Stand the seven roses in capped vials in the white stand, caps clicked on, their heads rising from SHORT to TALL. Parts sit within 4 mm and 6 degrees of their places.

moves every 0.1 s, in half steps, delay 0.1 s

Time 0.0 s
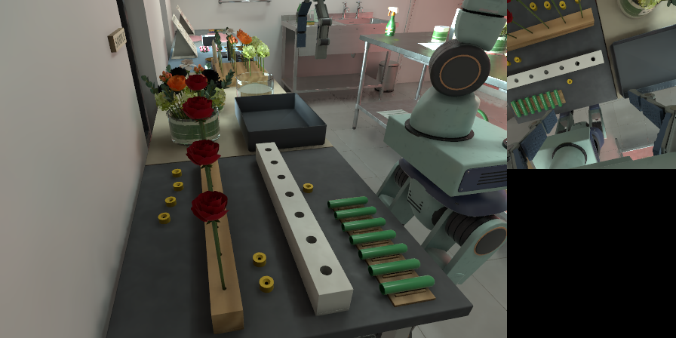C531 R534539459499600500483500598138e614453426

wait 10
R500500500500500500460
R500500500501500496460
R500500500502500490460
R500500500503500480460
R502500500505500472460
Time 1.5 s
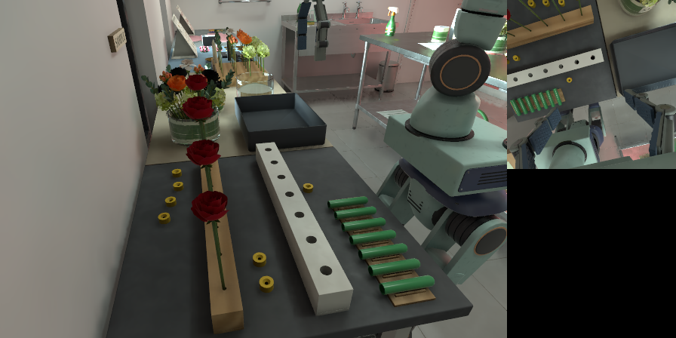C531 R534539459504600501483500598114e609453428

R502500500506500467460
R502500500506500465460
R502500500506500465460
R502500502507500463469
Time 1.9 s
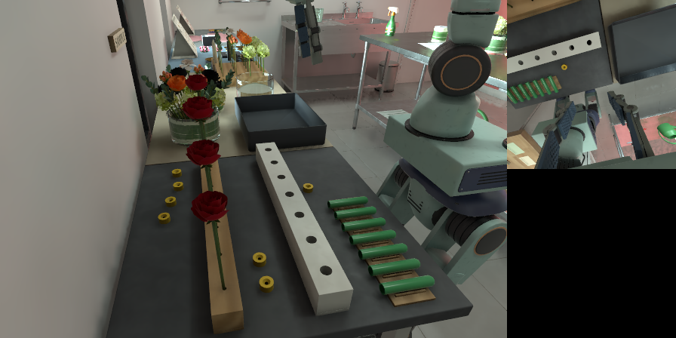C531 R534539459529595505483500598056e594454433

R502498500506500467500
R502498500507500471500
R502500500504500476500
R500500500502500486500
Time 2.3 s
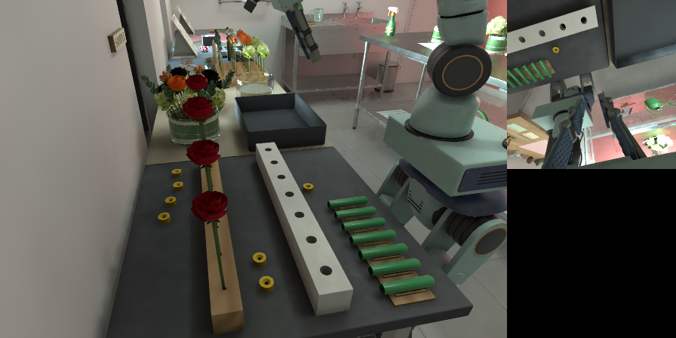C531 R535539459549586509483500599032e583457436

R500500500501500494500
hold
hold
hold
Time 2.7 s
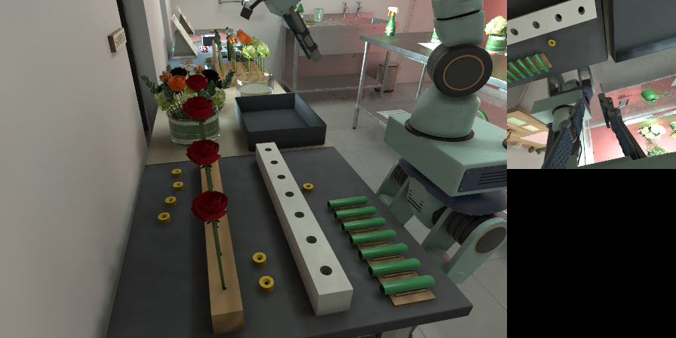C531 R535539459555583510483500599032e579459436

B496501500
B484504500
B469508501
B458511501
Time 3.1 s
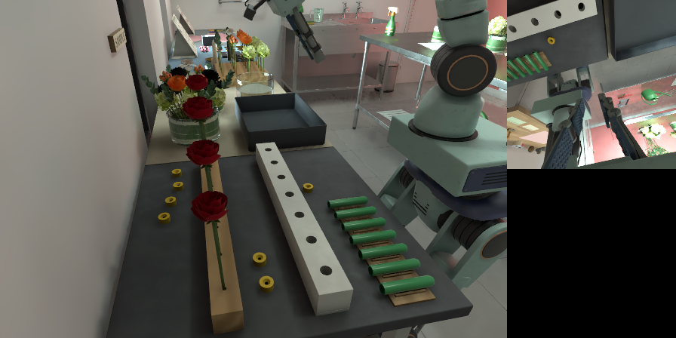C531 R538539458556583510483500599032e582459436

B456512501
B462510500
B474507500
hold
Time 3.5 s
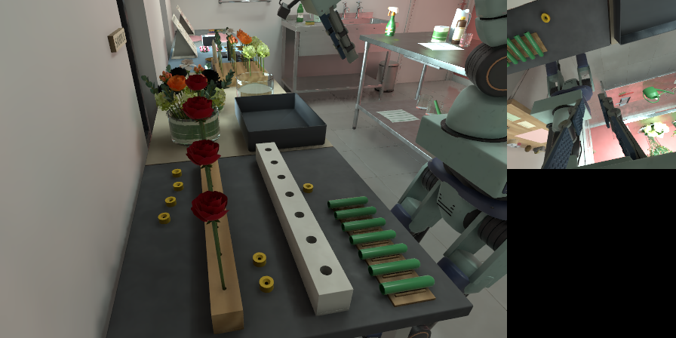C531 R558539457555583510483500598032e600459435

hold
hold
hold
hold
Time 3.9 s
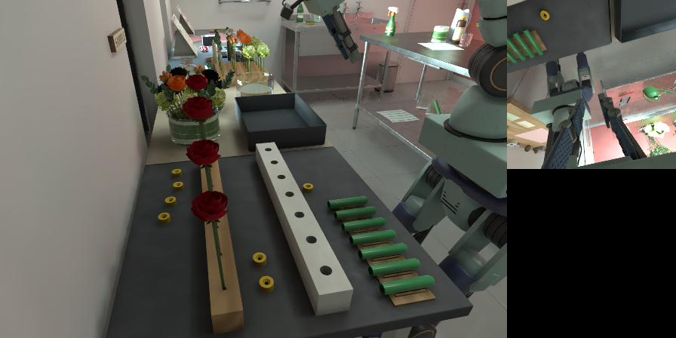C531 R558539457555583510483500598032e603459434

hold
hold
E494512
E481538
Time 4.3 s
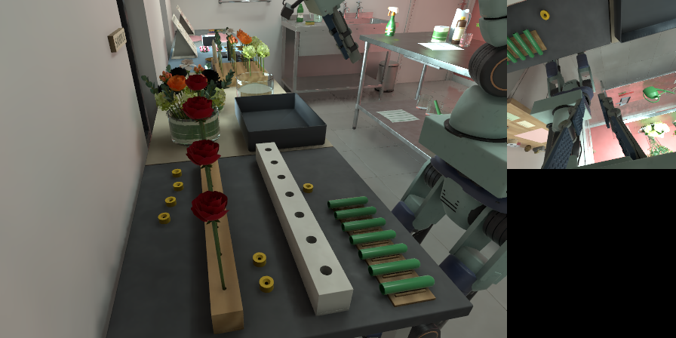C531 R558539456555583510483500598032e603459434

E465570
E453594
E451598
E460580
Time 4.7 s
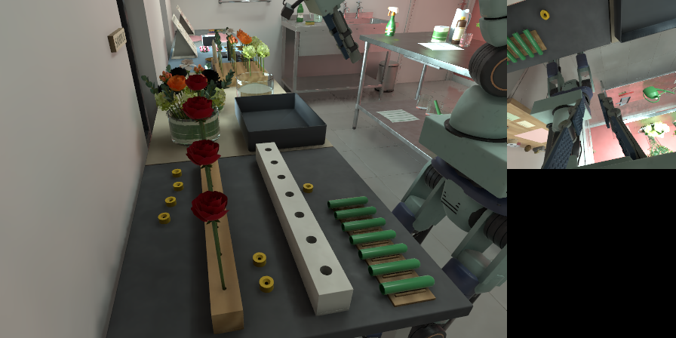C531 R558539456555583510483500598032e603459434

hold
hold
hold
hold
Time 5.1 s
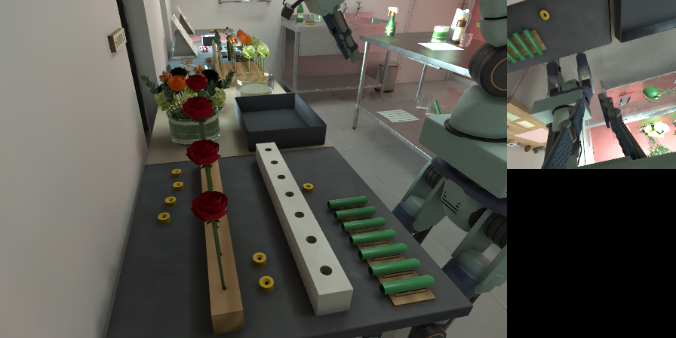C531 R558539456555583510483500598032e603459434

hold
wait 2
R497510490
R494522478500500498500
R489540461502500496500
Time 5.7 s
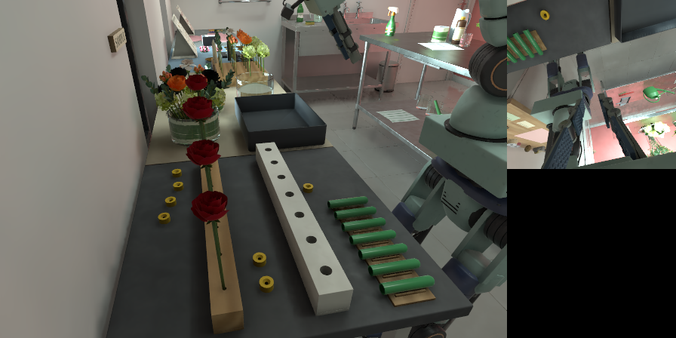C531 R558540456555583510483500598032e602459434

R484554447501500494500
R483566435501500492500
R480572431501500494500
R482576431501500494500
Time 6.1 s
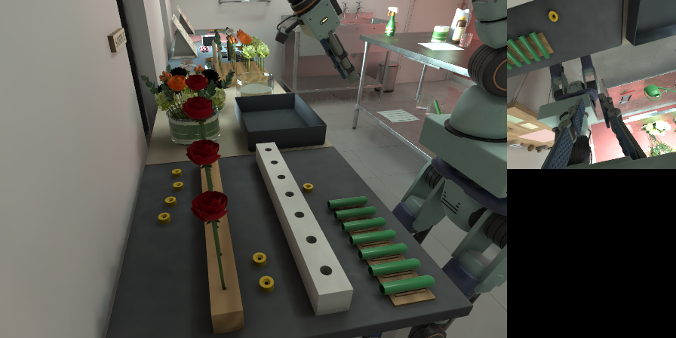C531 R554553443560579511483500598032e591464432

R482578433499500494500
R481582435499500494500
R483580439501500494500
R483584441501500494500
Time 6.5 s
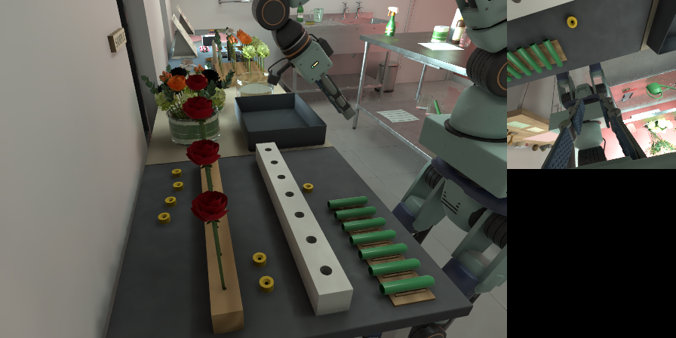C531 R550571429564576512482500598032e577473429

R483586441499500494500
R485588443499500494500
R485586445501500494500
R486580449500500496500
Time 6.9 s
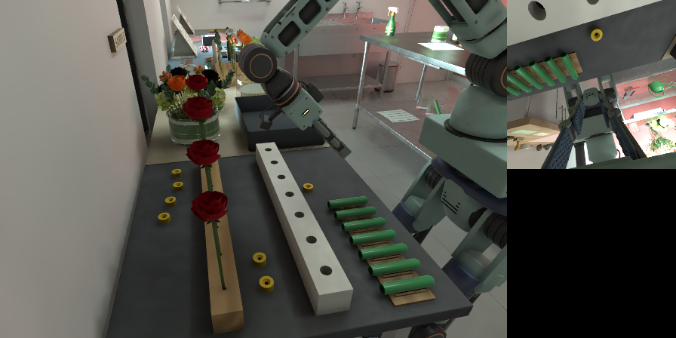C531 R547587417568572513482500598032e566483424

R488574457500500496500
R492556473
R497536486
R500516498
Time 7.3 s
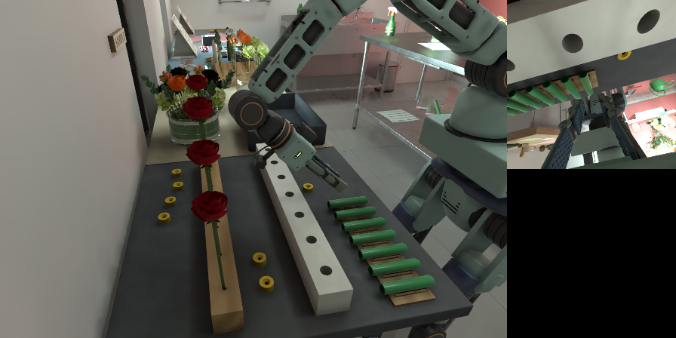C531 R544603408571569513482500598032e556497419

R500504500
hold
hold
R502510500500502500500
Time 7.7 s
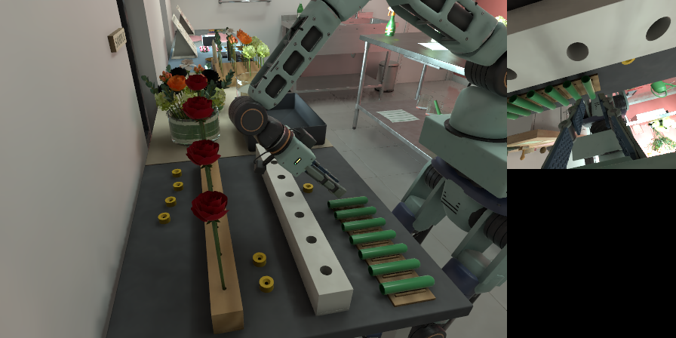C531 R544605407571570513482500598032e556498419

R502522500
R502538500500502498500
R502546500
R502540500
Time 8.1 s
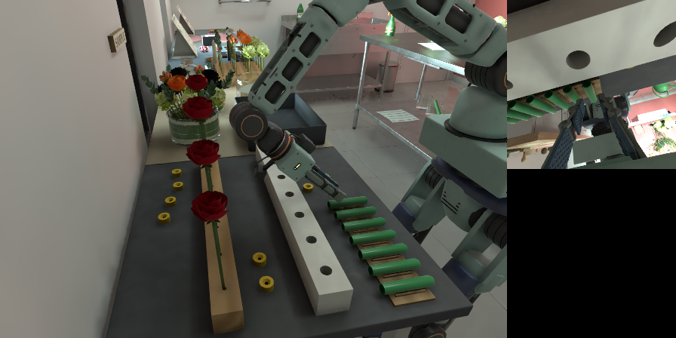C531 R544610407571569512483500599032e554501419

R500526500
R500512500
hold
hold
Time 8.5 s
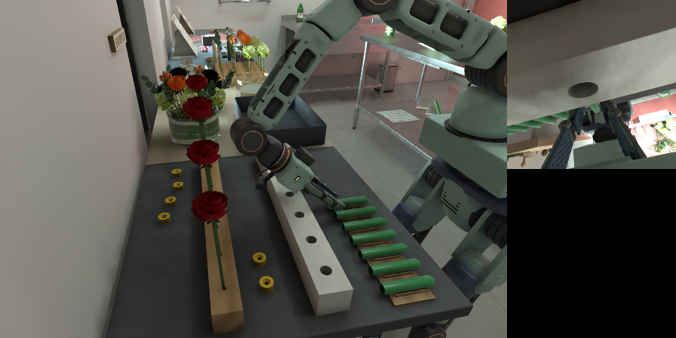C531 R545616407571569512483500599032e552505418

R500500500500500500485
hold
hold
hold
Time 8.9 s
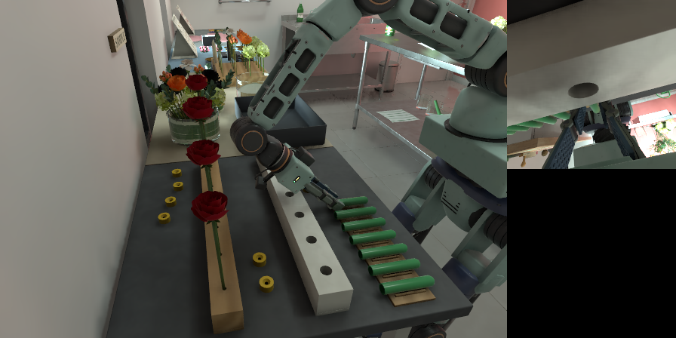C531 R545616407571569512483500599022e552505418

R500496502500500500496
R500486502
R498472502498500502500
R493462511495498508500
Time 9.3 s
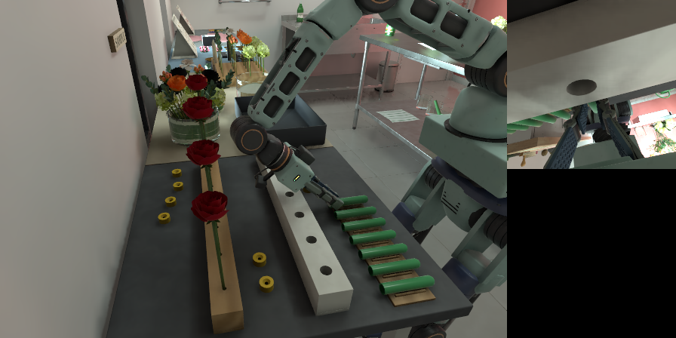C531 R545615408571569512483500599019e552504419

R488460523491494515500e528446528
R483460534488492521500
R477462540484490527500
R474462544483488532500
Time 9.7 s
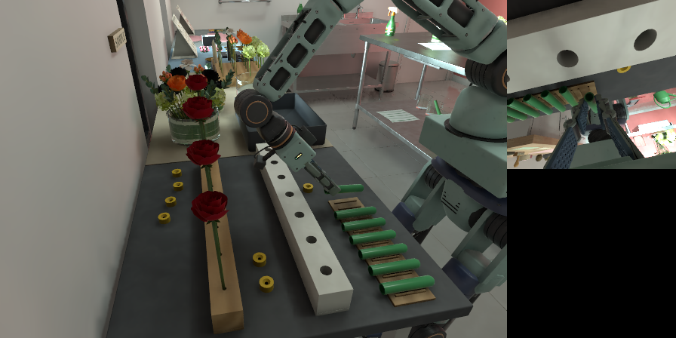C531 R542606412563577510479504598019e559492424

R474464544481486532500
R474464544482486530500
R476462544482488530500
R476462544482488530500
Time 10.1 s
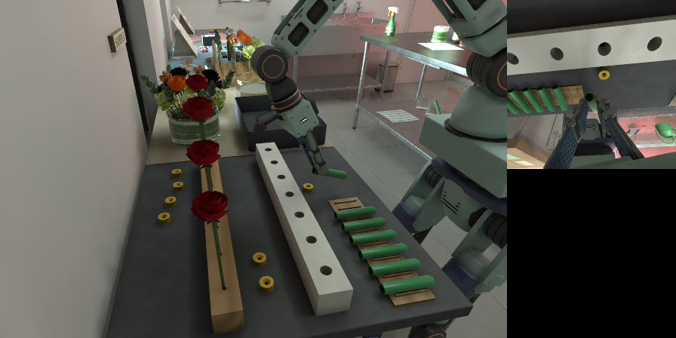C531 R536597423539592503466512593019e576474434

R476462544482488530500
R474464544483488532500
R474464544483488532500
R474462544480488530500
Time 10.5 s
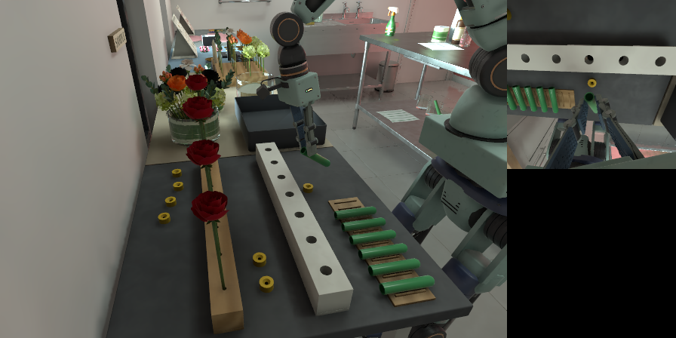C531 R531590432519598494456514589019e586467440

R473462542480488530500
R474462544481488532500
R474462544483488532500
R474468544483488532500
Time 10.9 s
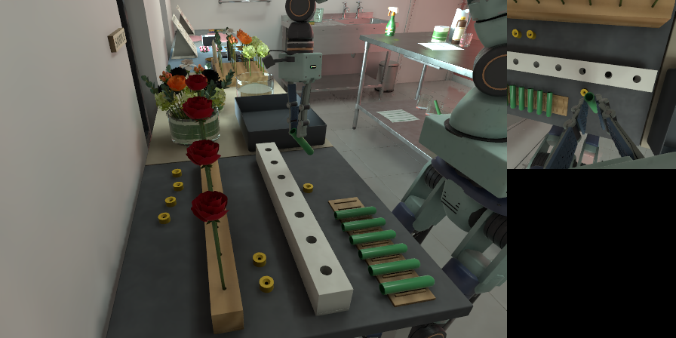C531 R525581442497598481445514582019e598462446

R474476544481488532500
R474486546481488532500
R474496546480488530500
R472508547481486532500
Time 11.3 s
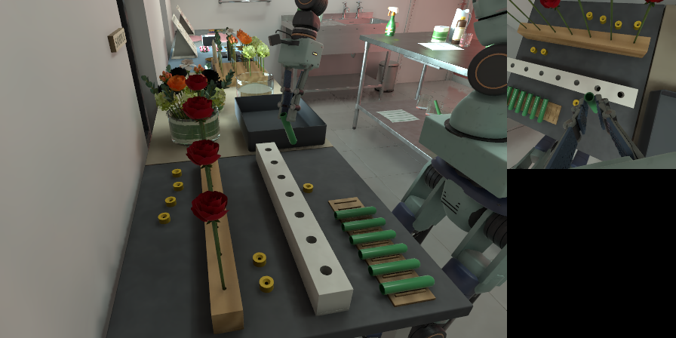C531 R520576452476591467435510575019e605462454

R472518549483486532500
R474524544484490529500
R477526538484492527500
R486528527490494519500
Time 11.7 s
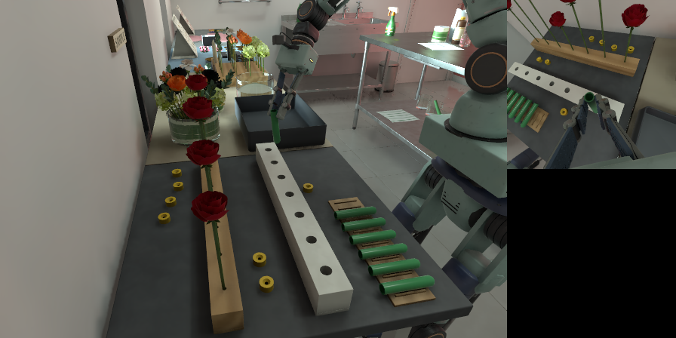C531 R513580463459577451425503566019e606474476

R493526515495496510500
hold
R500504500
hold
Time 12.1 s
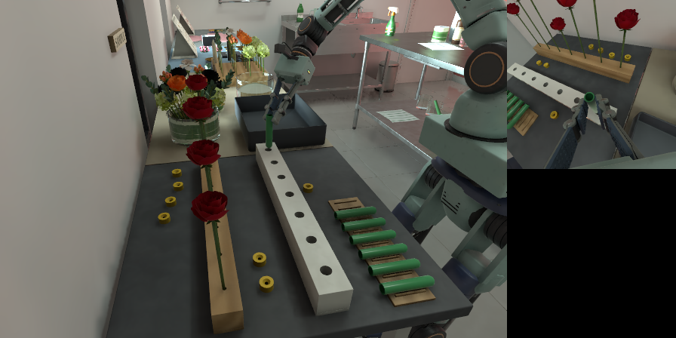C531 R511584467455572447424500564019e606478482

hold
R498510502
R496520502
R496528502
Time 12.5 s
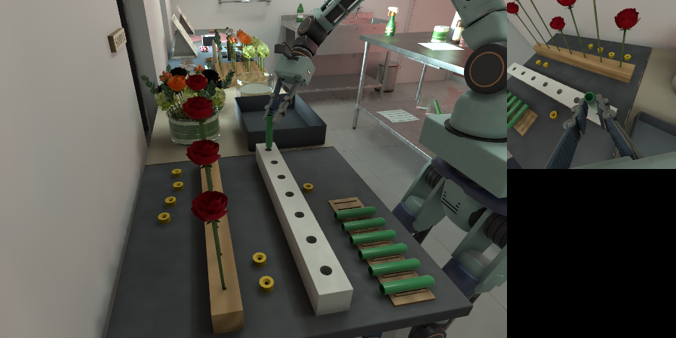C531 R511585467456572447424500564019e605479483

R498532500
R500544500
R500554500
R500544500
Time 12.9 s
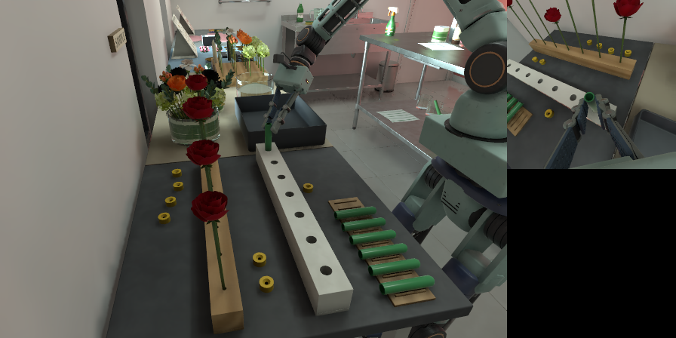C531 R511592467456572447424500564019e603483486

R500528500
R502512500
hold
hold
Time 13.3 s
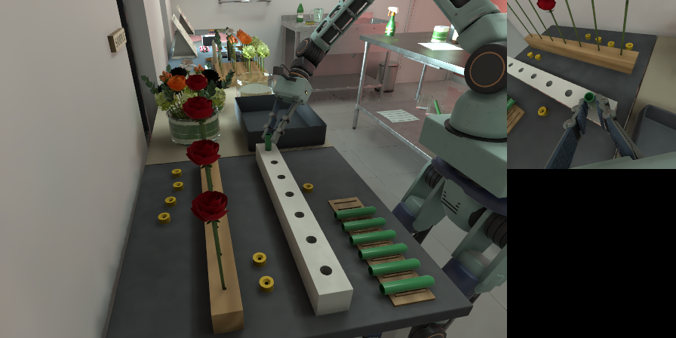C531 R511599467455572447424500564019e602487489

R500502500502500498513
hold
hold
hold
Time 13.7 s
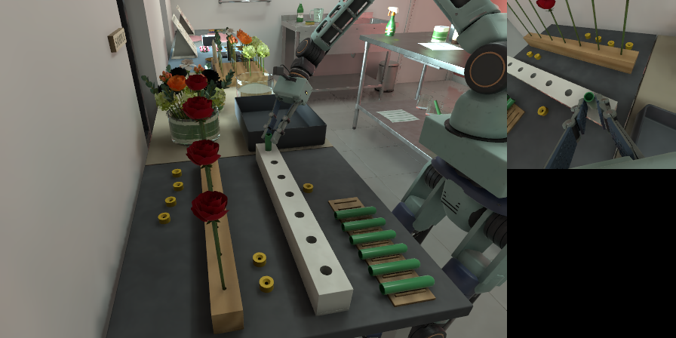C531 R511599467456572447424500565025e602487489

R500496502
R502486504
R506472505
R511454507
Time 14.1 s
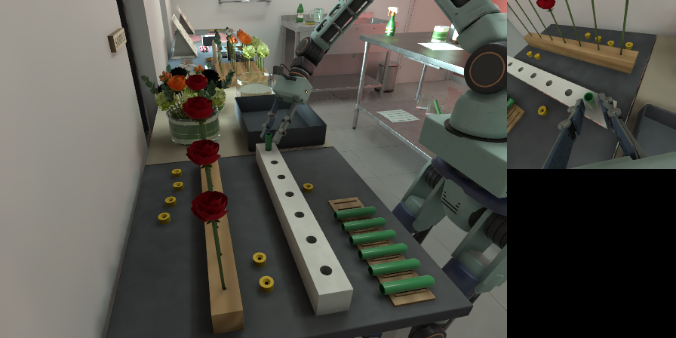C531 R511597468456573447424500565032e603485487

R514442505502502496500
R517452489507504487500
R518470470510506481500
R518478454514510475500
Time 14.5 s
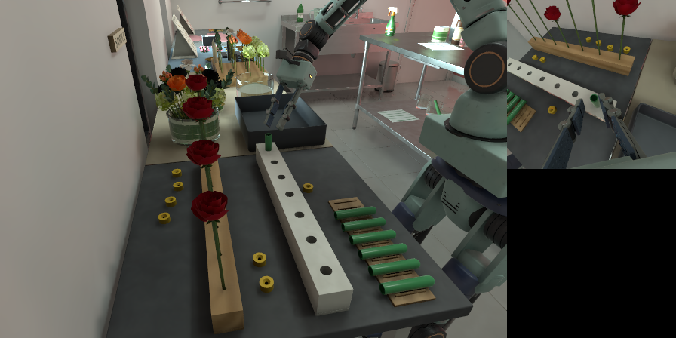C531 R515587466459577451425502566032e605474476

R524478450518512470500
R526482446518510470500
R526488446517510468500
R526496448517512468500
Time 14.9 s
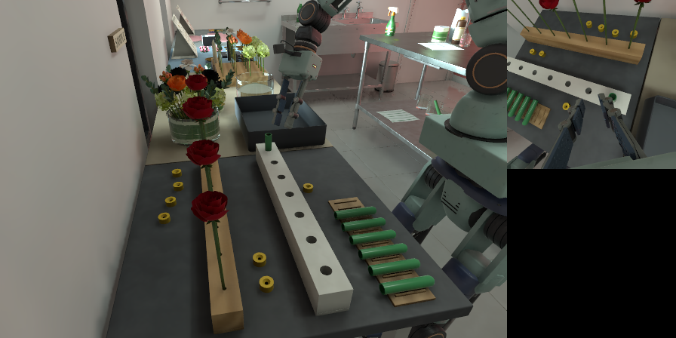C531 R520583455473589464432509573032e603464457

R526504446519512468500
R526512448519512468500
R526518446517512468500
R526522446517512468500
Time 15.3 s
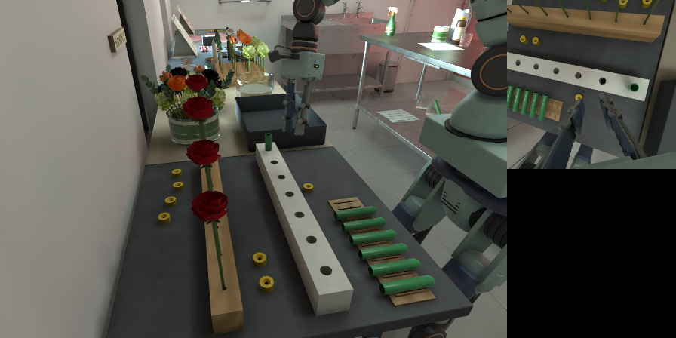C531 R525583444490597477441513580032e599462447

R526524446517512468500
R526524446518512470500
R528524445520512470500
R526522446520512470500
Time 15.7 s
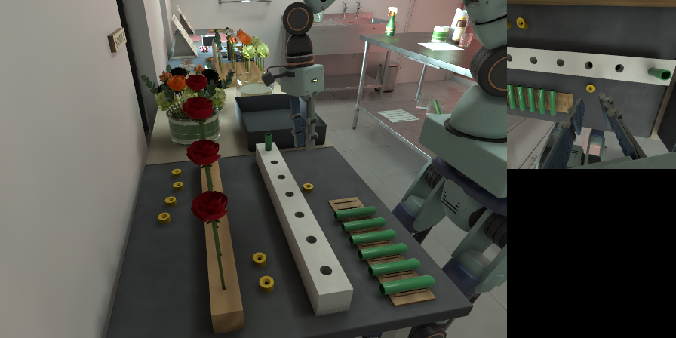C531 R531589431515599492453514587032e588466437

R525522444518512470500
R526524446518512470500
R526524446517512468500
R525524444517512468500
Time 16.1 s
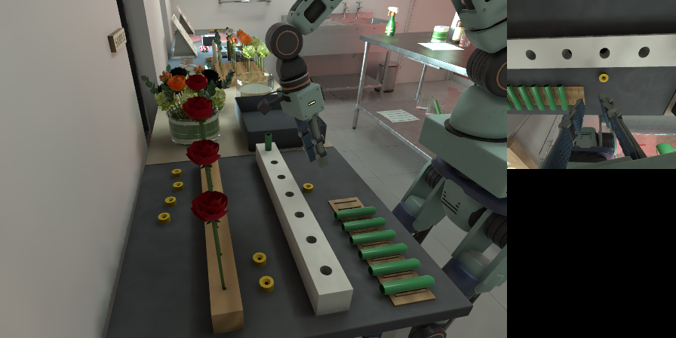C531 R536593420534594502463512592032e578472430

R526522446518512470500
R527522444518512470500
R526524446516512471500
R524524448516512473500e453564468
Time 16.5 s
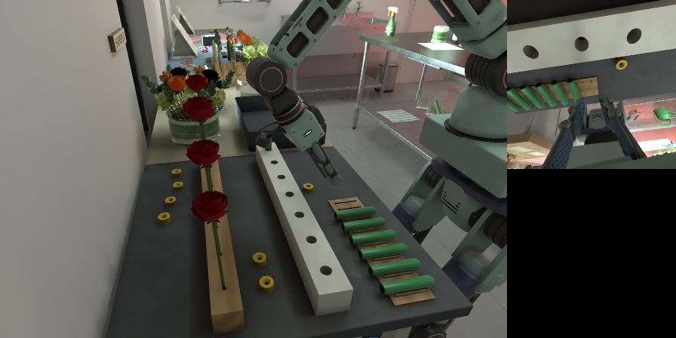C531 R542598408556583510474506596032e566484421

R522524454514510475500
R515524469509506483500
R509524485505504492500
R504516496
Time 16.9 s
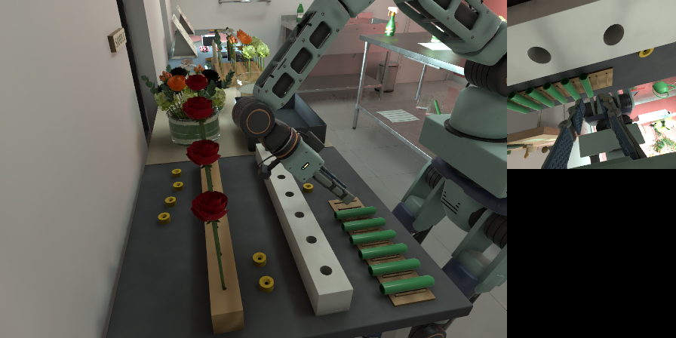C531 R546604398570570513481500598032e557497414

hold
hold
hold
R500510498
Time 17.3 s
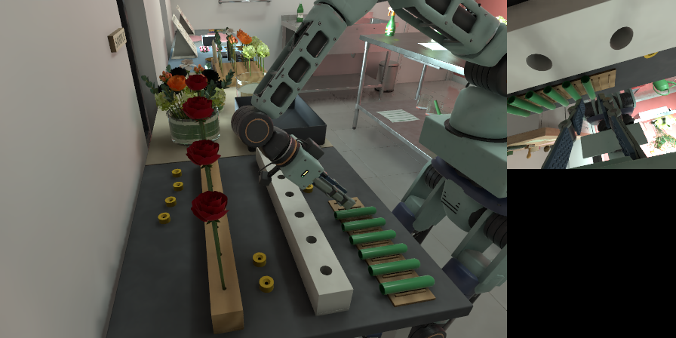C531 R547606397571569513483500598032e556499413

R500520498
R500534498498500502500
R498544500
R500536500
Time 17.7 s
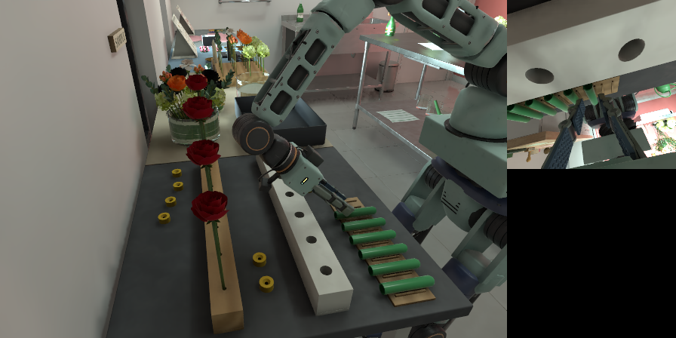C531 R546613397571570512483500598032e554503413

R500524500
R500510500
hold
hold
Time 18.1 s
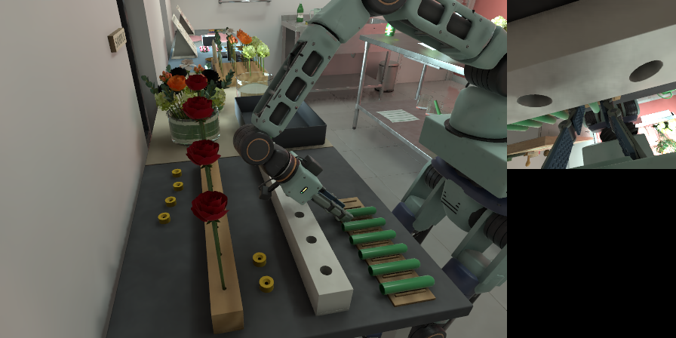C531 R546616397571570512483500598032e553505412

R500500500500500500485
hold
hold
hold
R500500500500500500496
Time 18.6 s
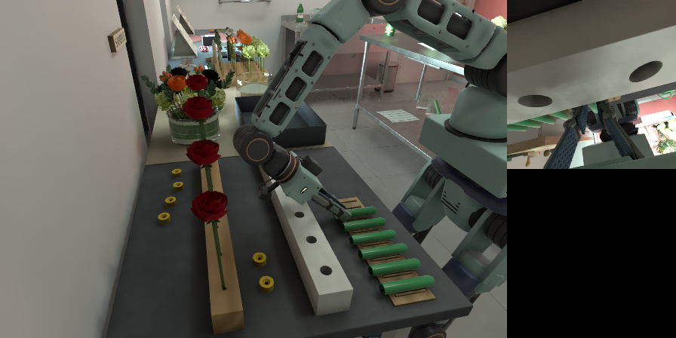C531 R546616397571570512483500598019e553505412

hold
R500492500
R500478500
R496468504496498504500
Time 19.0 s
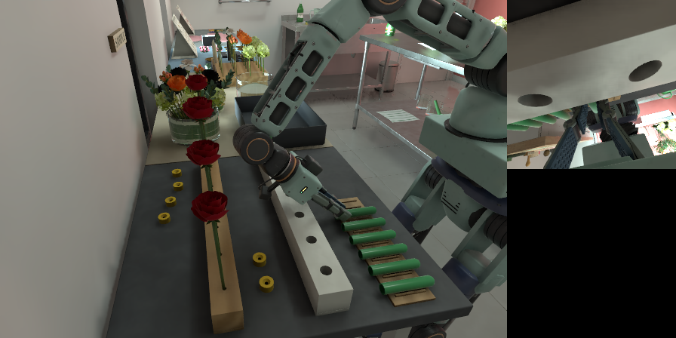C531 R546615397571570512483500598019e553504413

R493464513493494509500
R486462523487490515500
R478462530482488520500
R477464536478486524500
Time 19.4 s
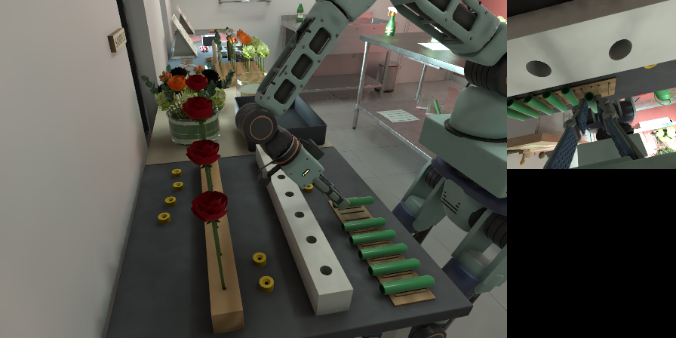C531 R545608400565575511478504597019e558495416

R477466538478482526500
R477464536478482526500
R475466534480484524500
R475466536478484524500
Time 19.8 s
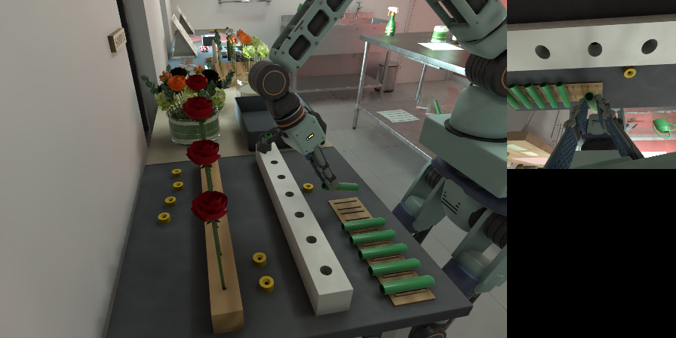C531 R540600408548588505464515592019e568481425

R477464536478482526500
R477464536478484526500
R477466534478484524500
R475466536478484524500
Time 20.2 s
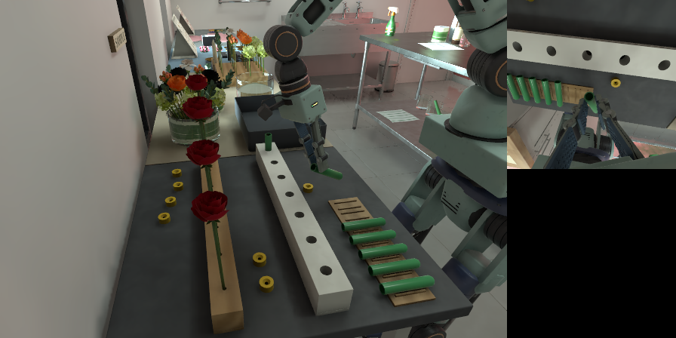C531 R534592416530595495449520584019e580471433

R475464536478484526500
R477462536478482526500
R477464536478482526500
R475464534476484526500
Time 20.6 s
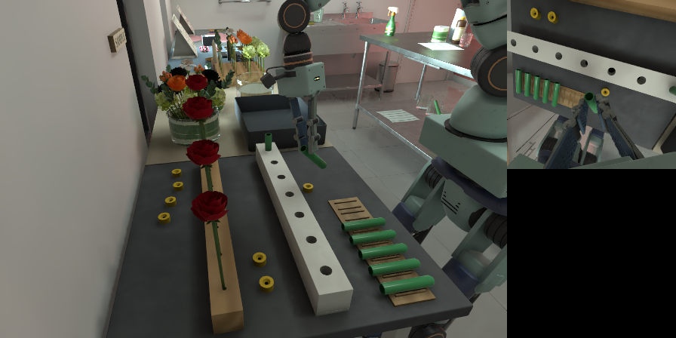C531 R528583425510597480433522571019e594464443

R477466534476484526500
R475470536478482526500
R475476536478482526500
R475484536478484526500
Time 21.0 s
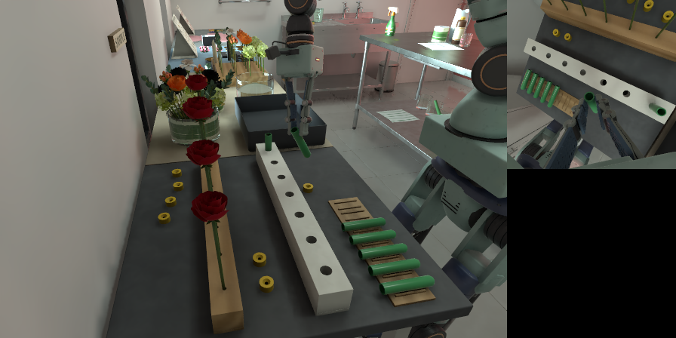C531 R523576433495593464421518558019e600463450

R475494538476484526500
R475506538478482526500
R475516538478482526500
R475522538478484526500
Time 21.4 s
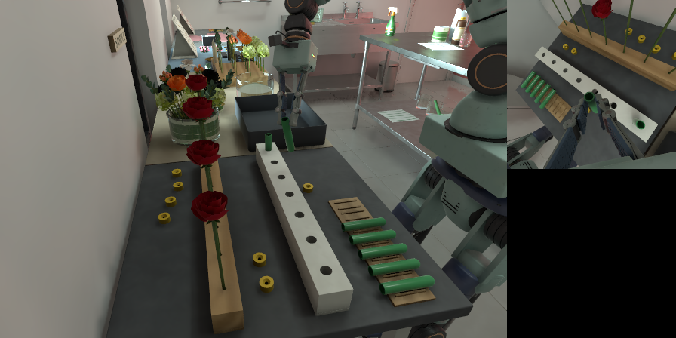C531 R518575440484585450412511546019e600467460

R477524536480486524500
R480528530486490519500
R489528515491494511500
R496522504
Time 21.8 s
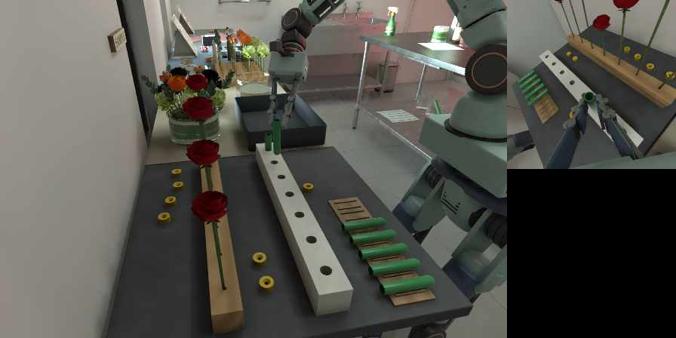C531 R513580448477573436406501535019e598477476

R498510502500500502500
hold
hold
hold
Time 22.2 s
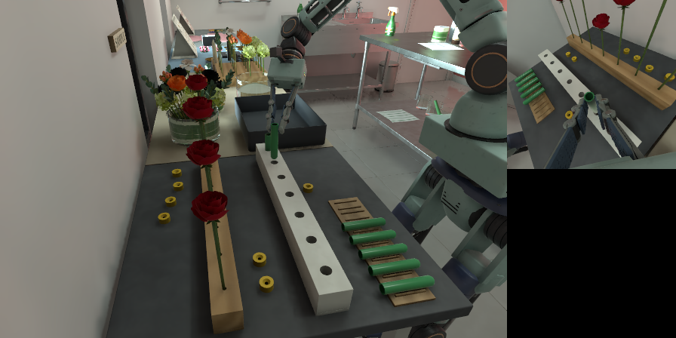C531 R513583449476572434406500534019e597480479

R500512498
R500524498502498498500
R500530498
R500532500
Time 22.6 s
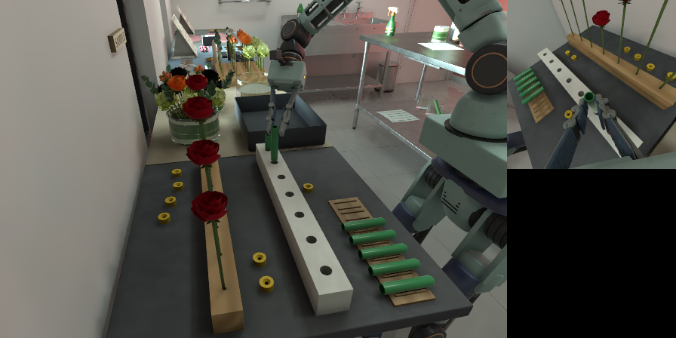C531 R513586448477572435406500534019e596481480

R502544500
R500554500
R500546498
R500530500
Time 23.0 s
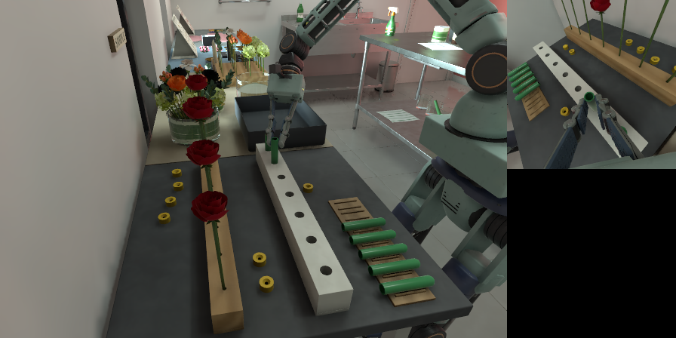C531 R513597448477572435406501533019e592488484

R502514500
hold
hold
R500500500500500500513
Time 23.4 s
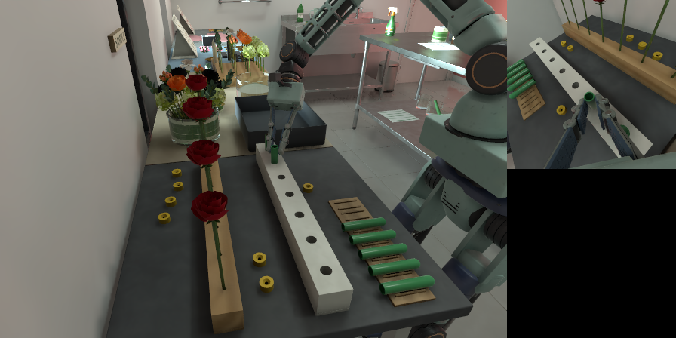C531 R513599448477572435406500533019e592489485

hold
hold
R500500500
hold
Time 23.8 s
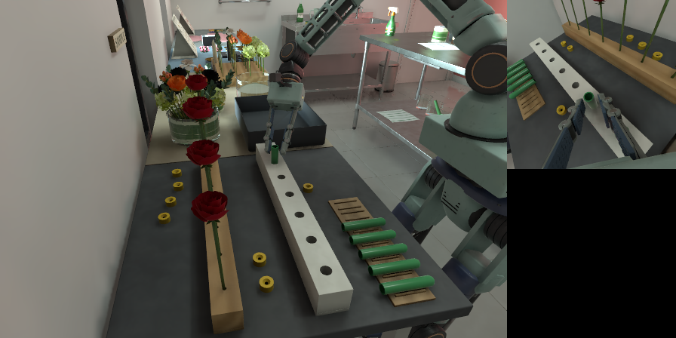C531 R513599448477572435406500533032e592489485

hold
R500492502
R501480506
R503462512502502498500
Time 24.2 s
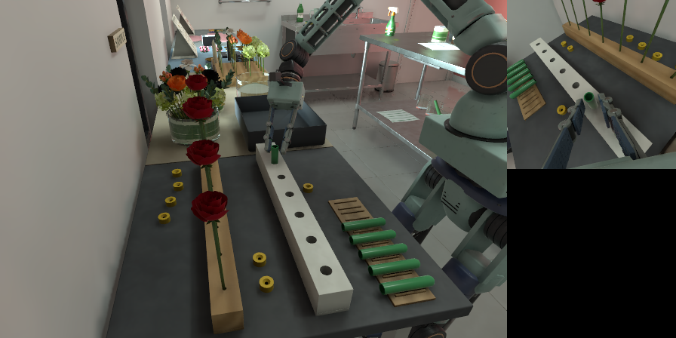C531 R513598449477572435406500533032e592488484

R505442516
R505436514505504494500
R503444508511508487500
R505460494516512481500
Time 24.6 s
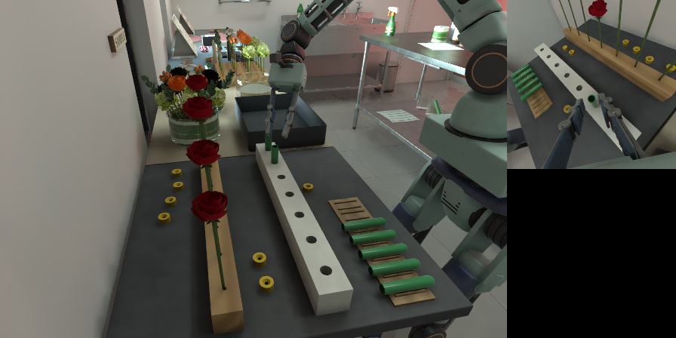C531 R514586452478575438407503536032e596481479

R510478481520516476500
R517494468520516474500
R521506460520516474500
R524514456522516476500
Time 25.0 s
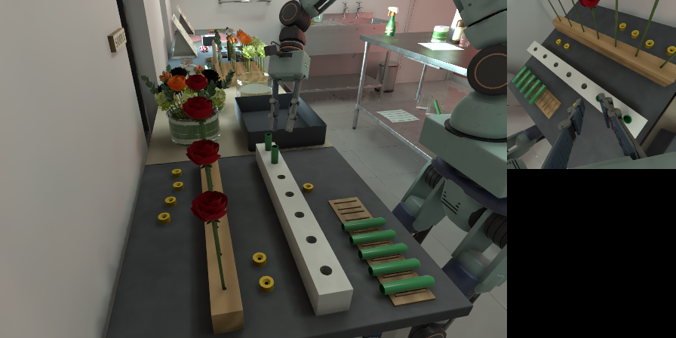C531 R517582446486586452413513548032e596471465

R526518452522516474500
R528518447522516474500
R526518450524516474500
R528518451522516474500
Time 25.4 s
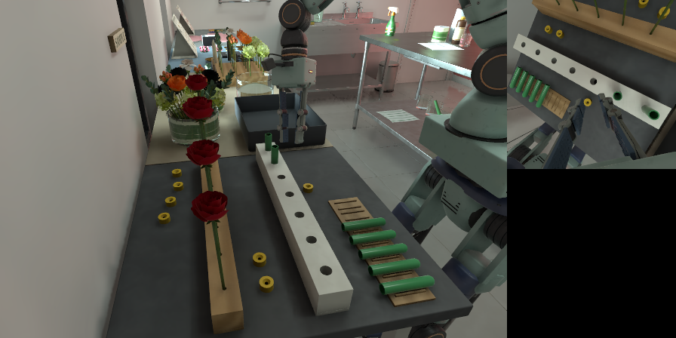C531 R522586435498595468423519561032e593467452

R528518449522516474500
R526520450522516474500
R526518450522516474500
R528518449522518474500
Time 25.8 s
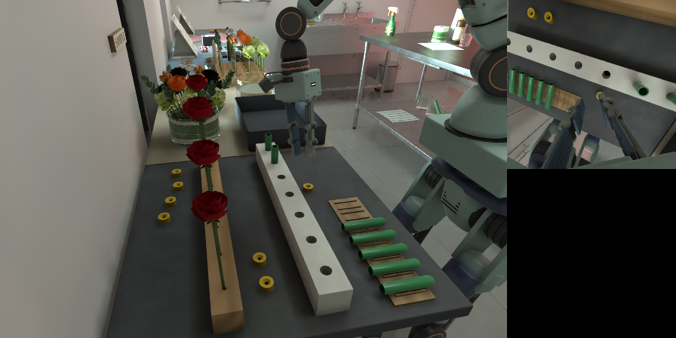C531 R528590424514597483436522573032e588467440

R528518449522518476500
R526518450522516476500
R528518447522516474500
R526518450522518474500
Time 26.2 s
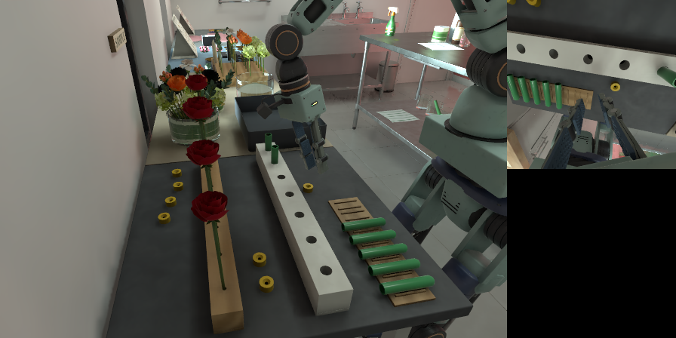C531 R534594413531595496450520584032e580471430

R526518450522518474500
R528518449520516476500
R528518449520516476500
R526518450520516474500
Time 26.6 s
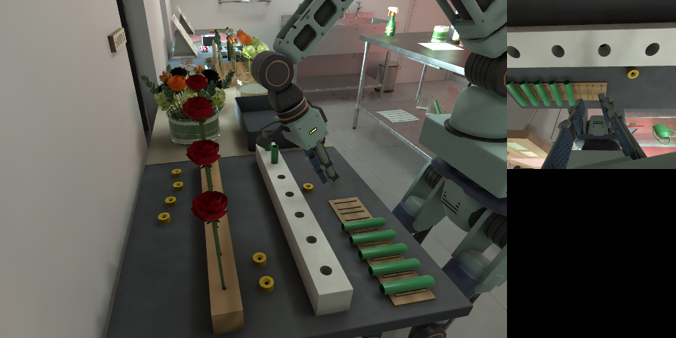C531 R540598402549587506465514593032e570479420

R526518450522516474500
R526518452520516476500
R524518454518514478500
R519520464515512483500
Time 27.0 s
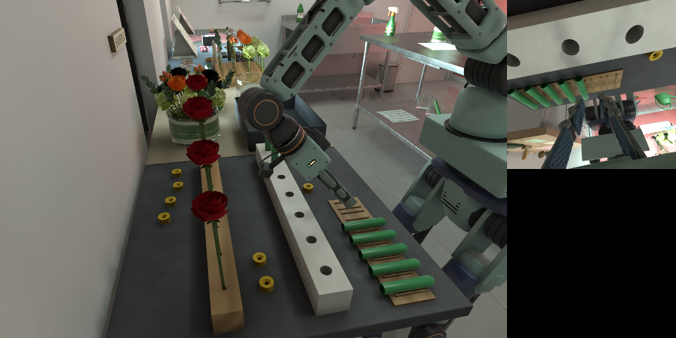C531 R546602391566575511478504598032e561491410

R510524479507508491500
R505518492504504496500
R502508498
hold
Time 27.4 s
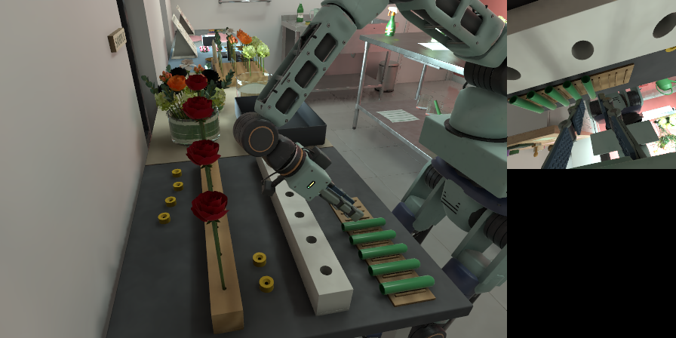C531 R548606386571569513483499599032e557499405

hold
hold
hold
R500510500
R500520500498500502500
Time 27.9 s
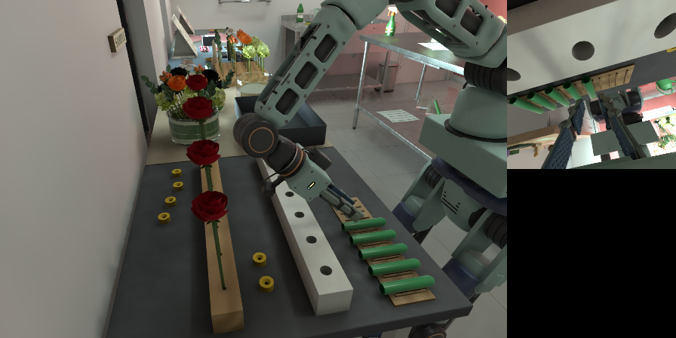C531 R548606387571569512483500599032e557499405

R500536502
R502544502
R500538500
R500524498
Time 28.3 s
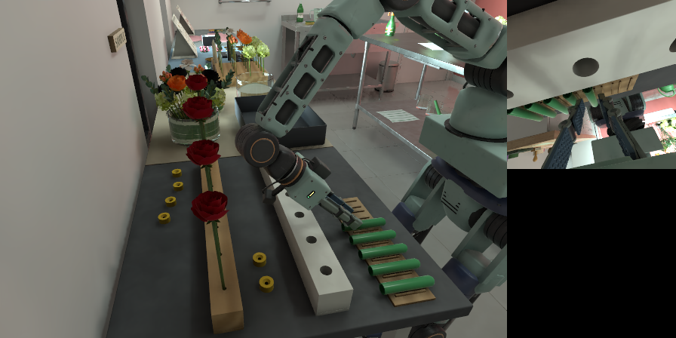C531 R548613387571570512483500599032e555503405

R500512500
hold
hold
R500500500500500500485
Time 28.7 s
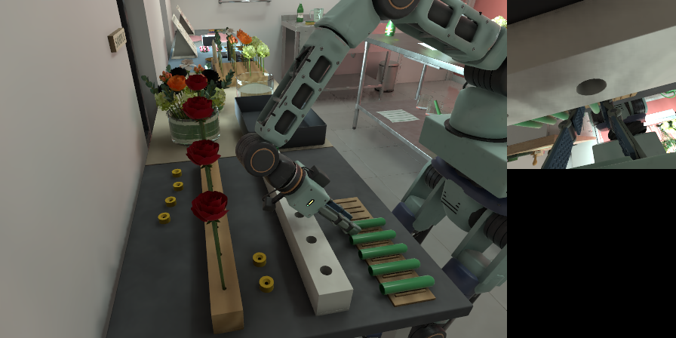C531 R548616387571570512483500599032e554505405

hold
hold
hold
R500500500500500500496
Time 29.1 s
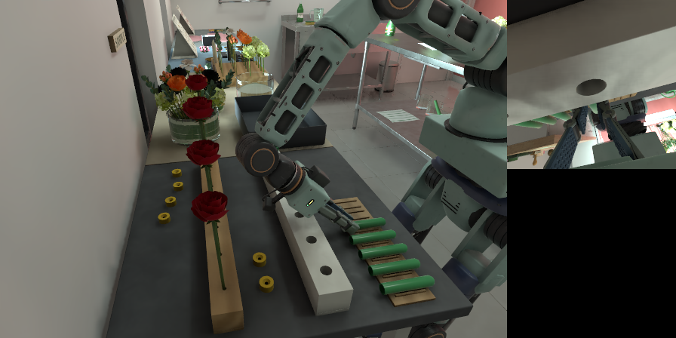C531 R548616387571570512483500599019e554505405

hold
R500496500
R500484500
R498472502498498502500
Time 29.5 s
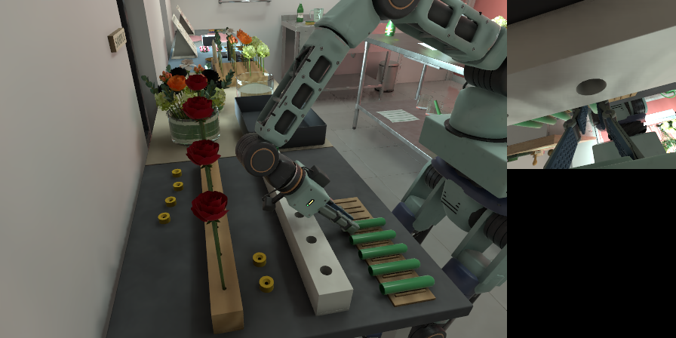C531 R548616387571570512483500599019e554505405

R495466508495494506500
R491466515489492511500
R484468521483488517500e527444536
R480472526482486522500
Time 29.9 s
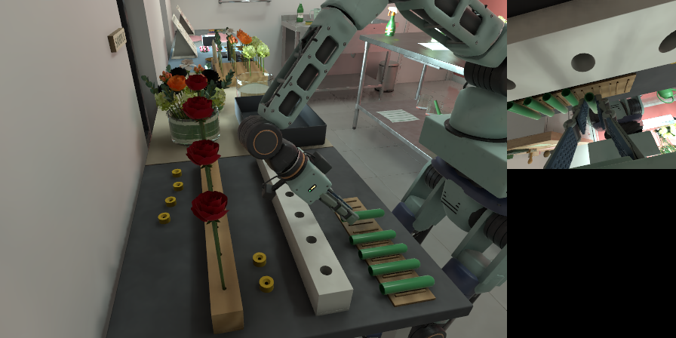C531 R546608389565575511478505598019e559494409

R478474528480484524500
R478474528478482526500
R476474530478482526500
R476472530478484526500
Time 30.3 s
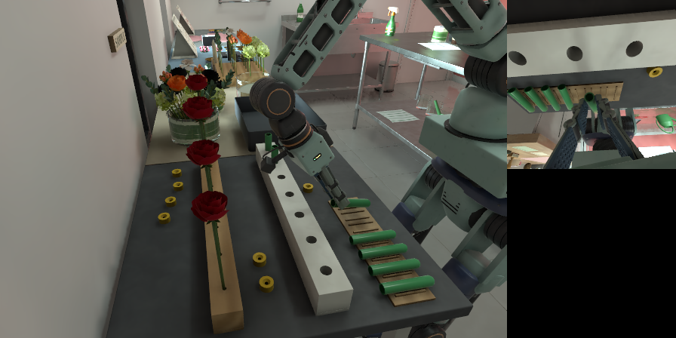C531 R542603395548587505464514592019e569481418

R476472530476484526500
R478474528478484524500
R478474528478482524500
R478474528478482526500
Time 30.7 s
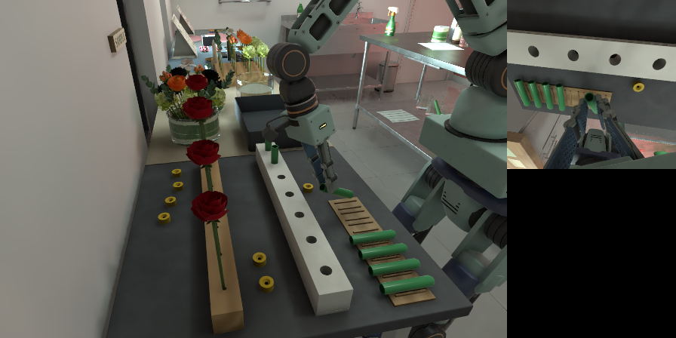C531 R537597401532595496451520585019e577473425

R478472528478484526500
R478472528478484526500
R476472528478484524500
R478474528478484524500
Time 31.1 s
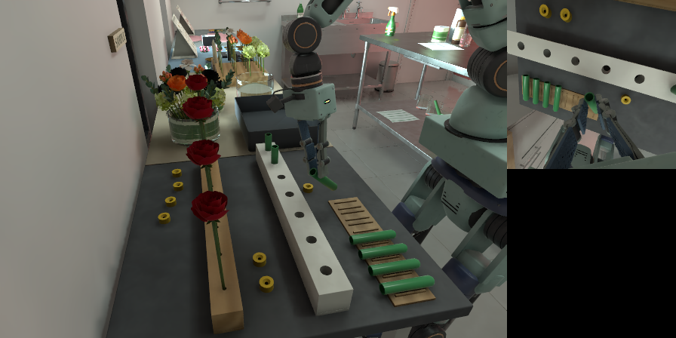C531 R532590408512598481434522572019e590465436

R478474528478484526500
R478472528478482526500
R476474530476482526500
R476478530476484526500
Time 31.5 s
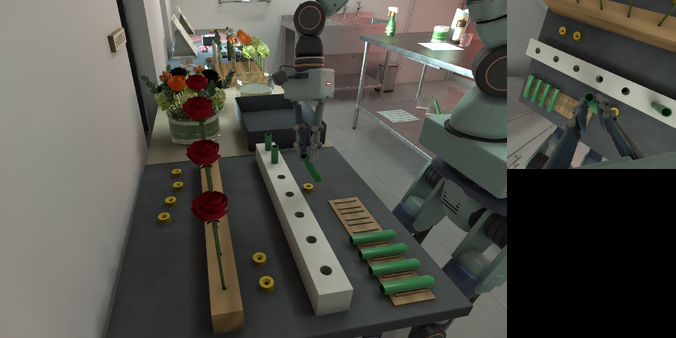C531 R527584415496594466422518559019e597463444

R476482530476482526500
R477486532478482526500
R473492534478482526500
R473496534478484526500
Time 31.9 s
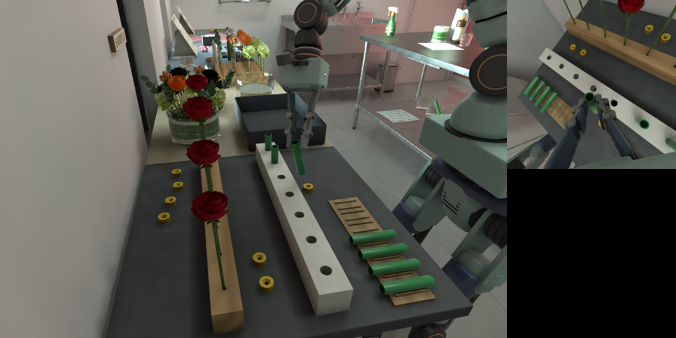C531 R522581422484585449412511546019e599466457

R475498532478486524500
R480502528482486522500
R486512519489490515500
R493518509495496506500
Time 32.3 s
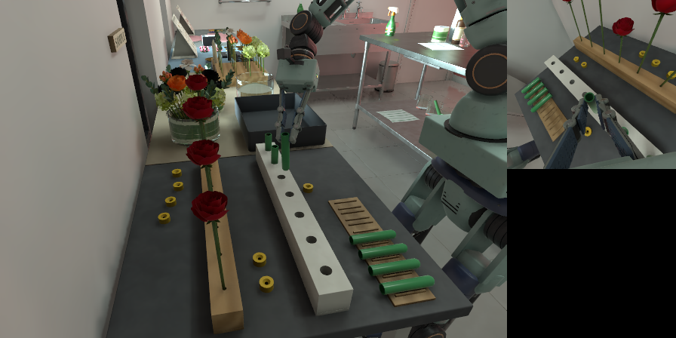C531 R517580428478574437407502536019e599472468

R498514500
R500506500500500502500
R500500500
hold
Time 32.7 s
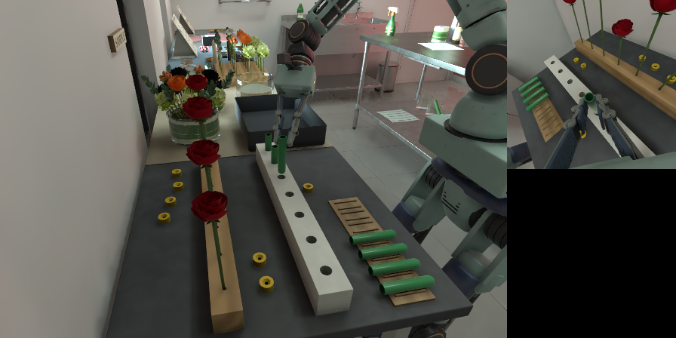C531 R516583429476572434406500534019e598475473

hold
hold
R500512500500500498500
R500524500
R498530500500500498500
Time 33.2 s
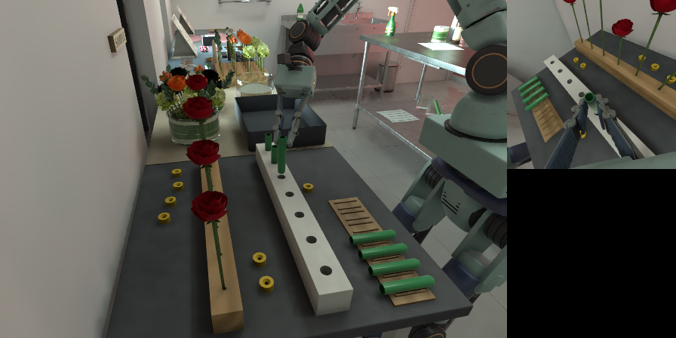C531 R516584429477572434406500534019e597475473

R500532500
R502544498
R502554498
R500546500
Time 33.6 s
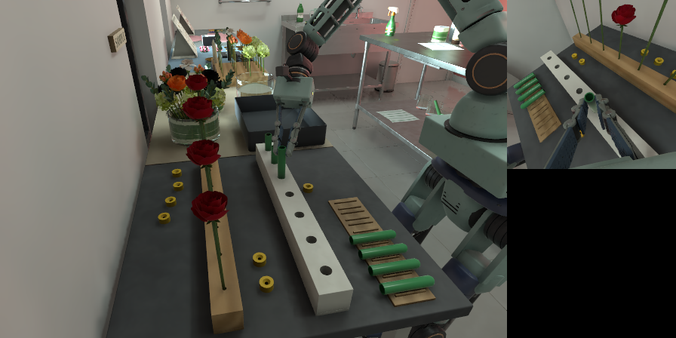C531 R516592429477572434406501534019e594480476

R500528500
R500514500
hold
hold
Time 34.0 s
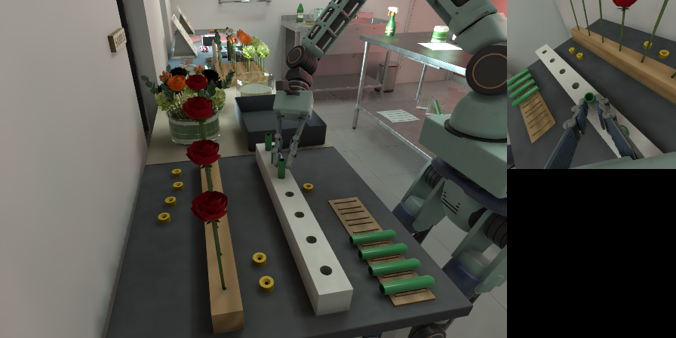C531 R516599429477572434406501534019e591485479

R500502502502500500513
hold
hold
hold
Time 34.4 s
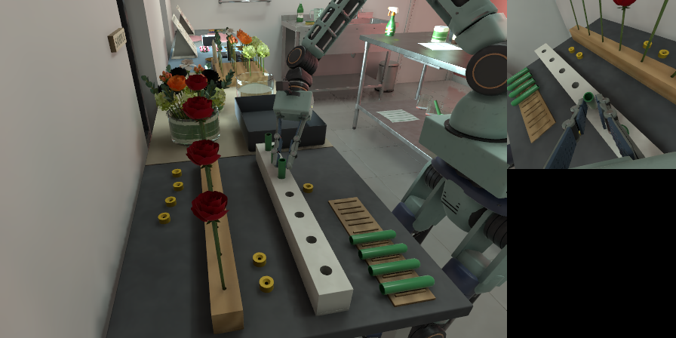C531 R516599429477572435406501534027e591485479

hold
hold
R500492502
R502480506
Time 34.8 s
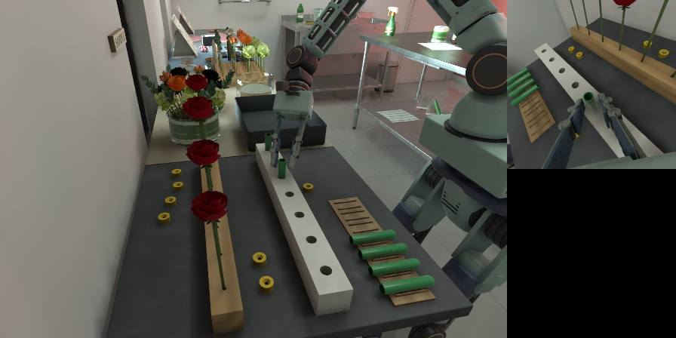C531 R516599429477572435406501534032e591484479

R503460510
R505442516502502498500
R505436516505504492500
R505446508511508485500
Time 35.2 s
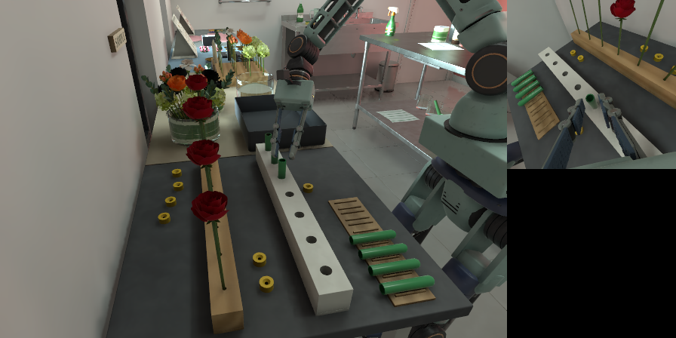C531 R517591432477573435406501534032e595479476

R504464496516512481500
R509478483520516478500
R516492473522516476500
R521504466522516474500
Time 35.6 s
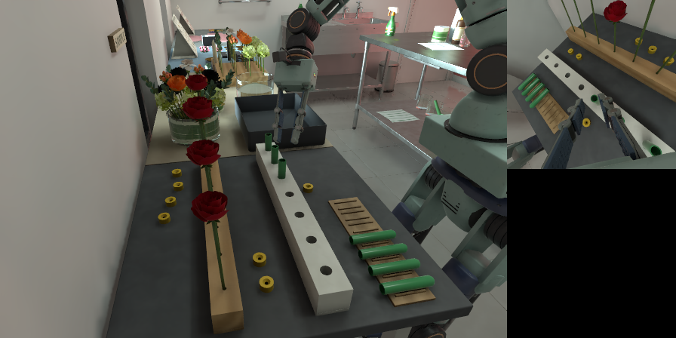C531 R519582430483584448411510545032e597467458

R523512462522516474500
R525518458522516474500
R526520456522516474500
R526520456524516474500
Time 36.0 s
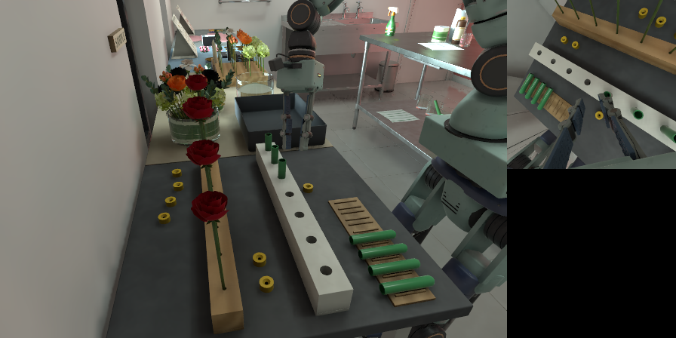C531 R523584422493592462419518556032e595465448

R527520458524516474500
R526520456522518474500
R525520458522518476500
R525518458522516476500
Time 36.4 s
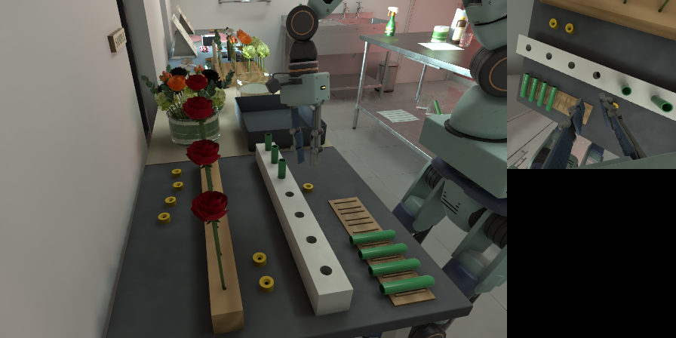C531 R529589412508597478431522569032e590465437

R526518456522516474500
R526520456522518474500
R526520456522518476500
R526520456522516476500
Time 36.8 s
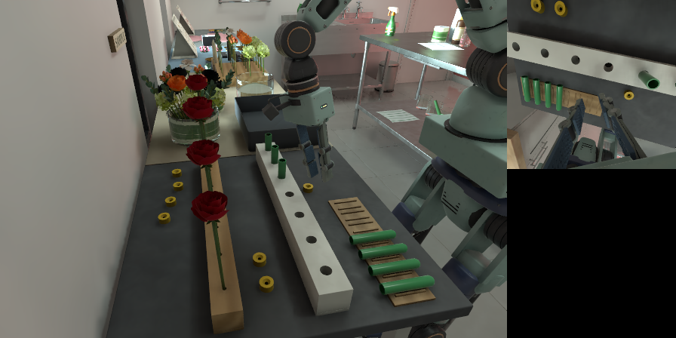C531 R534593403525596492445521581032e582470427

R526518456522516476500
R526518456522516476500
R526518456520516474500
R526520456520516474500
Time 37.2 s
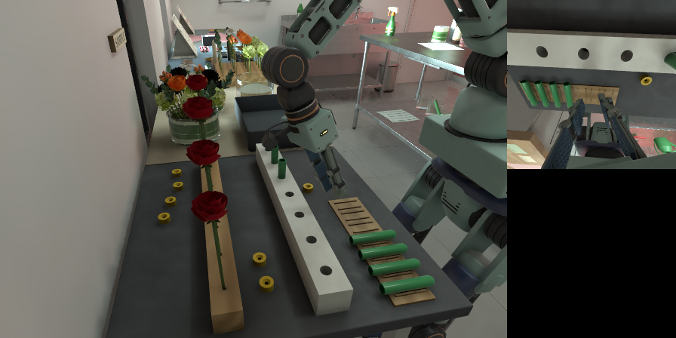C531 R541597392545589504461515591032e570480415

R524520456522516476500
R524518456522516476500
R527518458520516476500
R523520462518516478500
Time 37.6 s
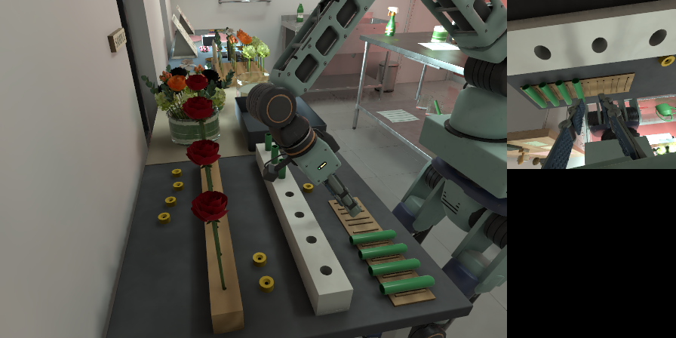C531 R546601383560579511473507596032e563490407

R518520470513512485500
R511524483507506491500
R505518494504502496500
R502510498
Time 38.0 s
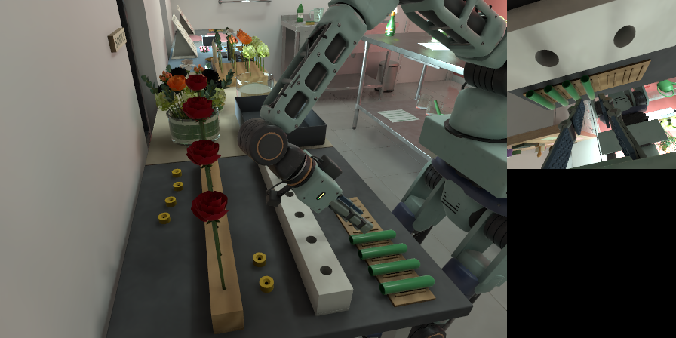C531 R550606376570570513482500598032e558500401

hold
hold
hold
hold
R500508500498502500500
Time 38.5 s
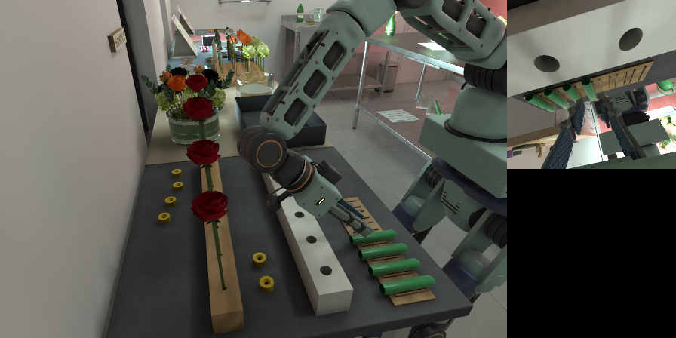C531 R550607376571569514482499598032e558501400

R500518500
R500532500
R500540500500502500500
R500534500
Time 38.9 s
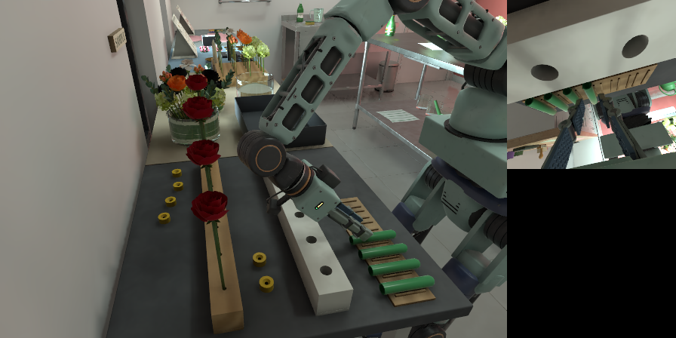C531 R550611376571569512483500599032e556504400

R500520500
hold
hold
R500500500498500500485
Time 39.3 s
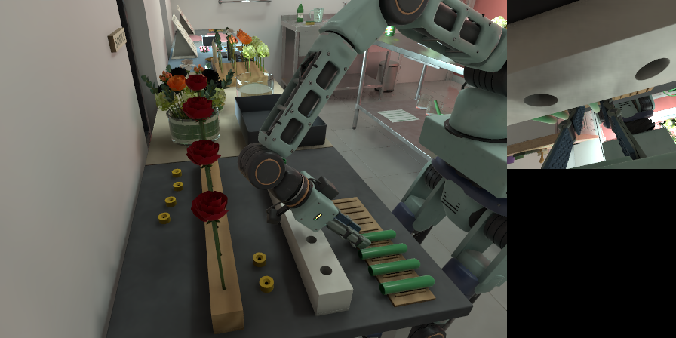C531 R550616376571569512484500599032e555507400

hold
hold
hold
hold
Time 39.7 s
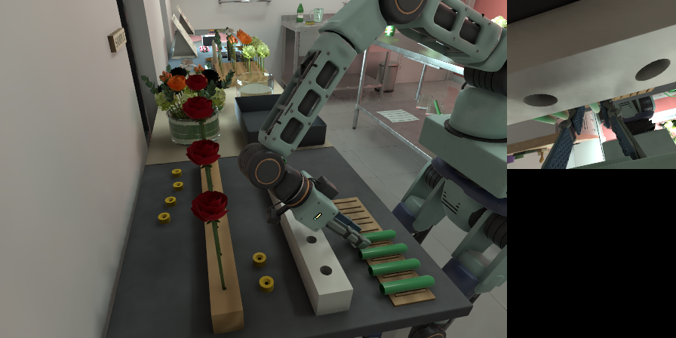C531 R550616376571569511484501599032e555507400

hold
hold
hold
R500500500500500500496
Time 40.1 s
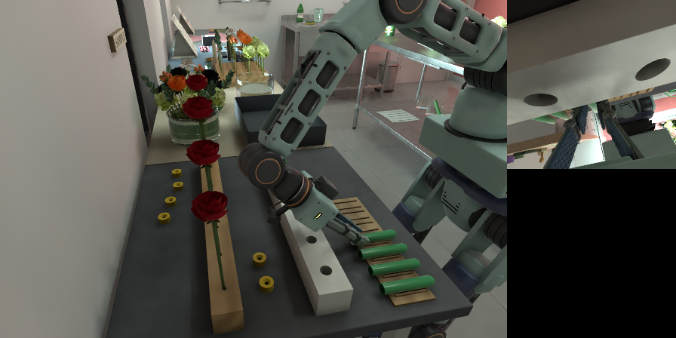C531 R550616376571569511484501599019e555507400

hold
R500498500
R500486500
R498472500502500502500
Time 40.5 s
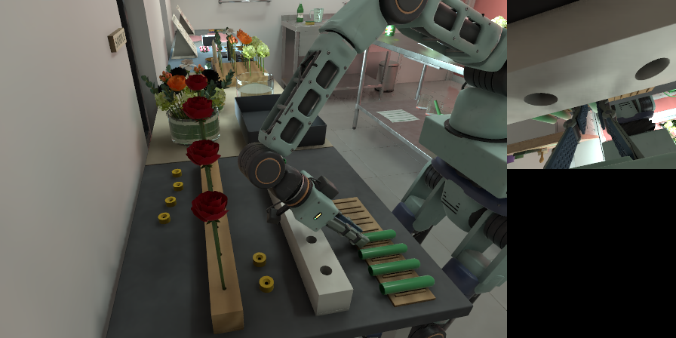C531 R550615376571569511484501599019e555507400

R496466504505504508500
R493466507507508513500
R487468511510514519500
R483472511512516525500
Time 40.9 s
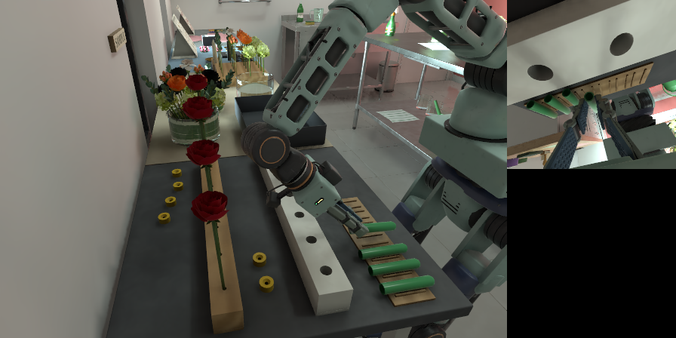C531 R549608377566574511488496599019e559500401

R483474513512518529500
R483474513514518529500
R481474516514518529500
R481474514514518529500
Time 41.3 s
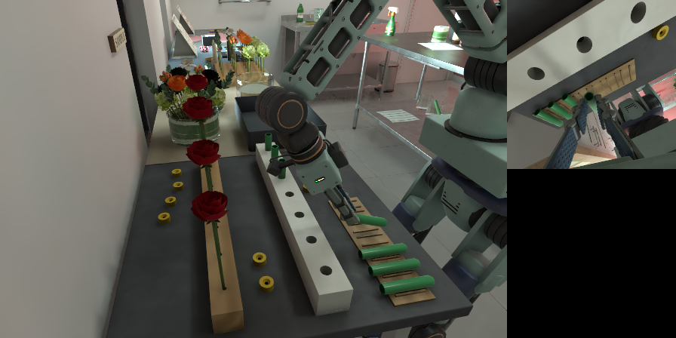C531 R545602380551586511504485599019e567487402

R481472516515518531500
R481474516514518529500
R481474514514518529500
R481474516514518529500
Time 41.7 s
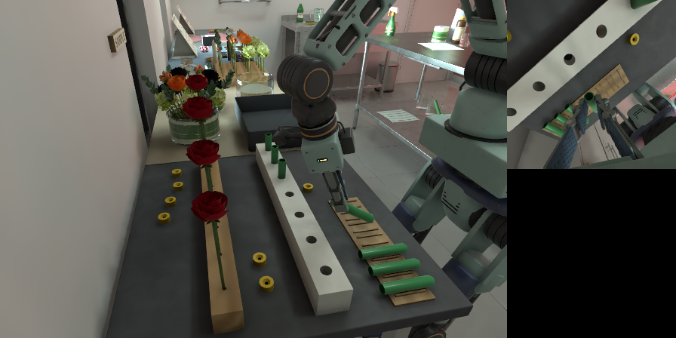C531 R541597384532594514523478595019e578476401

R483472515514518529500
R483472513514518529500
R481472514515518531500
R481474516515518531500
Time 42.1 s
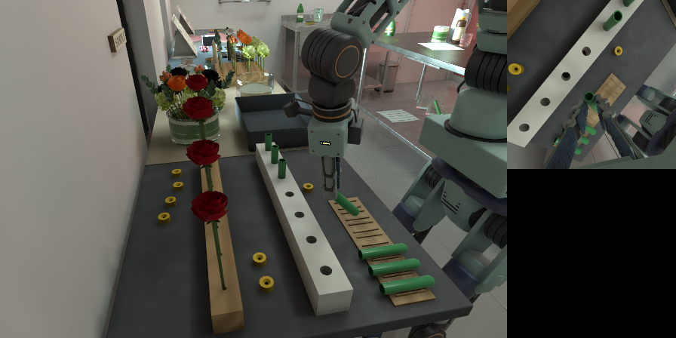C531 R536590387510597522544475586019e591468400

R483474515514518529500
R481472514514518529500
R481474516514518529500
R479478516514518529500
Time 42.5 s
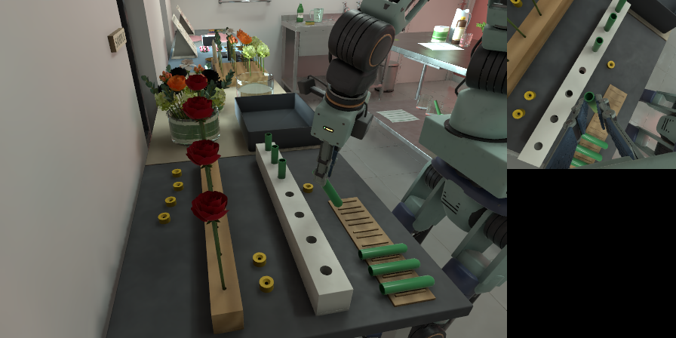C531 R533585390495595531559478578019e598465399

R477482518516518529500
R477484518517518531500
R476490520515518531500
R476494522514518529500
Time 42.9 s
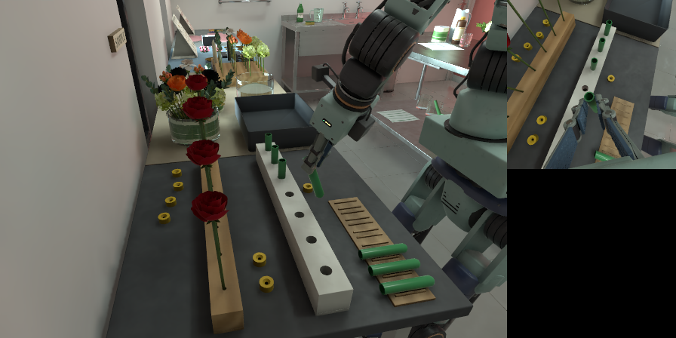C531 R528581394480588543573484566019e603464395

R474498524514518529500
R474500522514516529500
R478504520512514525500
R483506515508512519500
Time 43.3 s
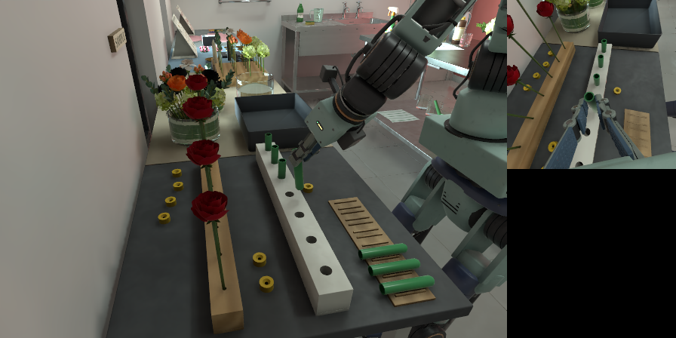C531 R522581400468576557584496553019e603468386

R489512509505508514500e490512481
R495514506503504508500e491512487
R498510502e495508490
R500502500e498502498
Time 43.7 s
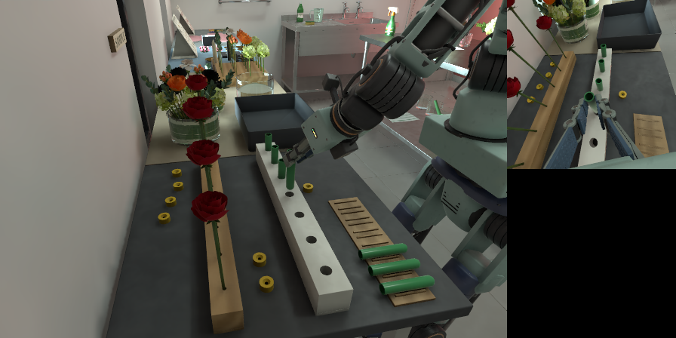C531 R520583401465572560587500550019e602470383

R500500500500500500500
hold
R500502500
R502508500
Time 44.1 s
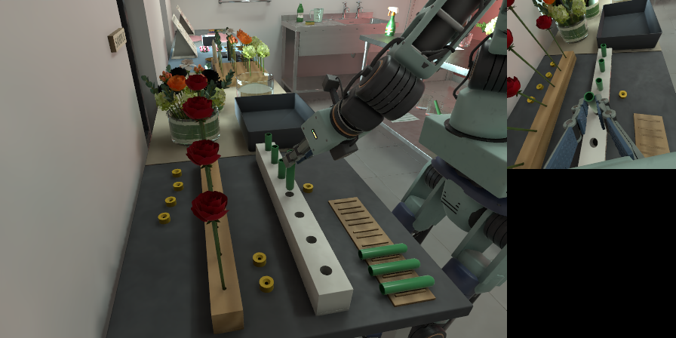C531 R520583401465572560587500550019e602471382

R502516500
R500522500
R500526500
R500532500
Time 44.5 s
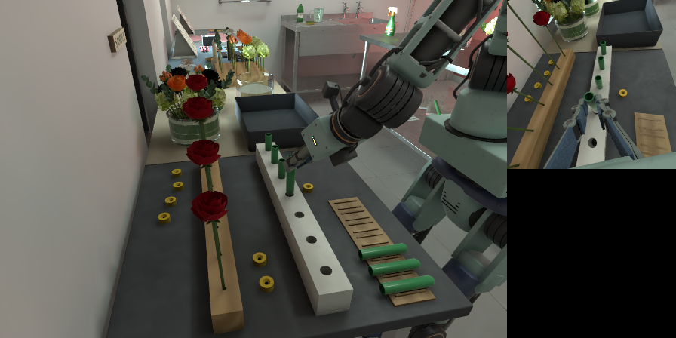C531 R520588401465572560587500550019e600473380

R500534500
R500540500
R500544500
R500536500
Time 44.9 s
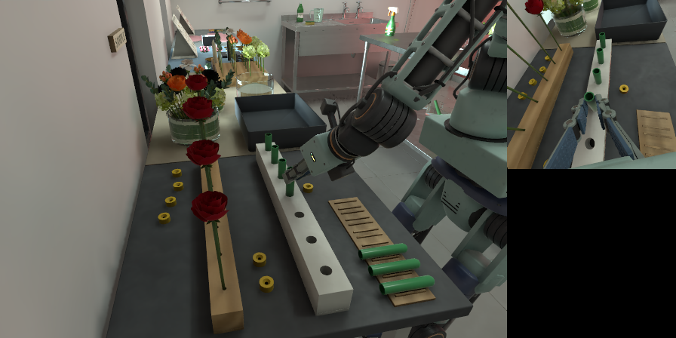C531 R520595401465572560587500550019e598476376

R500520500
R500508500
hold
hold
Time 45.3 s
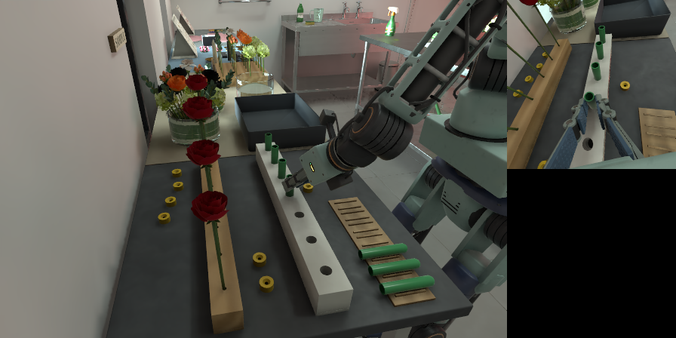C531 R520599401465572560587500550019e596480373

R500502500500500500513
hold
hold
hold
hold
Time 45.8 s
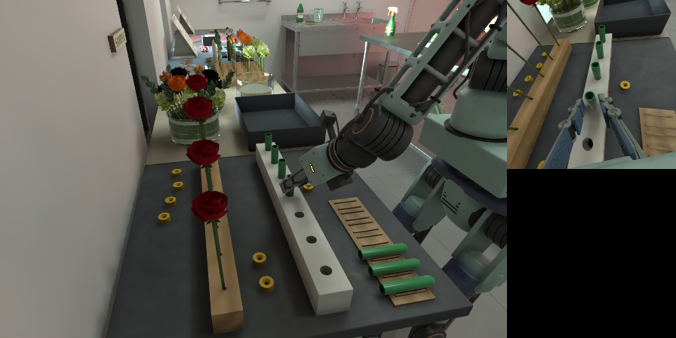C531 R520600401465572560587500550032e596480373

hold
R502492498
R504478496
R507464489
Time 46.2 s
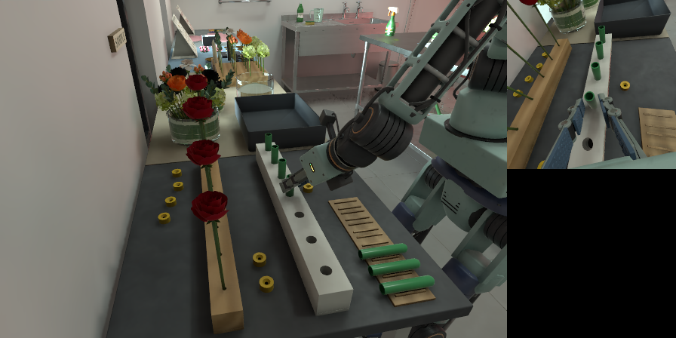C531 R520599401465572560587500550032e597479374

R509450483500498498500
R512454481497496492500
R515478483495492486500
R515500483490486481500
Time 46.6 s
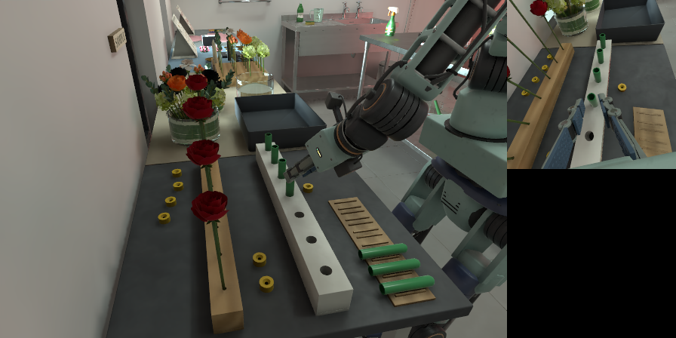C531 R523590398466574558586499551032e601473379

R518510478488484475500
R520512478488482471500
R520512476488480471500
R520512476486480471500
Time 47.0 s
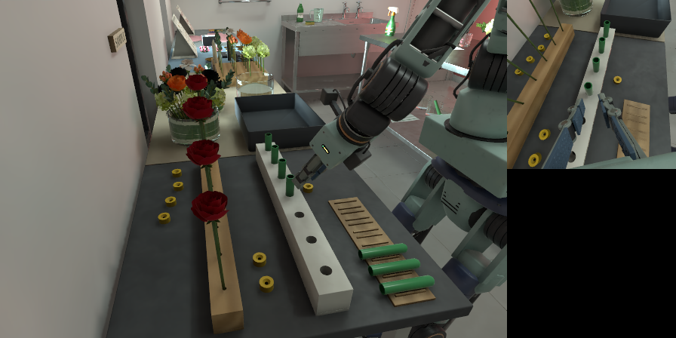C531 R527591394473583549578489562032e600469386

R522512476486480471500
R522512476486480471500
R522512476487480469500
R520512478487480469500
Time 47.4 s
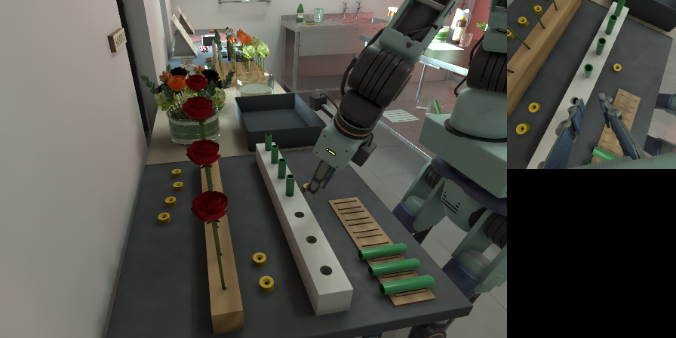C531 R531593388486592536563481575032e596468393

R522512478486480471500
R522510476486480471500
R522510478488482471500
R522512476486482471500
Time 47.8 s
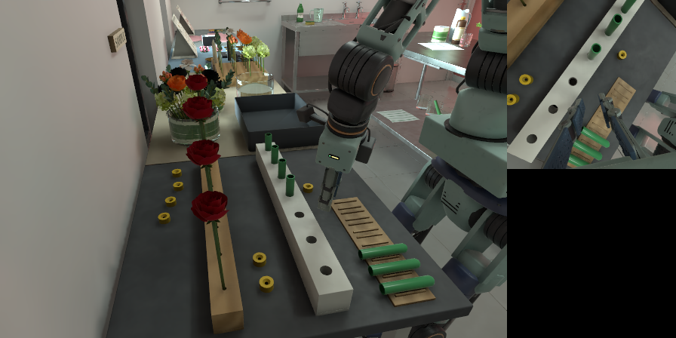C531 R536595383502597526546476586032e590469398

R522512478486480471500
R520510478486480471500
R522510476485480469500
R522510476488480471500
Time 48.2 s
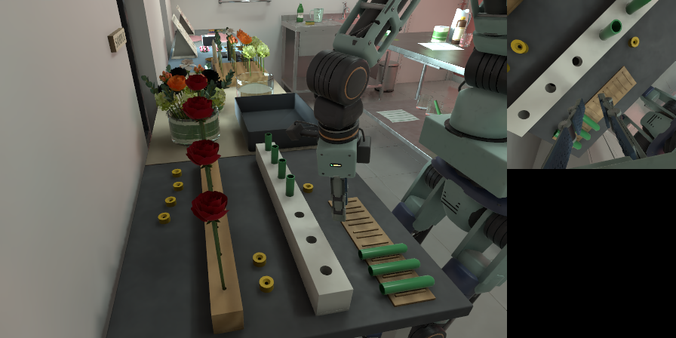C531 R541598378520596517527478594032e583473400

R522510478488480471500
R522510478486480471500
R520510478486482471500
R522510478488482471500
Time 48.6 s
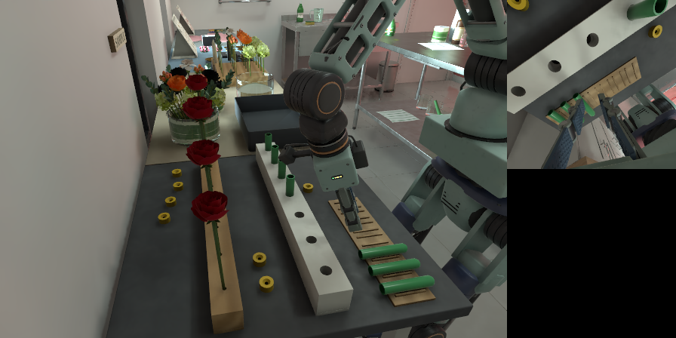C531 R546600372541590512505485599032e572482401

R522512478488480471500
R520512478488480473500
R518512480488482475500
R515514485490488481500
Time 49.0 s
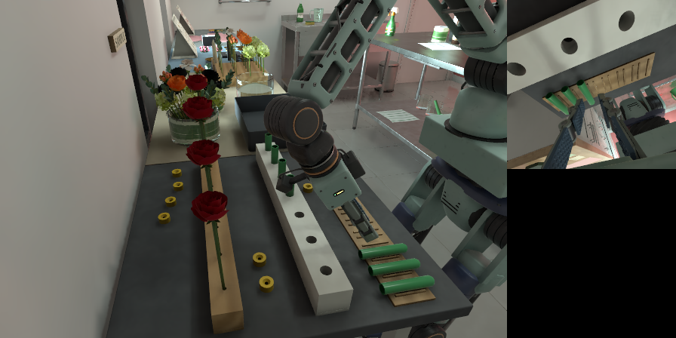C531 R550602368556582511490494599032e565490401

R509520491493494489500
R504518498498496494500
R502508500
hold
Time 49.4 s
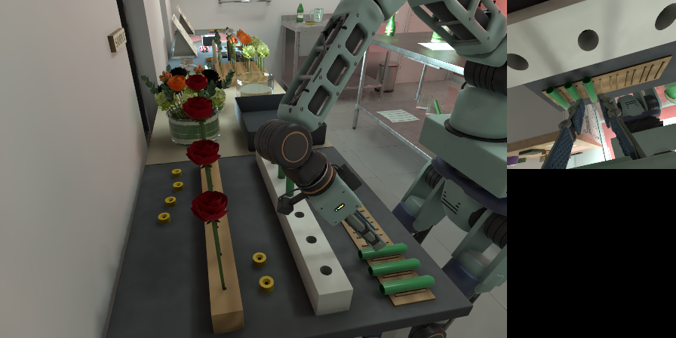C531 R552606366563577511483500598032e561497400

R500500500
hold
hold
R500508500
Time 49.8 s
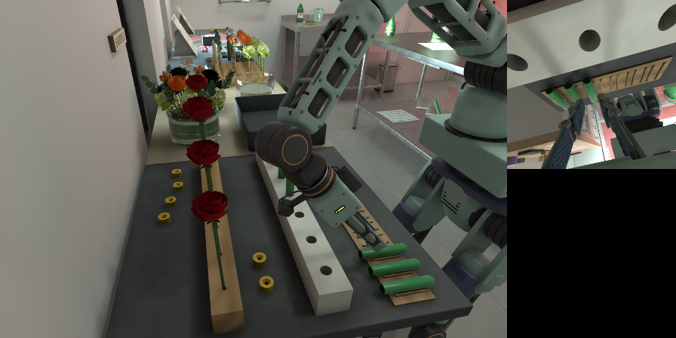C531 R553606366563576511482500598032e561497399

R498520502500502500500
R498534502
R498542502
R498534500
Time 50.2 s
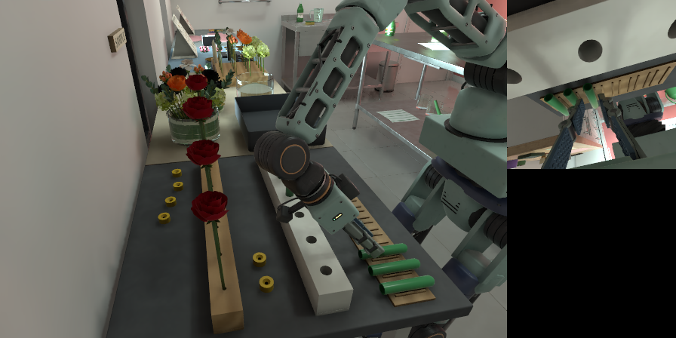C531 R552612366564576511483500599032e559499399

R500522500
R500510500
hold
hold
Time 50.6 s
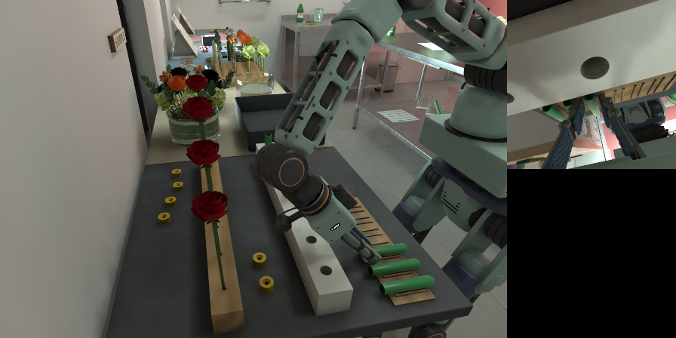C531 R552616366564576511483500599032e558503398

R500500500500502502485
hold
R500500500500500500500
hold
R500496500500500500496
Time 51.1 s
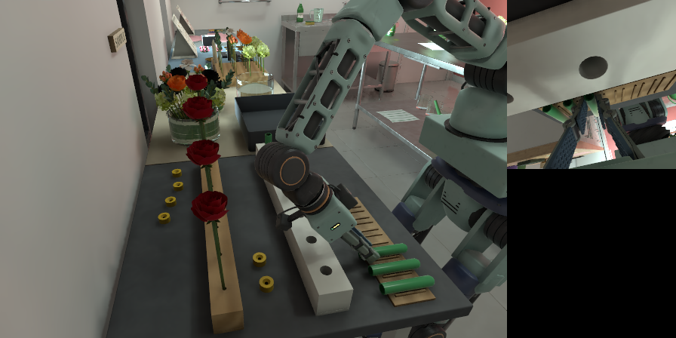C531 R552616366563577510484500599019e558502398

R500484500
R500472500500500502500
R496468502503504508500
R492468505505508514500
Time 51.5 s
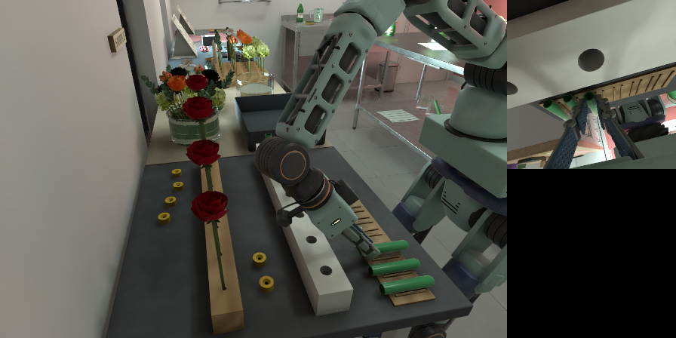C531 R552613366563577510484500599019e559500399

R487470507508512521500
R485474509510514527500
R483476509513516531500
R481476510513516533500
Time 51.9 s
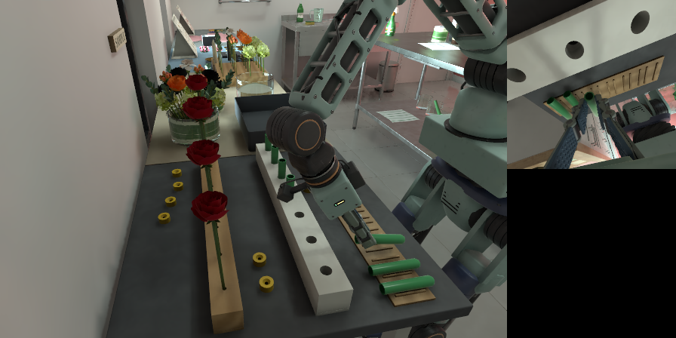C531 R549606368551586510493492599019e566489400

R481476512513516533500
R481476512513516531500
R481474510513516531500
R481474510513516533500
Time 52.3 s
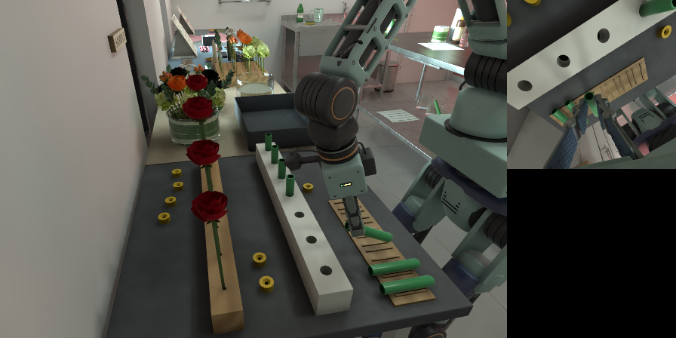C531 R545600370527595514511482598019e581475398

R483476509511516531500
R483476511511516533500
R481476512513516533500
R481474510513516531500
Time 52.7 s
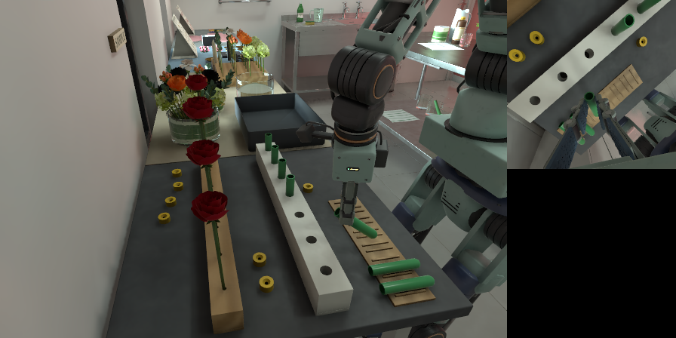C531 R541595372508598519526479594019e590470397

R481474510513516531500
R481474512513516531500
R481474512513516533500
R481474512513518533500e529494488
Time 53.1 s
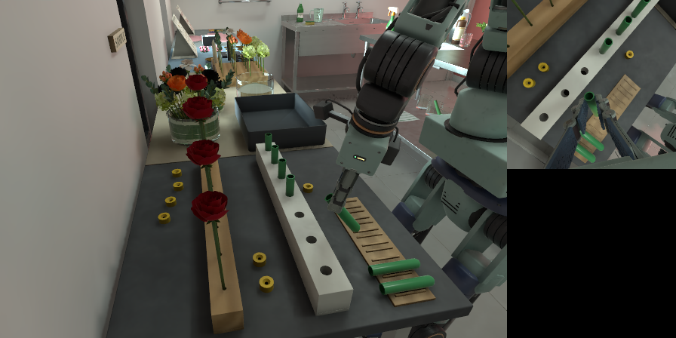C531 R537590375488595528543479588019e599466394

R483476511513518533500
R481476512513516533500
R479478510513516533500
R479482512513518533500
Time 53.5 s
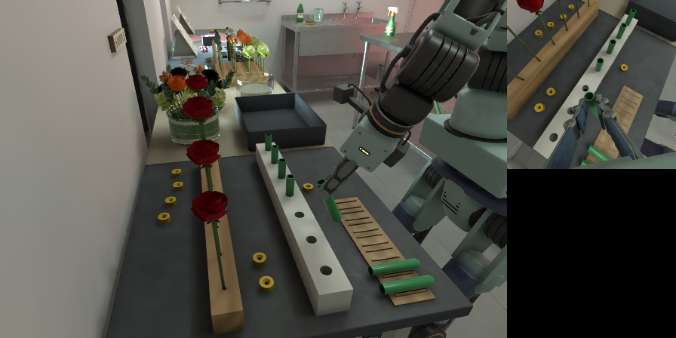C531 R533584377470587540559484579019e605465391

R477486516513518533500
R475492516511516533500
R475496516511514531500
R479502514510512525500
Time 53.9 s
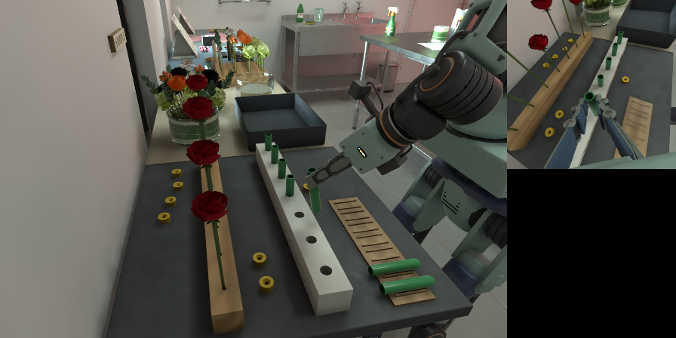C531 R528581380456574552571493570019e607468383

R485512507505508518500
R492518505503504510500
R498512502
hold
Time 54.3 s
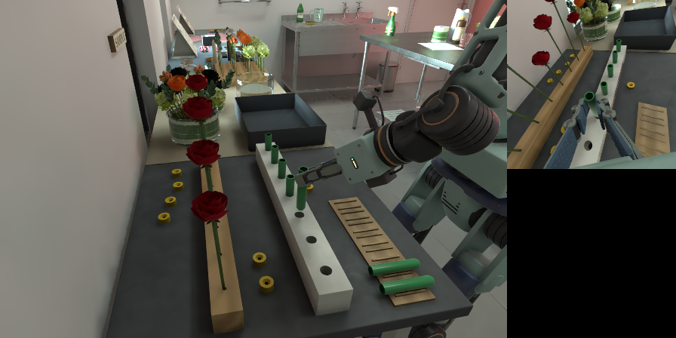C531 R525584383450564559576500564019e607474375

hold
R500512500
R498524500500502498500
R498530500
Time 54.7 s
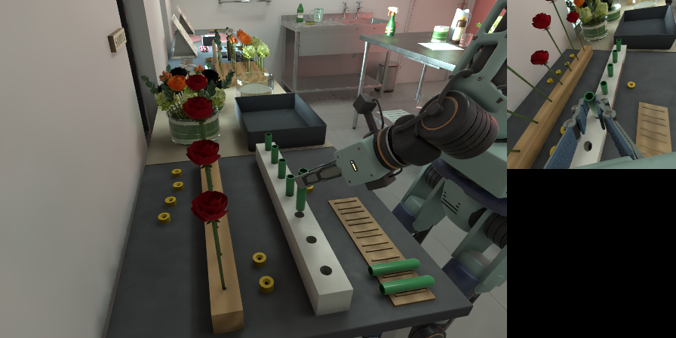C531 R525585383450564558576500564019e607474375

R500534500
R502544500
R500554500
R500548500
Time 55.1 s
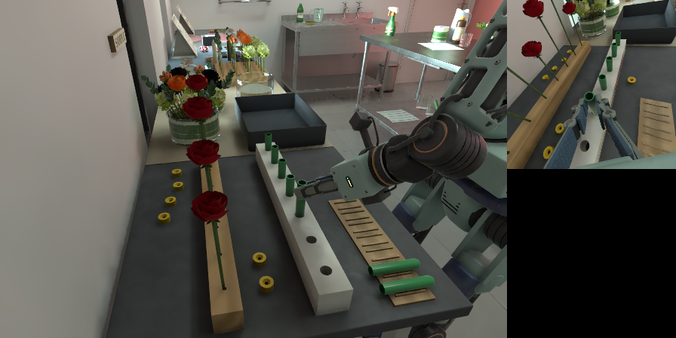C531 R525593383451564559577500564019e604479370

R500530500
R502512500
hold
R500502500
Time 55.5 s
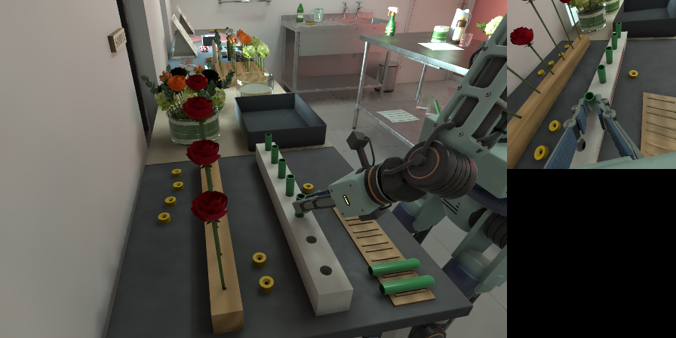C531 R525600383451564559577500564019e603483366

hold
R500500500500500500500
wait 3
R500500500500500500513
hold
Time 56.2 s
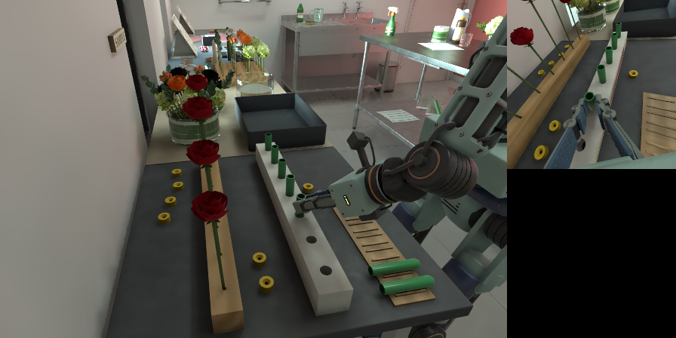C531 R525600383451564559577500564019e603483366

hold
hold
hold
R502490498
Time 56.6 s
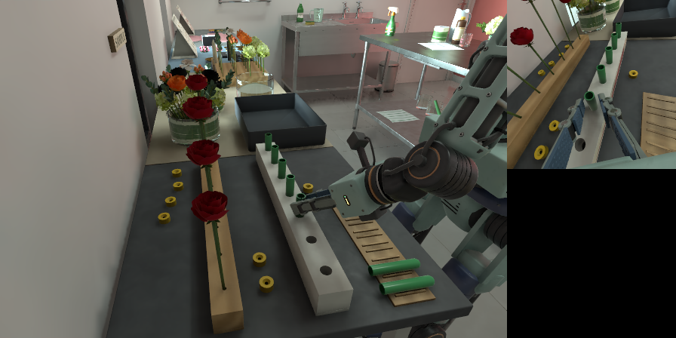C531 R525600382451564559577500564032e603483366

R505476494
R511458487498498498500
R515444483498496494500
R517450483497492488500
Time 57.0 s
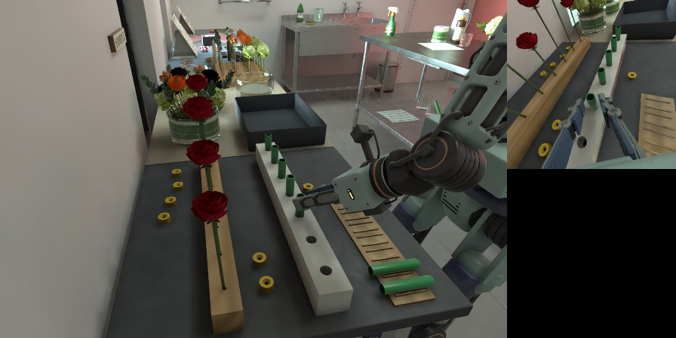C531 R526595381451565558577500564032e605480369

R515470485494490480500
R515478485492486473500
R519478482489484469500
R521482482487482469500
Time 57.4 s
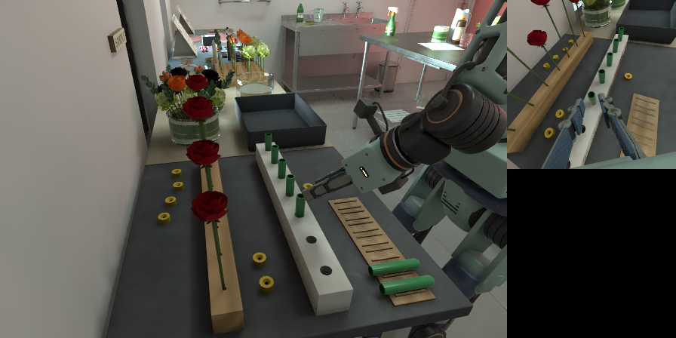C531 R530586377457575550569491572032e606469382

R521486482487482469500
R519494484489482469500
R519502482489482467500
R520510480489482467500
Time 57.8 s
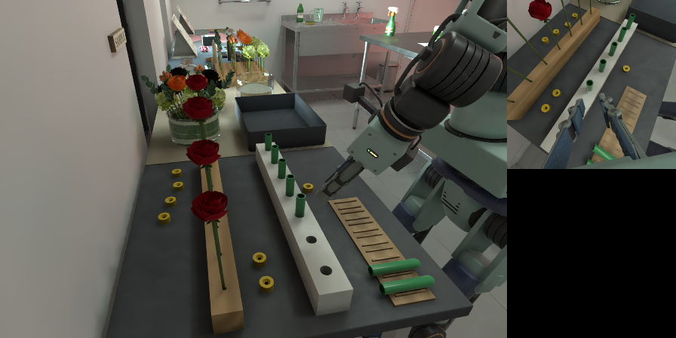C531 R534583374468587539557485581032e606465390

R523516482489482469500
R523522482487482467500
R523524482487482467500
R523524482489482469500
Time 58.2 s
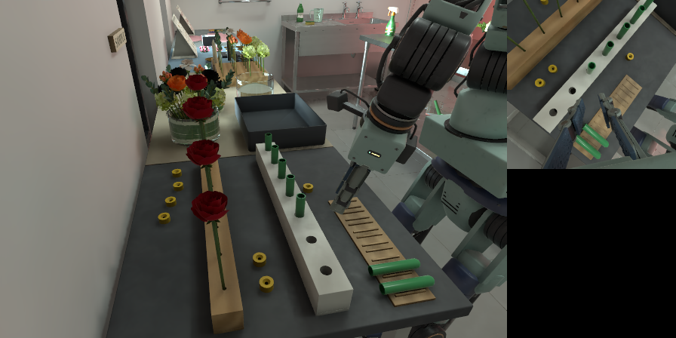C531 R539586369486595528540480589032e600465394

R522524480489482469500
R523524482487482467500
R523522482487482467500
R521522482487482469500
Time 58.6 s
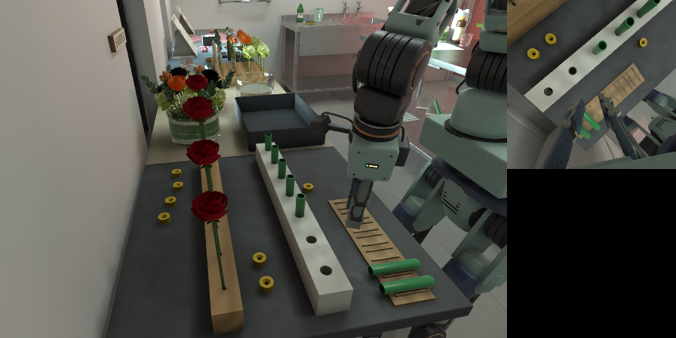C531 R544592365509598518520481596032e590470396

R523524482489482469500
R523524482489482467500
R523522482487482467500
R523522482487482469500
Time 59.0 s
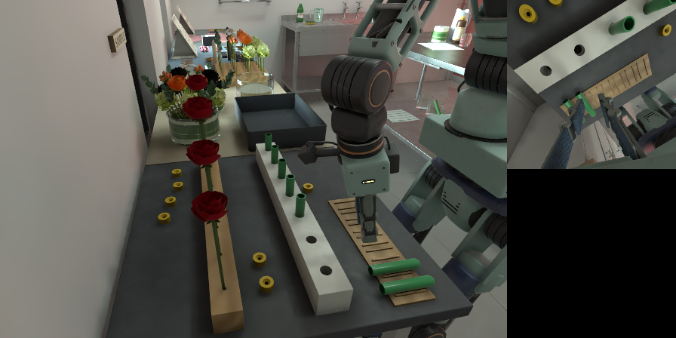C531 R548596361528595513505485599032e581476396

R523522484487482469500
R521522484490482471500
R517522487490484473500
R513524489492490481500
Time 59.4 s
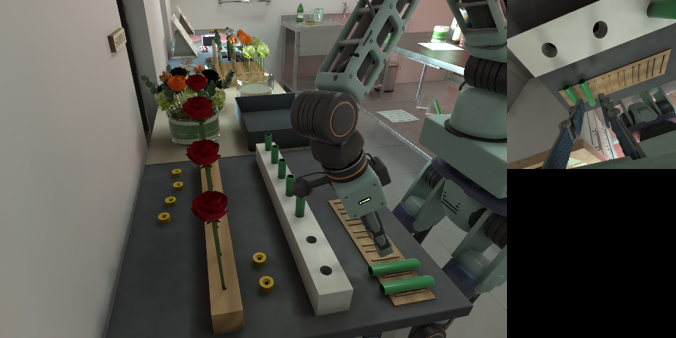C531 R553601357548587510488495599032e571486396

R507526493497496490500
R506518498500498496500
hold
hold
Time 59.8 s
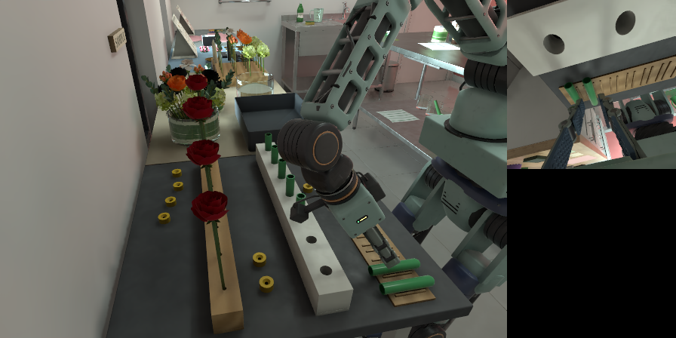C531 R555606355556582510483500598032e566493395

hold
hold
R498510500
R498520500
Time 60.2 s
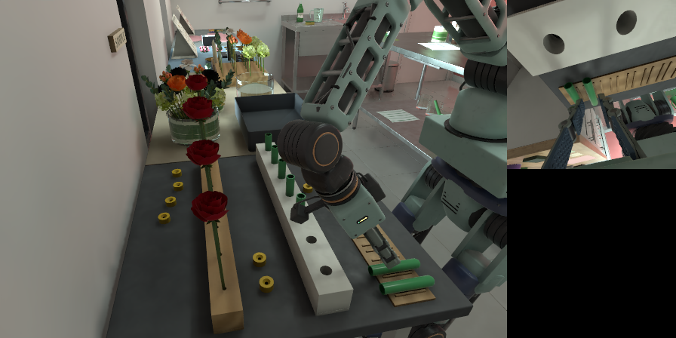C531 R555606356556583510483500598032e566493395

R498534502500502502500
R498542502
R500536500
R500524498
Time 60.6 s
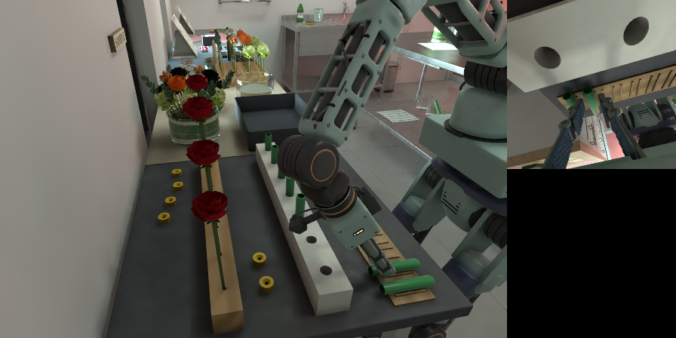C531 R555614356555583509483500599032e564496394

R500510500
hold
hold
R500500500500500500485
hold
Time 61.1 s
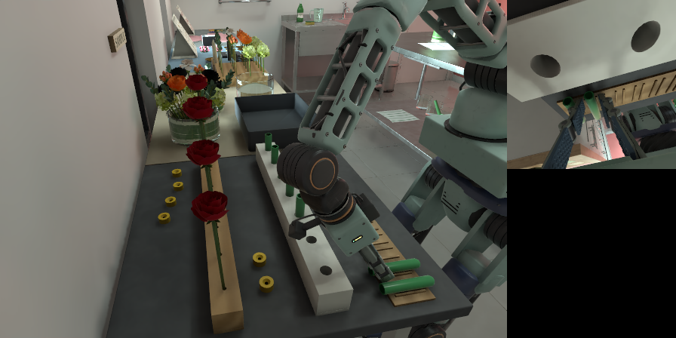C531 R555616356555583509483500599032e563498393

hold
hold
R500500500500500500496
hold
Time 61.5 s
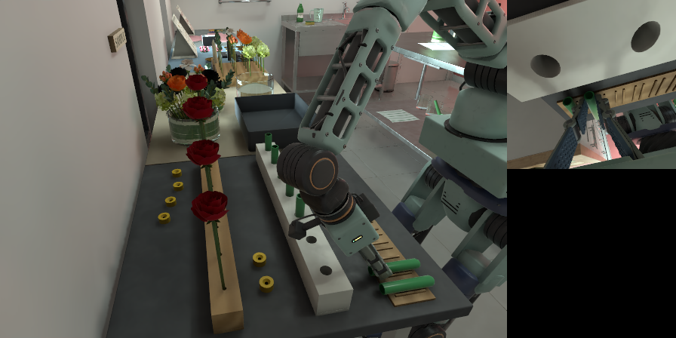C531 R555616356555583509483500599019e563498393

R500492500
R500478500
R500468500500502504500
R498462500503506512500
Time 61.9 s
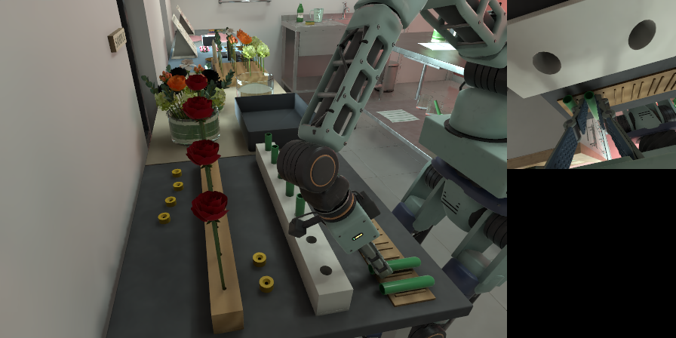C531 R555614356555583509483500599019e563497393

R494462501508510519500
R492466503510514525500
R490468503512516529500
R490468503513516531500
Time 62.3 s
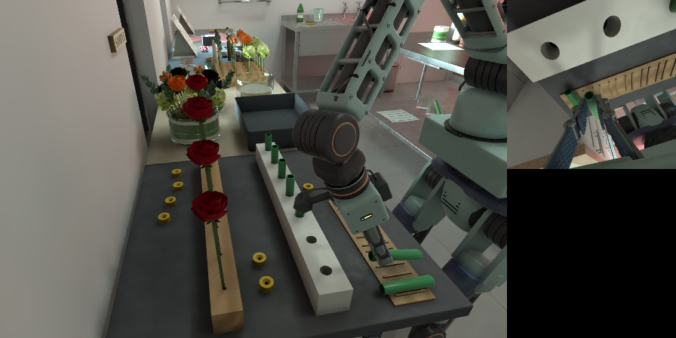C531 R554606356544589510491494599019e571486394

R490468501513516533500
R490466501511516533500
R490466503511516531500
R490466503513516531500
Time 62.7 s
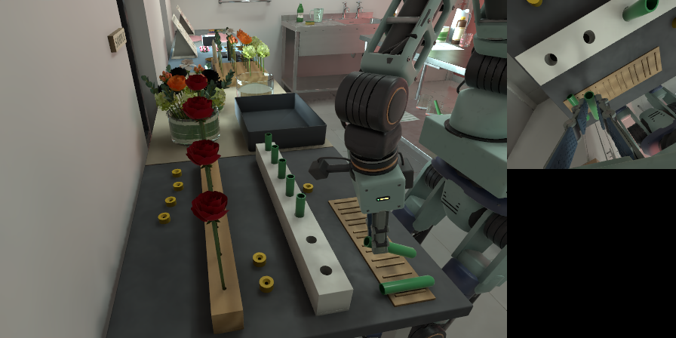C531 R552599356523596514507484599019e585475393

R490468503513516533500
R490466503513516533500
R490466503513516533500
R488468503513516531500
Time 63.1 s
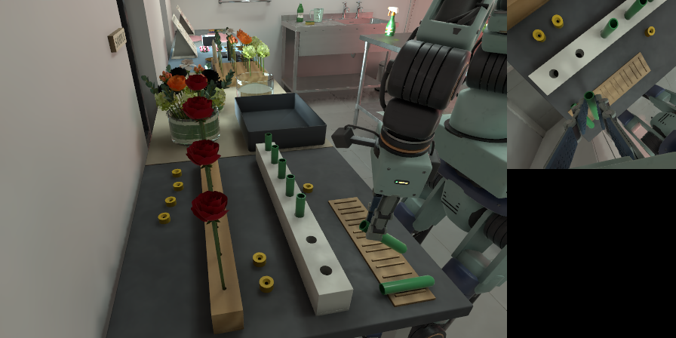C531 R550591357501598521524480595019e597468391

R486470503513516533500
R484474503513518533500
R480480506513518531500
R474484506513516533500
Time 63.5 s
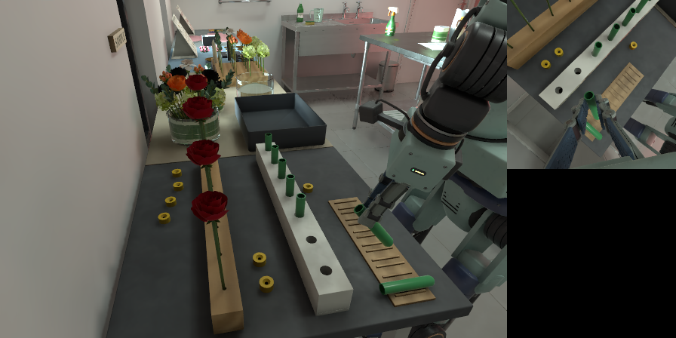C531 R547585358481593531541479589019e606466388

R470490507511516533500
R471494508511516533500
R467498509513516533500
R465498509513516533500
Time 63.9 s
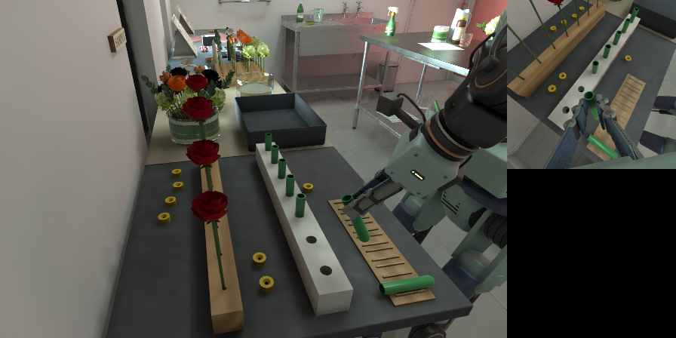C531 R540582360462582544558484580019e610470379

R465498509513518533500e500530456
R467498511511516533500
R469500509511514531500
R471500508510514529500
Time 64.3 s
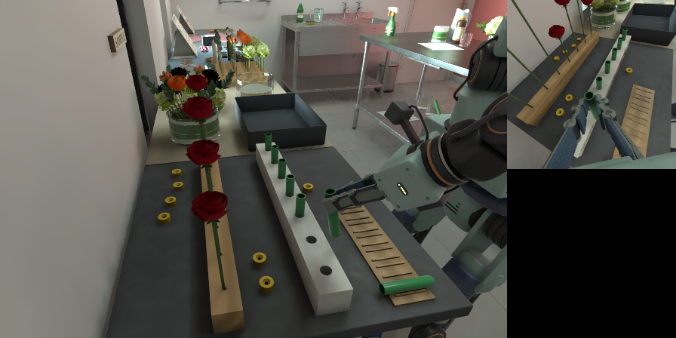C531 R532582362451566556571493570019e610477369

R478508504508510521500
R486516503505506514500
R494516502
hold
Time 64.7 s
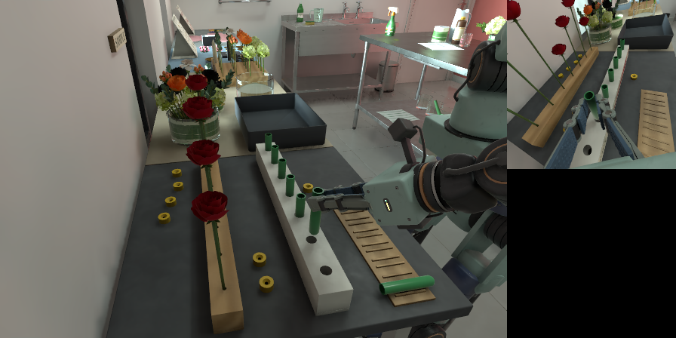C531 R528583363447556563576500565019e610483363

R500502502
hold
hold
R500512500
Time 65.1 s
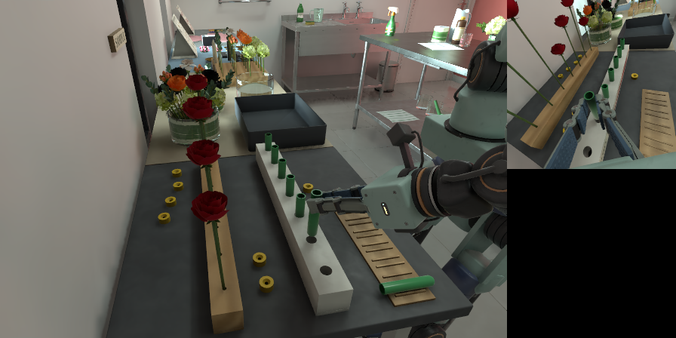C531 R528585363446556563576500565019e610484362

R500524500
R500530498
R500534498
R500546500
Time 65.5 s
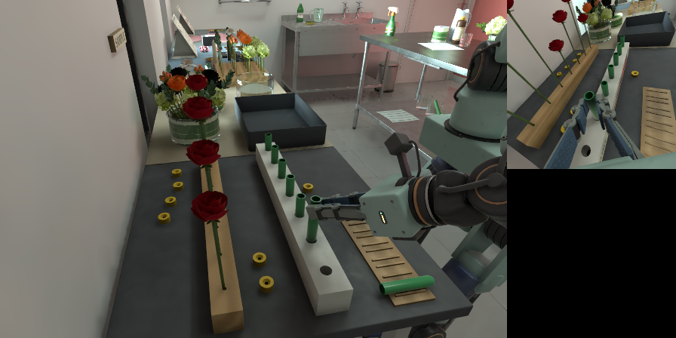C531 R528589363446556563576500565019e609486360

R500554502
R500546500
R500530500
R500514500
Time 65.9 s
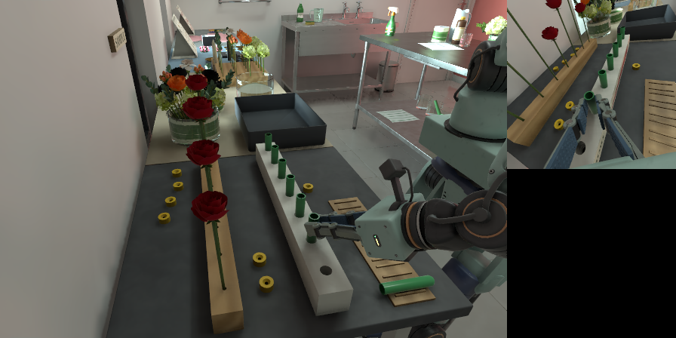C531 R528600363446556563576500565019e607494355

hold
hold
R500500500500500500500
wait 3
R500500500500500500513
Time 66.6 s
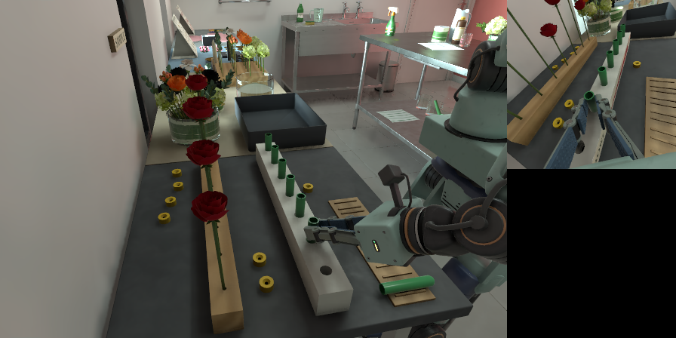C531 R528600363446555563576500565019e607494355

hold
hold
hold
R500496498
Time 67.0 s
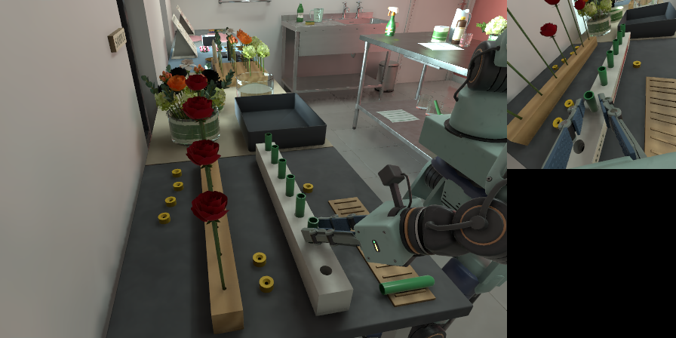C531 R528601363446555563576500565032e607494355

R504484496
R509468491500500498500
R515450485498500496500
R513444485497498492500
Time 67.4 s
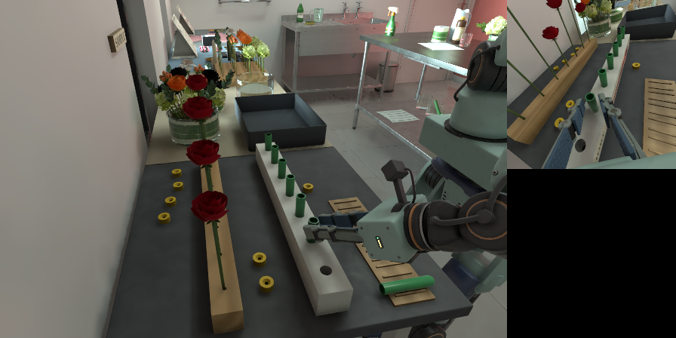C531 R529597362446556563576500565032e608491356

R507454491495492482500
R504468496492488475500
R508476495490488471500
R513480491489486469500
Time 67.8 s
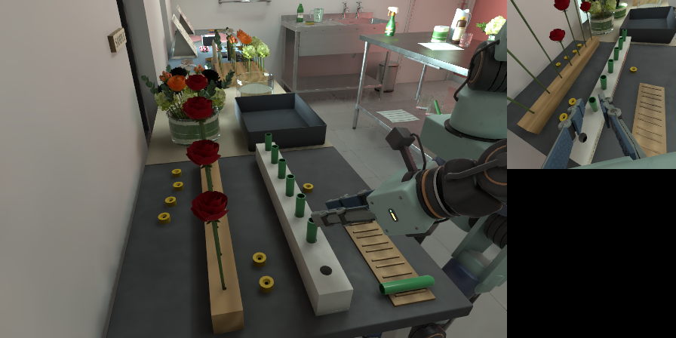C531 R531587360450565558572494569032e609481366

R521486486487486467500
R527494484487486467500
R531498481489484467500
R532500479489484467500
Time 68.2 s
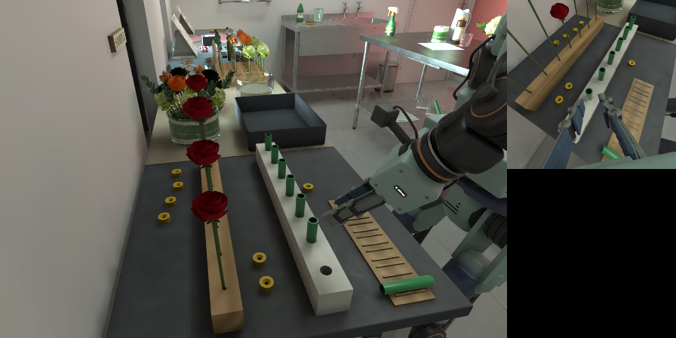C531 R536584357464582545559483579032e606472378

R534500479487486465500
R534502479487486465500
R532502479487486467500
R535502481489486467500
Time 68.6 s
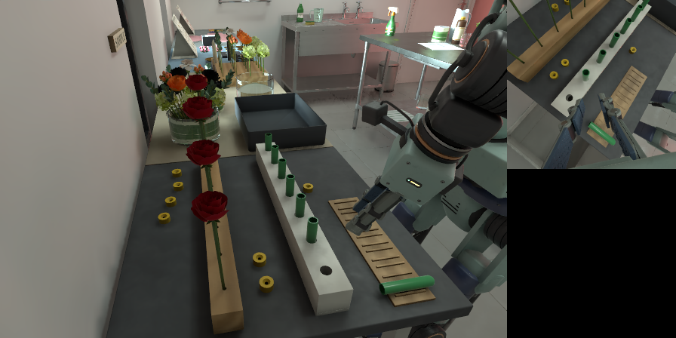C531 R543583353479592534546478586032e603470384

R535502481489484467500
R532502479487484467500
R529506484487486465500
R525512486487486465500
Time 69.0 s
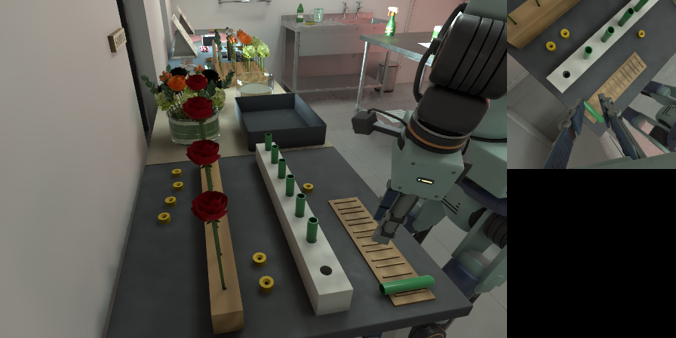C531 R550584348499597525530477593032e598469388

R521518488487486467500
R517522491487484467500
R512528495489484465500
R506532498489486467500
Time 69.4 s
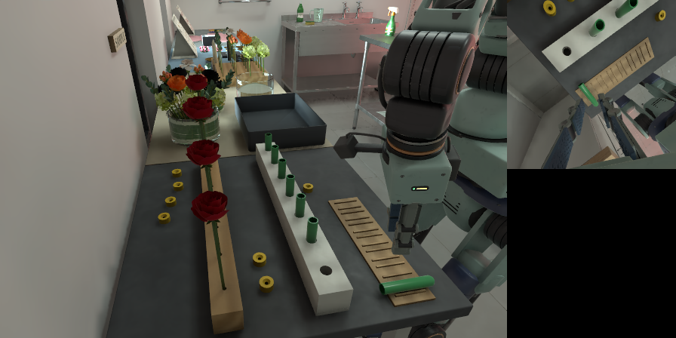C531 R555588345524596516511481598032e586476389

R502536498487486467500
R502536500487484467500
R502538500487484467500
R502538500487486467500
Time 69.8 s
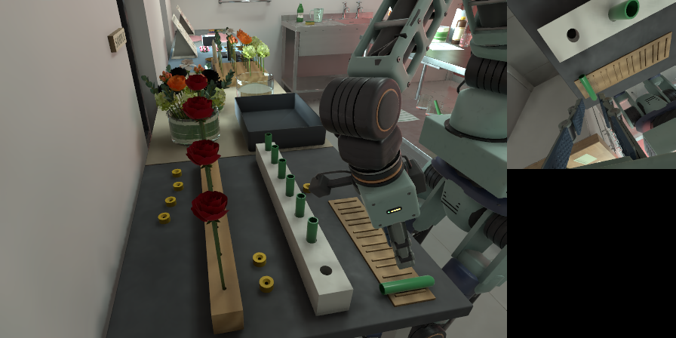C531 R556595345543589512497488599032e576484389

R502538502489486469500
R502536500492488475500
R502532500495494484500
R502526500498498494500
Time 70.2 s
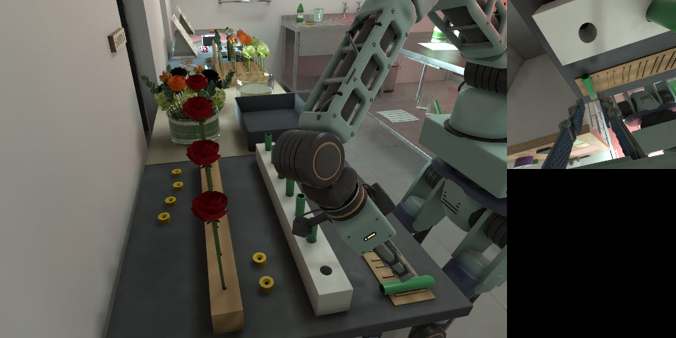C531 R556604345562577511484499599032e563501388

R500514500498498498500
hold
hold
hold
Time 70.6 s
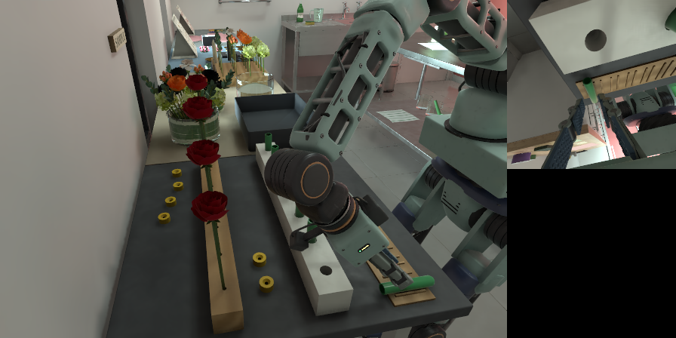C531 R556606345564576511483501599032e562503388

R500508500
R500518502
R500532502500502502500
R500540502
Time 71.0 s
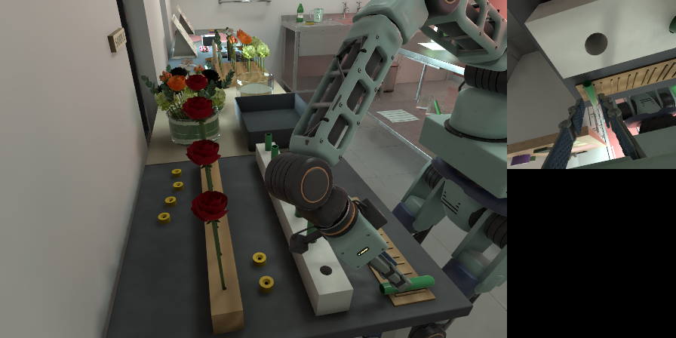C531 R556609345564576511483500599032e562504388

R500532502
R500522500
R500510500
hold
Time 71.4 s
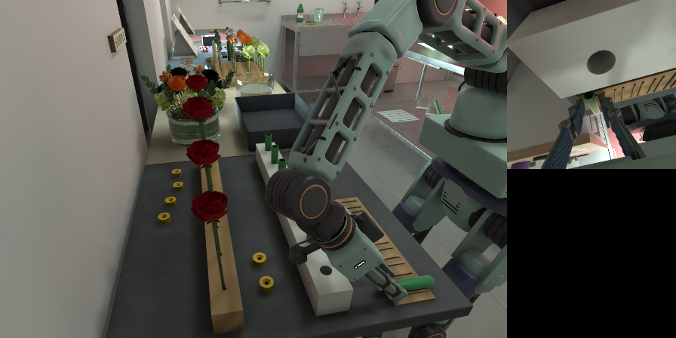C531 R556615345563577510484500599032e560508387

R500500500
R500500500500500500485
hold
hold
hold
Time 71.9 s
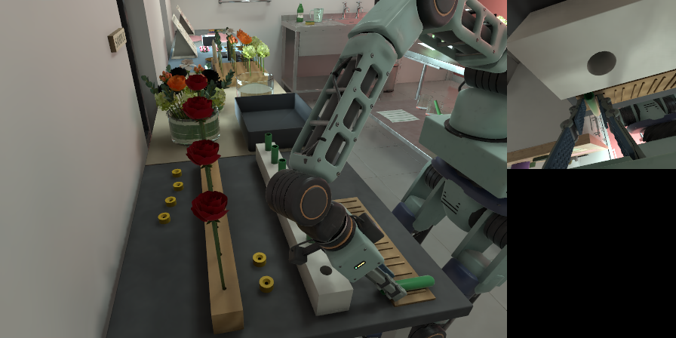C531 R556616345563577510484500599022e560508387

R500498500500500500496
R500486500
R500472500502500502500
R496462498503502510500
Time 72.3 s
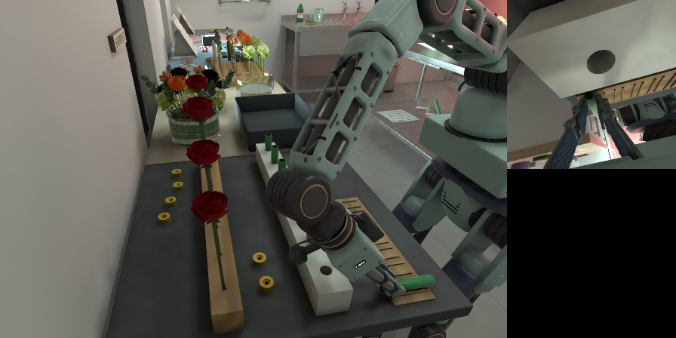C531 R556614345563577510484500599019e560507387

R492460499503506516500
R488462501504508524500
R484466501507510532500
R482464500507512536500
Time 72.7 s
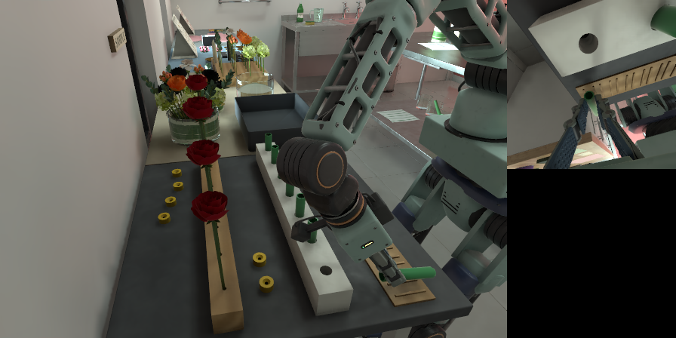C531 R554605345552585510489495599019e569492388

R482464500507512536500
R482464500507510536500
R482464500507512536500
R482462498505512536500
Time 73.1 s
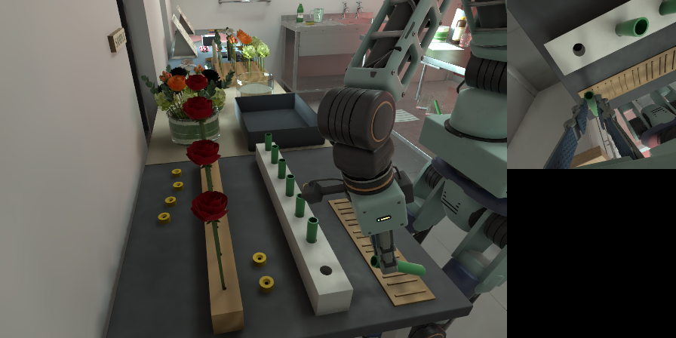C531 R550597345528595511500489599019e582479389

R482464500507512536500
R482464502507512536500
R482464500507510536500
R482462500507510536500
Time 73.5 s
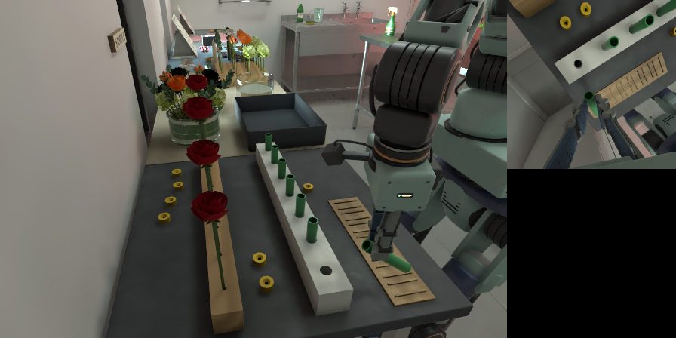C531 R547590345506599513512486598019e592472389

R482462500507512538500
R482464502507512538500
R484464501507512536500
R482466500507512536500
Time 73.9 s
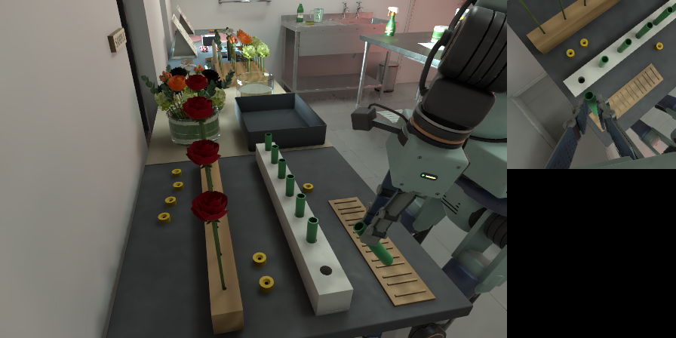C531 R543582345480596519525486596019e604467388

R482470500507512536500
R482478500507512536500
R480488500507512538500e522508474
R480502500507512538500
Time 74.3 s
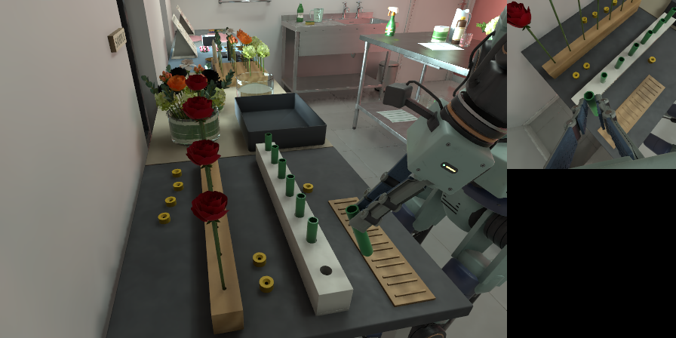C531 R539576345458587526537490592019e612466385

R480516500507512536500
R480524502507512534500
R482528502505510530500
R488530501502506520500
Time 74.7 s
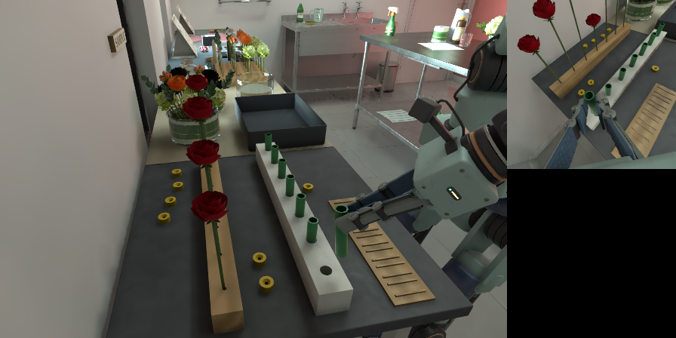C531 R534579346438569537548497588019e616474371

R496528500501502510500
R498518502
hold
R500500500
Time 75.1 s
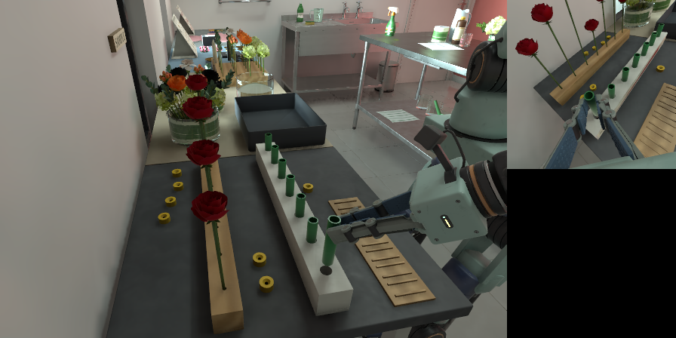C531 R533584346433564538550500587019e616477368

hold
hold
R498508498
R498518498
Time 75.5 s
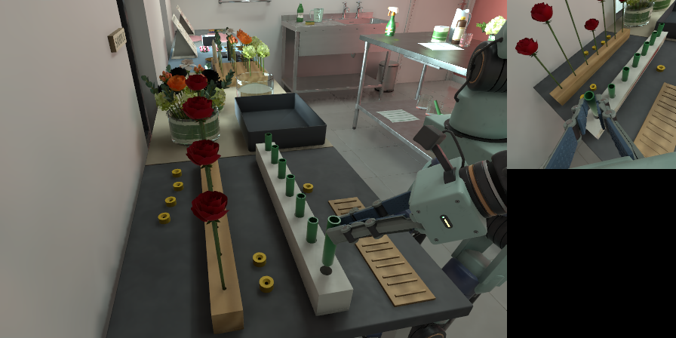C531 R532584346434564538550500587019e616476368

R498524498
R498524498
R500530498
R500536500
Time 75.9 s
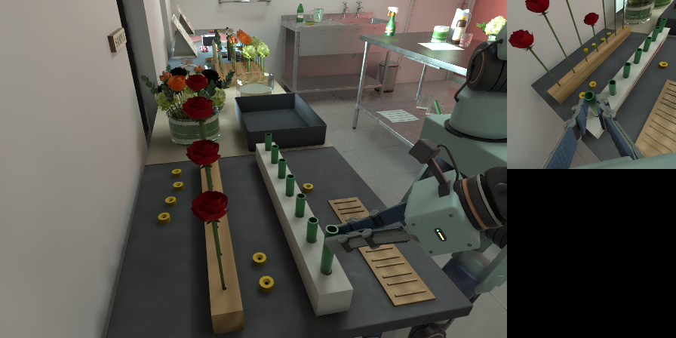C531 R532589345433564538550500587019e615479365

R500542500
R500544500
R500536500
R500522500
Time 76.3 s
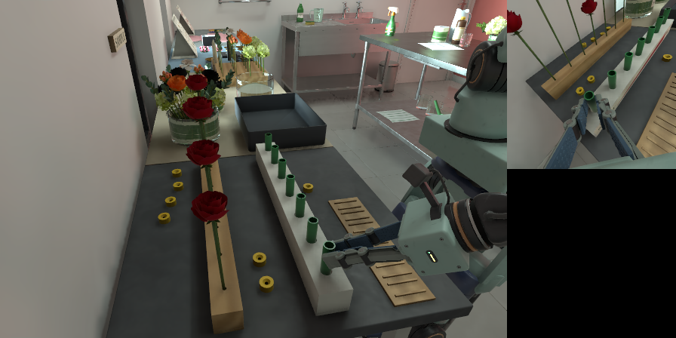C531 R532598345434564539550500587019e614484360

hold
hold
R500502500500500498513
hold
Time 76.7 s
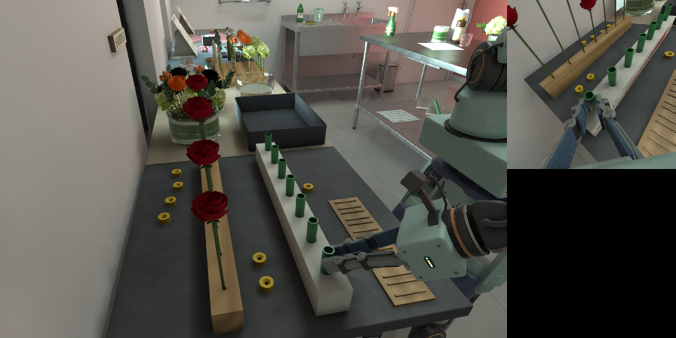C531 R532600345433564538550500587019e614486359

R500500500
hold
R502498500
R504488498
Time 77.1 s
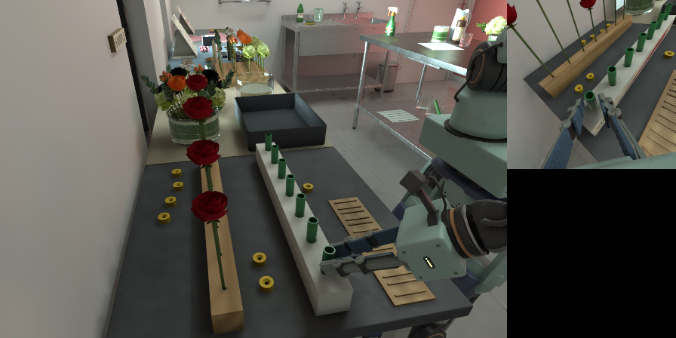C531 R532600345434565538550500587032e614486359

R508474495
R509456493
R503446494498502498511
R478456500493502491500
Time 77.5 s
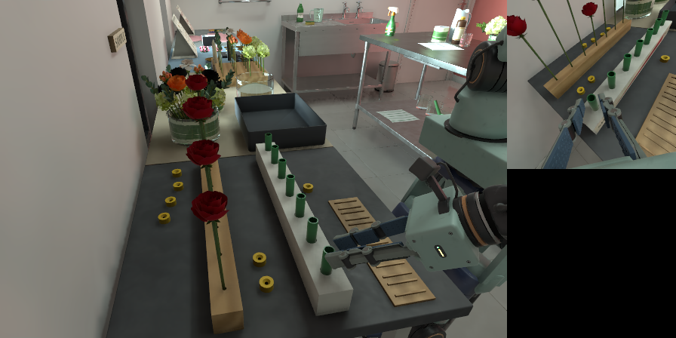C531 R534593344434565538550500587032e615482362

R447474509489504483500
R425498514486506475500
R417520515484506471500
R421546515481506469500
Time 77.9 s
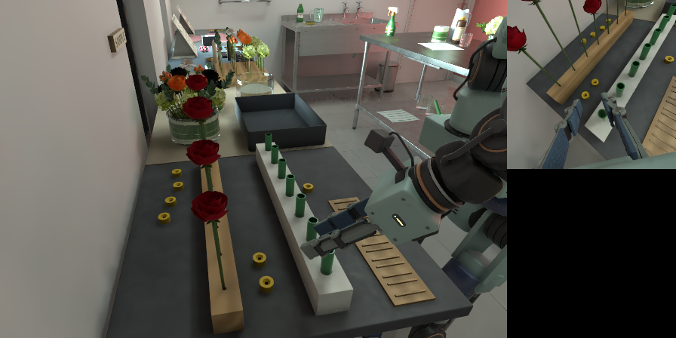C531 R519590346448579533554500584043e602478372

R431568514479506470500
R441576511482504473500
R449572508484504477500
R470556505489502487500
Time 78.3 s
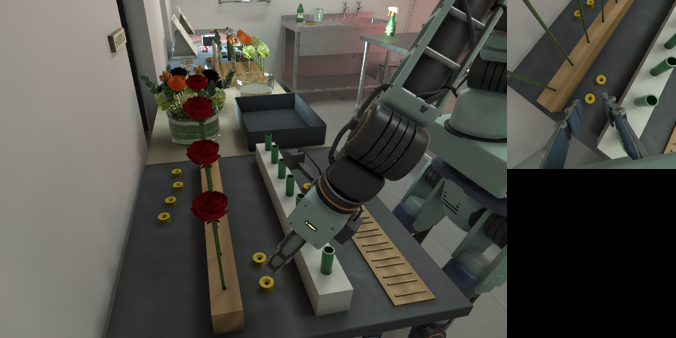C531 R507603349465590525557499582043e586485375

R486538503494500495500
R498518500498500498500
hold
hold
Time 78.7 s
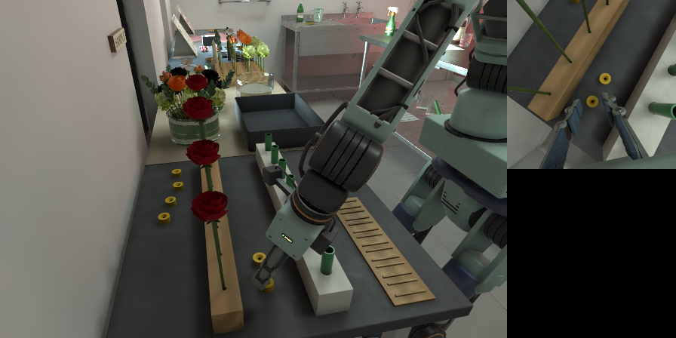C531 R503610349470593522557500582043e579491377

hold
R498506502
R494514502
R494524502500500502500
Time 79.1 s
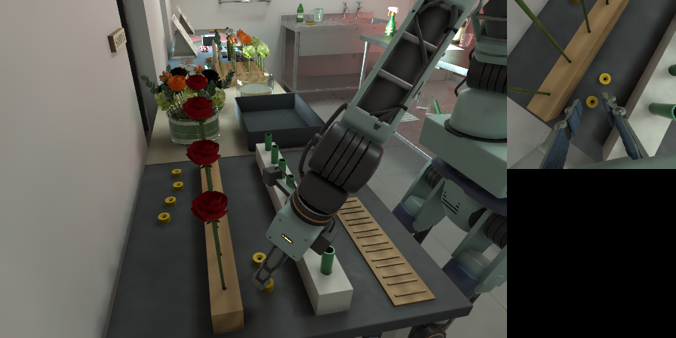C531 R503611350470593522557500582043e578492377

R498532502
R502526500
R500518500
hold
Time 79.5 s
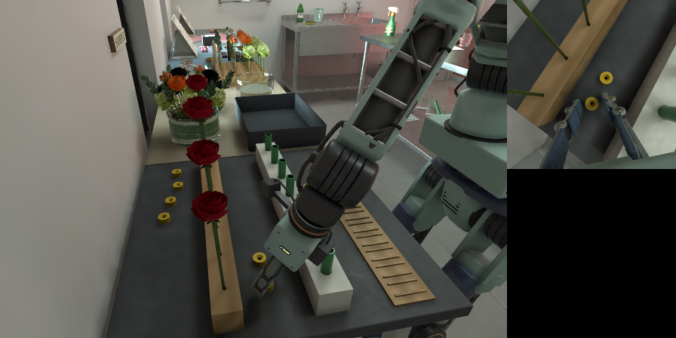C531 R503616350469593522557500582043e577494375

R500502500
R500500500498500500476
hold
hold
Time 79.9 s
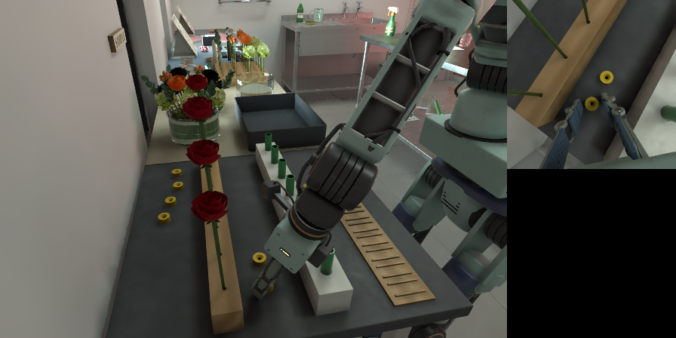C531 R503617350469593521557501582037e577495375

hold
hold
hold
R500498500
R500488500502500500490
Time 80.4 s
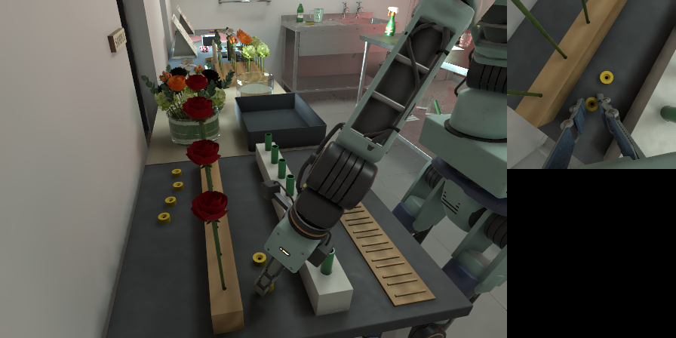C531 R503617350469593521557501582026e577495375

R504474500
R516454497502504502500
R534440495504508506500e536460503
R551430492509514509500
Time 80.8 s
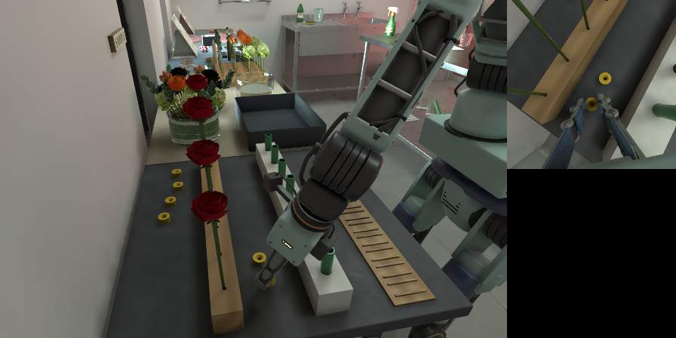C531 R504611350469592522558500581026e579491376

R565430488511518511500
R571430488511520511500
R571432490511520511500
R563440491511518509500
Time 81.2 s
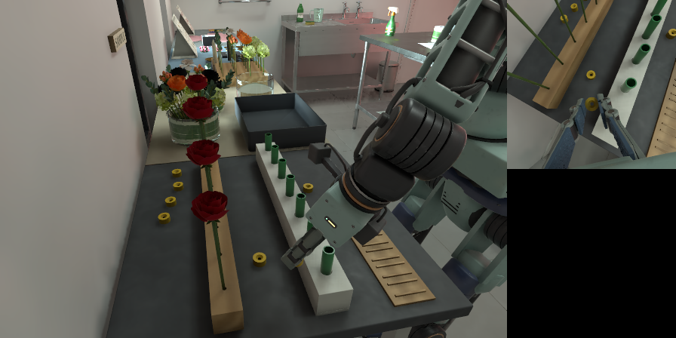C531 R518596347465588532567501574026e593482374

R557448489511516509500
R542468492508512505500
R524488496504508504500
R508500499502504502500
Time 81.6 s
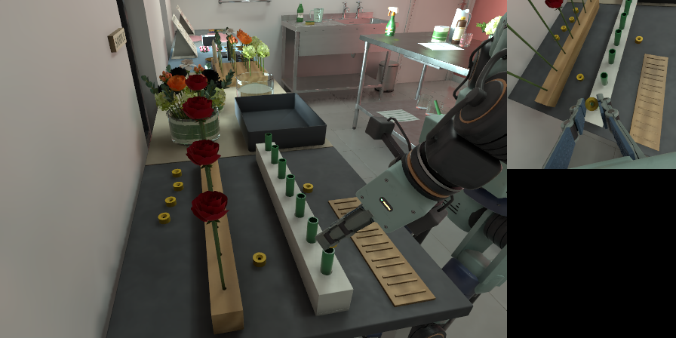C531 R530585345464583541575501566026e602478372

hold
R500500500
hold
R500502500
R496514502
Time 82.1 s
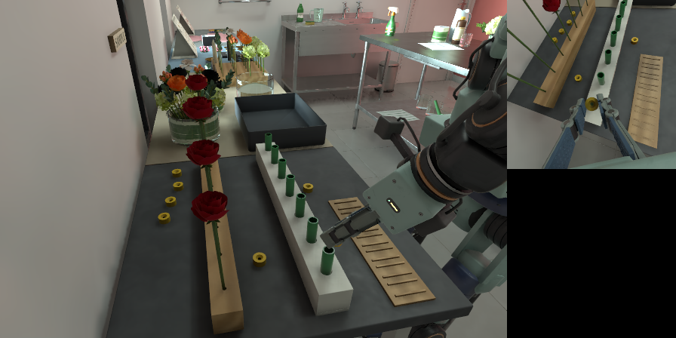C531 R531585345464583543577501564026e603478371

R490524503
R492526503500500498500
R498520500
R500512500
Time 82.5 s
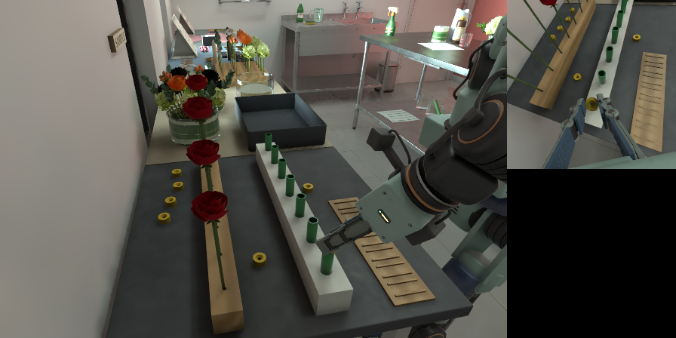C531 R530590346464583543577500564026e601480370

R500506500
R498504502498500500500
R496504504496500496500
R497502506487500489500
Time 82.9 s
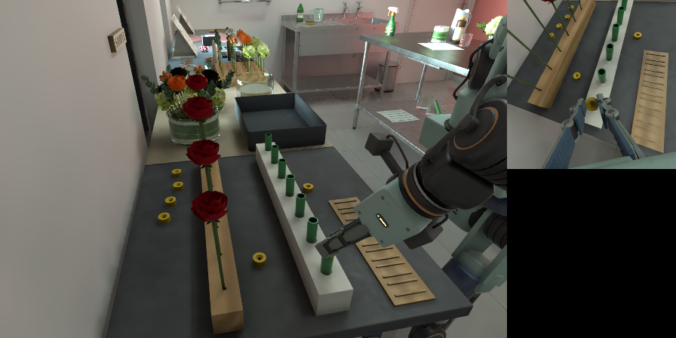C531 R530591346465584542577500564026e601481369

R497502506481500484500
R496502504480500482500
R498506502485500485500
R498516498491500493500
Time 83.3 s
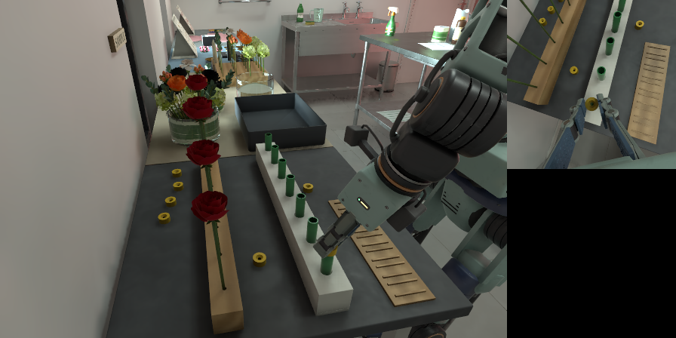C531 R529592347475592530576500564026e596477377

R500522500
R502518500
hold
hold
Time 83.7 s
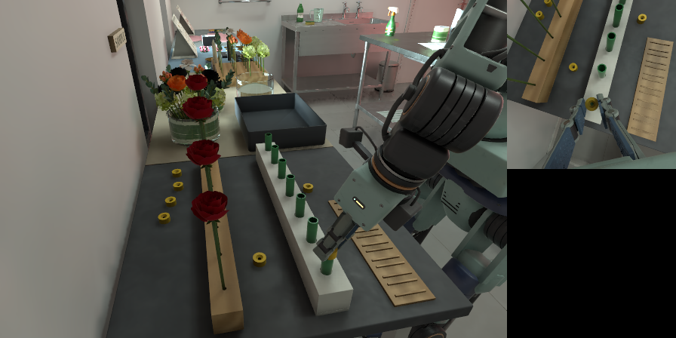C531 R529593347475593528576500565026e595477377

R500508502
R500502502500500498517
R500500502
hold
hold
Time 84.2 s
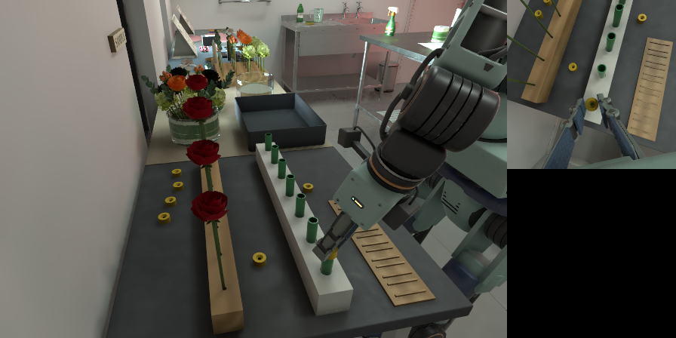C531 R529593347476593528576500565032e595477378

hold
hold
R500498500
R500488500
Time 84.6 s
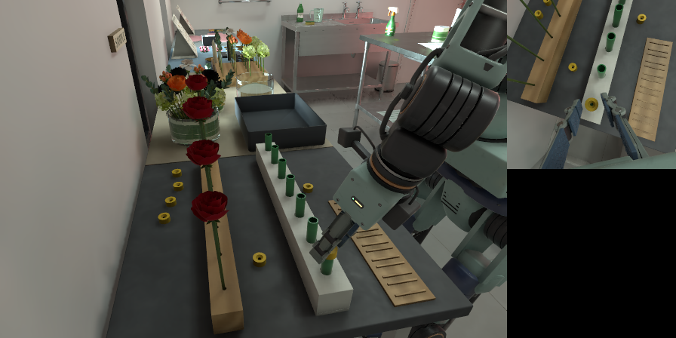C531 R529593347476593528576500565043e595477378

R498478500
R492472505
R481474512498500498500
R460490523496500496500
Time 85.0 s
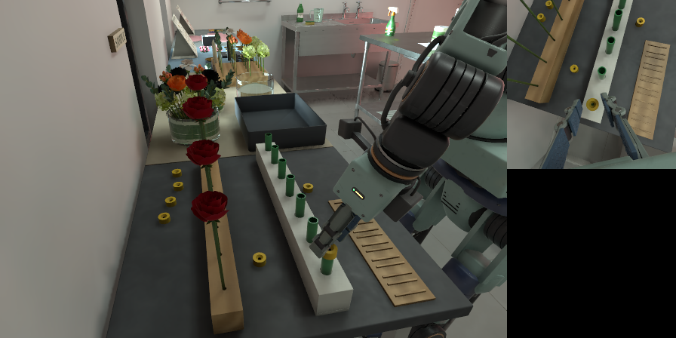C531 R528589347476593528576500565043e596476379

R443512533494500495500
R435532540491500493500
R431542542489500491500
R435552540489500491500
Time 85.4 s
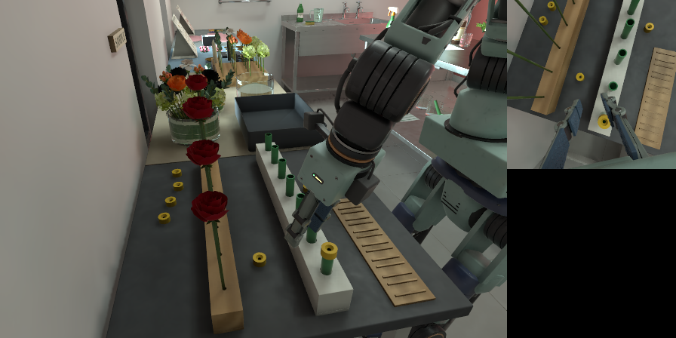C531 R515592355481596523576500565043e585479385

R441560537489500493500
R449562532491500493500
R460554525494500495500
R475542514496500498500
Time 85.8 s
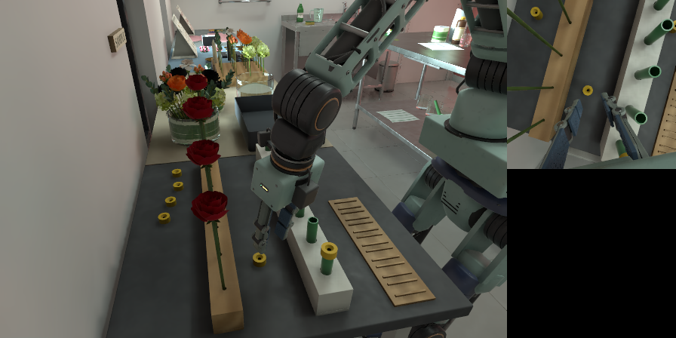C531 R502604363488598516576499564043e573488388

R490528505
R498512500
R500504502
hold
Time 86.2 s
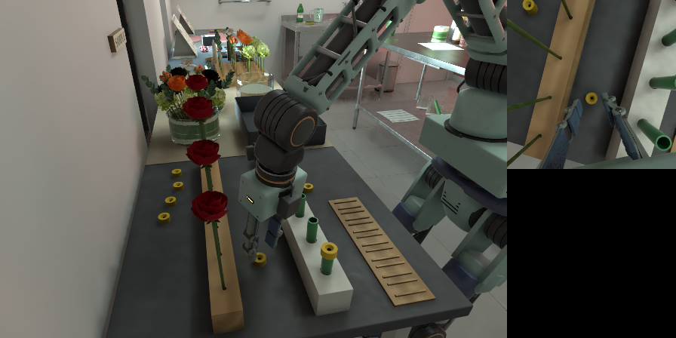C531 R500610364488598515576500564043e571490388

hold
R498504502498500500500e493502511
R494514504
R495526506
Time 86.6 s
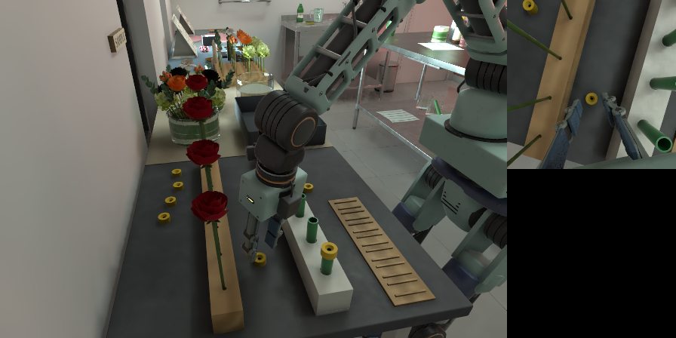C531 R500610365488598514576500564043e570491390

R498534500
R500528500
R500518500
R500508500
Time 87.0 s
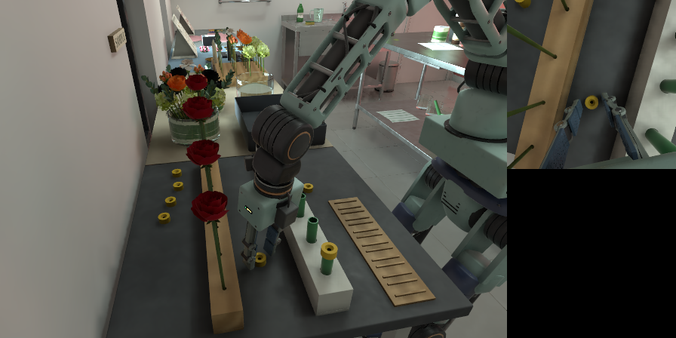C531 R499616365488598514576500564043e568494389

hold
hold
R500500502500500500477
hold
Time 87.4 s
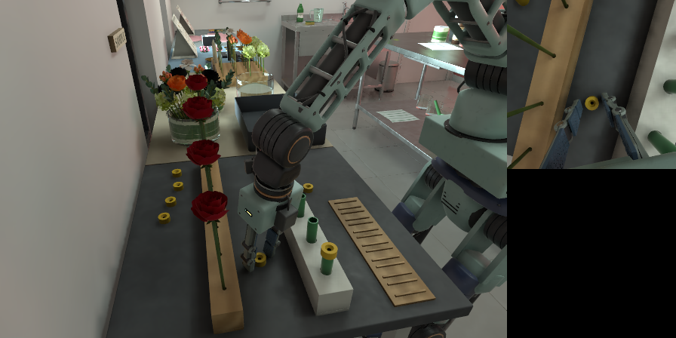C531 R499617365488598514576500564042e568494388

R500500500
hold
hold
hold
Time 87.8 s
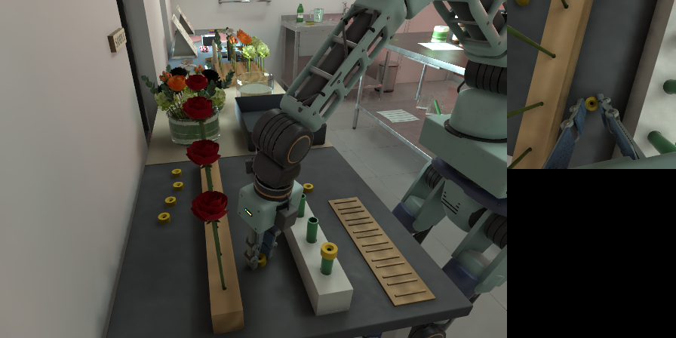C531 R499617365488598514576500564026e568494388

R500494500
R500484500500500500490
R508466501502502500500
R520446502504506502500
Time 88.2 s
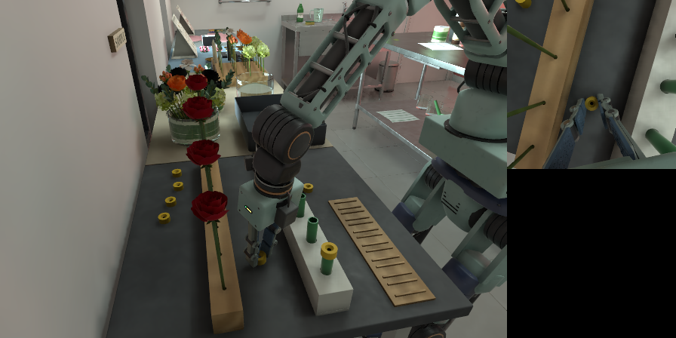C531 R499615365488598514577500564026e568493389

R536430501506510505500
R552426502511516507500
R562426503515518507500
R564428503515520507500
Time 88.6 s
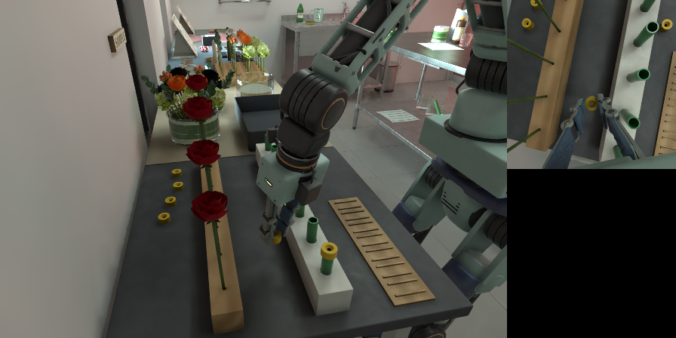C531 R509600366485597521582500557025e578483388

R562432503515520507500
R556438503515518507500
R546456502510514505500
R528478502506508503500
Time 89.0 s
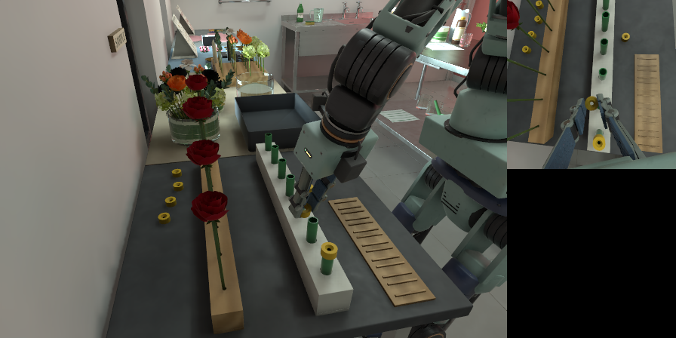C531 R522586366483593532589500546025e593474386

R512494503504504502500
hold
R502500500
hold
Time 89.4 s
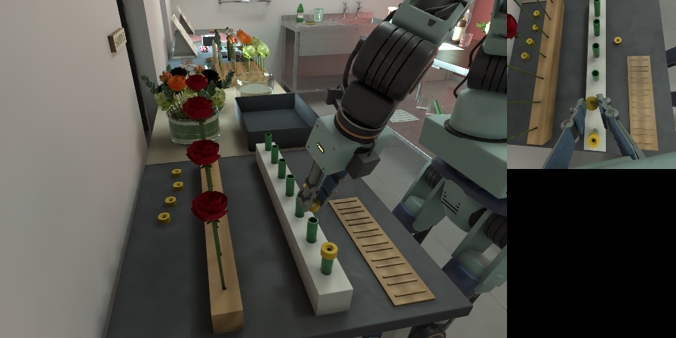C531 R525584367483592535590500543025e596472385

hold
R503518494
R507532487502502498500
R505532490
R502522496500500500500
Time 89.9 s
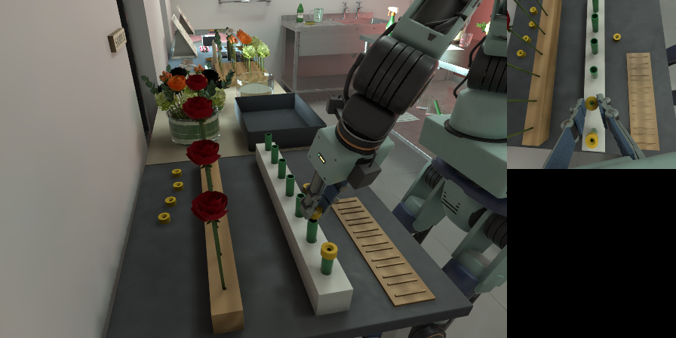C531 R526588365484592536591499542025e595474383

R500512500
R500508502
R498506502498500500500
R498504504496500496500
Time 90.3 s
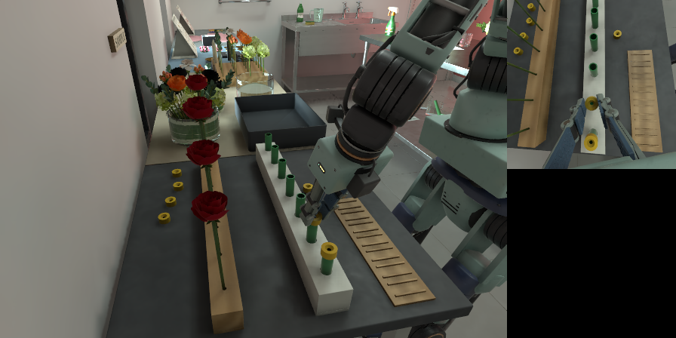C531 R525591365484592535590500543025e594475382

R499502506485500491500
R497502508477500488500
R499504506475500490500
R498506502481500492500
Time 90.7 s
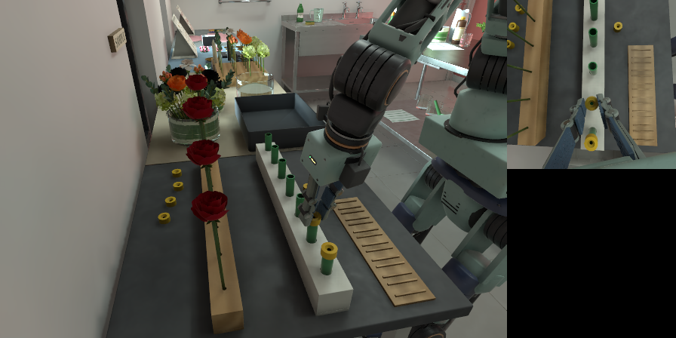C531 R525592366489597524590499543025e592473387

R500514500490500495500
R498522500
R502520502
hold
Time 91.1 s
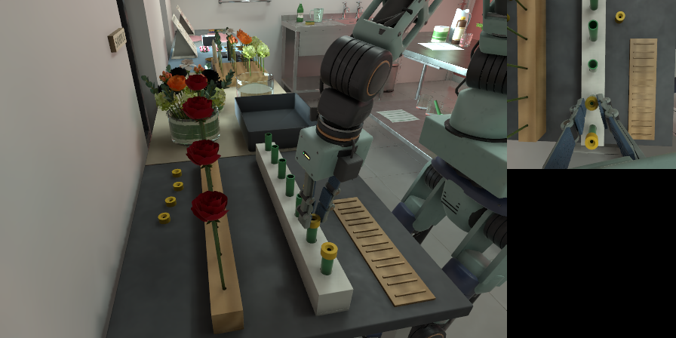C531 R525593366492598517590500543025e590472391

hold
R500510500
R500502500502500498518
R500500500
hold
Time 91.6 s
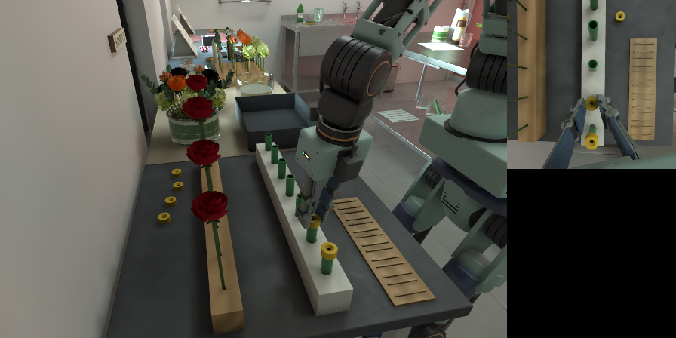C531 R525593366492598517590500543026e590472391

hold
R500496500
R500486500
R500472504
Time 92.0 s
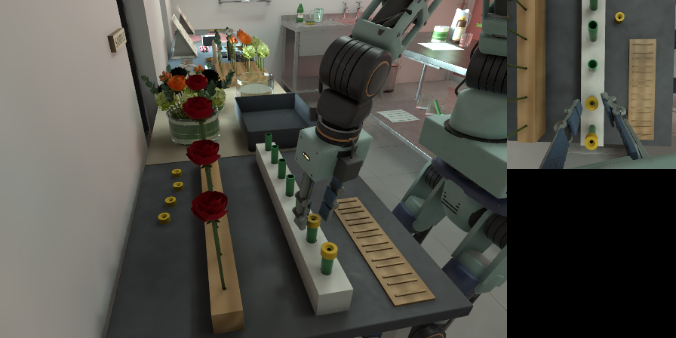C531 R525593366493598517590499543044e590472391

R504462518498494500500
R505458536498486498500
R509462559498476496500
R511470577498468494500
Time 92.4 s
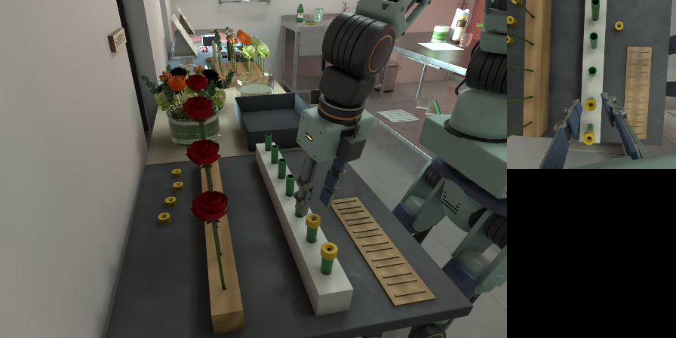C531 R526584372492598515587499550043e595466400

R513474585495464492500
R513480585495464492500
R513494581495464492500
R511508579497464492500
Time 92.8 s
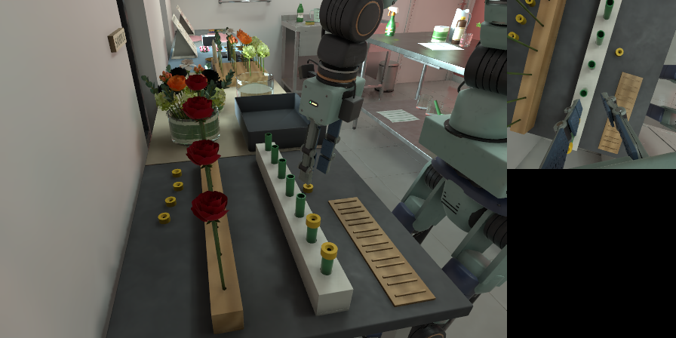C531 R528579388492599511573498569044e600461409

R511524577498464494500
R512538571496464494500
R512552567496464494500
R510562565497462492500
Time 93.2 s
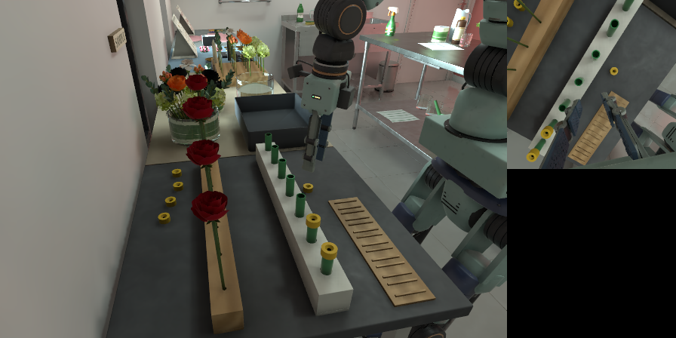C531 R531586407495600505548498588043e599460418

R510566565497462492500
R509566563496464494500
R511566561496466496500e454522544
R509560555496470496500e456524544
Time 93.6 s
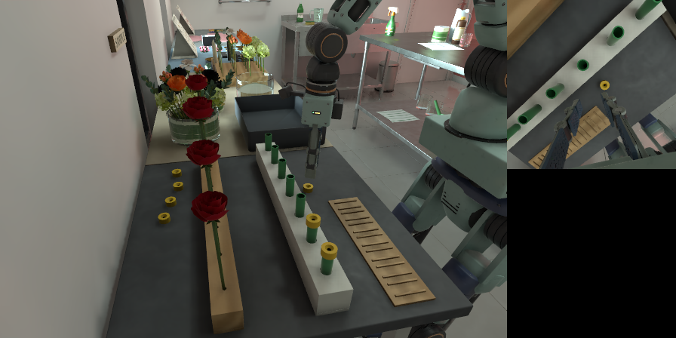C531 R533601421499600501521499598043e589465426

R507546536498480496500e466520527
R503532516500490498500
R500516504
hold
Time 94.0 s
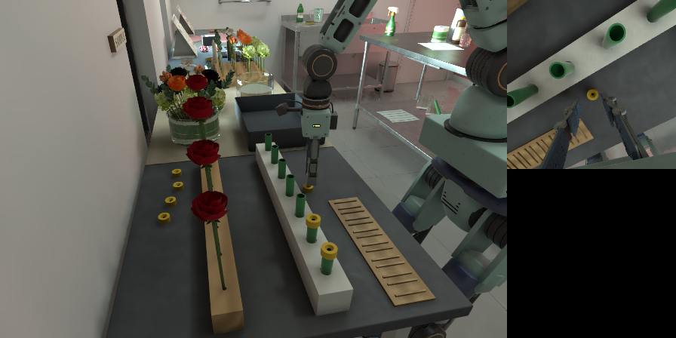C531 R534609428501600500509500600043e584468430

hold
R500500500
hold
R496506502500500502500
R494514504
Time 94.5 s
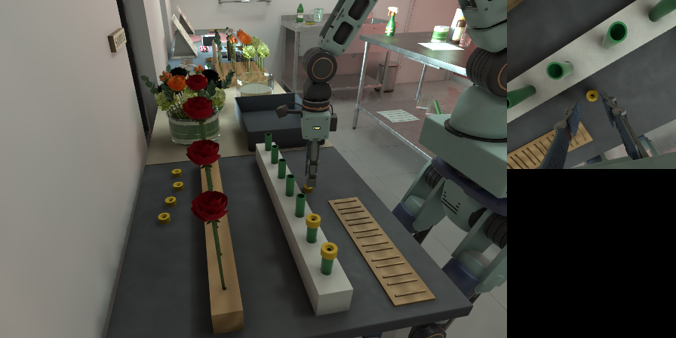C531 R534610428501600500509500600043e583468430

R494528504
R496536502
R498532500
R500518500
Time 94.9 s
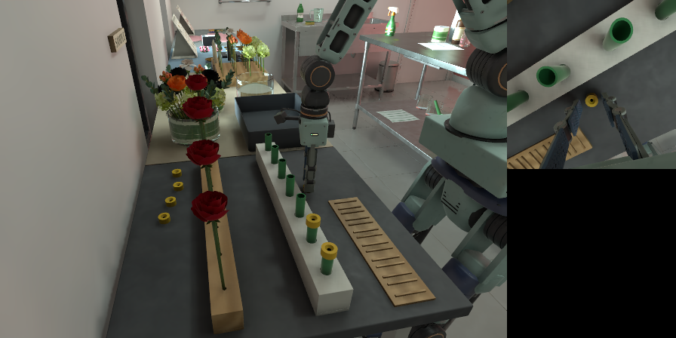C531 R533617429500600500509500600043e578472430

R500508500
hold
hold
R500500500500500500476
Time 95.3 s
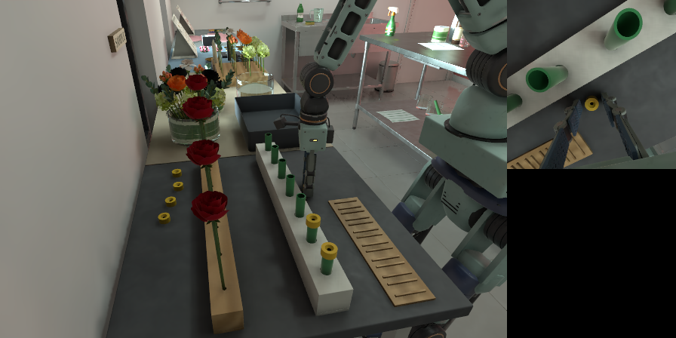C531 R533618429500600500509500600044e577473430

hold
hold
hold
hold
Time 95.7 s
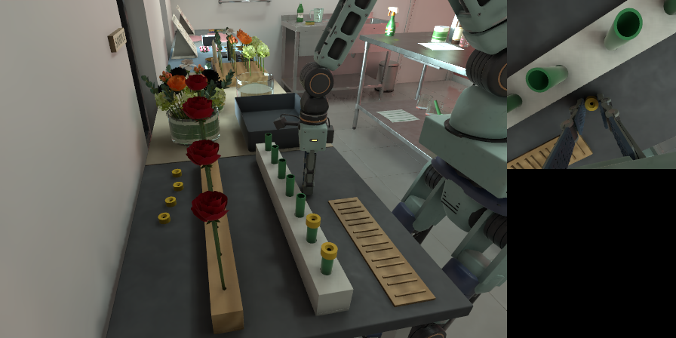C531 R533618429500600500509500600026e577473430

hold
R500498500
R500486500500500500490
R500470498500500502500
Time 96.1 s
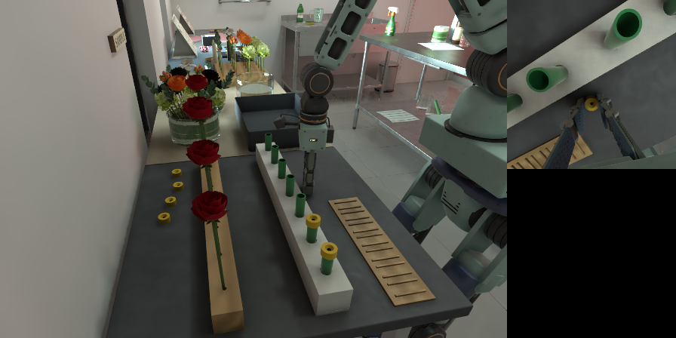C531 R533617429500600500509500600026e578472430

R493444489502504504500
R484424477503510508500
R475410468503514510500
R471408460503516512500
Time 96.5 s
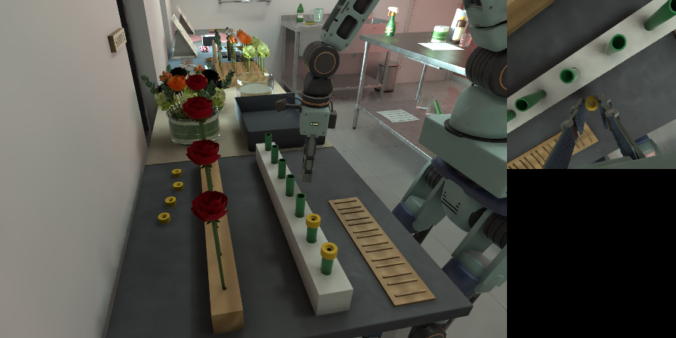C531 R531604426495600501514499599026e586466428

R464412453503518514500
R459422445503520516500
R455448440503518514500
R455474440503514512500
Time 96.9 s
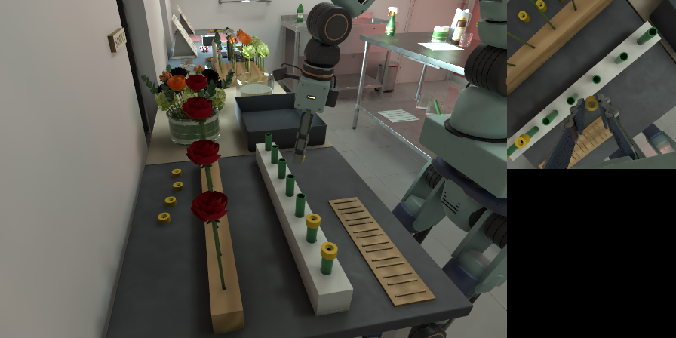C531 R523586415485599505528499596026e599460421

R466496453503510508500
R482508475501506506500
R493508491
hold
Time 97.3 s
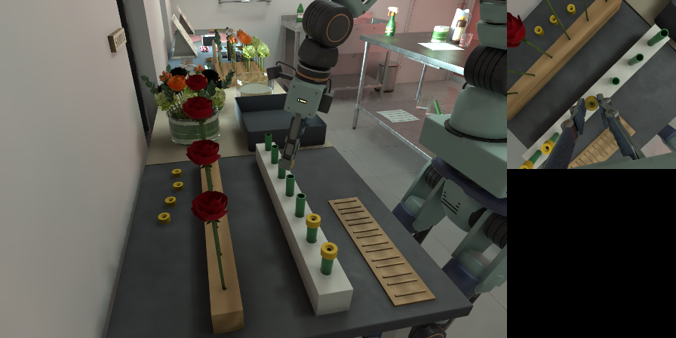C531 R517585406480598508534500594026e597461416

hold
hold
R510514497
R519526492
R515528493
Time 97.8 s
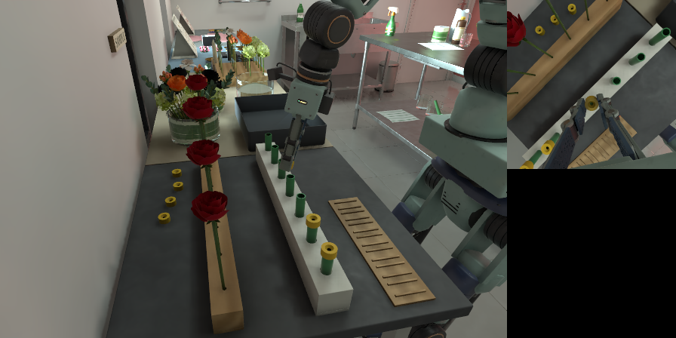C531 R517586406480598507534500594026e596462416

R506520498
R500514502
R498508502500500498500
R496504502
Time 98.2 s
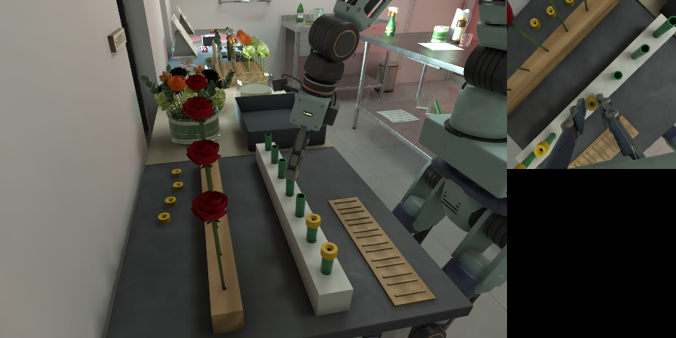C531 R519591405480598507534500594026e595462415

R494502501498500494500
R494502502495502484500
R494504502492500475500
R496506502490500475500
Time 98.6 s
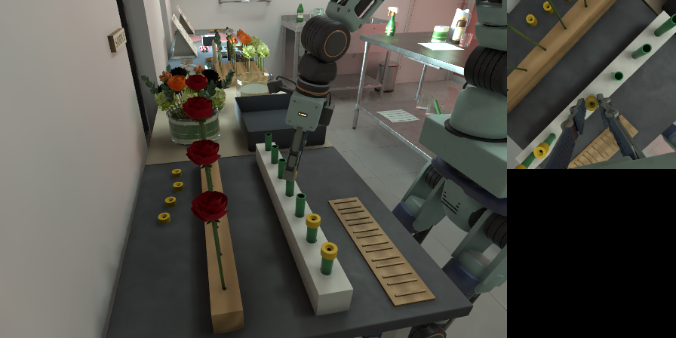C531 R518591405486599506534499594026e591464416

R498508500493500483500
R500516500495500490500
R500522500
R500516500
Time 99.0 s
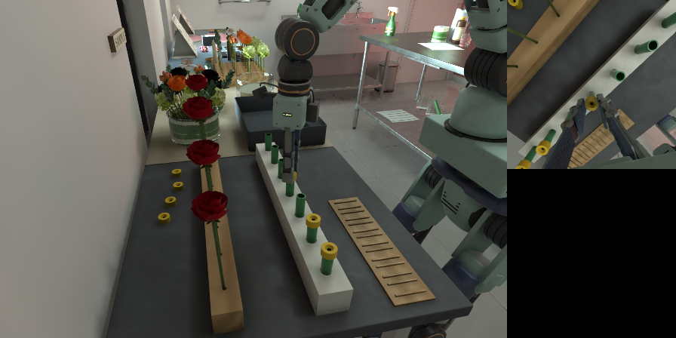C531 R518594405500600500534500594026e584468419

hold
hold
R500508500
R500500500500500500517
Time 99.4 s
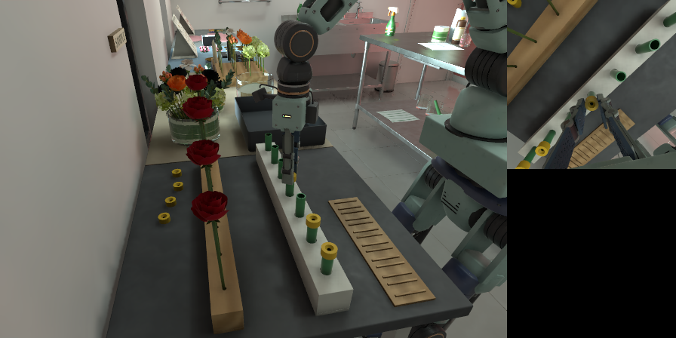C531 R518594405500600500534500594026e583468419

hold
hold
R500498500
R500496500
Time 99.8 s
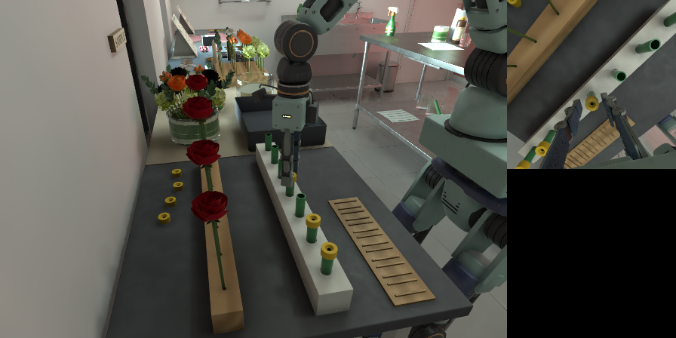C531 R518594405500600500534500594043e584468419

R500484500
R500468500
R498444500
R498428502
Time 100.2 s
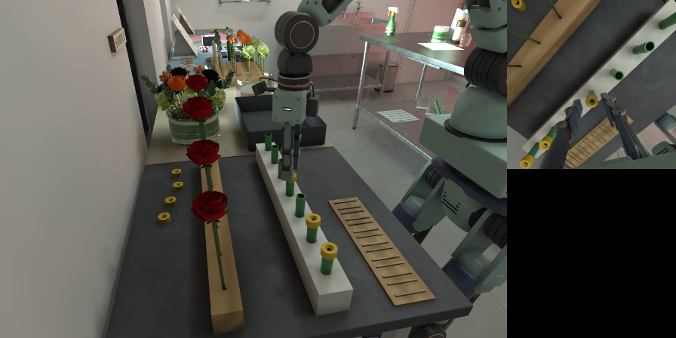C531 R518589405500600500534500594043e586467419

R500438502
R500460500
R500482498
hold
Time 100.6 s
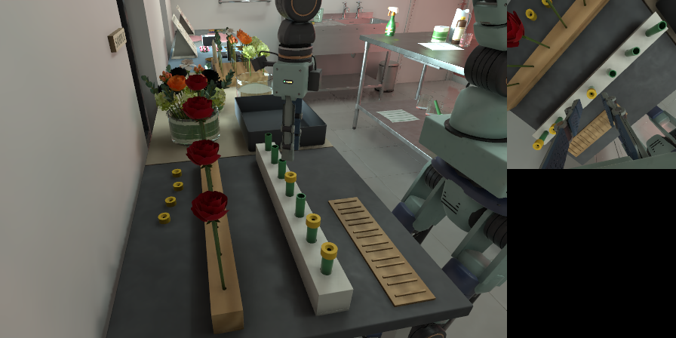C531 R518577406500600500534500594043e592463420

R498500500
hold
R500500500
R500490500e500490504
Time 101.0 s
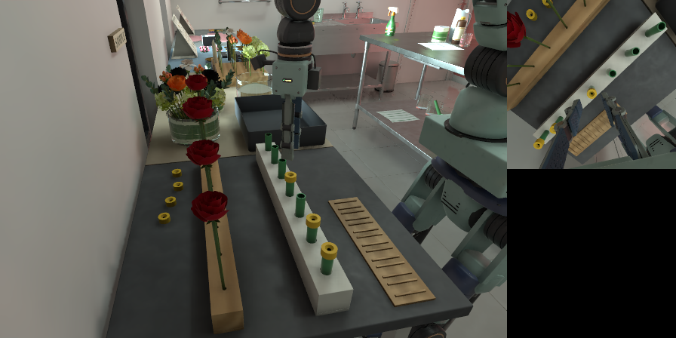C531 R517577405500600500534500594043e592463420

R500474500e498472504
R500458500e500458502
R502454500e502456500
R500454500e502458500
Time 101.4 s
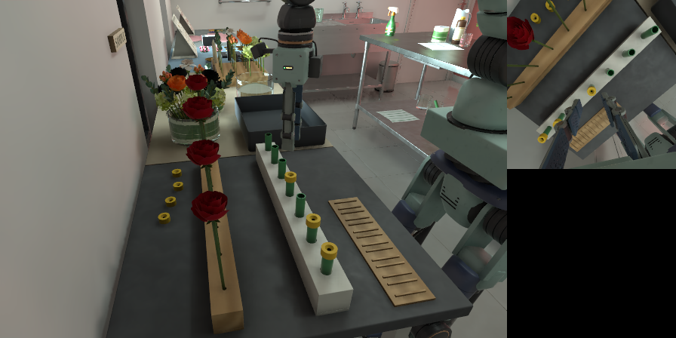C531 R517570405500600500534500594043e592458421

R500464500e498460500
R500480500e496474498
Re498492498
hold
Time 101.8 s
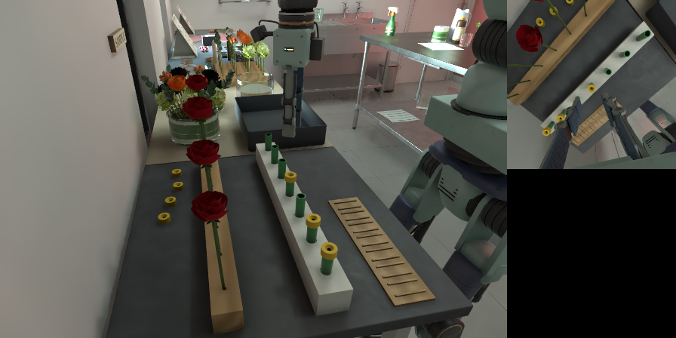C531 R517563406500600500534500594043e592450420

hold
hold
hold
B505498500
B517494500
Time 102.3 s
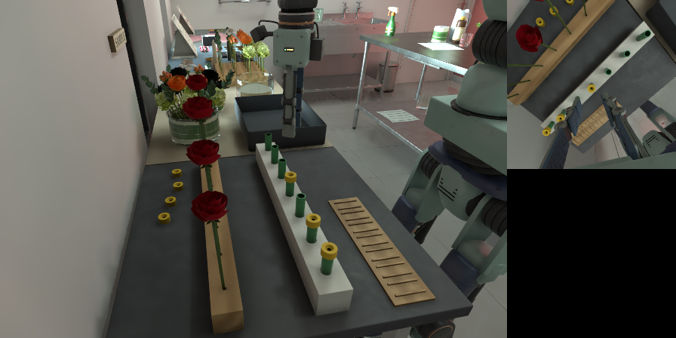C531 R517563406500600500534500594043e592450420

B531489500
B543484500
B548482500
B546483501
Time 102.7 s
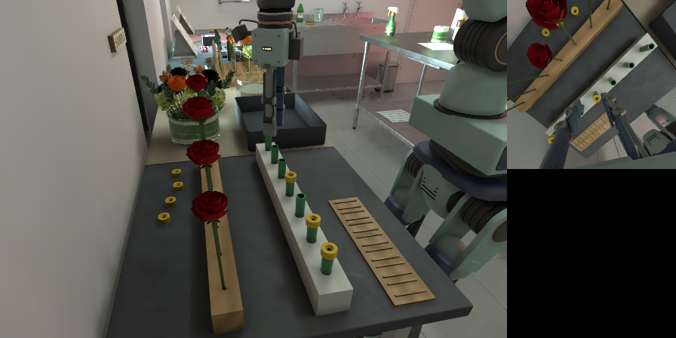C531 R505563408500600500534500594043e579450423

B538486501
B525491500
hold
hold
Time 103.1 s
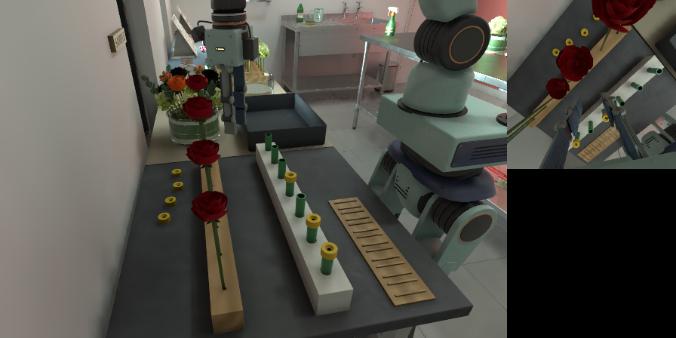C531 R486564411501600500534500594043e561450426

hold
hold
hold
hold
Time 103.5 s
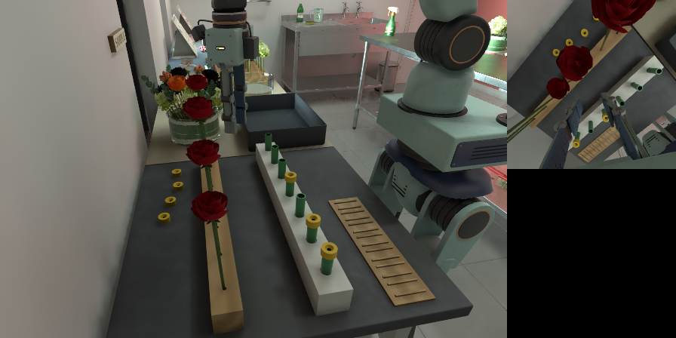C531 R488563411500600500534500594043e562450426

R502498500
R507490493500502500500
R513476487500506498500
R514456473498512498500
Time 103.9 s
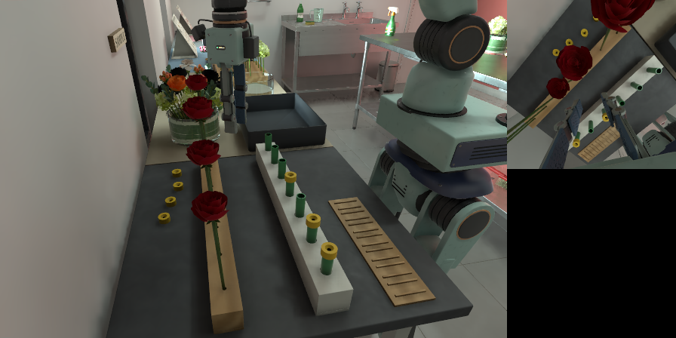C531 R488563410500600500535500594043e563450426

R503442464496520496500
R471448460496522494500
R433464461496522494500
R405486470496522494500
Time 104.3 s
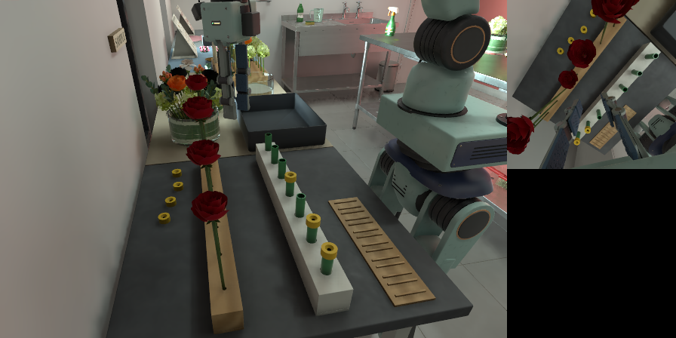C531 R487551403502600497546502589043e564449424

R396504481496522496500
R393518493496522496500
R396532501496522496500
R400546504496522496500
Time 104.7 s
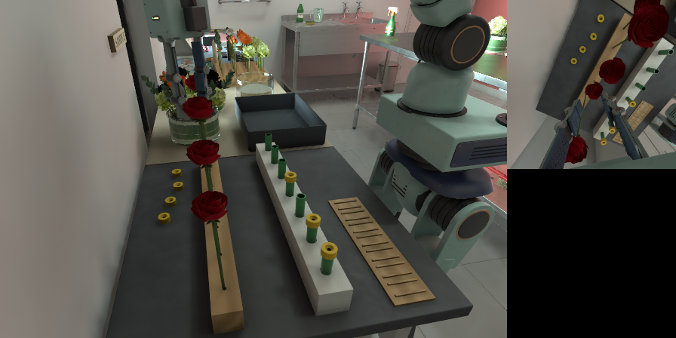C531 R463551398506600493562502578043e540467420

R406560506496524496500
R424578508496524498500
R446594506496524498500
R466604505496524498500
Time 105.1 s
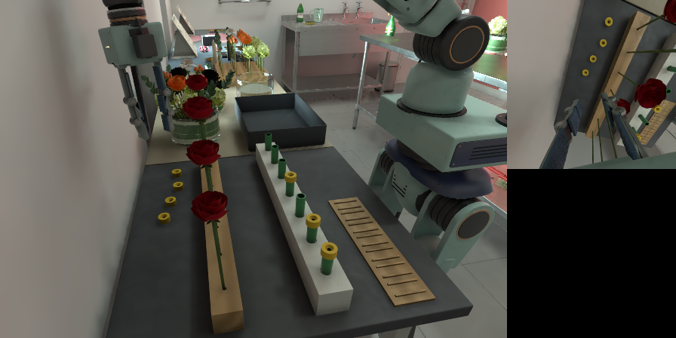C531 R446563399508599489574501568043e527484420

R484610501496522498500
R496610500496522498500
R500608502496522498500
R500602502498518496500
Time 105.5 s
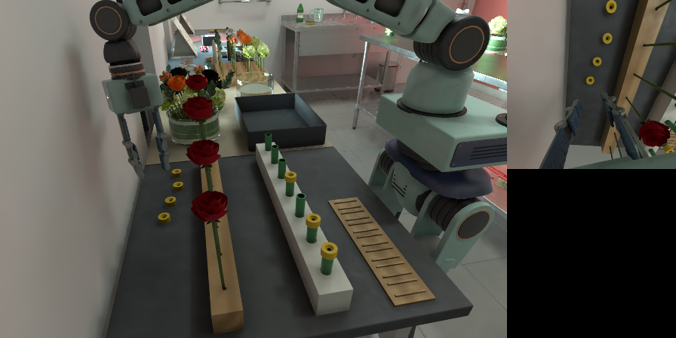C531 R442587400509598484584501554043e520497421

R500594500498516498500
R500570500498512500500
R500540502
R500518500
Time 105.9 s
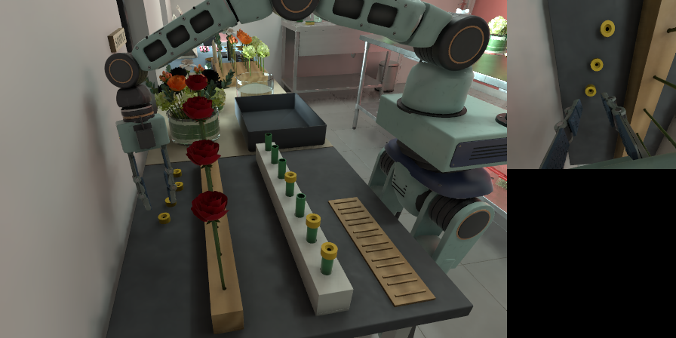C531 R442607400509598482590500543043e517506421

hold
hold
hold
hold
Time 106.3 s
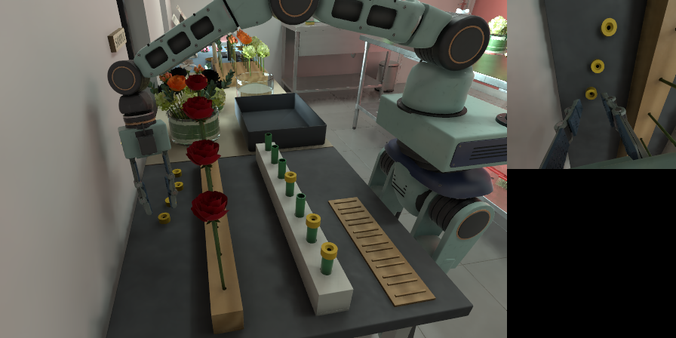C531 R442609400508598481590500543043e516507421

hold
R500508500
R500516502
R500528502
R502536502
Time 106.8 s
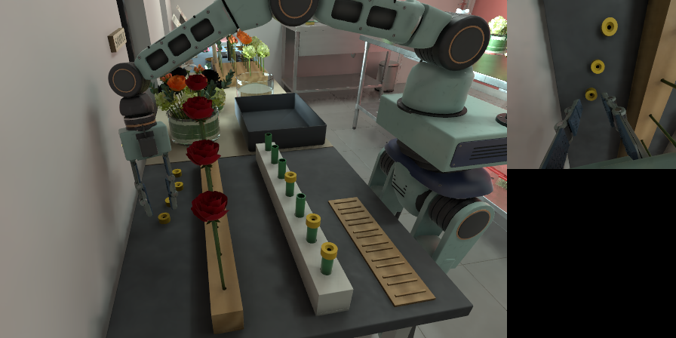C531 R442611400509598481590500543043e516509421

R502532500
R500520500
hold
hold
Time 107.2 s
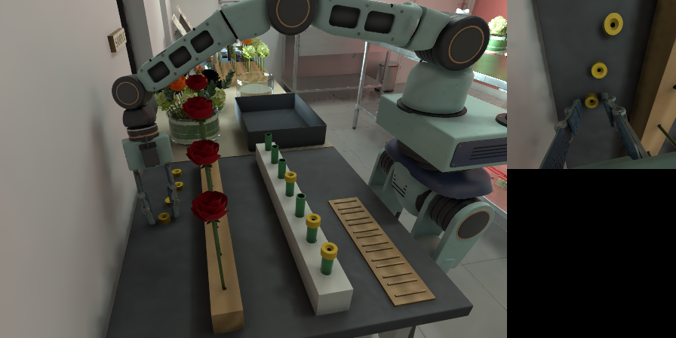C531 R442617400509598481590500543043e515512421

R500500500500500498477
hold
hold
hold
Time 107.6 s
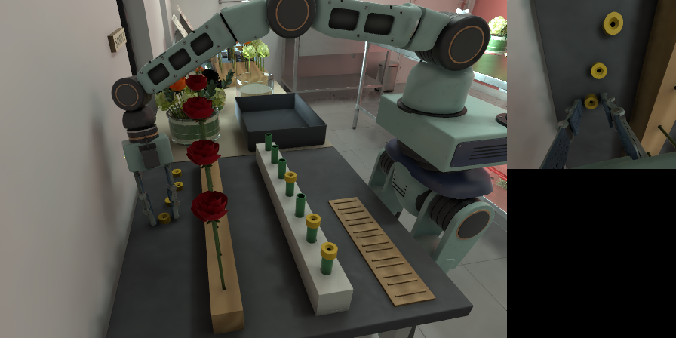C531 R442617400510598481590499543035e515514421

hold
hold
R500498500
R500486500500500500490
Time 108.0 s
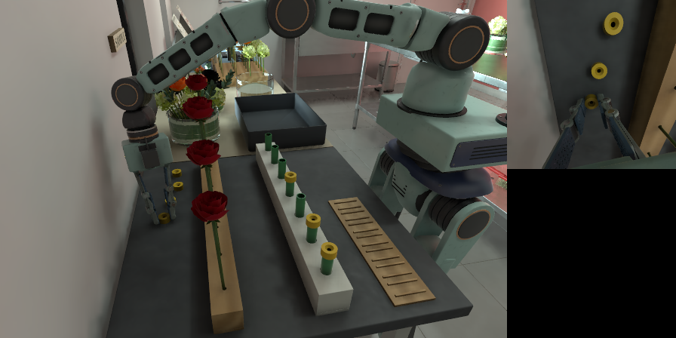C531 R442617400509598481590499543026e515514421

R500468500
R500438500
R500414500
R500398500500500500500
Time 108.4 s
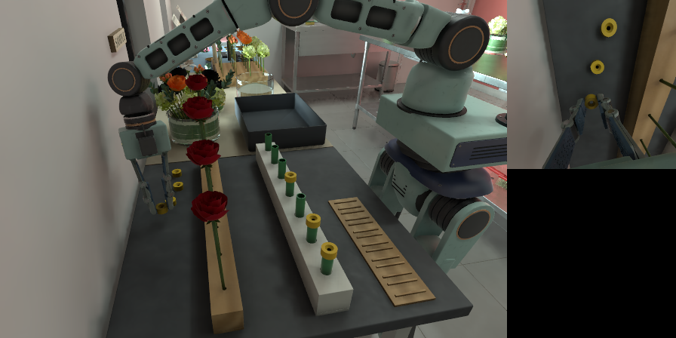C531 R442607400509598481590500543026e516508421

R500392500
R502388500
R506390500
R522396498500494500500
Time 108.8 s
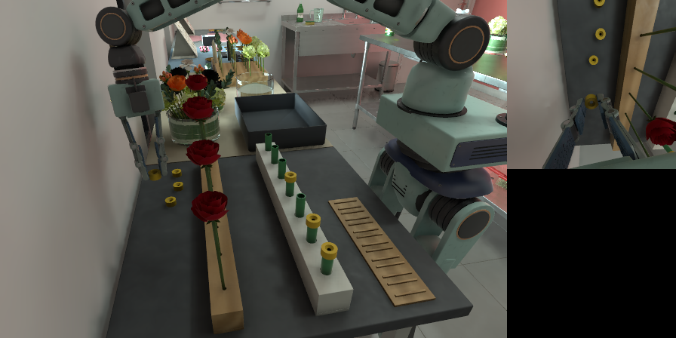C531 R442583400508598481590500543026e520496422

R542402497502488502500
R566418495504482502500
R582434493504478502500
R596450492504476504500
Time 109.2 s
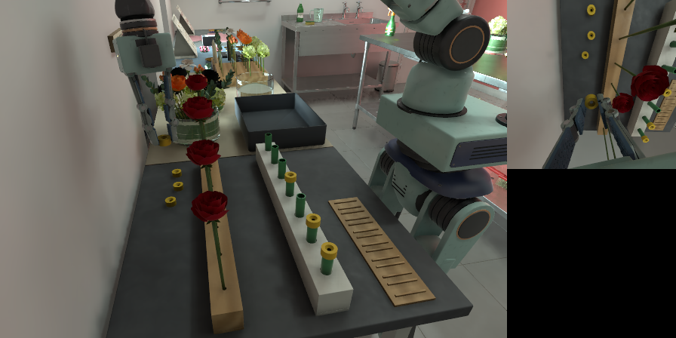C531 R453563399508598484586501552026e530478421

R604464493504474504500e585414507
R606476493504472504500
R606488495506472503500
R608504495506472503500
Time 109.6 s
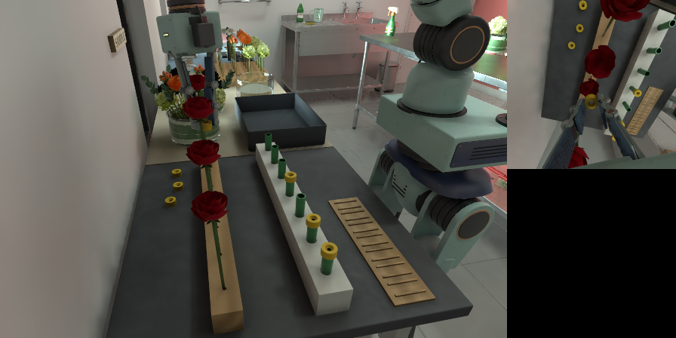C531 R476556398506599489574503568026e549458422

R608516495506472503500
R602532492504472504500
R595548484504470504500
R584562475506470503500
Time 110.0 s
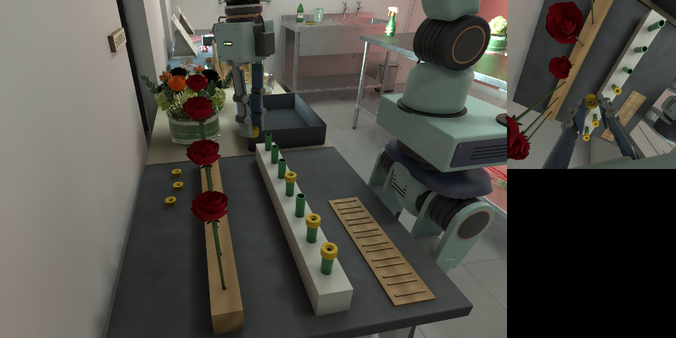C531 R499561396504600494557503582026e567448423

R574572472506472503500
R564574471504476504500
R554572471502478504500
R534552479502486502500
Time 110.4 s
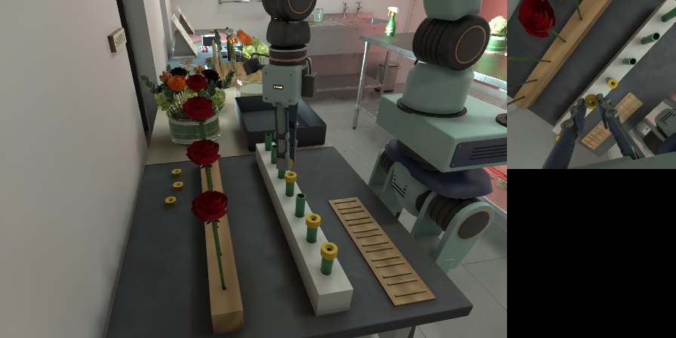C531 R515577390501600499539500592026e571447420

R519534488500492502500
R508518495
R502504500500500500500
hold
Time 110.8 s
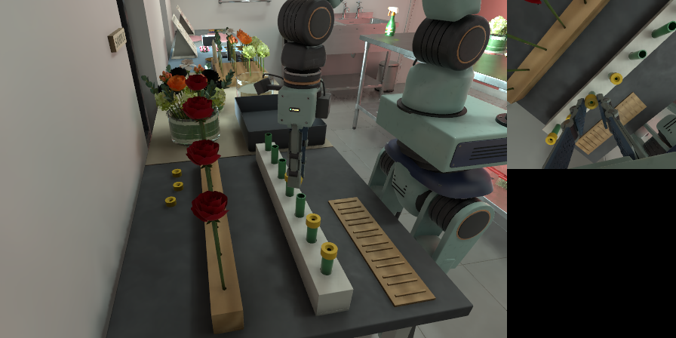C531 R519584387500600500534500594026e568448417

hold
R514516495
R525532490
R519532490
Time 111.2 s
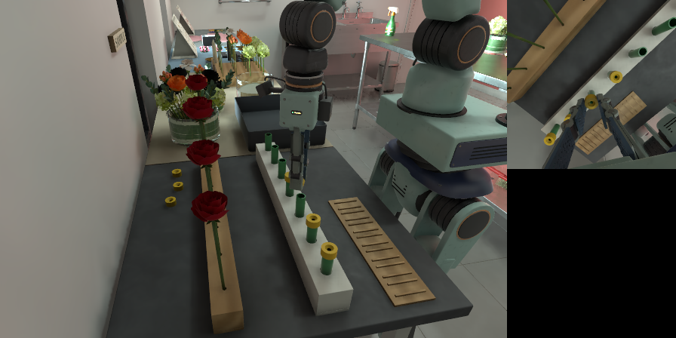C531 R520586387500600500534500594026e568449416

R508522497
R502512500
R500508500
R498504500500500498500
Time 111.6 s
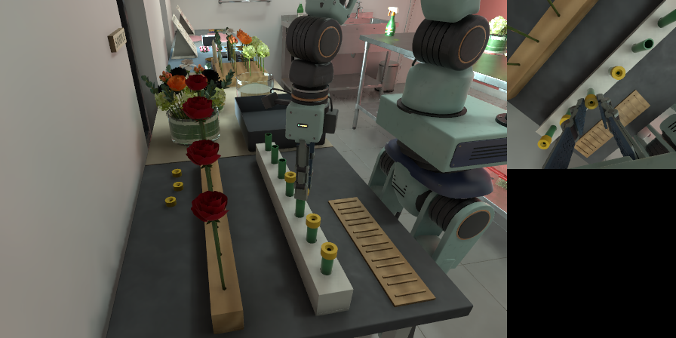C531 R522591386500600500534500594026e565450414

R494502502500500494500
R492504503495500484500
R492504503492500477500
R494506502492500477500
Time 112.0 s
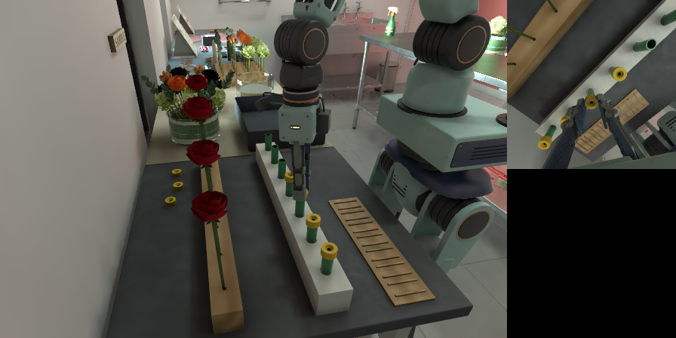C531 R521592386511599497534499594026e559453416

R498508500492500481500
R500516500495500490500
R500522500
R500516500
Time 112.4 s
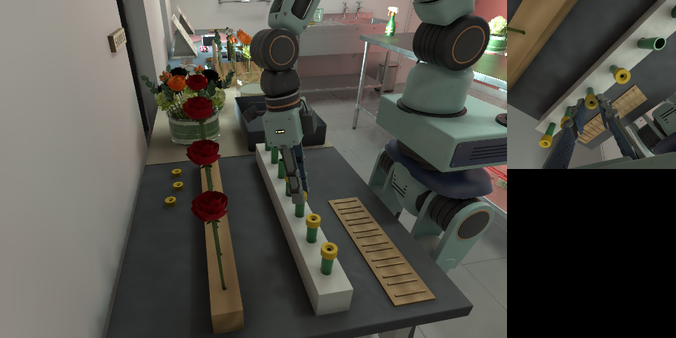C531 R520594386520598493534500594026e553456418

hold
hold
R500508502
R500500502500500500517
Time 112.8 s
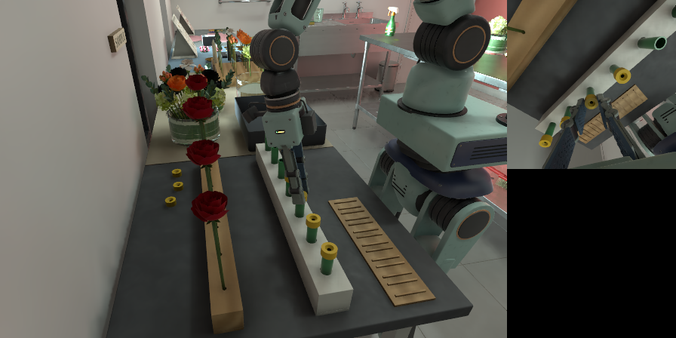C531 R520594386520598493534500594026e553456418

hold
R500498500
hold
R500498500
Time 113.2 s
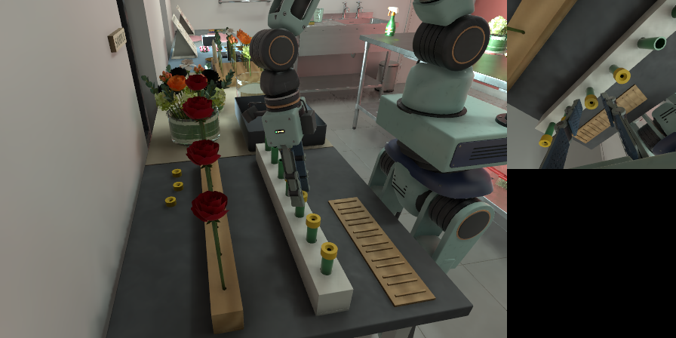C531 R520593386520598493534500594043e553456418

R500486500
R496468500500502502500
R482444505502510504500
R467426513506518503500
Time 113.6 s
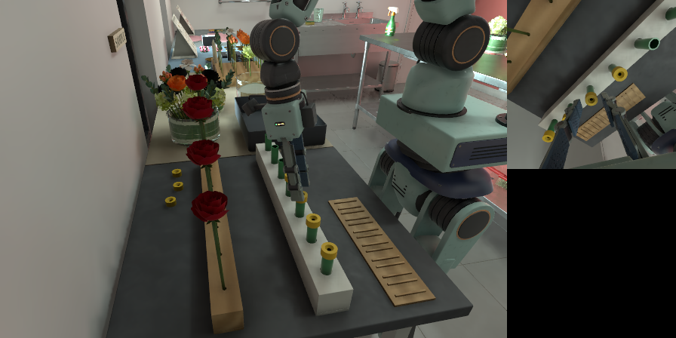C531 R520588386519598493535500594043e556455419

R449414518508524505500
R440412521511528507500
R438412521511532507500
R438416521511532509500
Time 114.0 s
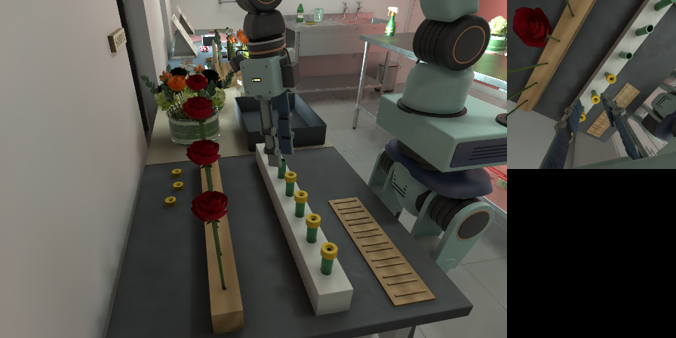C531 R509570391513599496553496585043e564450421

R432420524511532509500
R422424529511534509500
R414440531511534509500
R408458532511534509500
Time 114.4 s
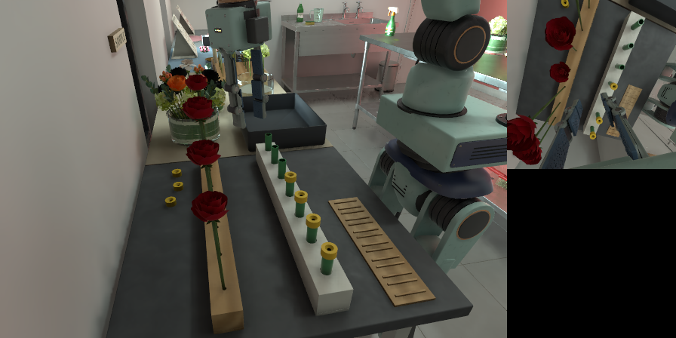C531 R493552396506600501573495568043e566449421

R401474536513534509500e445530493
R397488537513532509500
R395498537511532509500
R395504539511532511500
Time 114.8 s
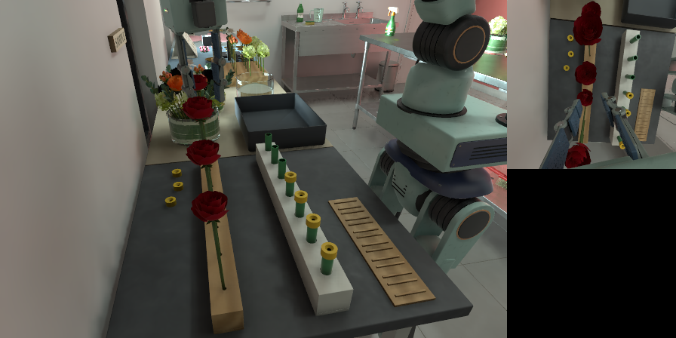C531 R472546404502600509588494547043e555455419

R397512539511532511500
R401522536509530511500
R416550529509524509500
R434576524507518507500
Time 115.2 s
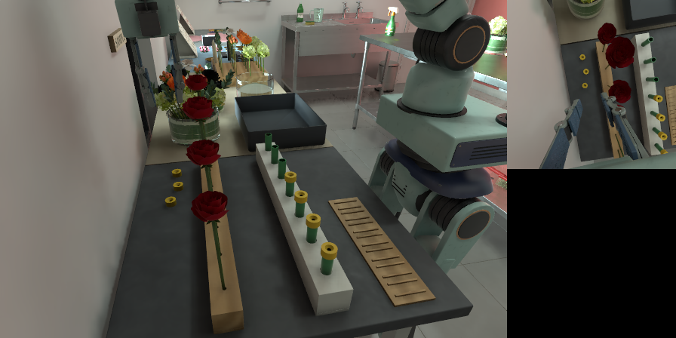C531 R448552413498599517597498523043e535473415

R461596513504510506500
R485606507502504504500
R498612500
R500610498
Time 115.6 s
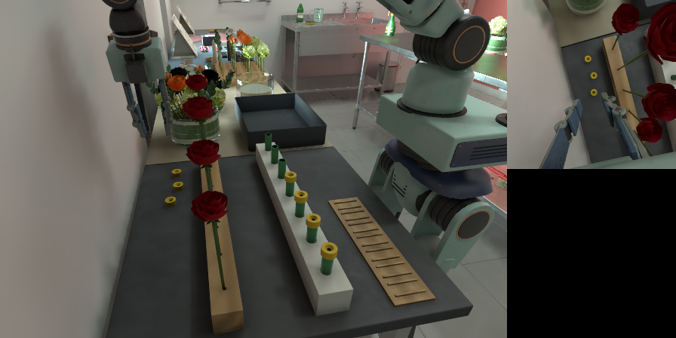C531 R442571415497598519598499517043e529482414

R502612500
R502610502
R500604500
R500596500
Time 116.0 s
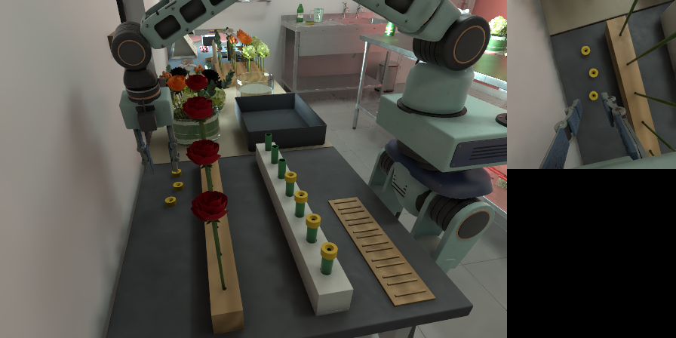C531 R442595415497598519598499518043e525490412

R500570500
R500540500
R502516500
hold
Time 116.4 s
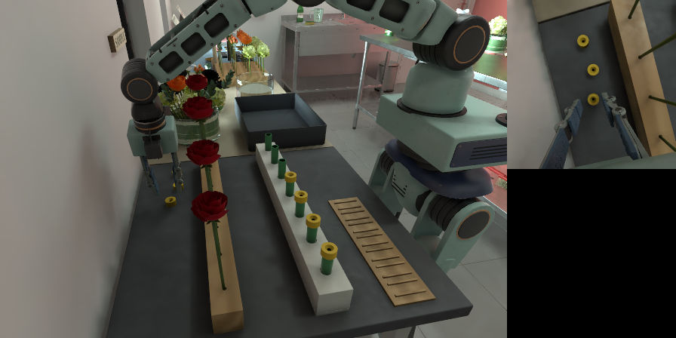C531 R442609415497598519598500518043e521499411

R500500498
hold
R500502500
R500506502
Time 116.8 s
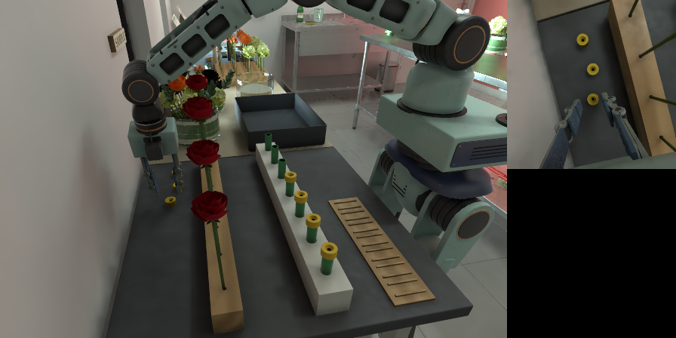C531 R442609415497598519598500518043e521499411

R502516502
R502528502
R502536502498500500500e491518509
R500530502e491516511
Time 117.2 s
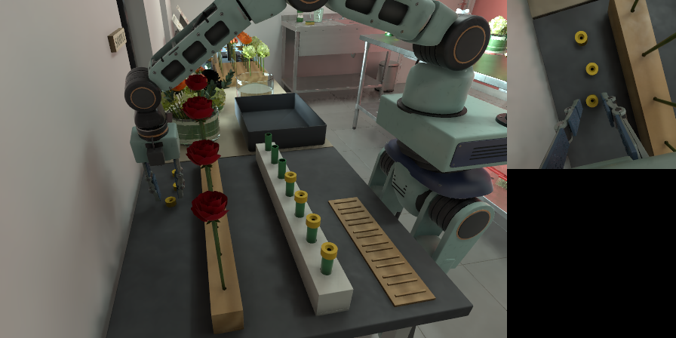C531 R443613415497598519598500518043e520501411

R500520502
hold
hold
R500500500500500500477
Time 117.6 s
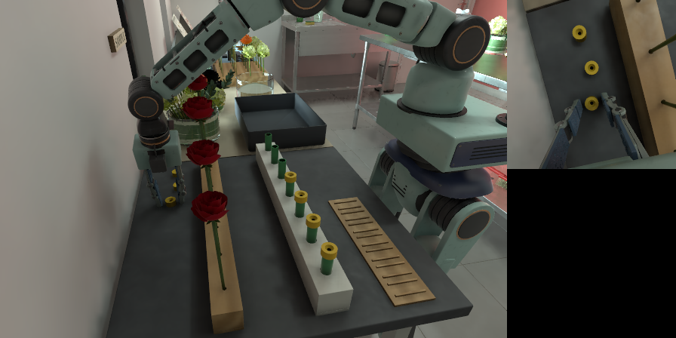C531 R443617416497598518598500518043e519503412

hold
hold
hold
hold
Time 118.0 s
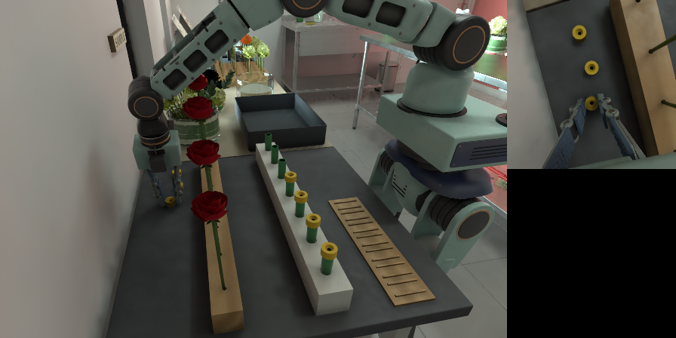C531 R443617416497598518598500518026e519503412

hold
R500498500
R500486500500500500490
R500468500500502500500
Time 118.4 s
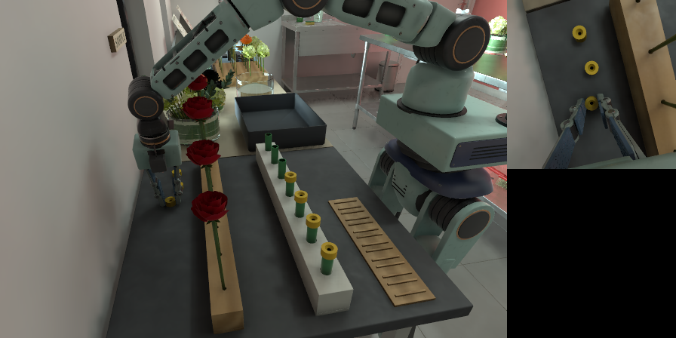C531 R443617416497598518598500518026e519503412

R498440500502504500500
R500416500504506500500
R500400500504508500500
R500392500504510498500
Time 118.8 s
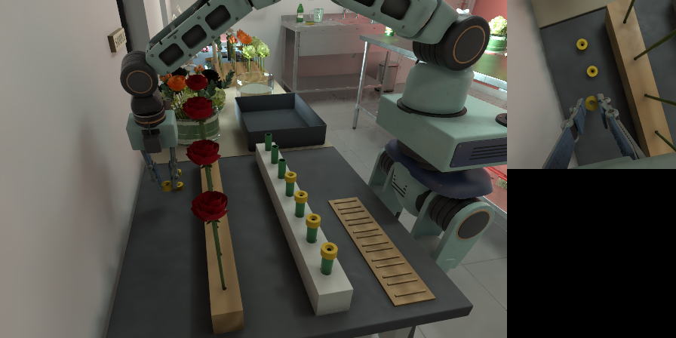C531 R442602415497598520599500514026e522496412

R498390502504510498500
R498392502504510498500
R500394500506510500500
R502394500506510500500
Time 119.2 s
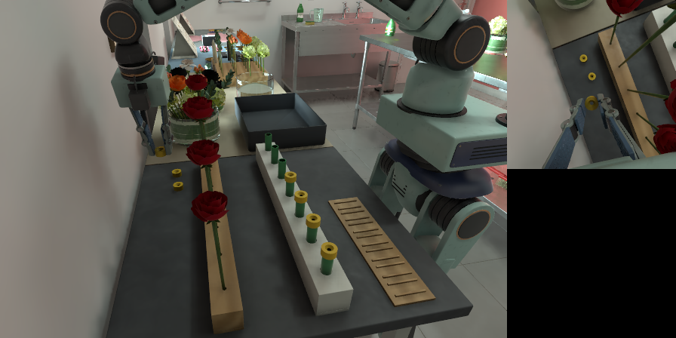C531 R442578416499597522600499507026e526487411

R512396501506512498500
R524396504504512498500
R547408504504512500500
R567420504506512500500
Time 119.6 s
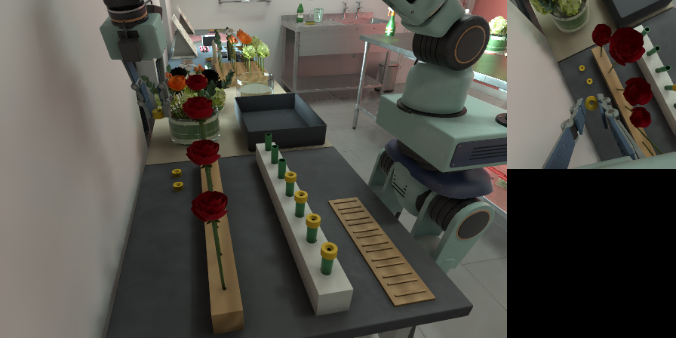C531 R446555416501597526600499498026e531480411

R585436505506512498500
R595456506506510498500
R605472511506510498500e583426511
R609484511506512498500
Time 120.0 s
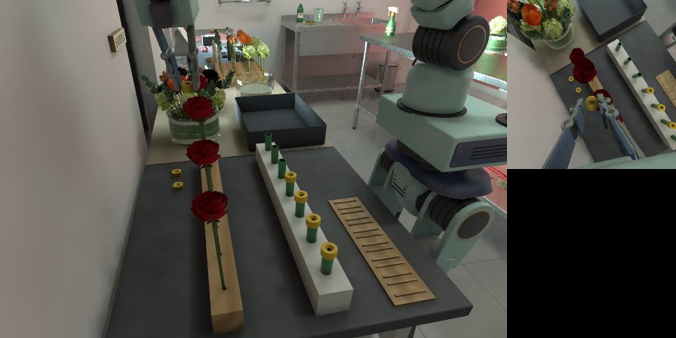C531 R466542417504596529600499490026e546464410

R605500513504512498500
R604518515504510498500
R599540514504510498500
R587558513506512498500
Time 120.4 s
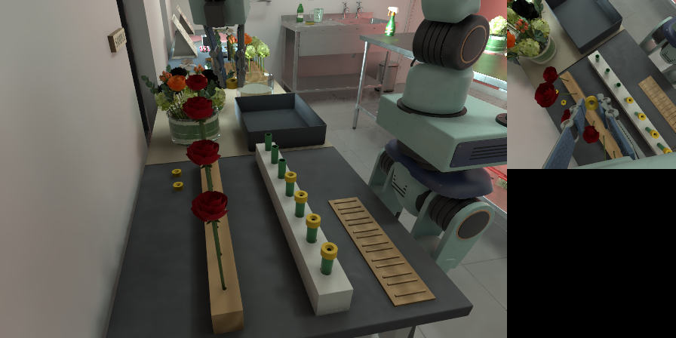C531 R492546421507595532598499481026e567449415

R571576510506512498500
R559586507504512498500
R553592506504510500500
R545594504504510500500
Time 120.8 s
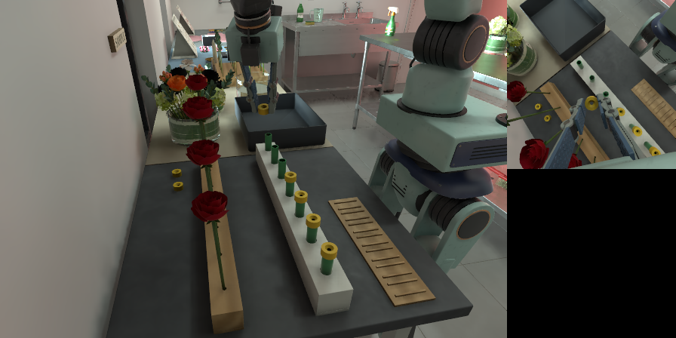C531 R504562423511593535596499473026e569448414

R542594502504510500500
R536584501502508500500
R526564502500506500500
R512538501
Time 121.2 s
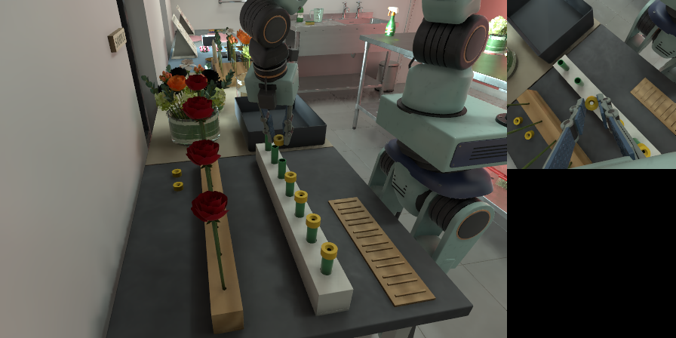C531 R513582423514592537594500466026e562453408

R504518502
hold
hold
hold
R502516496502500500500
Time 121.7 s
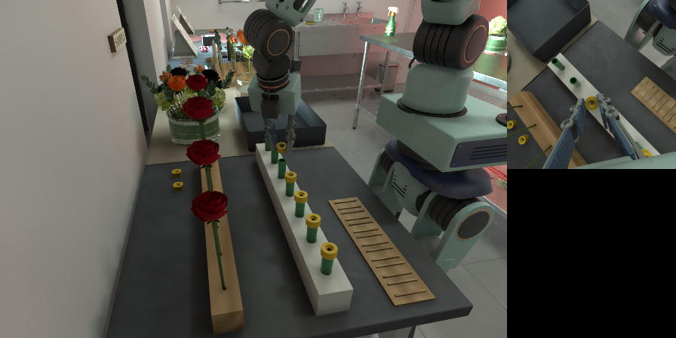C531 R514585423514592536594500466026e561454407

R501530492
R501530492
R500520496500500502500
R502512500
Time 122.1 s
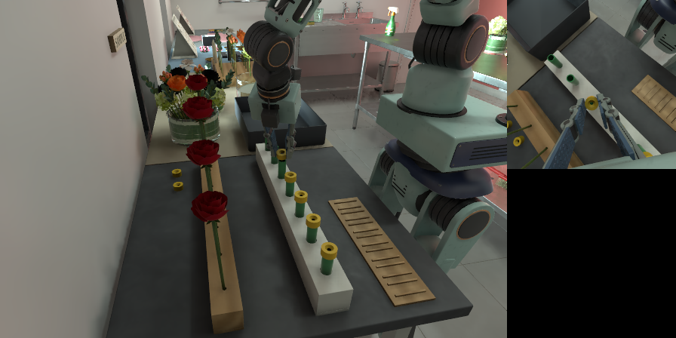C531 R514589422514592537594500466026e558457404

R500508500
R500504502498500500500
R502502504494500500500
R502502506484500505500
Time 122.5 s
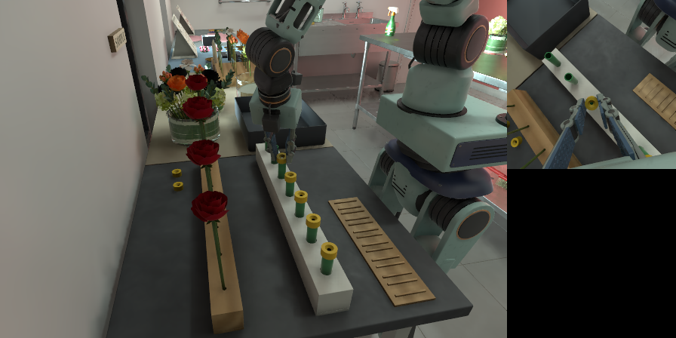C531 R514591422513592537594500466026e558457404

R503502508475500508500
R502504506475500508500
R500506504481500508500
R500516500
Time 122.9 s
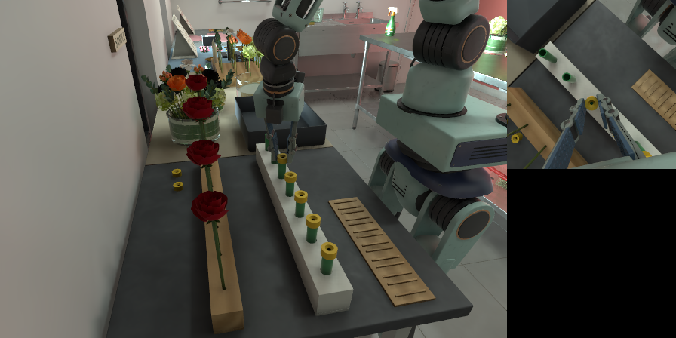C531 R515592424507598521594500466026e561453414

R500522500
R500516500
R502516500
hold
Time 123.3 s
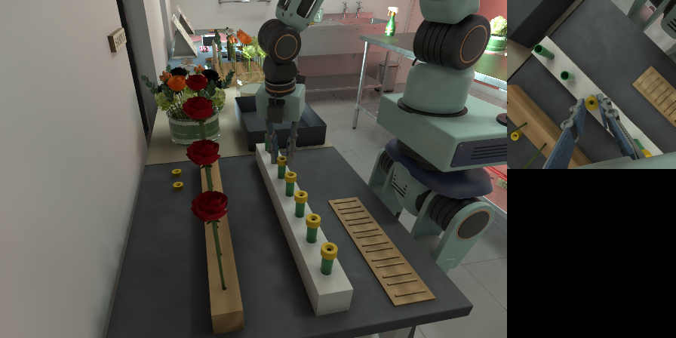C531 R515593424506598519594501466026e560453414

hold
R502508502
R502500502500500498517
hold
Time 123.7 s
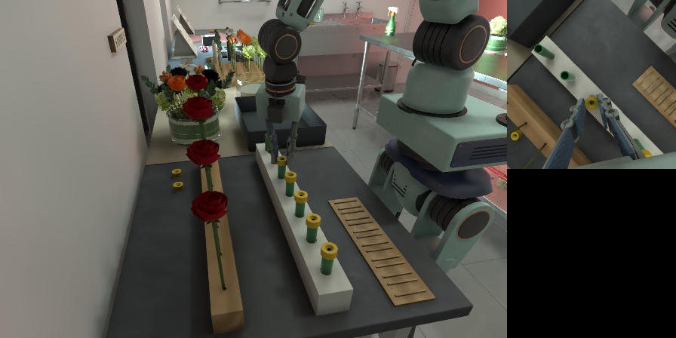C531 R515593424506598518594500466027e560453414

R500498500500500500500
hold
R500498500
R500486500
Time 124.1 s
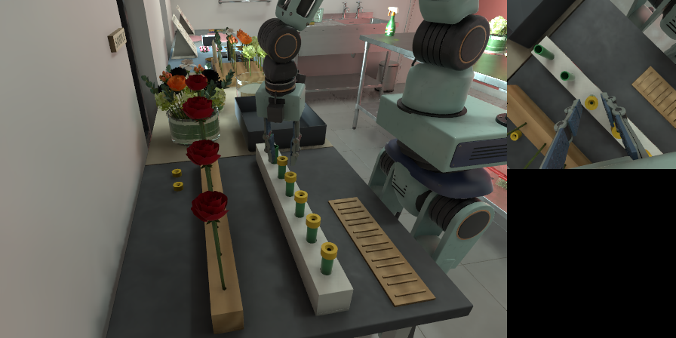C531 R515593424506598518594500466043e560453414

R498470498
R489444491
R480424482500498500500
R472410472500496500500
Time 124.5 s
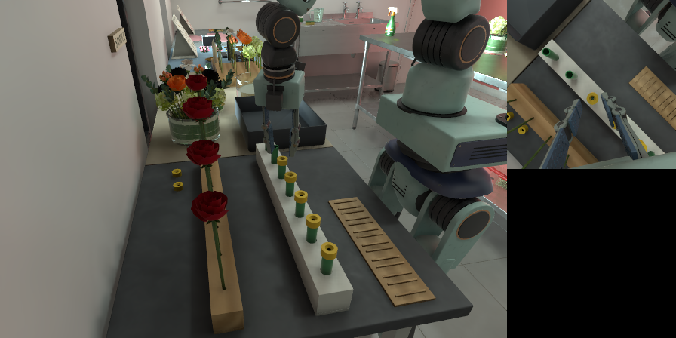C531 R513584422506598518594500466043e565450416

R469408466500496500500
R465406463500496500500
R463406463502496498500
R457410461502496498500
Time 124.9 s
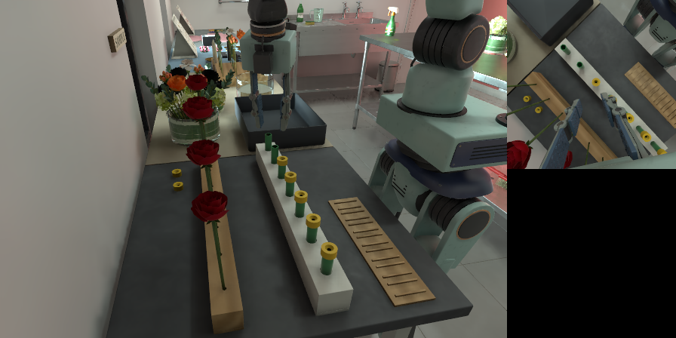C531 R506563415505598518595501469043e573446418

R449416460500496500500
R436424457500494500500
R426442460e452522484
R410462461500496500500
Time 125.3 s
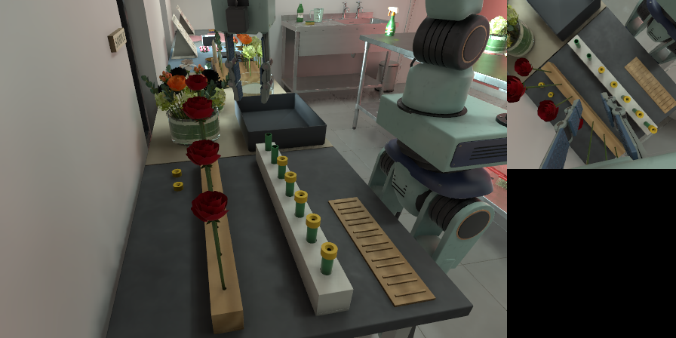C531 R495545406505598519596500473043e572447416

R399478472500496500500
R397492495500494500500
R397502521500494500500
R402510548500494500500
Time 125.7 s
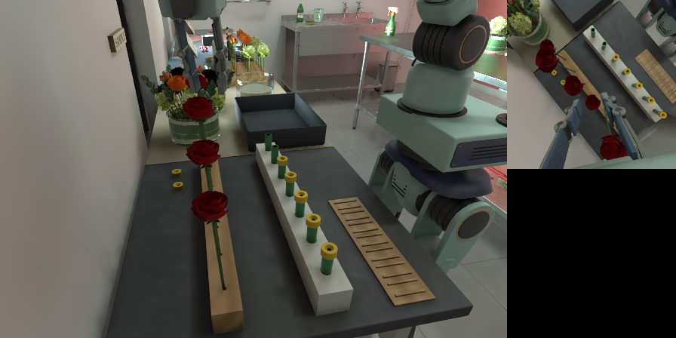C531 R473540403505598519597500477043e556456411

R413516563
R422518571498496502500
R424520575498494502500
R428532572500494502500
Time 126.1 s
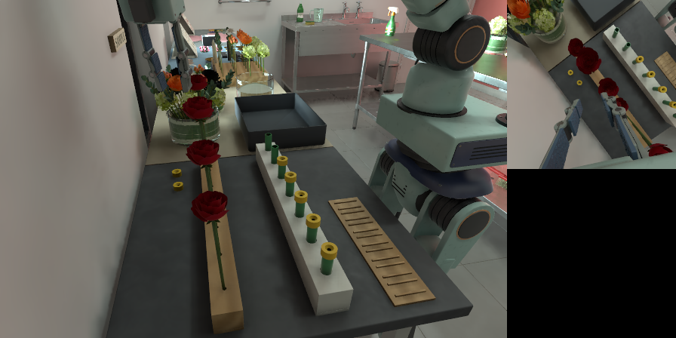C531 R452544419505598519598499481043e536472416

R435548566500496502500
R448572552500494502500
R463590537500494502500
R480600520500494502500
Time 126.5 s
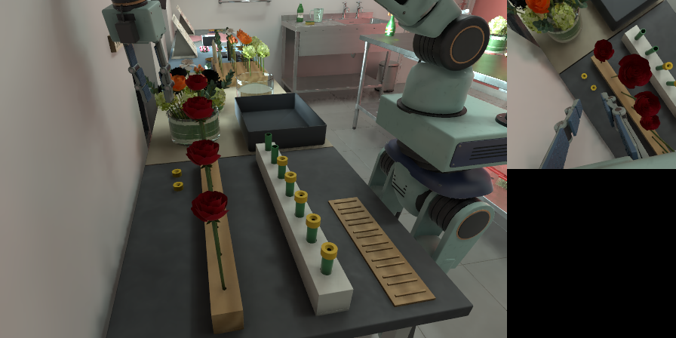C531 R441559431504598519599499484043e526485421

R493604507
R500608500502496502500
R502606500502494502500
R504606500500494502500
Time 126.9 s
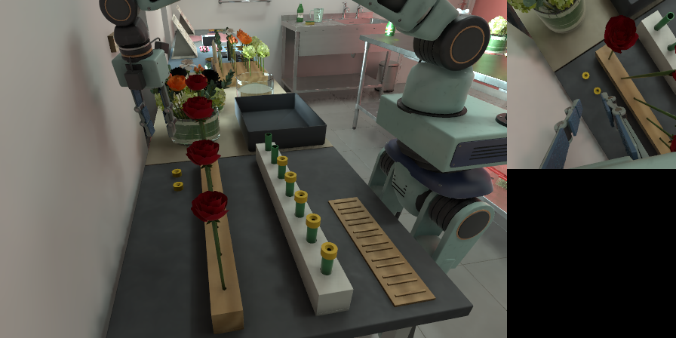C531 R440579432503598520599500487043e523490420

R506604501
R514596503500496500500
R520586504500496500500
R514560503e497510506
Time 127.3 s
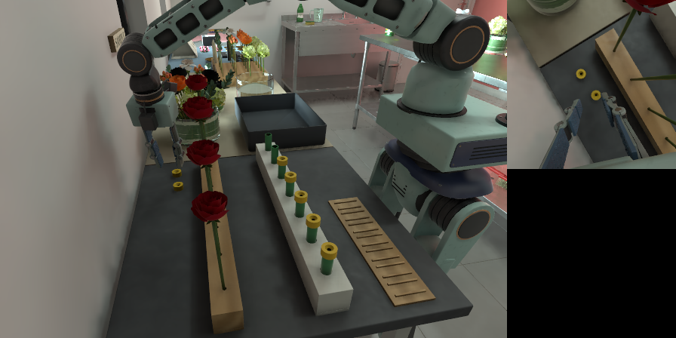C531 R442601432502598520600500491043e520496419

R508538501
R504518502
hold
hold
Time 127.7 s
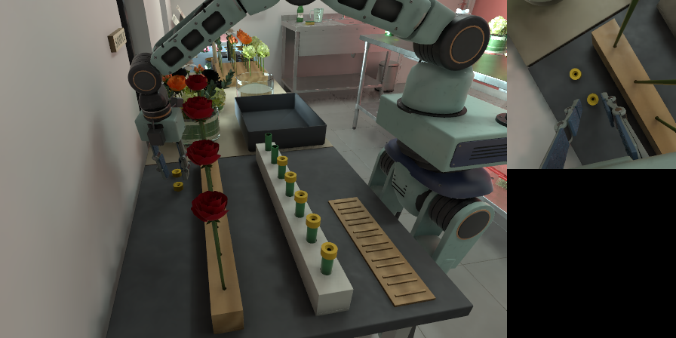C531 R444609433502598520600500491043e519499420

hold
hold
R500508502498498500500
R502518502
R502530504
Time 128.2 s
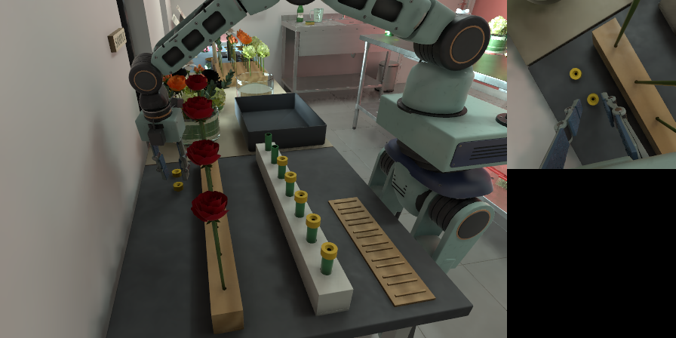C531 R444611433501598519600500492043e519499420

R502536500
R500530500
R500520500
R500510500
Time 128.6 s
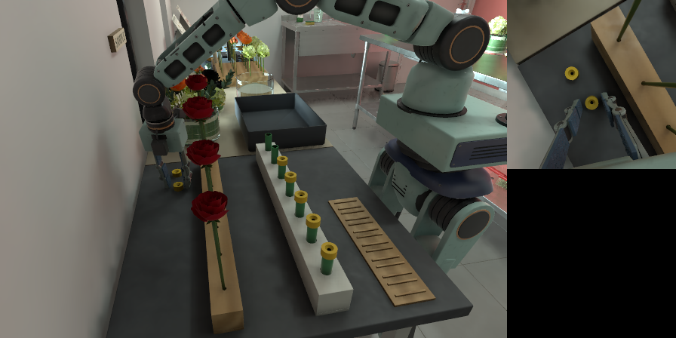C531 R444617433502598519600500492043e518502420

hold
R500500500
R500498500500500500477
hold
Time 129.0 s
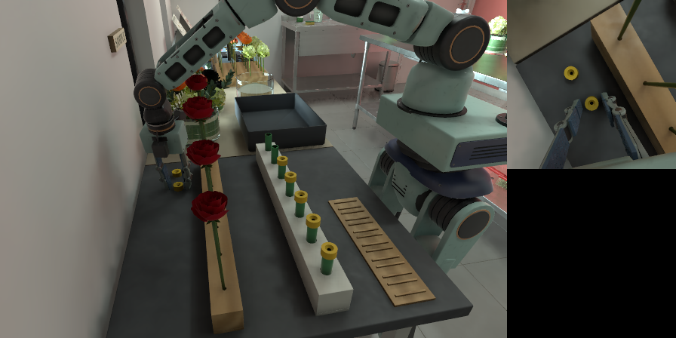C531 R444617433501598519600500492043e518503420

R500500500
hold
hold
hold
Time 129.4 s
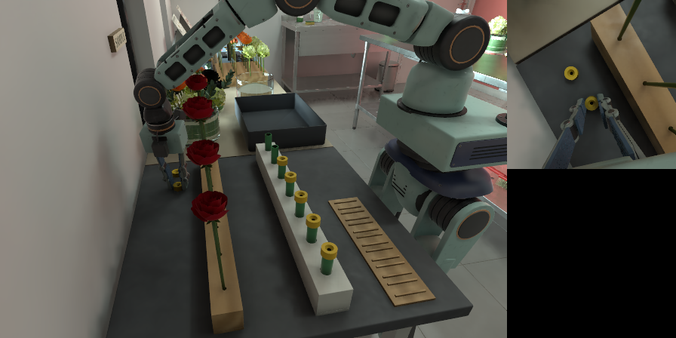C531 R444617433501598519600500492026e518503420

R500498500
R500486500500500500490
R498470500
R488446499
R480426498502502498500
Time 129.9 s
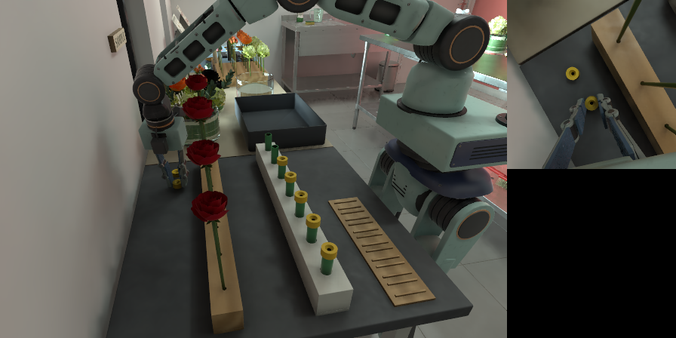C531 R444614433501598519600500492025e519501420

R480408498502504498500
R486400497504506500500
R492392499504506500500
R496392498504504498500
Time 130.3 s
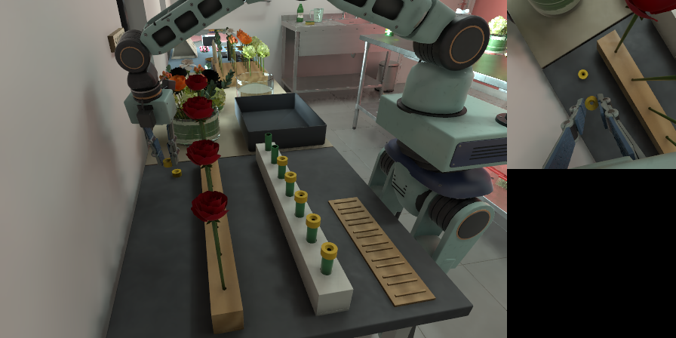C531 R440595433502598520599500489025e521496420

R498394502504504498500
R498394502506506498500
R502394504
R507396507504504500500
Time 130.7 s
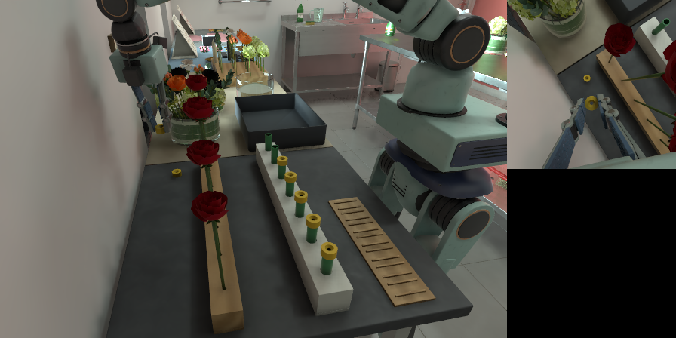C531 R440571433504597523599500486025e523490419

R520398522504506500500
R537410537506506498500
R555432556506506498500
R566452565504506498500
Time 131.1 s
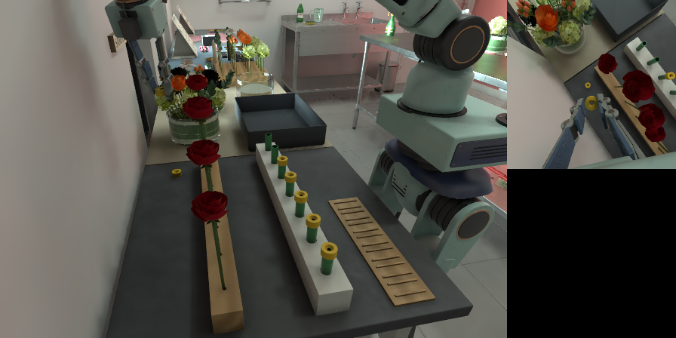C531 R446547439505596527598500482025e531476421

R578470566504506498500
R588480563504506498500e572424520
R596492546504506498500e576430516
R599500528506504498500
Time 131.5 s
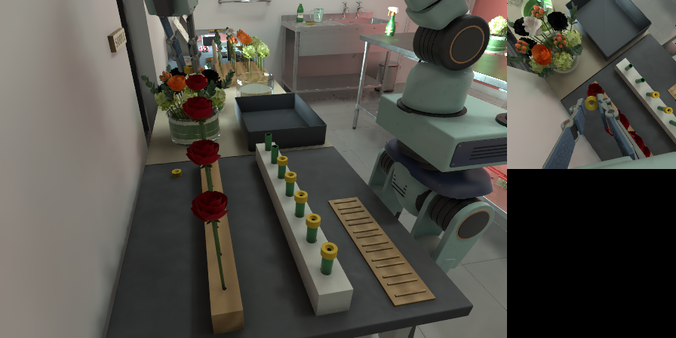C531 R461541452507596529597500478025e543463425

R601514510506504498500
R604528495504506498500
R593546488504506498500
R585564483504506498500
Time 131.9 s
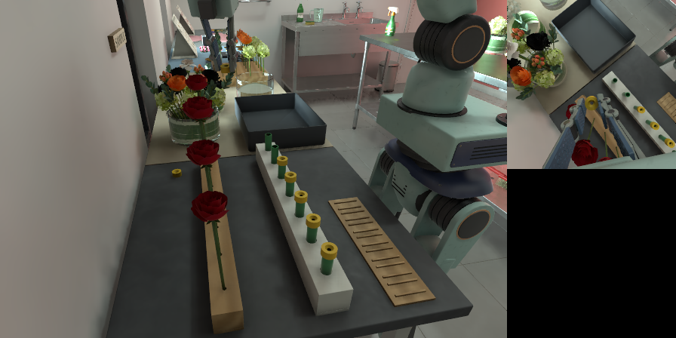C531 R483544455508595531597500474025e560451425

R572578476504506498500
R562584473504506498500
R552588472504504498500
R548590474504504498500
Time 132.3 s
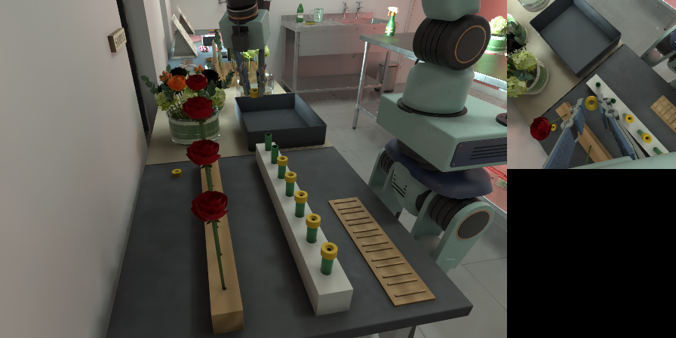C531 R500561450511593534595500470025e566448422

R546586474502504500500
R540578477502504500500
R527558486
R513538493
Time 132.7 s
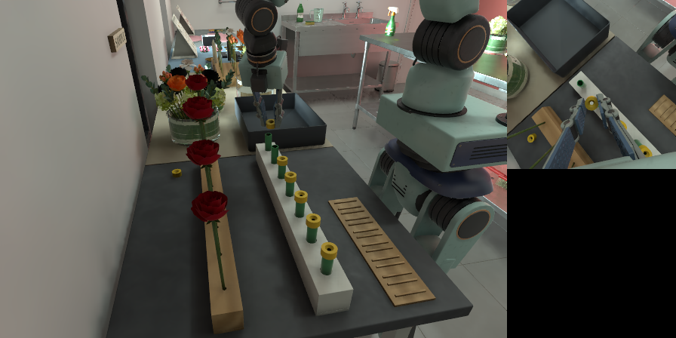C531 R510581444513592537594500467025e559453416

R504516498
R502504498
hold
hold
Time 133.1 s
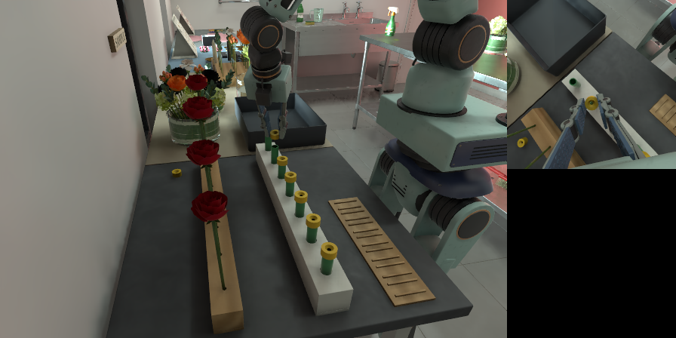C531 R511585443513592537594500467025e558453415

R498514494500502500500
R497528490
R497530490
R500522496
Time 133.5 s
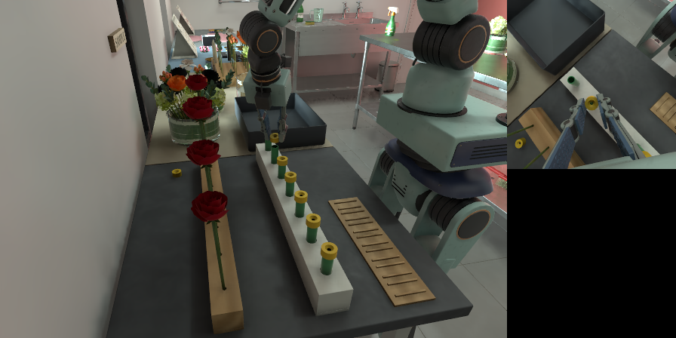C531 R511588442513592536594500466025e556455414

R500512500
R500508502
R502504502498500500500
R502502504494500502500
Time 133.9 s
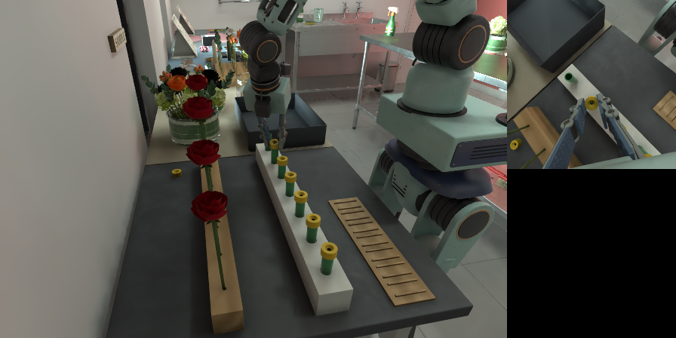C531 R511591442513592536594500466025e554457413

R502502506484500505500
R505504508475500508500
R502504506475500508500
R500506502480500506500
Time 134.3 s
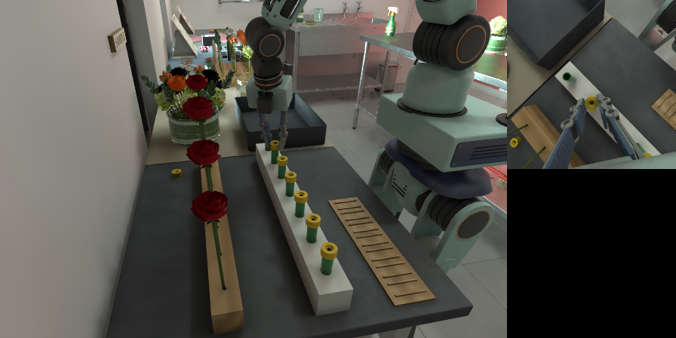C531 R511592443510596526594500466025e556454419

R500514500490500503500
R500522500
R502518500
hold
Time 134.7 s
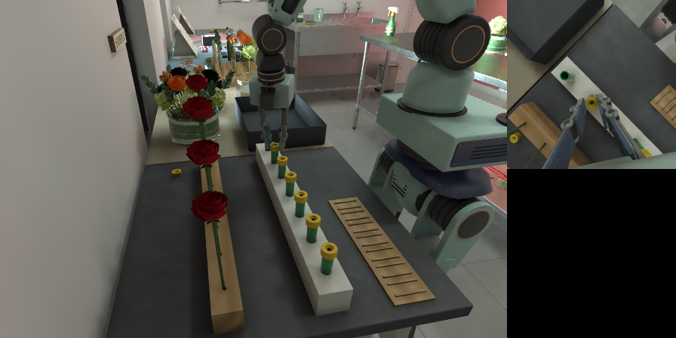C531 R511593443506598518594500466025e556453424

hold
R502508500
R502500500500500500517
hold
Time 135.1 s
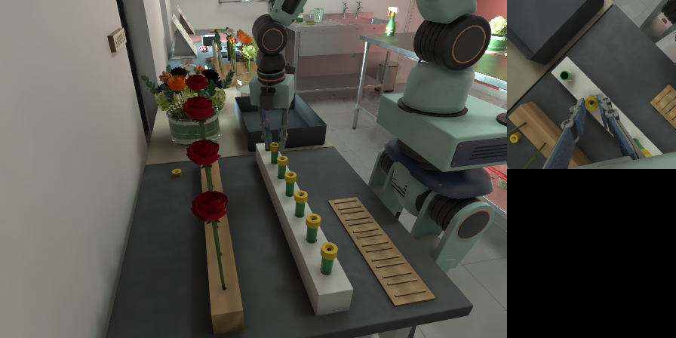C531 R511593443506598518594500466026e557453424

hold
hold
R498496500
R498484500
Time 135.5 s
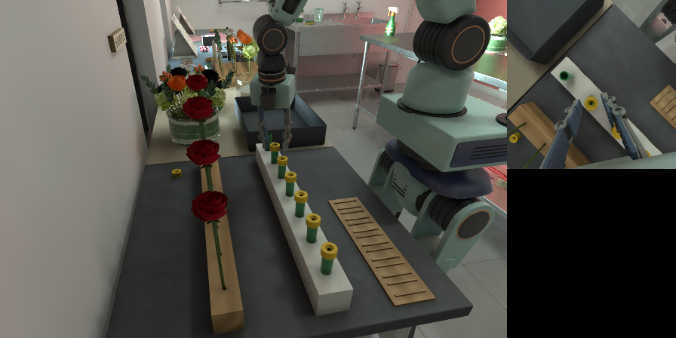C531 R511593443506598518594500466043e557453424

R496468502
R487444507504498500500
R475420514506496498500e539480511
R463408519508494497500e535482511
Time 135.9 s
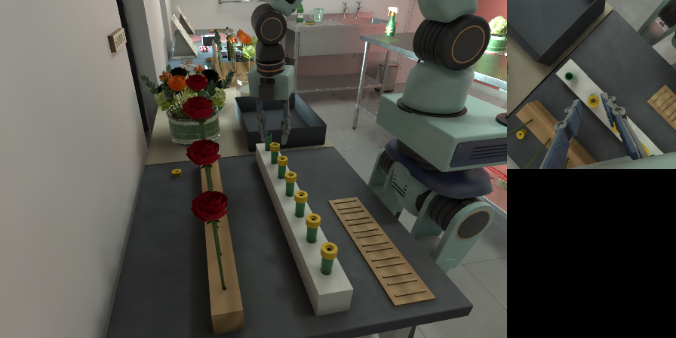C531 R509584444506598520595500467043e564449425

R456406526512494497500e525488506
R452404528512492497500
R450406528512492497500
R444408527514492497500
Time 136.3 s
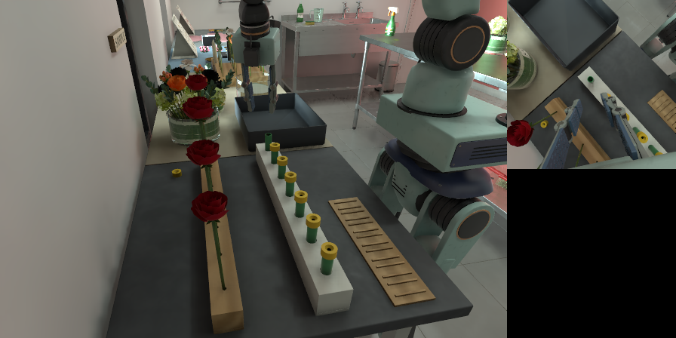C531 R500563450507596527596501473043e568447427

R438416523514492497500
R421426521514492497500
R409442518514492497500
R399462510514492497500
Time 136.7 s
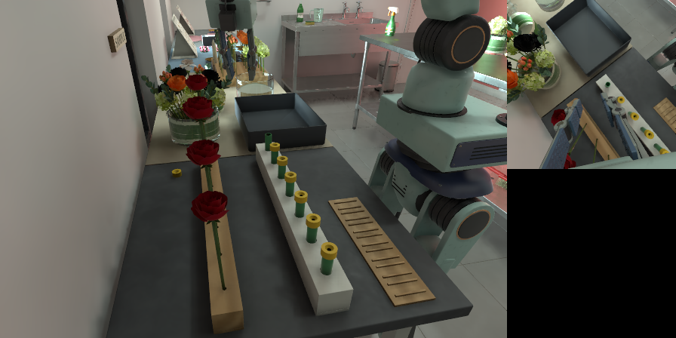C531 R488547454507593535597501478043e564449426

R394484505514492497500
R391502497514490499500
R393518489512490499500
R396534481512492499500
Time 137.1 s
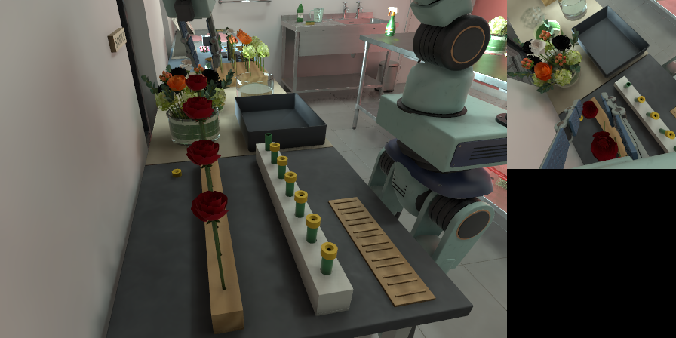C531 R462542455507589545599500484043e541466421

R404550478512492499500
R420572479510492499500
R440590481508494499500
R461604487506496501500
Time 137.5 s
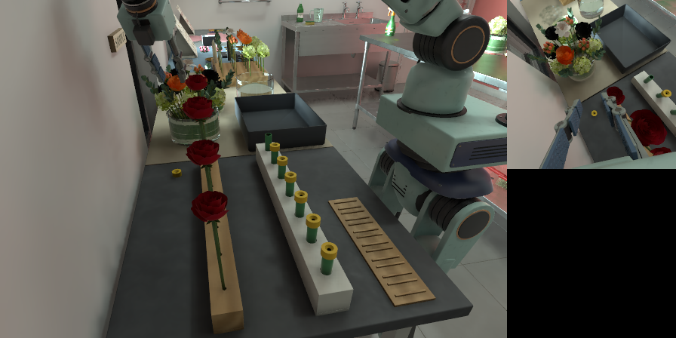C531 R445551451506585552599499489043e528483418

R477608494504496502500
R492608497
R498614498
R500610500
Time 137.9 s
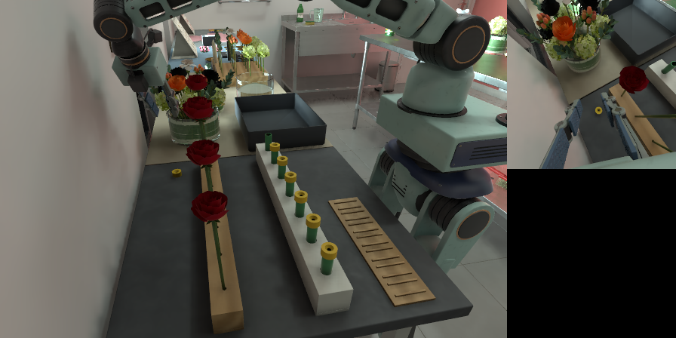C531 R439574449506584555600499491043e521497415

R500610500
R500604500
R500592500e487548507
R500568500e491538507
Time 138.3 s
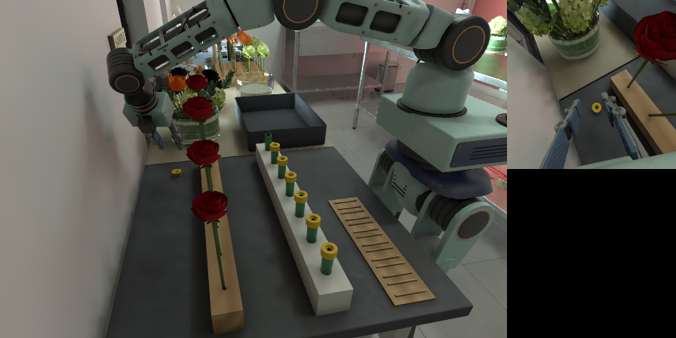C531 R439601449505583555600499491043e516512415

R500542500
R500520498
hold
hold
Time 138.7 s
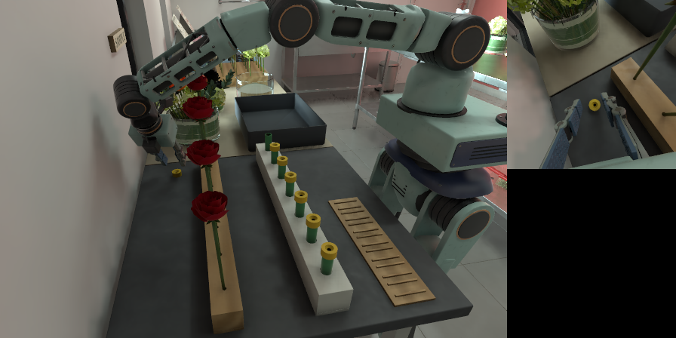C531 R439609449505584555600500491043e516516415

hold
hold
R502506502
R504516504498500500500
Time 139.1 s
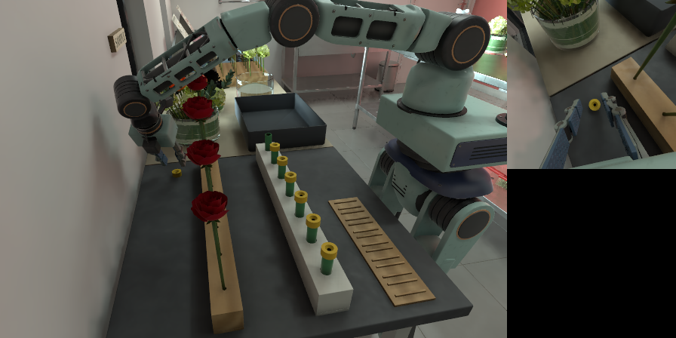C531 R439609449505584554600500491043e516515415

R504528504
R502534504
R500530502500498500500
R498520500
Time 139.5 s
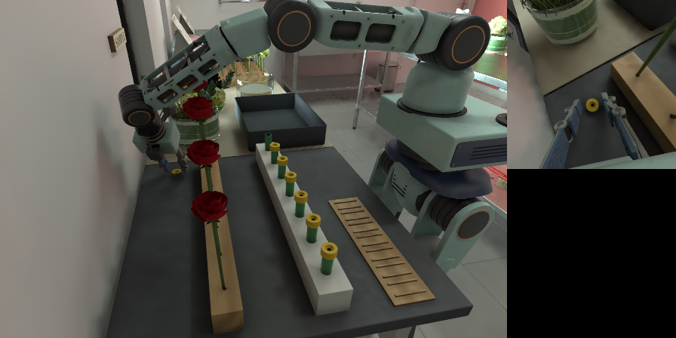C531 R440615450505584554600500491043e515518415

hold
R500502500
R502500500500500500477
hold
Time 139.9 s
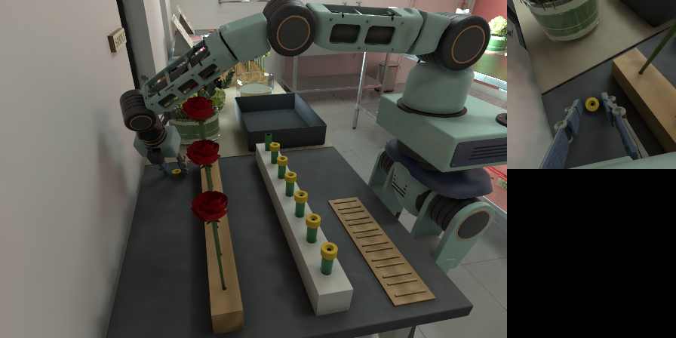C531 R440617450504584554600500492042e515519415

R500500500
hold
hold
hold
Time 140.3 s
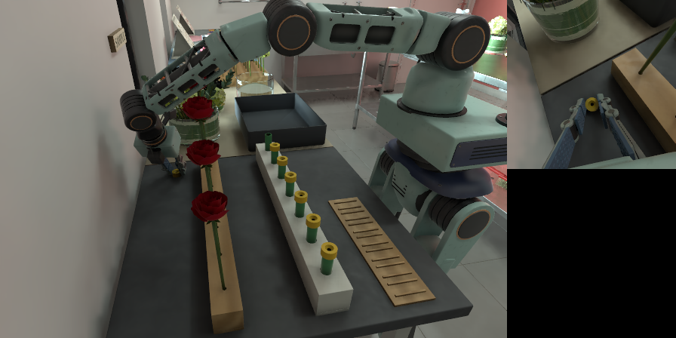C531 R440617450505584554600500492026e515519415

R500498500
R500486500500500500490
R500466500
R498436500502500500500
R500414500
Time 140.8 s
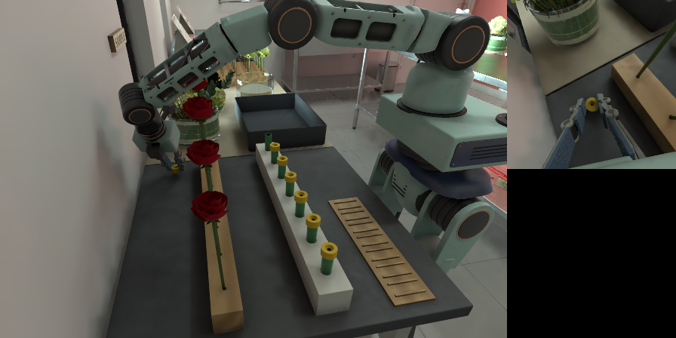C531 R440612450504584554600500492026e516516415

R500398500504502500500
R500392500
R500390500504500500500
R500390502506500498500
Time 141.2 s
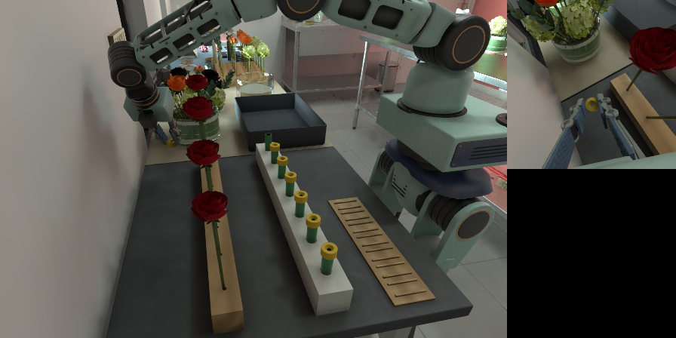C531 R439589450504583556600501492026e519504414

R500388502506500498500
R500390500506500500500
R510392501506502500500
R522394504506502500500
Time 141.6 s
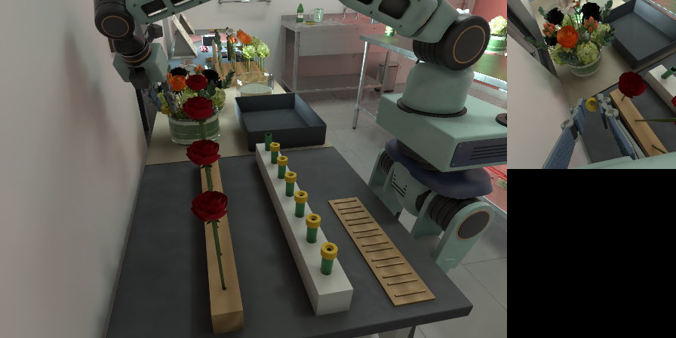C531 R440565450504581559600500492026e522494414

R549412508506500500500e546420500
R575434512506500498500
R597460514506500498500
R605484513506500500500
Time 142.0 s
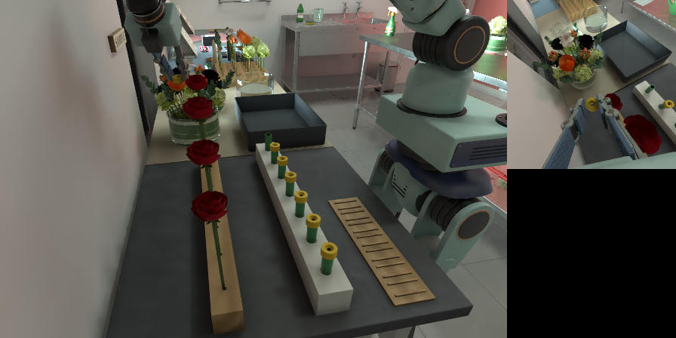C531 R453547452505578562600500492026e533477413

R608500515
R608512515504502498500
R606528515506502498500
R599546512506502498500
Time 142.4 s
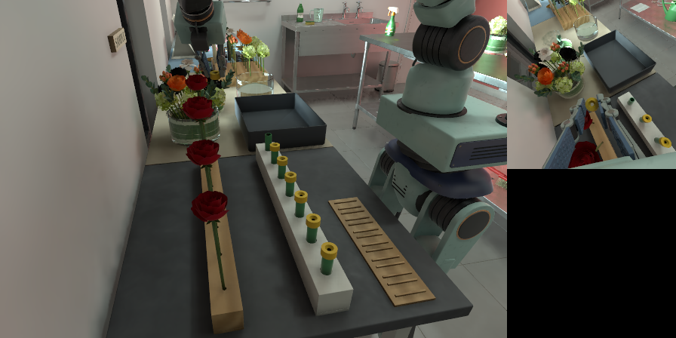C531 R477548455504576565600501492026e551459413

R585562511504502498500
R577578512504502498500
R567586508504500498500
R563590507504500500500
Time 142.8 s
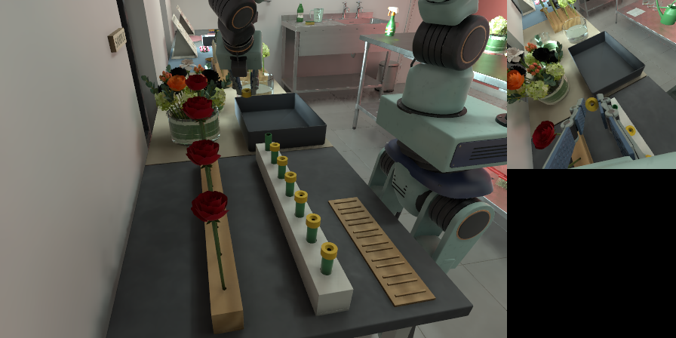C531 R495563458506573568600500492026e558455411

R557588507504500500500e476518482
R551578508
R535560505
R518538500500500500500
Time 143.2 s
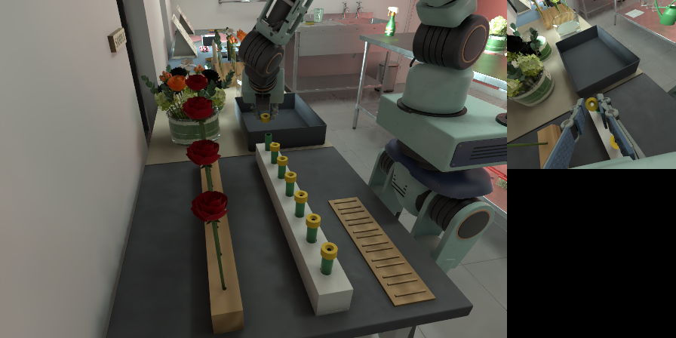C531 R507581459506571570600500492026e553459407

R508518499
hold
R498500500
R498500500
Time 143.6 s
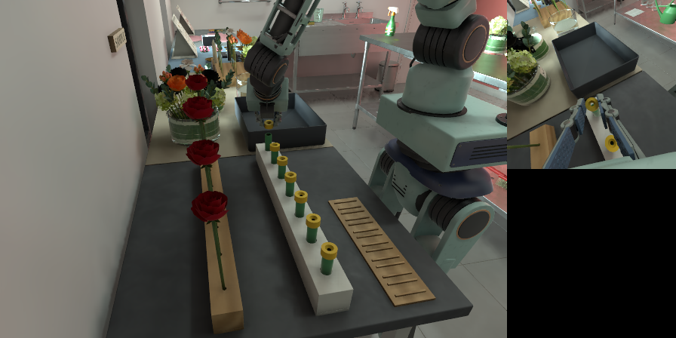C531 R508585459506571570600500492026e551461405

R500502500
R500514502
R498528502
R496528502
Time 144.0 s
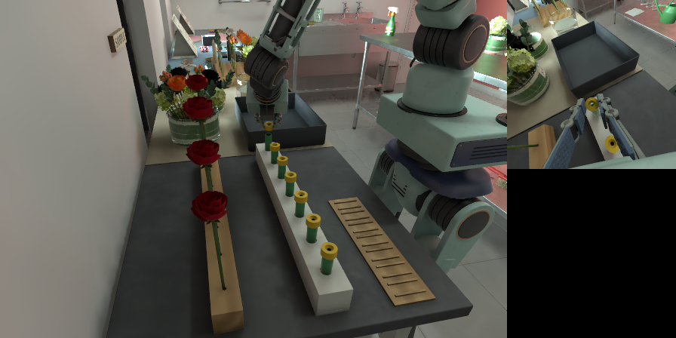C531 R508588460506571570600500492026e549464403

R500522500
R502512500
R500506500
R500504502498502500500
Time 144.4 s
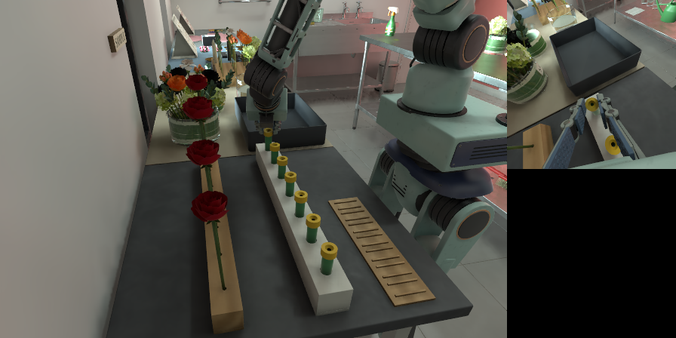C531 R508591460506571570600500492026e547466402

R500504506494502500500
R500502506484500499500
R502502506474500500500
R502502506472500502500
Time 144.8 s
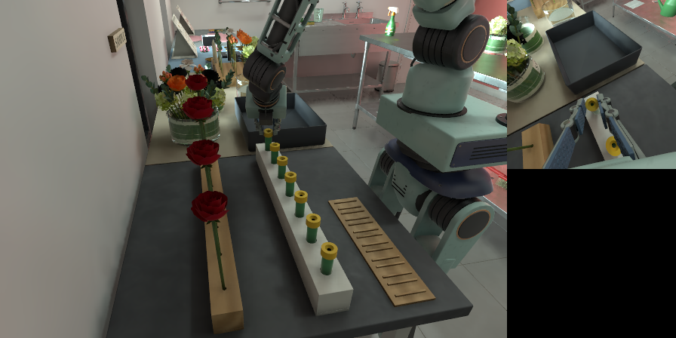C531 R508592461506576564600499492026e547464406

R500506504478500502500
R500516500
R498522500498500500500
R500518498
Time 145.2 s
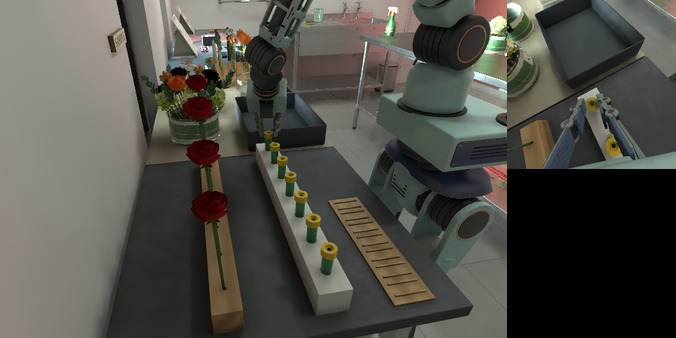C531 R508593462505584555600499492026e549460414

hold
hold
R500508500
R500502500498500500517
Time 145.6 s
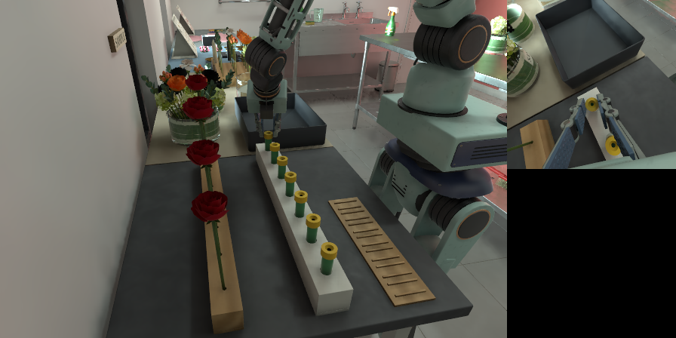C531 R508593461505583555600500492025e549460413

R500500502
hold
hold
R500496500
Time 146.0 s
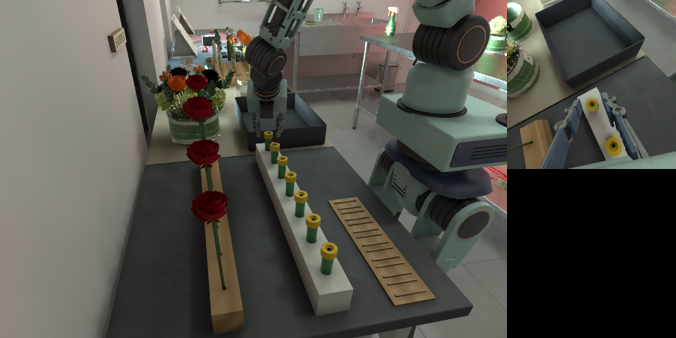C531 R508593462505584554600500492043e549460414

R500488498
R500478498
R498462500
R498450500500500500483
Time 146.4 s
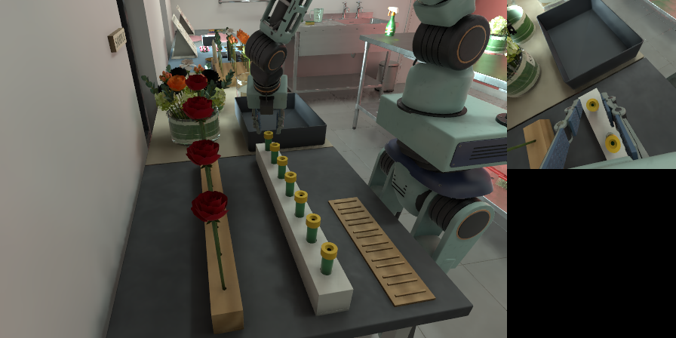C531 R508590461505584554600500492043e551458415

R500456500
R500472500
R498488500
R500496500
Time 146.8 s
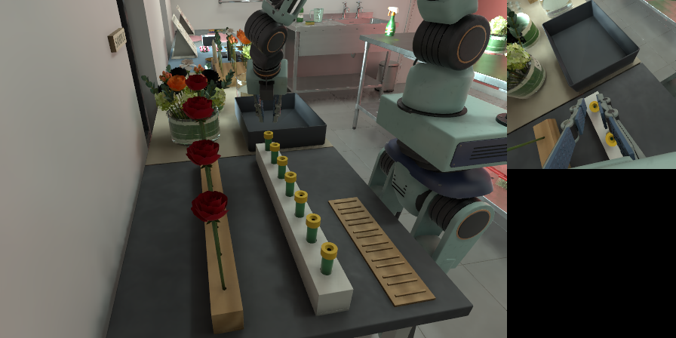C531 R508581461505584554600500492026e558454417

hold
hold
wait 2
B496501500
B487503500
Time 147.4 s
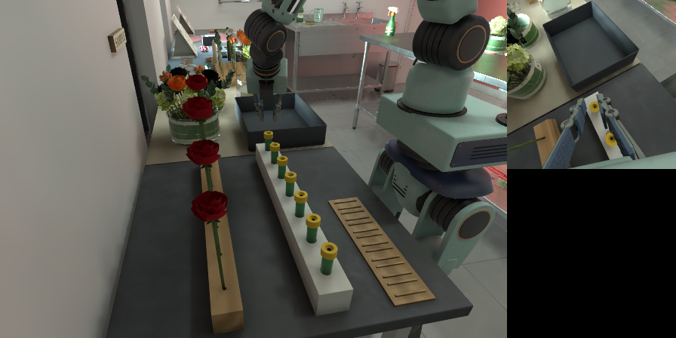C531 R508581461505584554600500492026e558453417

B473505500
B460507500
B451509500
B445511501
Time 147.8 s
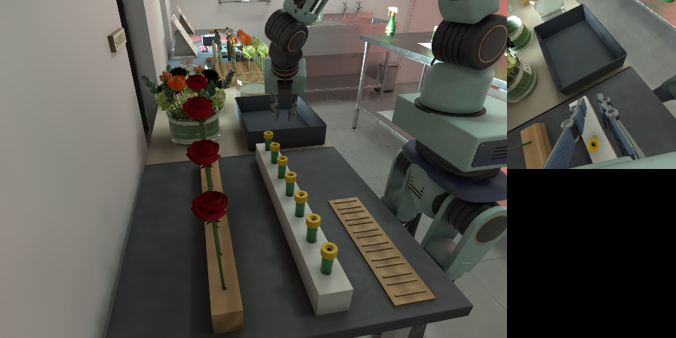C531 R525581461505584554600499492026e574453417

B441512501
B441512500
B445511500
B454509500
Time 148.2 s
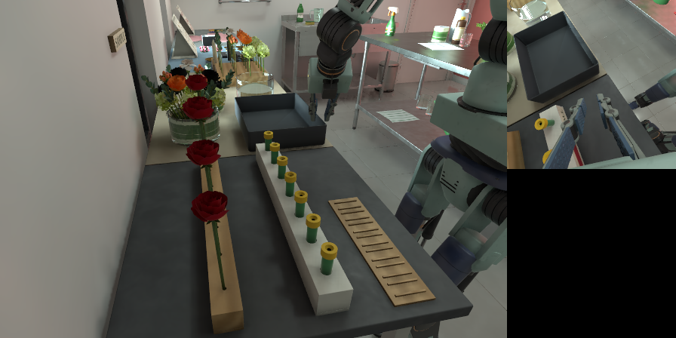C531 R548581461505584554600500492026e594453416

B465506500
B478504500
B491502500
hold
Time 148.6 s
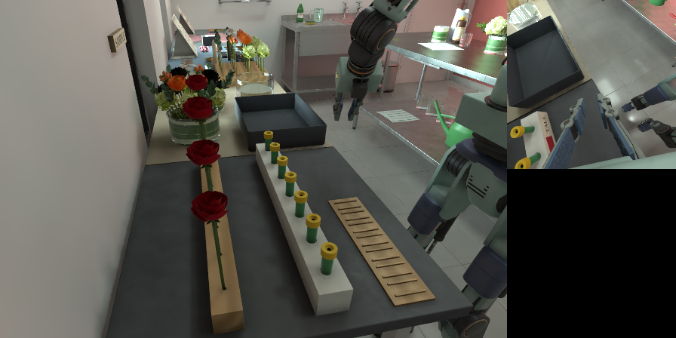C531 R562581460504584554600500492026e611453416

hold
hold
hold
hold
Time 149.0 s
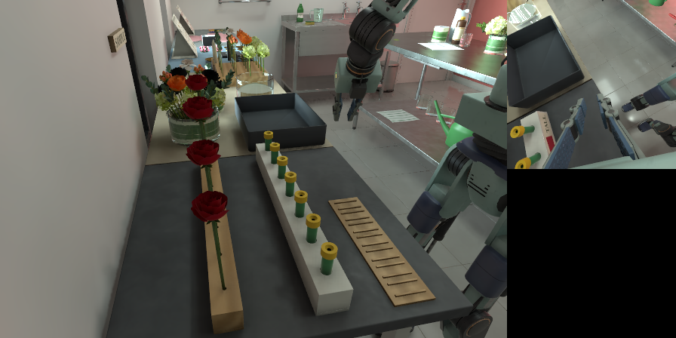C531 R561581460505584554600500492026e611453416

hold
R491500491502496500500
R478500480502488502500
R459500463504480504500
R442500451506472503500
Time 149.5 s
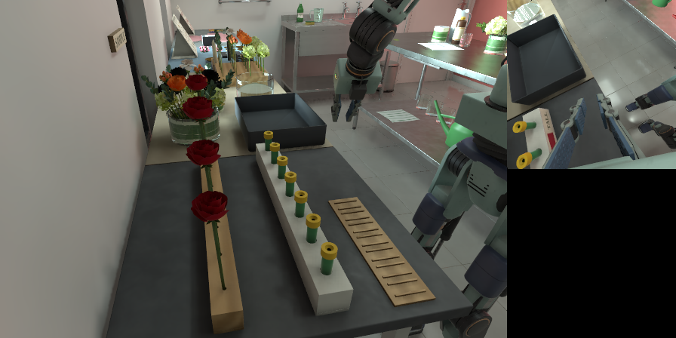C531 R559581458502583555600500496026e611454415

R431502439508466503500
R426502434508464505500
R426502432509462507500
R426500434508462505500
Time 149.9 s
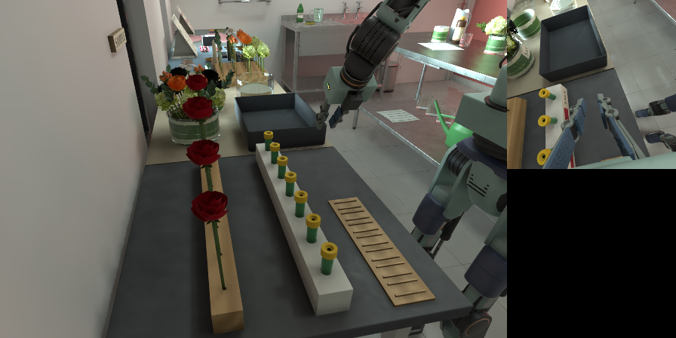C531 R544581446486580558598503520026e609457407

R424500434508462505500
R424502434509462507500
R428502434507464507500
R428500434506464505500e488520477
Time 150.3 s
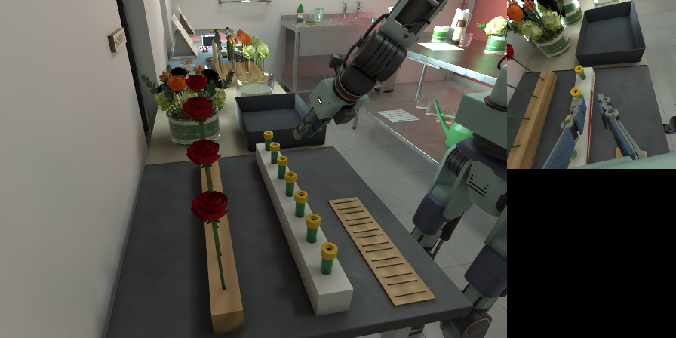C531 R528582431466575557588504547026e607462399

R426500434508462505500
R427502436508462505500
R426502430508462505500
R426500432509462507500
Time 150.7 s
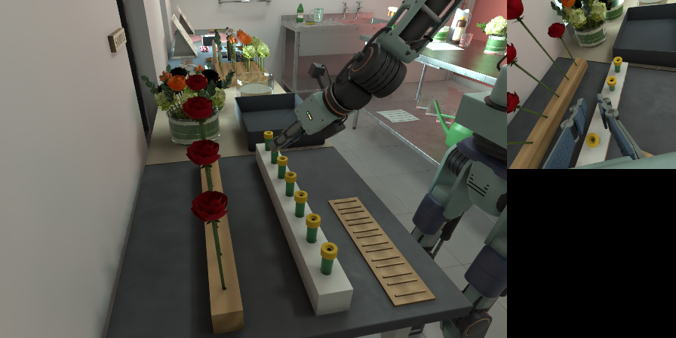C531 R512582416449570550572503570026e604467393

R426500434507462507500
R428502434506464505500
R429502438508466505500
R433504445506468505500
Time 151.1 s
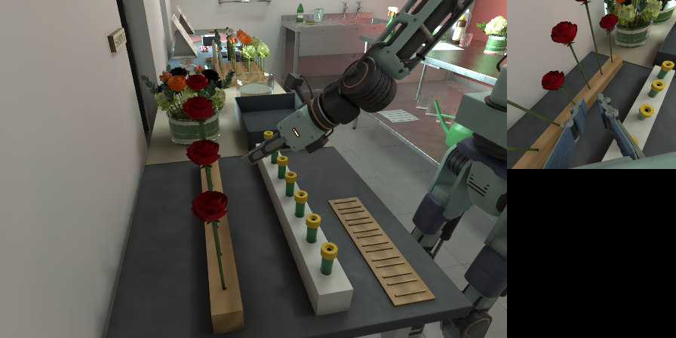C531 R496582401434565538550501587026e601473387

R449506466504478504500
R465510487502488502500
R482508499
hold
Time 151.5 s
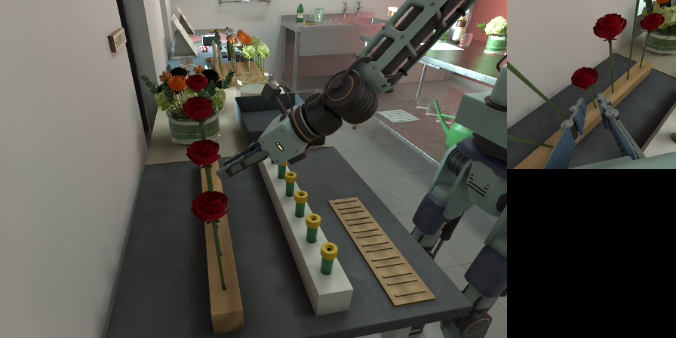C531 R484584393427562529535498594026e597480385

hold
hold
hold
hold
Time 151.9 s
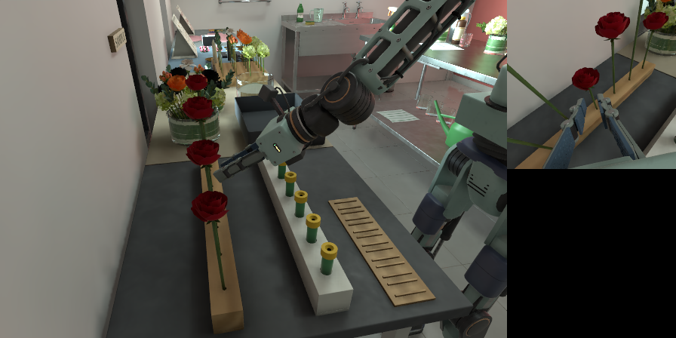C531 R483584393426562528534498594026e597480385

R492504505
R481510508498498500500
R469520513
R463526515
R469524513
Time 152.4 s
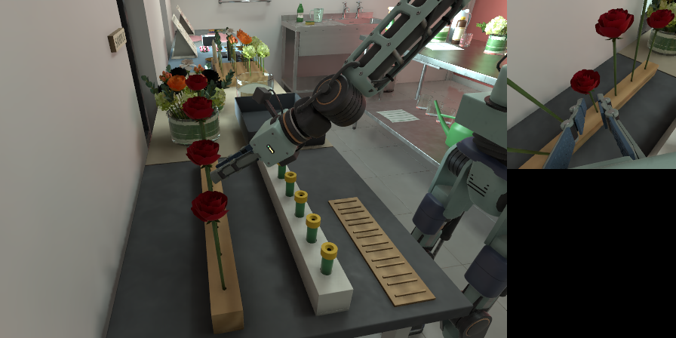C531 R479586395426562527534499594026e594483385

R481514508
R490506503
hold
hold
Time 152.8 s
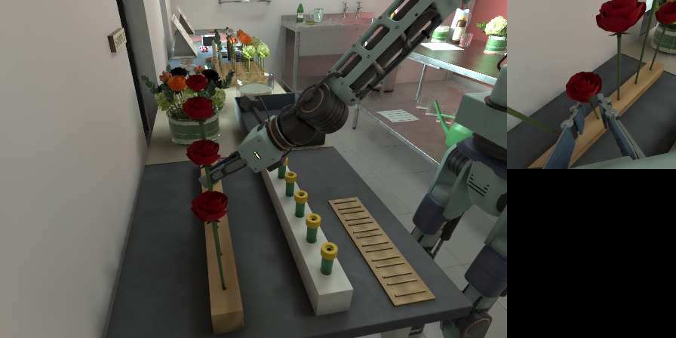C531 R475590397426562527534499594026e590487386

R502498498500500500482
hold
R500500500
hold
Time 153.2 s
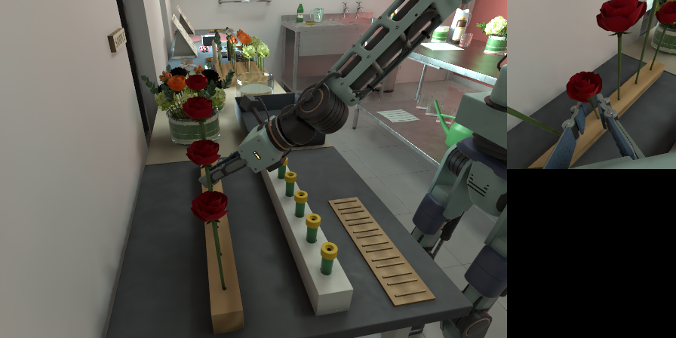C531 R475589397426562527534499594018e590487386

hold
R500500500500500502497
hold
R500500500500500500500
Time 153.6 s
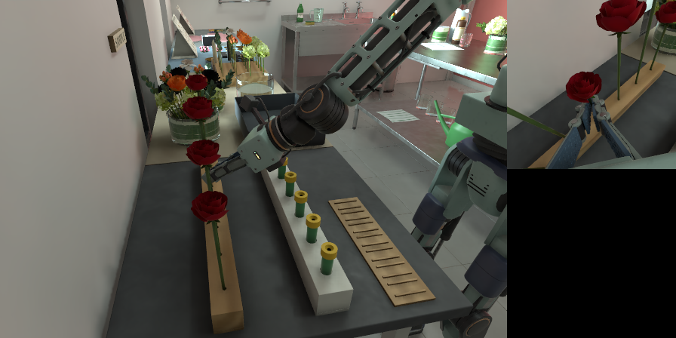C531 R475590397426561527534499594005e591487386

hold
hold
hold
R500486500
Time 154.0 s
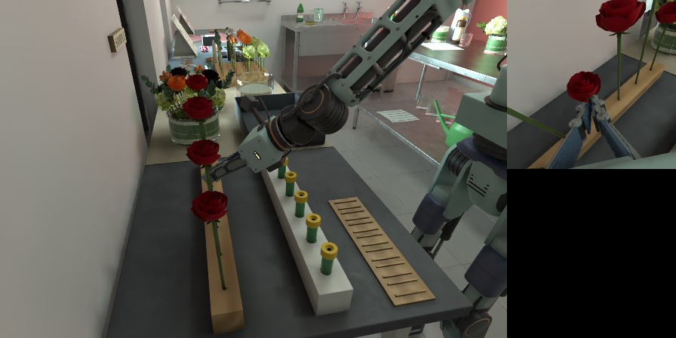C531 R475590397426561527534499594004e591487386

R498468500
R498444500
R500428498
R513434485500504500500e518456527
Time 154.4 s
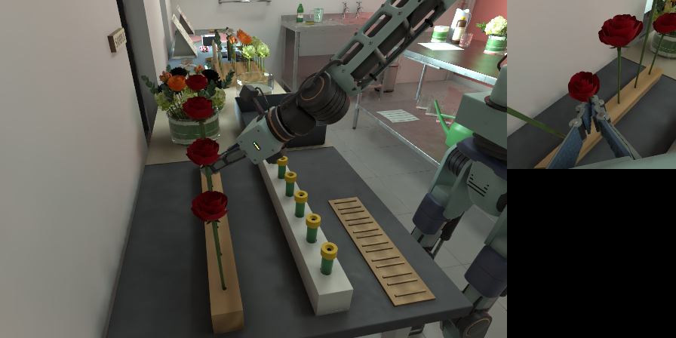C531 R474583397426561527534499594003e592483388

R532448469500506500500
R552466452500510500500
R569472434500514502500
R578476427500516502500
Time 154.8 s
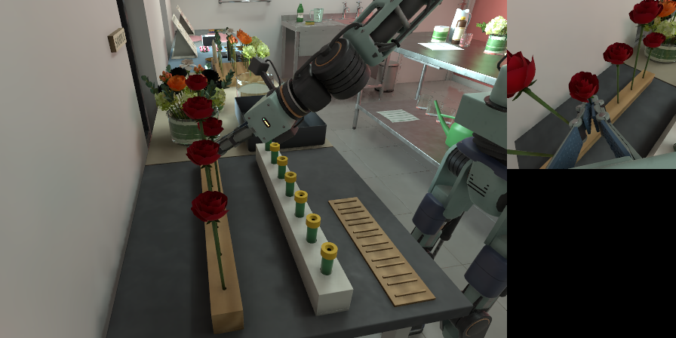C531 R481571391427561530538499593003e598474391

R580478427502514502500
R579478429502514502500
R578478427500516502500
R576476430500516502500
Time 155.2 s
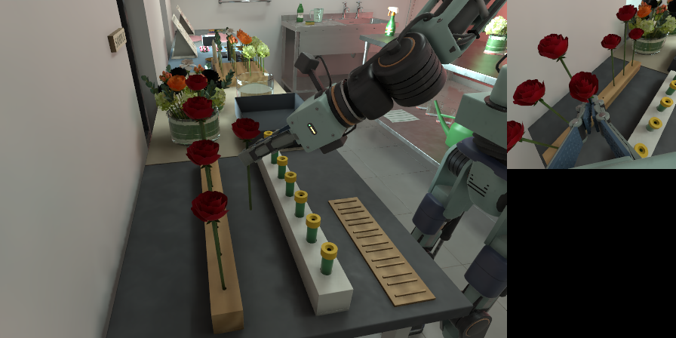C531 R499566375430560538547499588003e608471383

R578476427502516502500
R580476427502516502500
R578478429500516500500
R571482436500514500500
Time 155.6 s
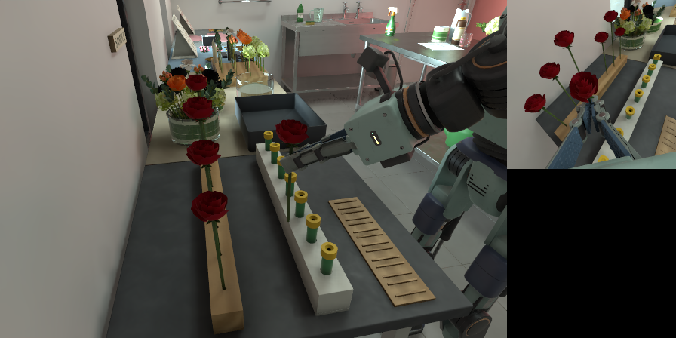C531 R516561359434559546557500582003e615471376

R562488443500512502500
R539502463
R517512483500504500500
R506512496
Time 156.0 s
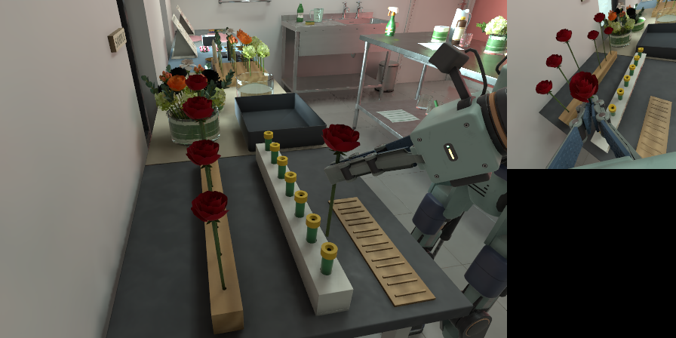C531 R529558347437559551563501577003e620473370

hold
hold
hold
hold
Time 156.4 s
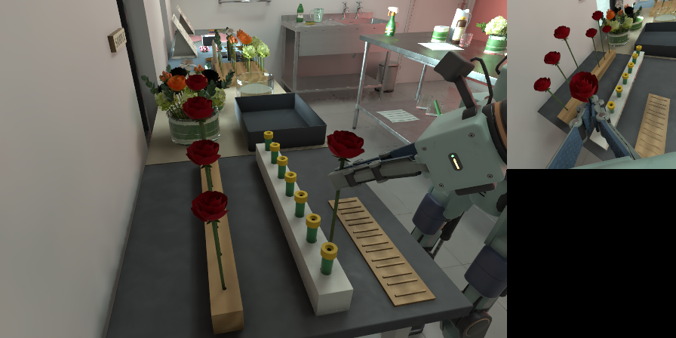C531 R530560346438559552564500577003e620475369

hold
hold
R498500500
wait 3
R500508498502500500500
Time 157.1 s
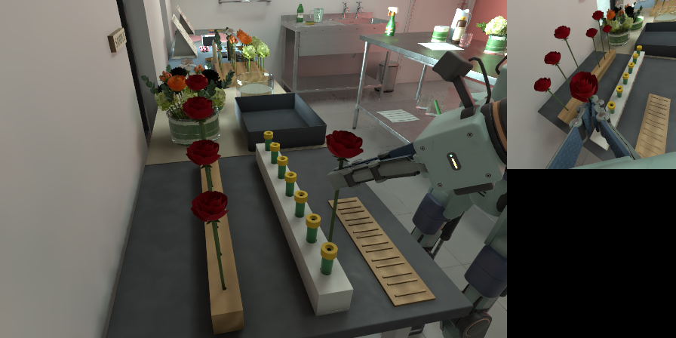C531 R530560346438559552564500577003e620475369

R502520498e492512495
R502528498
R500530502500500502500
R500536502
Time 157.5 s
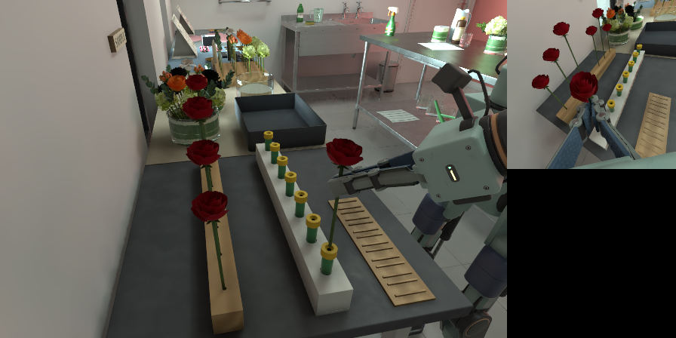C531 R530564346438559552564500577003e618477368

R502546500
R500562500
R500572500
R500574500
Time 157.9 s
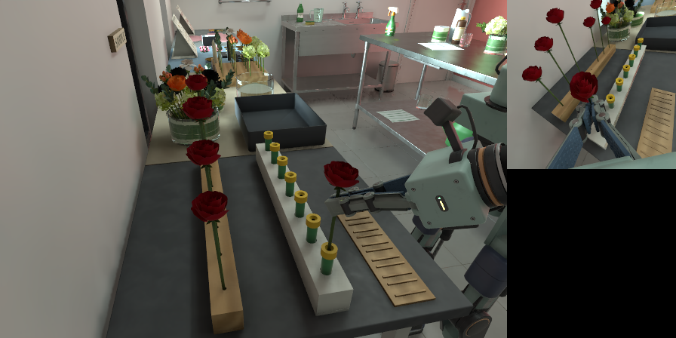C531 R530574346438558552564500576003e617482365

R500564500
R500544500
R502526500
hold
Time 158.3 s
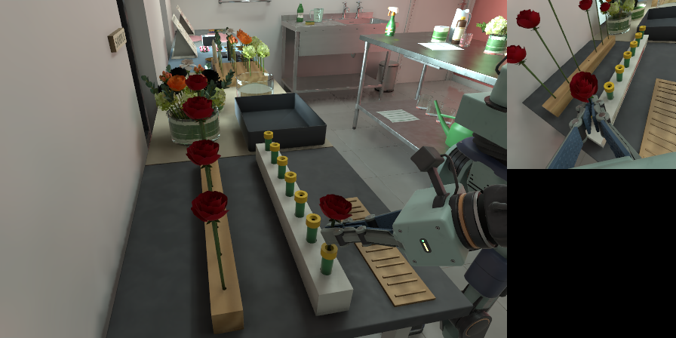C531 R530588346438558553564500576003e615491360

R500502500
hold
hold
R500500500500500500520
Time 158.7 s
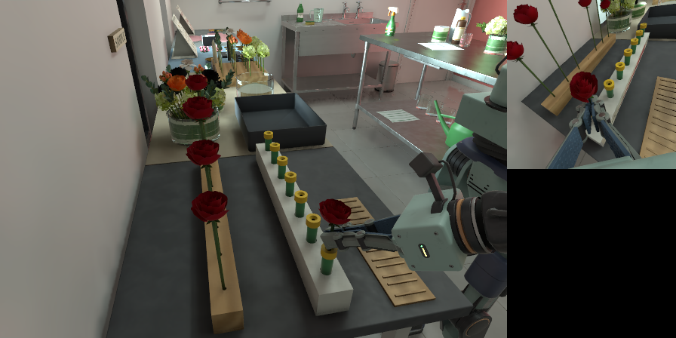C531 R530589346438558552564500577003e615491360

hold
hold
hold
hold
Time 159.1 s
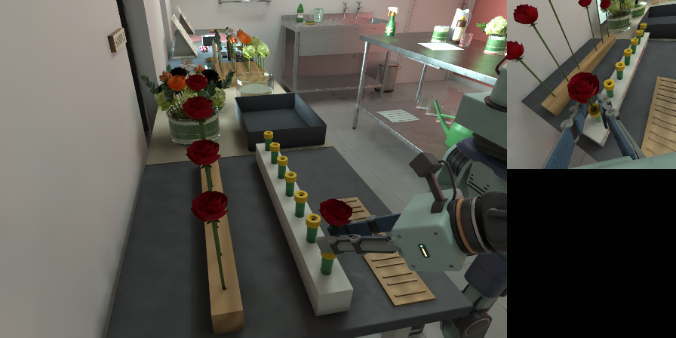C531 R530589346438558552564500577026e615491360

hold
R502500500
R509496493
R523490482
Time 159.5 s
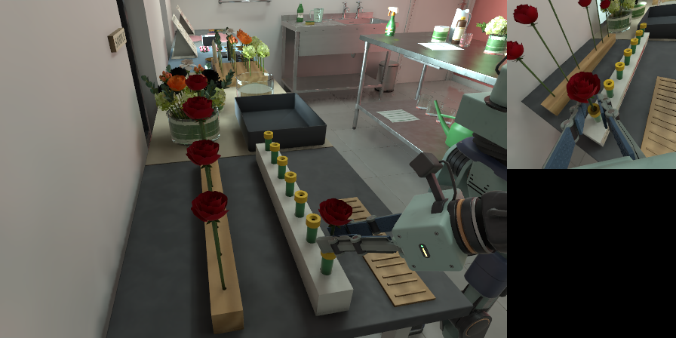C531 R530589346438558552564500577026e615491360

R539482467
R549474458
R539458465
R522440480e511470513
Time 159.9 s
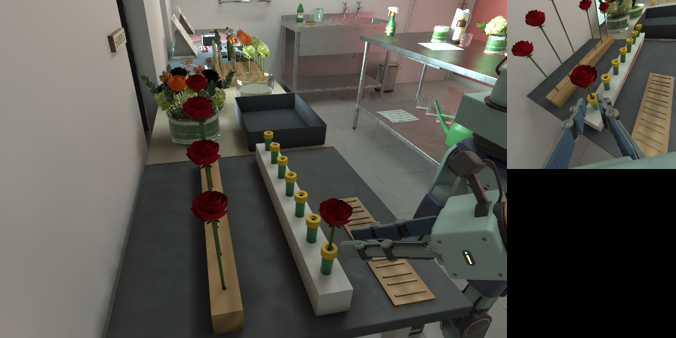C531 R539584338438558552564500577026e620489359

R506420498
R493408513500498498500
R477420538500496496500
R461442561500492494500
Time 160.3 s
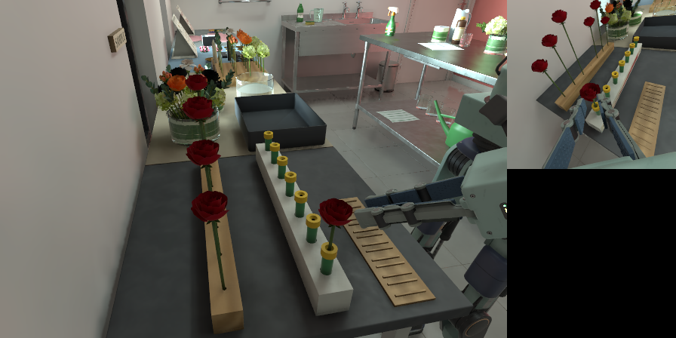C531 R539566339437559551563500578026e623479364

R450468578497490492500
R447486589497488492500
R447496591497486492500
R445500593497486490500
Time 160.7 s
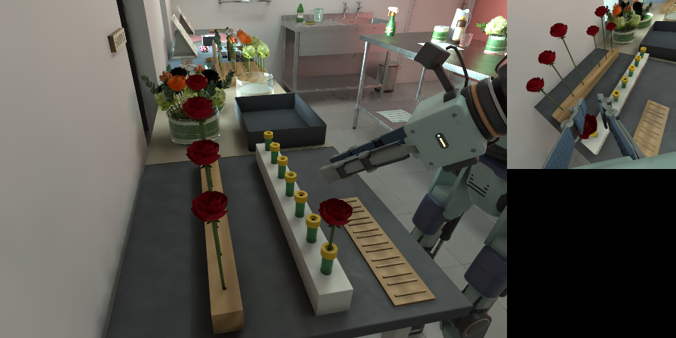C531 R527560359436564544555498584026e620464380

R445500593497488490500
R447500589495488492500
R447500589495488492500
R447500591497486490500
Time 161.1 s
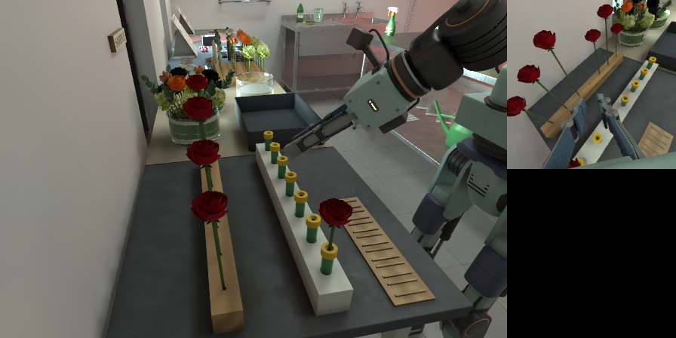C531 R517560377437568536547497588026e618459390

R447502591497486490500
R447502589497488492500
R447502589495488492500
R445504591495486492500
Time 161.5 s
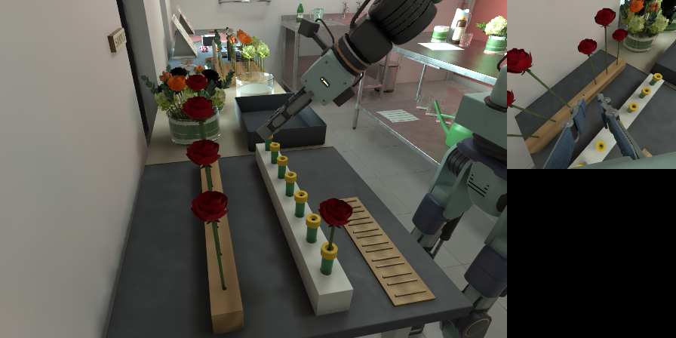C531 R505561397438573529538496592026e613456401

R445508591495486492500
R447514589497486492500
R447522589497486492500
R447526587497486492500
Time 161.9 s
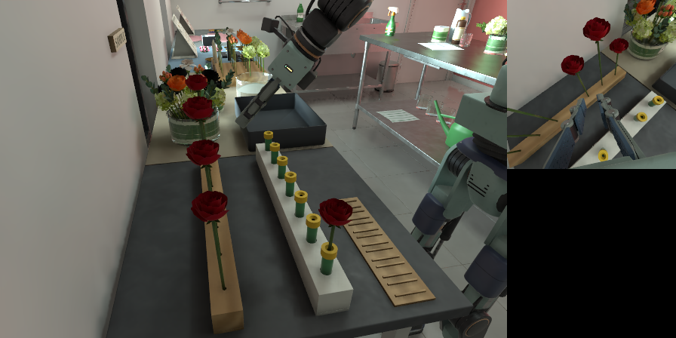C531 R493563417440578520528496596026e606457414

R447530589495486492500
R449532586495486492500e452538604
R451534586497486492500
R449536588497488492500
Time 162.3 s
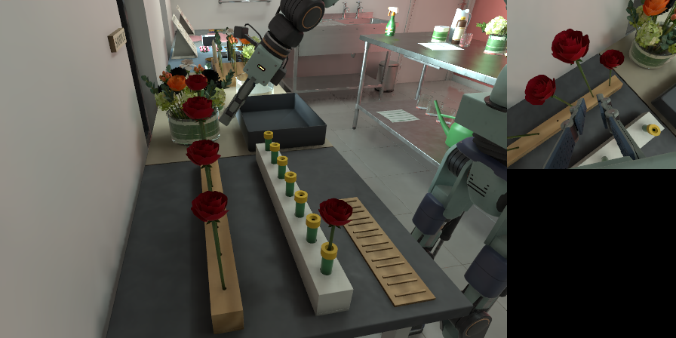C531 R480570439444582512517497599026e593467440

R450536580495488492500
R456532570496488494500
R468528547498492498500
R480522522500496500500
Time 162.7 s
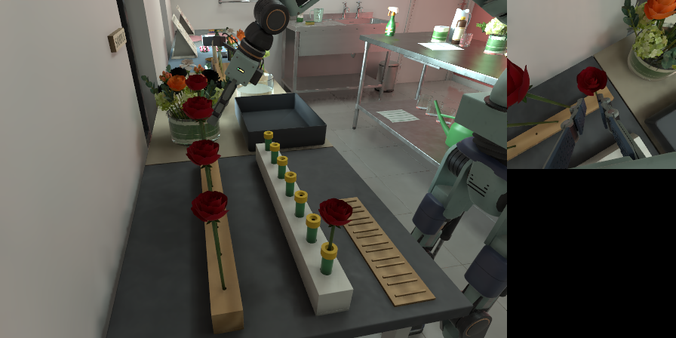C531 R471577453448585506509499600026e587478454

R490512503
hold
hold
hold
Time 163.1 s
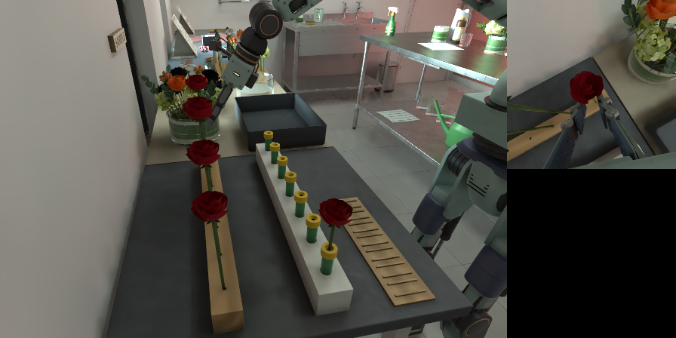C531 R469579455448585505508499600026e585482456

hold
hold
R496510500
R490522503
R482536503
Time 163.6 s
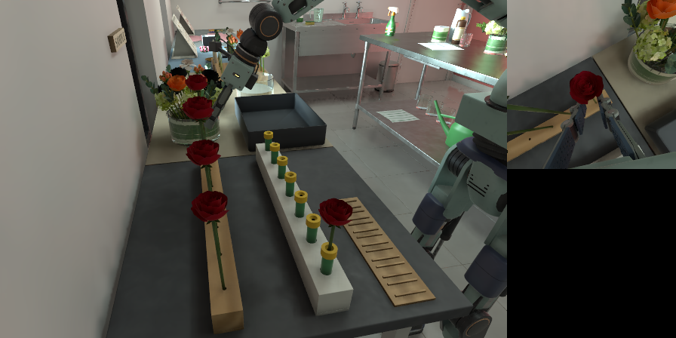C531 R469581455448585505508499600026e584483456

R478542504
R480538502
R486524503
hold
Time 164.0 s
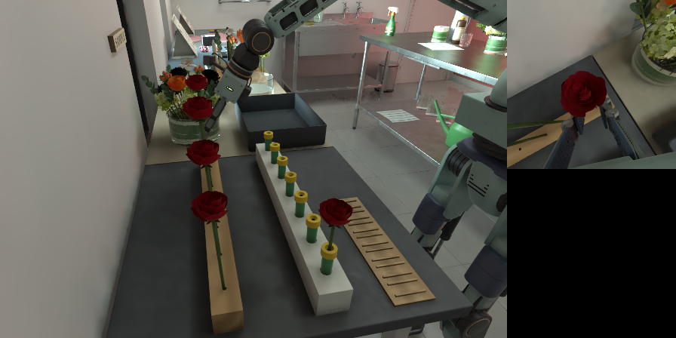C531 R464589455448585505508499600026e580490456

R498500500
hold
R500502500500500500481
hold
hold
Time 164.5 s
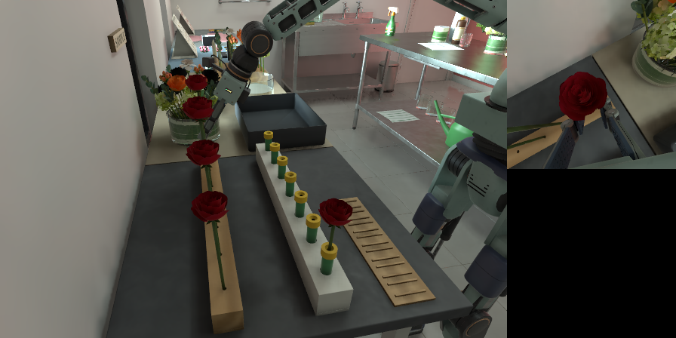C531 R464589456448585505508499600026e579492456

hold
hold
hold
R500498500500500500497
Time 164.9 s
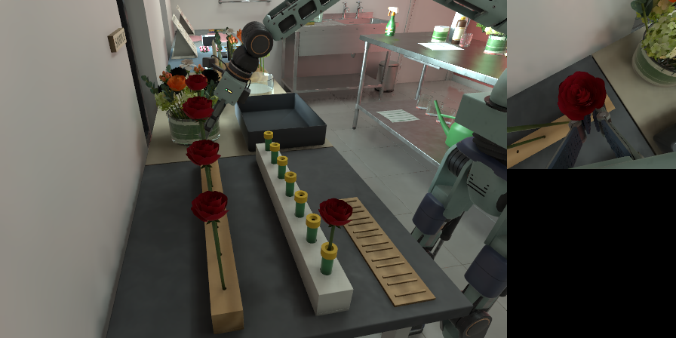C531 R464589456448585505508499600005e579492456

hold
hold
hold
hold
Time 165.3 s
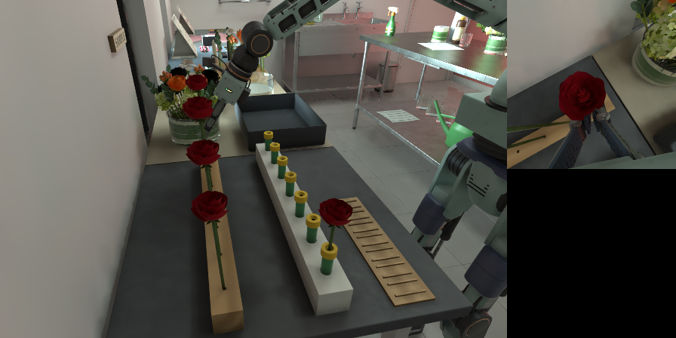C531 R464589456448585505508499600004e579491456

hold
R500488500
R498470498
R498446498
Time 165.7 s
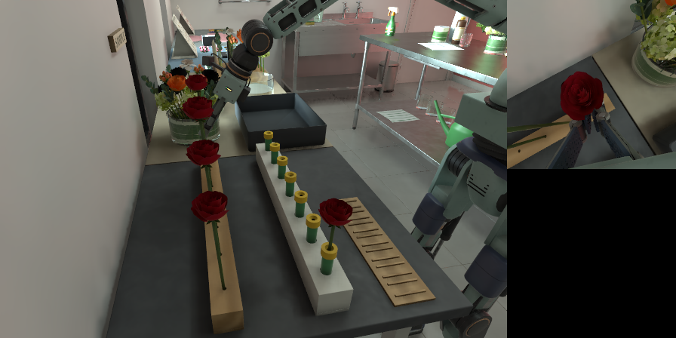C531 R464587456448585505508499600003e579491456

R500430500
R516424503500494500500
R537428507500486500500e545452536
R557432509500476500500
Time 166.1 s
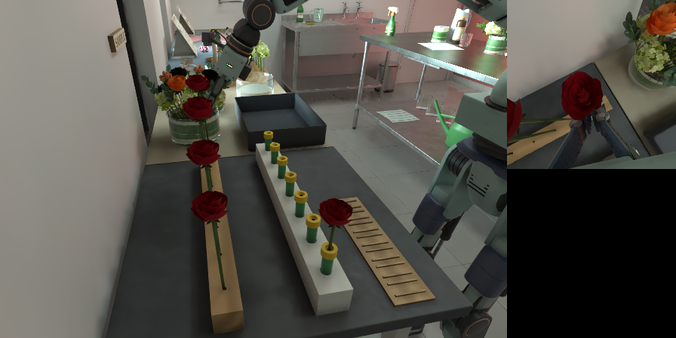C531 R466573456447585504505499600003e584484457

R575438506498470500500
R579448485498466500500
R575458462498462500500
R567472436498462500500
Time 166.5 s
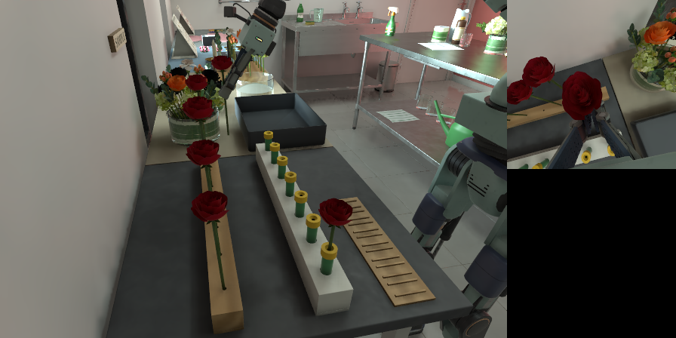C531 R482560454447585492482499598003e599472468

R558486419498464500500
R551494408498464498500
R546500404498466498500
R544502402498468500500e505502508
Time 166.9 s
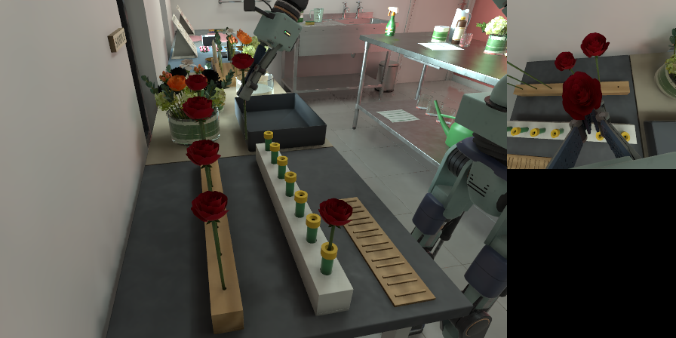C531 R496557434452584476454499589003e608466472

R542500402498468500500
R542500404498468498500
R544502402498468498500
R544500402498468500500
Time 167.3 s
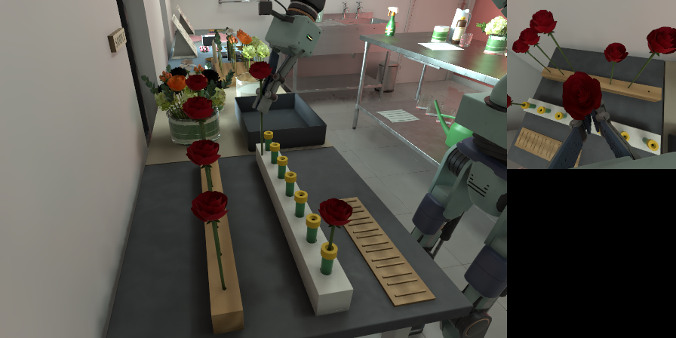C531 R504557415458584466437500577003e608466472

R544500402498466500500
R542500404498468500500
R542500404498468500500
R544500406498468500500e473516492
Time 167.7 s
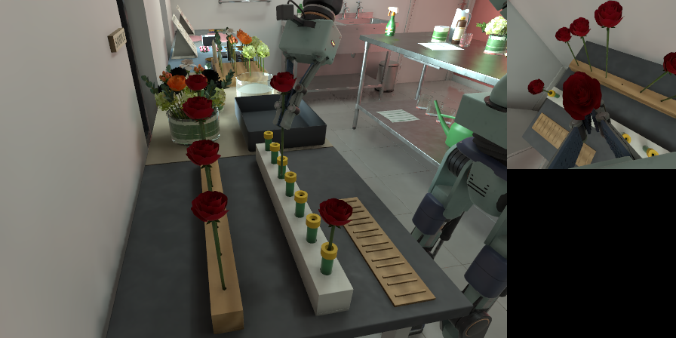C531 R513557393467584456420500559003e605468470

R544500406498468500500e469520488
R541502412500470500500e468518483
R534506425500476500500
R520512452498484500500
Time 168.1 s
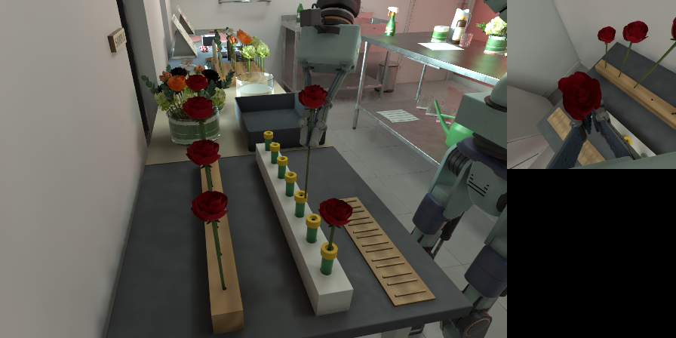C531 R523558374478584450408500540003e599471466

R512518477498492500500
R503512494
hold
hold
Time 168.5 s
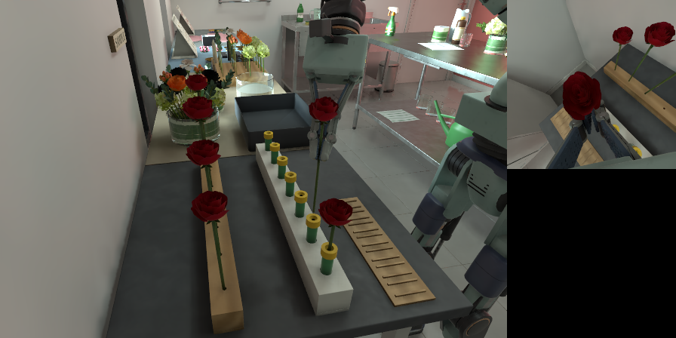C531 R525560369481583448406500534003e595473464

hold
R500510502
R502520502
R502526502
R500530500
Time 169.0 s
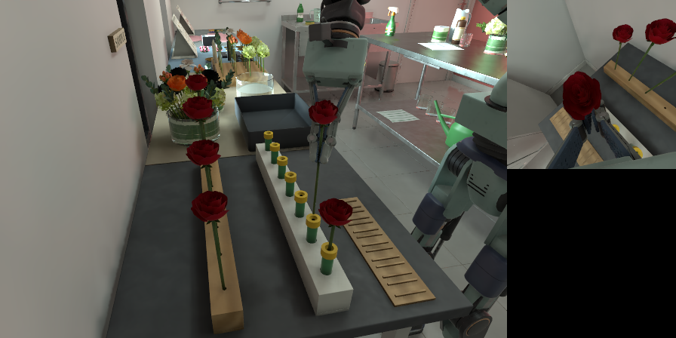C531 R525562369481583448406500535003e595474465

R500538500
R500548500
R500560500498500500500
R500574500
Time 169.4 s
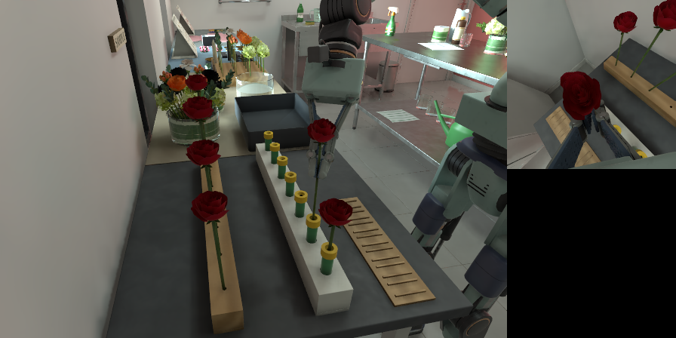C531 R525571369481583448406500534003e592477464

R500570500
R500562500
R500542500
R500524500
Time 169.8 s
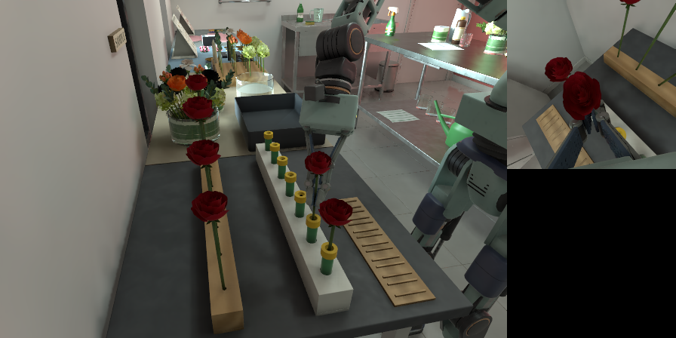C531 R525587369481583447406500534003e586484463

R502510500
hold
hold
hold
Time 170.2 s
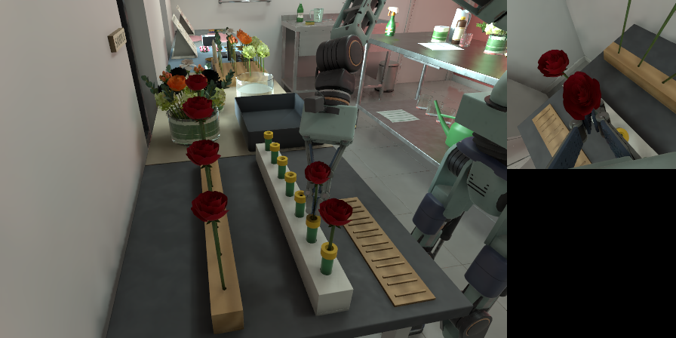C531 R525589369481583447406500535003e586484462

R500500500500500500520
hold
hold
hold
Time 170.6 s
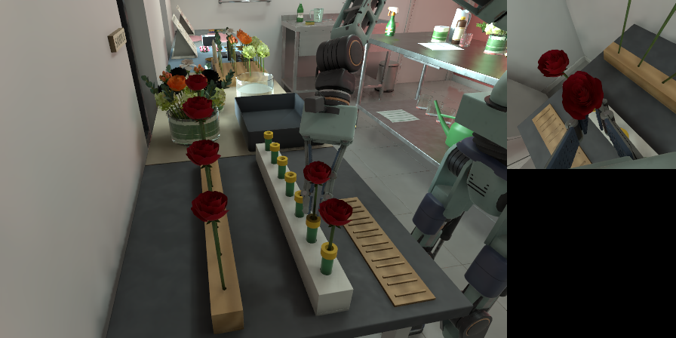C531 R525589369481583447406500535020e586484462

hold
hold
R500496506
R505492516
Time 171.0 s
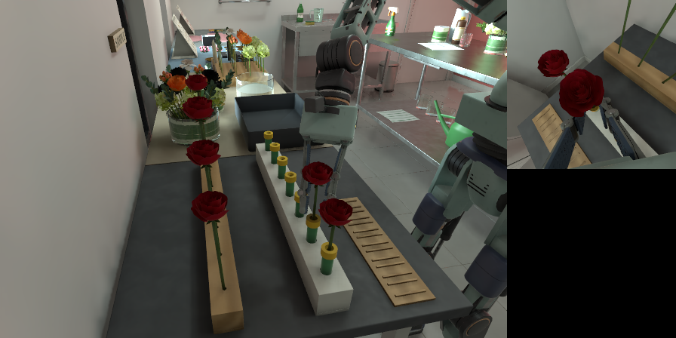C531 R525589369481583447406500535026e586484462

R513480531
R520464551500502500500
R526442552500508500500
R531422538500518500500e572430516
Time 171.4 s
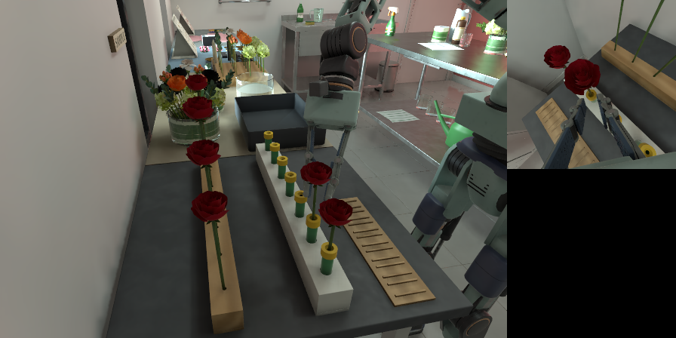C531 R528583377480583448407500536026e591481468

R532410517502526498500e579412487
R534406501502532498500e587406461
R533416483502534498500e585408437
R531432463502534498500
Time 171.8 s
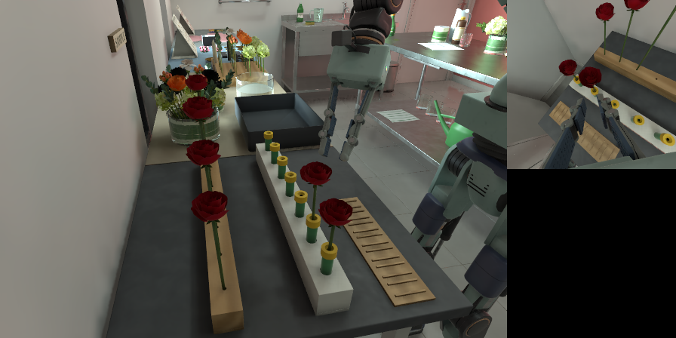C531 R536564380469583454416500555026e609462466

R525450442502534498500
R522470426502534498500e547452384
R513484419500534500500e525472394
R502496422500530500500e503490413
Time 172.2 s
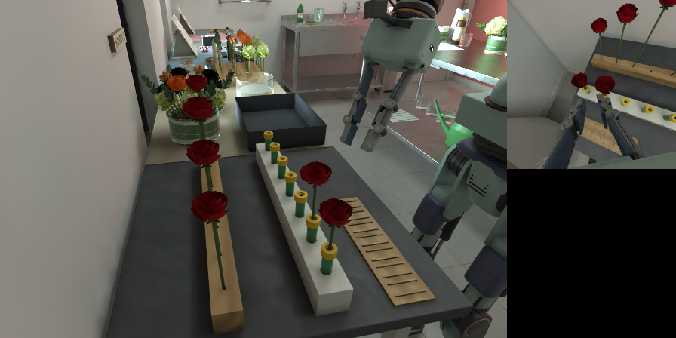C531 R541554365458584465436500577026e624446438

R492506428500528500500e482504429
R475516434500532500500e461518435
R455524439500536500500
R434530453500534500500
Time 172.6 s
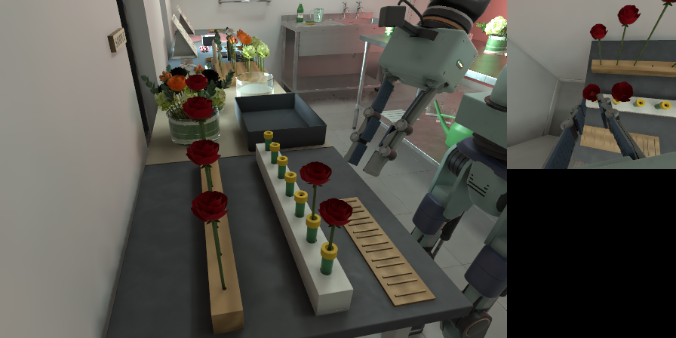C531 R535557350452584477456500590026e616450423

R421536466500534500500
R416538477500532500500
R422534482500528500500
R441526489500520500500
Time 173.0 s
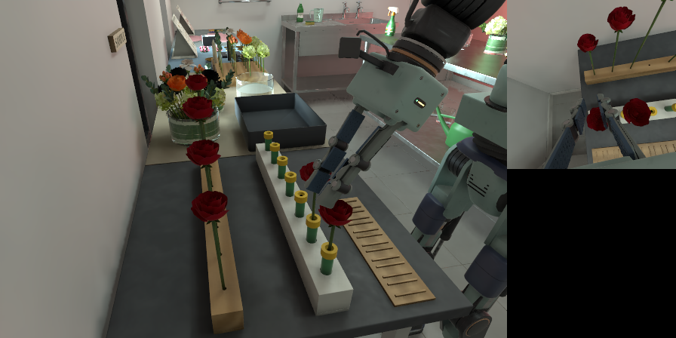C531 R520563344448585487475499597026e605458413

R463516495500512500500
R484508499500506502500
R496502500
hold
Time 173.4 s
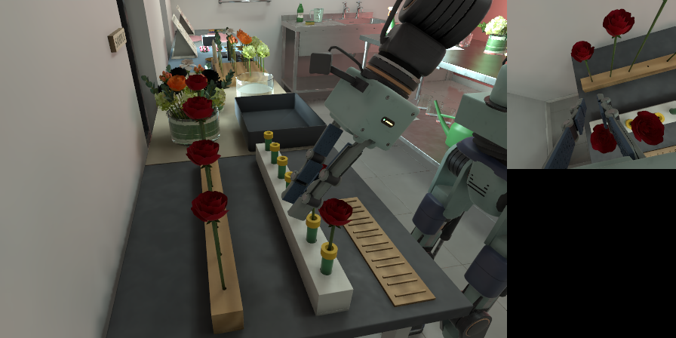C531 R513566343447585492484499599026e599465408

hold
hold
hold
R492504499498504498500
R474512498498510498500
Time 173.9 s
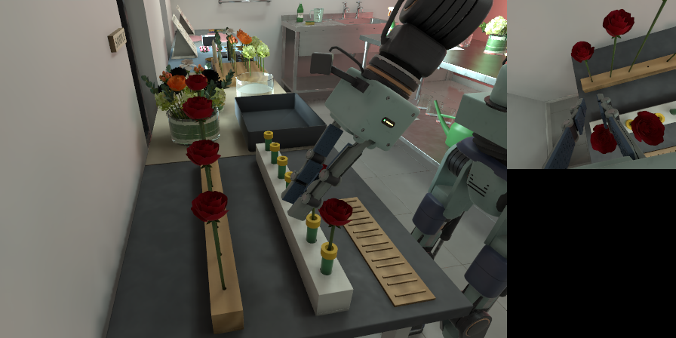C531 R513566343447584492484499599026e599464407

R455520496500516498500e483532461
R449522490500516500500e488536447
R461516487500512502500e492530454
R480506496500508502500e496516474
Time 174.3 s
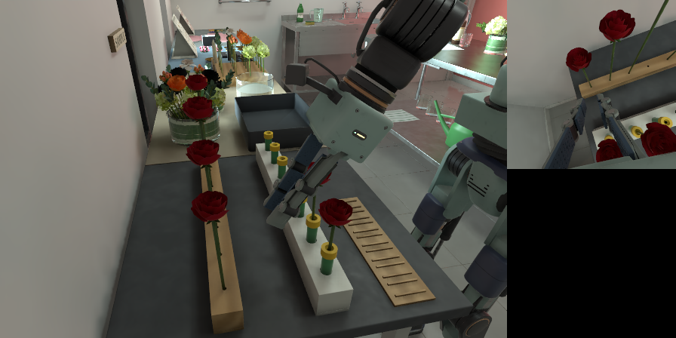C531 R505570342448585497494500600026e595471401

R494500498
hold
hold
hold
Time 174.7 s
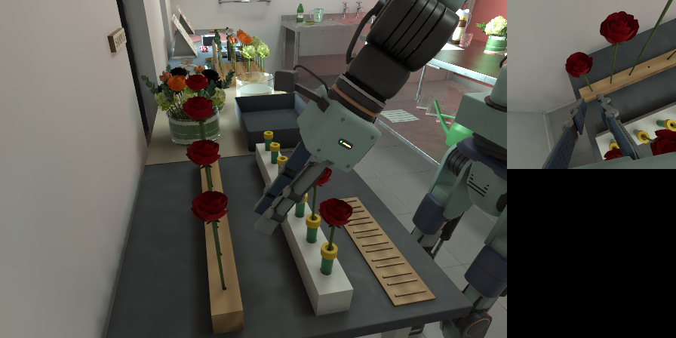C531 R502571341447585499497500600026e595473398

R488502499500502500500
R474506496502506500500
R457520491502514500500
R449530490500516500500
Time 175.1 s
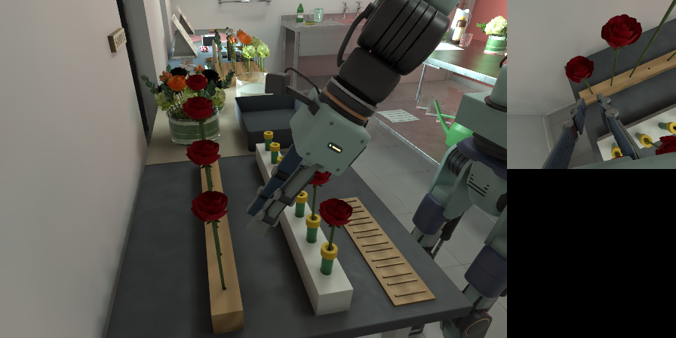C531 R498572341447585501501499600026e593475396

R457530495500510502500
R474522500500506502500
R490510499
hold
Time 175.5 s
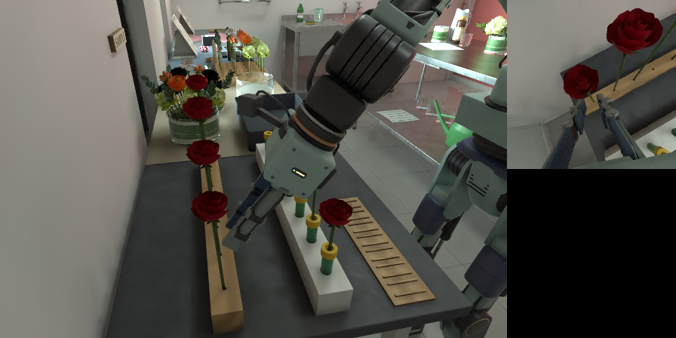C531 R490577340448585506509499600026e588487391

hold
hold
R494508500
R486520499
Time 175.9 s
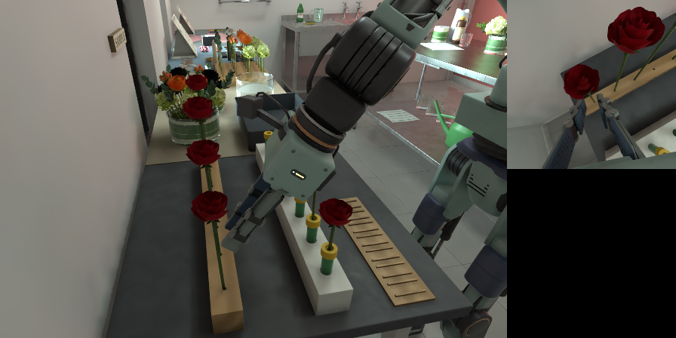C531 R490577340447585505508499600026e588487391

R476536500
R472544500498500500500
R476536502
R486522501
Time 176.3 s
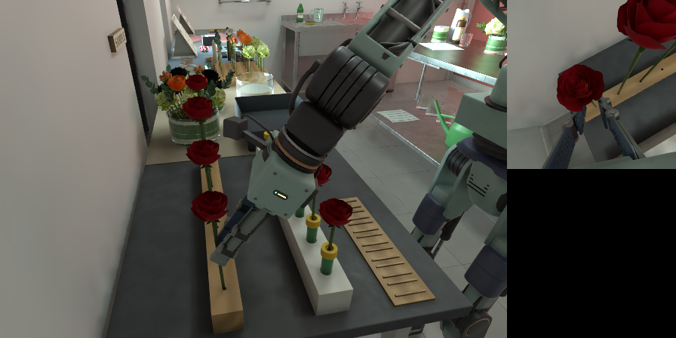C531 R485586340448585505508500600026e584495389

R494510500
hold
hold
R500498500500500500482
hold
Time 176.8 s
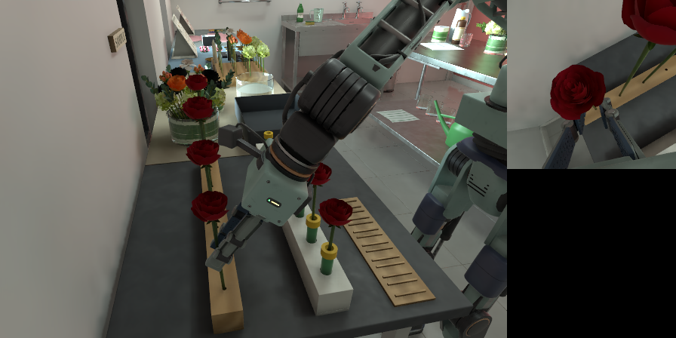C531 R484587340447585505508500600026e583497389

hold
hold
hold
hold
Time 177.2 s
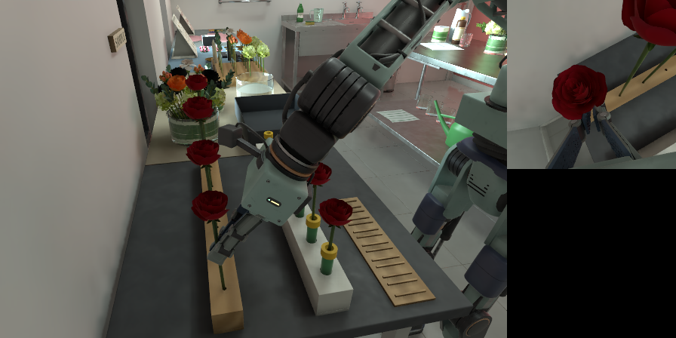C531 R484587340447585505508500600006e583497389

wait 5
R500500500500500500503
hold
R500500500500500500503
R500500500500500500503
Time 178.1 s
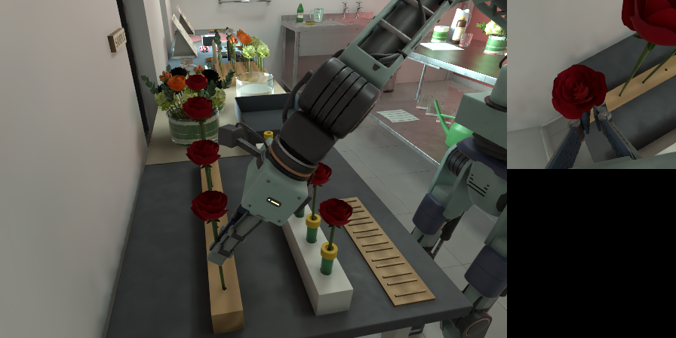C531 R484587340447585505508500600010e583497389

R500500500500500500497
hold
hold
hold
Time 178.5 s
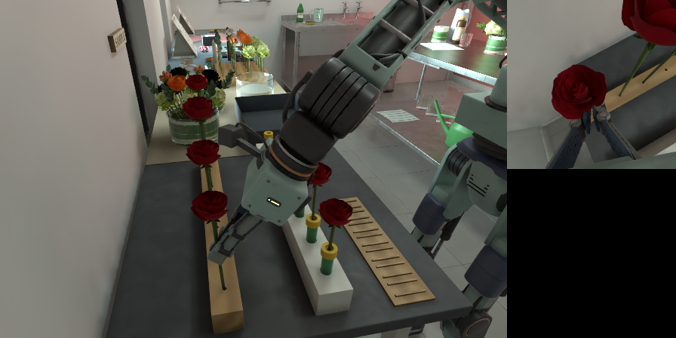C531 R484587340447585505508500600005e583497389

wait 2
R500488500
R498472500
R498448500
R496432500500498500500
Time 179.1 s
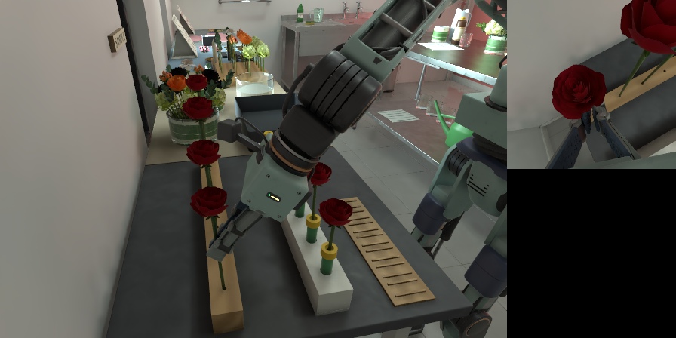C531 R484584340447585505508500600005e584495390

R496418500500492500500
R498412500500486500500
R500408500500476500500
R502414502500468500500e504454552
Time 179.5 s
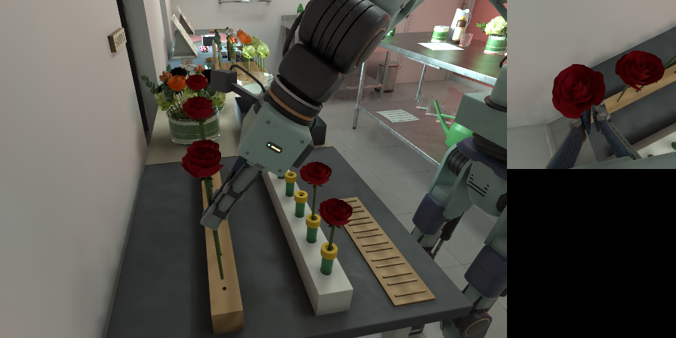C531 R483564340447585500500500600005e587485395

R509424513498464500500
R518444525498464500500
R529462536498466500500
R540480547500466500500
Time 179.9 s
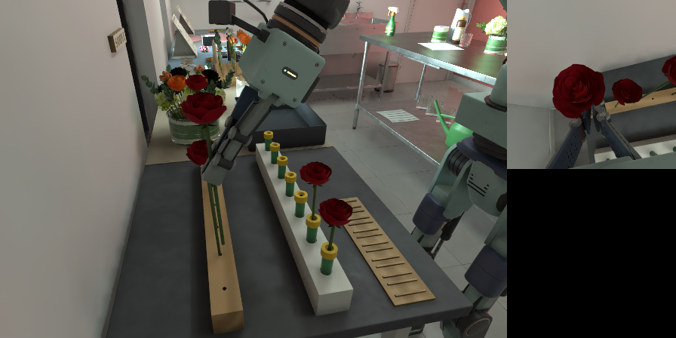C531 R485551343448584487477500597005e588476407

R547494560500466500500
R554504570498464500500
R556510574498464498500
R556514574498464498500
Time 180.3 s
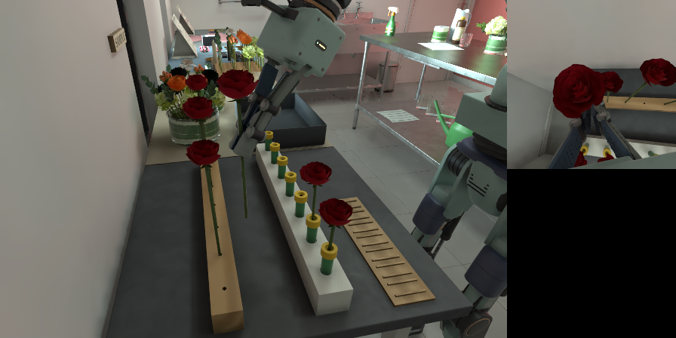C531 R497549357452583472449500586004e596463431

R556514574498464498500
R558514575500464498500e521506611
R558514575500464498500e521516613
R556514574498466498500e521524611
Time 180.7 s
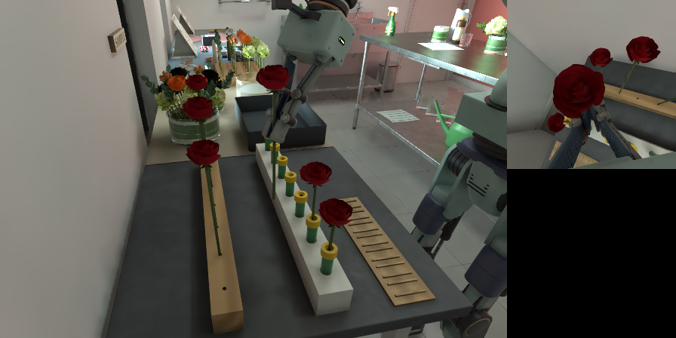C531 R508551371460583462430500572004e601462448

R552514566498468498500
R545516559498472500500
R529520538500480500500
R513520517500490498500
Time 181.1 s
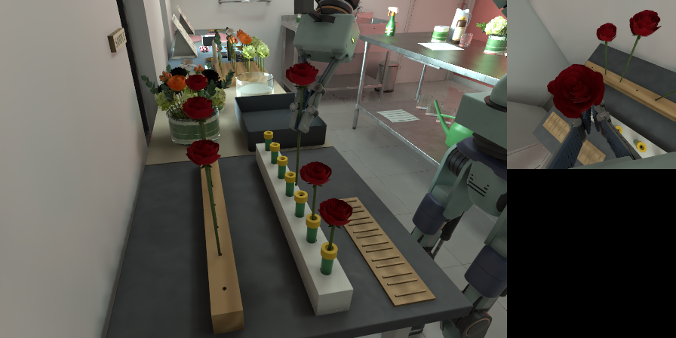C531 R521555387470583452415499552004e606467472

R504516504
hold
hold
hold
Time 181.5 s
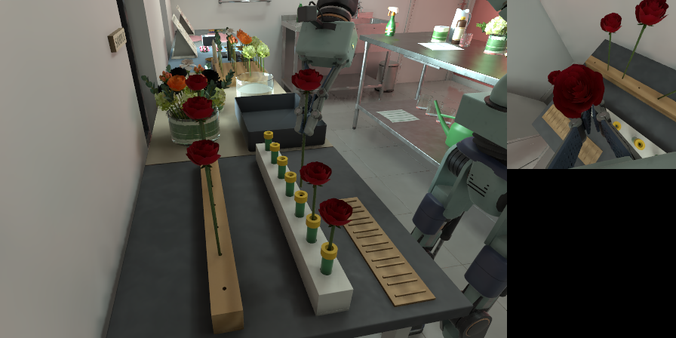C531 R522557388472583451413500549004e605469473

R500512500
R502522498
R502528498
R502530498
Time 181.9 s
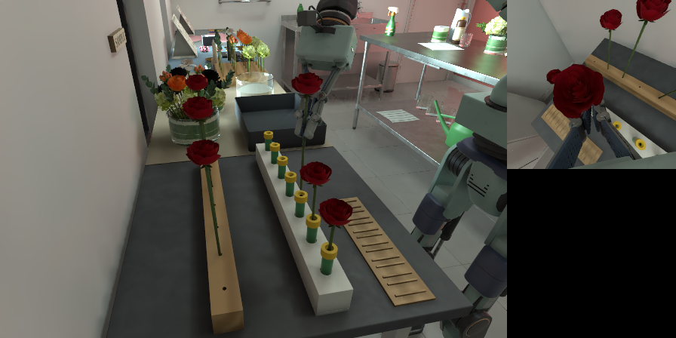C531 R522560388473583451413500549004e605470473

R500536498
R500544500
R500562500
R502574500
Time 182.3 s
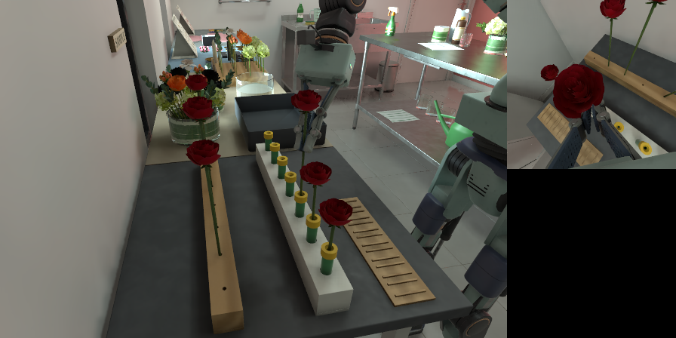C531 R522570388472583451413500549004e600473472

R500572500
R500564500
R502544500
R502526500
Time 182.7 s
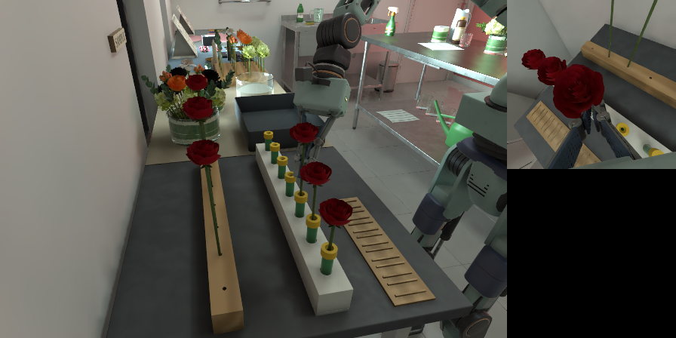C531 R522583388473583451413500549004e595478471

R500510500
hold
hold
R500502500500500500520
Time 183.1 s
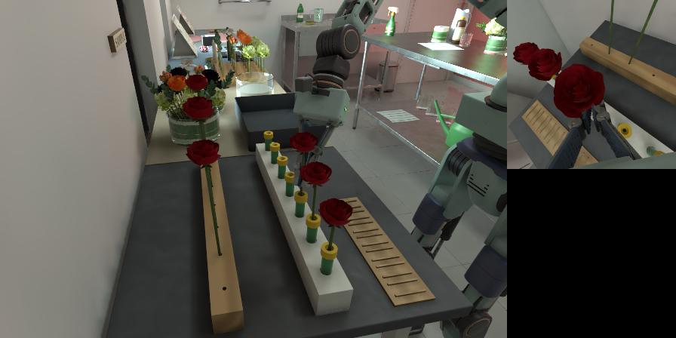C531 R522587388472583451413500549004e594479471

hold
hold
hold
hold
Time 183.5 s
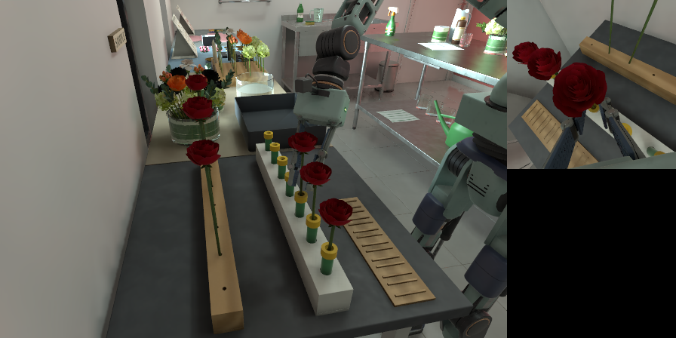C531 R522587388472583451413500549026e594479471

hold
R504496506
R509490517
R517480533
R524472548
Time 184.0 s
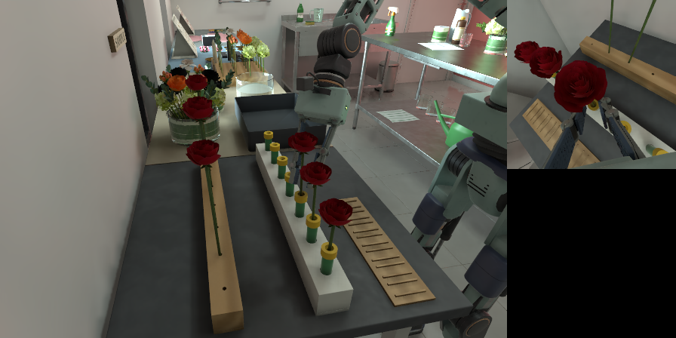C531 R523586389472583451413500549026e595478472

R510470551500506498500
R478478546500514498500
R443486539500520498500
R415490539502528498500e482504481
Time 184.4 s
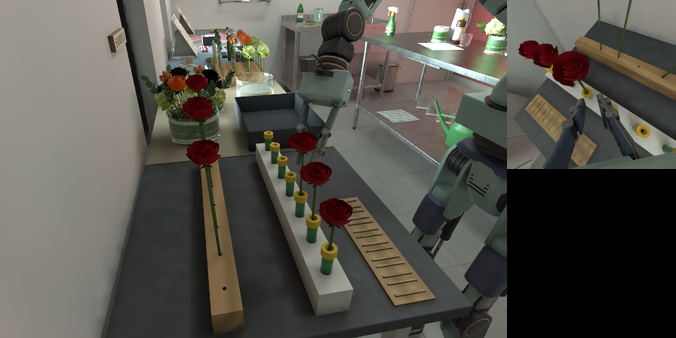C531 R524580400470583453416500554026e603475478

R403490542502534498500
R399488542502536498500
R397486545502536498500
R397486545502536500500
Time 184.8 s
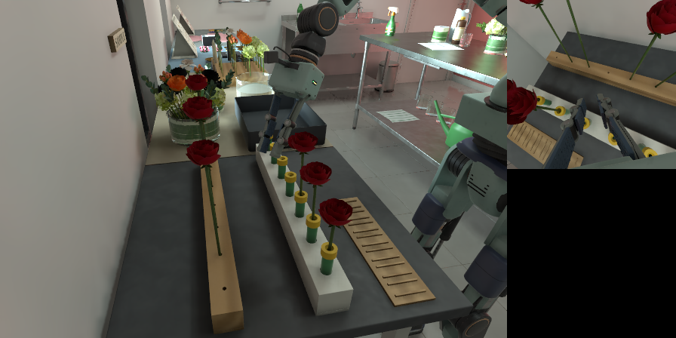C531 R504578409462584461431502572026e598476473

R403490542502534500500
R407494538504532500500
R424502528504526500500
R449508514502516500500
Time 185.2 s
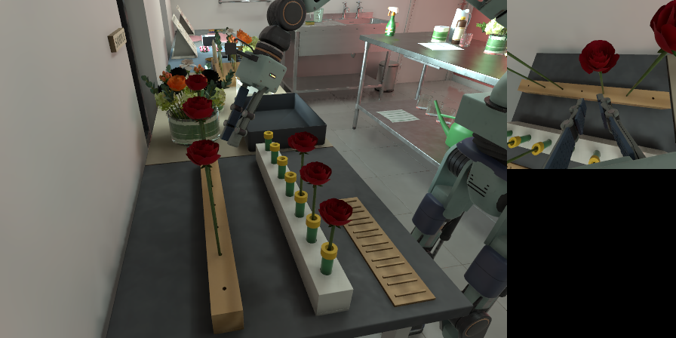C531 R483575418455585473451502587026e589480463

R474508506
R492504503500502502500
hold
hold
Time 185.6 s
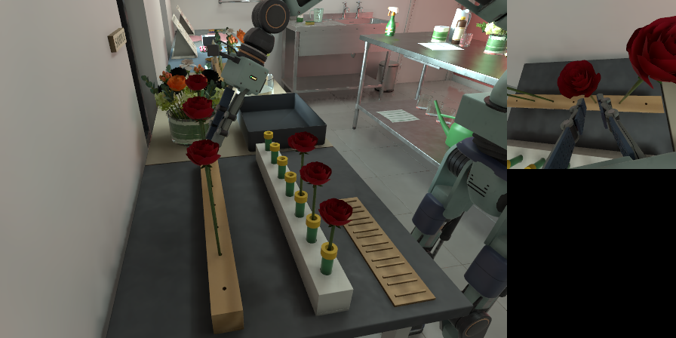C531 R475576420453585476457502590026e585483460

hold
R496510496
R490520495502500502500
R481534490
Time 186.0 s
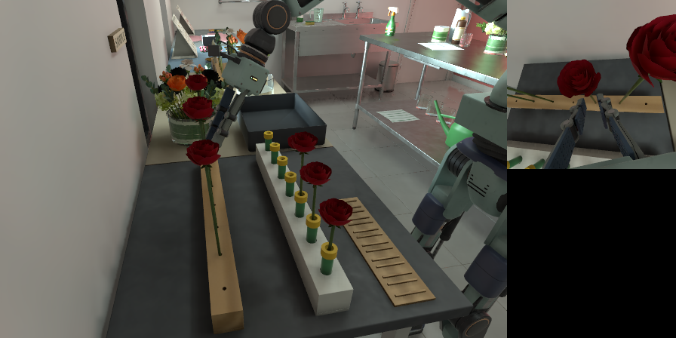C531 R475578420453585477457501590026e584484459

R479542488
R481536492
R488522495
R496510498
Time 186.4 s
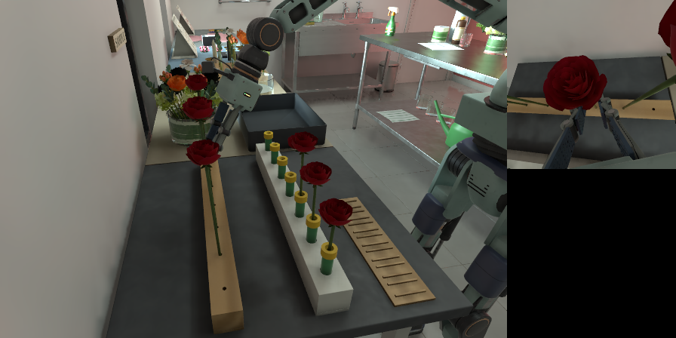C531 R471585418453585477457501590026e580490457

hold
hold
R500500500500500502483
hold
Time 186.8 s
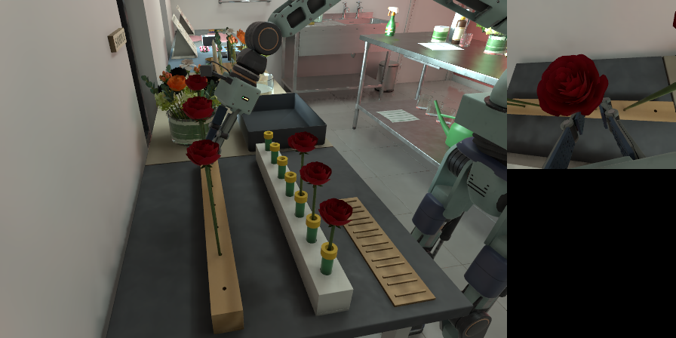C531 R470586418452585477457500590026e580491457

hold
hold
hold
hold
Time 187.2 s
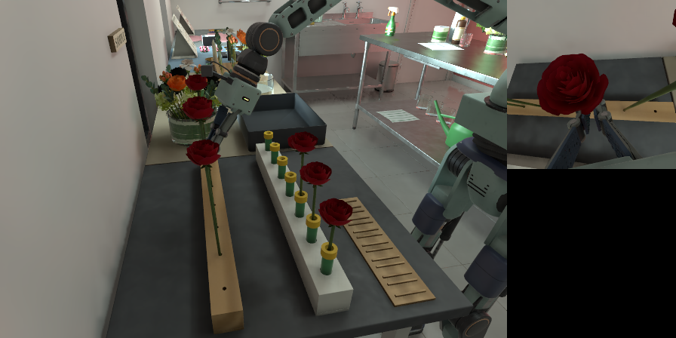C531 R470586418452585477457500590008e580490457

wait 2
R500500500500500500503
R500500500500500500503
R500500500500500500503
R500500500500500500496
hold
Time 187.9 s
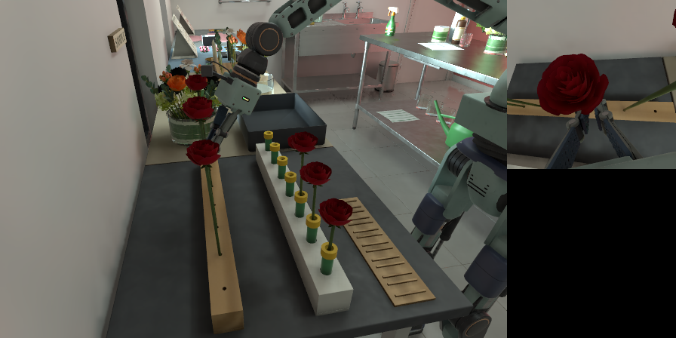C531 R470586418452585477457500590012e580490457

hold
hold
hold
R500484500
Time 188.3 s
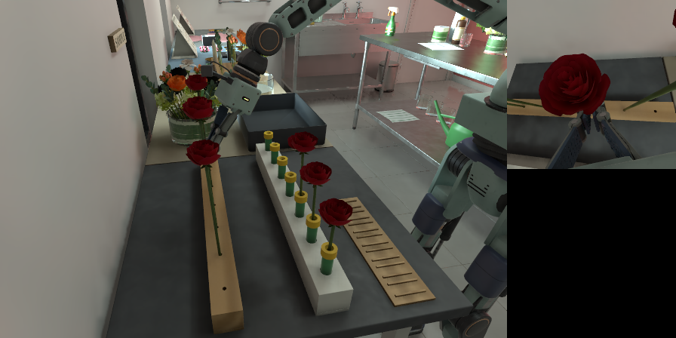C531 R470586418452585477457500590005e580490457

R498466500
R498442498
R500426498e514474505
R517424487500492500500
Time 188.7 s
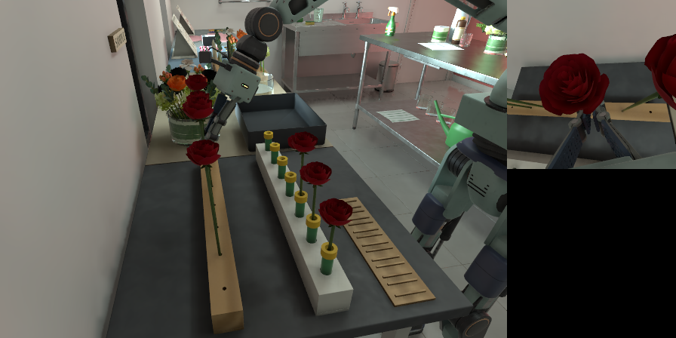C531 R470577418452585477457500590005e582487456

R540436477500484500500
R561442463498474500500
R578446453498468500500
R589452457498464500500
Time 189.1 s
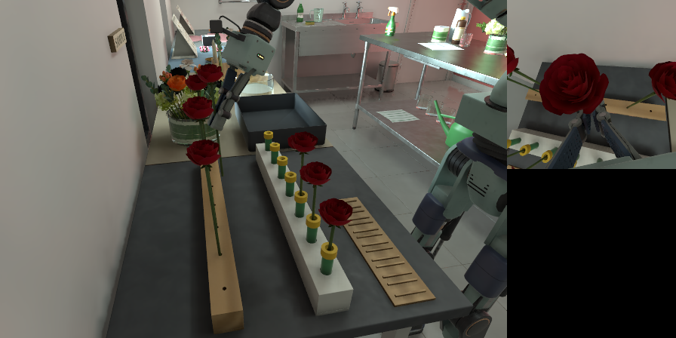C531 R480562411455584470445500583005e589479460

R595458462498462500500
R601468480498464500500
R606480495496464500500
R603492506496466500500e554500568
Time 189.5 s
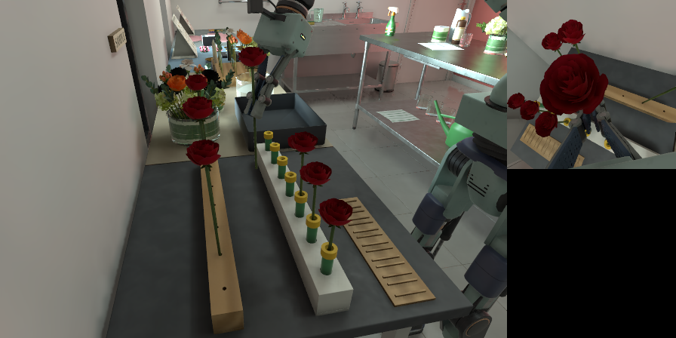C531 R502554405464584459425499566004e600470468

R587502513498470500500
R557512509498480498500
R530518504498488498500
R510516501
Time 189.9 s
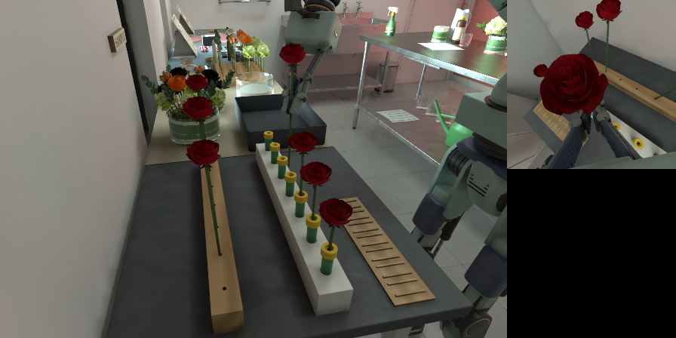C531 R518555407471583452414500551004e611470480

R502506500
hold
hold
R500510502
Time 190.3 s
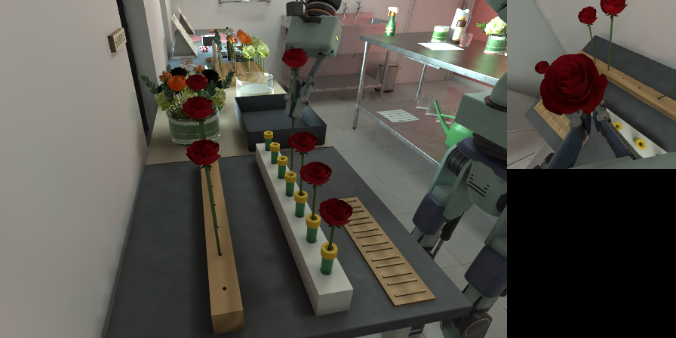C531 R519557407472583451413500550004e611471481

R500520502
R500526502500500502500
R500530502
R502536500
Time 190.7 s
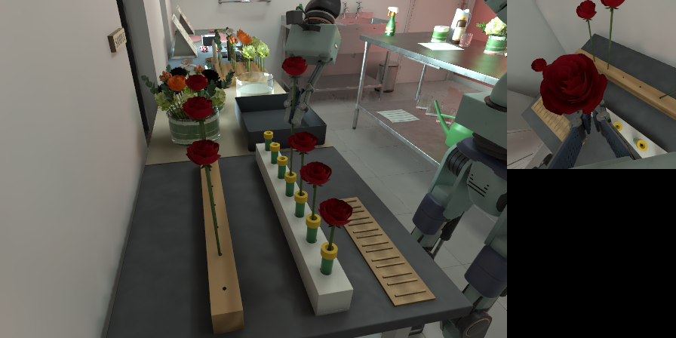C531 R519561407472583452413499550004e610473482

R500546500
R500562500
R500572500
R500572500
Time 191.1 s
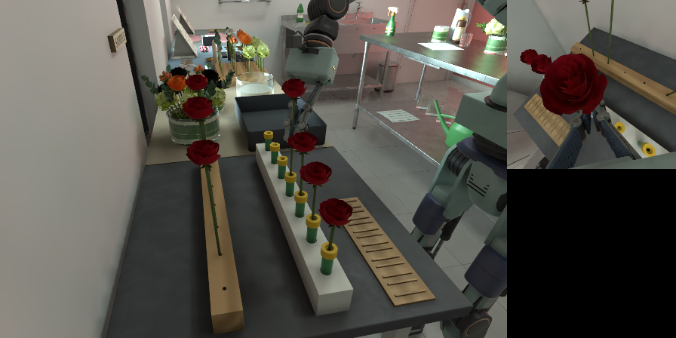C531 R519573407472583451413500550004e606476482

R502564500
R502544500
R500524500
R500510500
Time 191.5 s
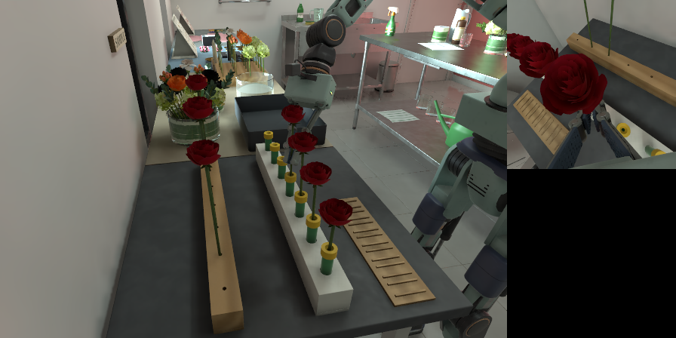C531 R519585407472583451413499550004e601482483

R500502500
hold
hold
R500502500500500500520
hold
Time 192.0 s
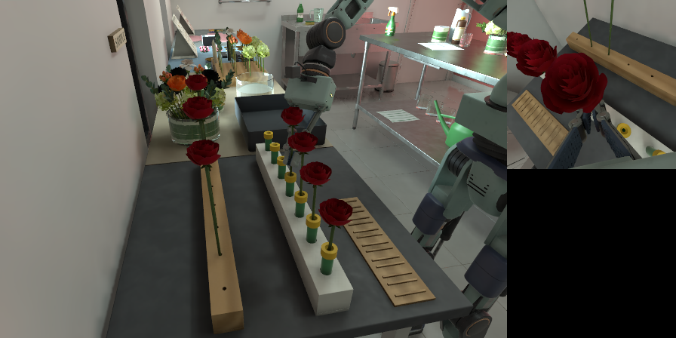C531 R519586407471583451413499550004e600482483

hold
hold
hold
hold
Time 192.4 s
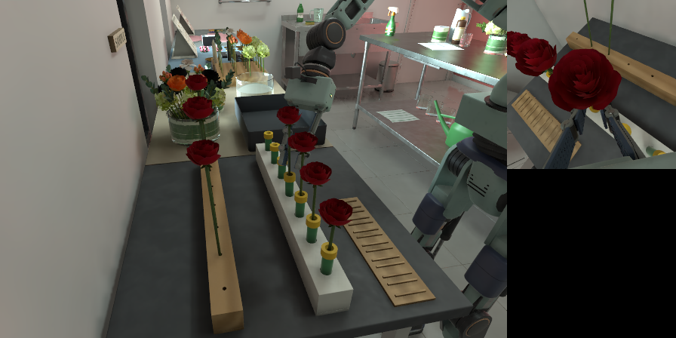C531 R519586407471583451413499550026e600483483

R502496506
R509492515
R518480529
R526466544
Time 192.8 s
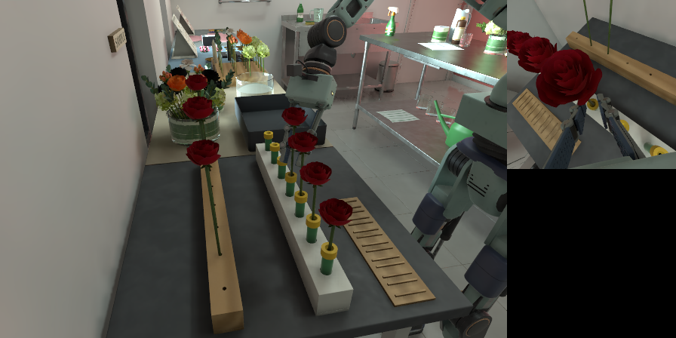C531 R520585409471583452413499550026e602482484

R526446546500502500500
R523424534500504498500
R519410514500508498500e558456501
R522404504500512498500
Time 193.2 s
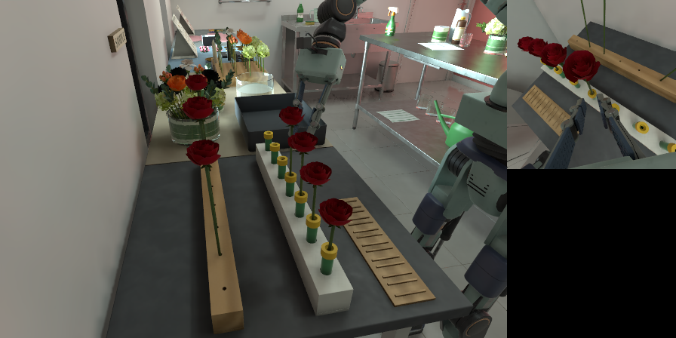C531 R526568418469583453415499553026e617473488

R527408492500518498500
R530414469500524498500
R529434443500528498500
R528460421500528498500
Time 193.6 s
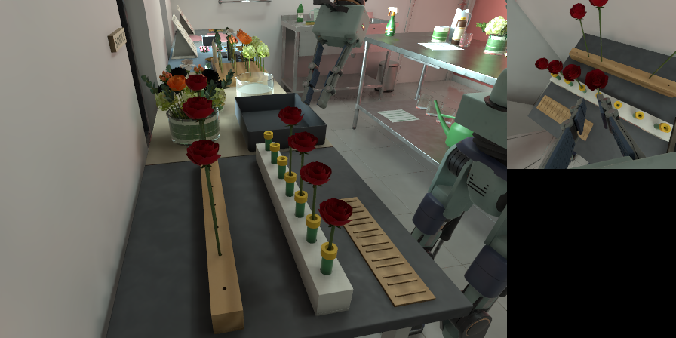C531 R532551413464583458424500565026e628461481

R523478408500526498500
R518490404500522498500
R514498403500522498500
R507502409502522498500e494478404
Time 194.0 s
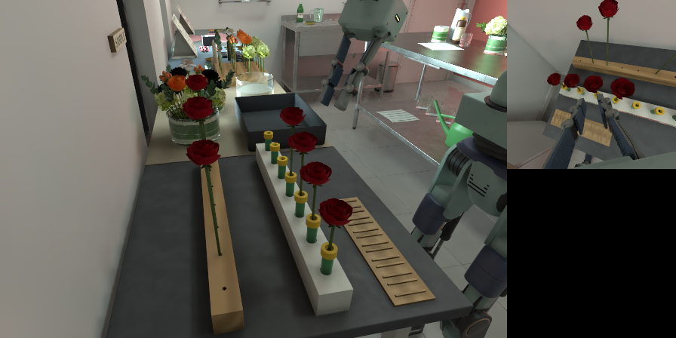C531 R536547393457584466438501579026e633447457

R497504416502522498500e482490425
R480506429500522500500e466502447
R467508440500520500500e453512462
R458510447500520500500e441518467
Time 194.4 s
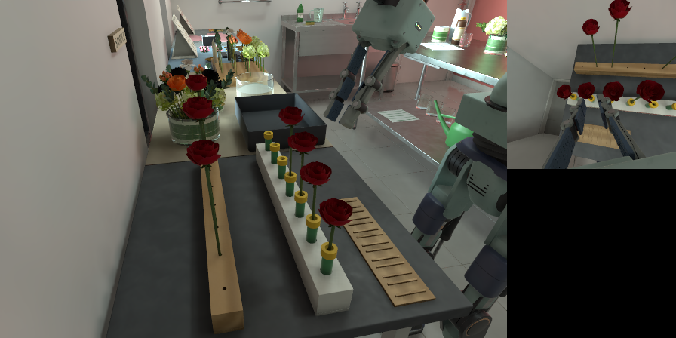C531 R534548376453584474452500588026e629444440

R442512455500522500500
R435514465500522500500
R450512478500514500500
R471506490500508500500
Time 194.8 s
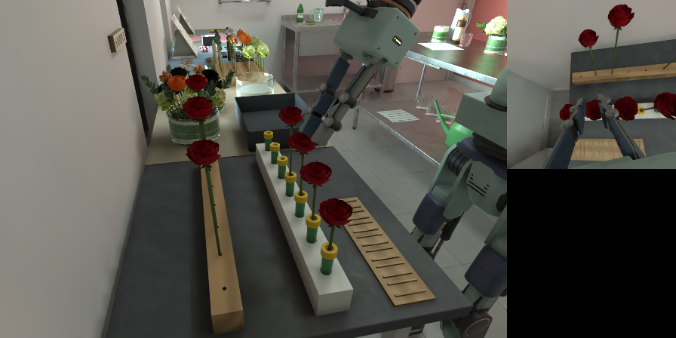C531 R521551367450585482467500594026e613451431

R488500499
hold
hold
hold
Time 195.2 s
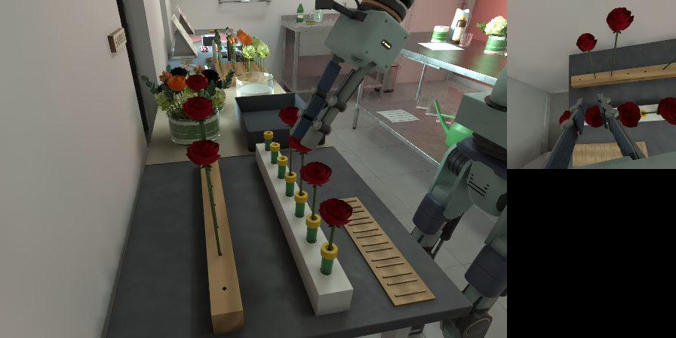C531 R519551367450585483468500595026e612451431

hold
R498500498
R488502495500502500500
R465504491500508500500e466522499
R447510488500512500500e448534498
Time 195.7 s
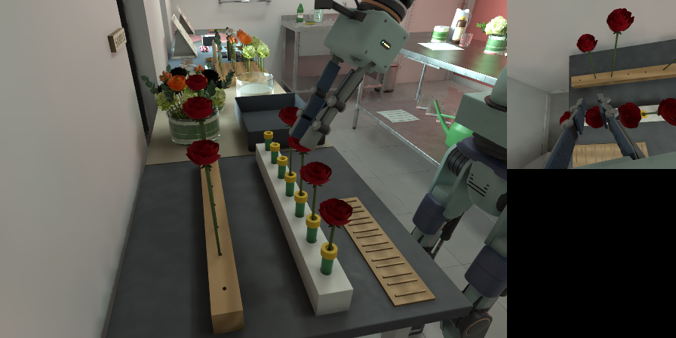C531 R518551367450585483469500595026e611452430

R445512492500512500500e451534494
R463508495500508500500e469524492
R486502499e488510497
hold
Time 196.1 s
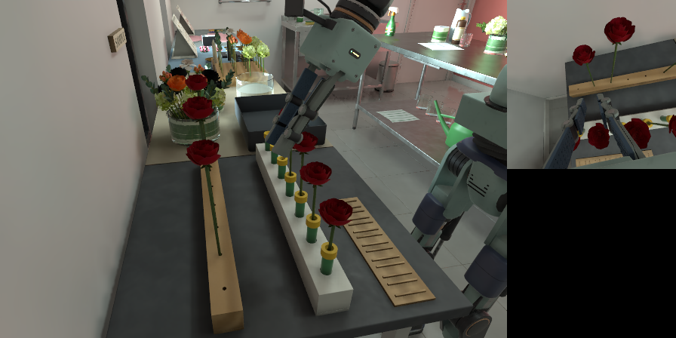C531 R508553365449585487476500597026e601459429

R500498500
hold
R498500500
R486502499500502500500
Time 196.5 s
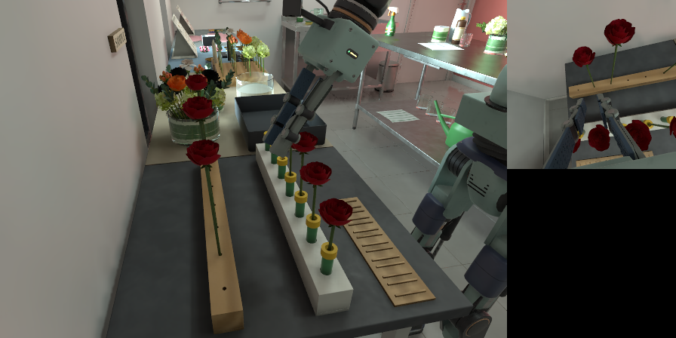C531 R507553365449585487476500597026e601459429

R469508494500504500500
R449524488500504500500
R433538485500506500500
R427550488500506502500
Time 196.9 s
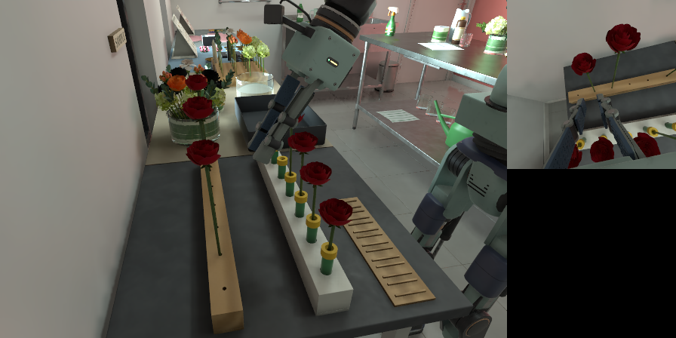C531 R499556363449585489479500598026e596463427

R435552489500506502500
R455540492
R475526494
R492510499
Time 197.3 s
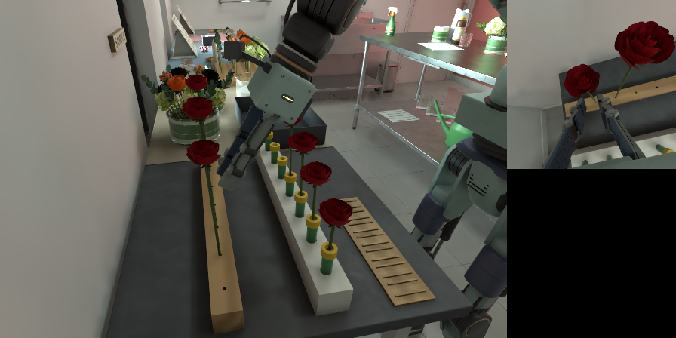C531 R486566361449585491483500598026e585476421

R498502500
hold
hold
R494508498e492510503
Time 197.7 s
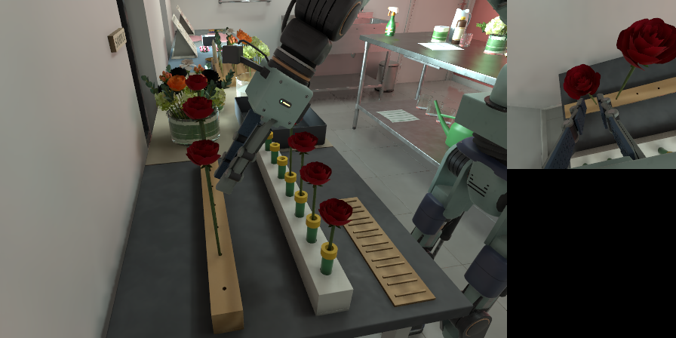C531 R486567361448585491483500598026e585476421

R486520497e486520501
R478536496
R473542492
R477536494
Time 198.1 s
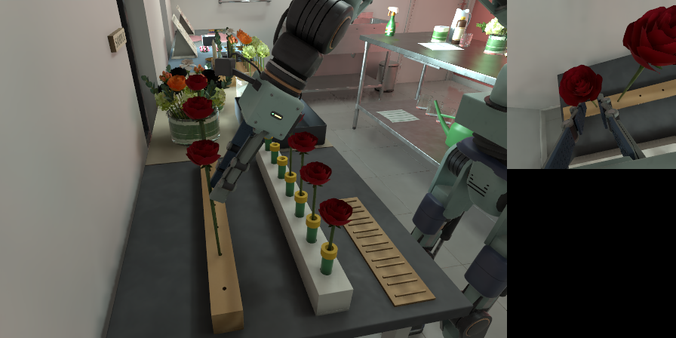C531 R482573360448585491483500598026e580483419

R486522497
R496508498
hold
R500500500
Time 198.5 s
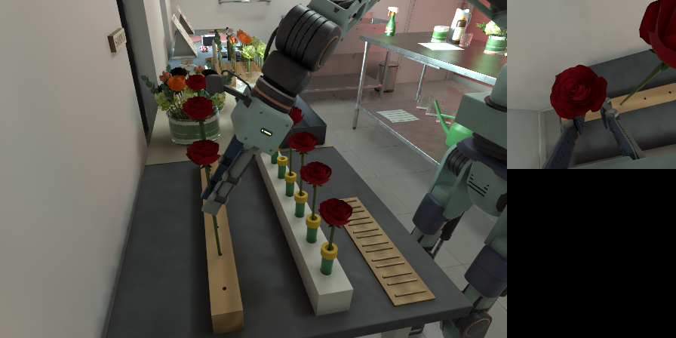C531 R480576360448585491483500598026e579486418

R500500500500500500483
hold
R500500500
hold
hold
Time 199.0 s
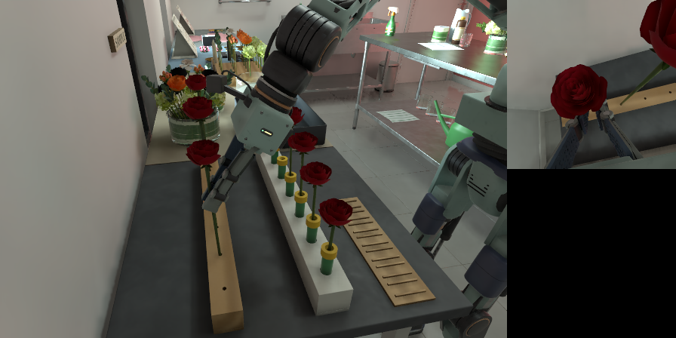C531 R480576359448585491483500598008e579485418

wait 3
R500500500500500500503
R500500500500500500503
R500500500500500500503
R500500500500500500496
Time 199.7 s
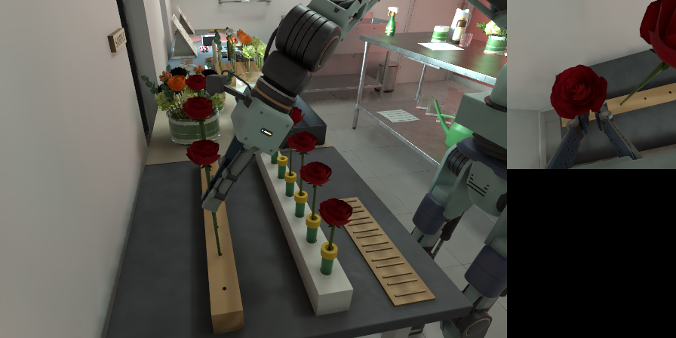C531 R480576360448585491483500598011e579485418

hold
hold
hold
R500486500
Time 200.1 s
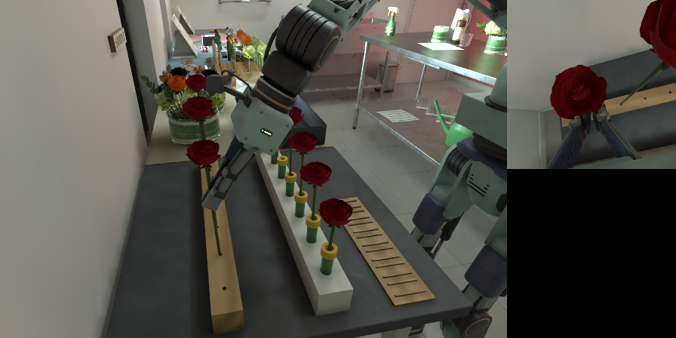C531 R480576360448585491483500598005e579486418

R498468500
R498440500
R498426504
R508430519500496500500
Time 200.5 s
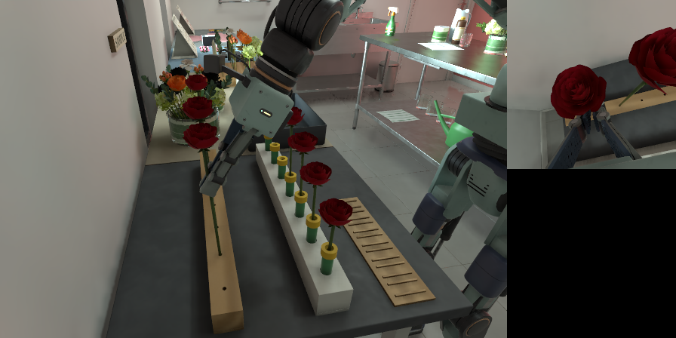C531 R480565360448585491483500598005e581481419

R519442541498490500500e525458556
R534454567498484500500e535448581
R543458585500480502500e546444593
R549462588500478502500
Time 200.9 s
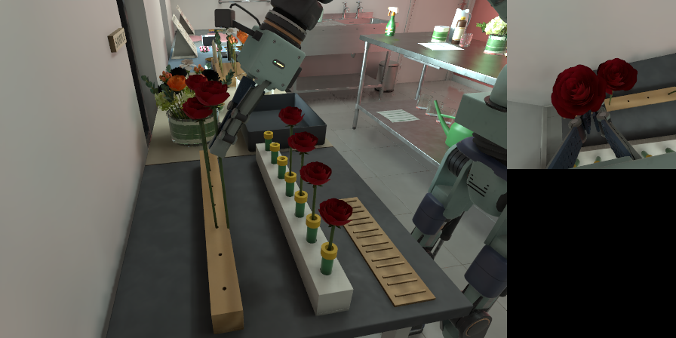C531 R487554373448584485472500596005e589470435

R550466590498478500500
R548470592498480498500
R548472594500478500500
R550478592500478500500
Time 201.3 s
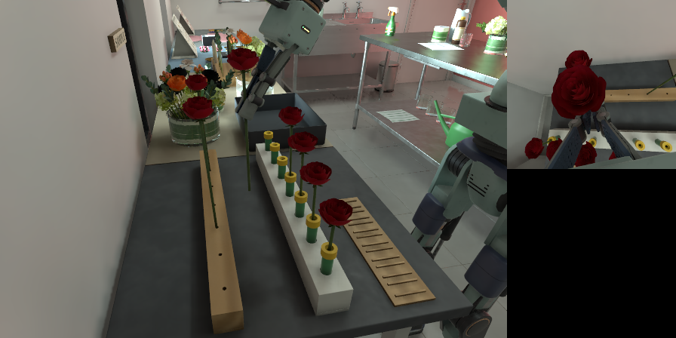C531 R497547393450583476457500590005e602462455

R552484596498478500500e558502602
R550490598498478500500e559516606
R550494598498478500500e558524600
R548496590500480500500e556528590
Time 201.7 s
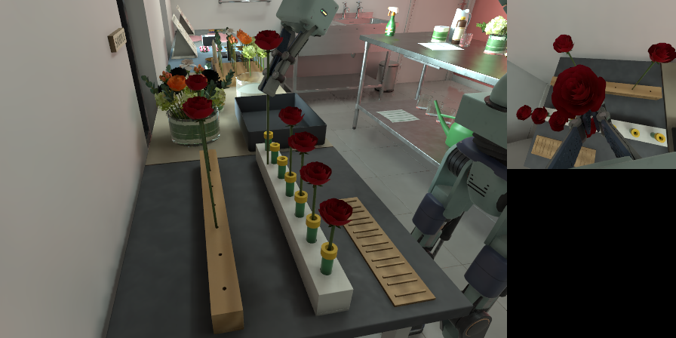C531 R507545412453583469445500583005e612462471

R543500579500482500500e549532578
R528510552500488500500e528526552
R514518527498494498500e510518527
R503514508
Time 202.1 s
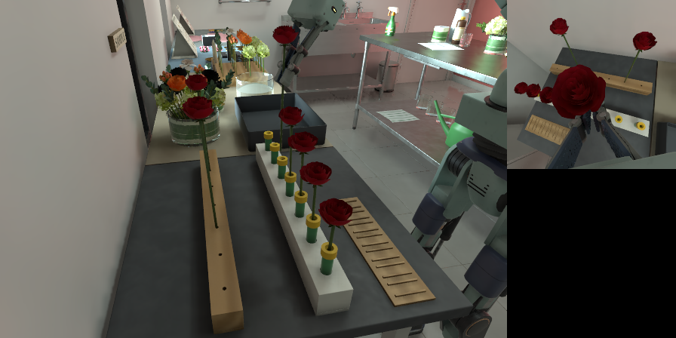C531 R515545426456583464436500577005e623468487

hold
R500500500502500500500
hold
hold
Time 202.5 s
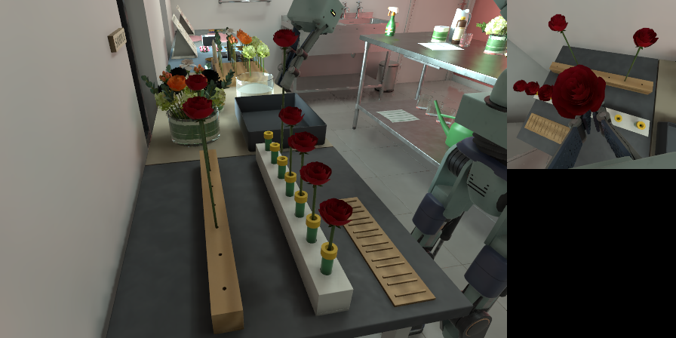C531 R515547426457583464436500576005e623469488

R502510500
R504522498
R504528498
R502530500
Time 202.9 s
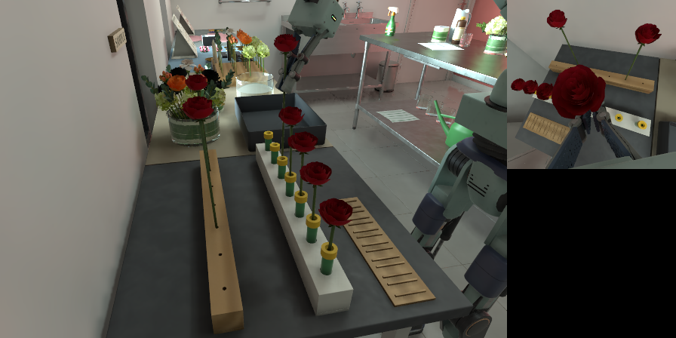C531 R516551426457583464436500577005e622469487

R500536500
R500546498
R500560498
R500572500
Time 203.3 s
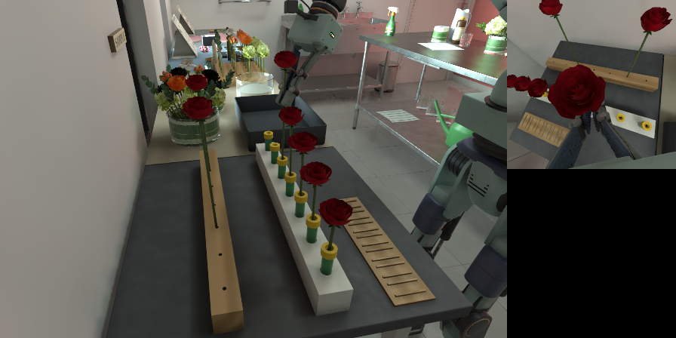C531 R516559426457583464436500576005e620471488

R502574500
R502564500e477524508
R502544500500500500500e485520507
R502526500e490508501
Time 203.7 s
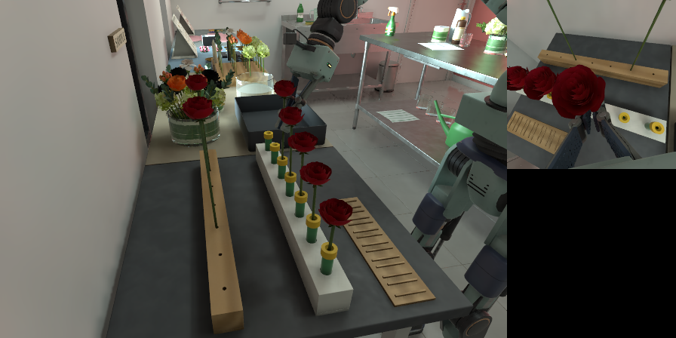C531 R516574426457583464436500576005e614475489

R500512500e496502498
R500504500500500500500e498498498
hold
hold
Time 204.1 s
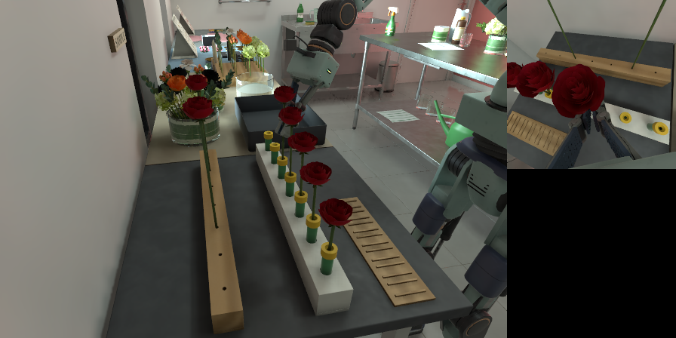C531 R516576426457583464435500576005e613476489

R500500500500500500500
hold
hold
hold
R500500500500500500520
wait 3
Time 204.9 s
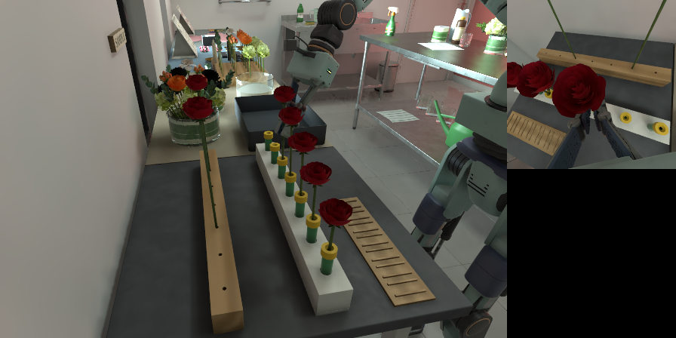C531 R516576426457582463435500576012e613476489

hold
hold
hold
R507496507
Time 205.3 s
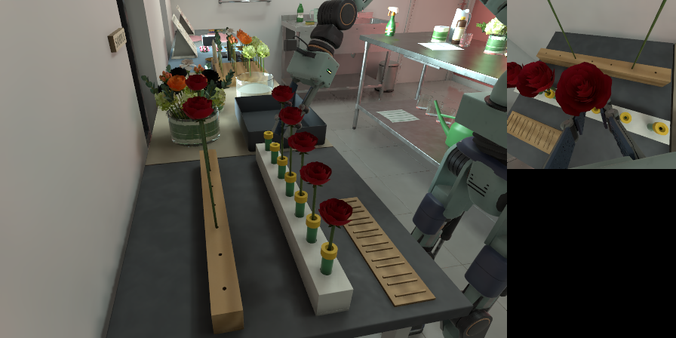C531 R516576426457582463435500576026e613476489

R517490517
R531480530
R539472539
R517476539500502498500
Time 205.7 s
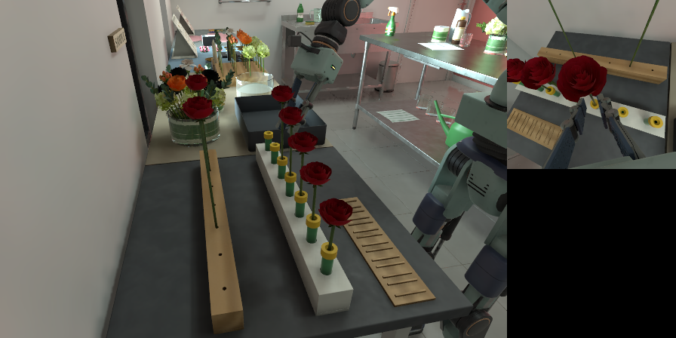C531 R521573431457582464436500576026e622474492

R483486536500506498500
R443498537502510498500
R415502541502512498500
R400506534500514496500e433538489
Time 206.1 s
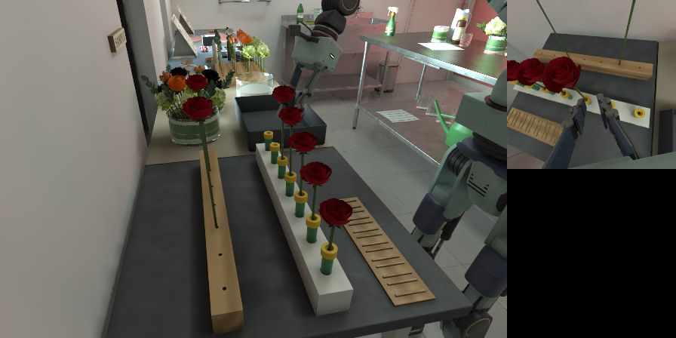C531 R517570438456583466439500579026e621476493

R394508525502516496500e424538478
R390510509502518498500
R391512493502518500500
R395516487502516500500
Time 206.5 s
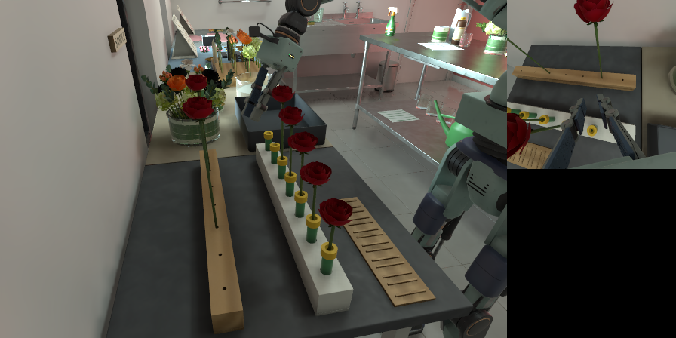C531 R491572443455585471449502586026e600487486

R402518484502514500500
R429518486502510502500
R459518487502506502500
R481510493
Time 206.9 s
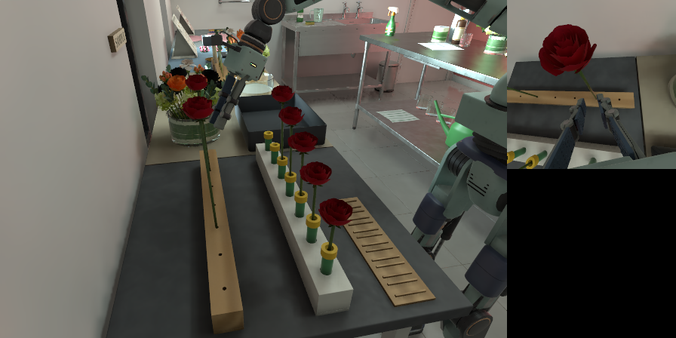C531 R474575440454585475456502590026e589493478

R494504498
hold
hold
hold
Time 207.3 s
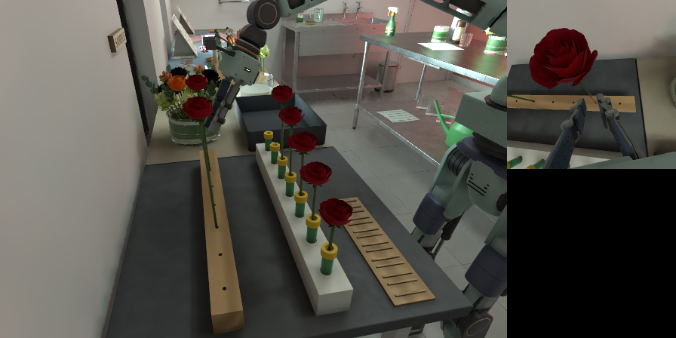C531 R472577440453585476457502590026e587495476

hold
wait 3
R498510496
R491520493e492516497
R483534489502500502500e483526491
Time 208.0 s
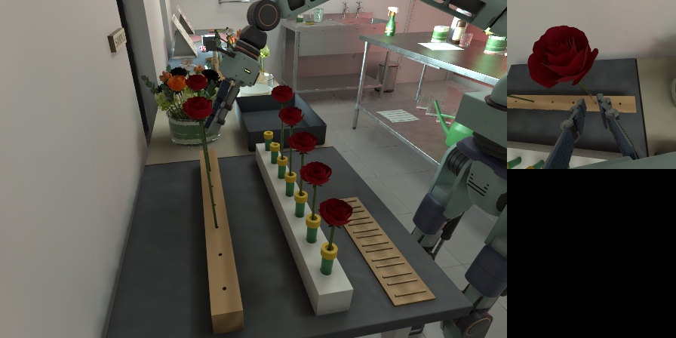C531 R472578439453585476457501590026e587495476

R479540488
R483534491
R490522495
R496510498
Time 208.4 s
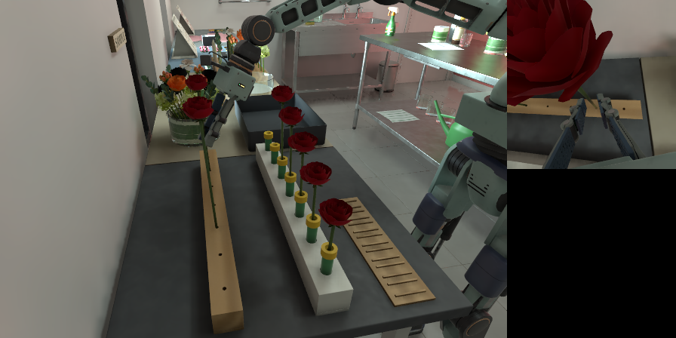C531 R468586437452585477457500590026e582502473

hold
hold
R500500500500500500483
hold
hold
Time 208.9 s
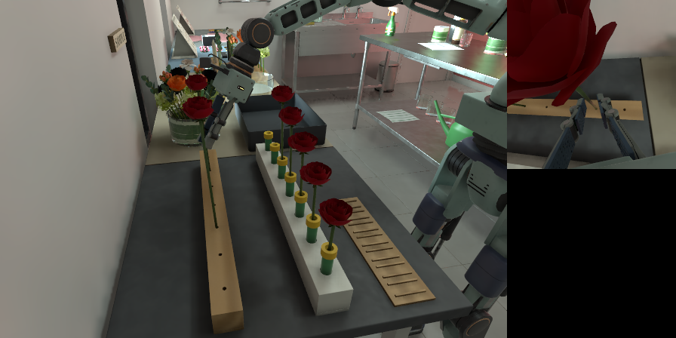C531 R467586437452585477457500590022e582502473

hold
hold
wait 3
R500500500500500500503
R500500500500500500503
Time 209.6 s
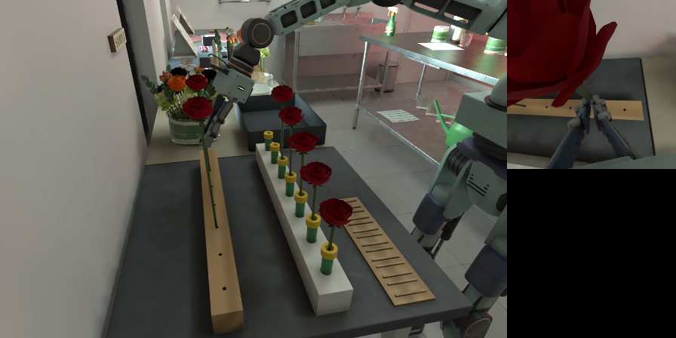C531 R467586437452585477457500590008e582502473

R500500500500500500503
R500500500500500500496
hold
hold
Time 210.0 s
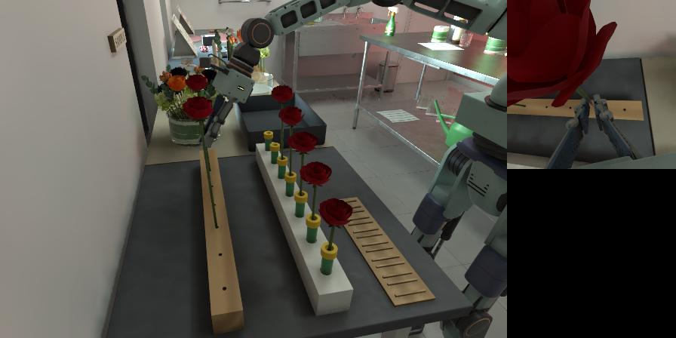C531 R467586437452585477457500590009e582502473

hold
hold
hold
R500486500
R498470500
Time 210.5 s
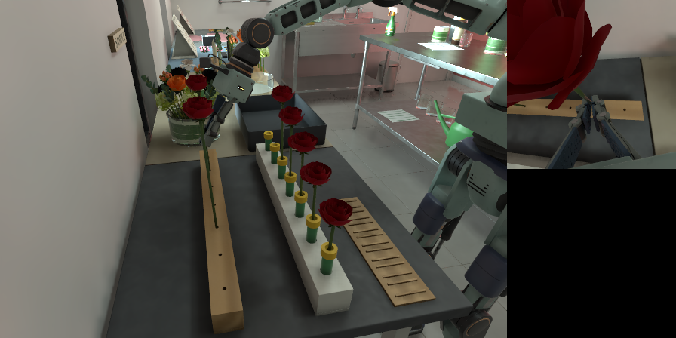C531 R467585437452585477457500590005e582501473

R498448500
R500432500
R514430503500498500500
R535436505500494500500
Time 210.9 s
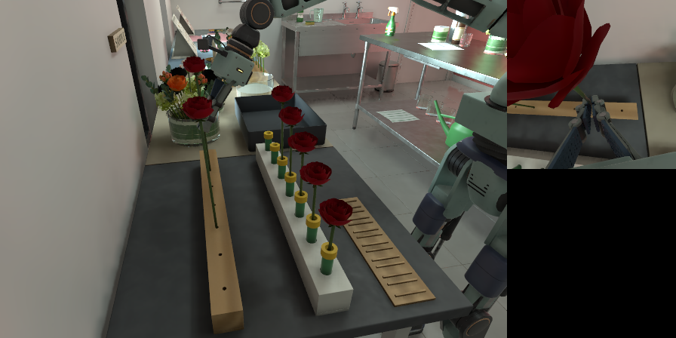C531 R467574437452585477457500590005e584497472

R561450513500490502500e554456544
R584456515498486502500
R594458518498484500500
R594460518498484500500
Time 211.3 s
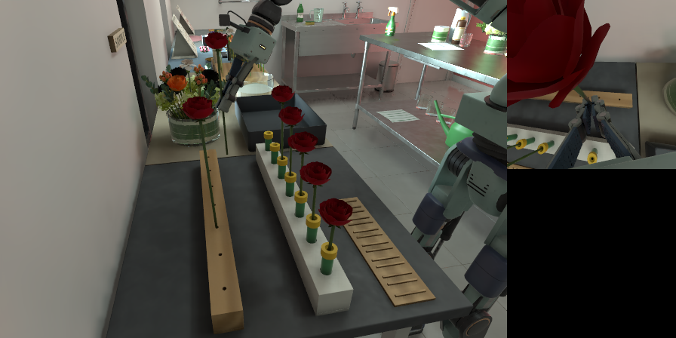C531 R482563440453584473450500587004e595486480

R594464516498484500500
R596466518498482500500e584478549
R590478517498484500500e578490548
R579492514498486500500
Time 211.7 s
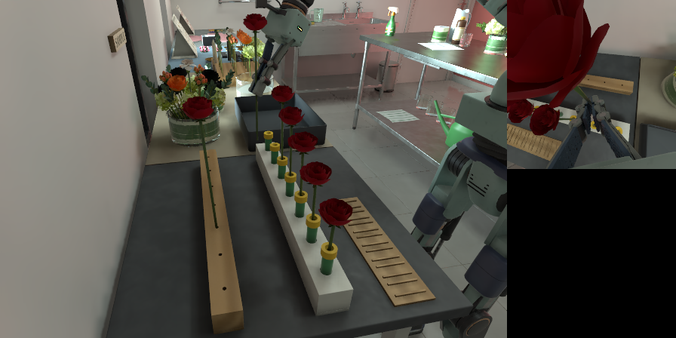C531 R505555444456583467439499580004e618477493

R553506508498490500500
R524516504
R506514502
hold
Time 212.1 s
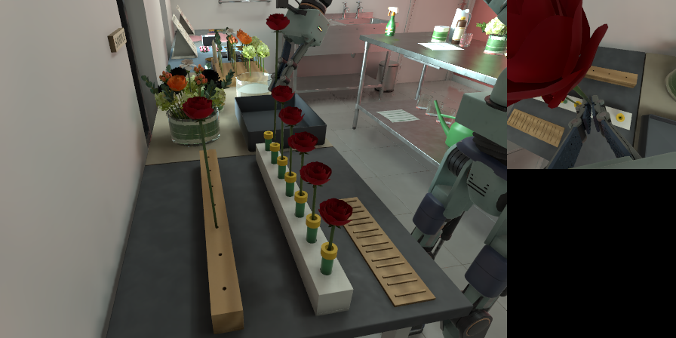C531 R513557445457583465436499577004e624477496

hold
hold
R500512500
R500522500
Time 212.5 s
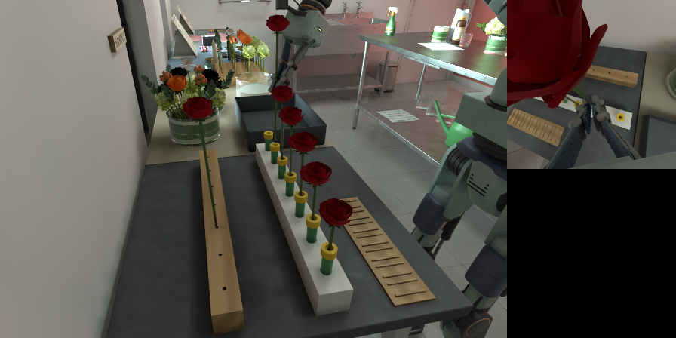C531 R513558445457583465436500577004e623478496

R500526500498498500500
R500526498
R500536500
R500548498
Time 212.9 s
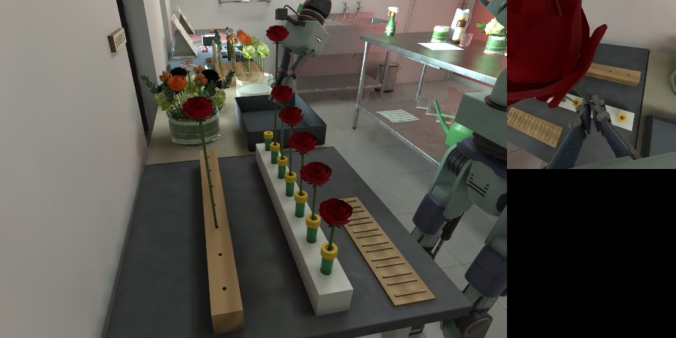C531 R513563445457583463435500576004e622480497

R500564500
R500574500
R500570500
R500560500
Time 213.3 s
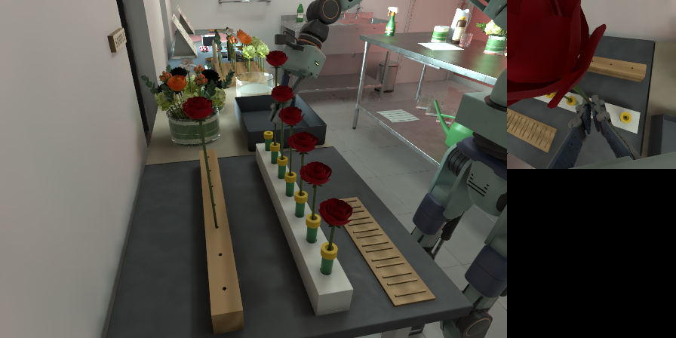C531 R513578445457583463435501576004e618485499

R502544500e486518503
R500524500e492512503
Re496504500
R502504502
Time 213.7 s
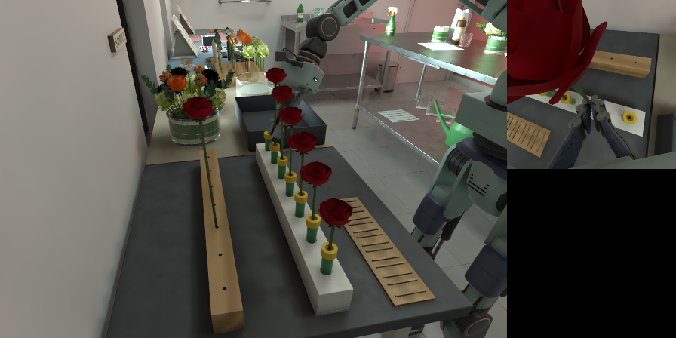C531 R513586445457583463435500576004e615489499

hold
hold
R498500500500500500500
hold
hold
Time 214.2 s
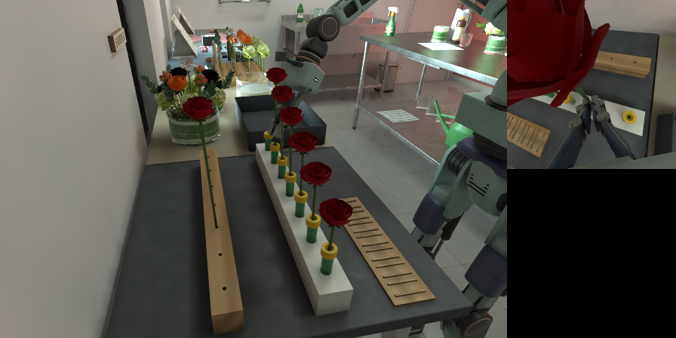C531 R513586445457582463435500576004e615489500

hold
R500500500500500500520
hold
hold
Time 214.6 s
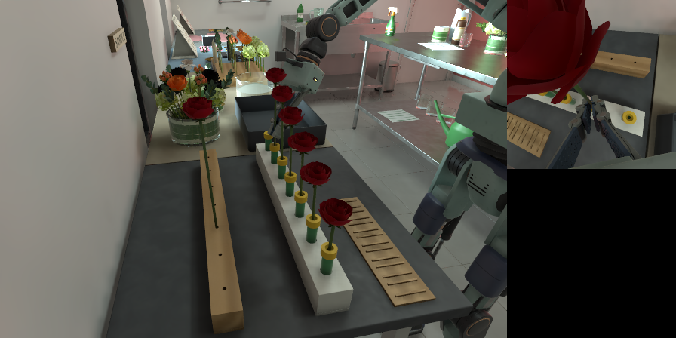C531 R513586445457582463435500576013e615489499

hold
hold
R508496505
R517492515500500498500
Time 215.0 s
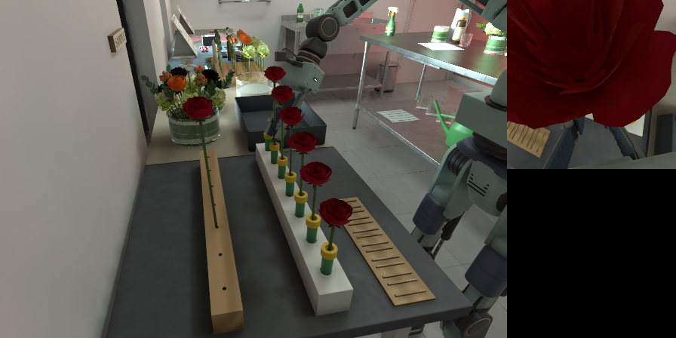C531 R513586445457582463435500576026e615489499

R532478527
R545464538
R541444535
R528424520
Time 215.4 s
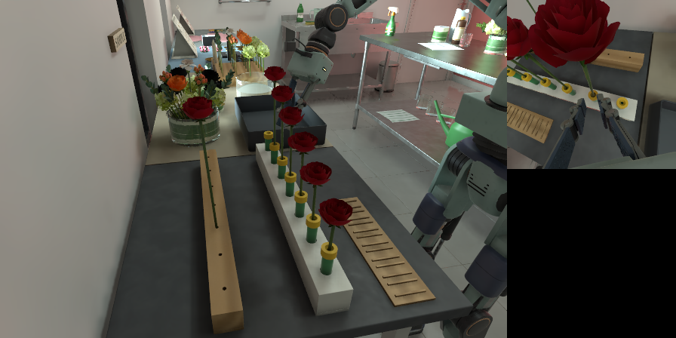C531 R521580452457583464436501577026e624486502

R514408505
R508398501502500498500e535464487
R506390502e533466485
R508390499
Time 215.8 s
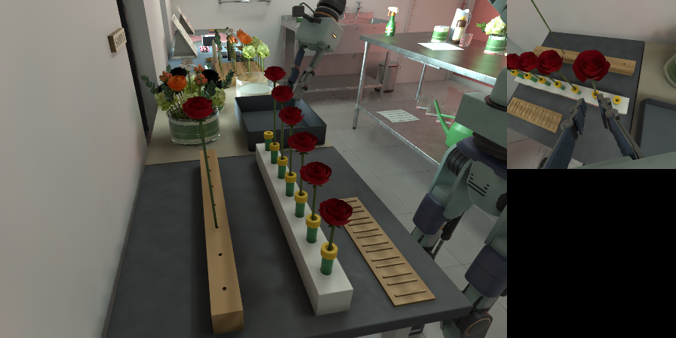C531 R524556453458583465436500577026e636476500

R509394487
R512402469
R515422441500500498500
R519446414
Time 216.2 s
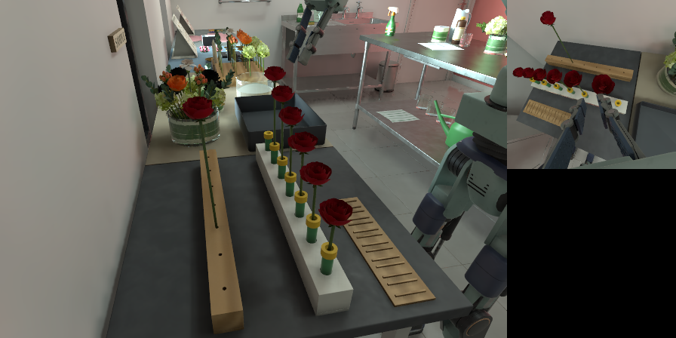C531 R527536449458584465436500577026e640470496

R518474398e497464462
R519490392
R520500396
R519500392498500498500
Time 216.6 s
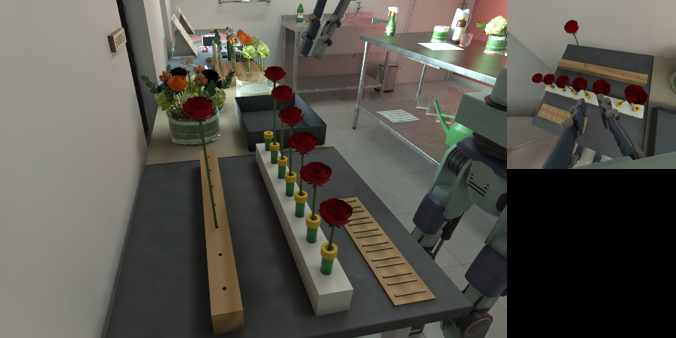C531 R531531426459584465436501577026e640460486

R511502393
R503508391
R478518403500498498500
R449526418
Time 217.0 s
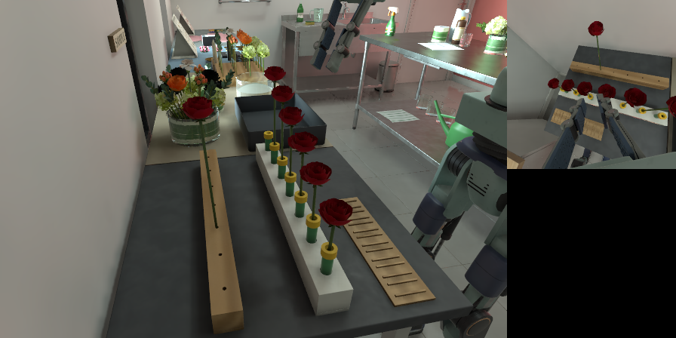C531 R532532403459584465436501577026e635453473

R423534442e405522464
R407540463500500500500e398540478
R402542478e400550484
R398544484
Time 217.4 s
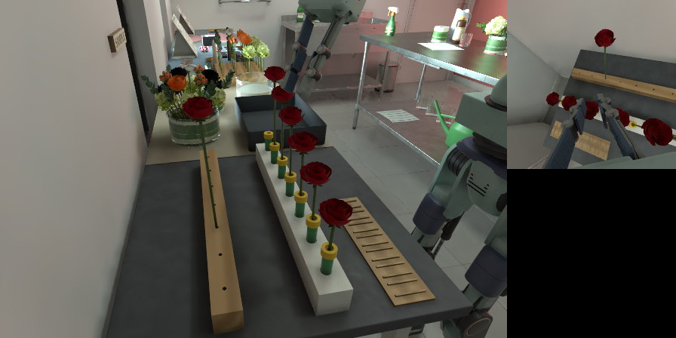C531 R515540391461585464435502576026e615457464

R399546486
R397546486500502500500
R403546486
R409544487
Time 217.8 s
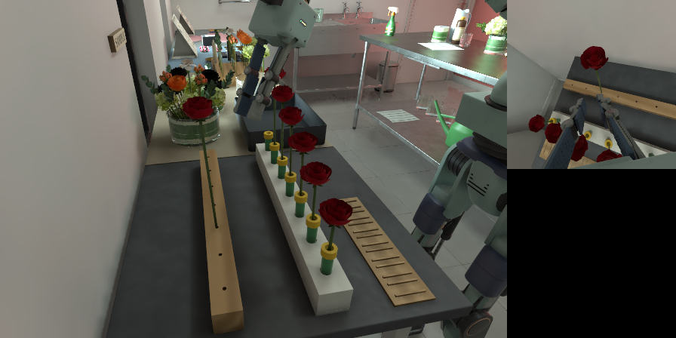C531 R491550386462585464436503576026e590474457

R433538489
R461530493
R482518499
hold
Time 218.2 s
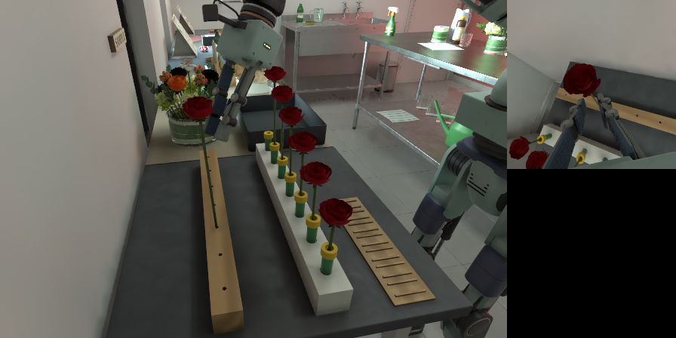C531 R481556384461585464436503577026e583483452

R498502502
hold
hold
R496506498502500500500e494510500
R493514493
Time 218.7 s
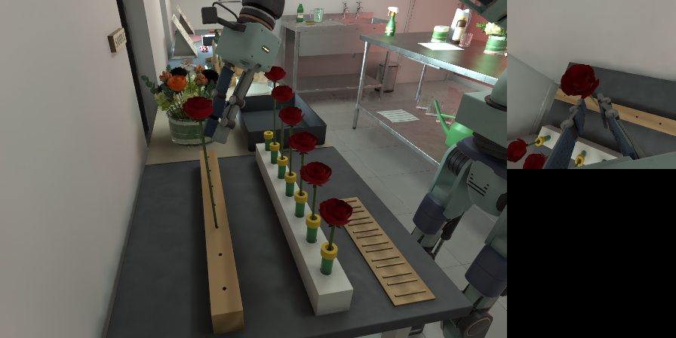C531 R481557384461585464436503577026e583482452

R487528483
R482540479500498502500
R482536481
R487526489
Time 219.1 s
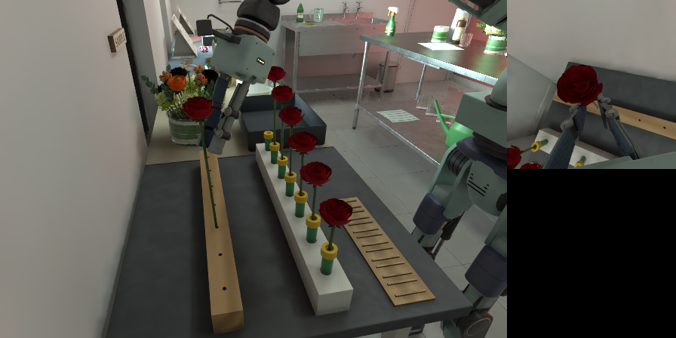C531 R478562381461585465435502576026e579487450

R494512495
hold
R500500500
R500500500500500500483
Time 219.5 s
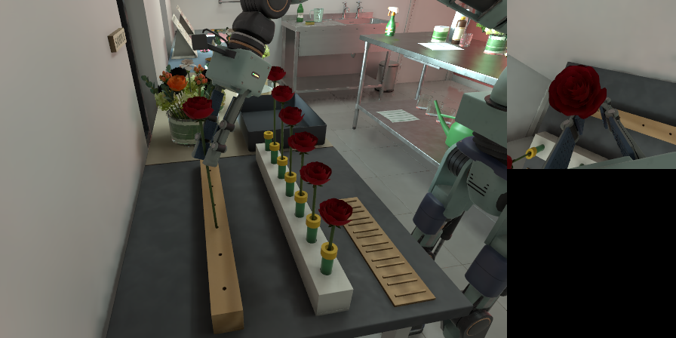C531 R476566380461585465435502576026e578490448

hold
hold
hold
hold
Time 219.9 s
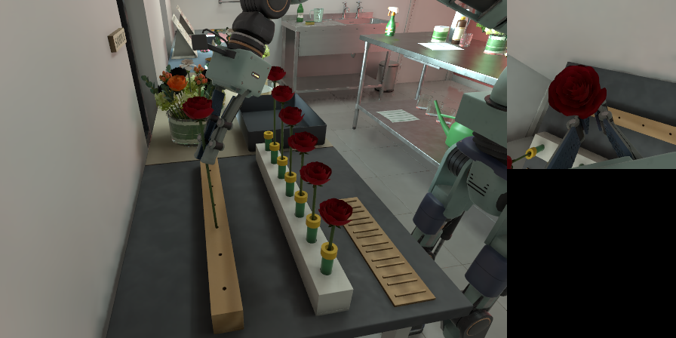C531 R476566380461585465435502576008e577490448

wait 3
R500500500500500500503
R500500500500500500503
R500500500500500500497
hold
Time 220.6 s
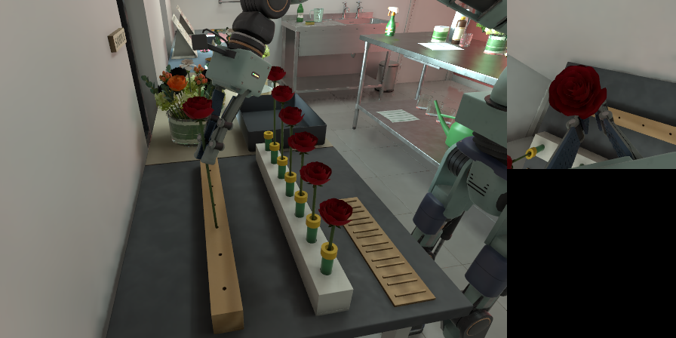C531 R476566380461585465435502576011e578490448

hold
R500500500500500500497
hold
hold
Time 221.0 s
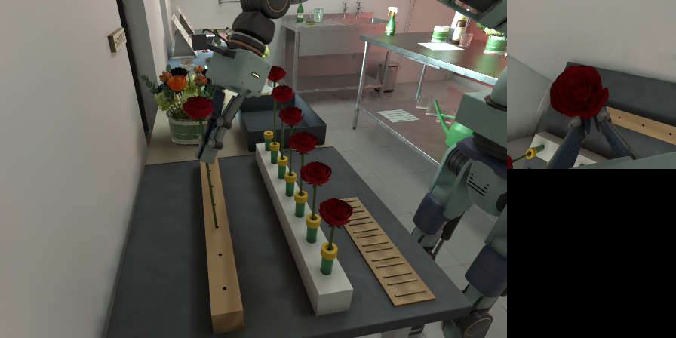C531 R476566380461585465435502576005e578490448

R500486500
R500468500
R498444500
R498430502
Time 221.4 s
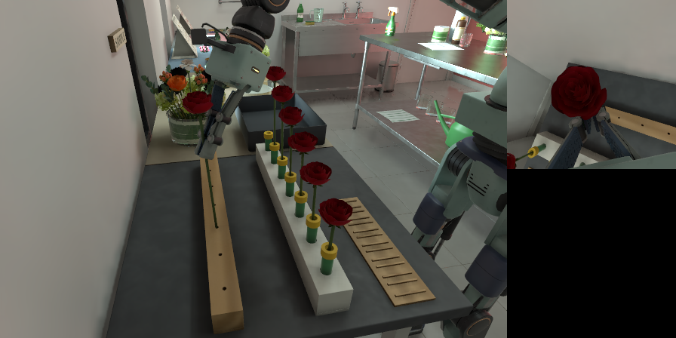C531 R476562380461585465435502576004e578488448

R501434518502502502500
R509450539
R518464569500504500500
R525476588498506500500e540472567
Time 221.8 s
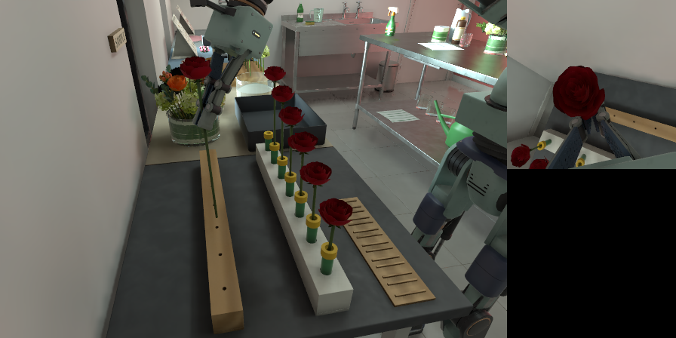C531 R477549384460585466436500577003e582482449

R530482600498506500500
R530480602500504500500
R528480600500504500500
R528482602500506500500
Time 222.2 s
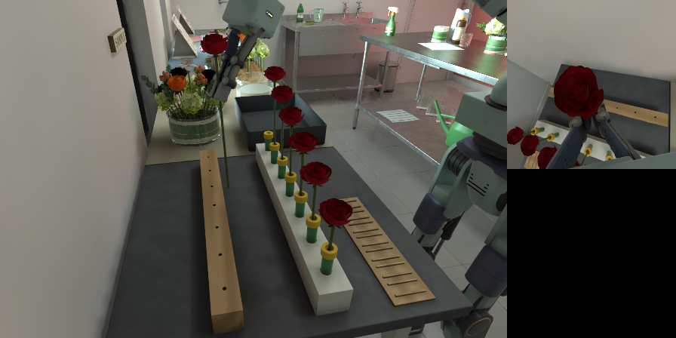C531 R483544405458584467439500579003e592476463

R528480602500506500500
R530480600500504500500e550492552
R528482598500504500500e550496550
R528482600500506500500e548496544
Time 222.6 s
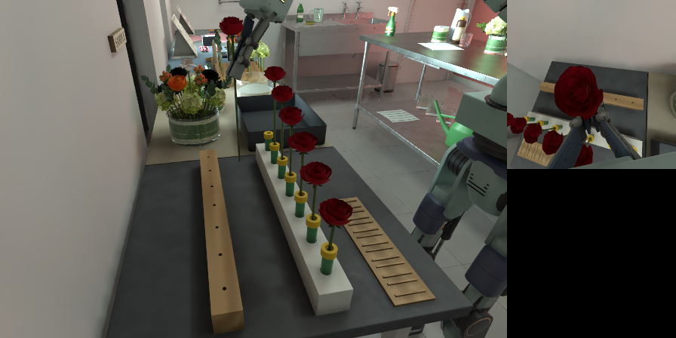C531 R491539430455584469443500582003e607472478

R528480600500506500500
R532482600500506500500
R538484595500506500500
R543486585500506500500
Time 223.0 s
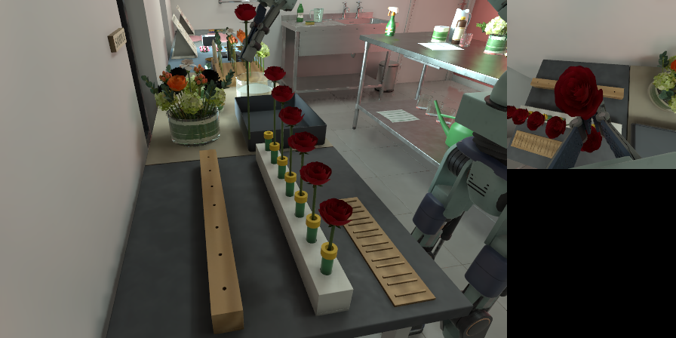C531 R496536449453583471447500585003e615471485

R549490560
R553498536500504500500
R539510515
R520518504
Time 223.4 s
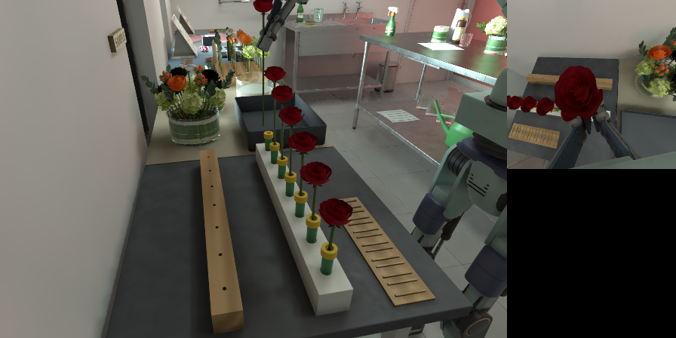C531 R507534463452583472450500586003e628468489

R506514502e507506509
hold
hold
R500500500
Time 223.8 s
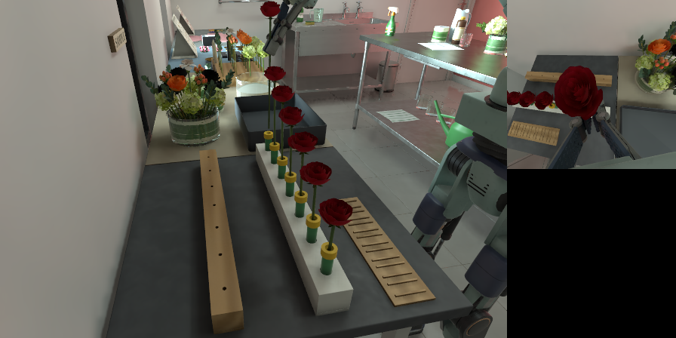C531 R510536464452583473450500587003e630468491

R500504500
R498512502
R498520502
R498524502
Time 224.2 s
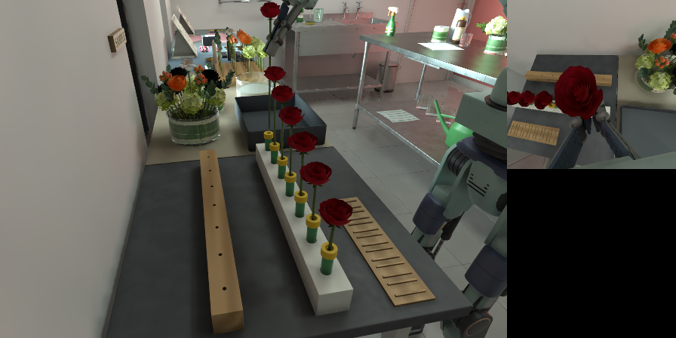C531 R510538464452583473450500587003e630469491

R498528502
R500536500
R500548498
R500562498
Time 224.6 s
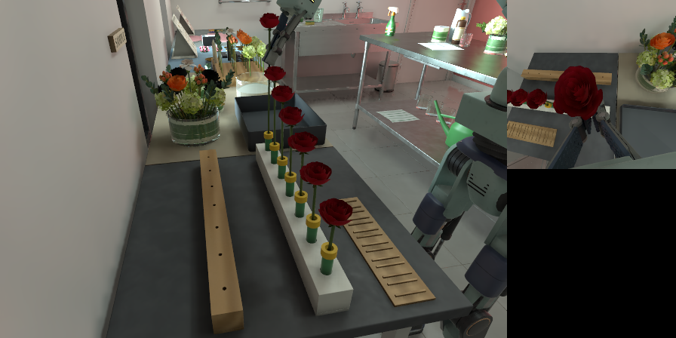C531 R510545464452583473450500587003e628471493

R500572500
R500572500
R502564500
R500544500
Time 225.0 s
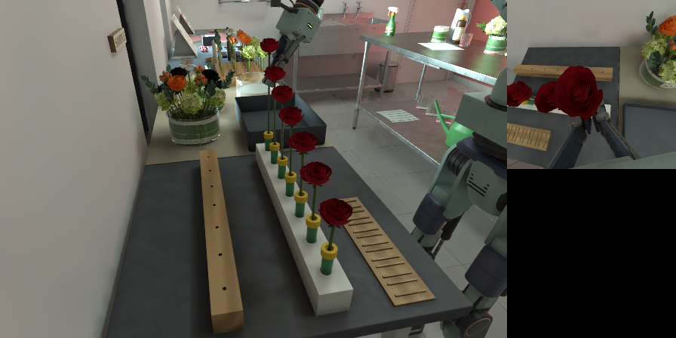C531 R510559464452583473450500587003e626474495

R500526500
hold
R502504500500500500500
hold
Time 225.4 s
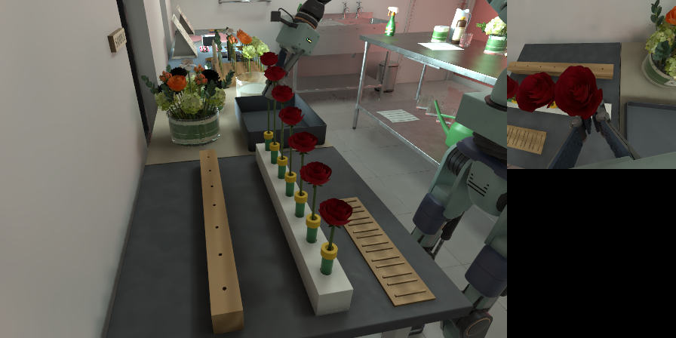C531 R510565464452583473450500587003e624476495

hold
R498500500500500500500
hold
hold
hold
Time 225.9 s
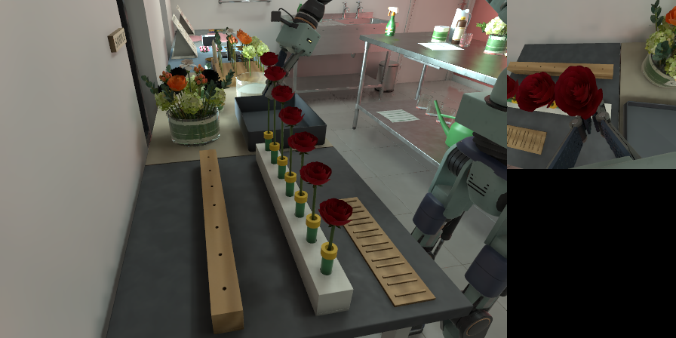C531 R509565464452583473450500587003e624476495

R500500500500500500520
hold
hold
hold
hold
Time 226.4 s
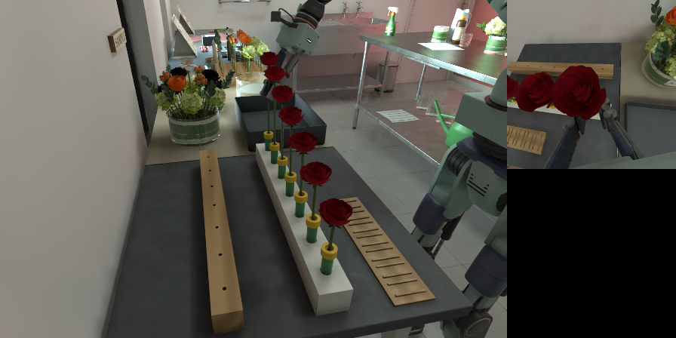C531 R509565464452583473450500587026e624476495

R508498505
R519492510
R536480521
R552470528
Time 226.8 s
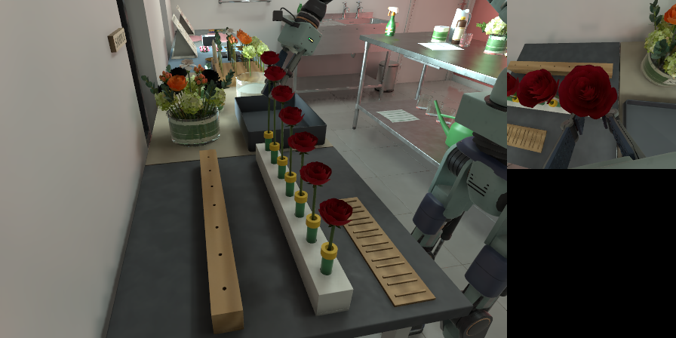C531 R512564466452583473450500587026e629474496

R565474529
R572484524
R557494513
R537498507
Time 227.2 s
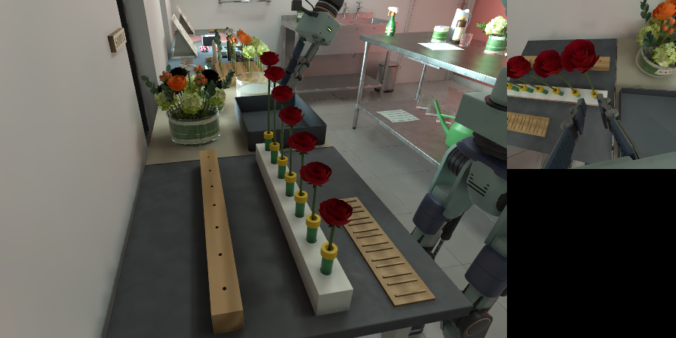C531 R525559471451583473450499587026e641471497

R516500503
hold
hold
hold
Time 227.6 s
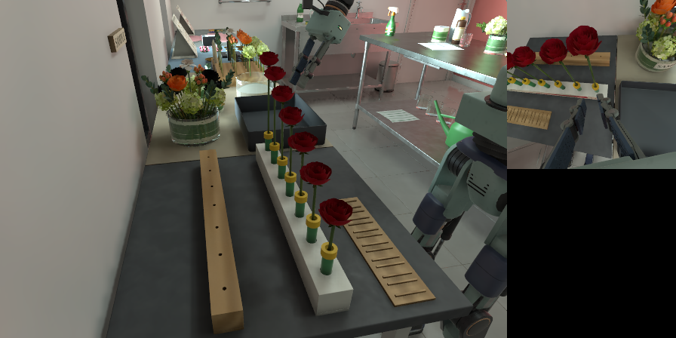C531 R530559472452583473450499587026e646470497

hold
hold
hold
hold
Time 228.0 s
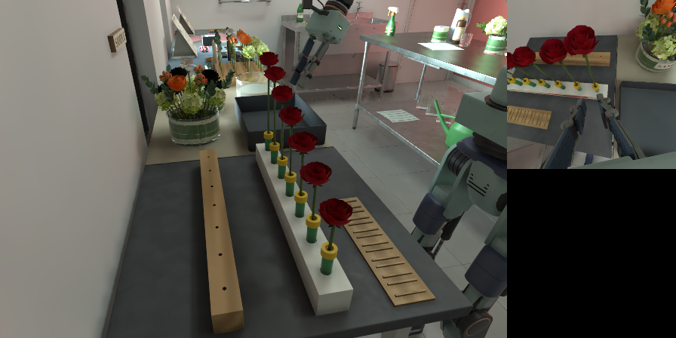C531 R530559472452583473450500587026e645470497

R497506492498500500500
R493514483496500502500
R485526469494500504500
R480534455491500507500
R473542442489500509500
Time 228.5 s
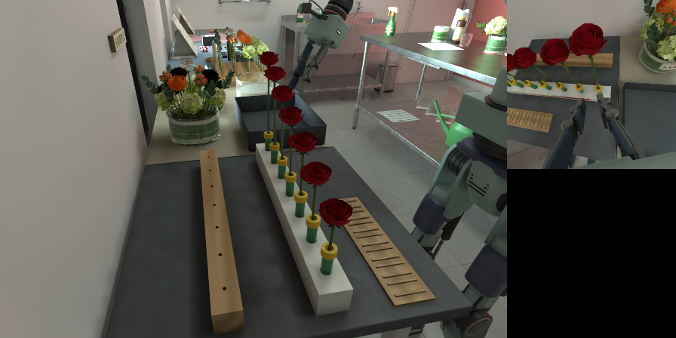C531 R528562468450582470450501587026e643472498

R471548436489500509500
R473546440489500507500
R476540450490500505500
R481530467494500504500
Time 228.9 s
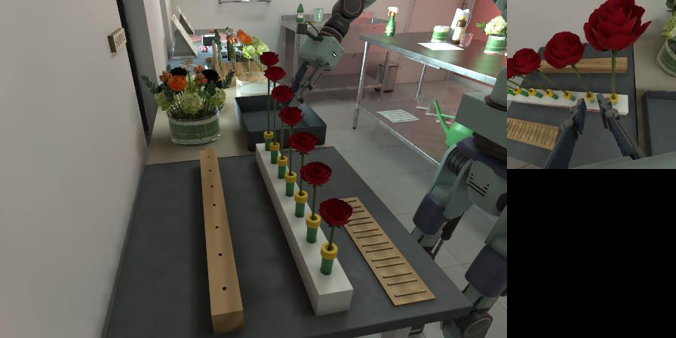C531 R522572455446576463450506586026e634478501

R487520483
hold
R500502498
hold
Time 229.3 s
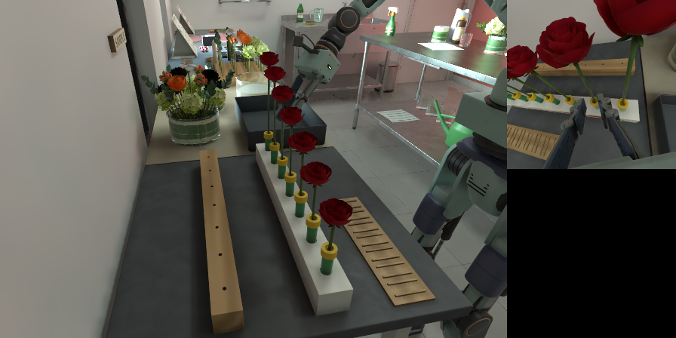C531 R519577451444574462450507586026e629480501

R500500500
R498500500
R494508498
R488518495
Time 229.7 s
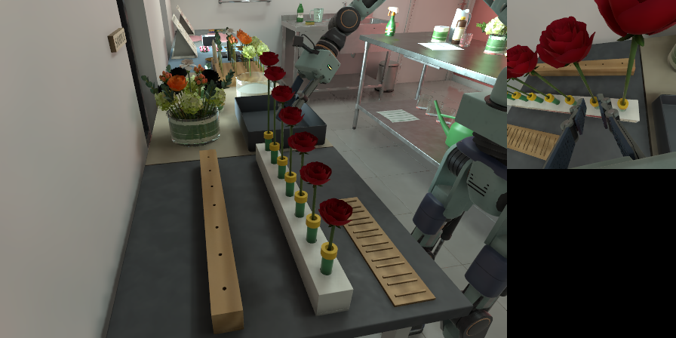C531 R519577451444574462450507586026e628481501

R479530488
R473538484
R479534486502502500500
R485520491
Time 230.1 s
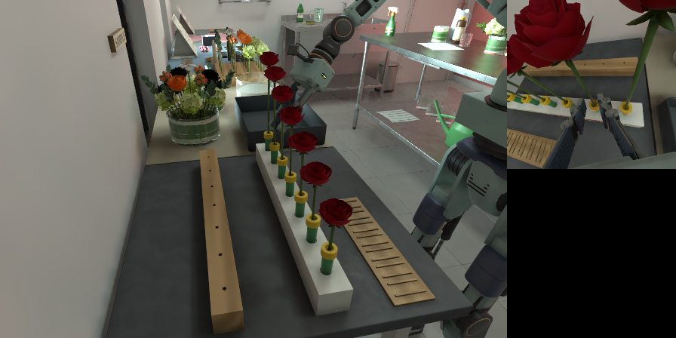C531 R515583448444574461449507586026e622483500

R494506497
hold
hold
R502500500500500500483
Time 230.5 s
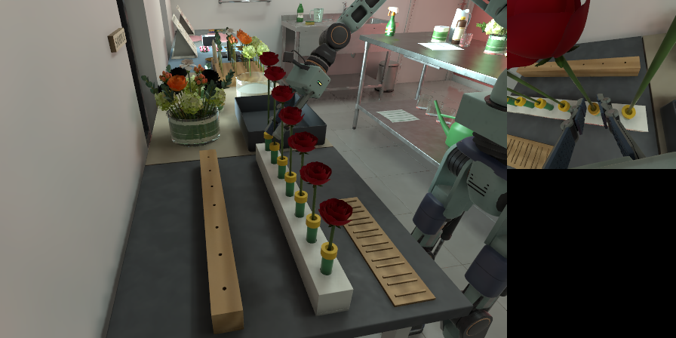C531 R513586447444574462450506587026e619483498

hold
R500500500
hold
hold
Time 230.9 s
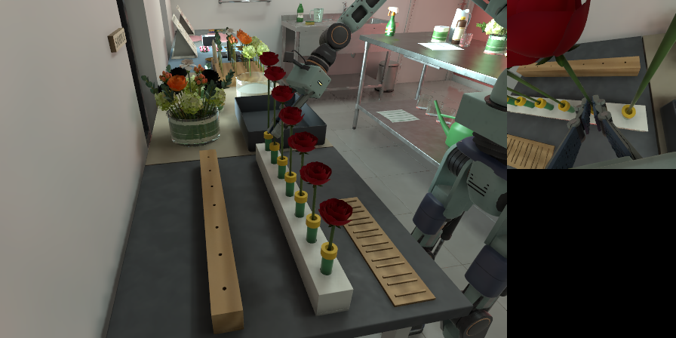C531 R513586447444574462450506587008e619483498

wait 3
R500500500500500500503
R500500500500500500503
hold
R500500500500500500496
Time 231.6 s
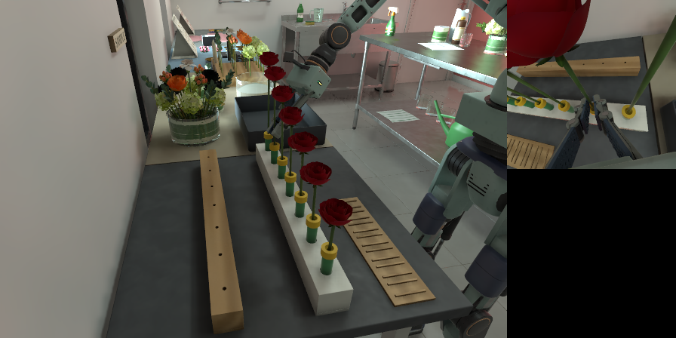C531 R513586447444574462450506587011e619483498

hold
hold
hold
hold
R500492500
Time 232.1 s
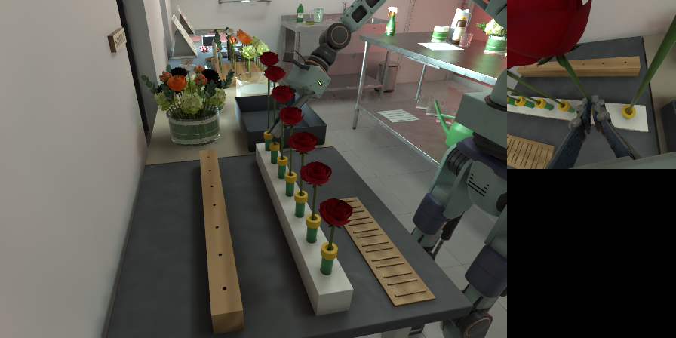C531 R513586447444574462450506587005e619483498

R500486500
R500488498504500502500
R500494496506500502500
R500498494508500501500
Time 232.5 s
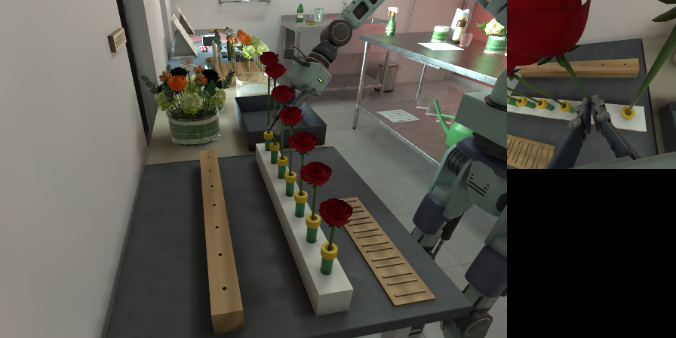C531 R513584447443574464450504587005e619481497

R502502496508500501500
R502506498
R500510498502500500500
R500512500
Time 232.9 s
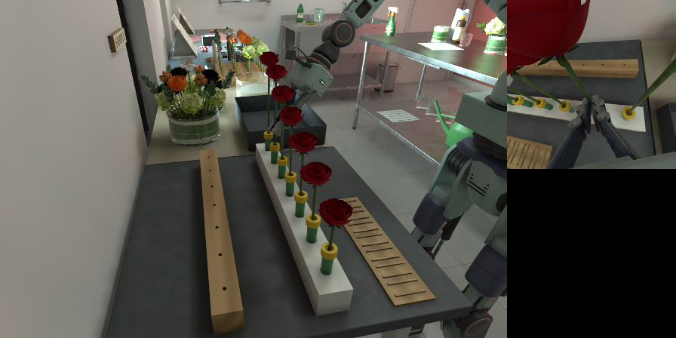C531 R513584446443575467450500587004e617477492

R500510500
hold
hold
R500502500500500500520
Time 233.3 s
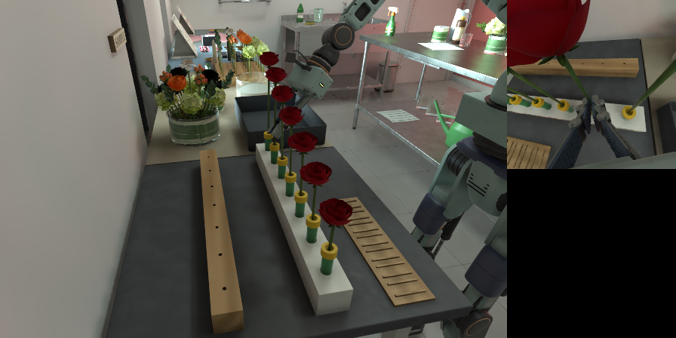C531 R513586446443575467450500587004e616477492

hold
hold
hold
hold
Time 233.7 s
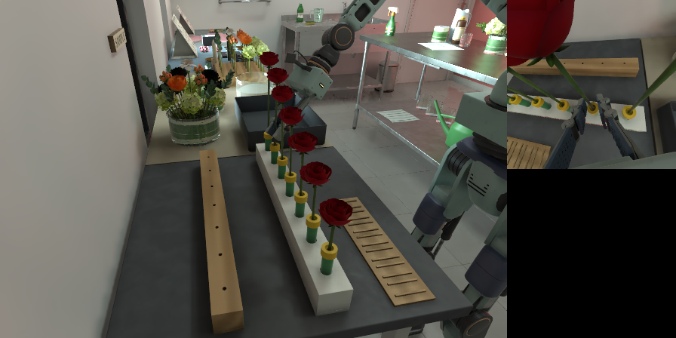C531 R513586446443575467450500587026e616477492

hold
hold
R508496505
R519490510
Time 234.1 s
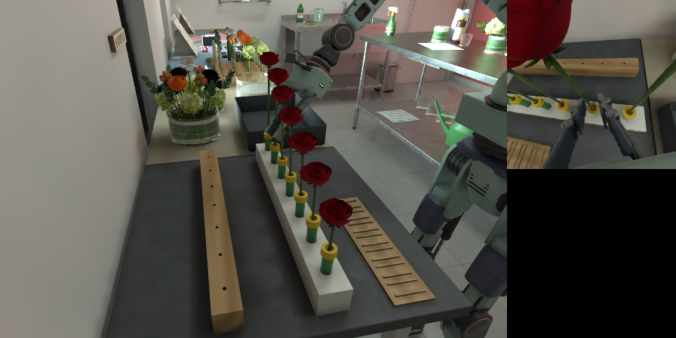C531 R513586446443575467450500587026e616477492

R536480521
R550472528
R557458535
R557446533
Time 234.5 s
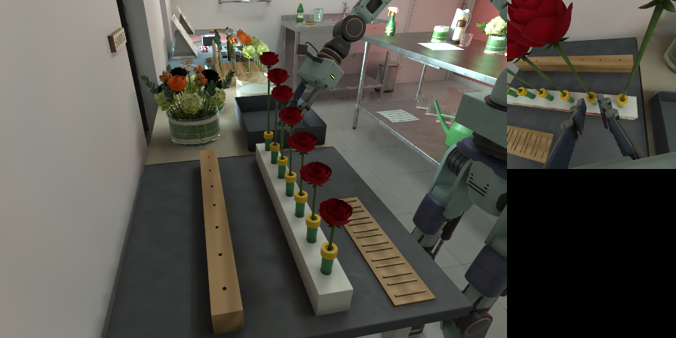C531 R524579452443575468450500587026e630474496

R551442530
R542446525e578496516
R530462518
R515476511
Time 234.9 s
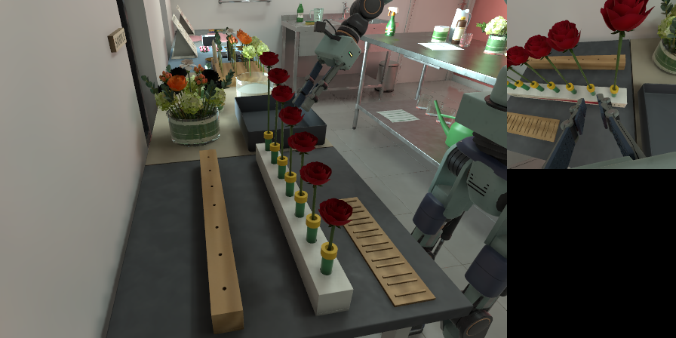C531 R533569457443575468450499587026e644471498

R506490503
R502498500
hold
hold
R492502495
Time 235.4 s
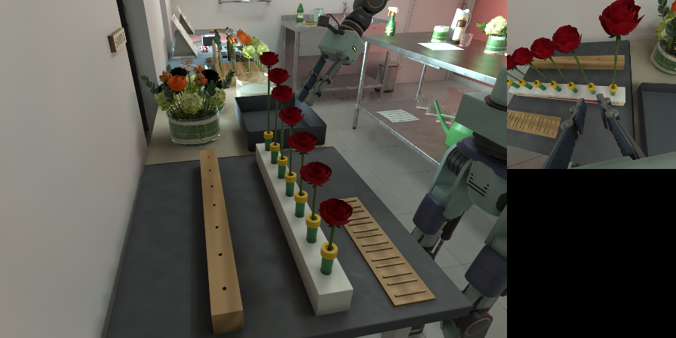C531 R534567458443575467450500587026e648471499

R483506489
R468512479502500502500
R457516469504500504500
R453520464
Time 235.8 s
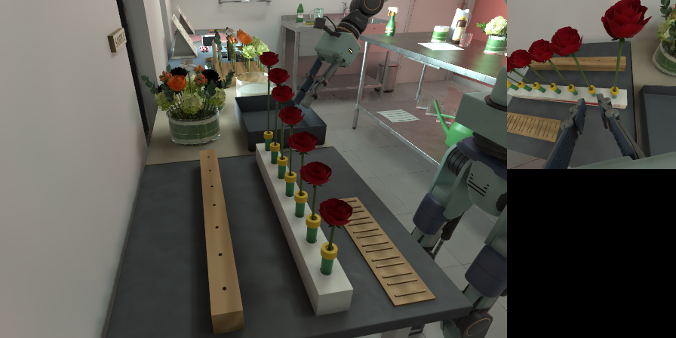C531 R530568456443575468450499587026e643471498

R457522467502500502500
R468520479502500502500
R481514490502500502500
R494508497
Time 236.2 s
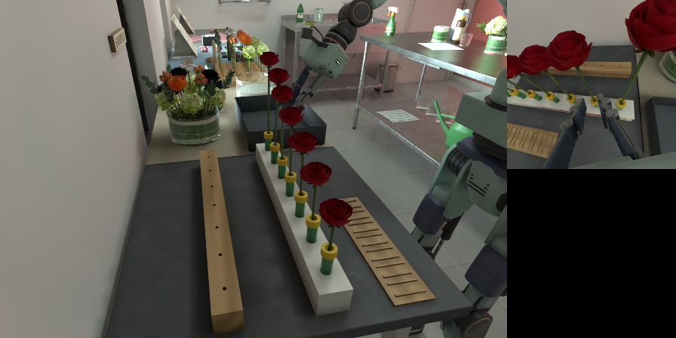C531 R521573449441575469450497586026e629470492

hold
hold
hold
R494506497
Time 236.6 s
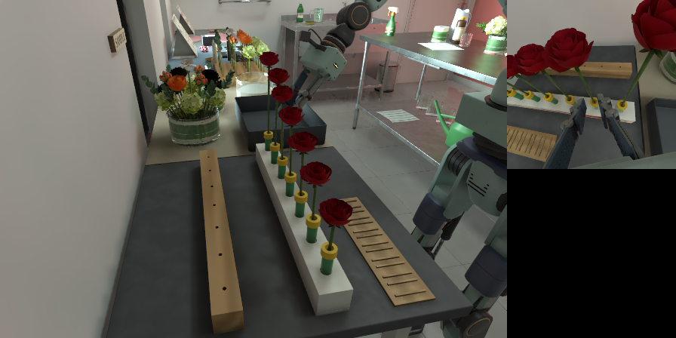C531 R520574449441575469450496586026e628470492

R487516491
R477528486
R470536482
R477530486
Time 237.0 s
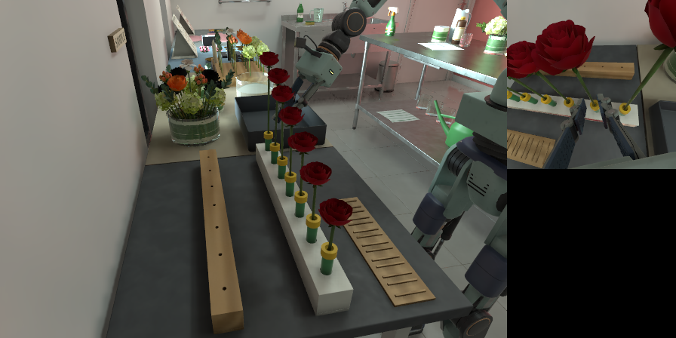C531 R517578447441575469450496586026e624471491

R485518491
R496508496
hold
hold
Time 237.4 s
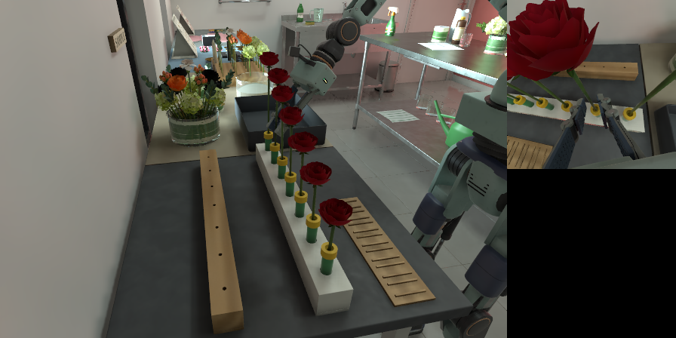C531 R514582445441575469450496586026e618473489

R500500500500500500483
hold
hold
hold
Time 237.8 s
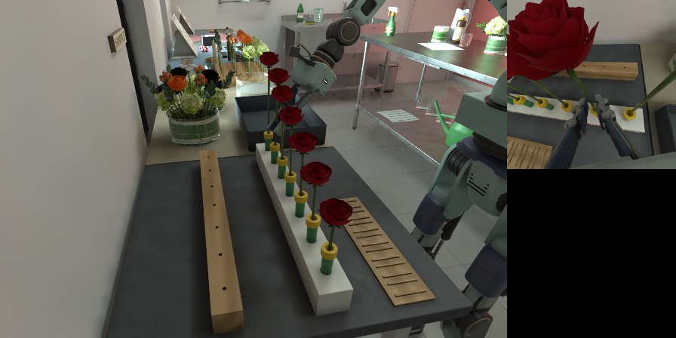C531 R514582445441575469450496586011e617473489

hold
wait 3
R500500500500500502503
R500500500500500500503
R500500500500500500503
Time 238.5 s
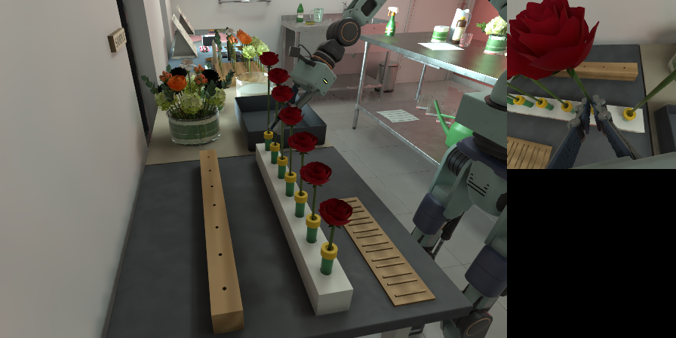C531 R514582445441574469450496586011e617473489

R500500500500500500496
hold
hold
hold
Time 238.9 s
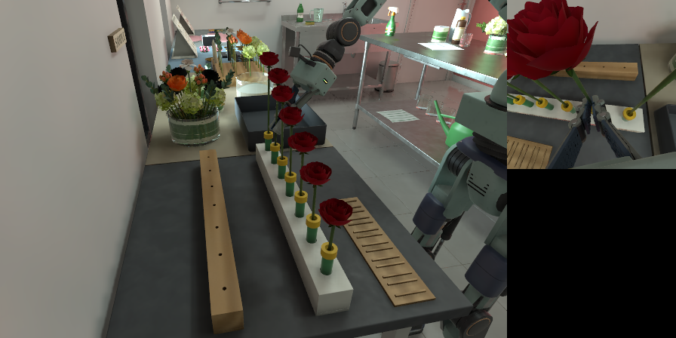C531 R514582445441574469450496586005e617473489

hold
R500492500
R498488502498500498500
R498494502498500496500
R498502502498500496500
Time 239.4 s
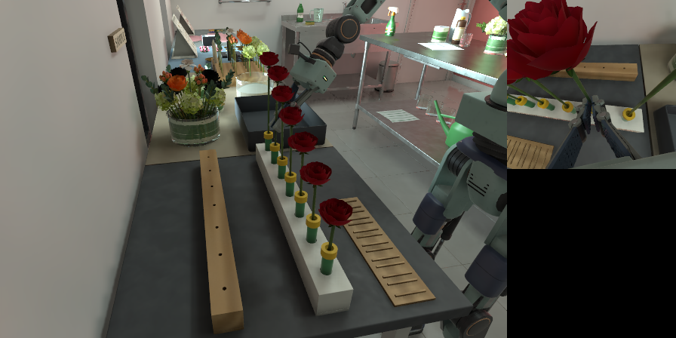C531 R513580445442575468450497586005e618473490

R498508500
R500510500
R500506500
hold
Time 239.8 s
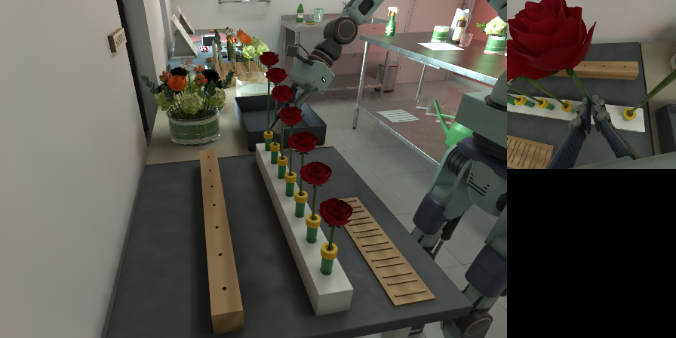C531 R513582445442575468450498586005e618475490

hold
R500500500500500500520
hold
hold
hold
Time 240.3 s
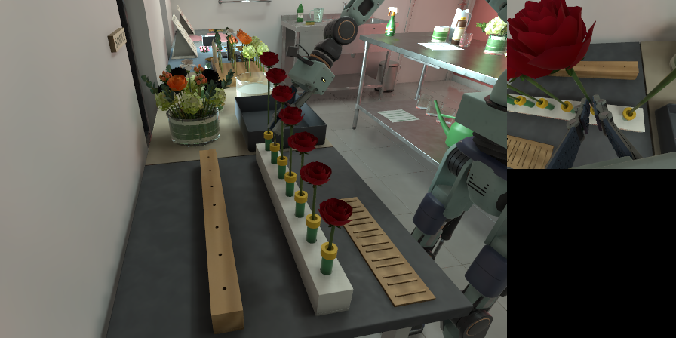C531 R513582445442575468450498586016e618475490

hold
hold
R504498502
R513494507
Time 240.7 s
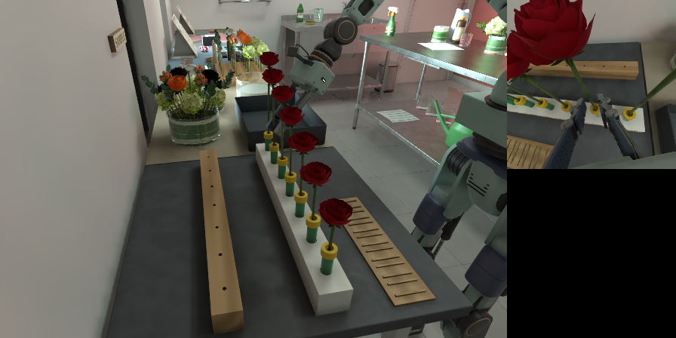C531 R513582445442575468450498586026e618475490

R527486516
R544478526
R555464532
R559450533
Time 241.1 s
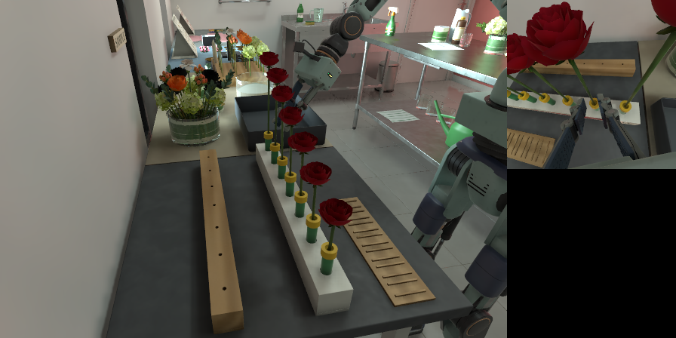C531 R519579448442575468450498587026e625473493

R555444532
R548444528
R536454521
R523468512
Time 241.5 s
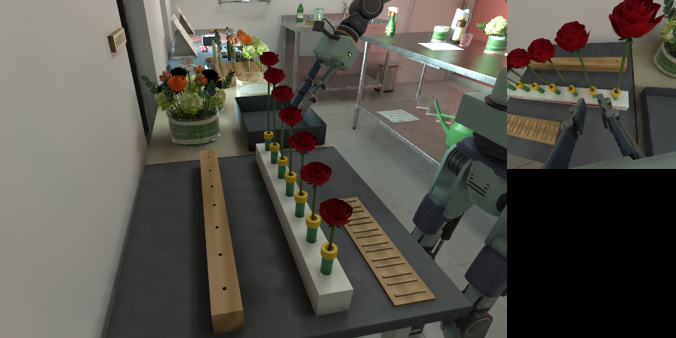C531 R532566456442575469450498587026e647469496

R510484505
R502494502
hold
hold
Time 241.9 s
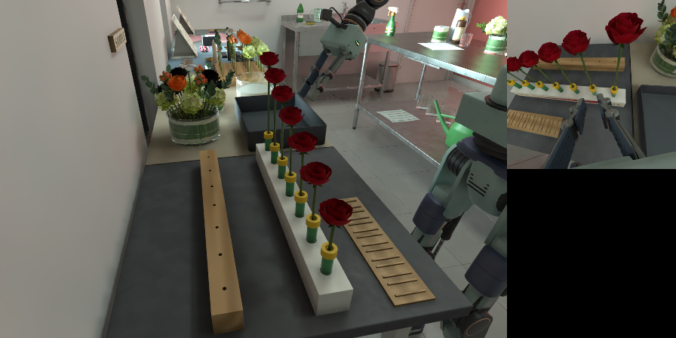C531 R535563457443575468450498586026e650469497

hold
hold
hold
hold
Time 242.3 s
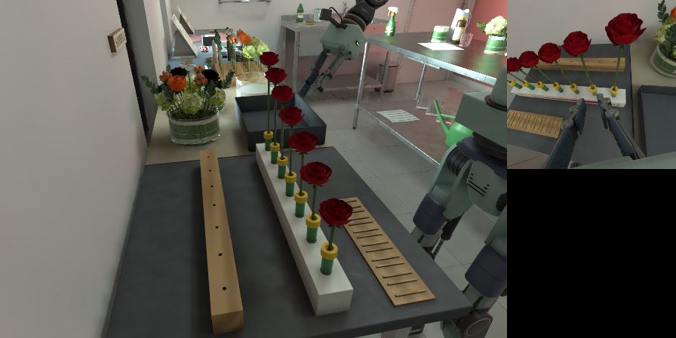C531 R535563457443575468450498586026e650469497

hold
hold
hold
hold
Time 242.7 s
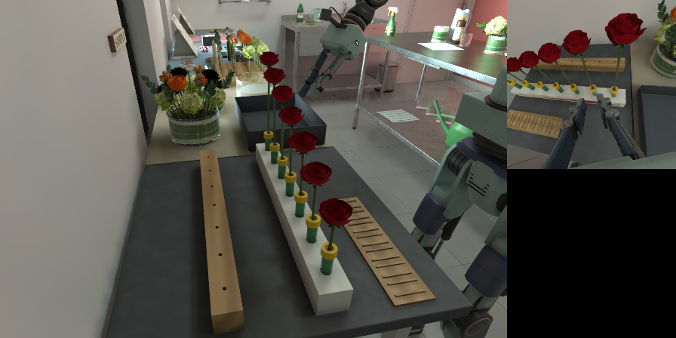C531 R535563457443575468450498586026e650469497

hold
hold
hold
hold
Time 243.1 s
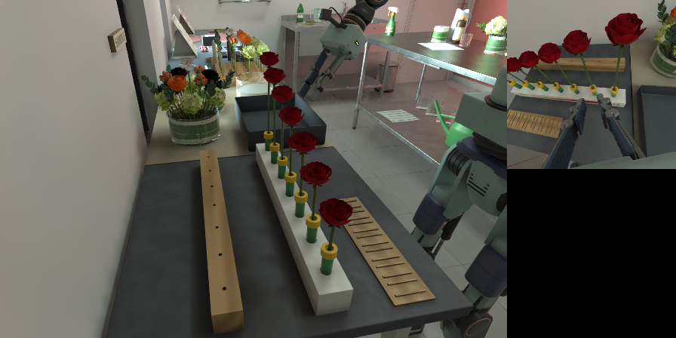C531 R535563457443575468450498586026e650469497

hold
hold
hold
hold
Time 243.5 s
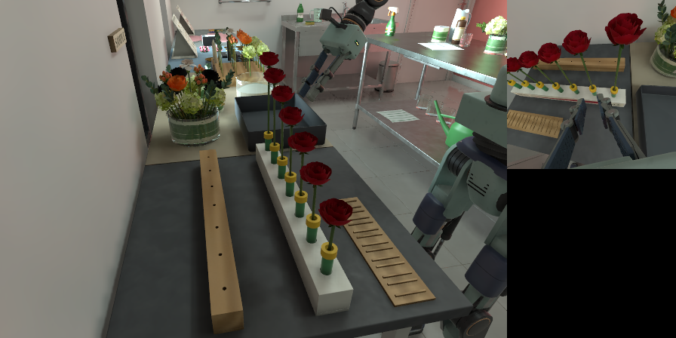C531 R535563457443575468450498586026e650469497

done
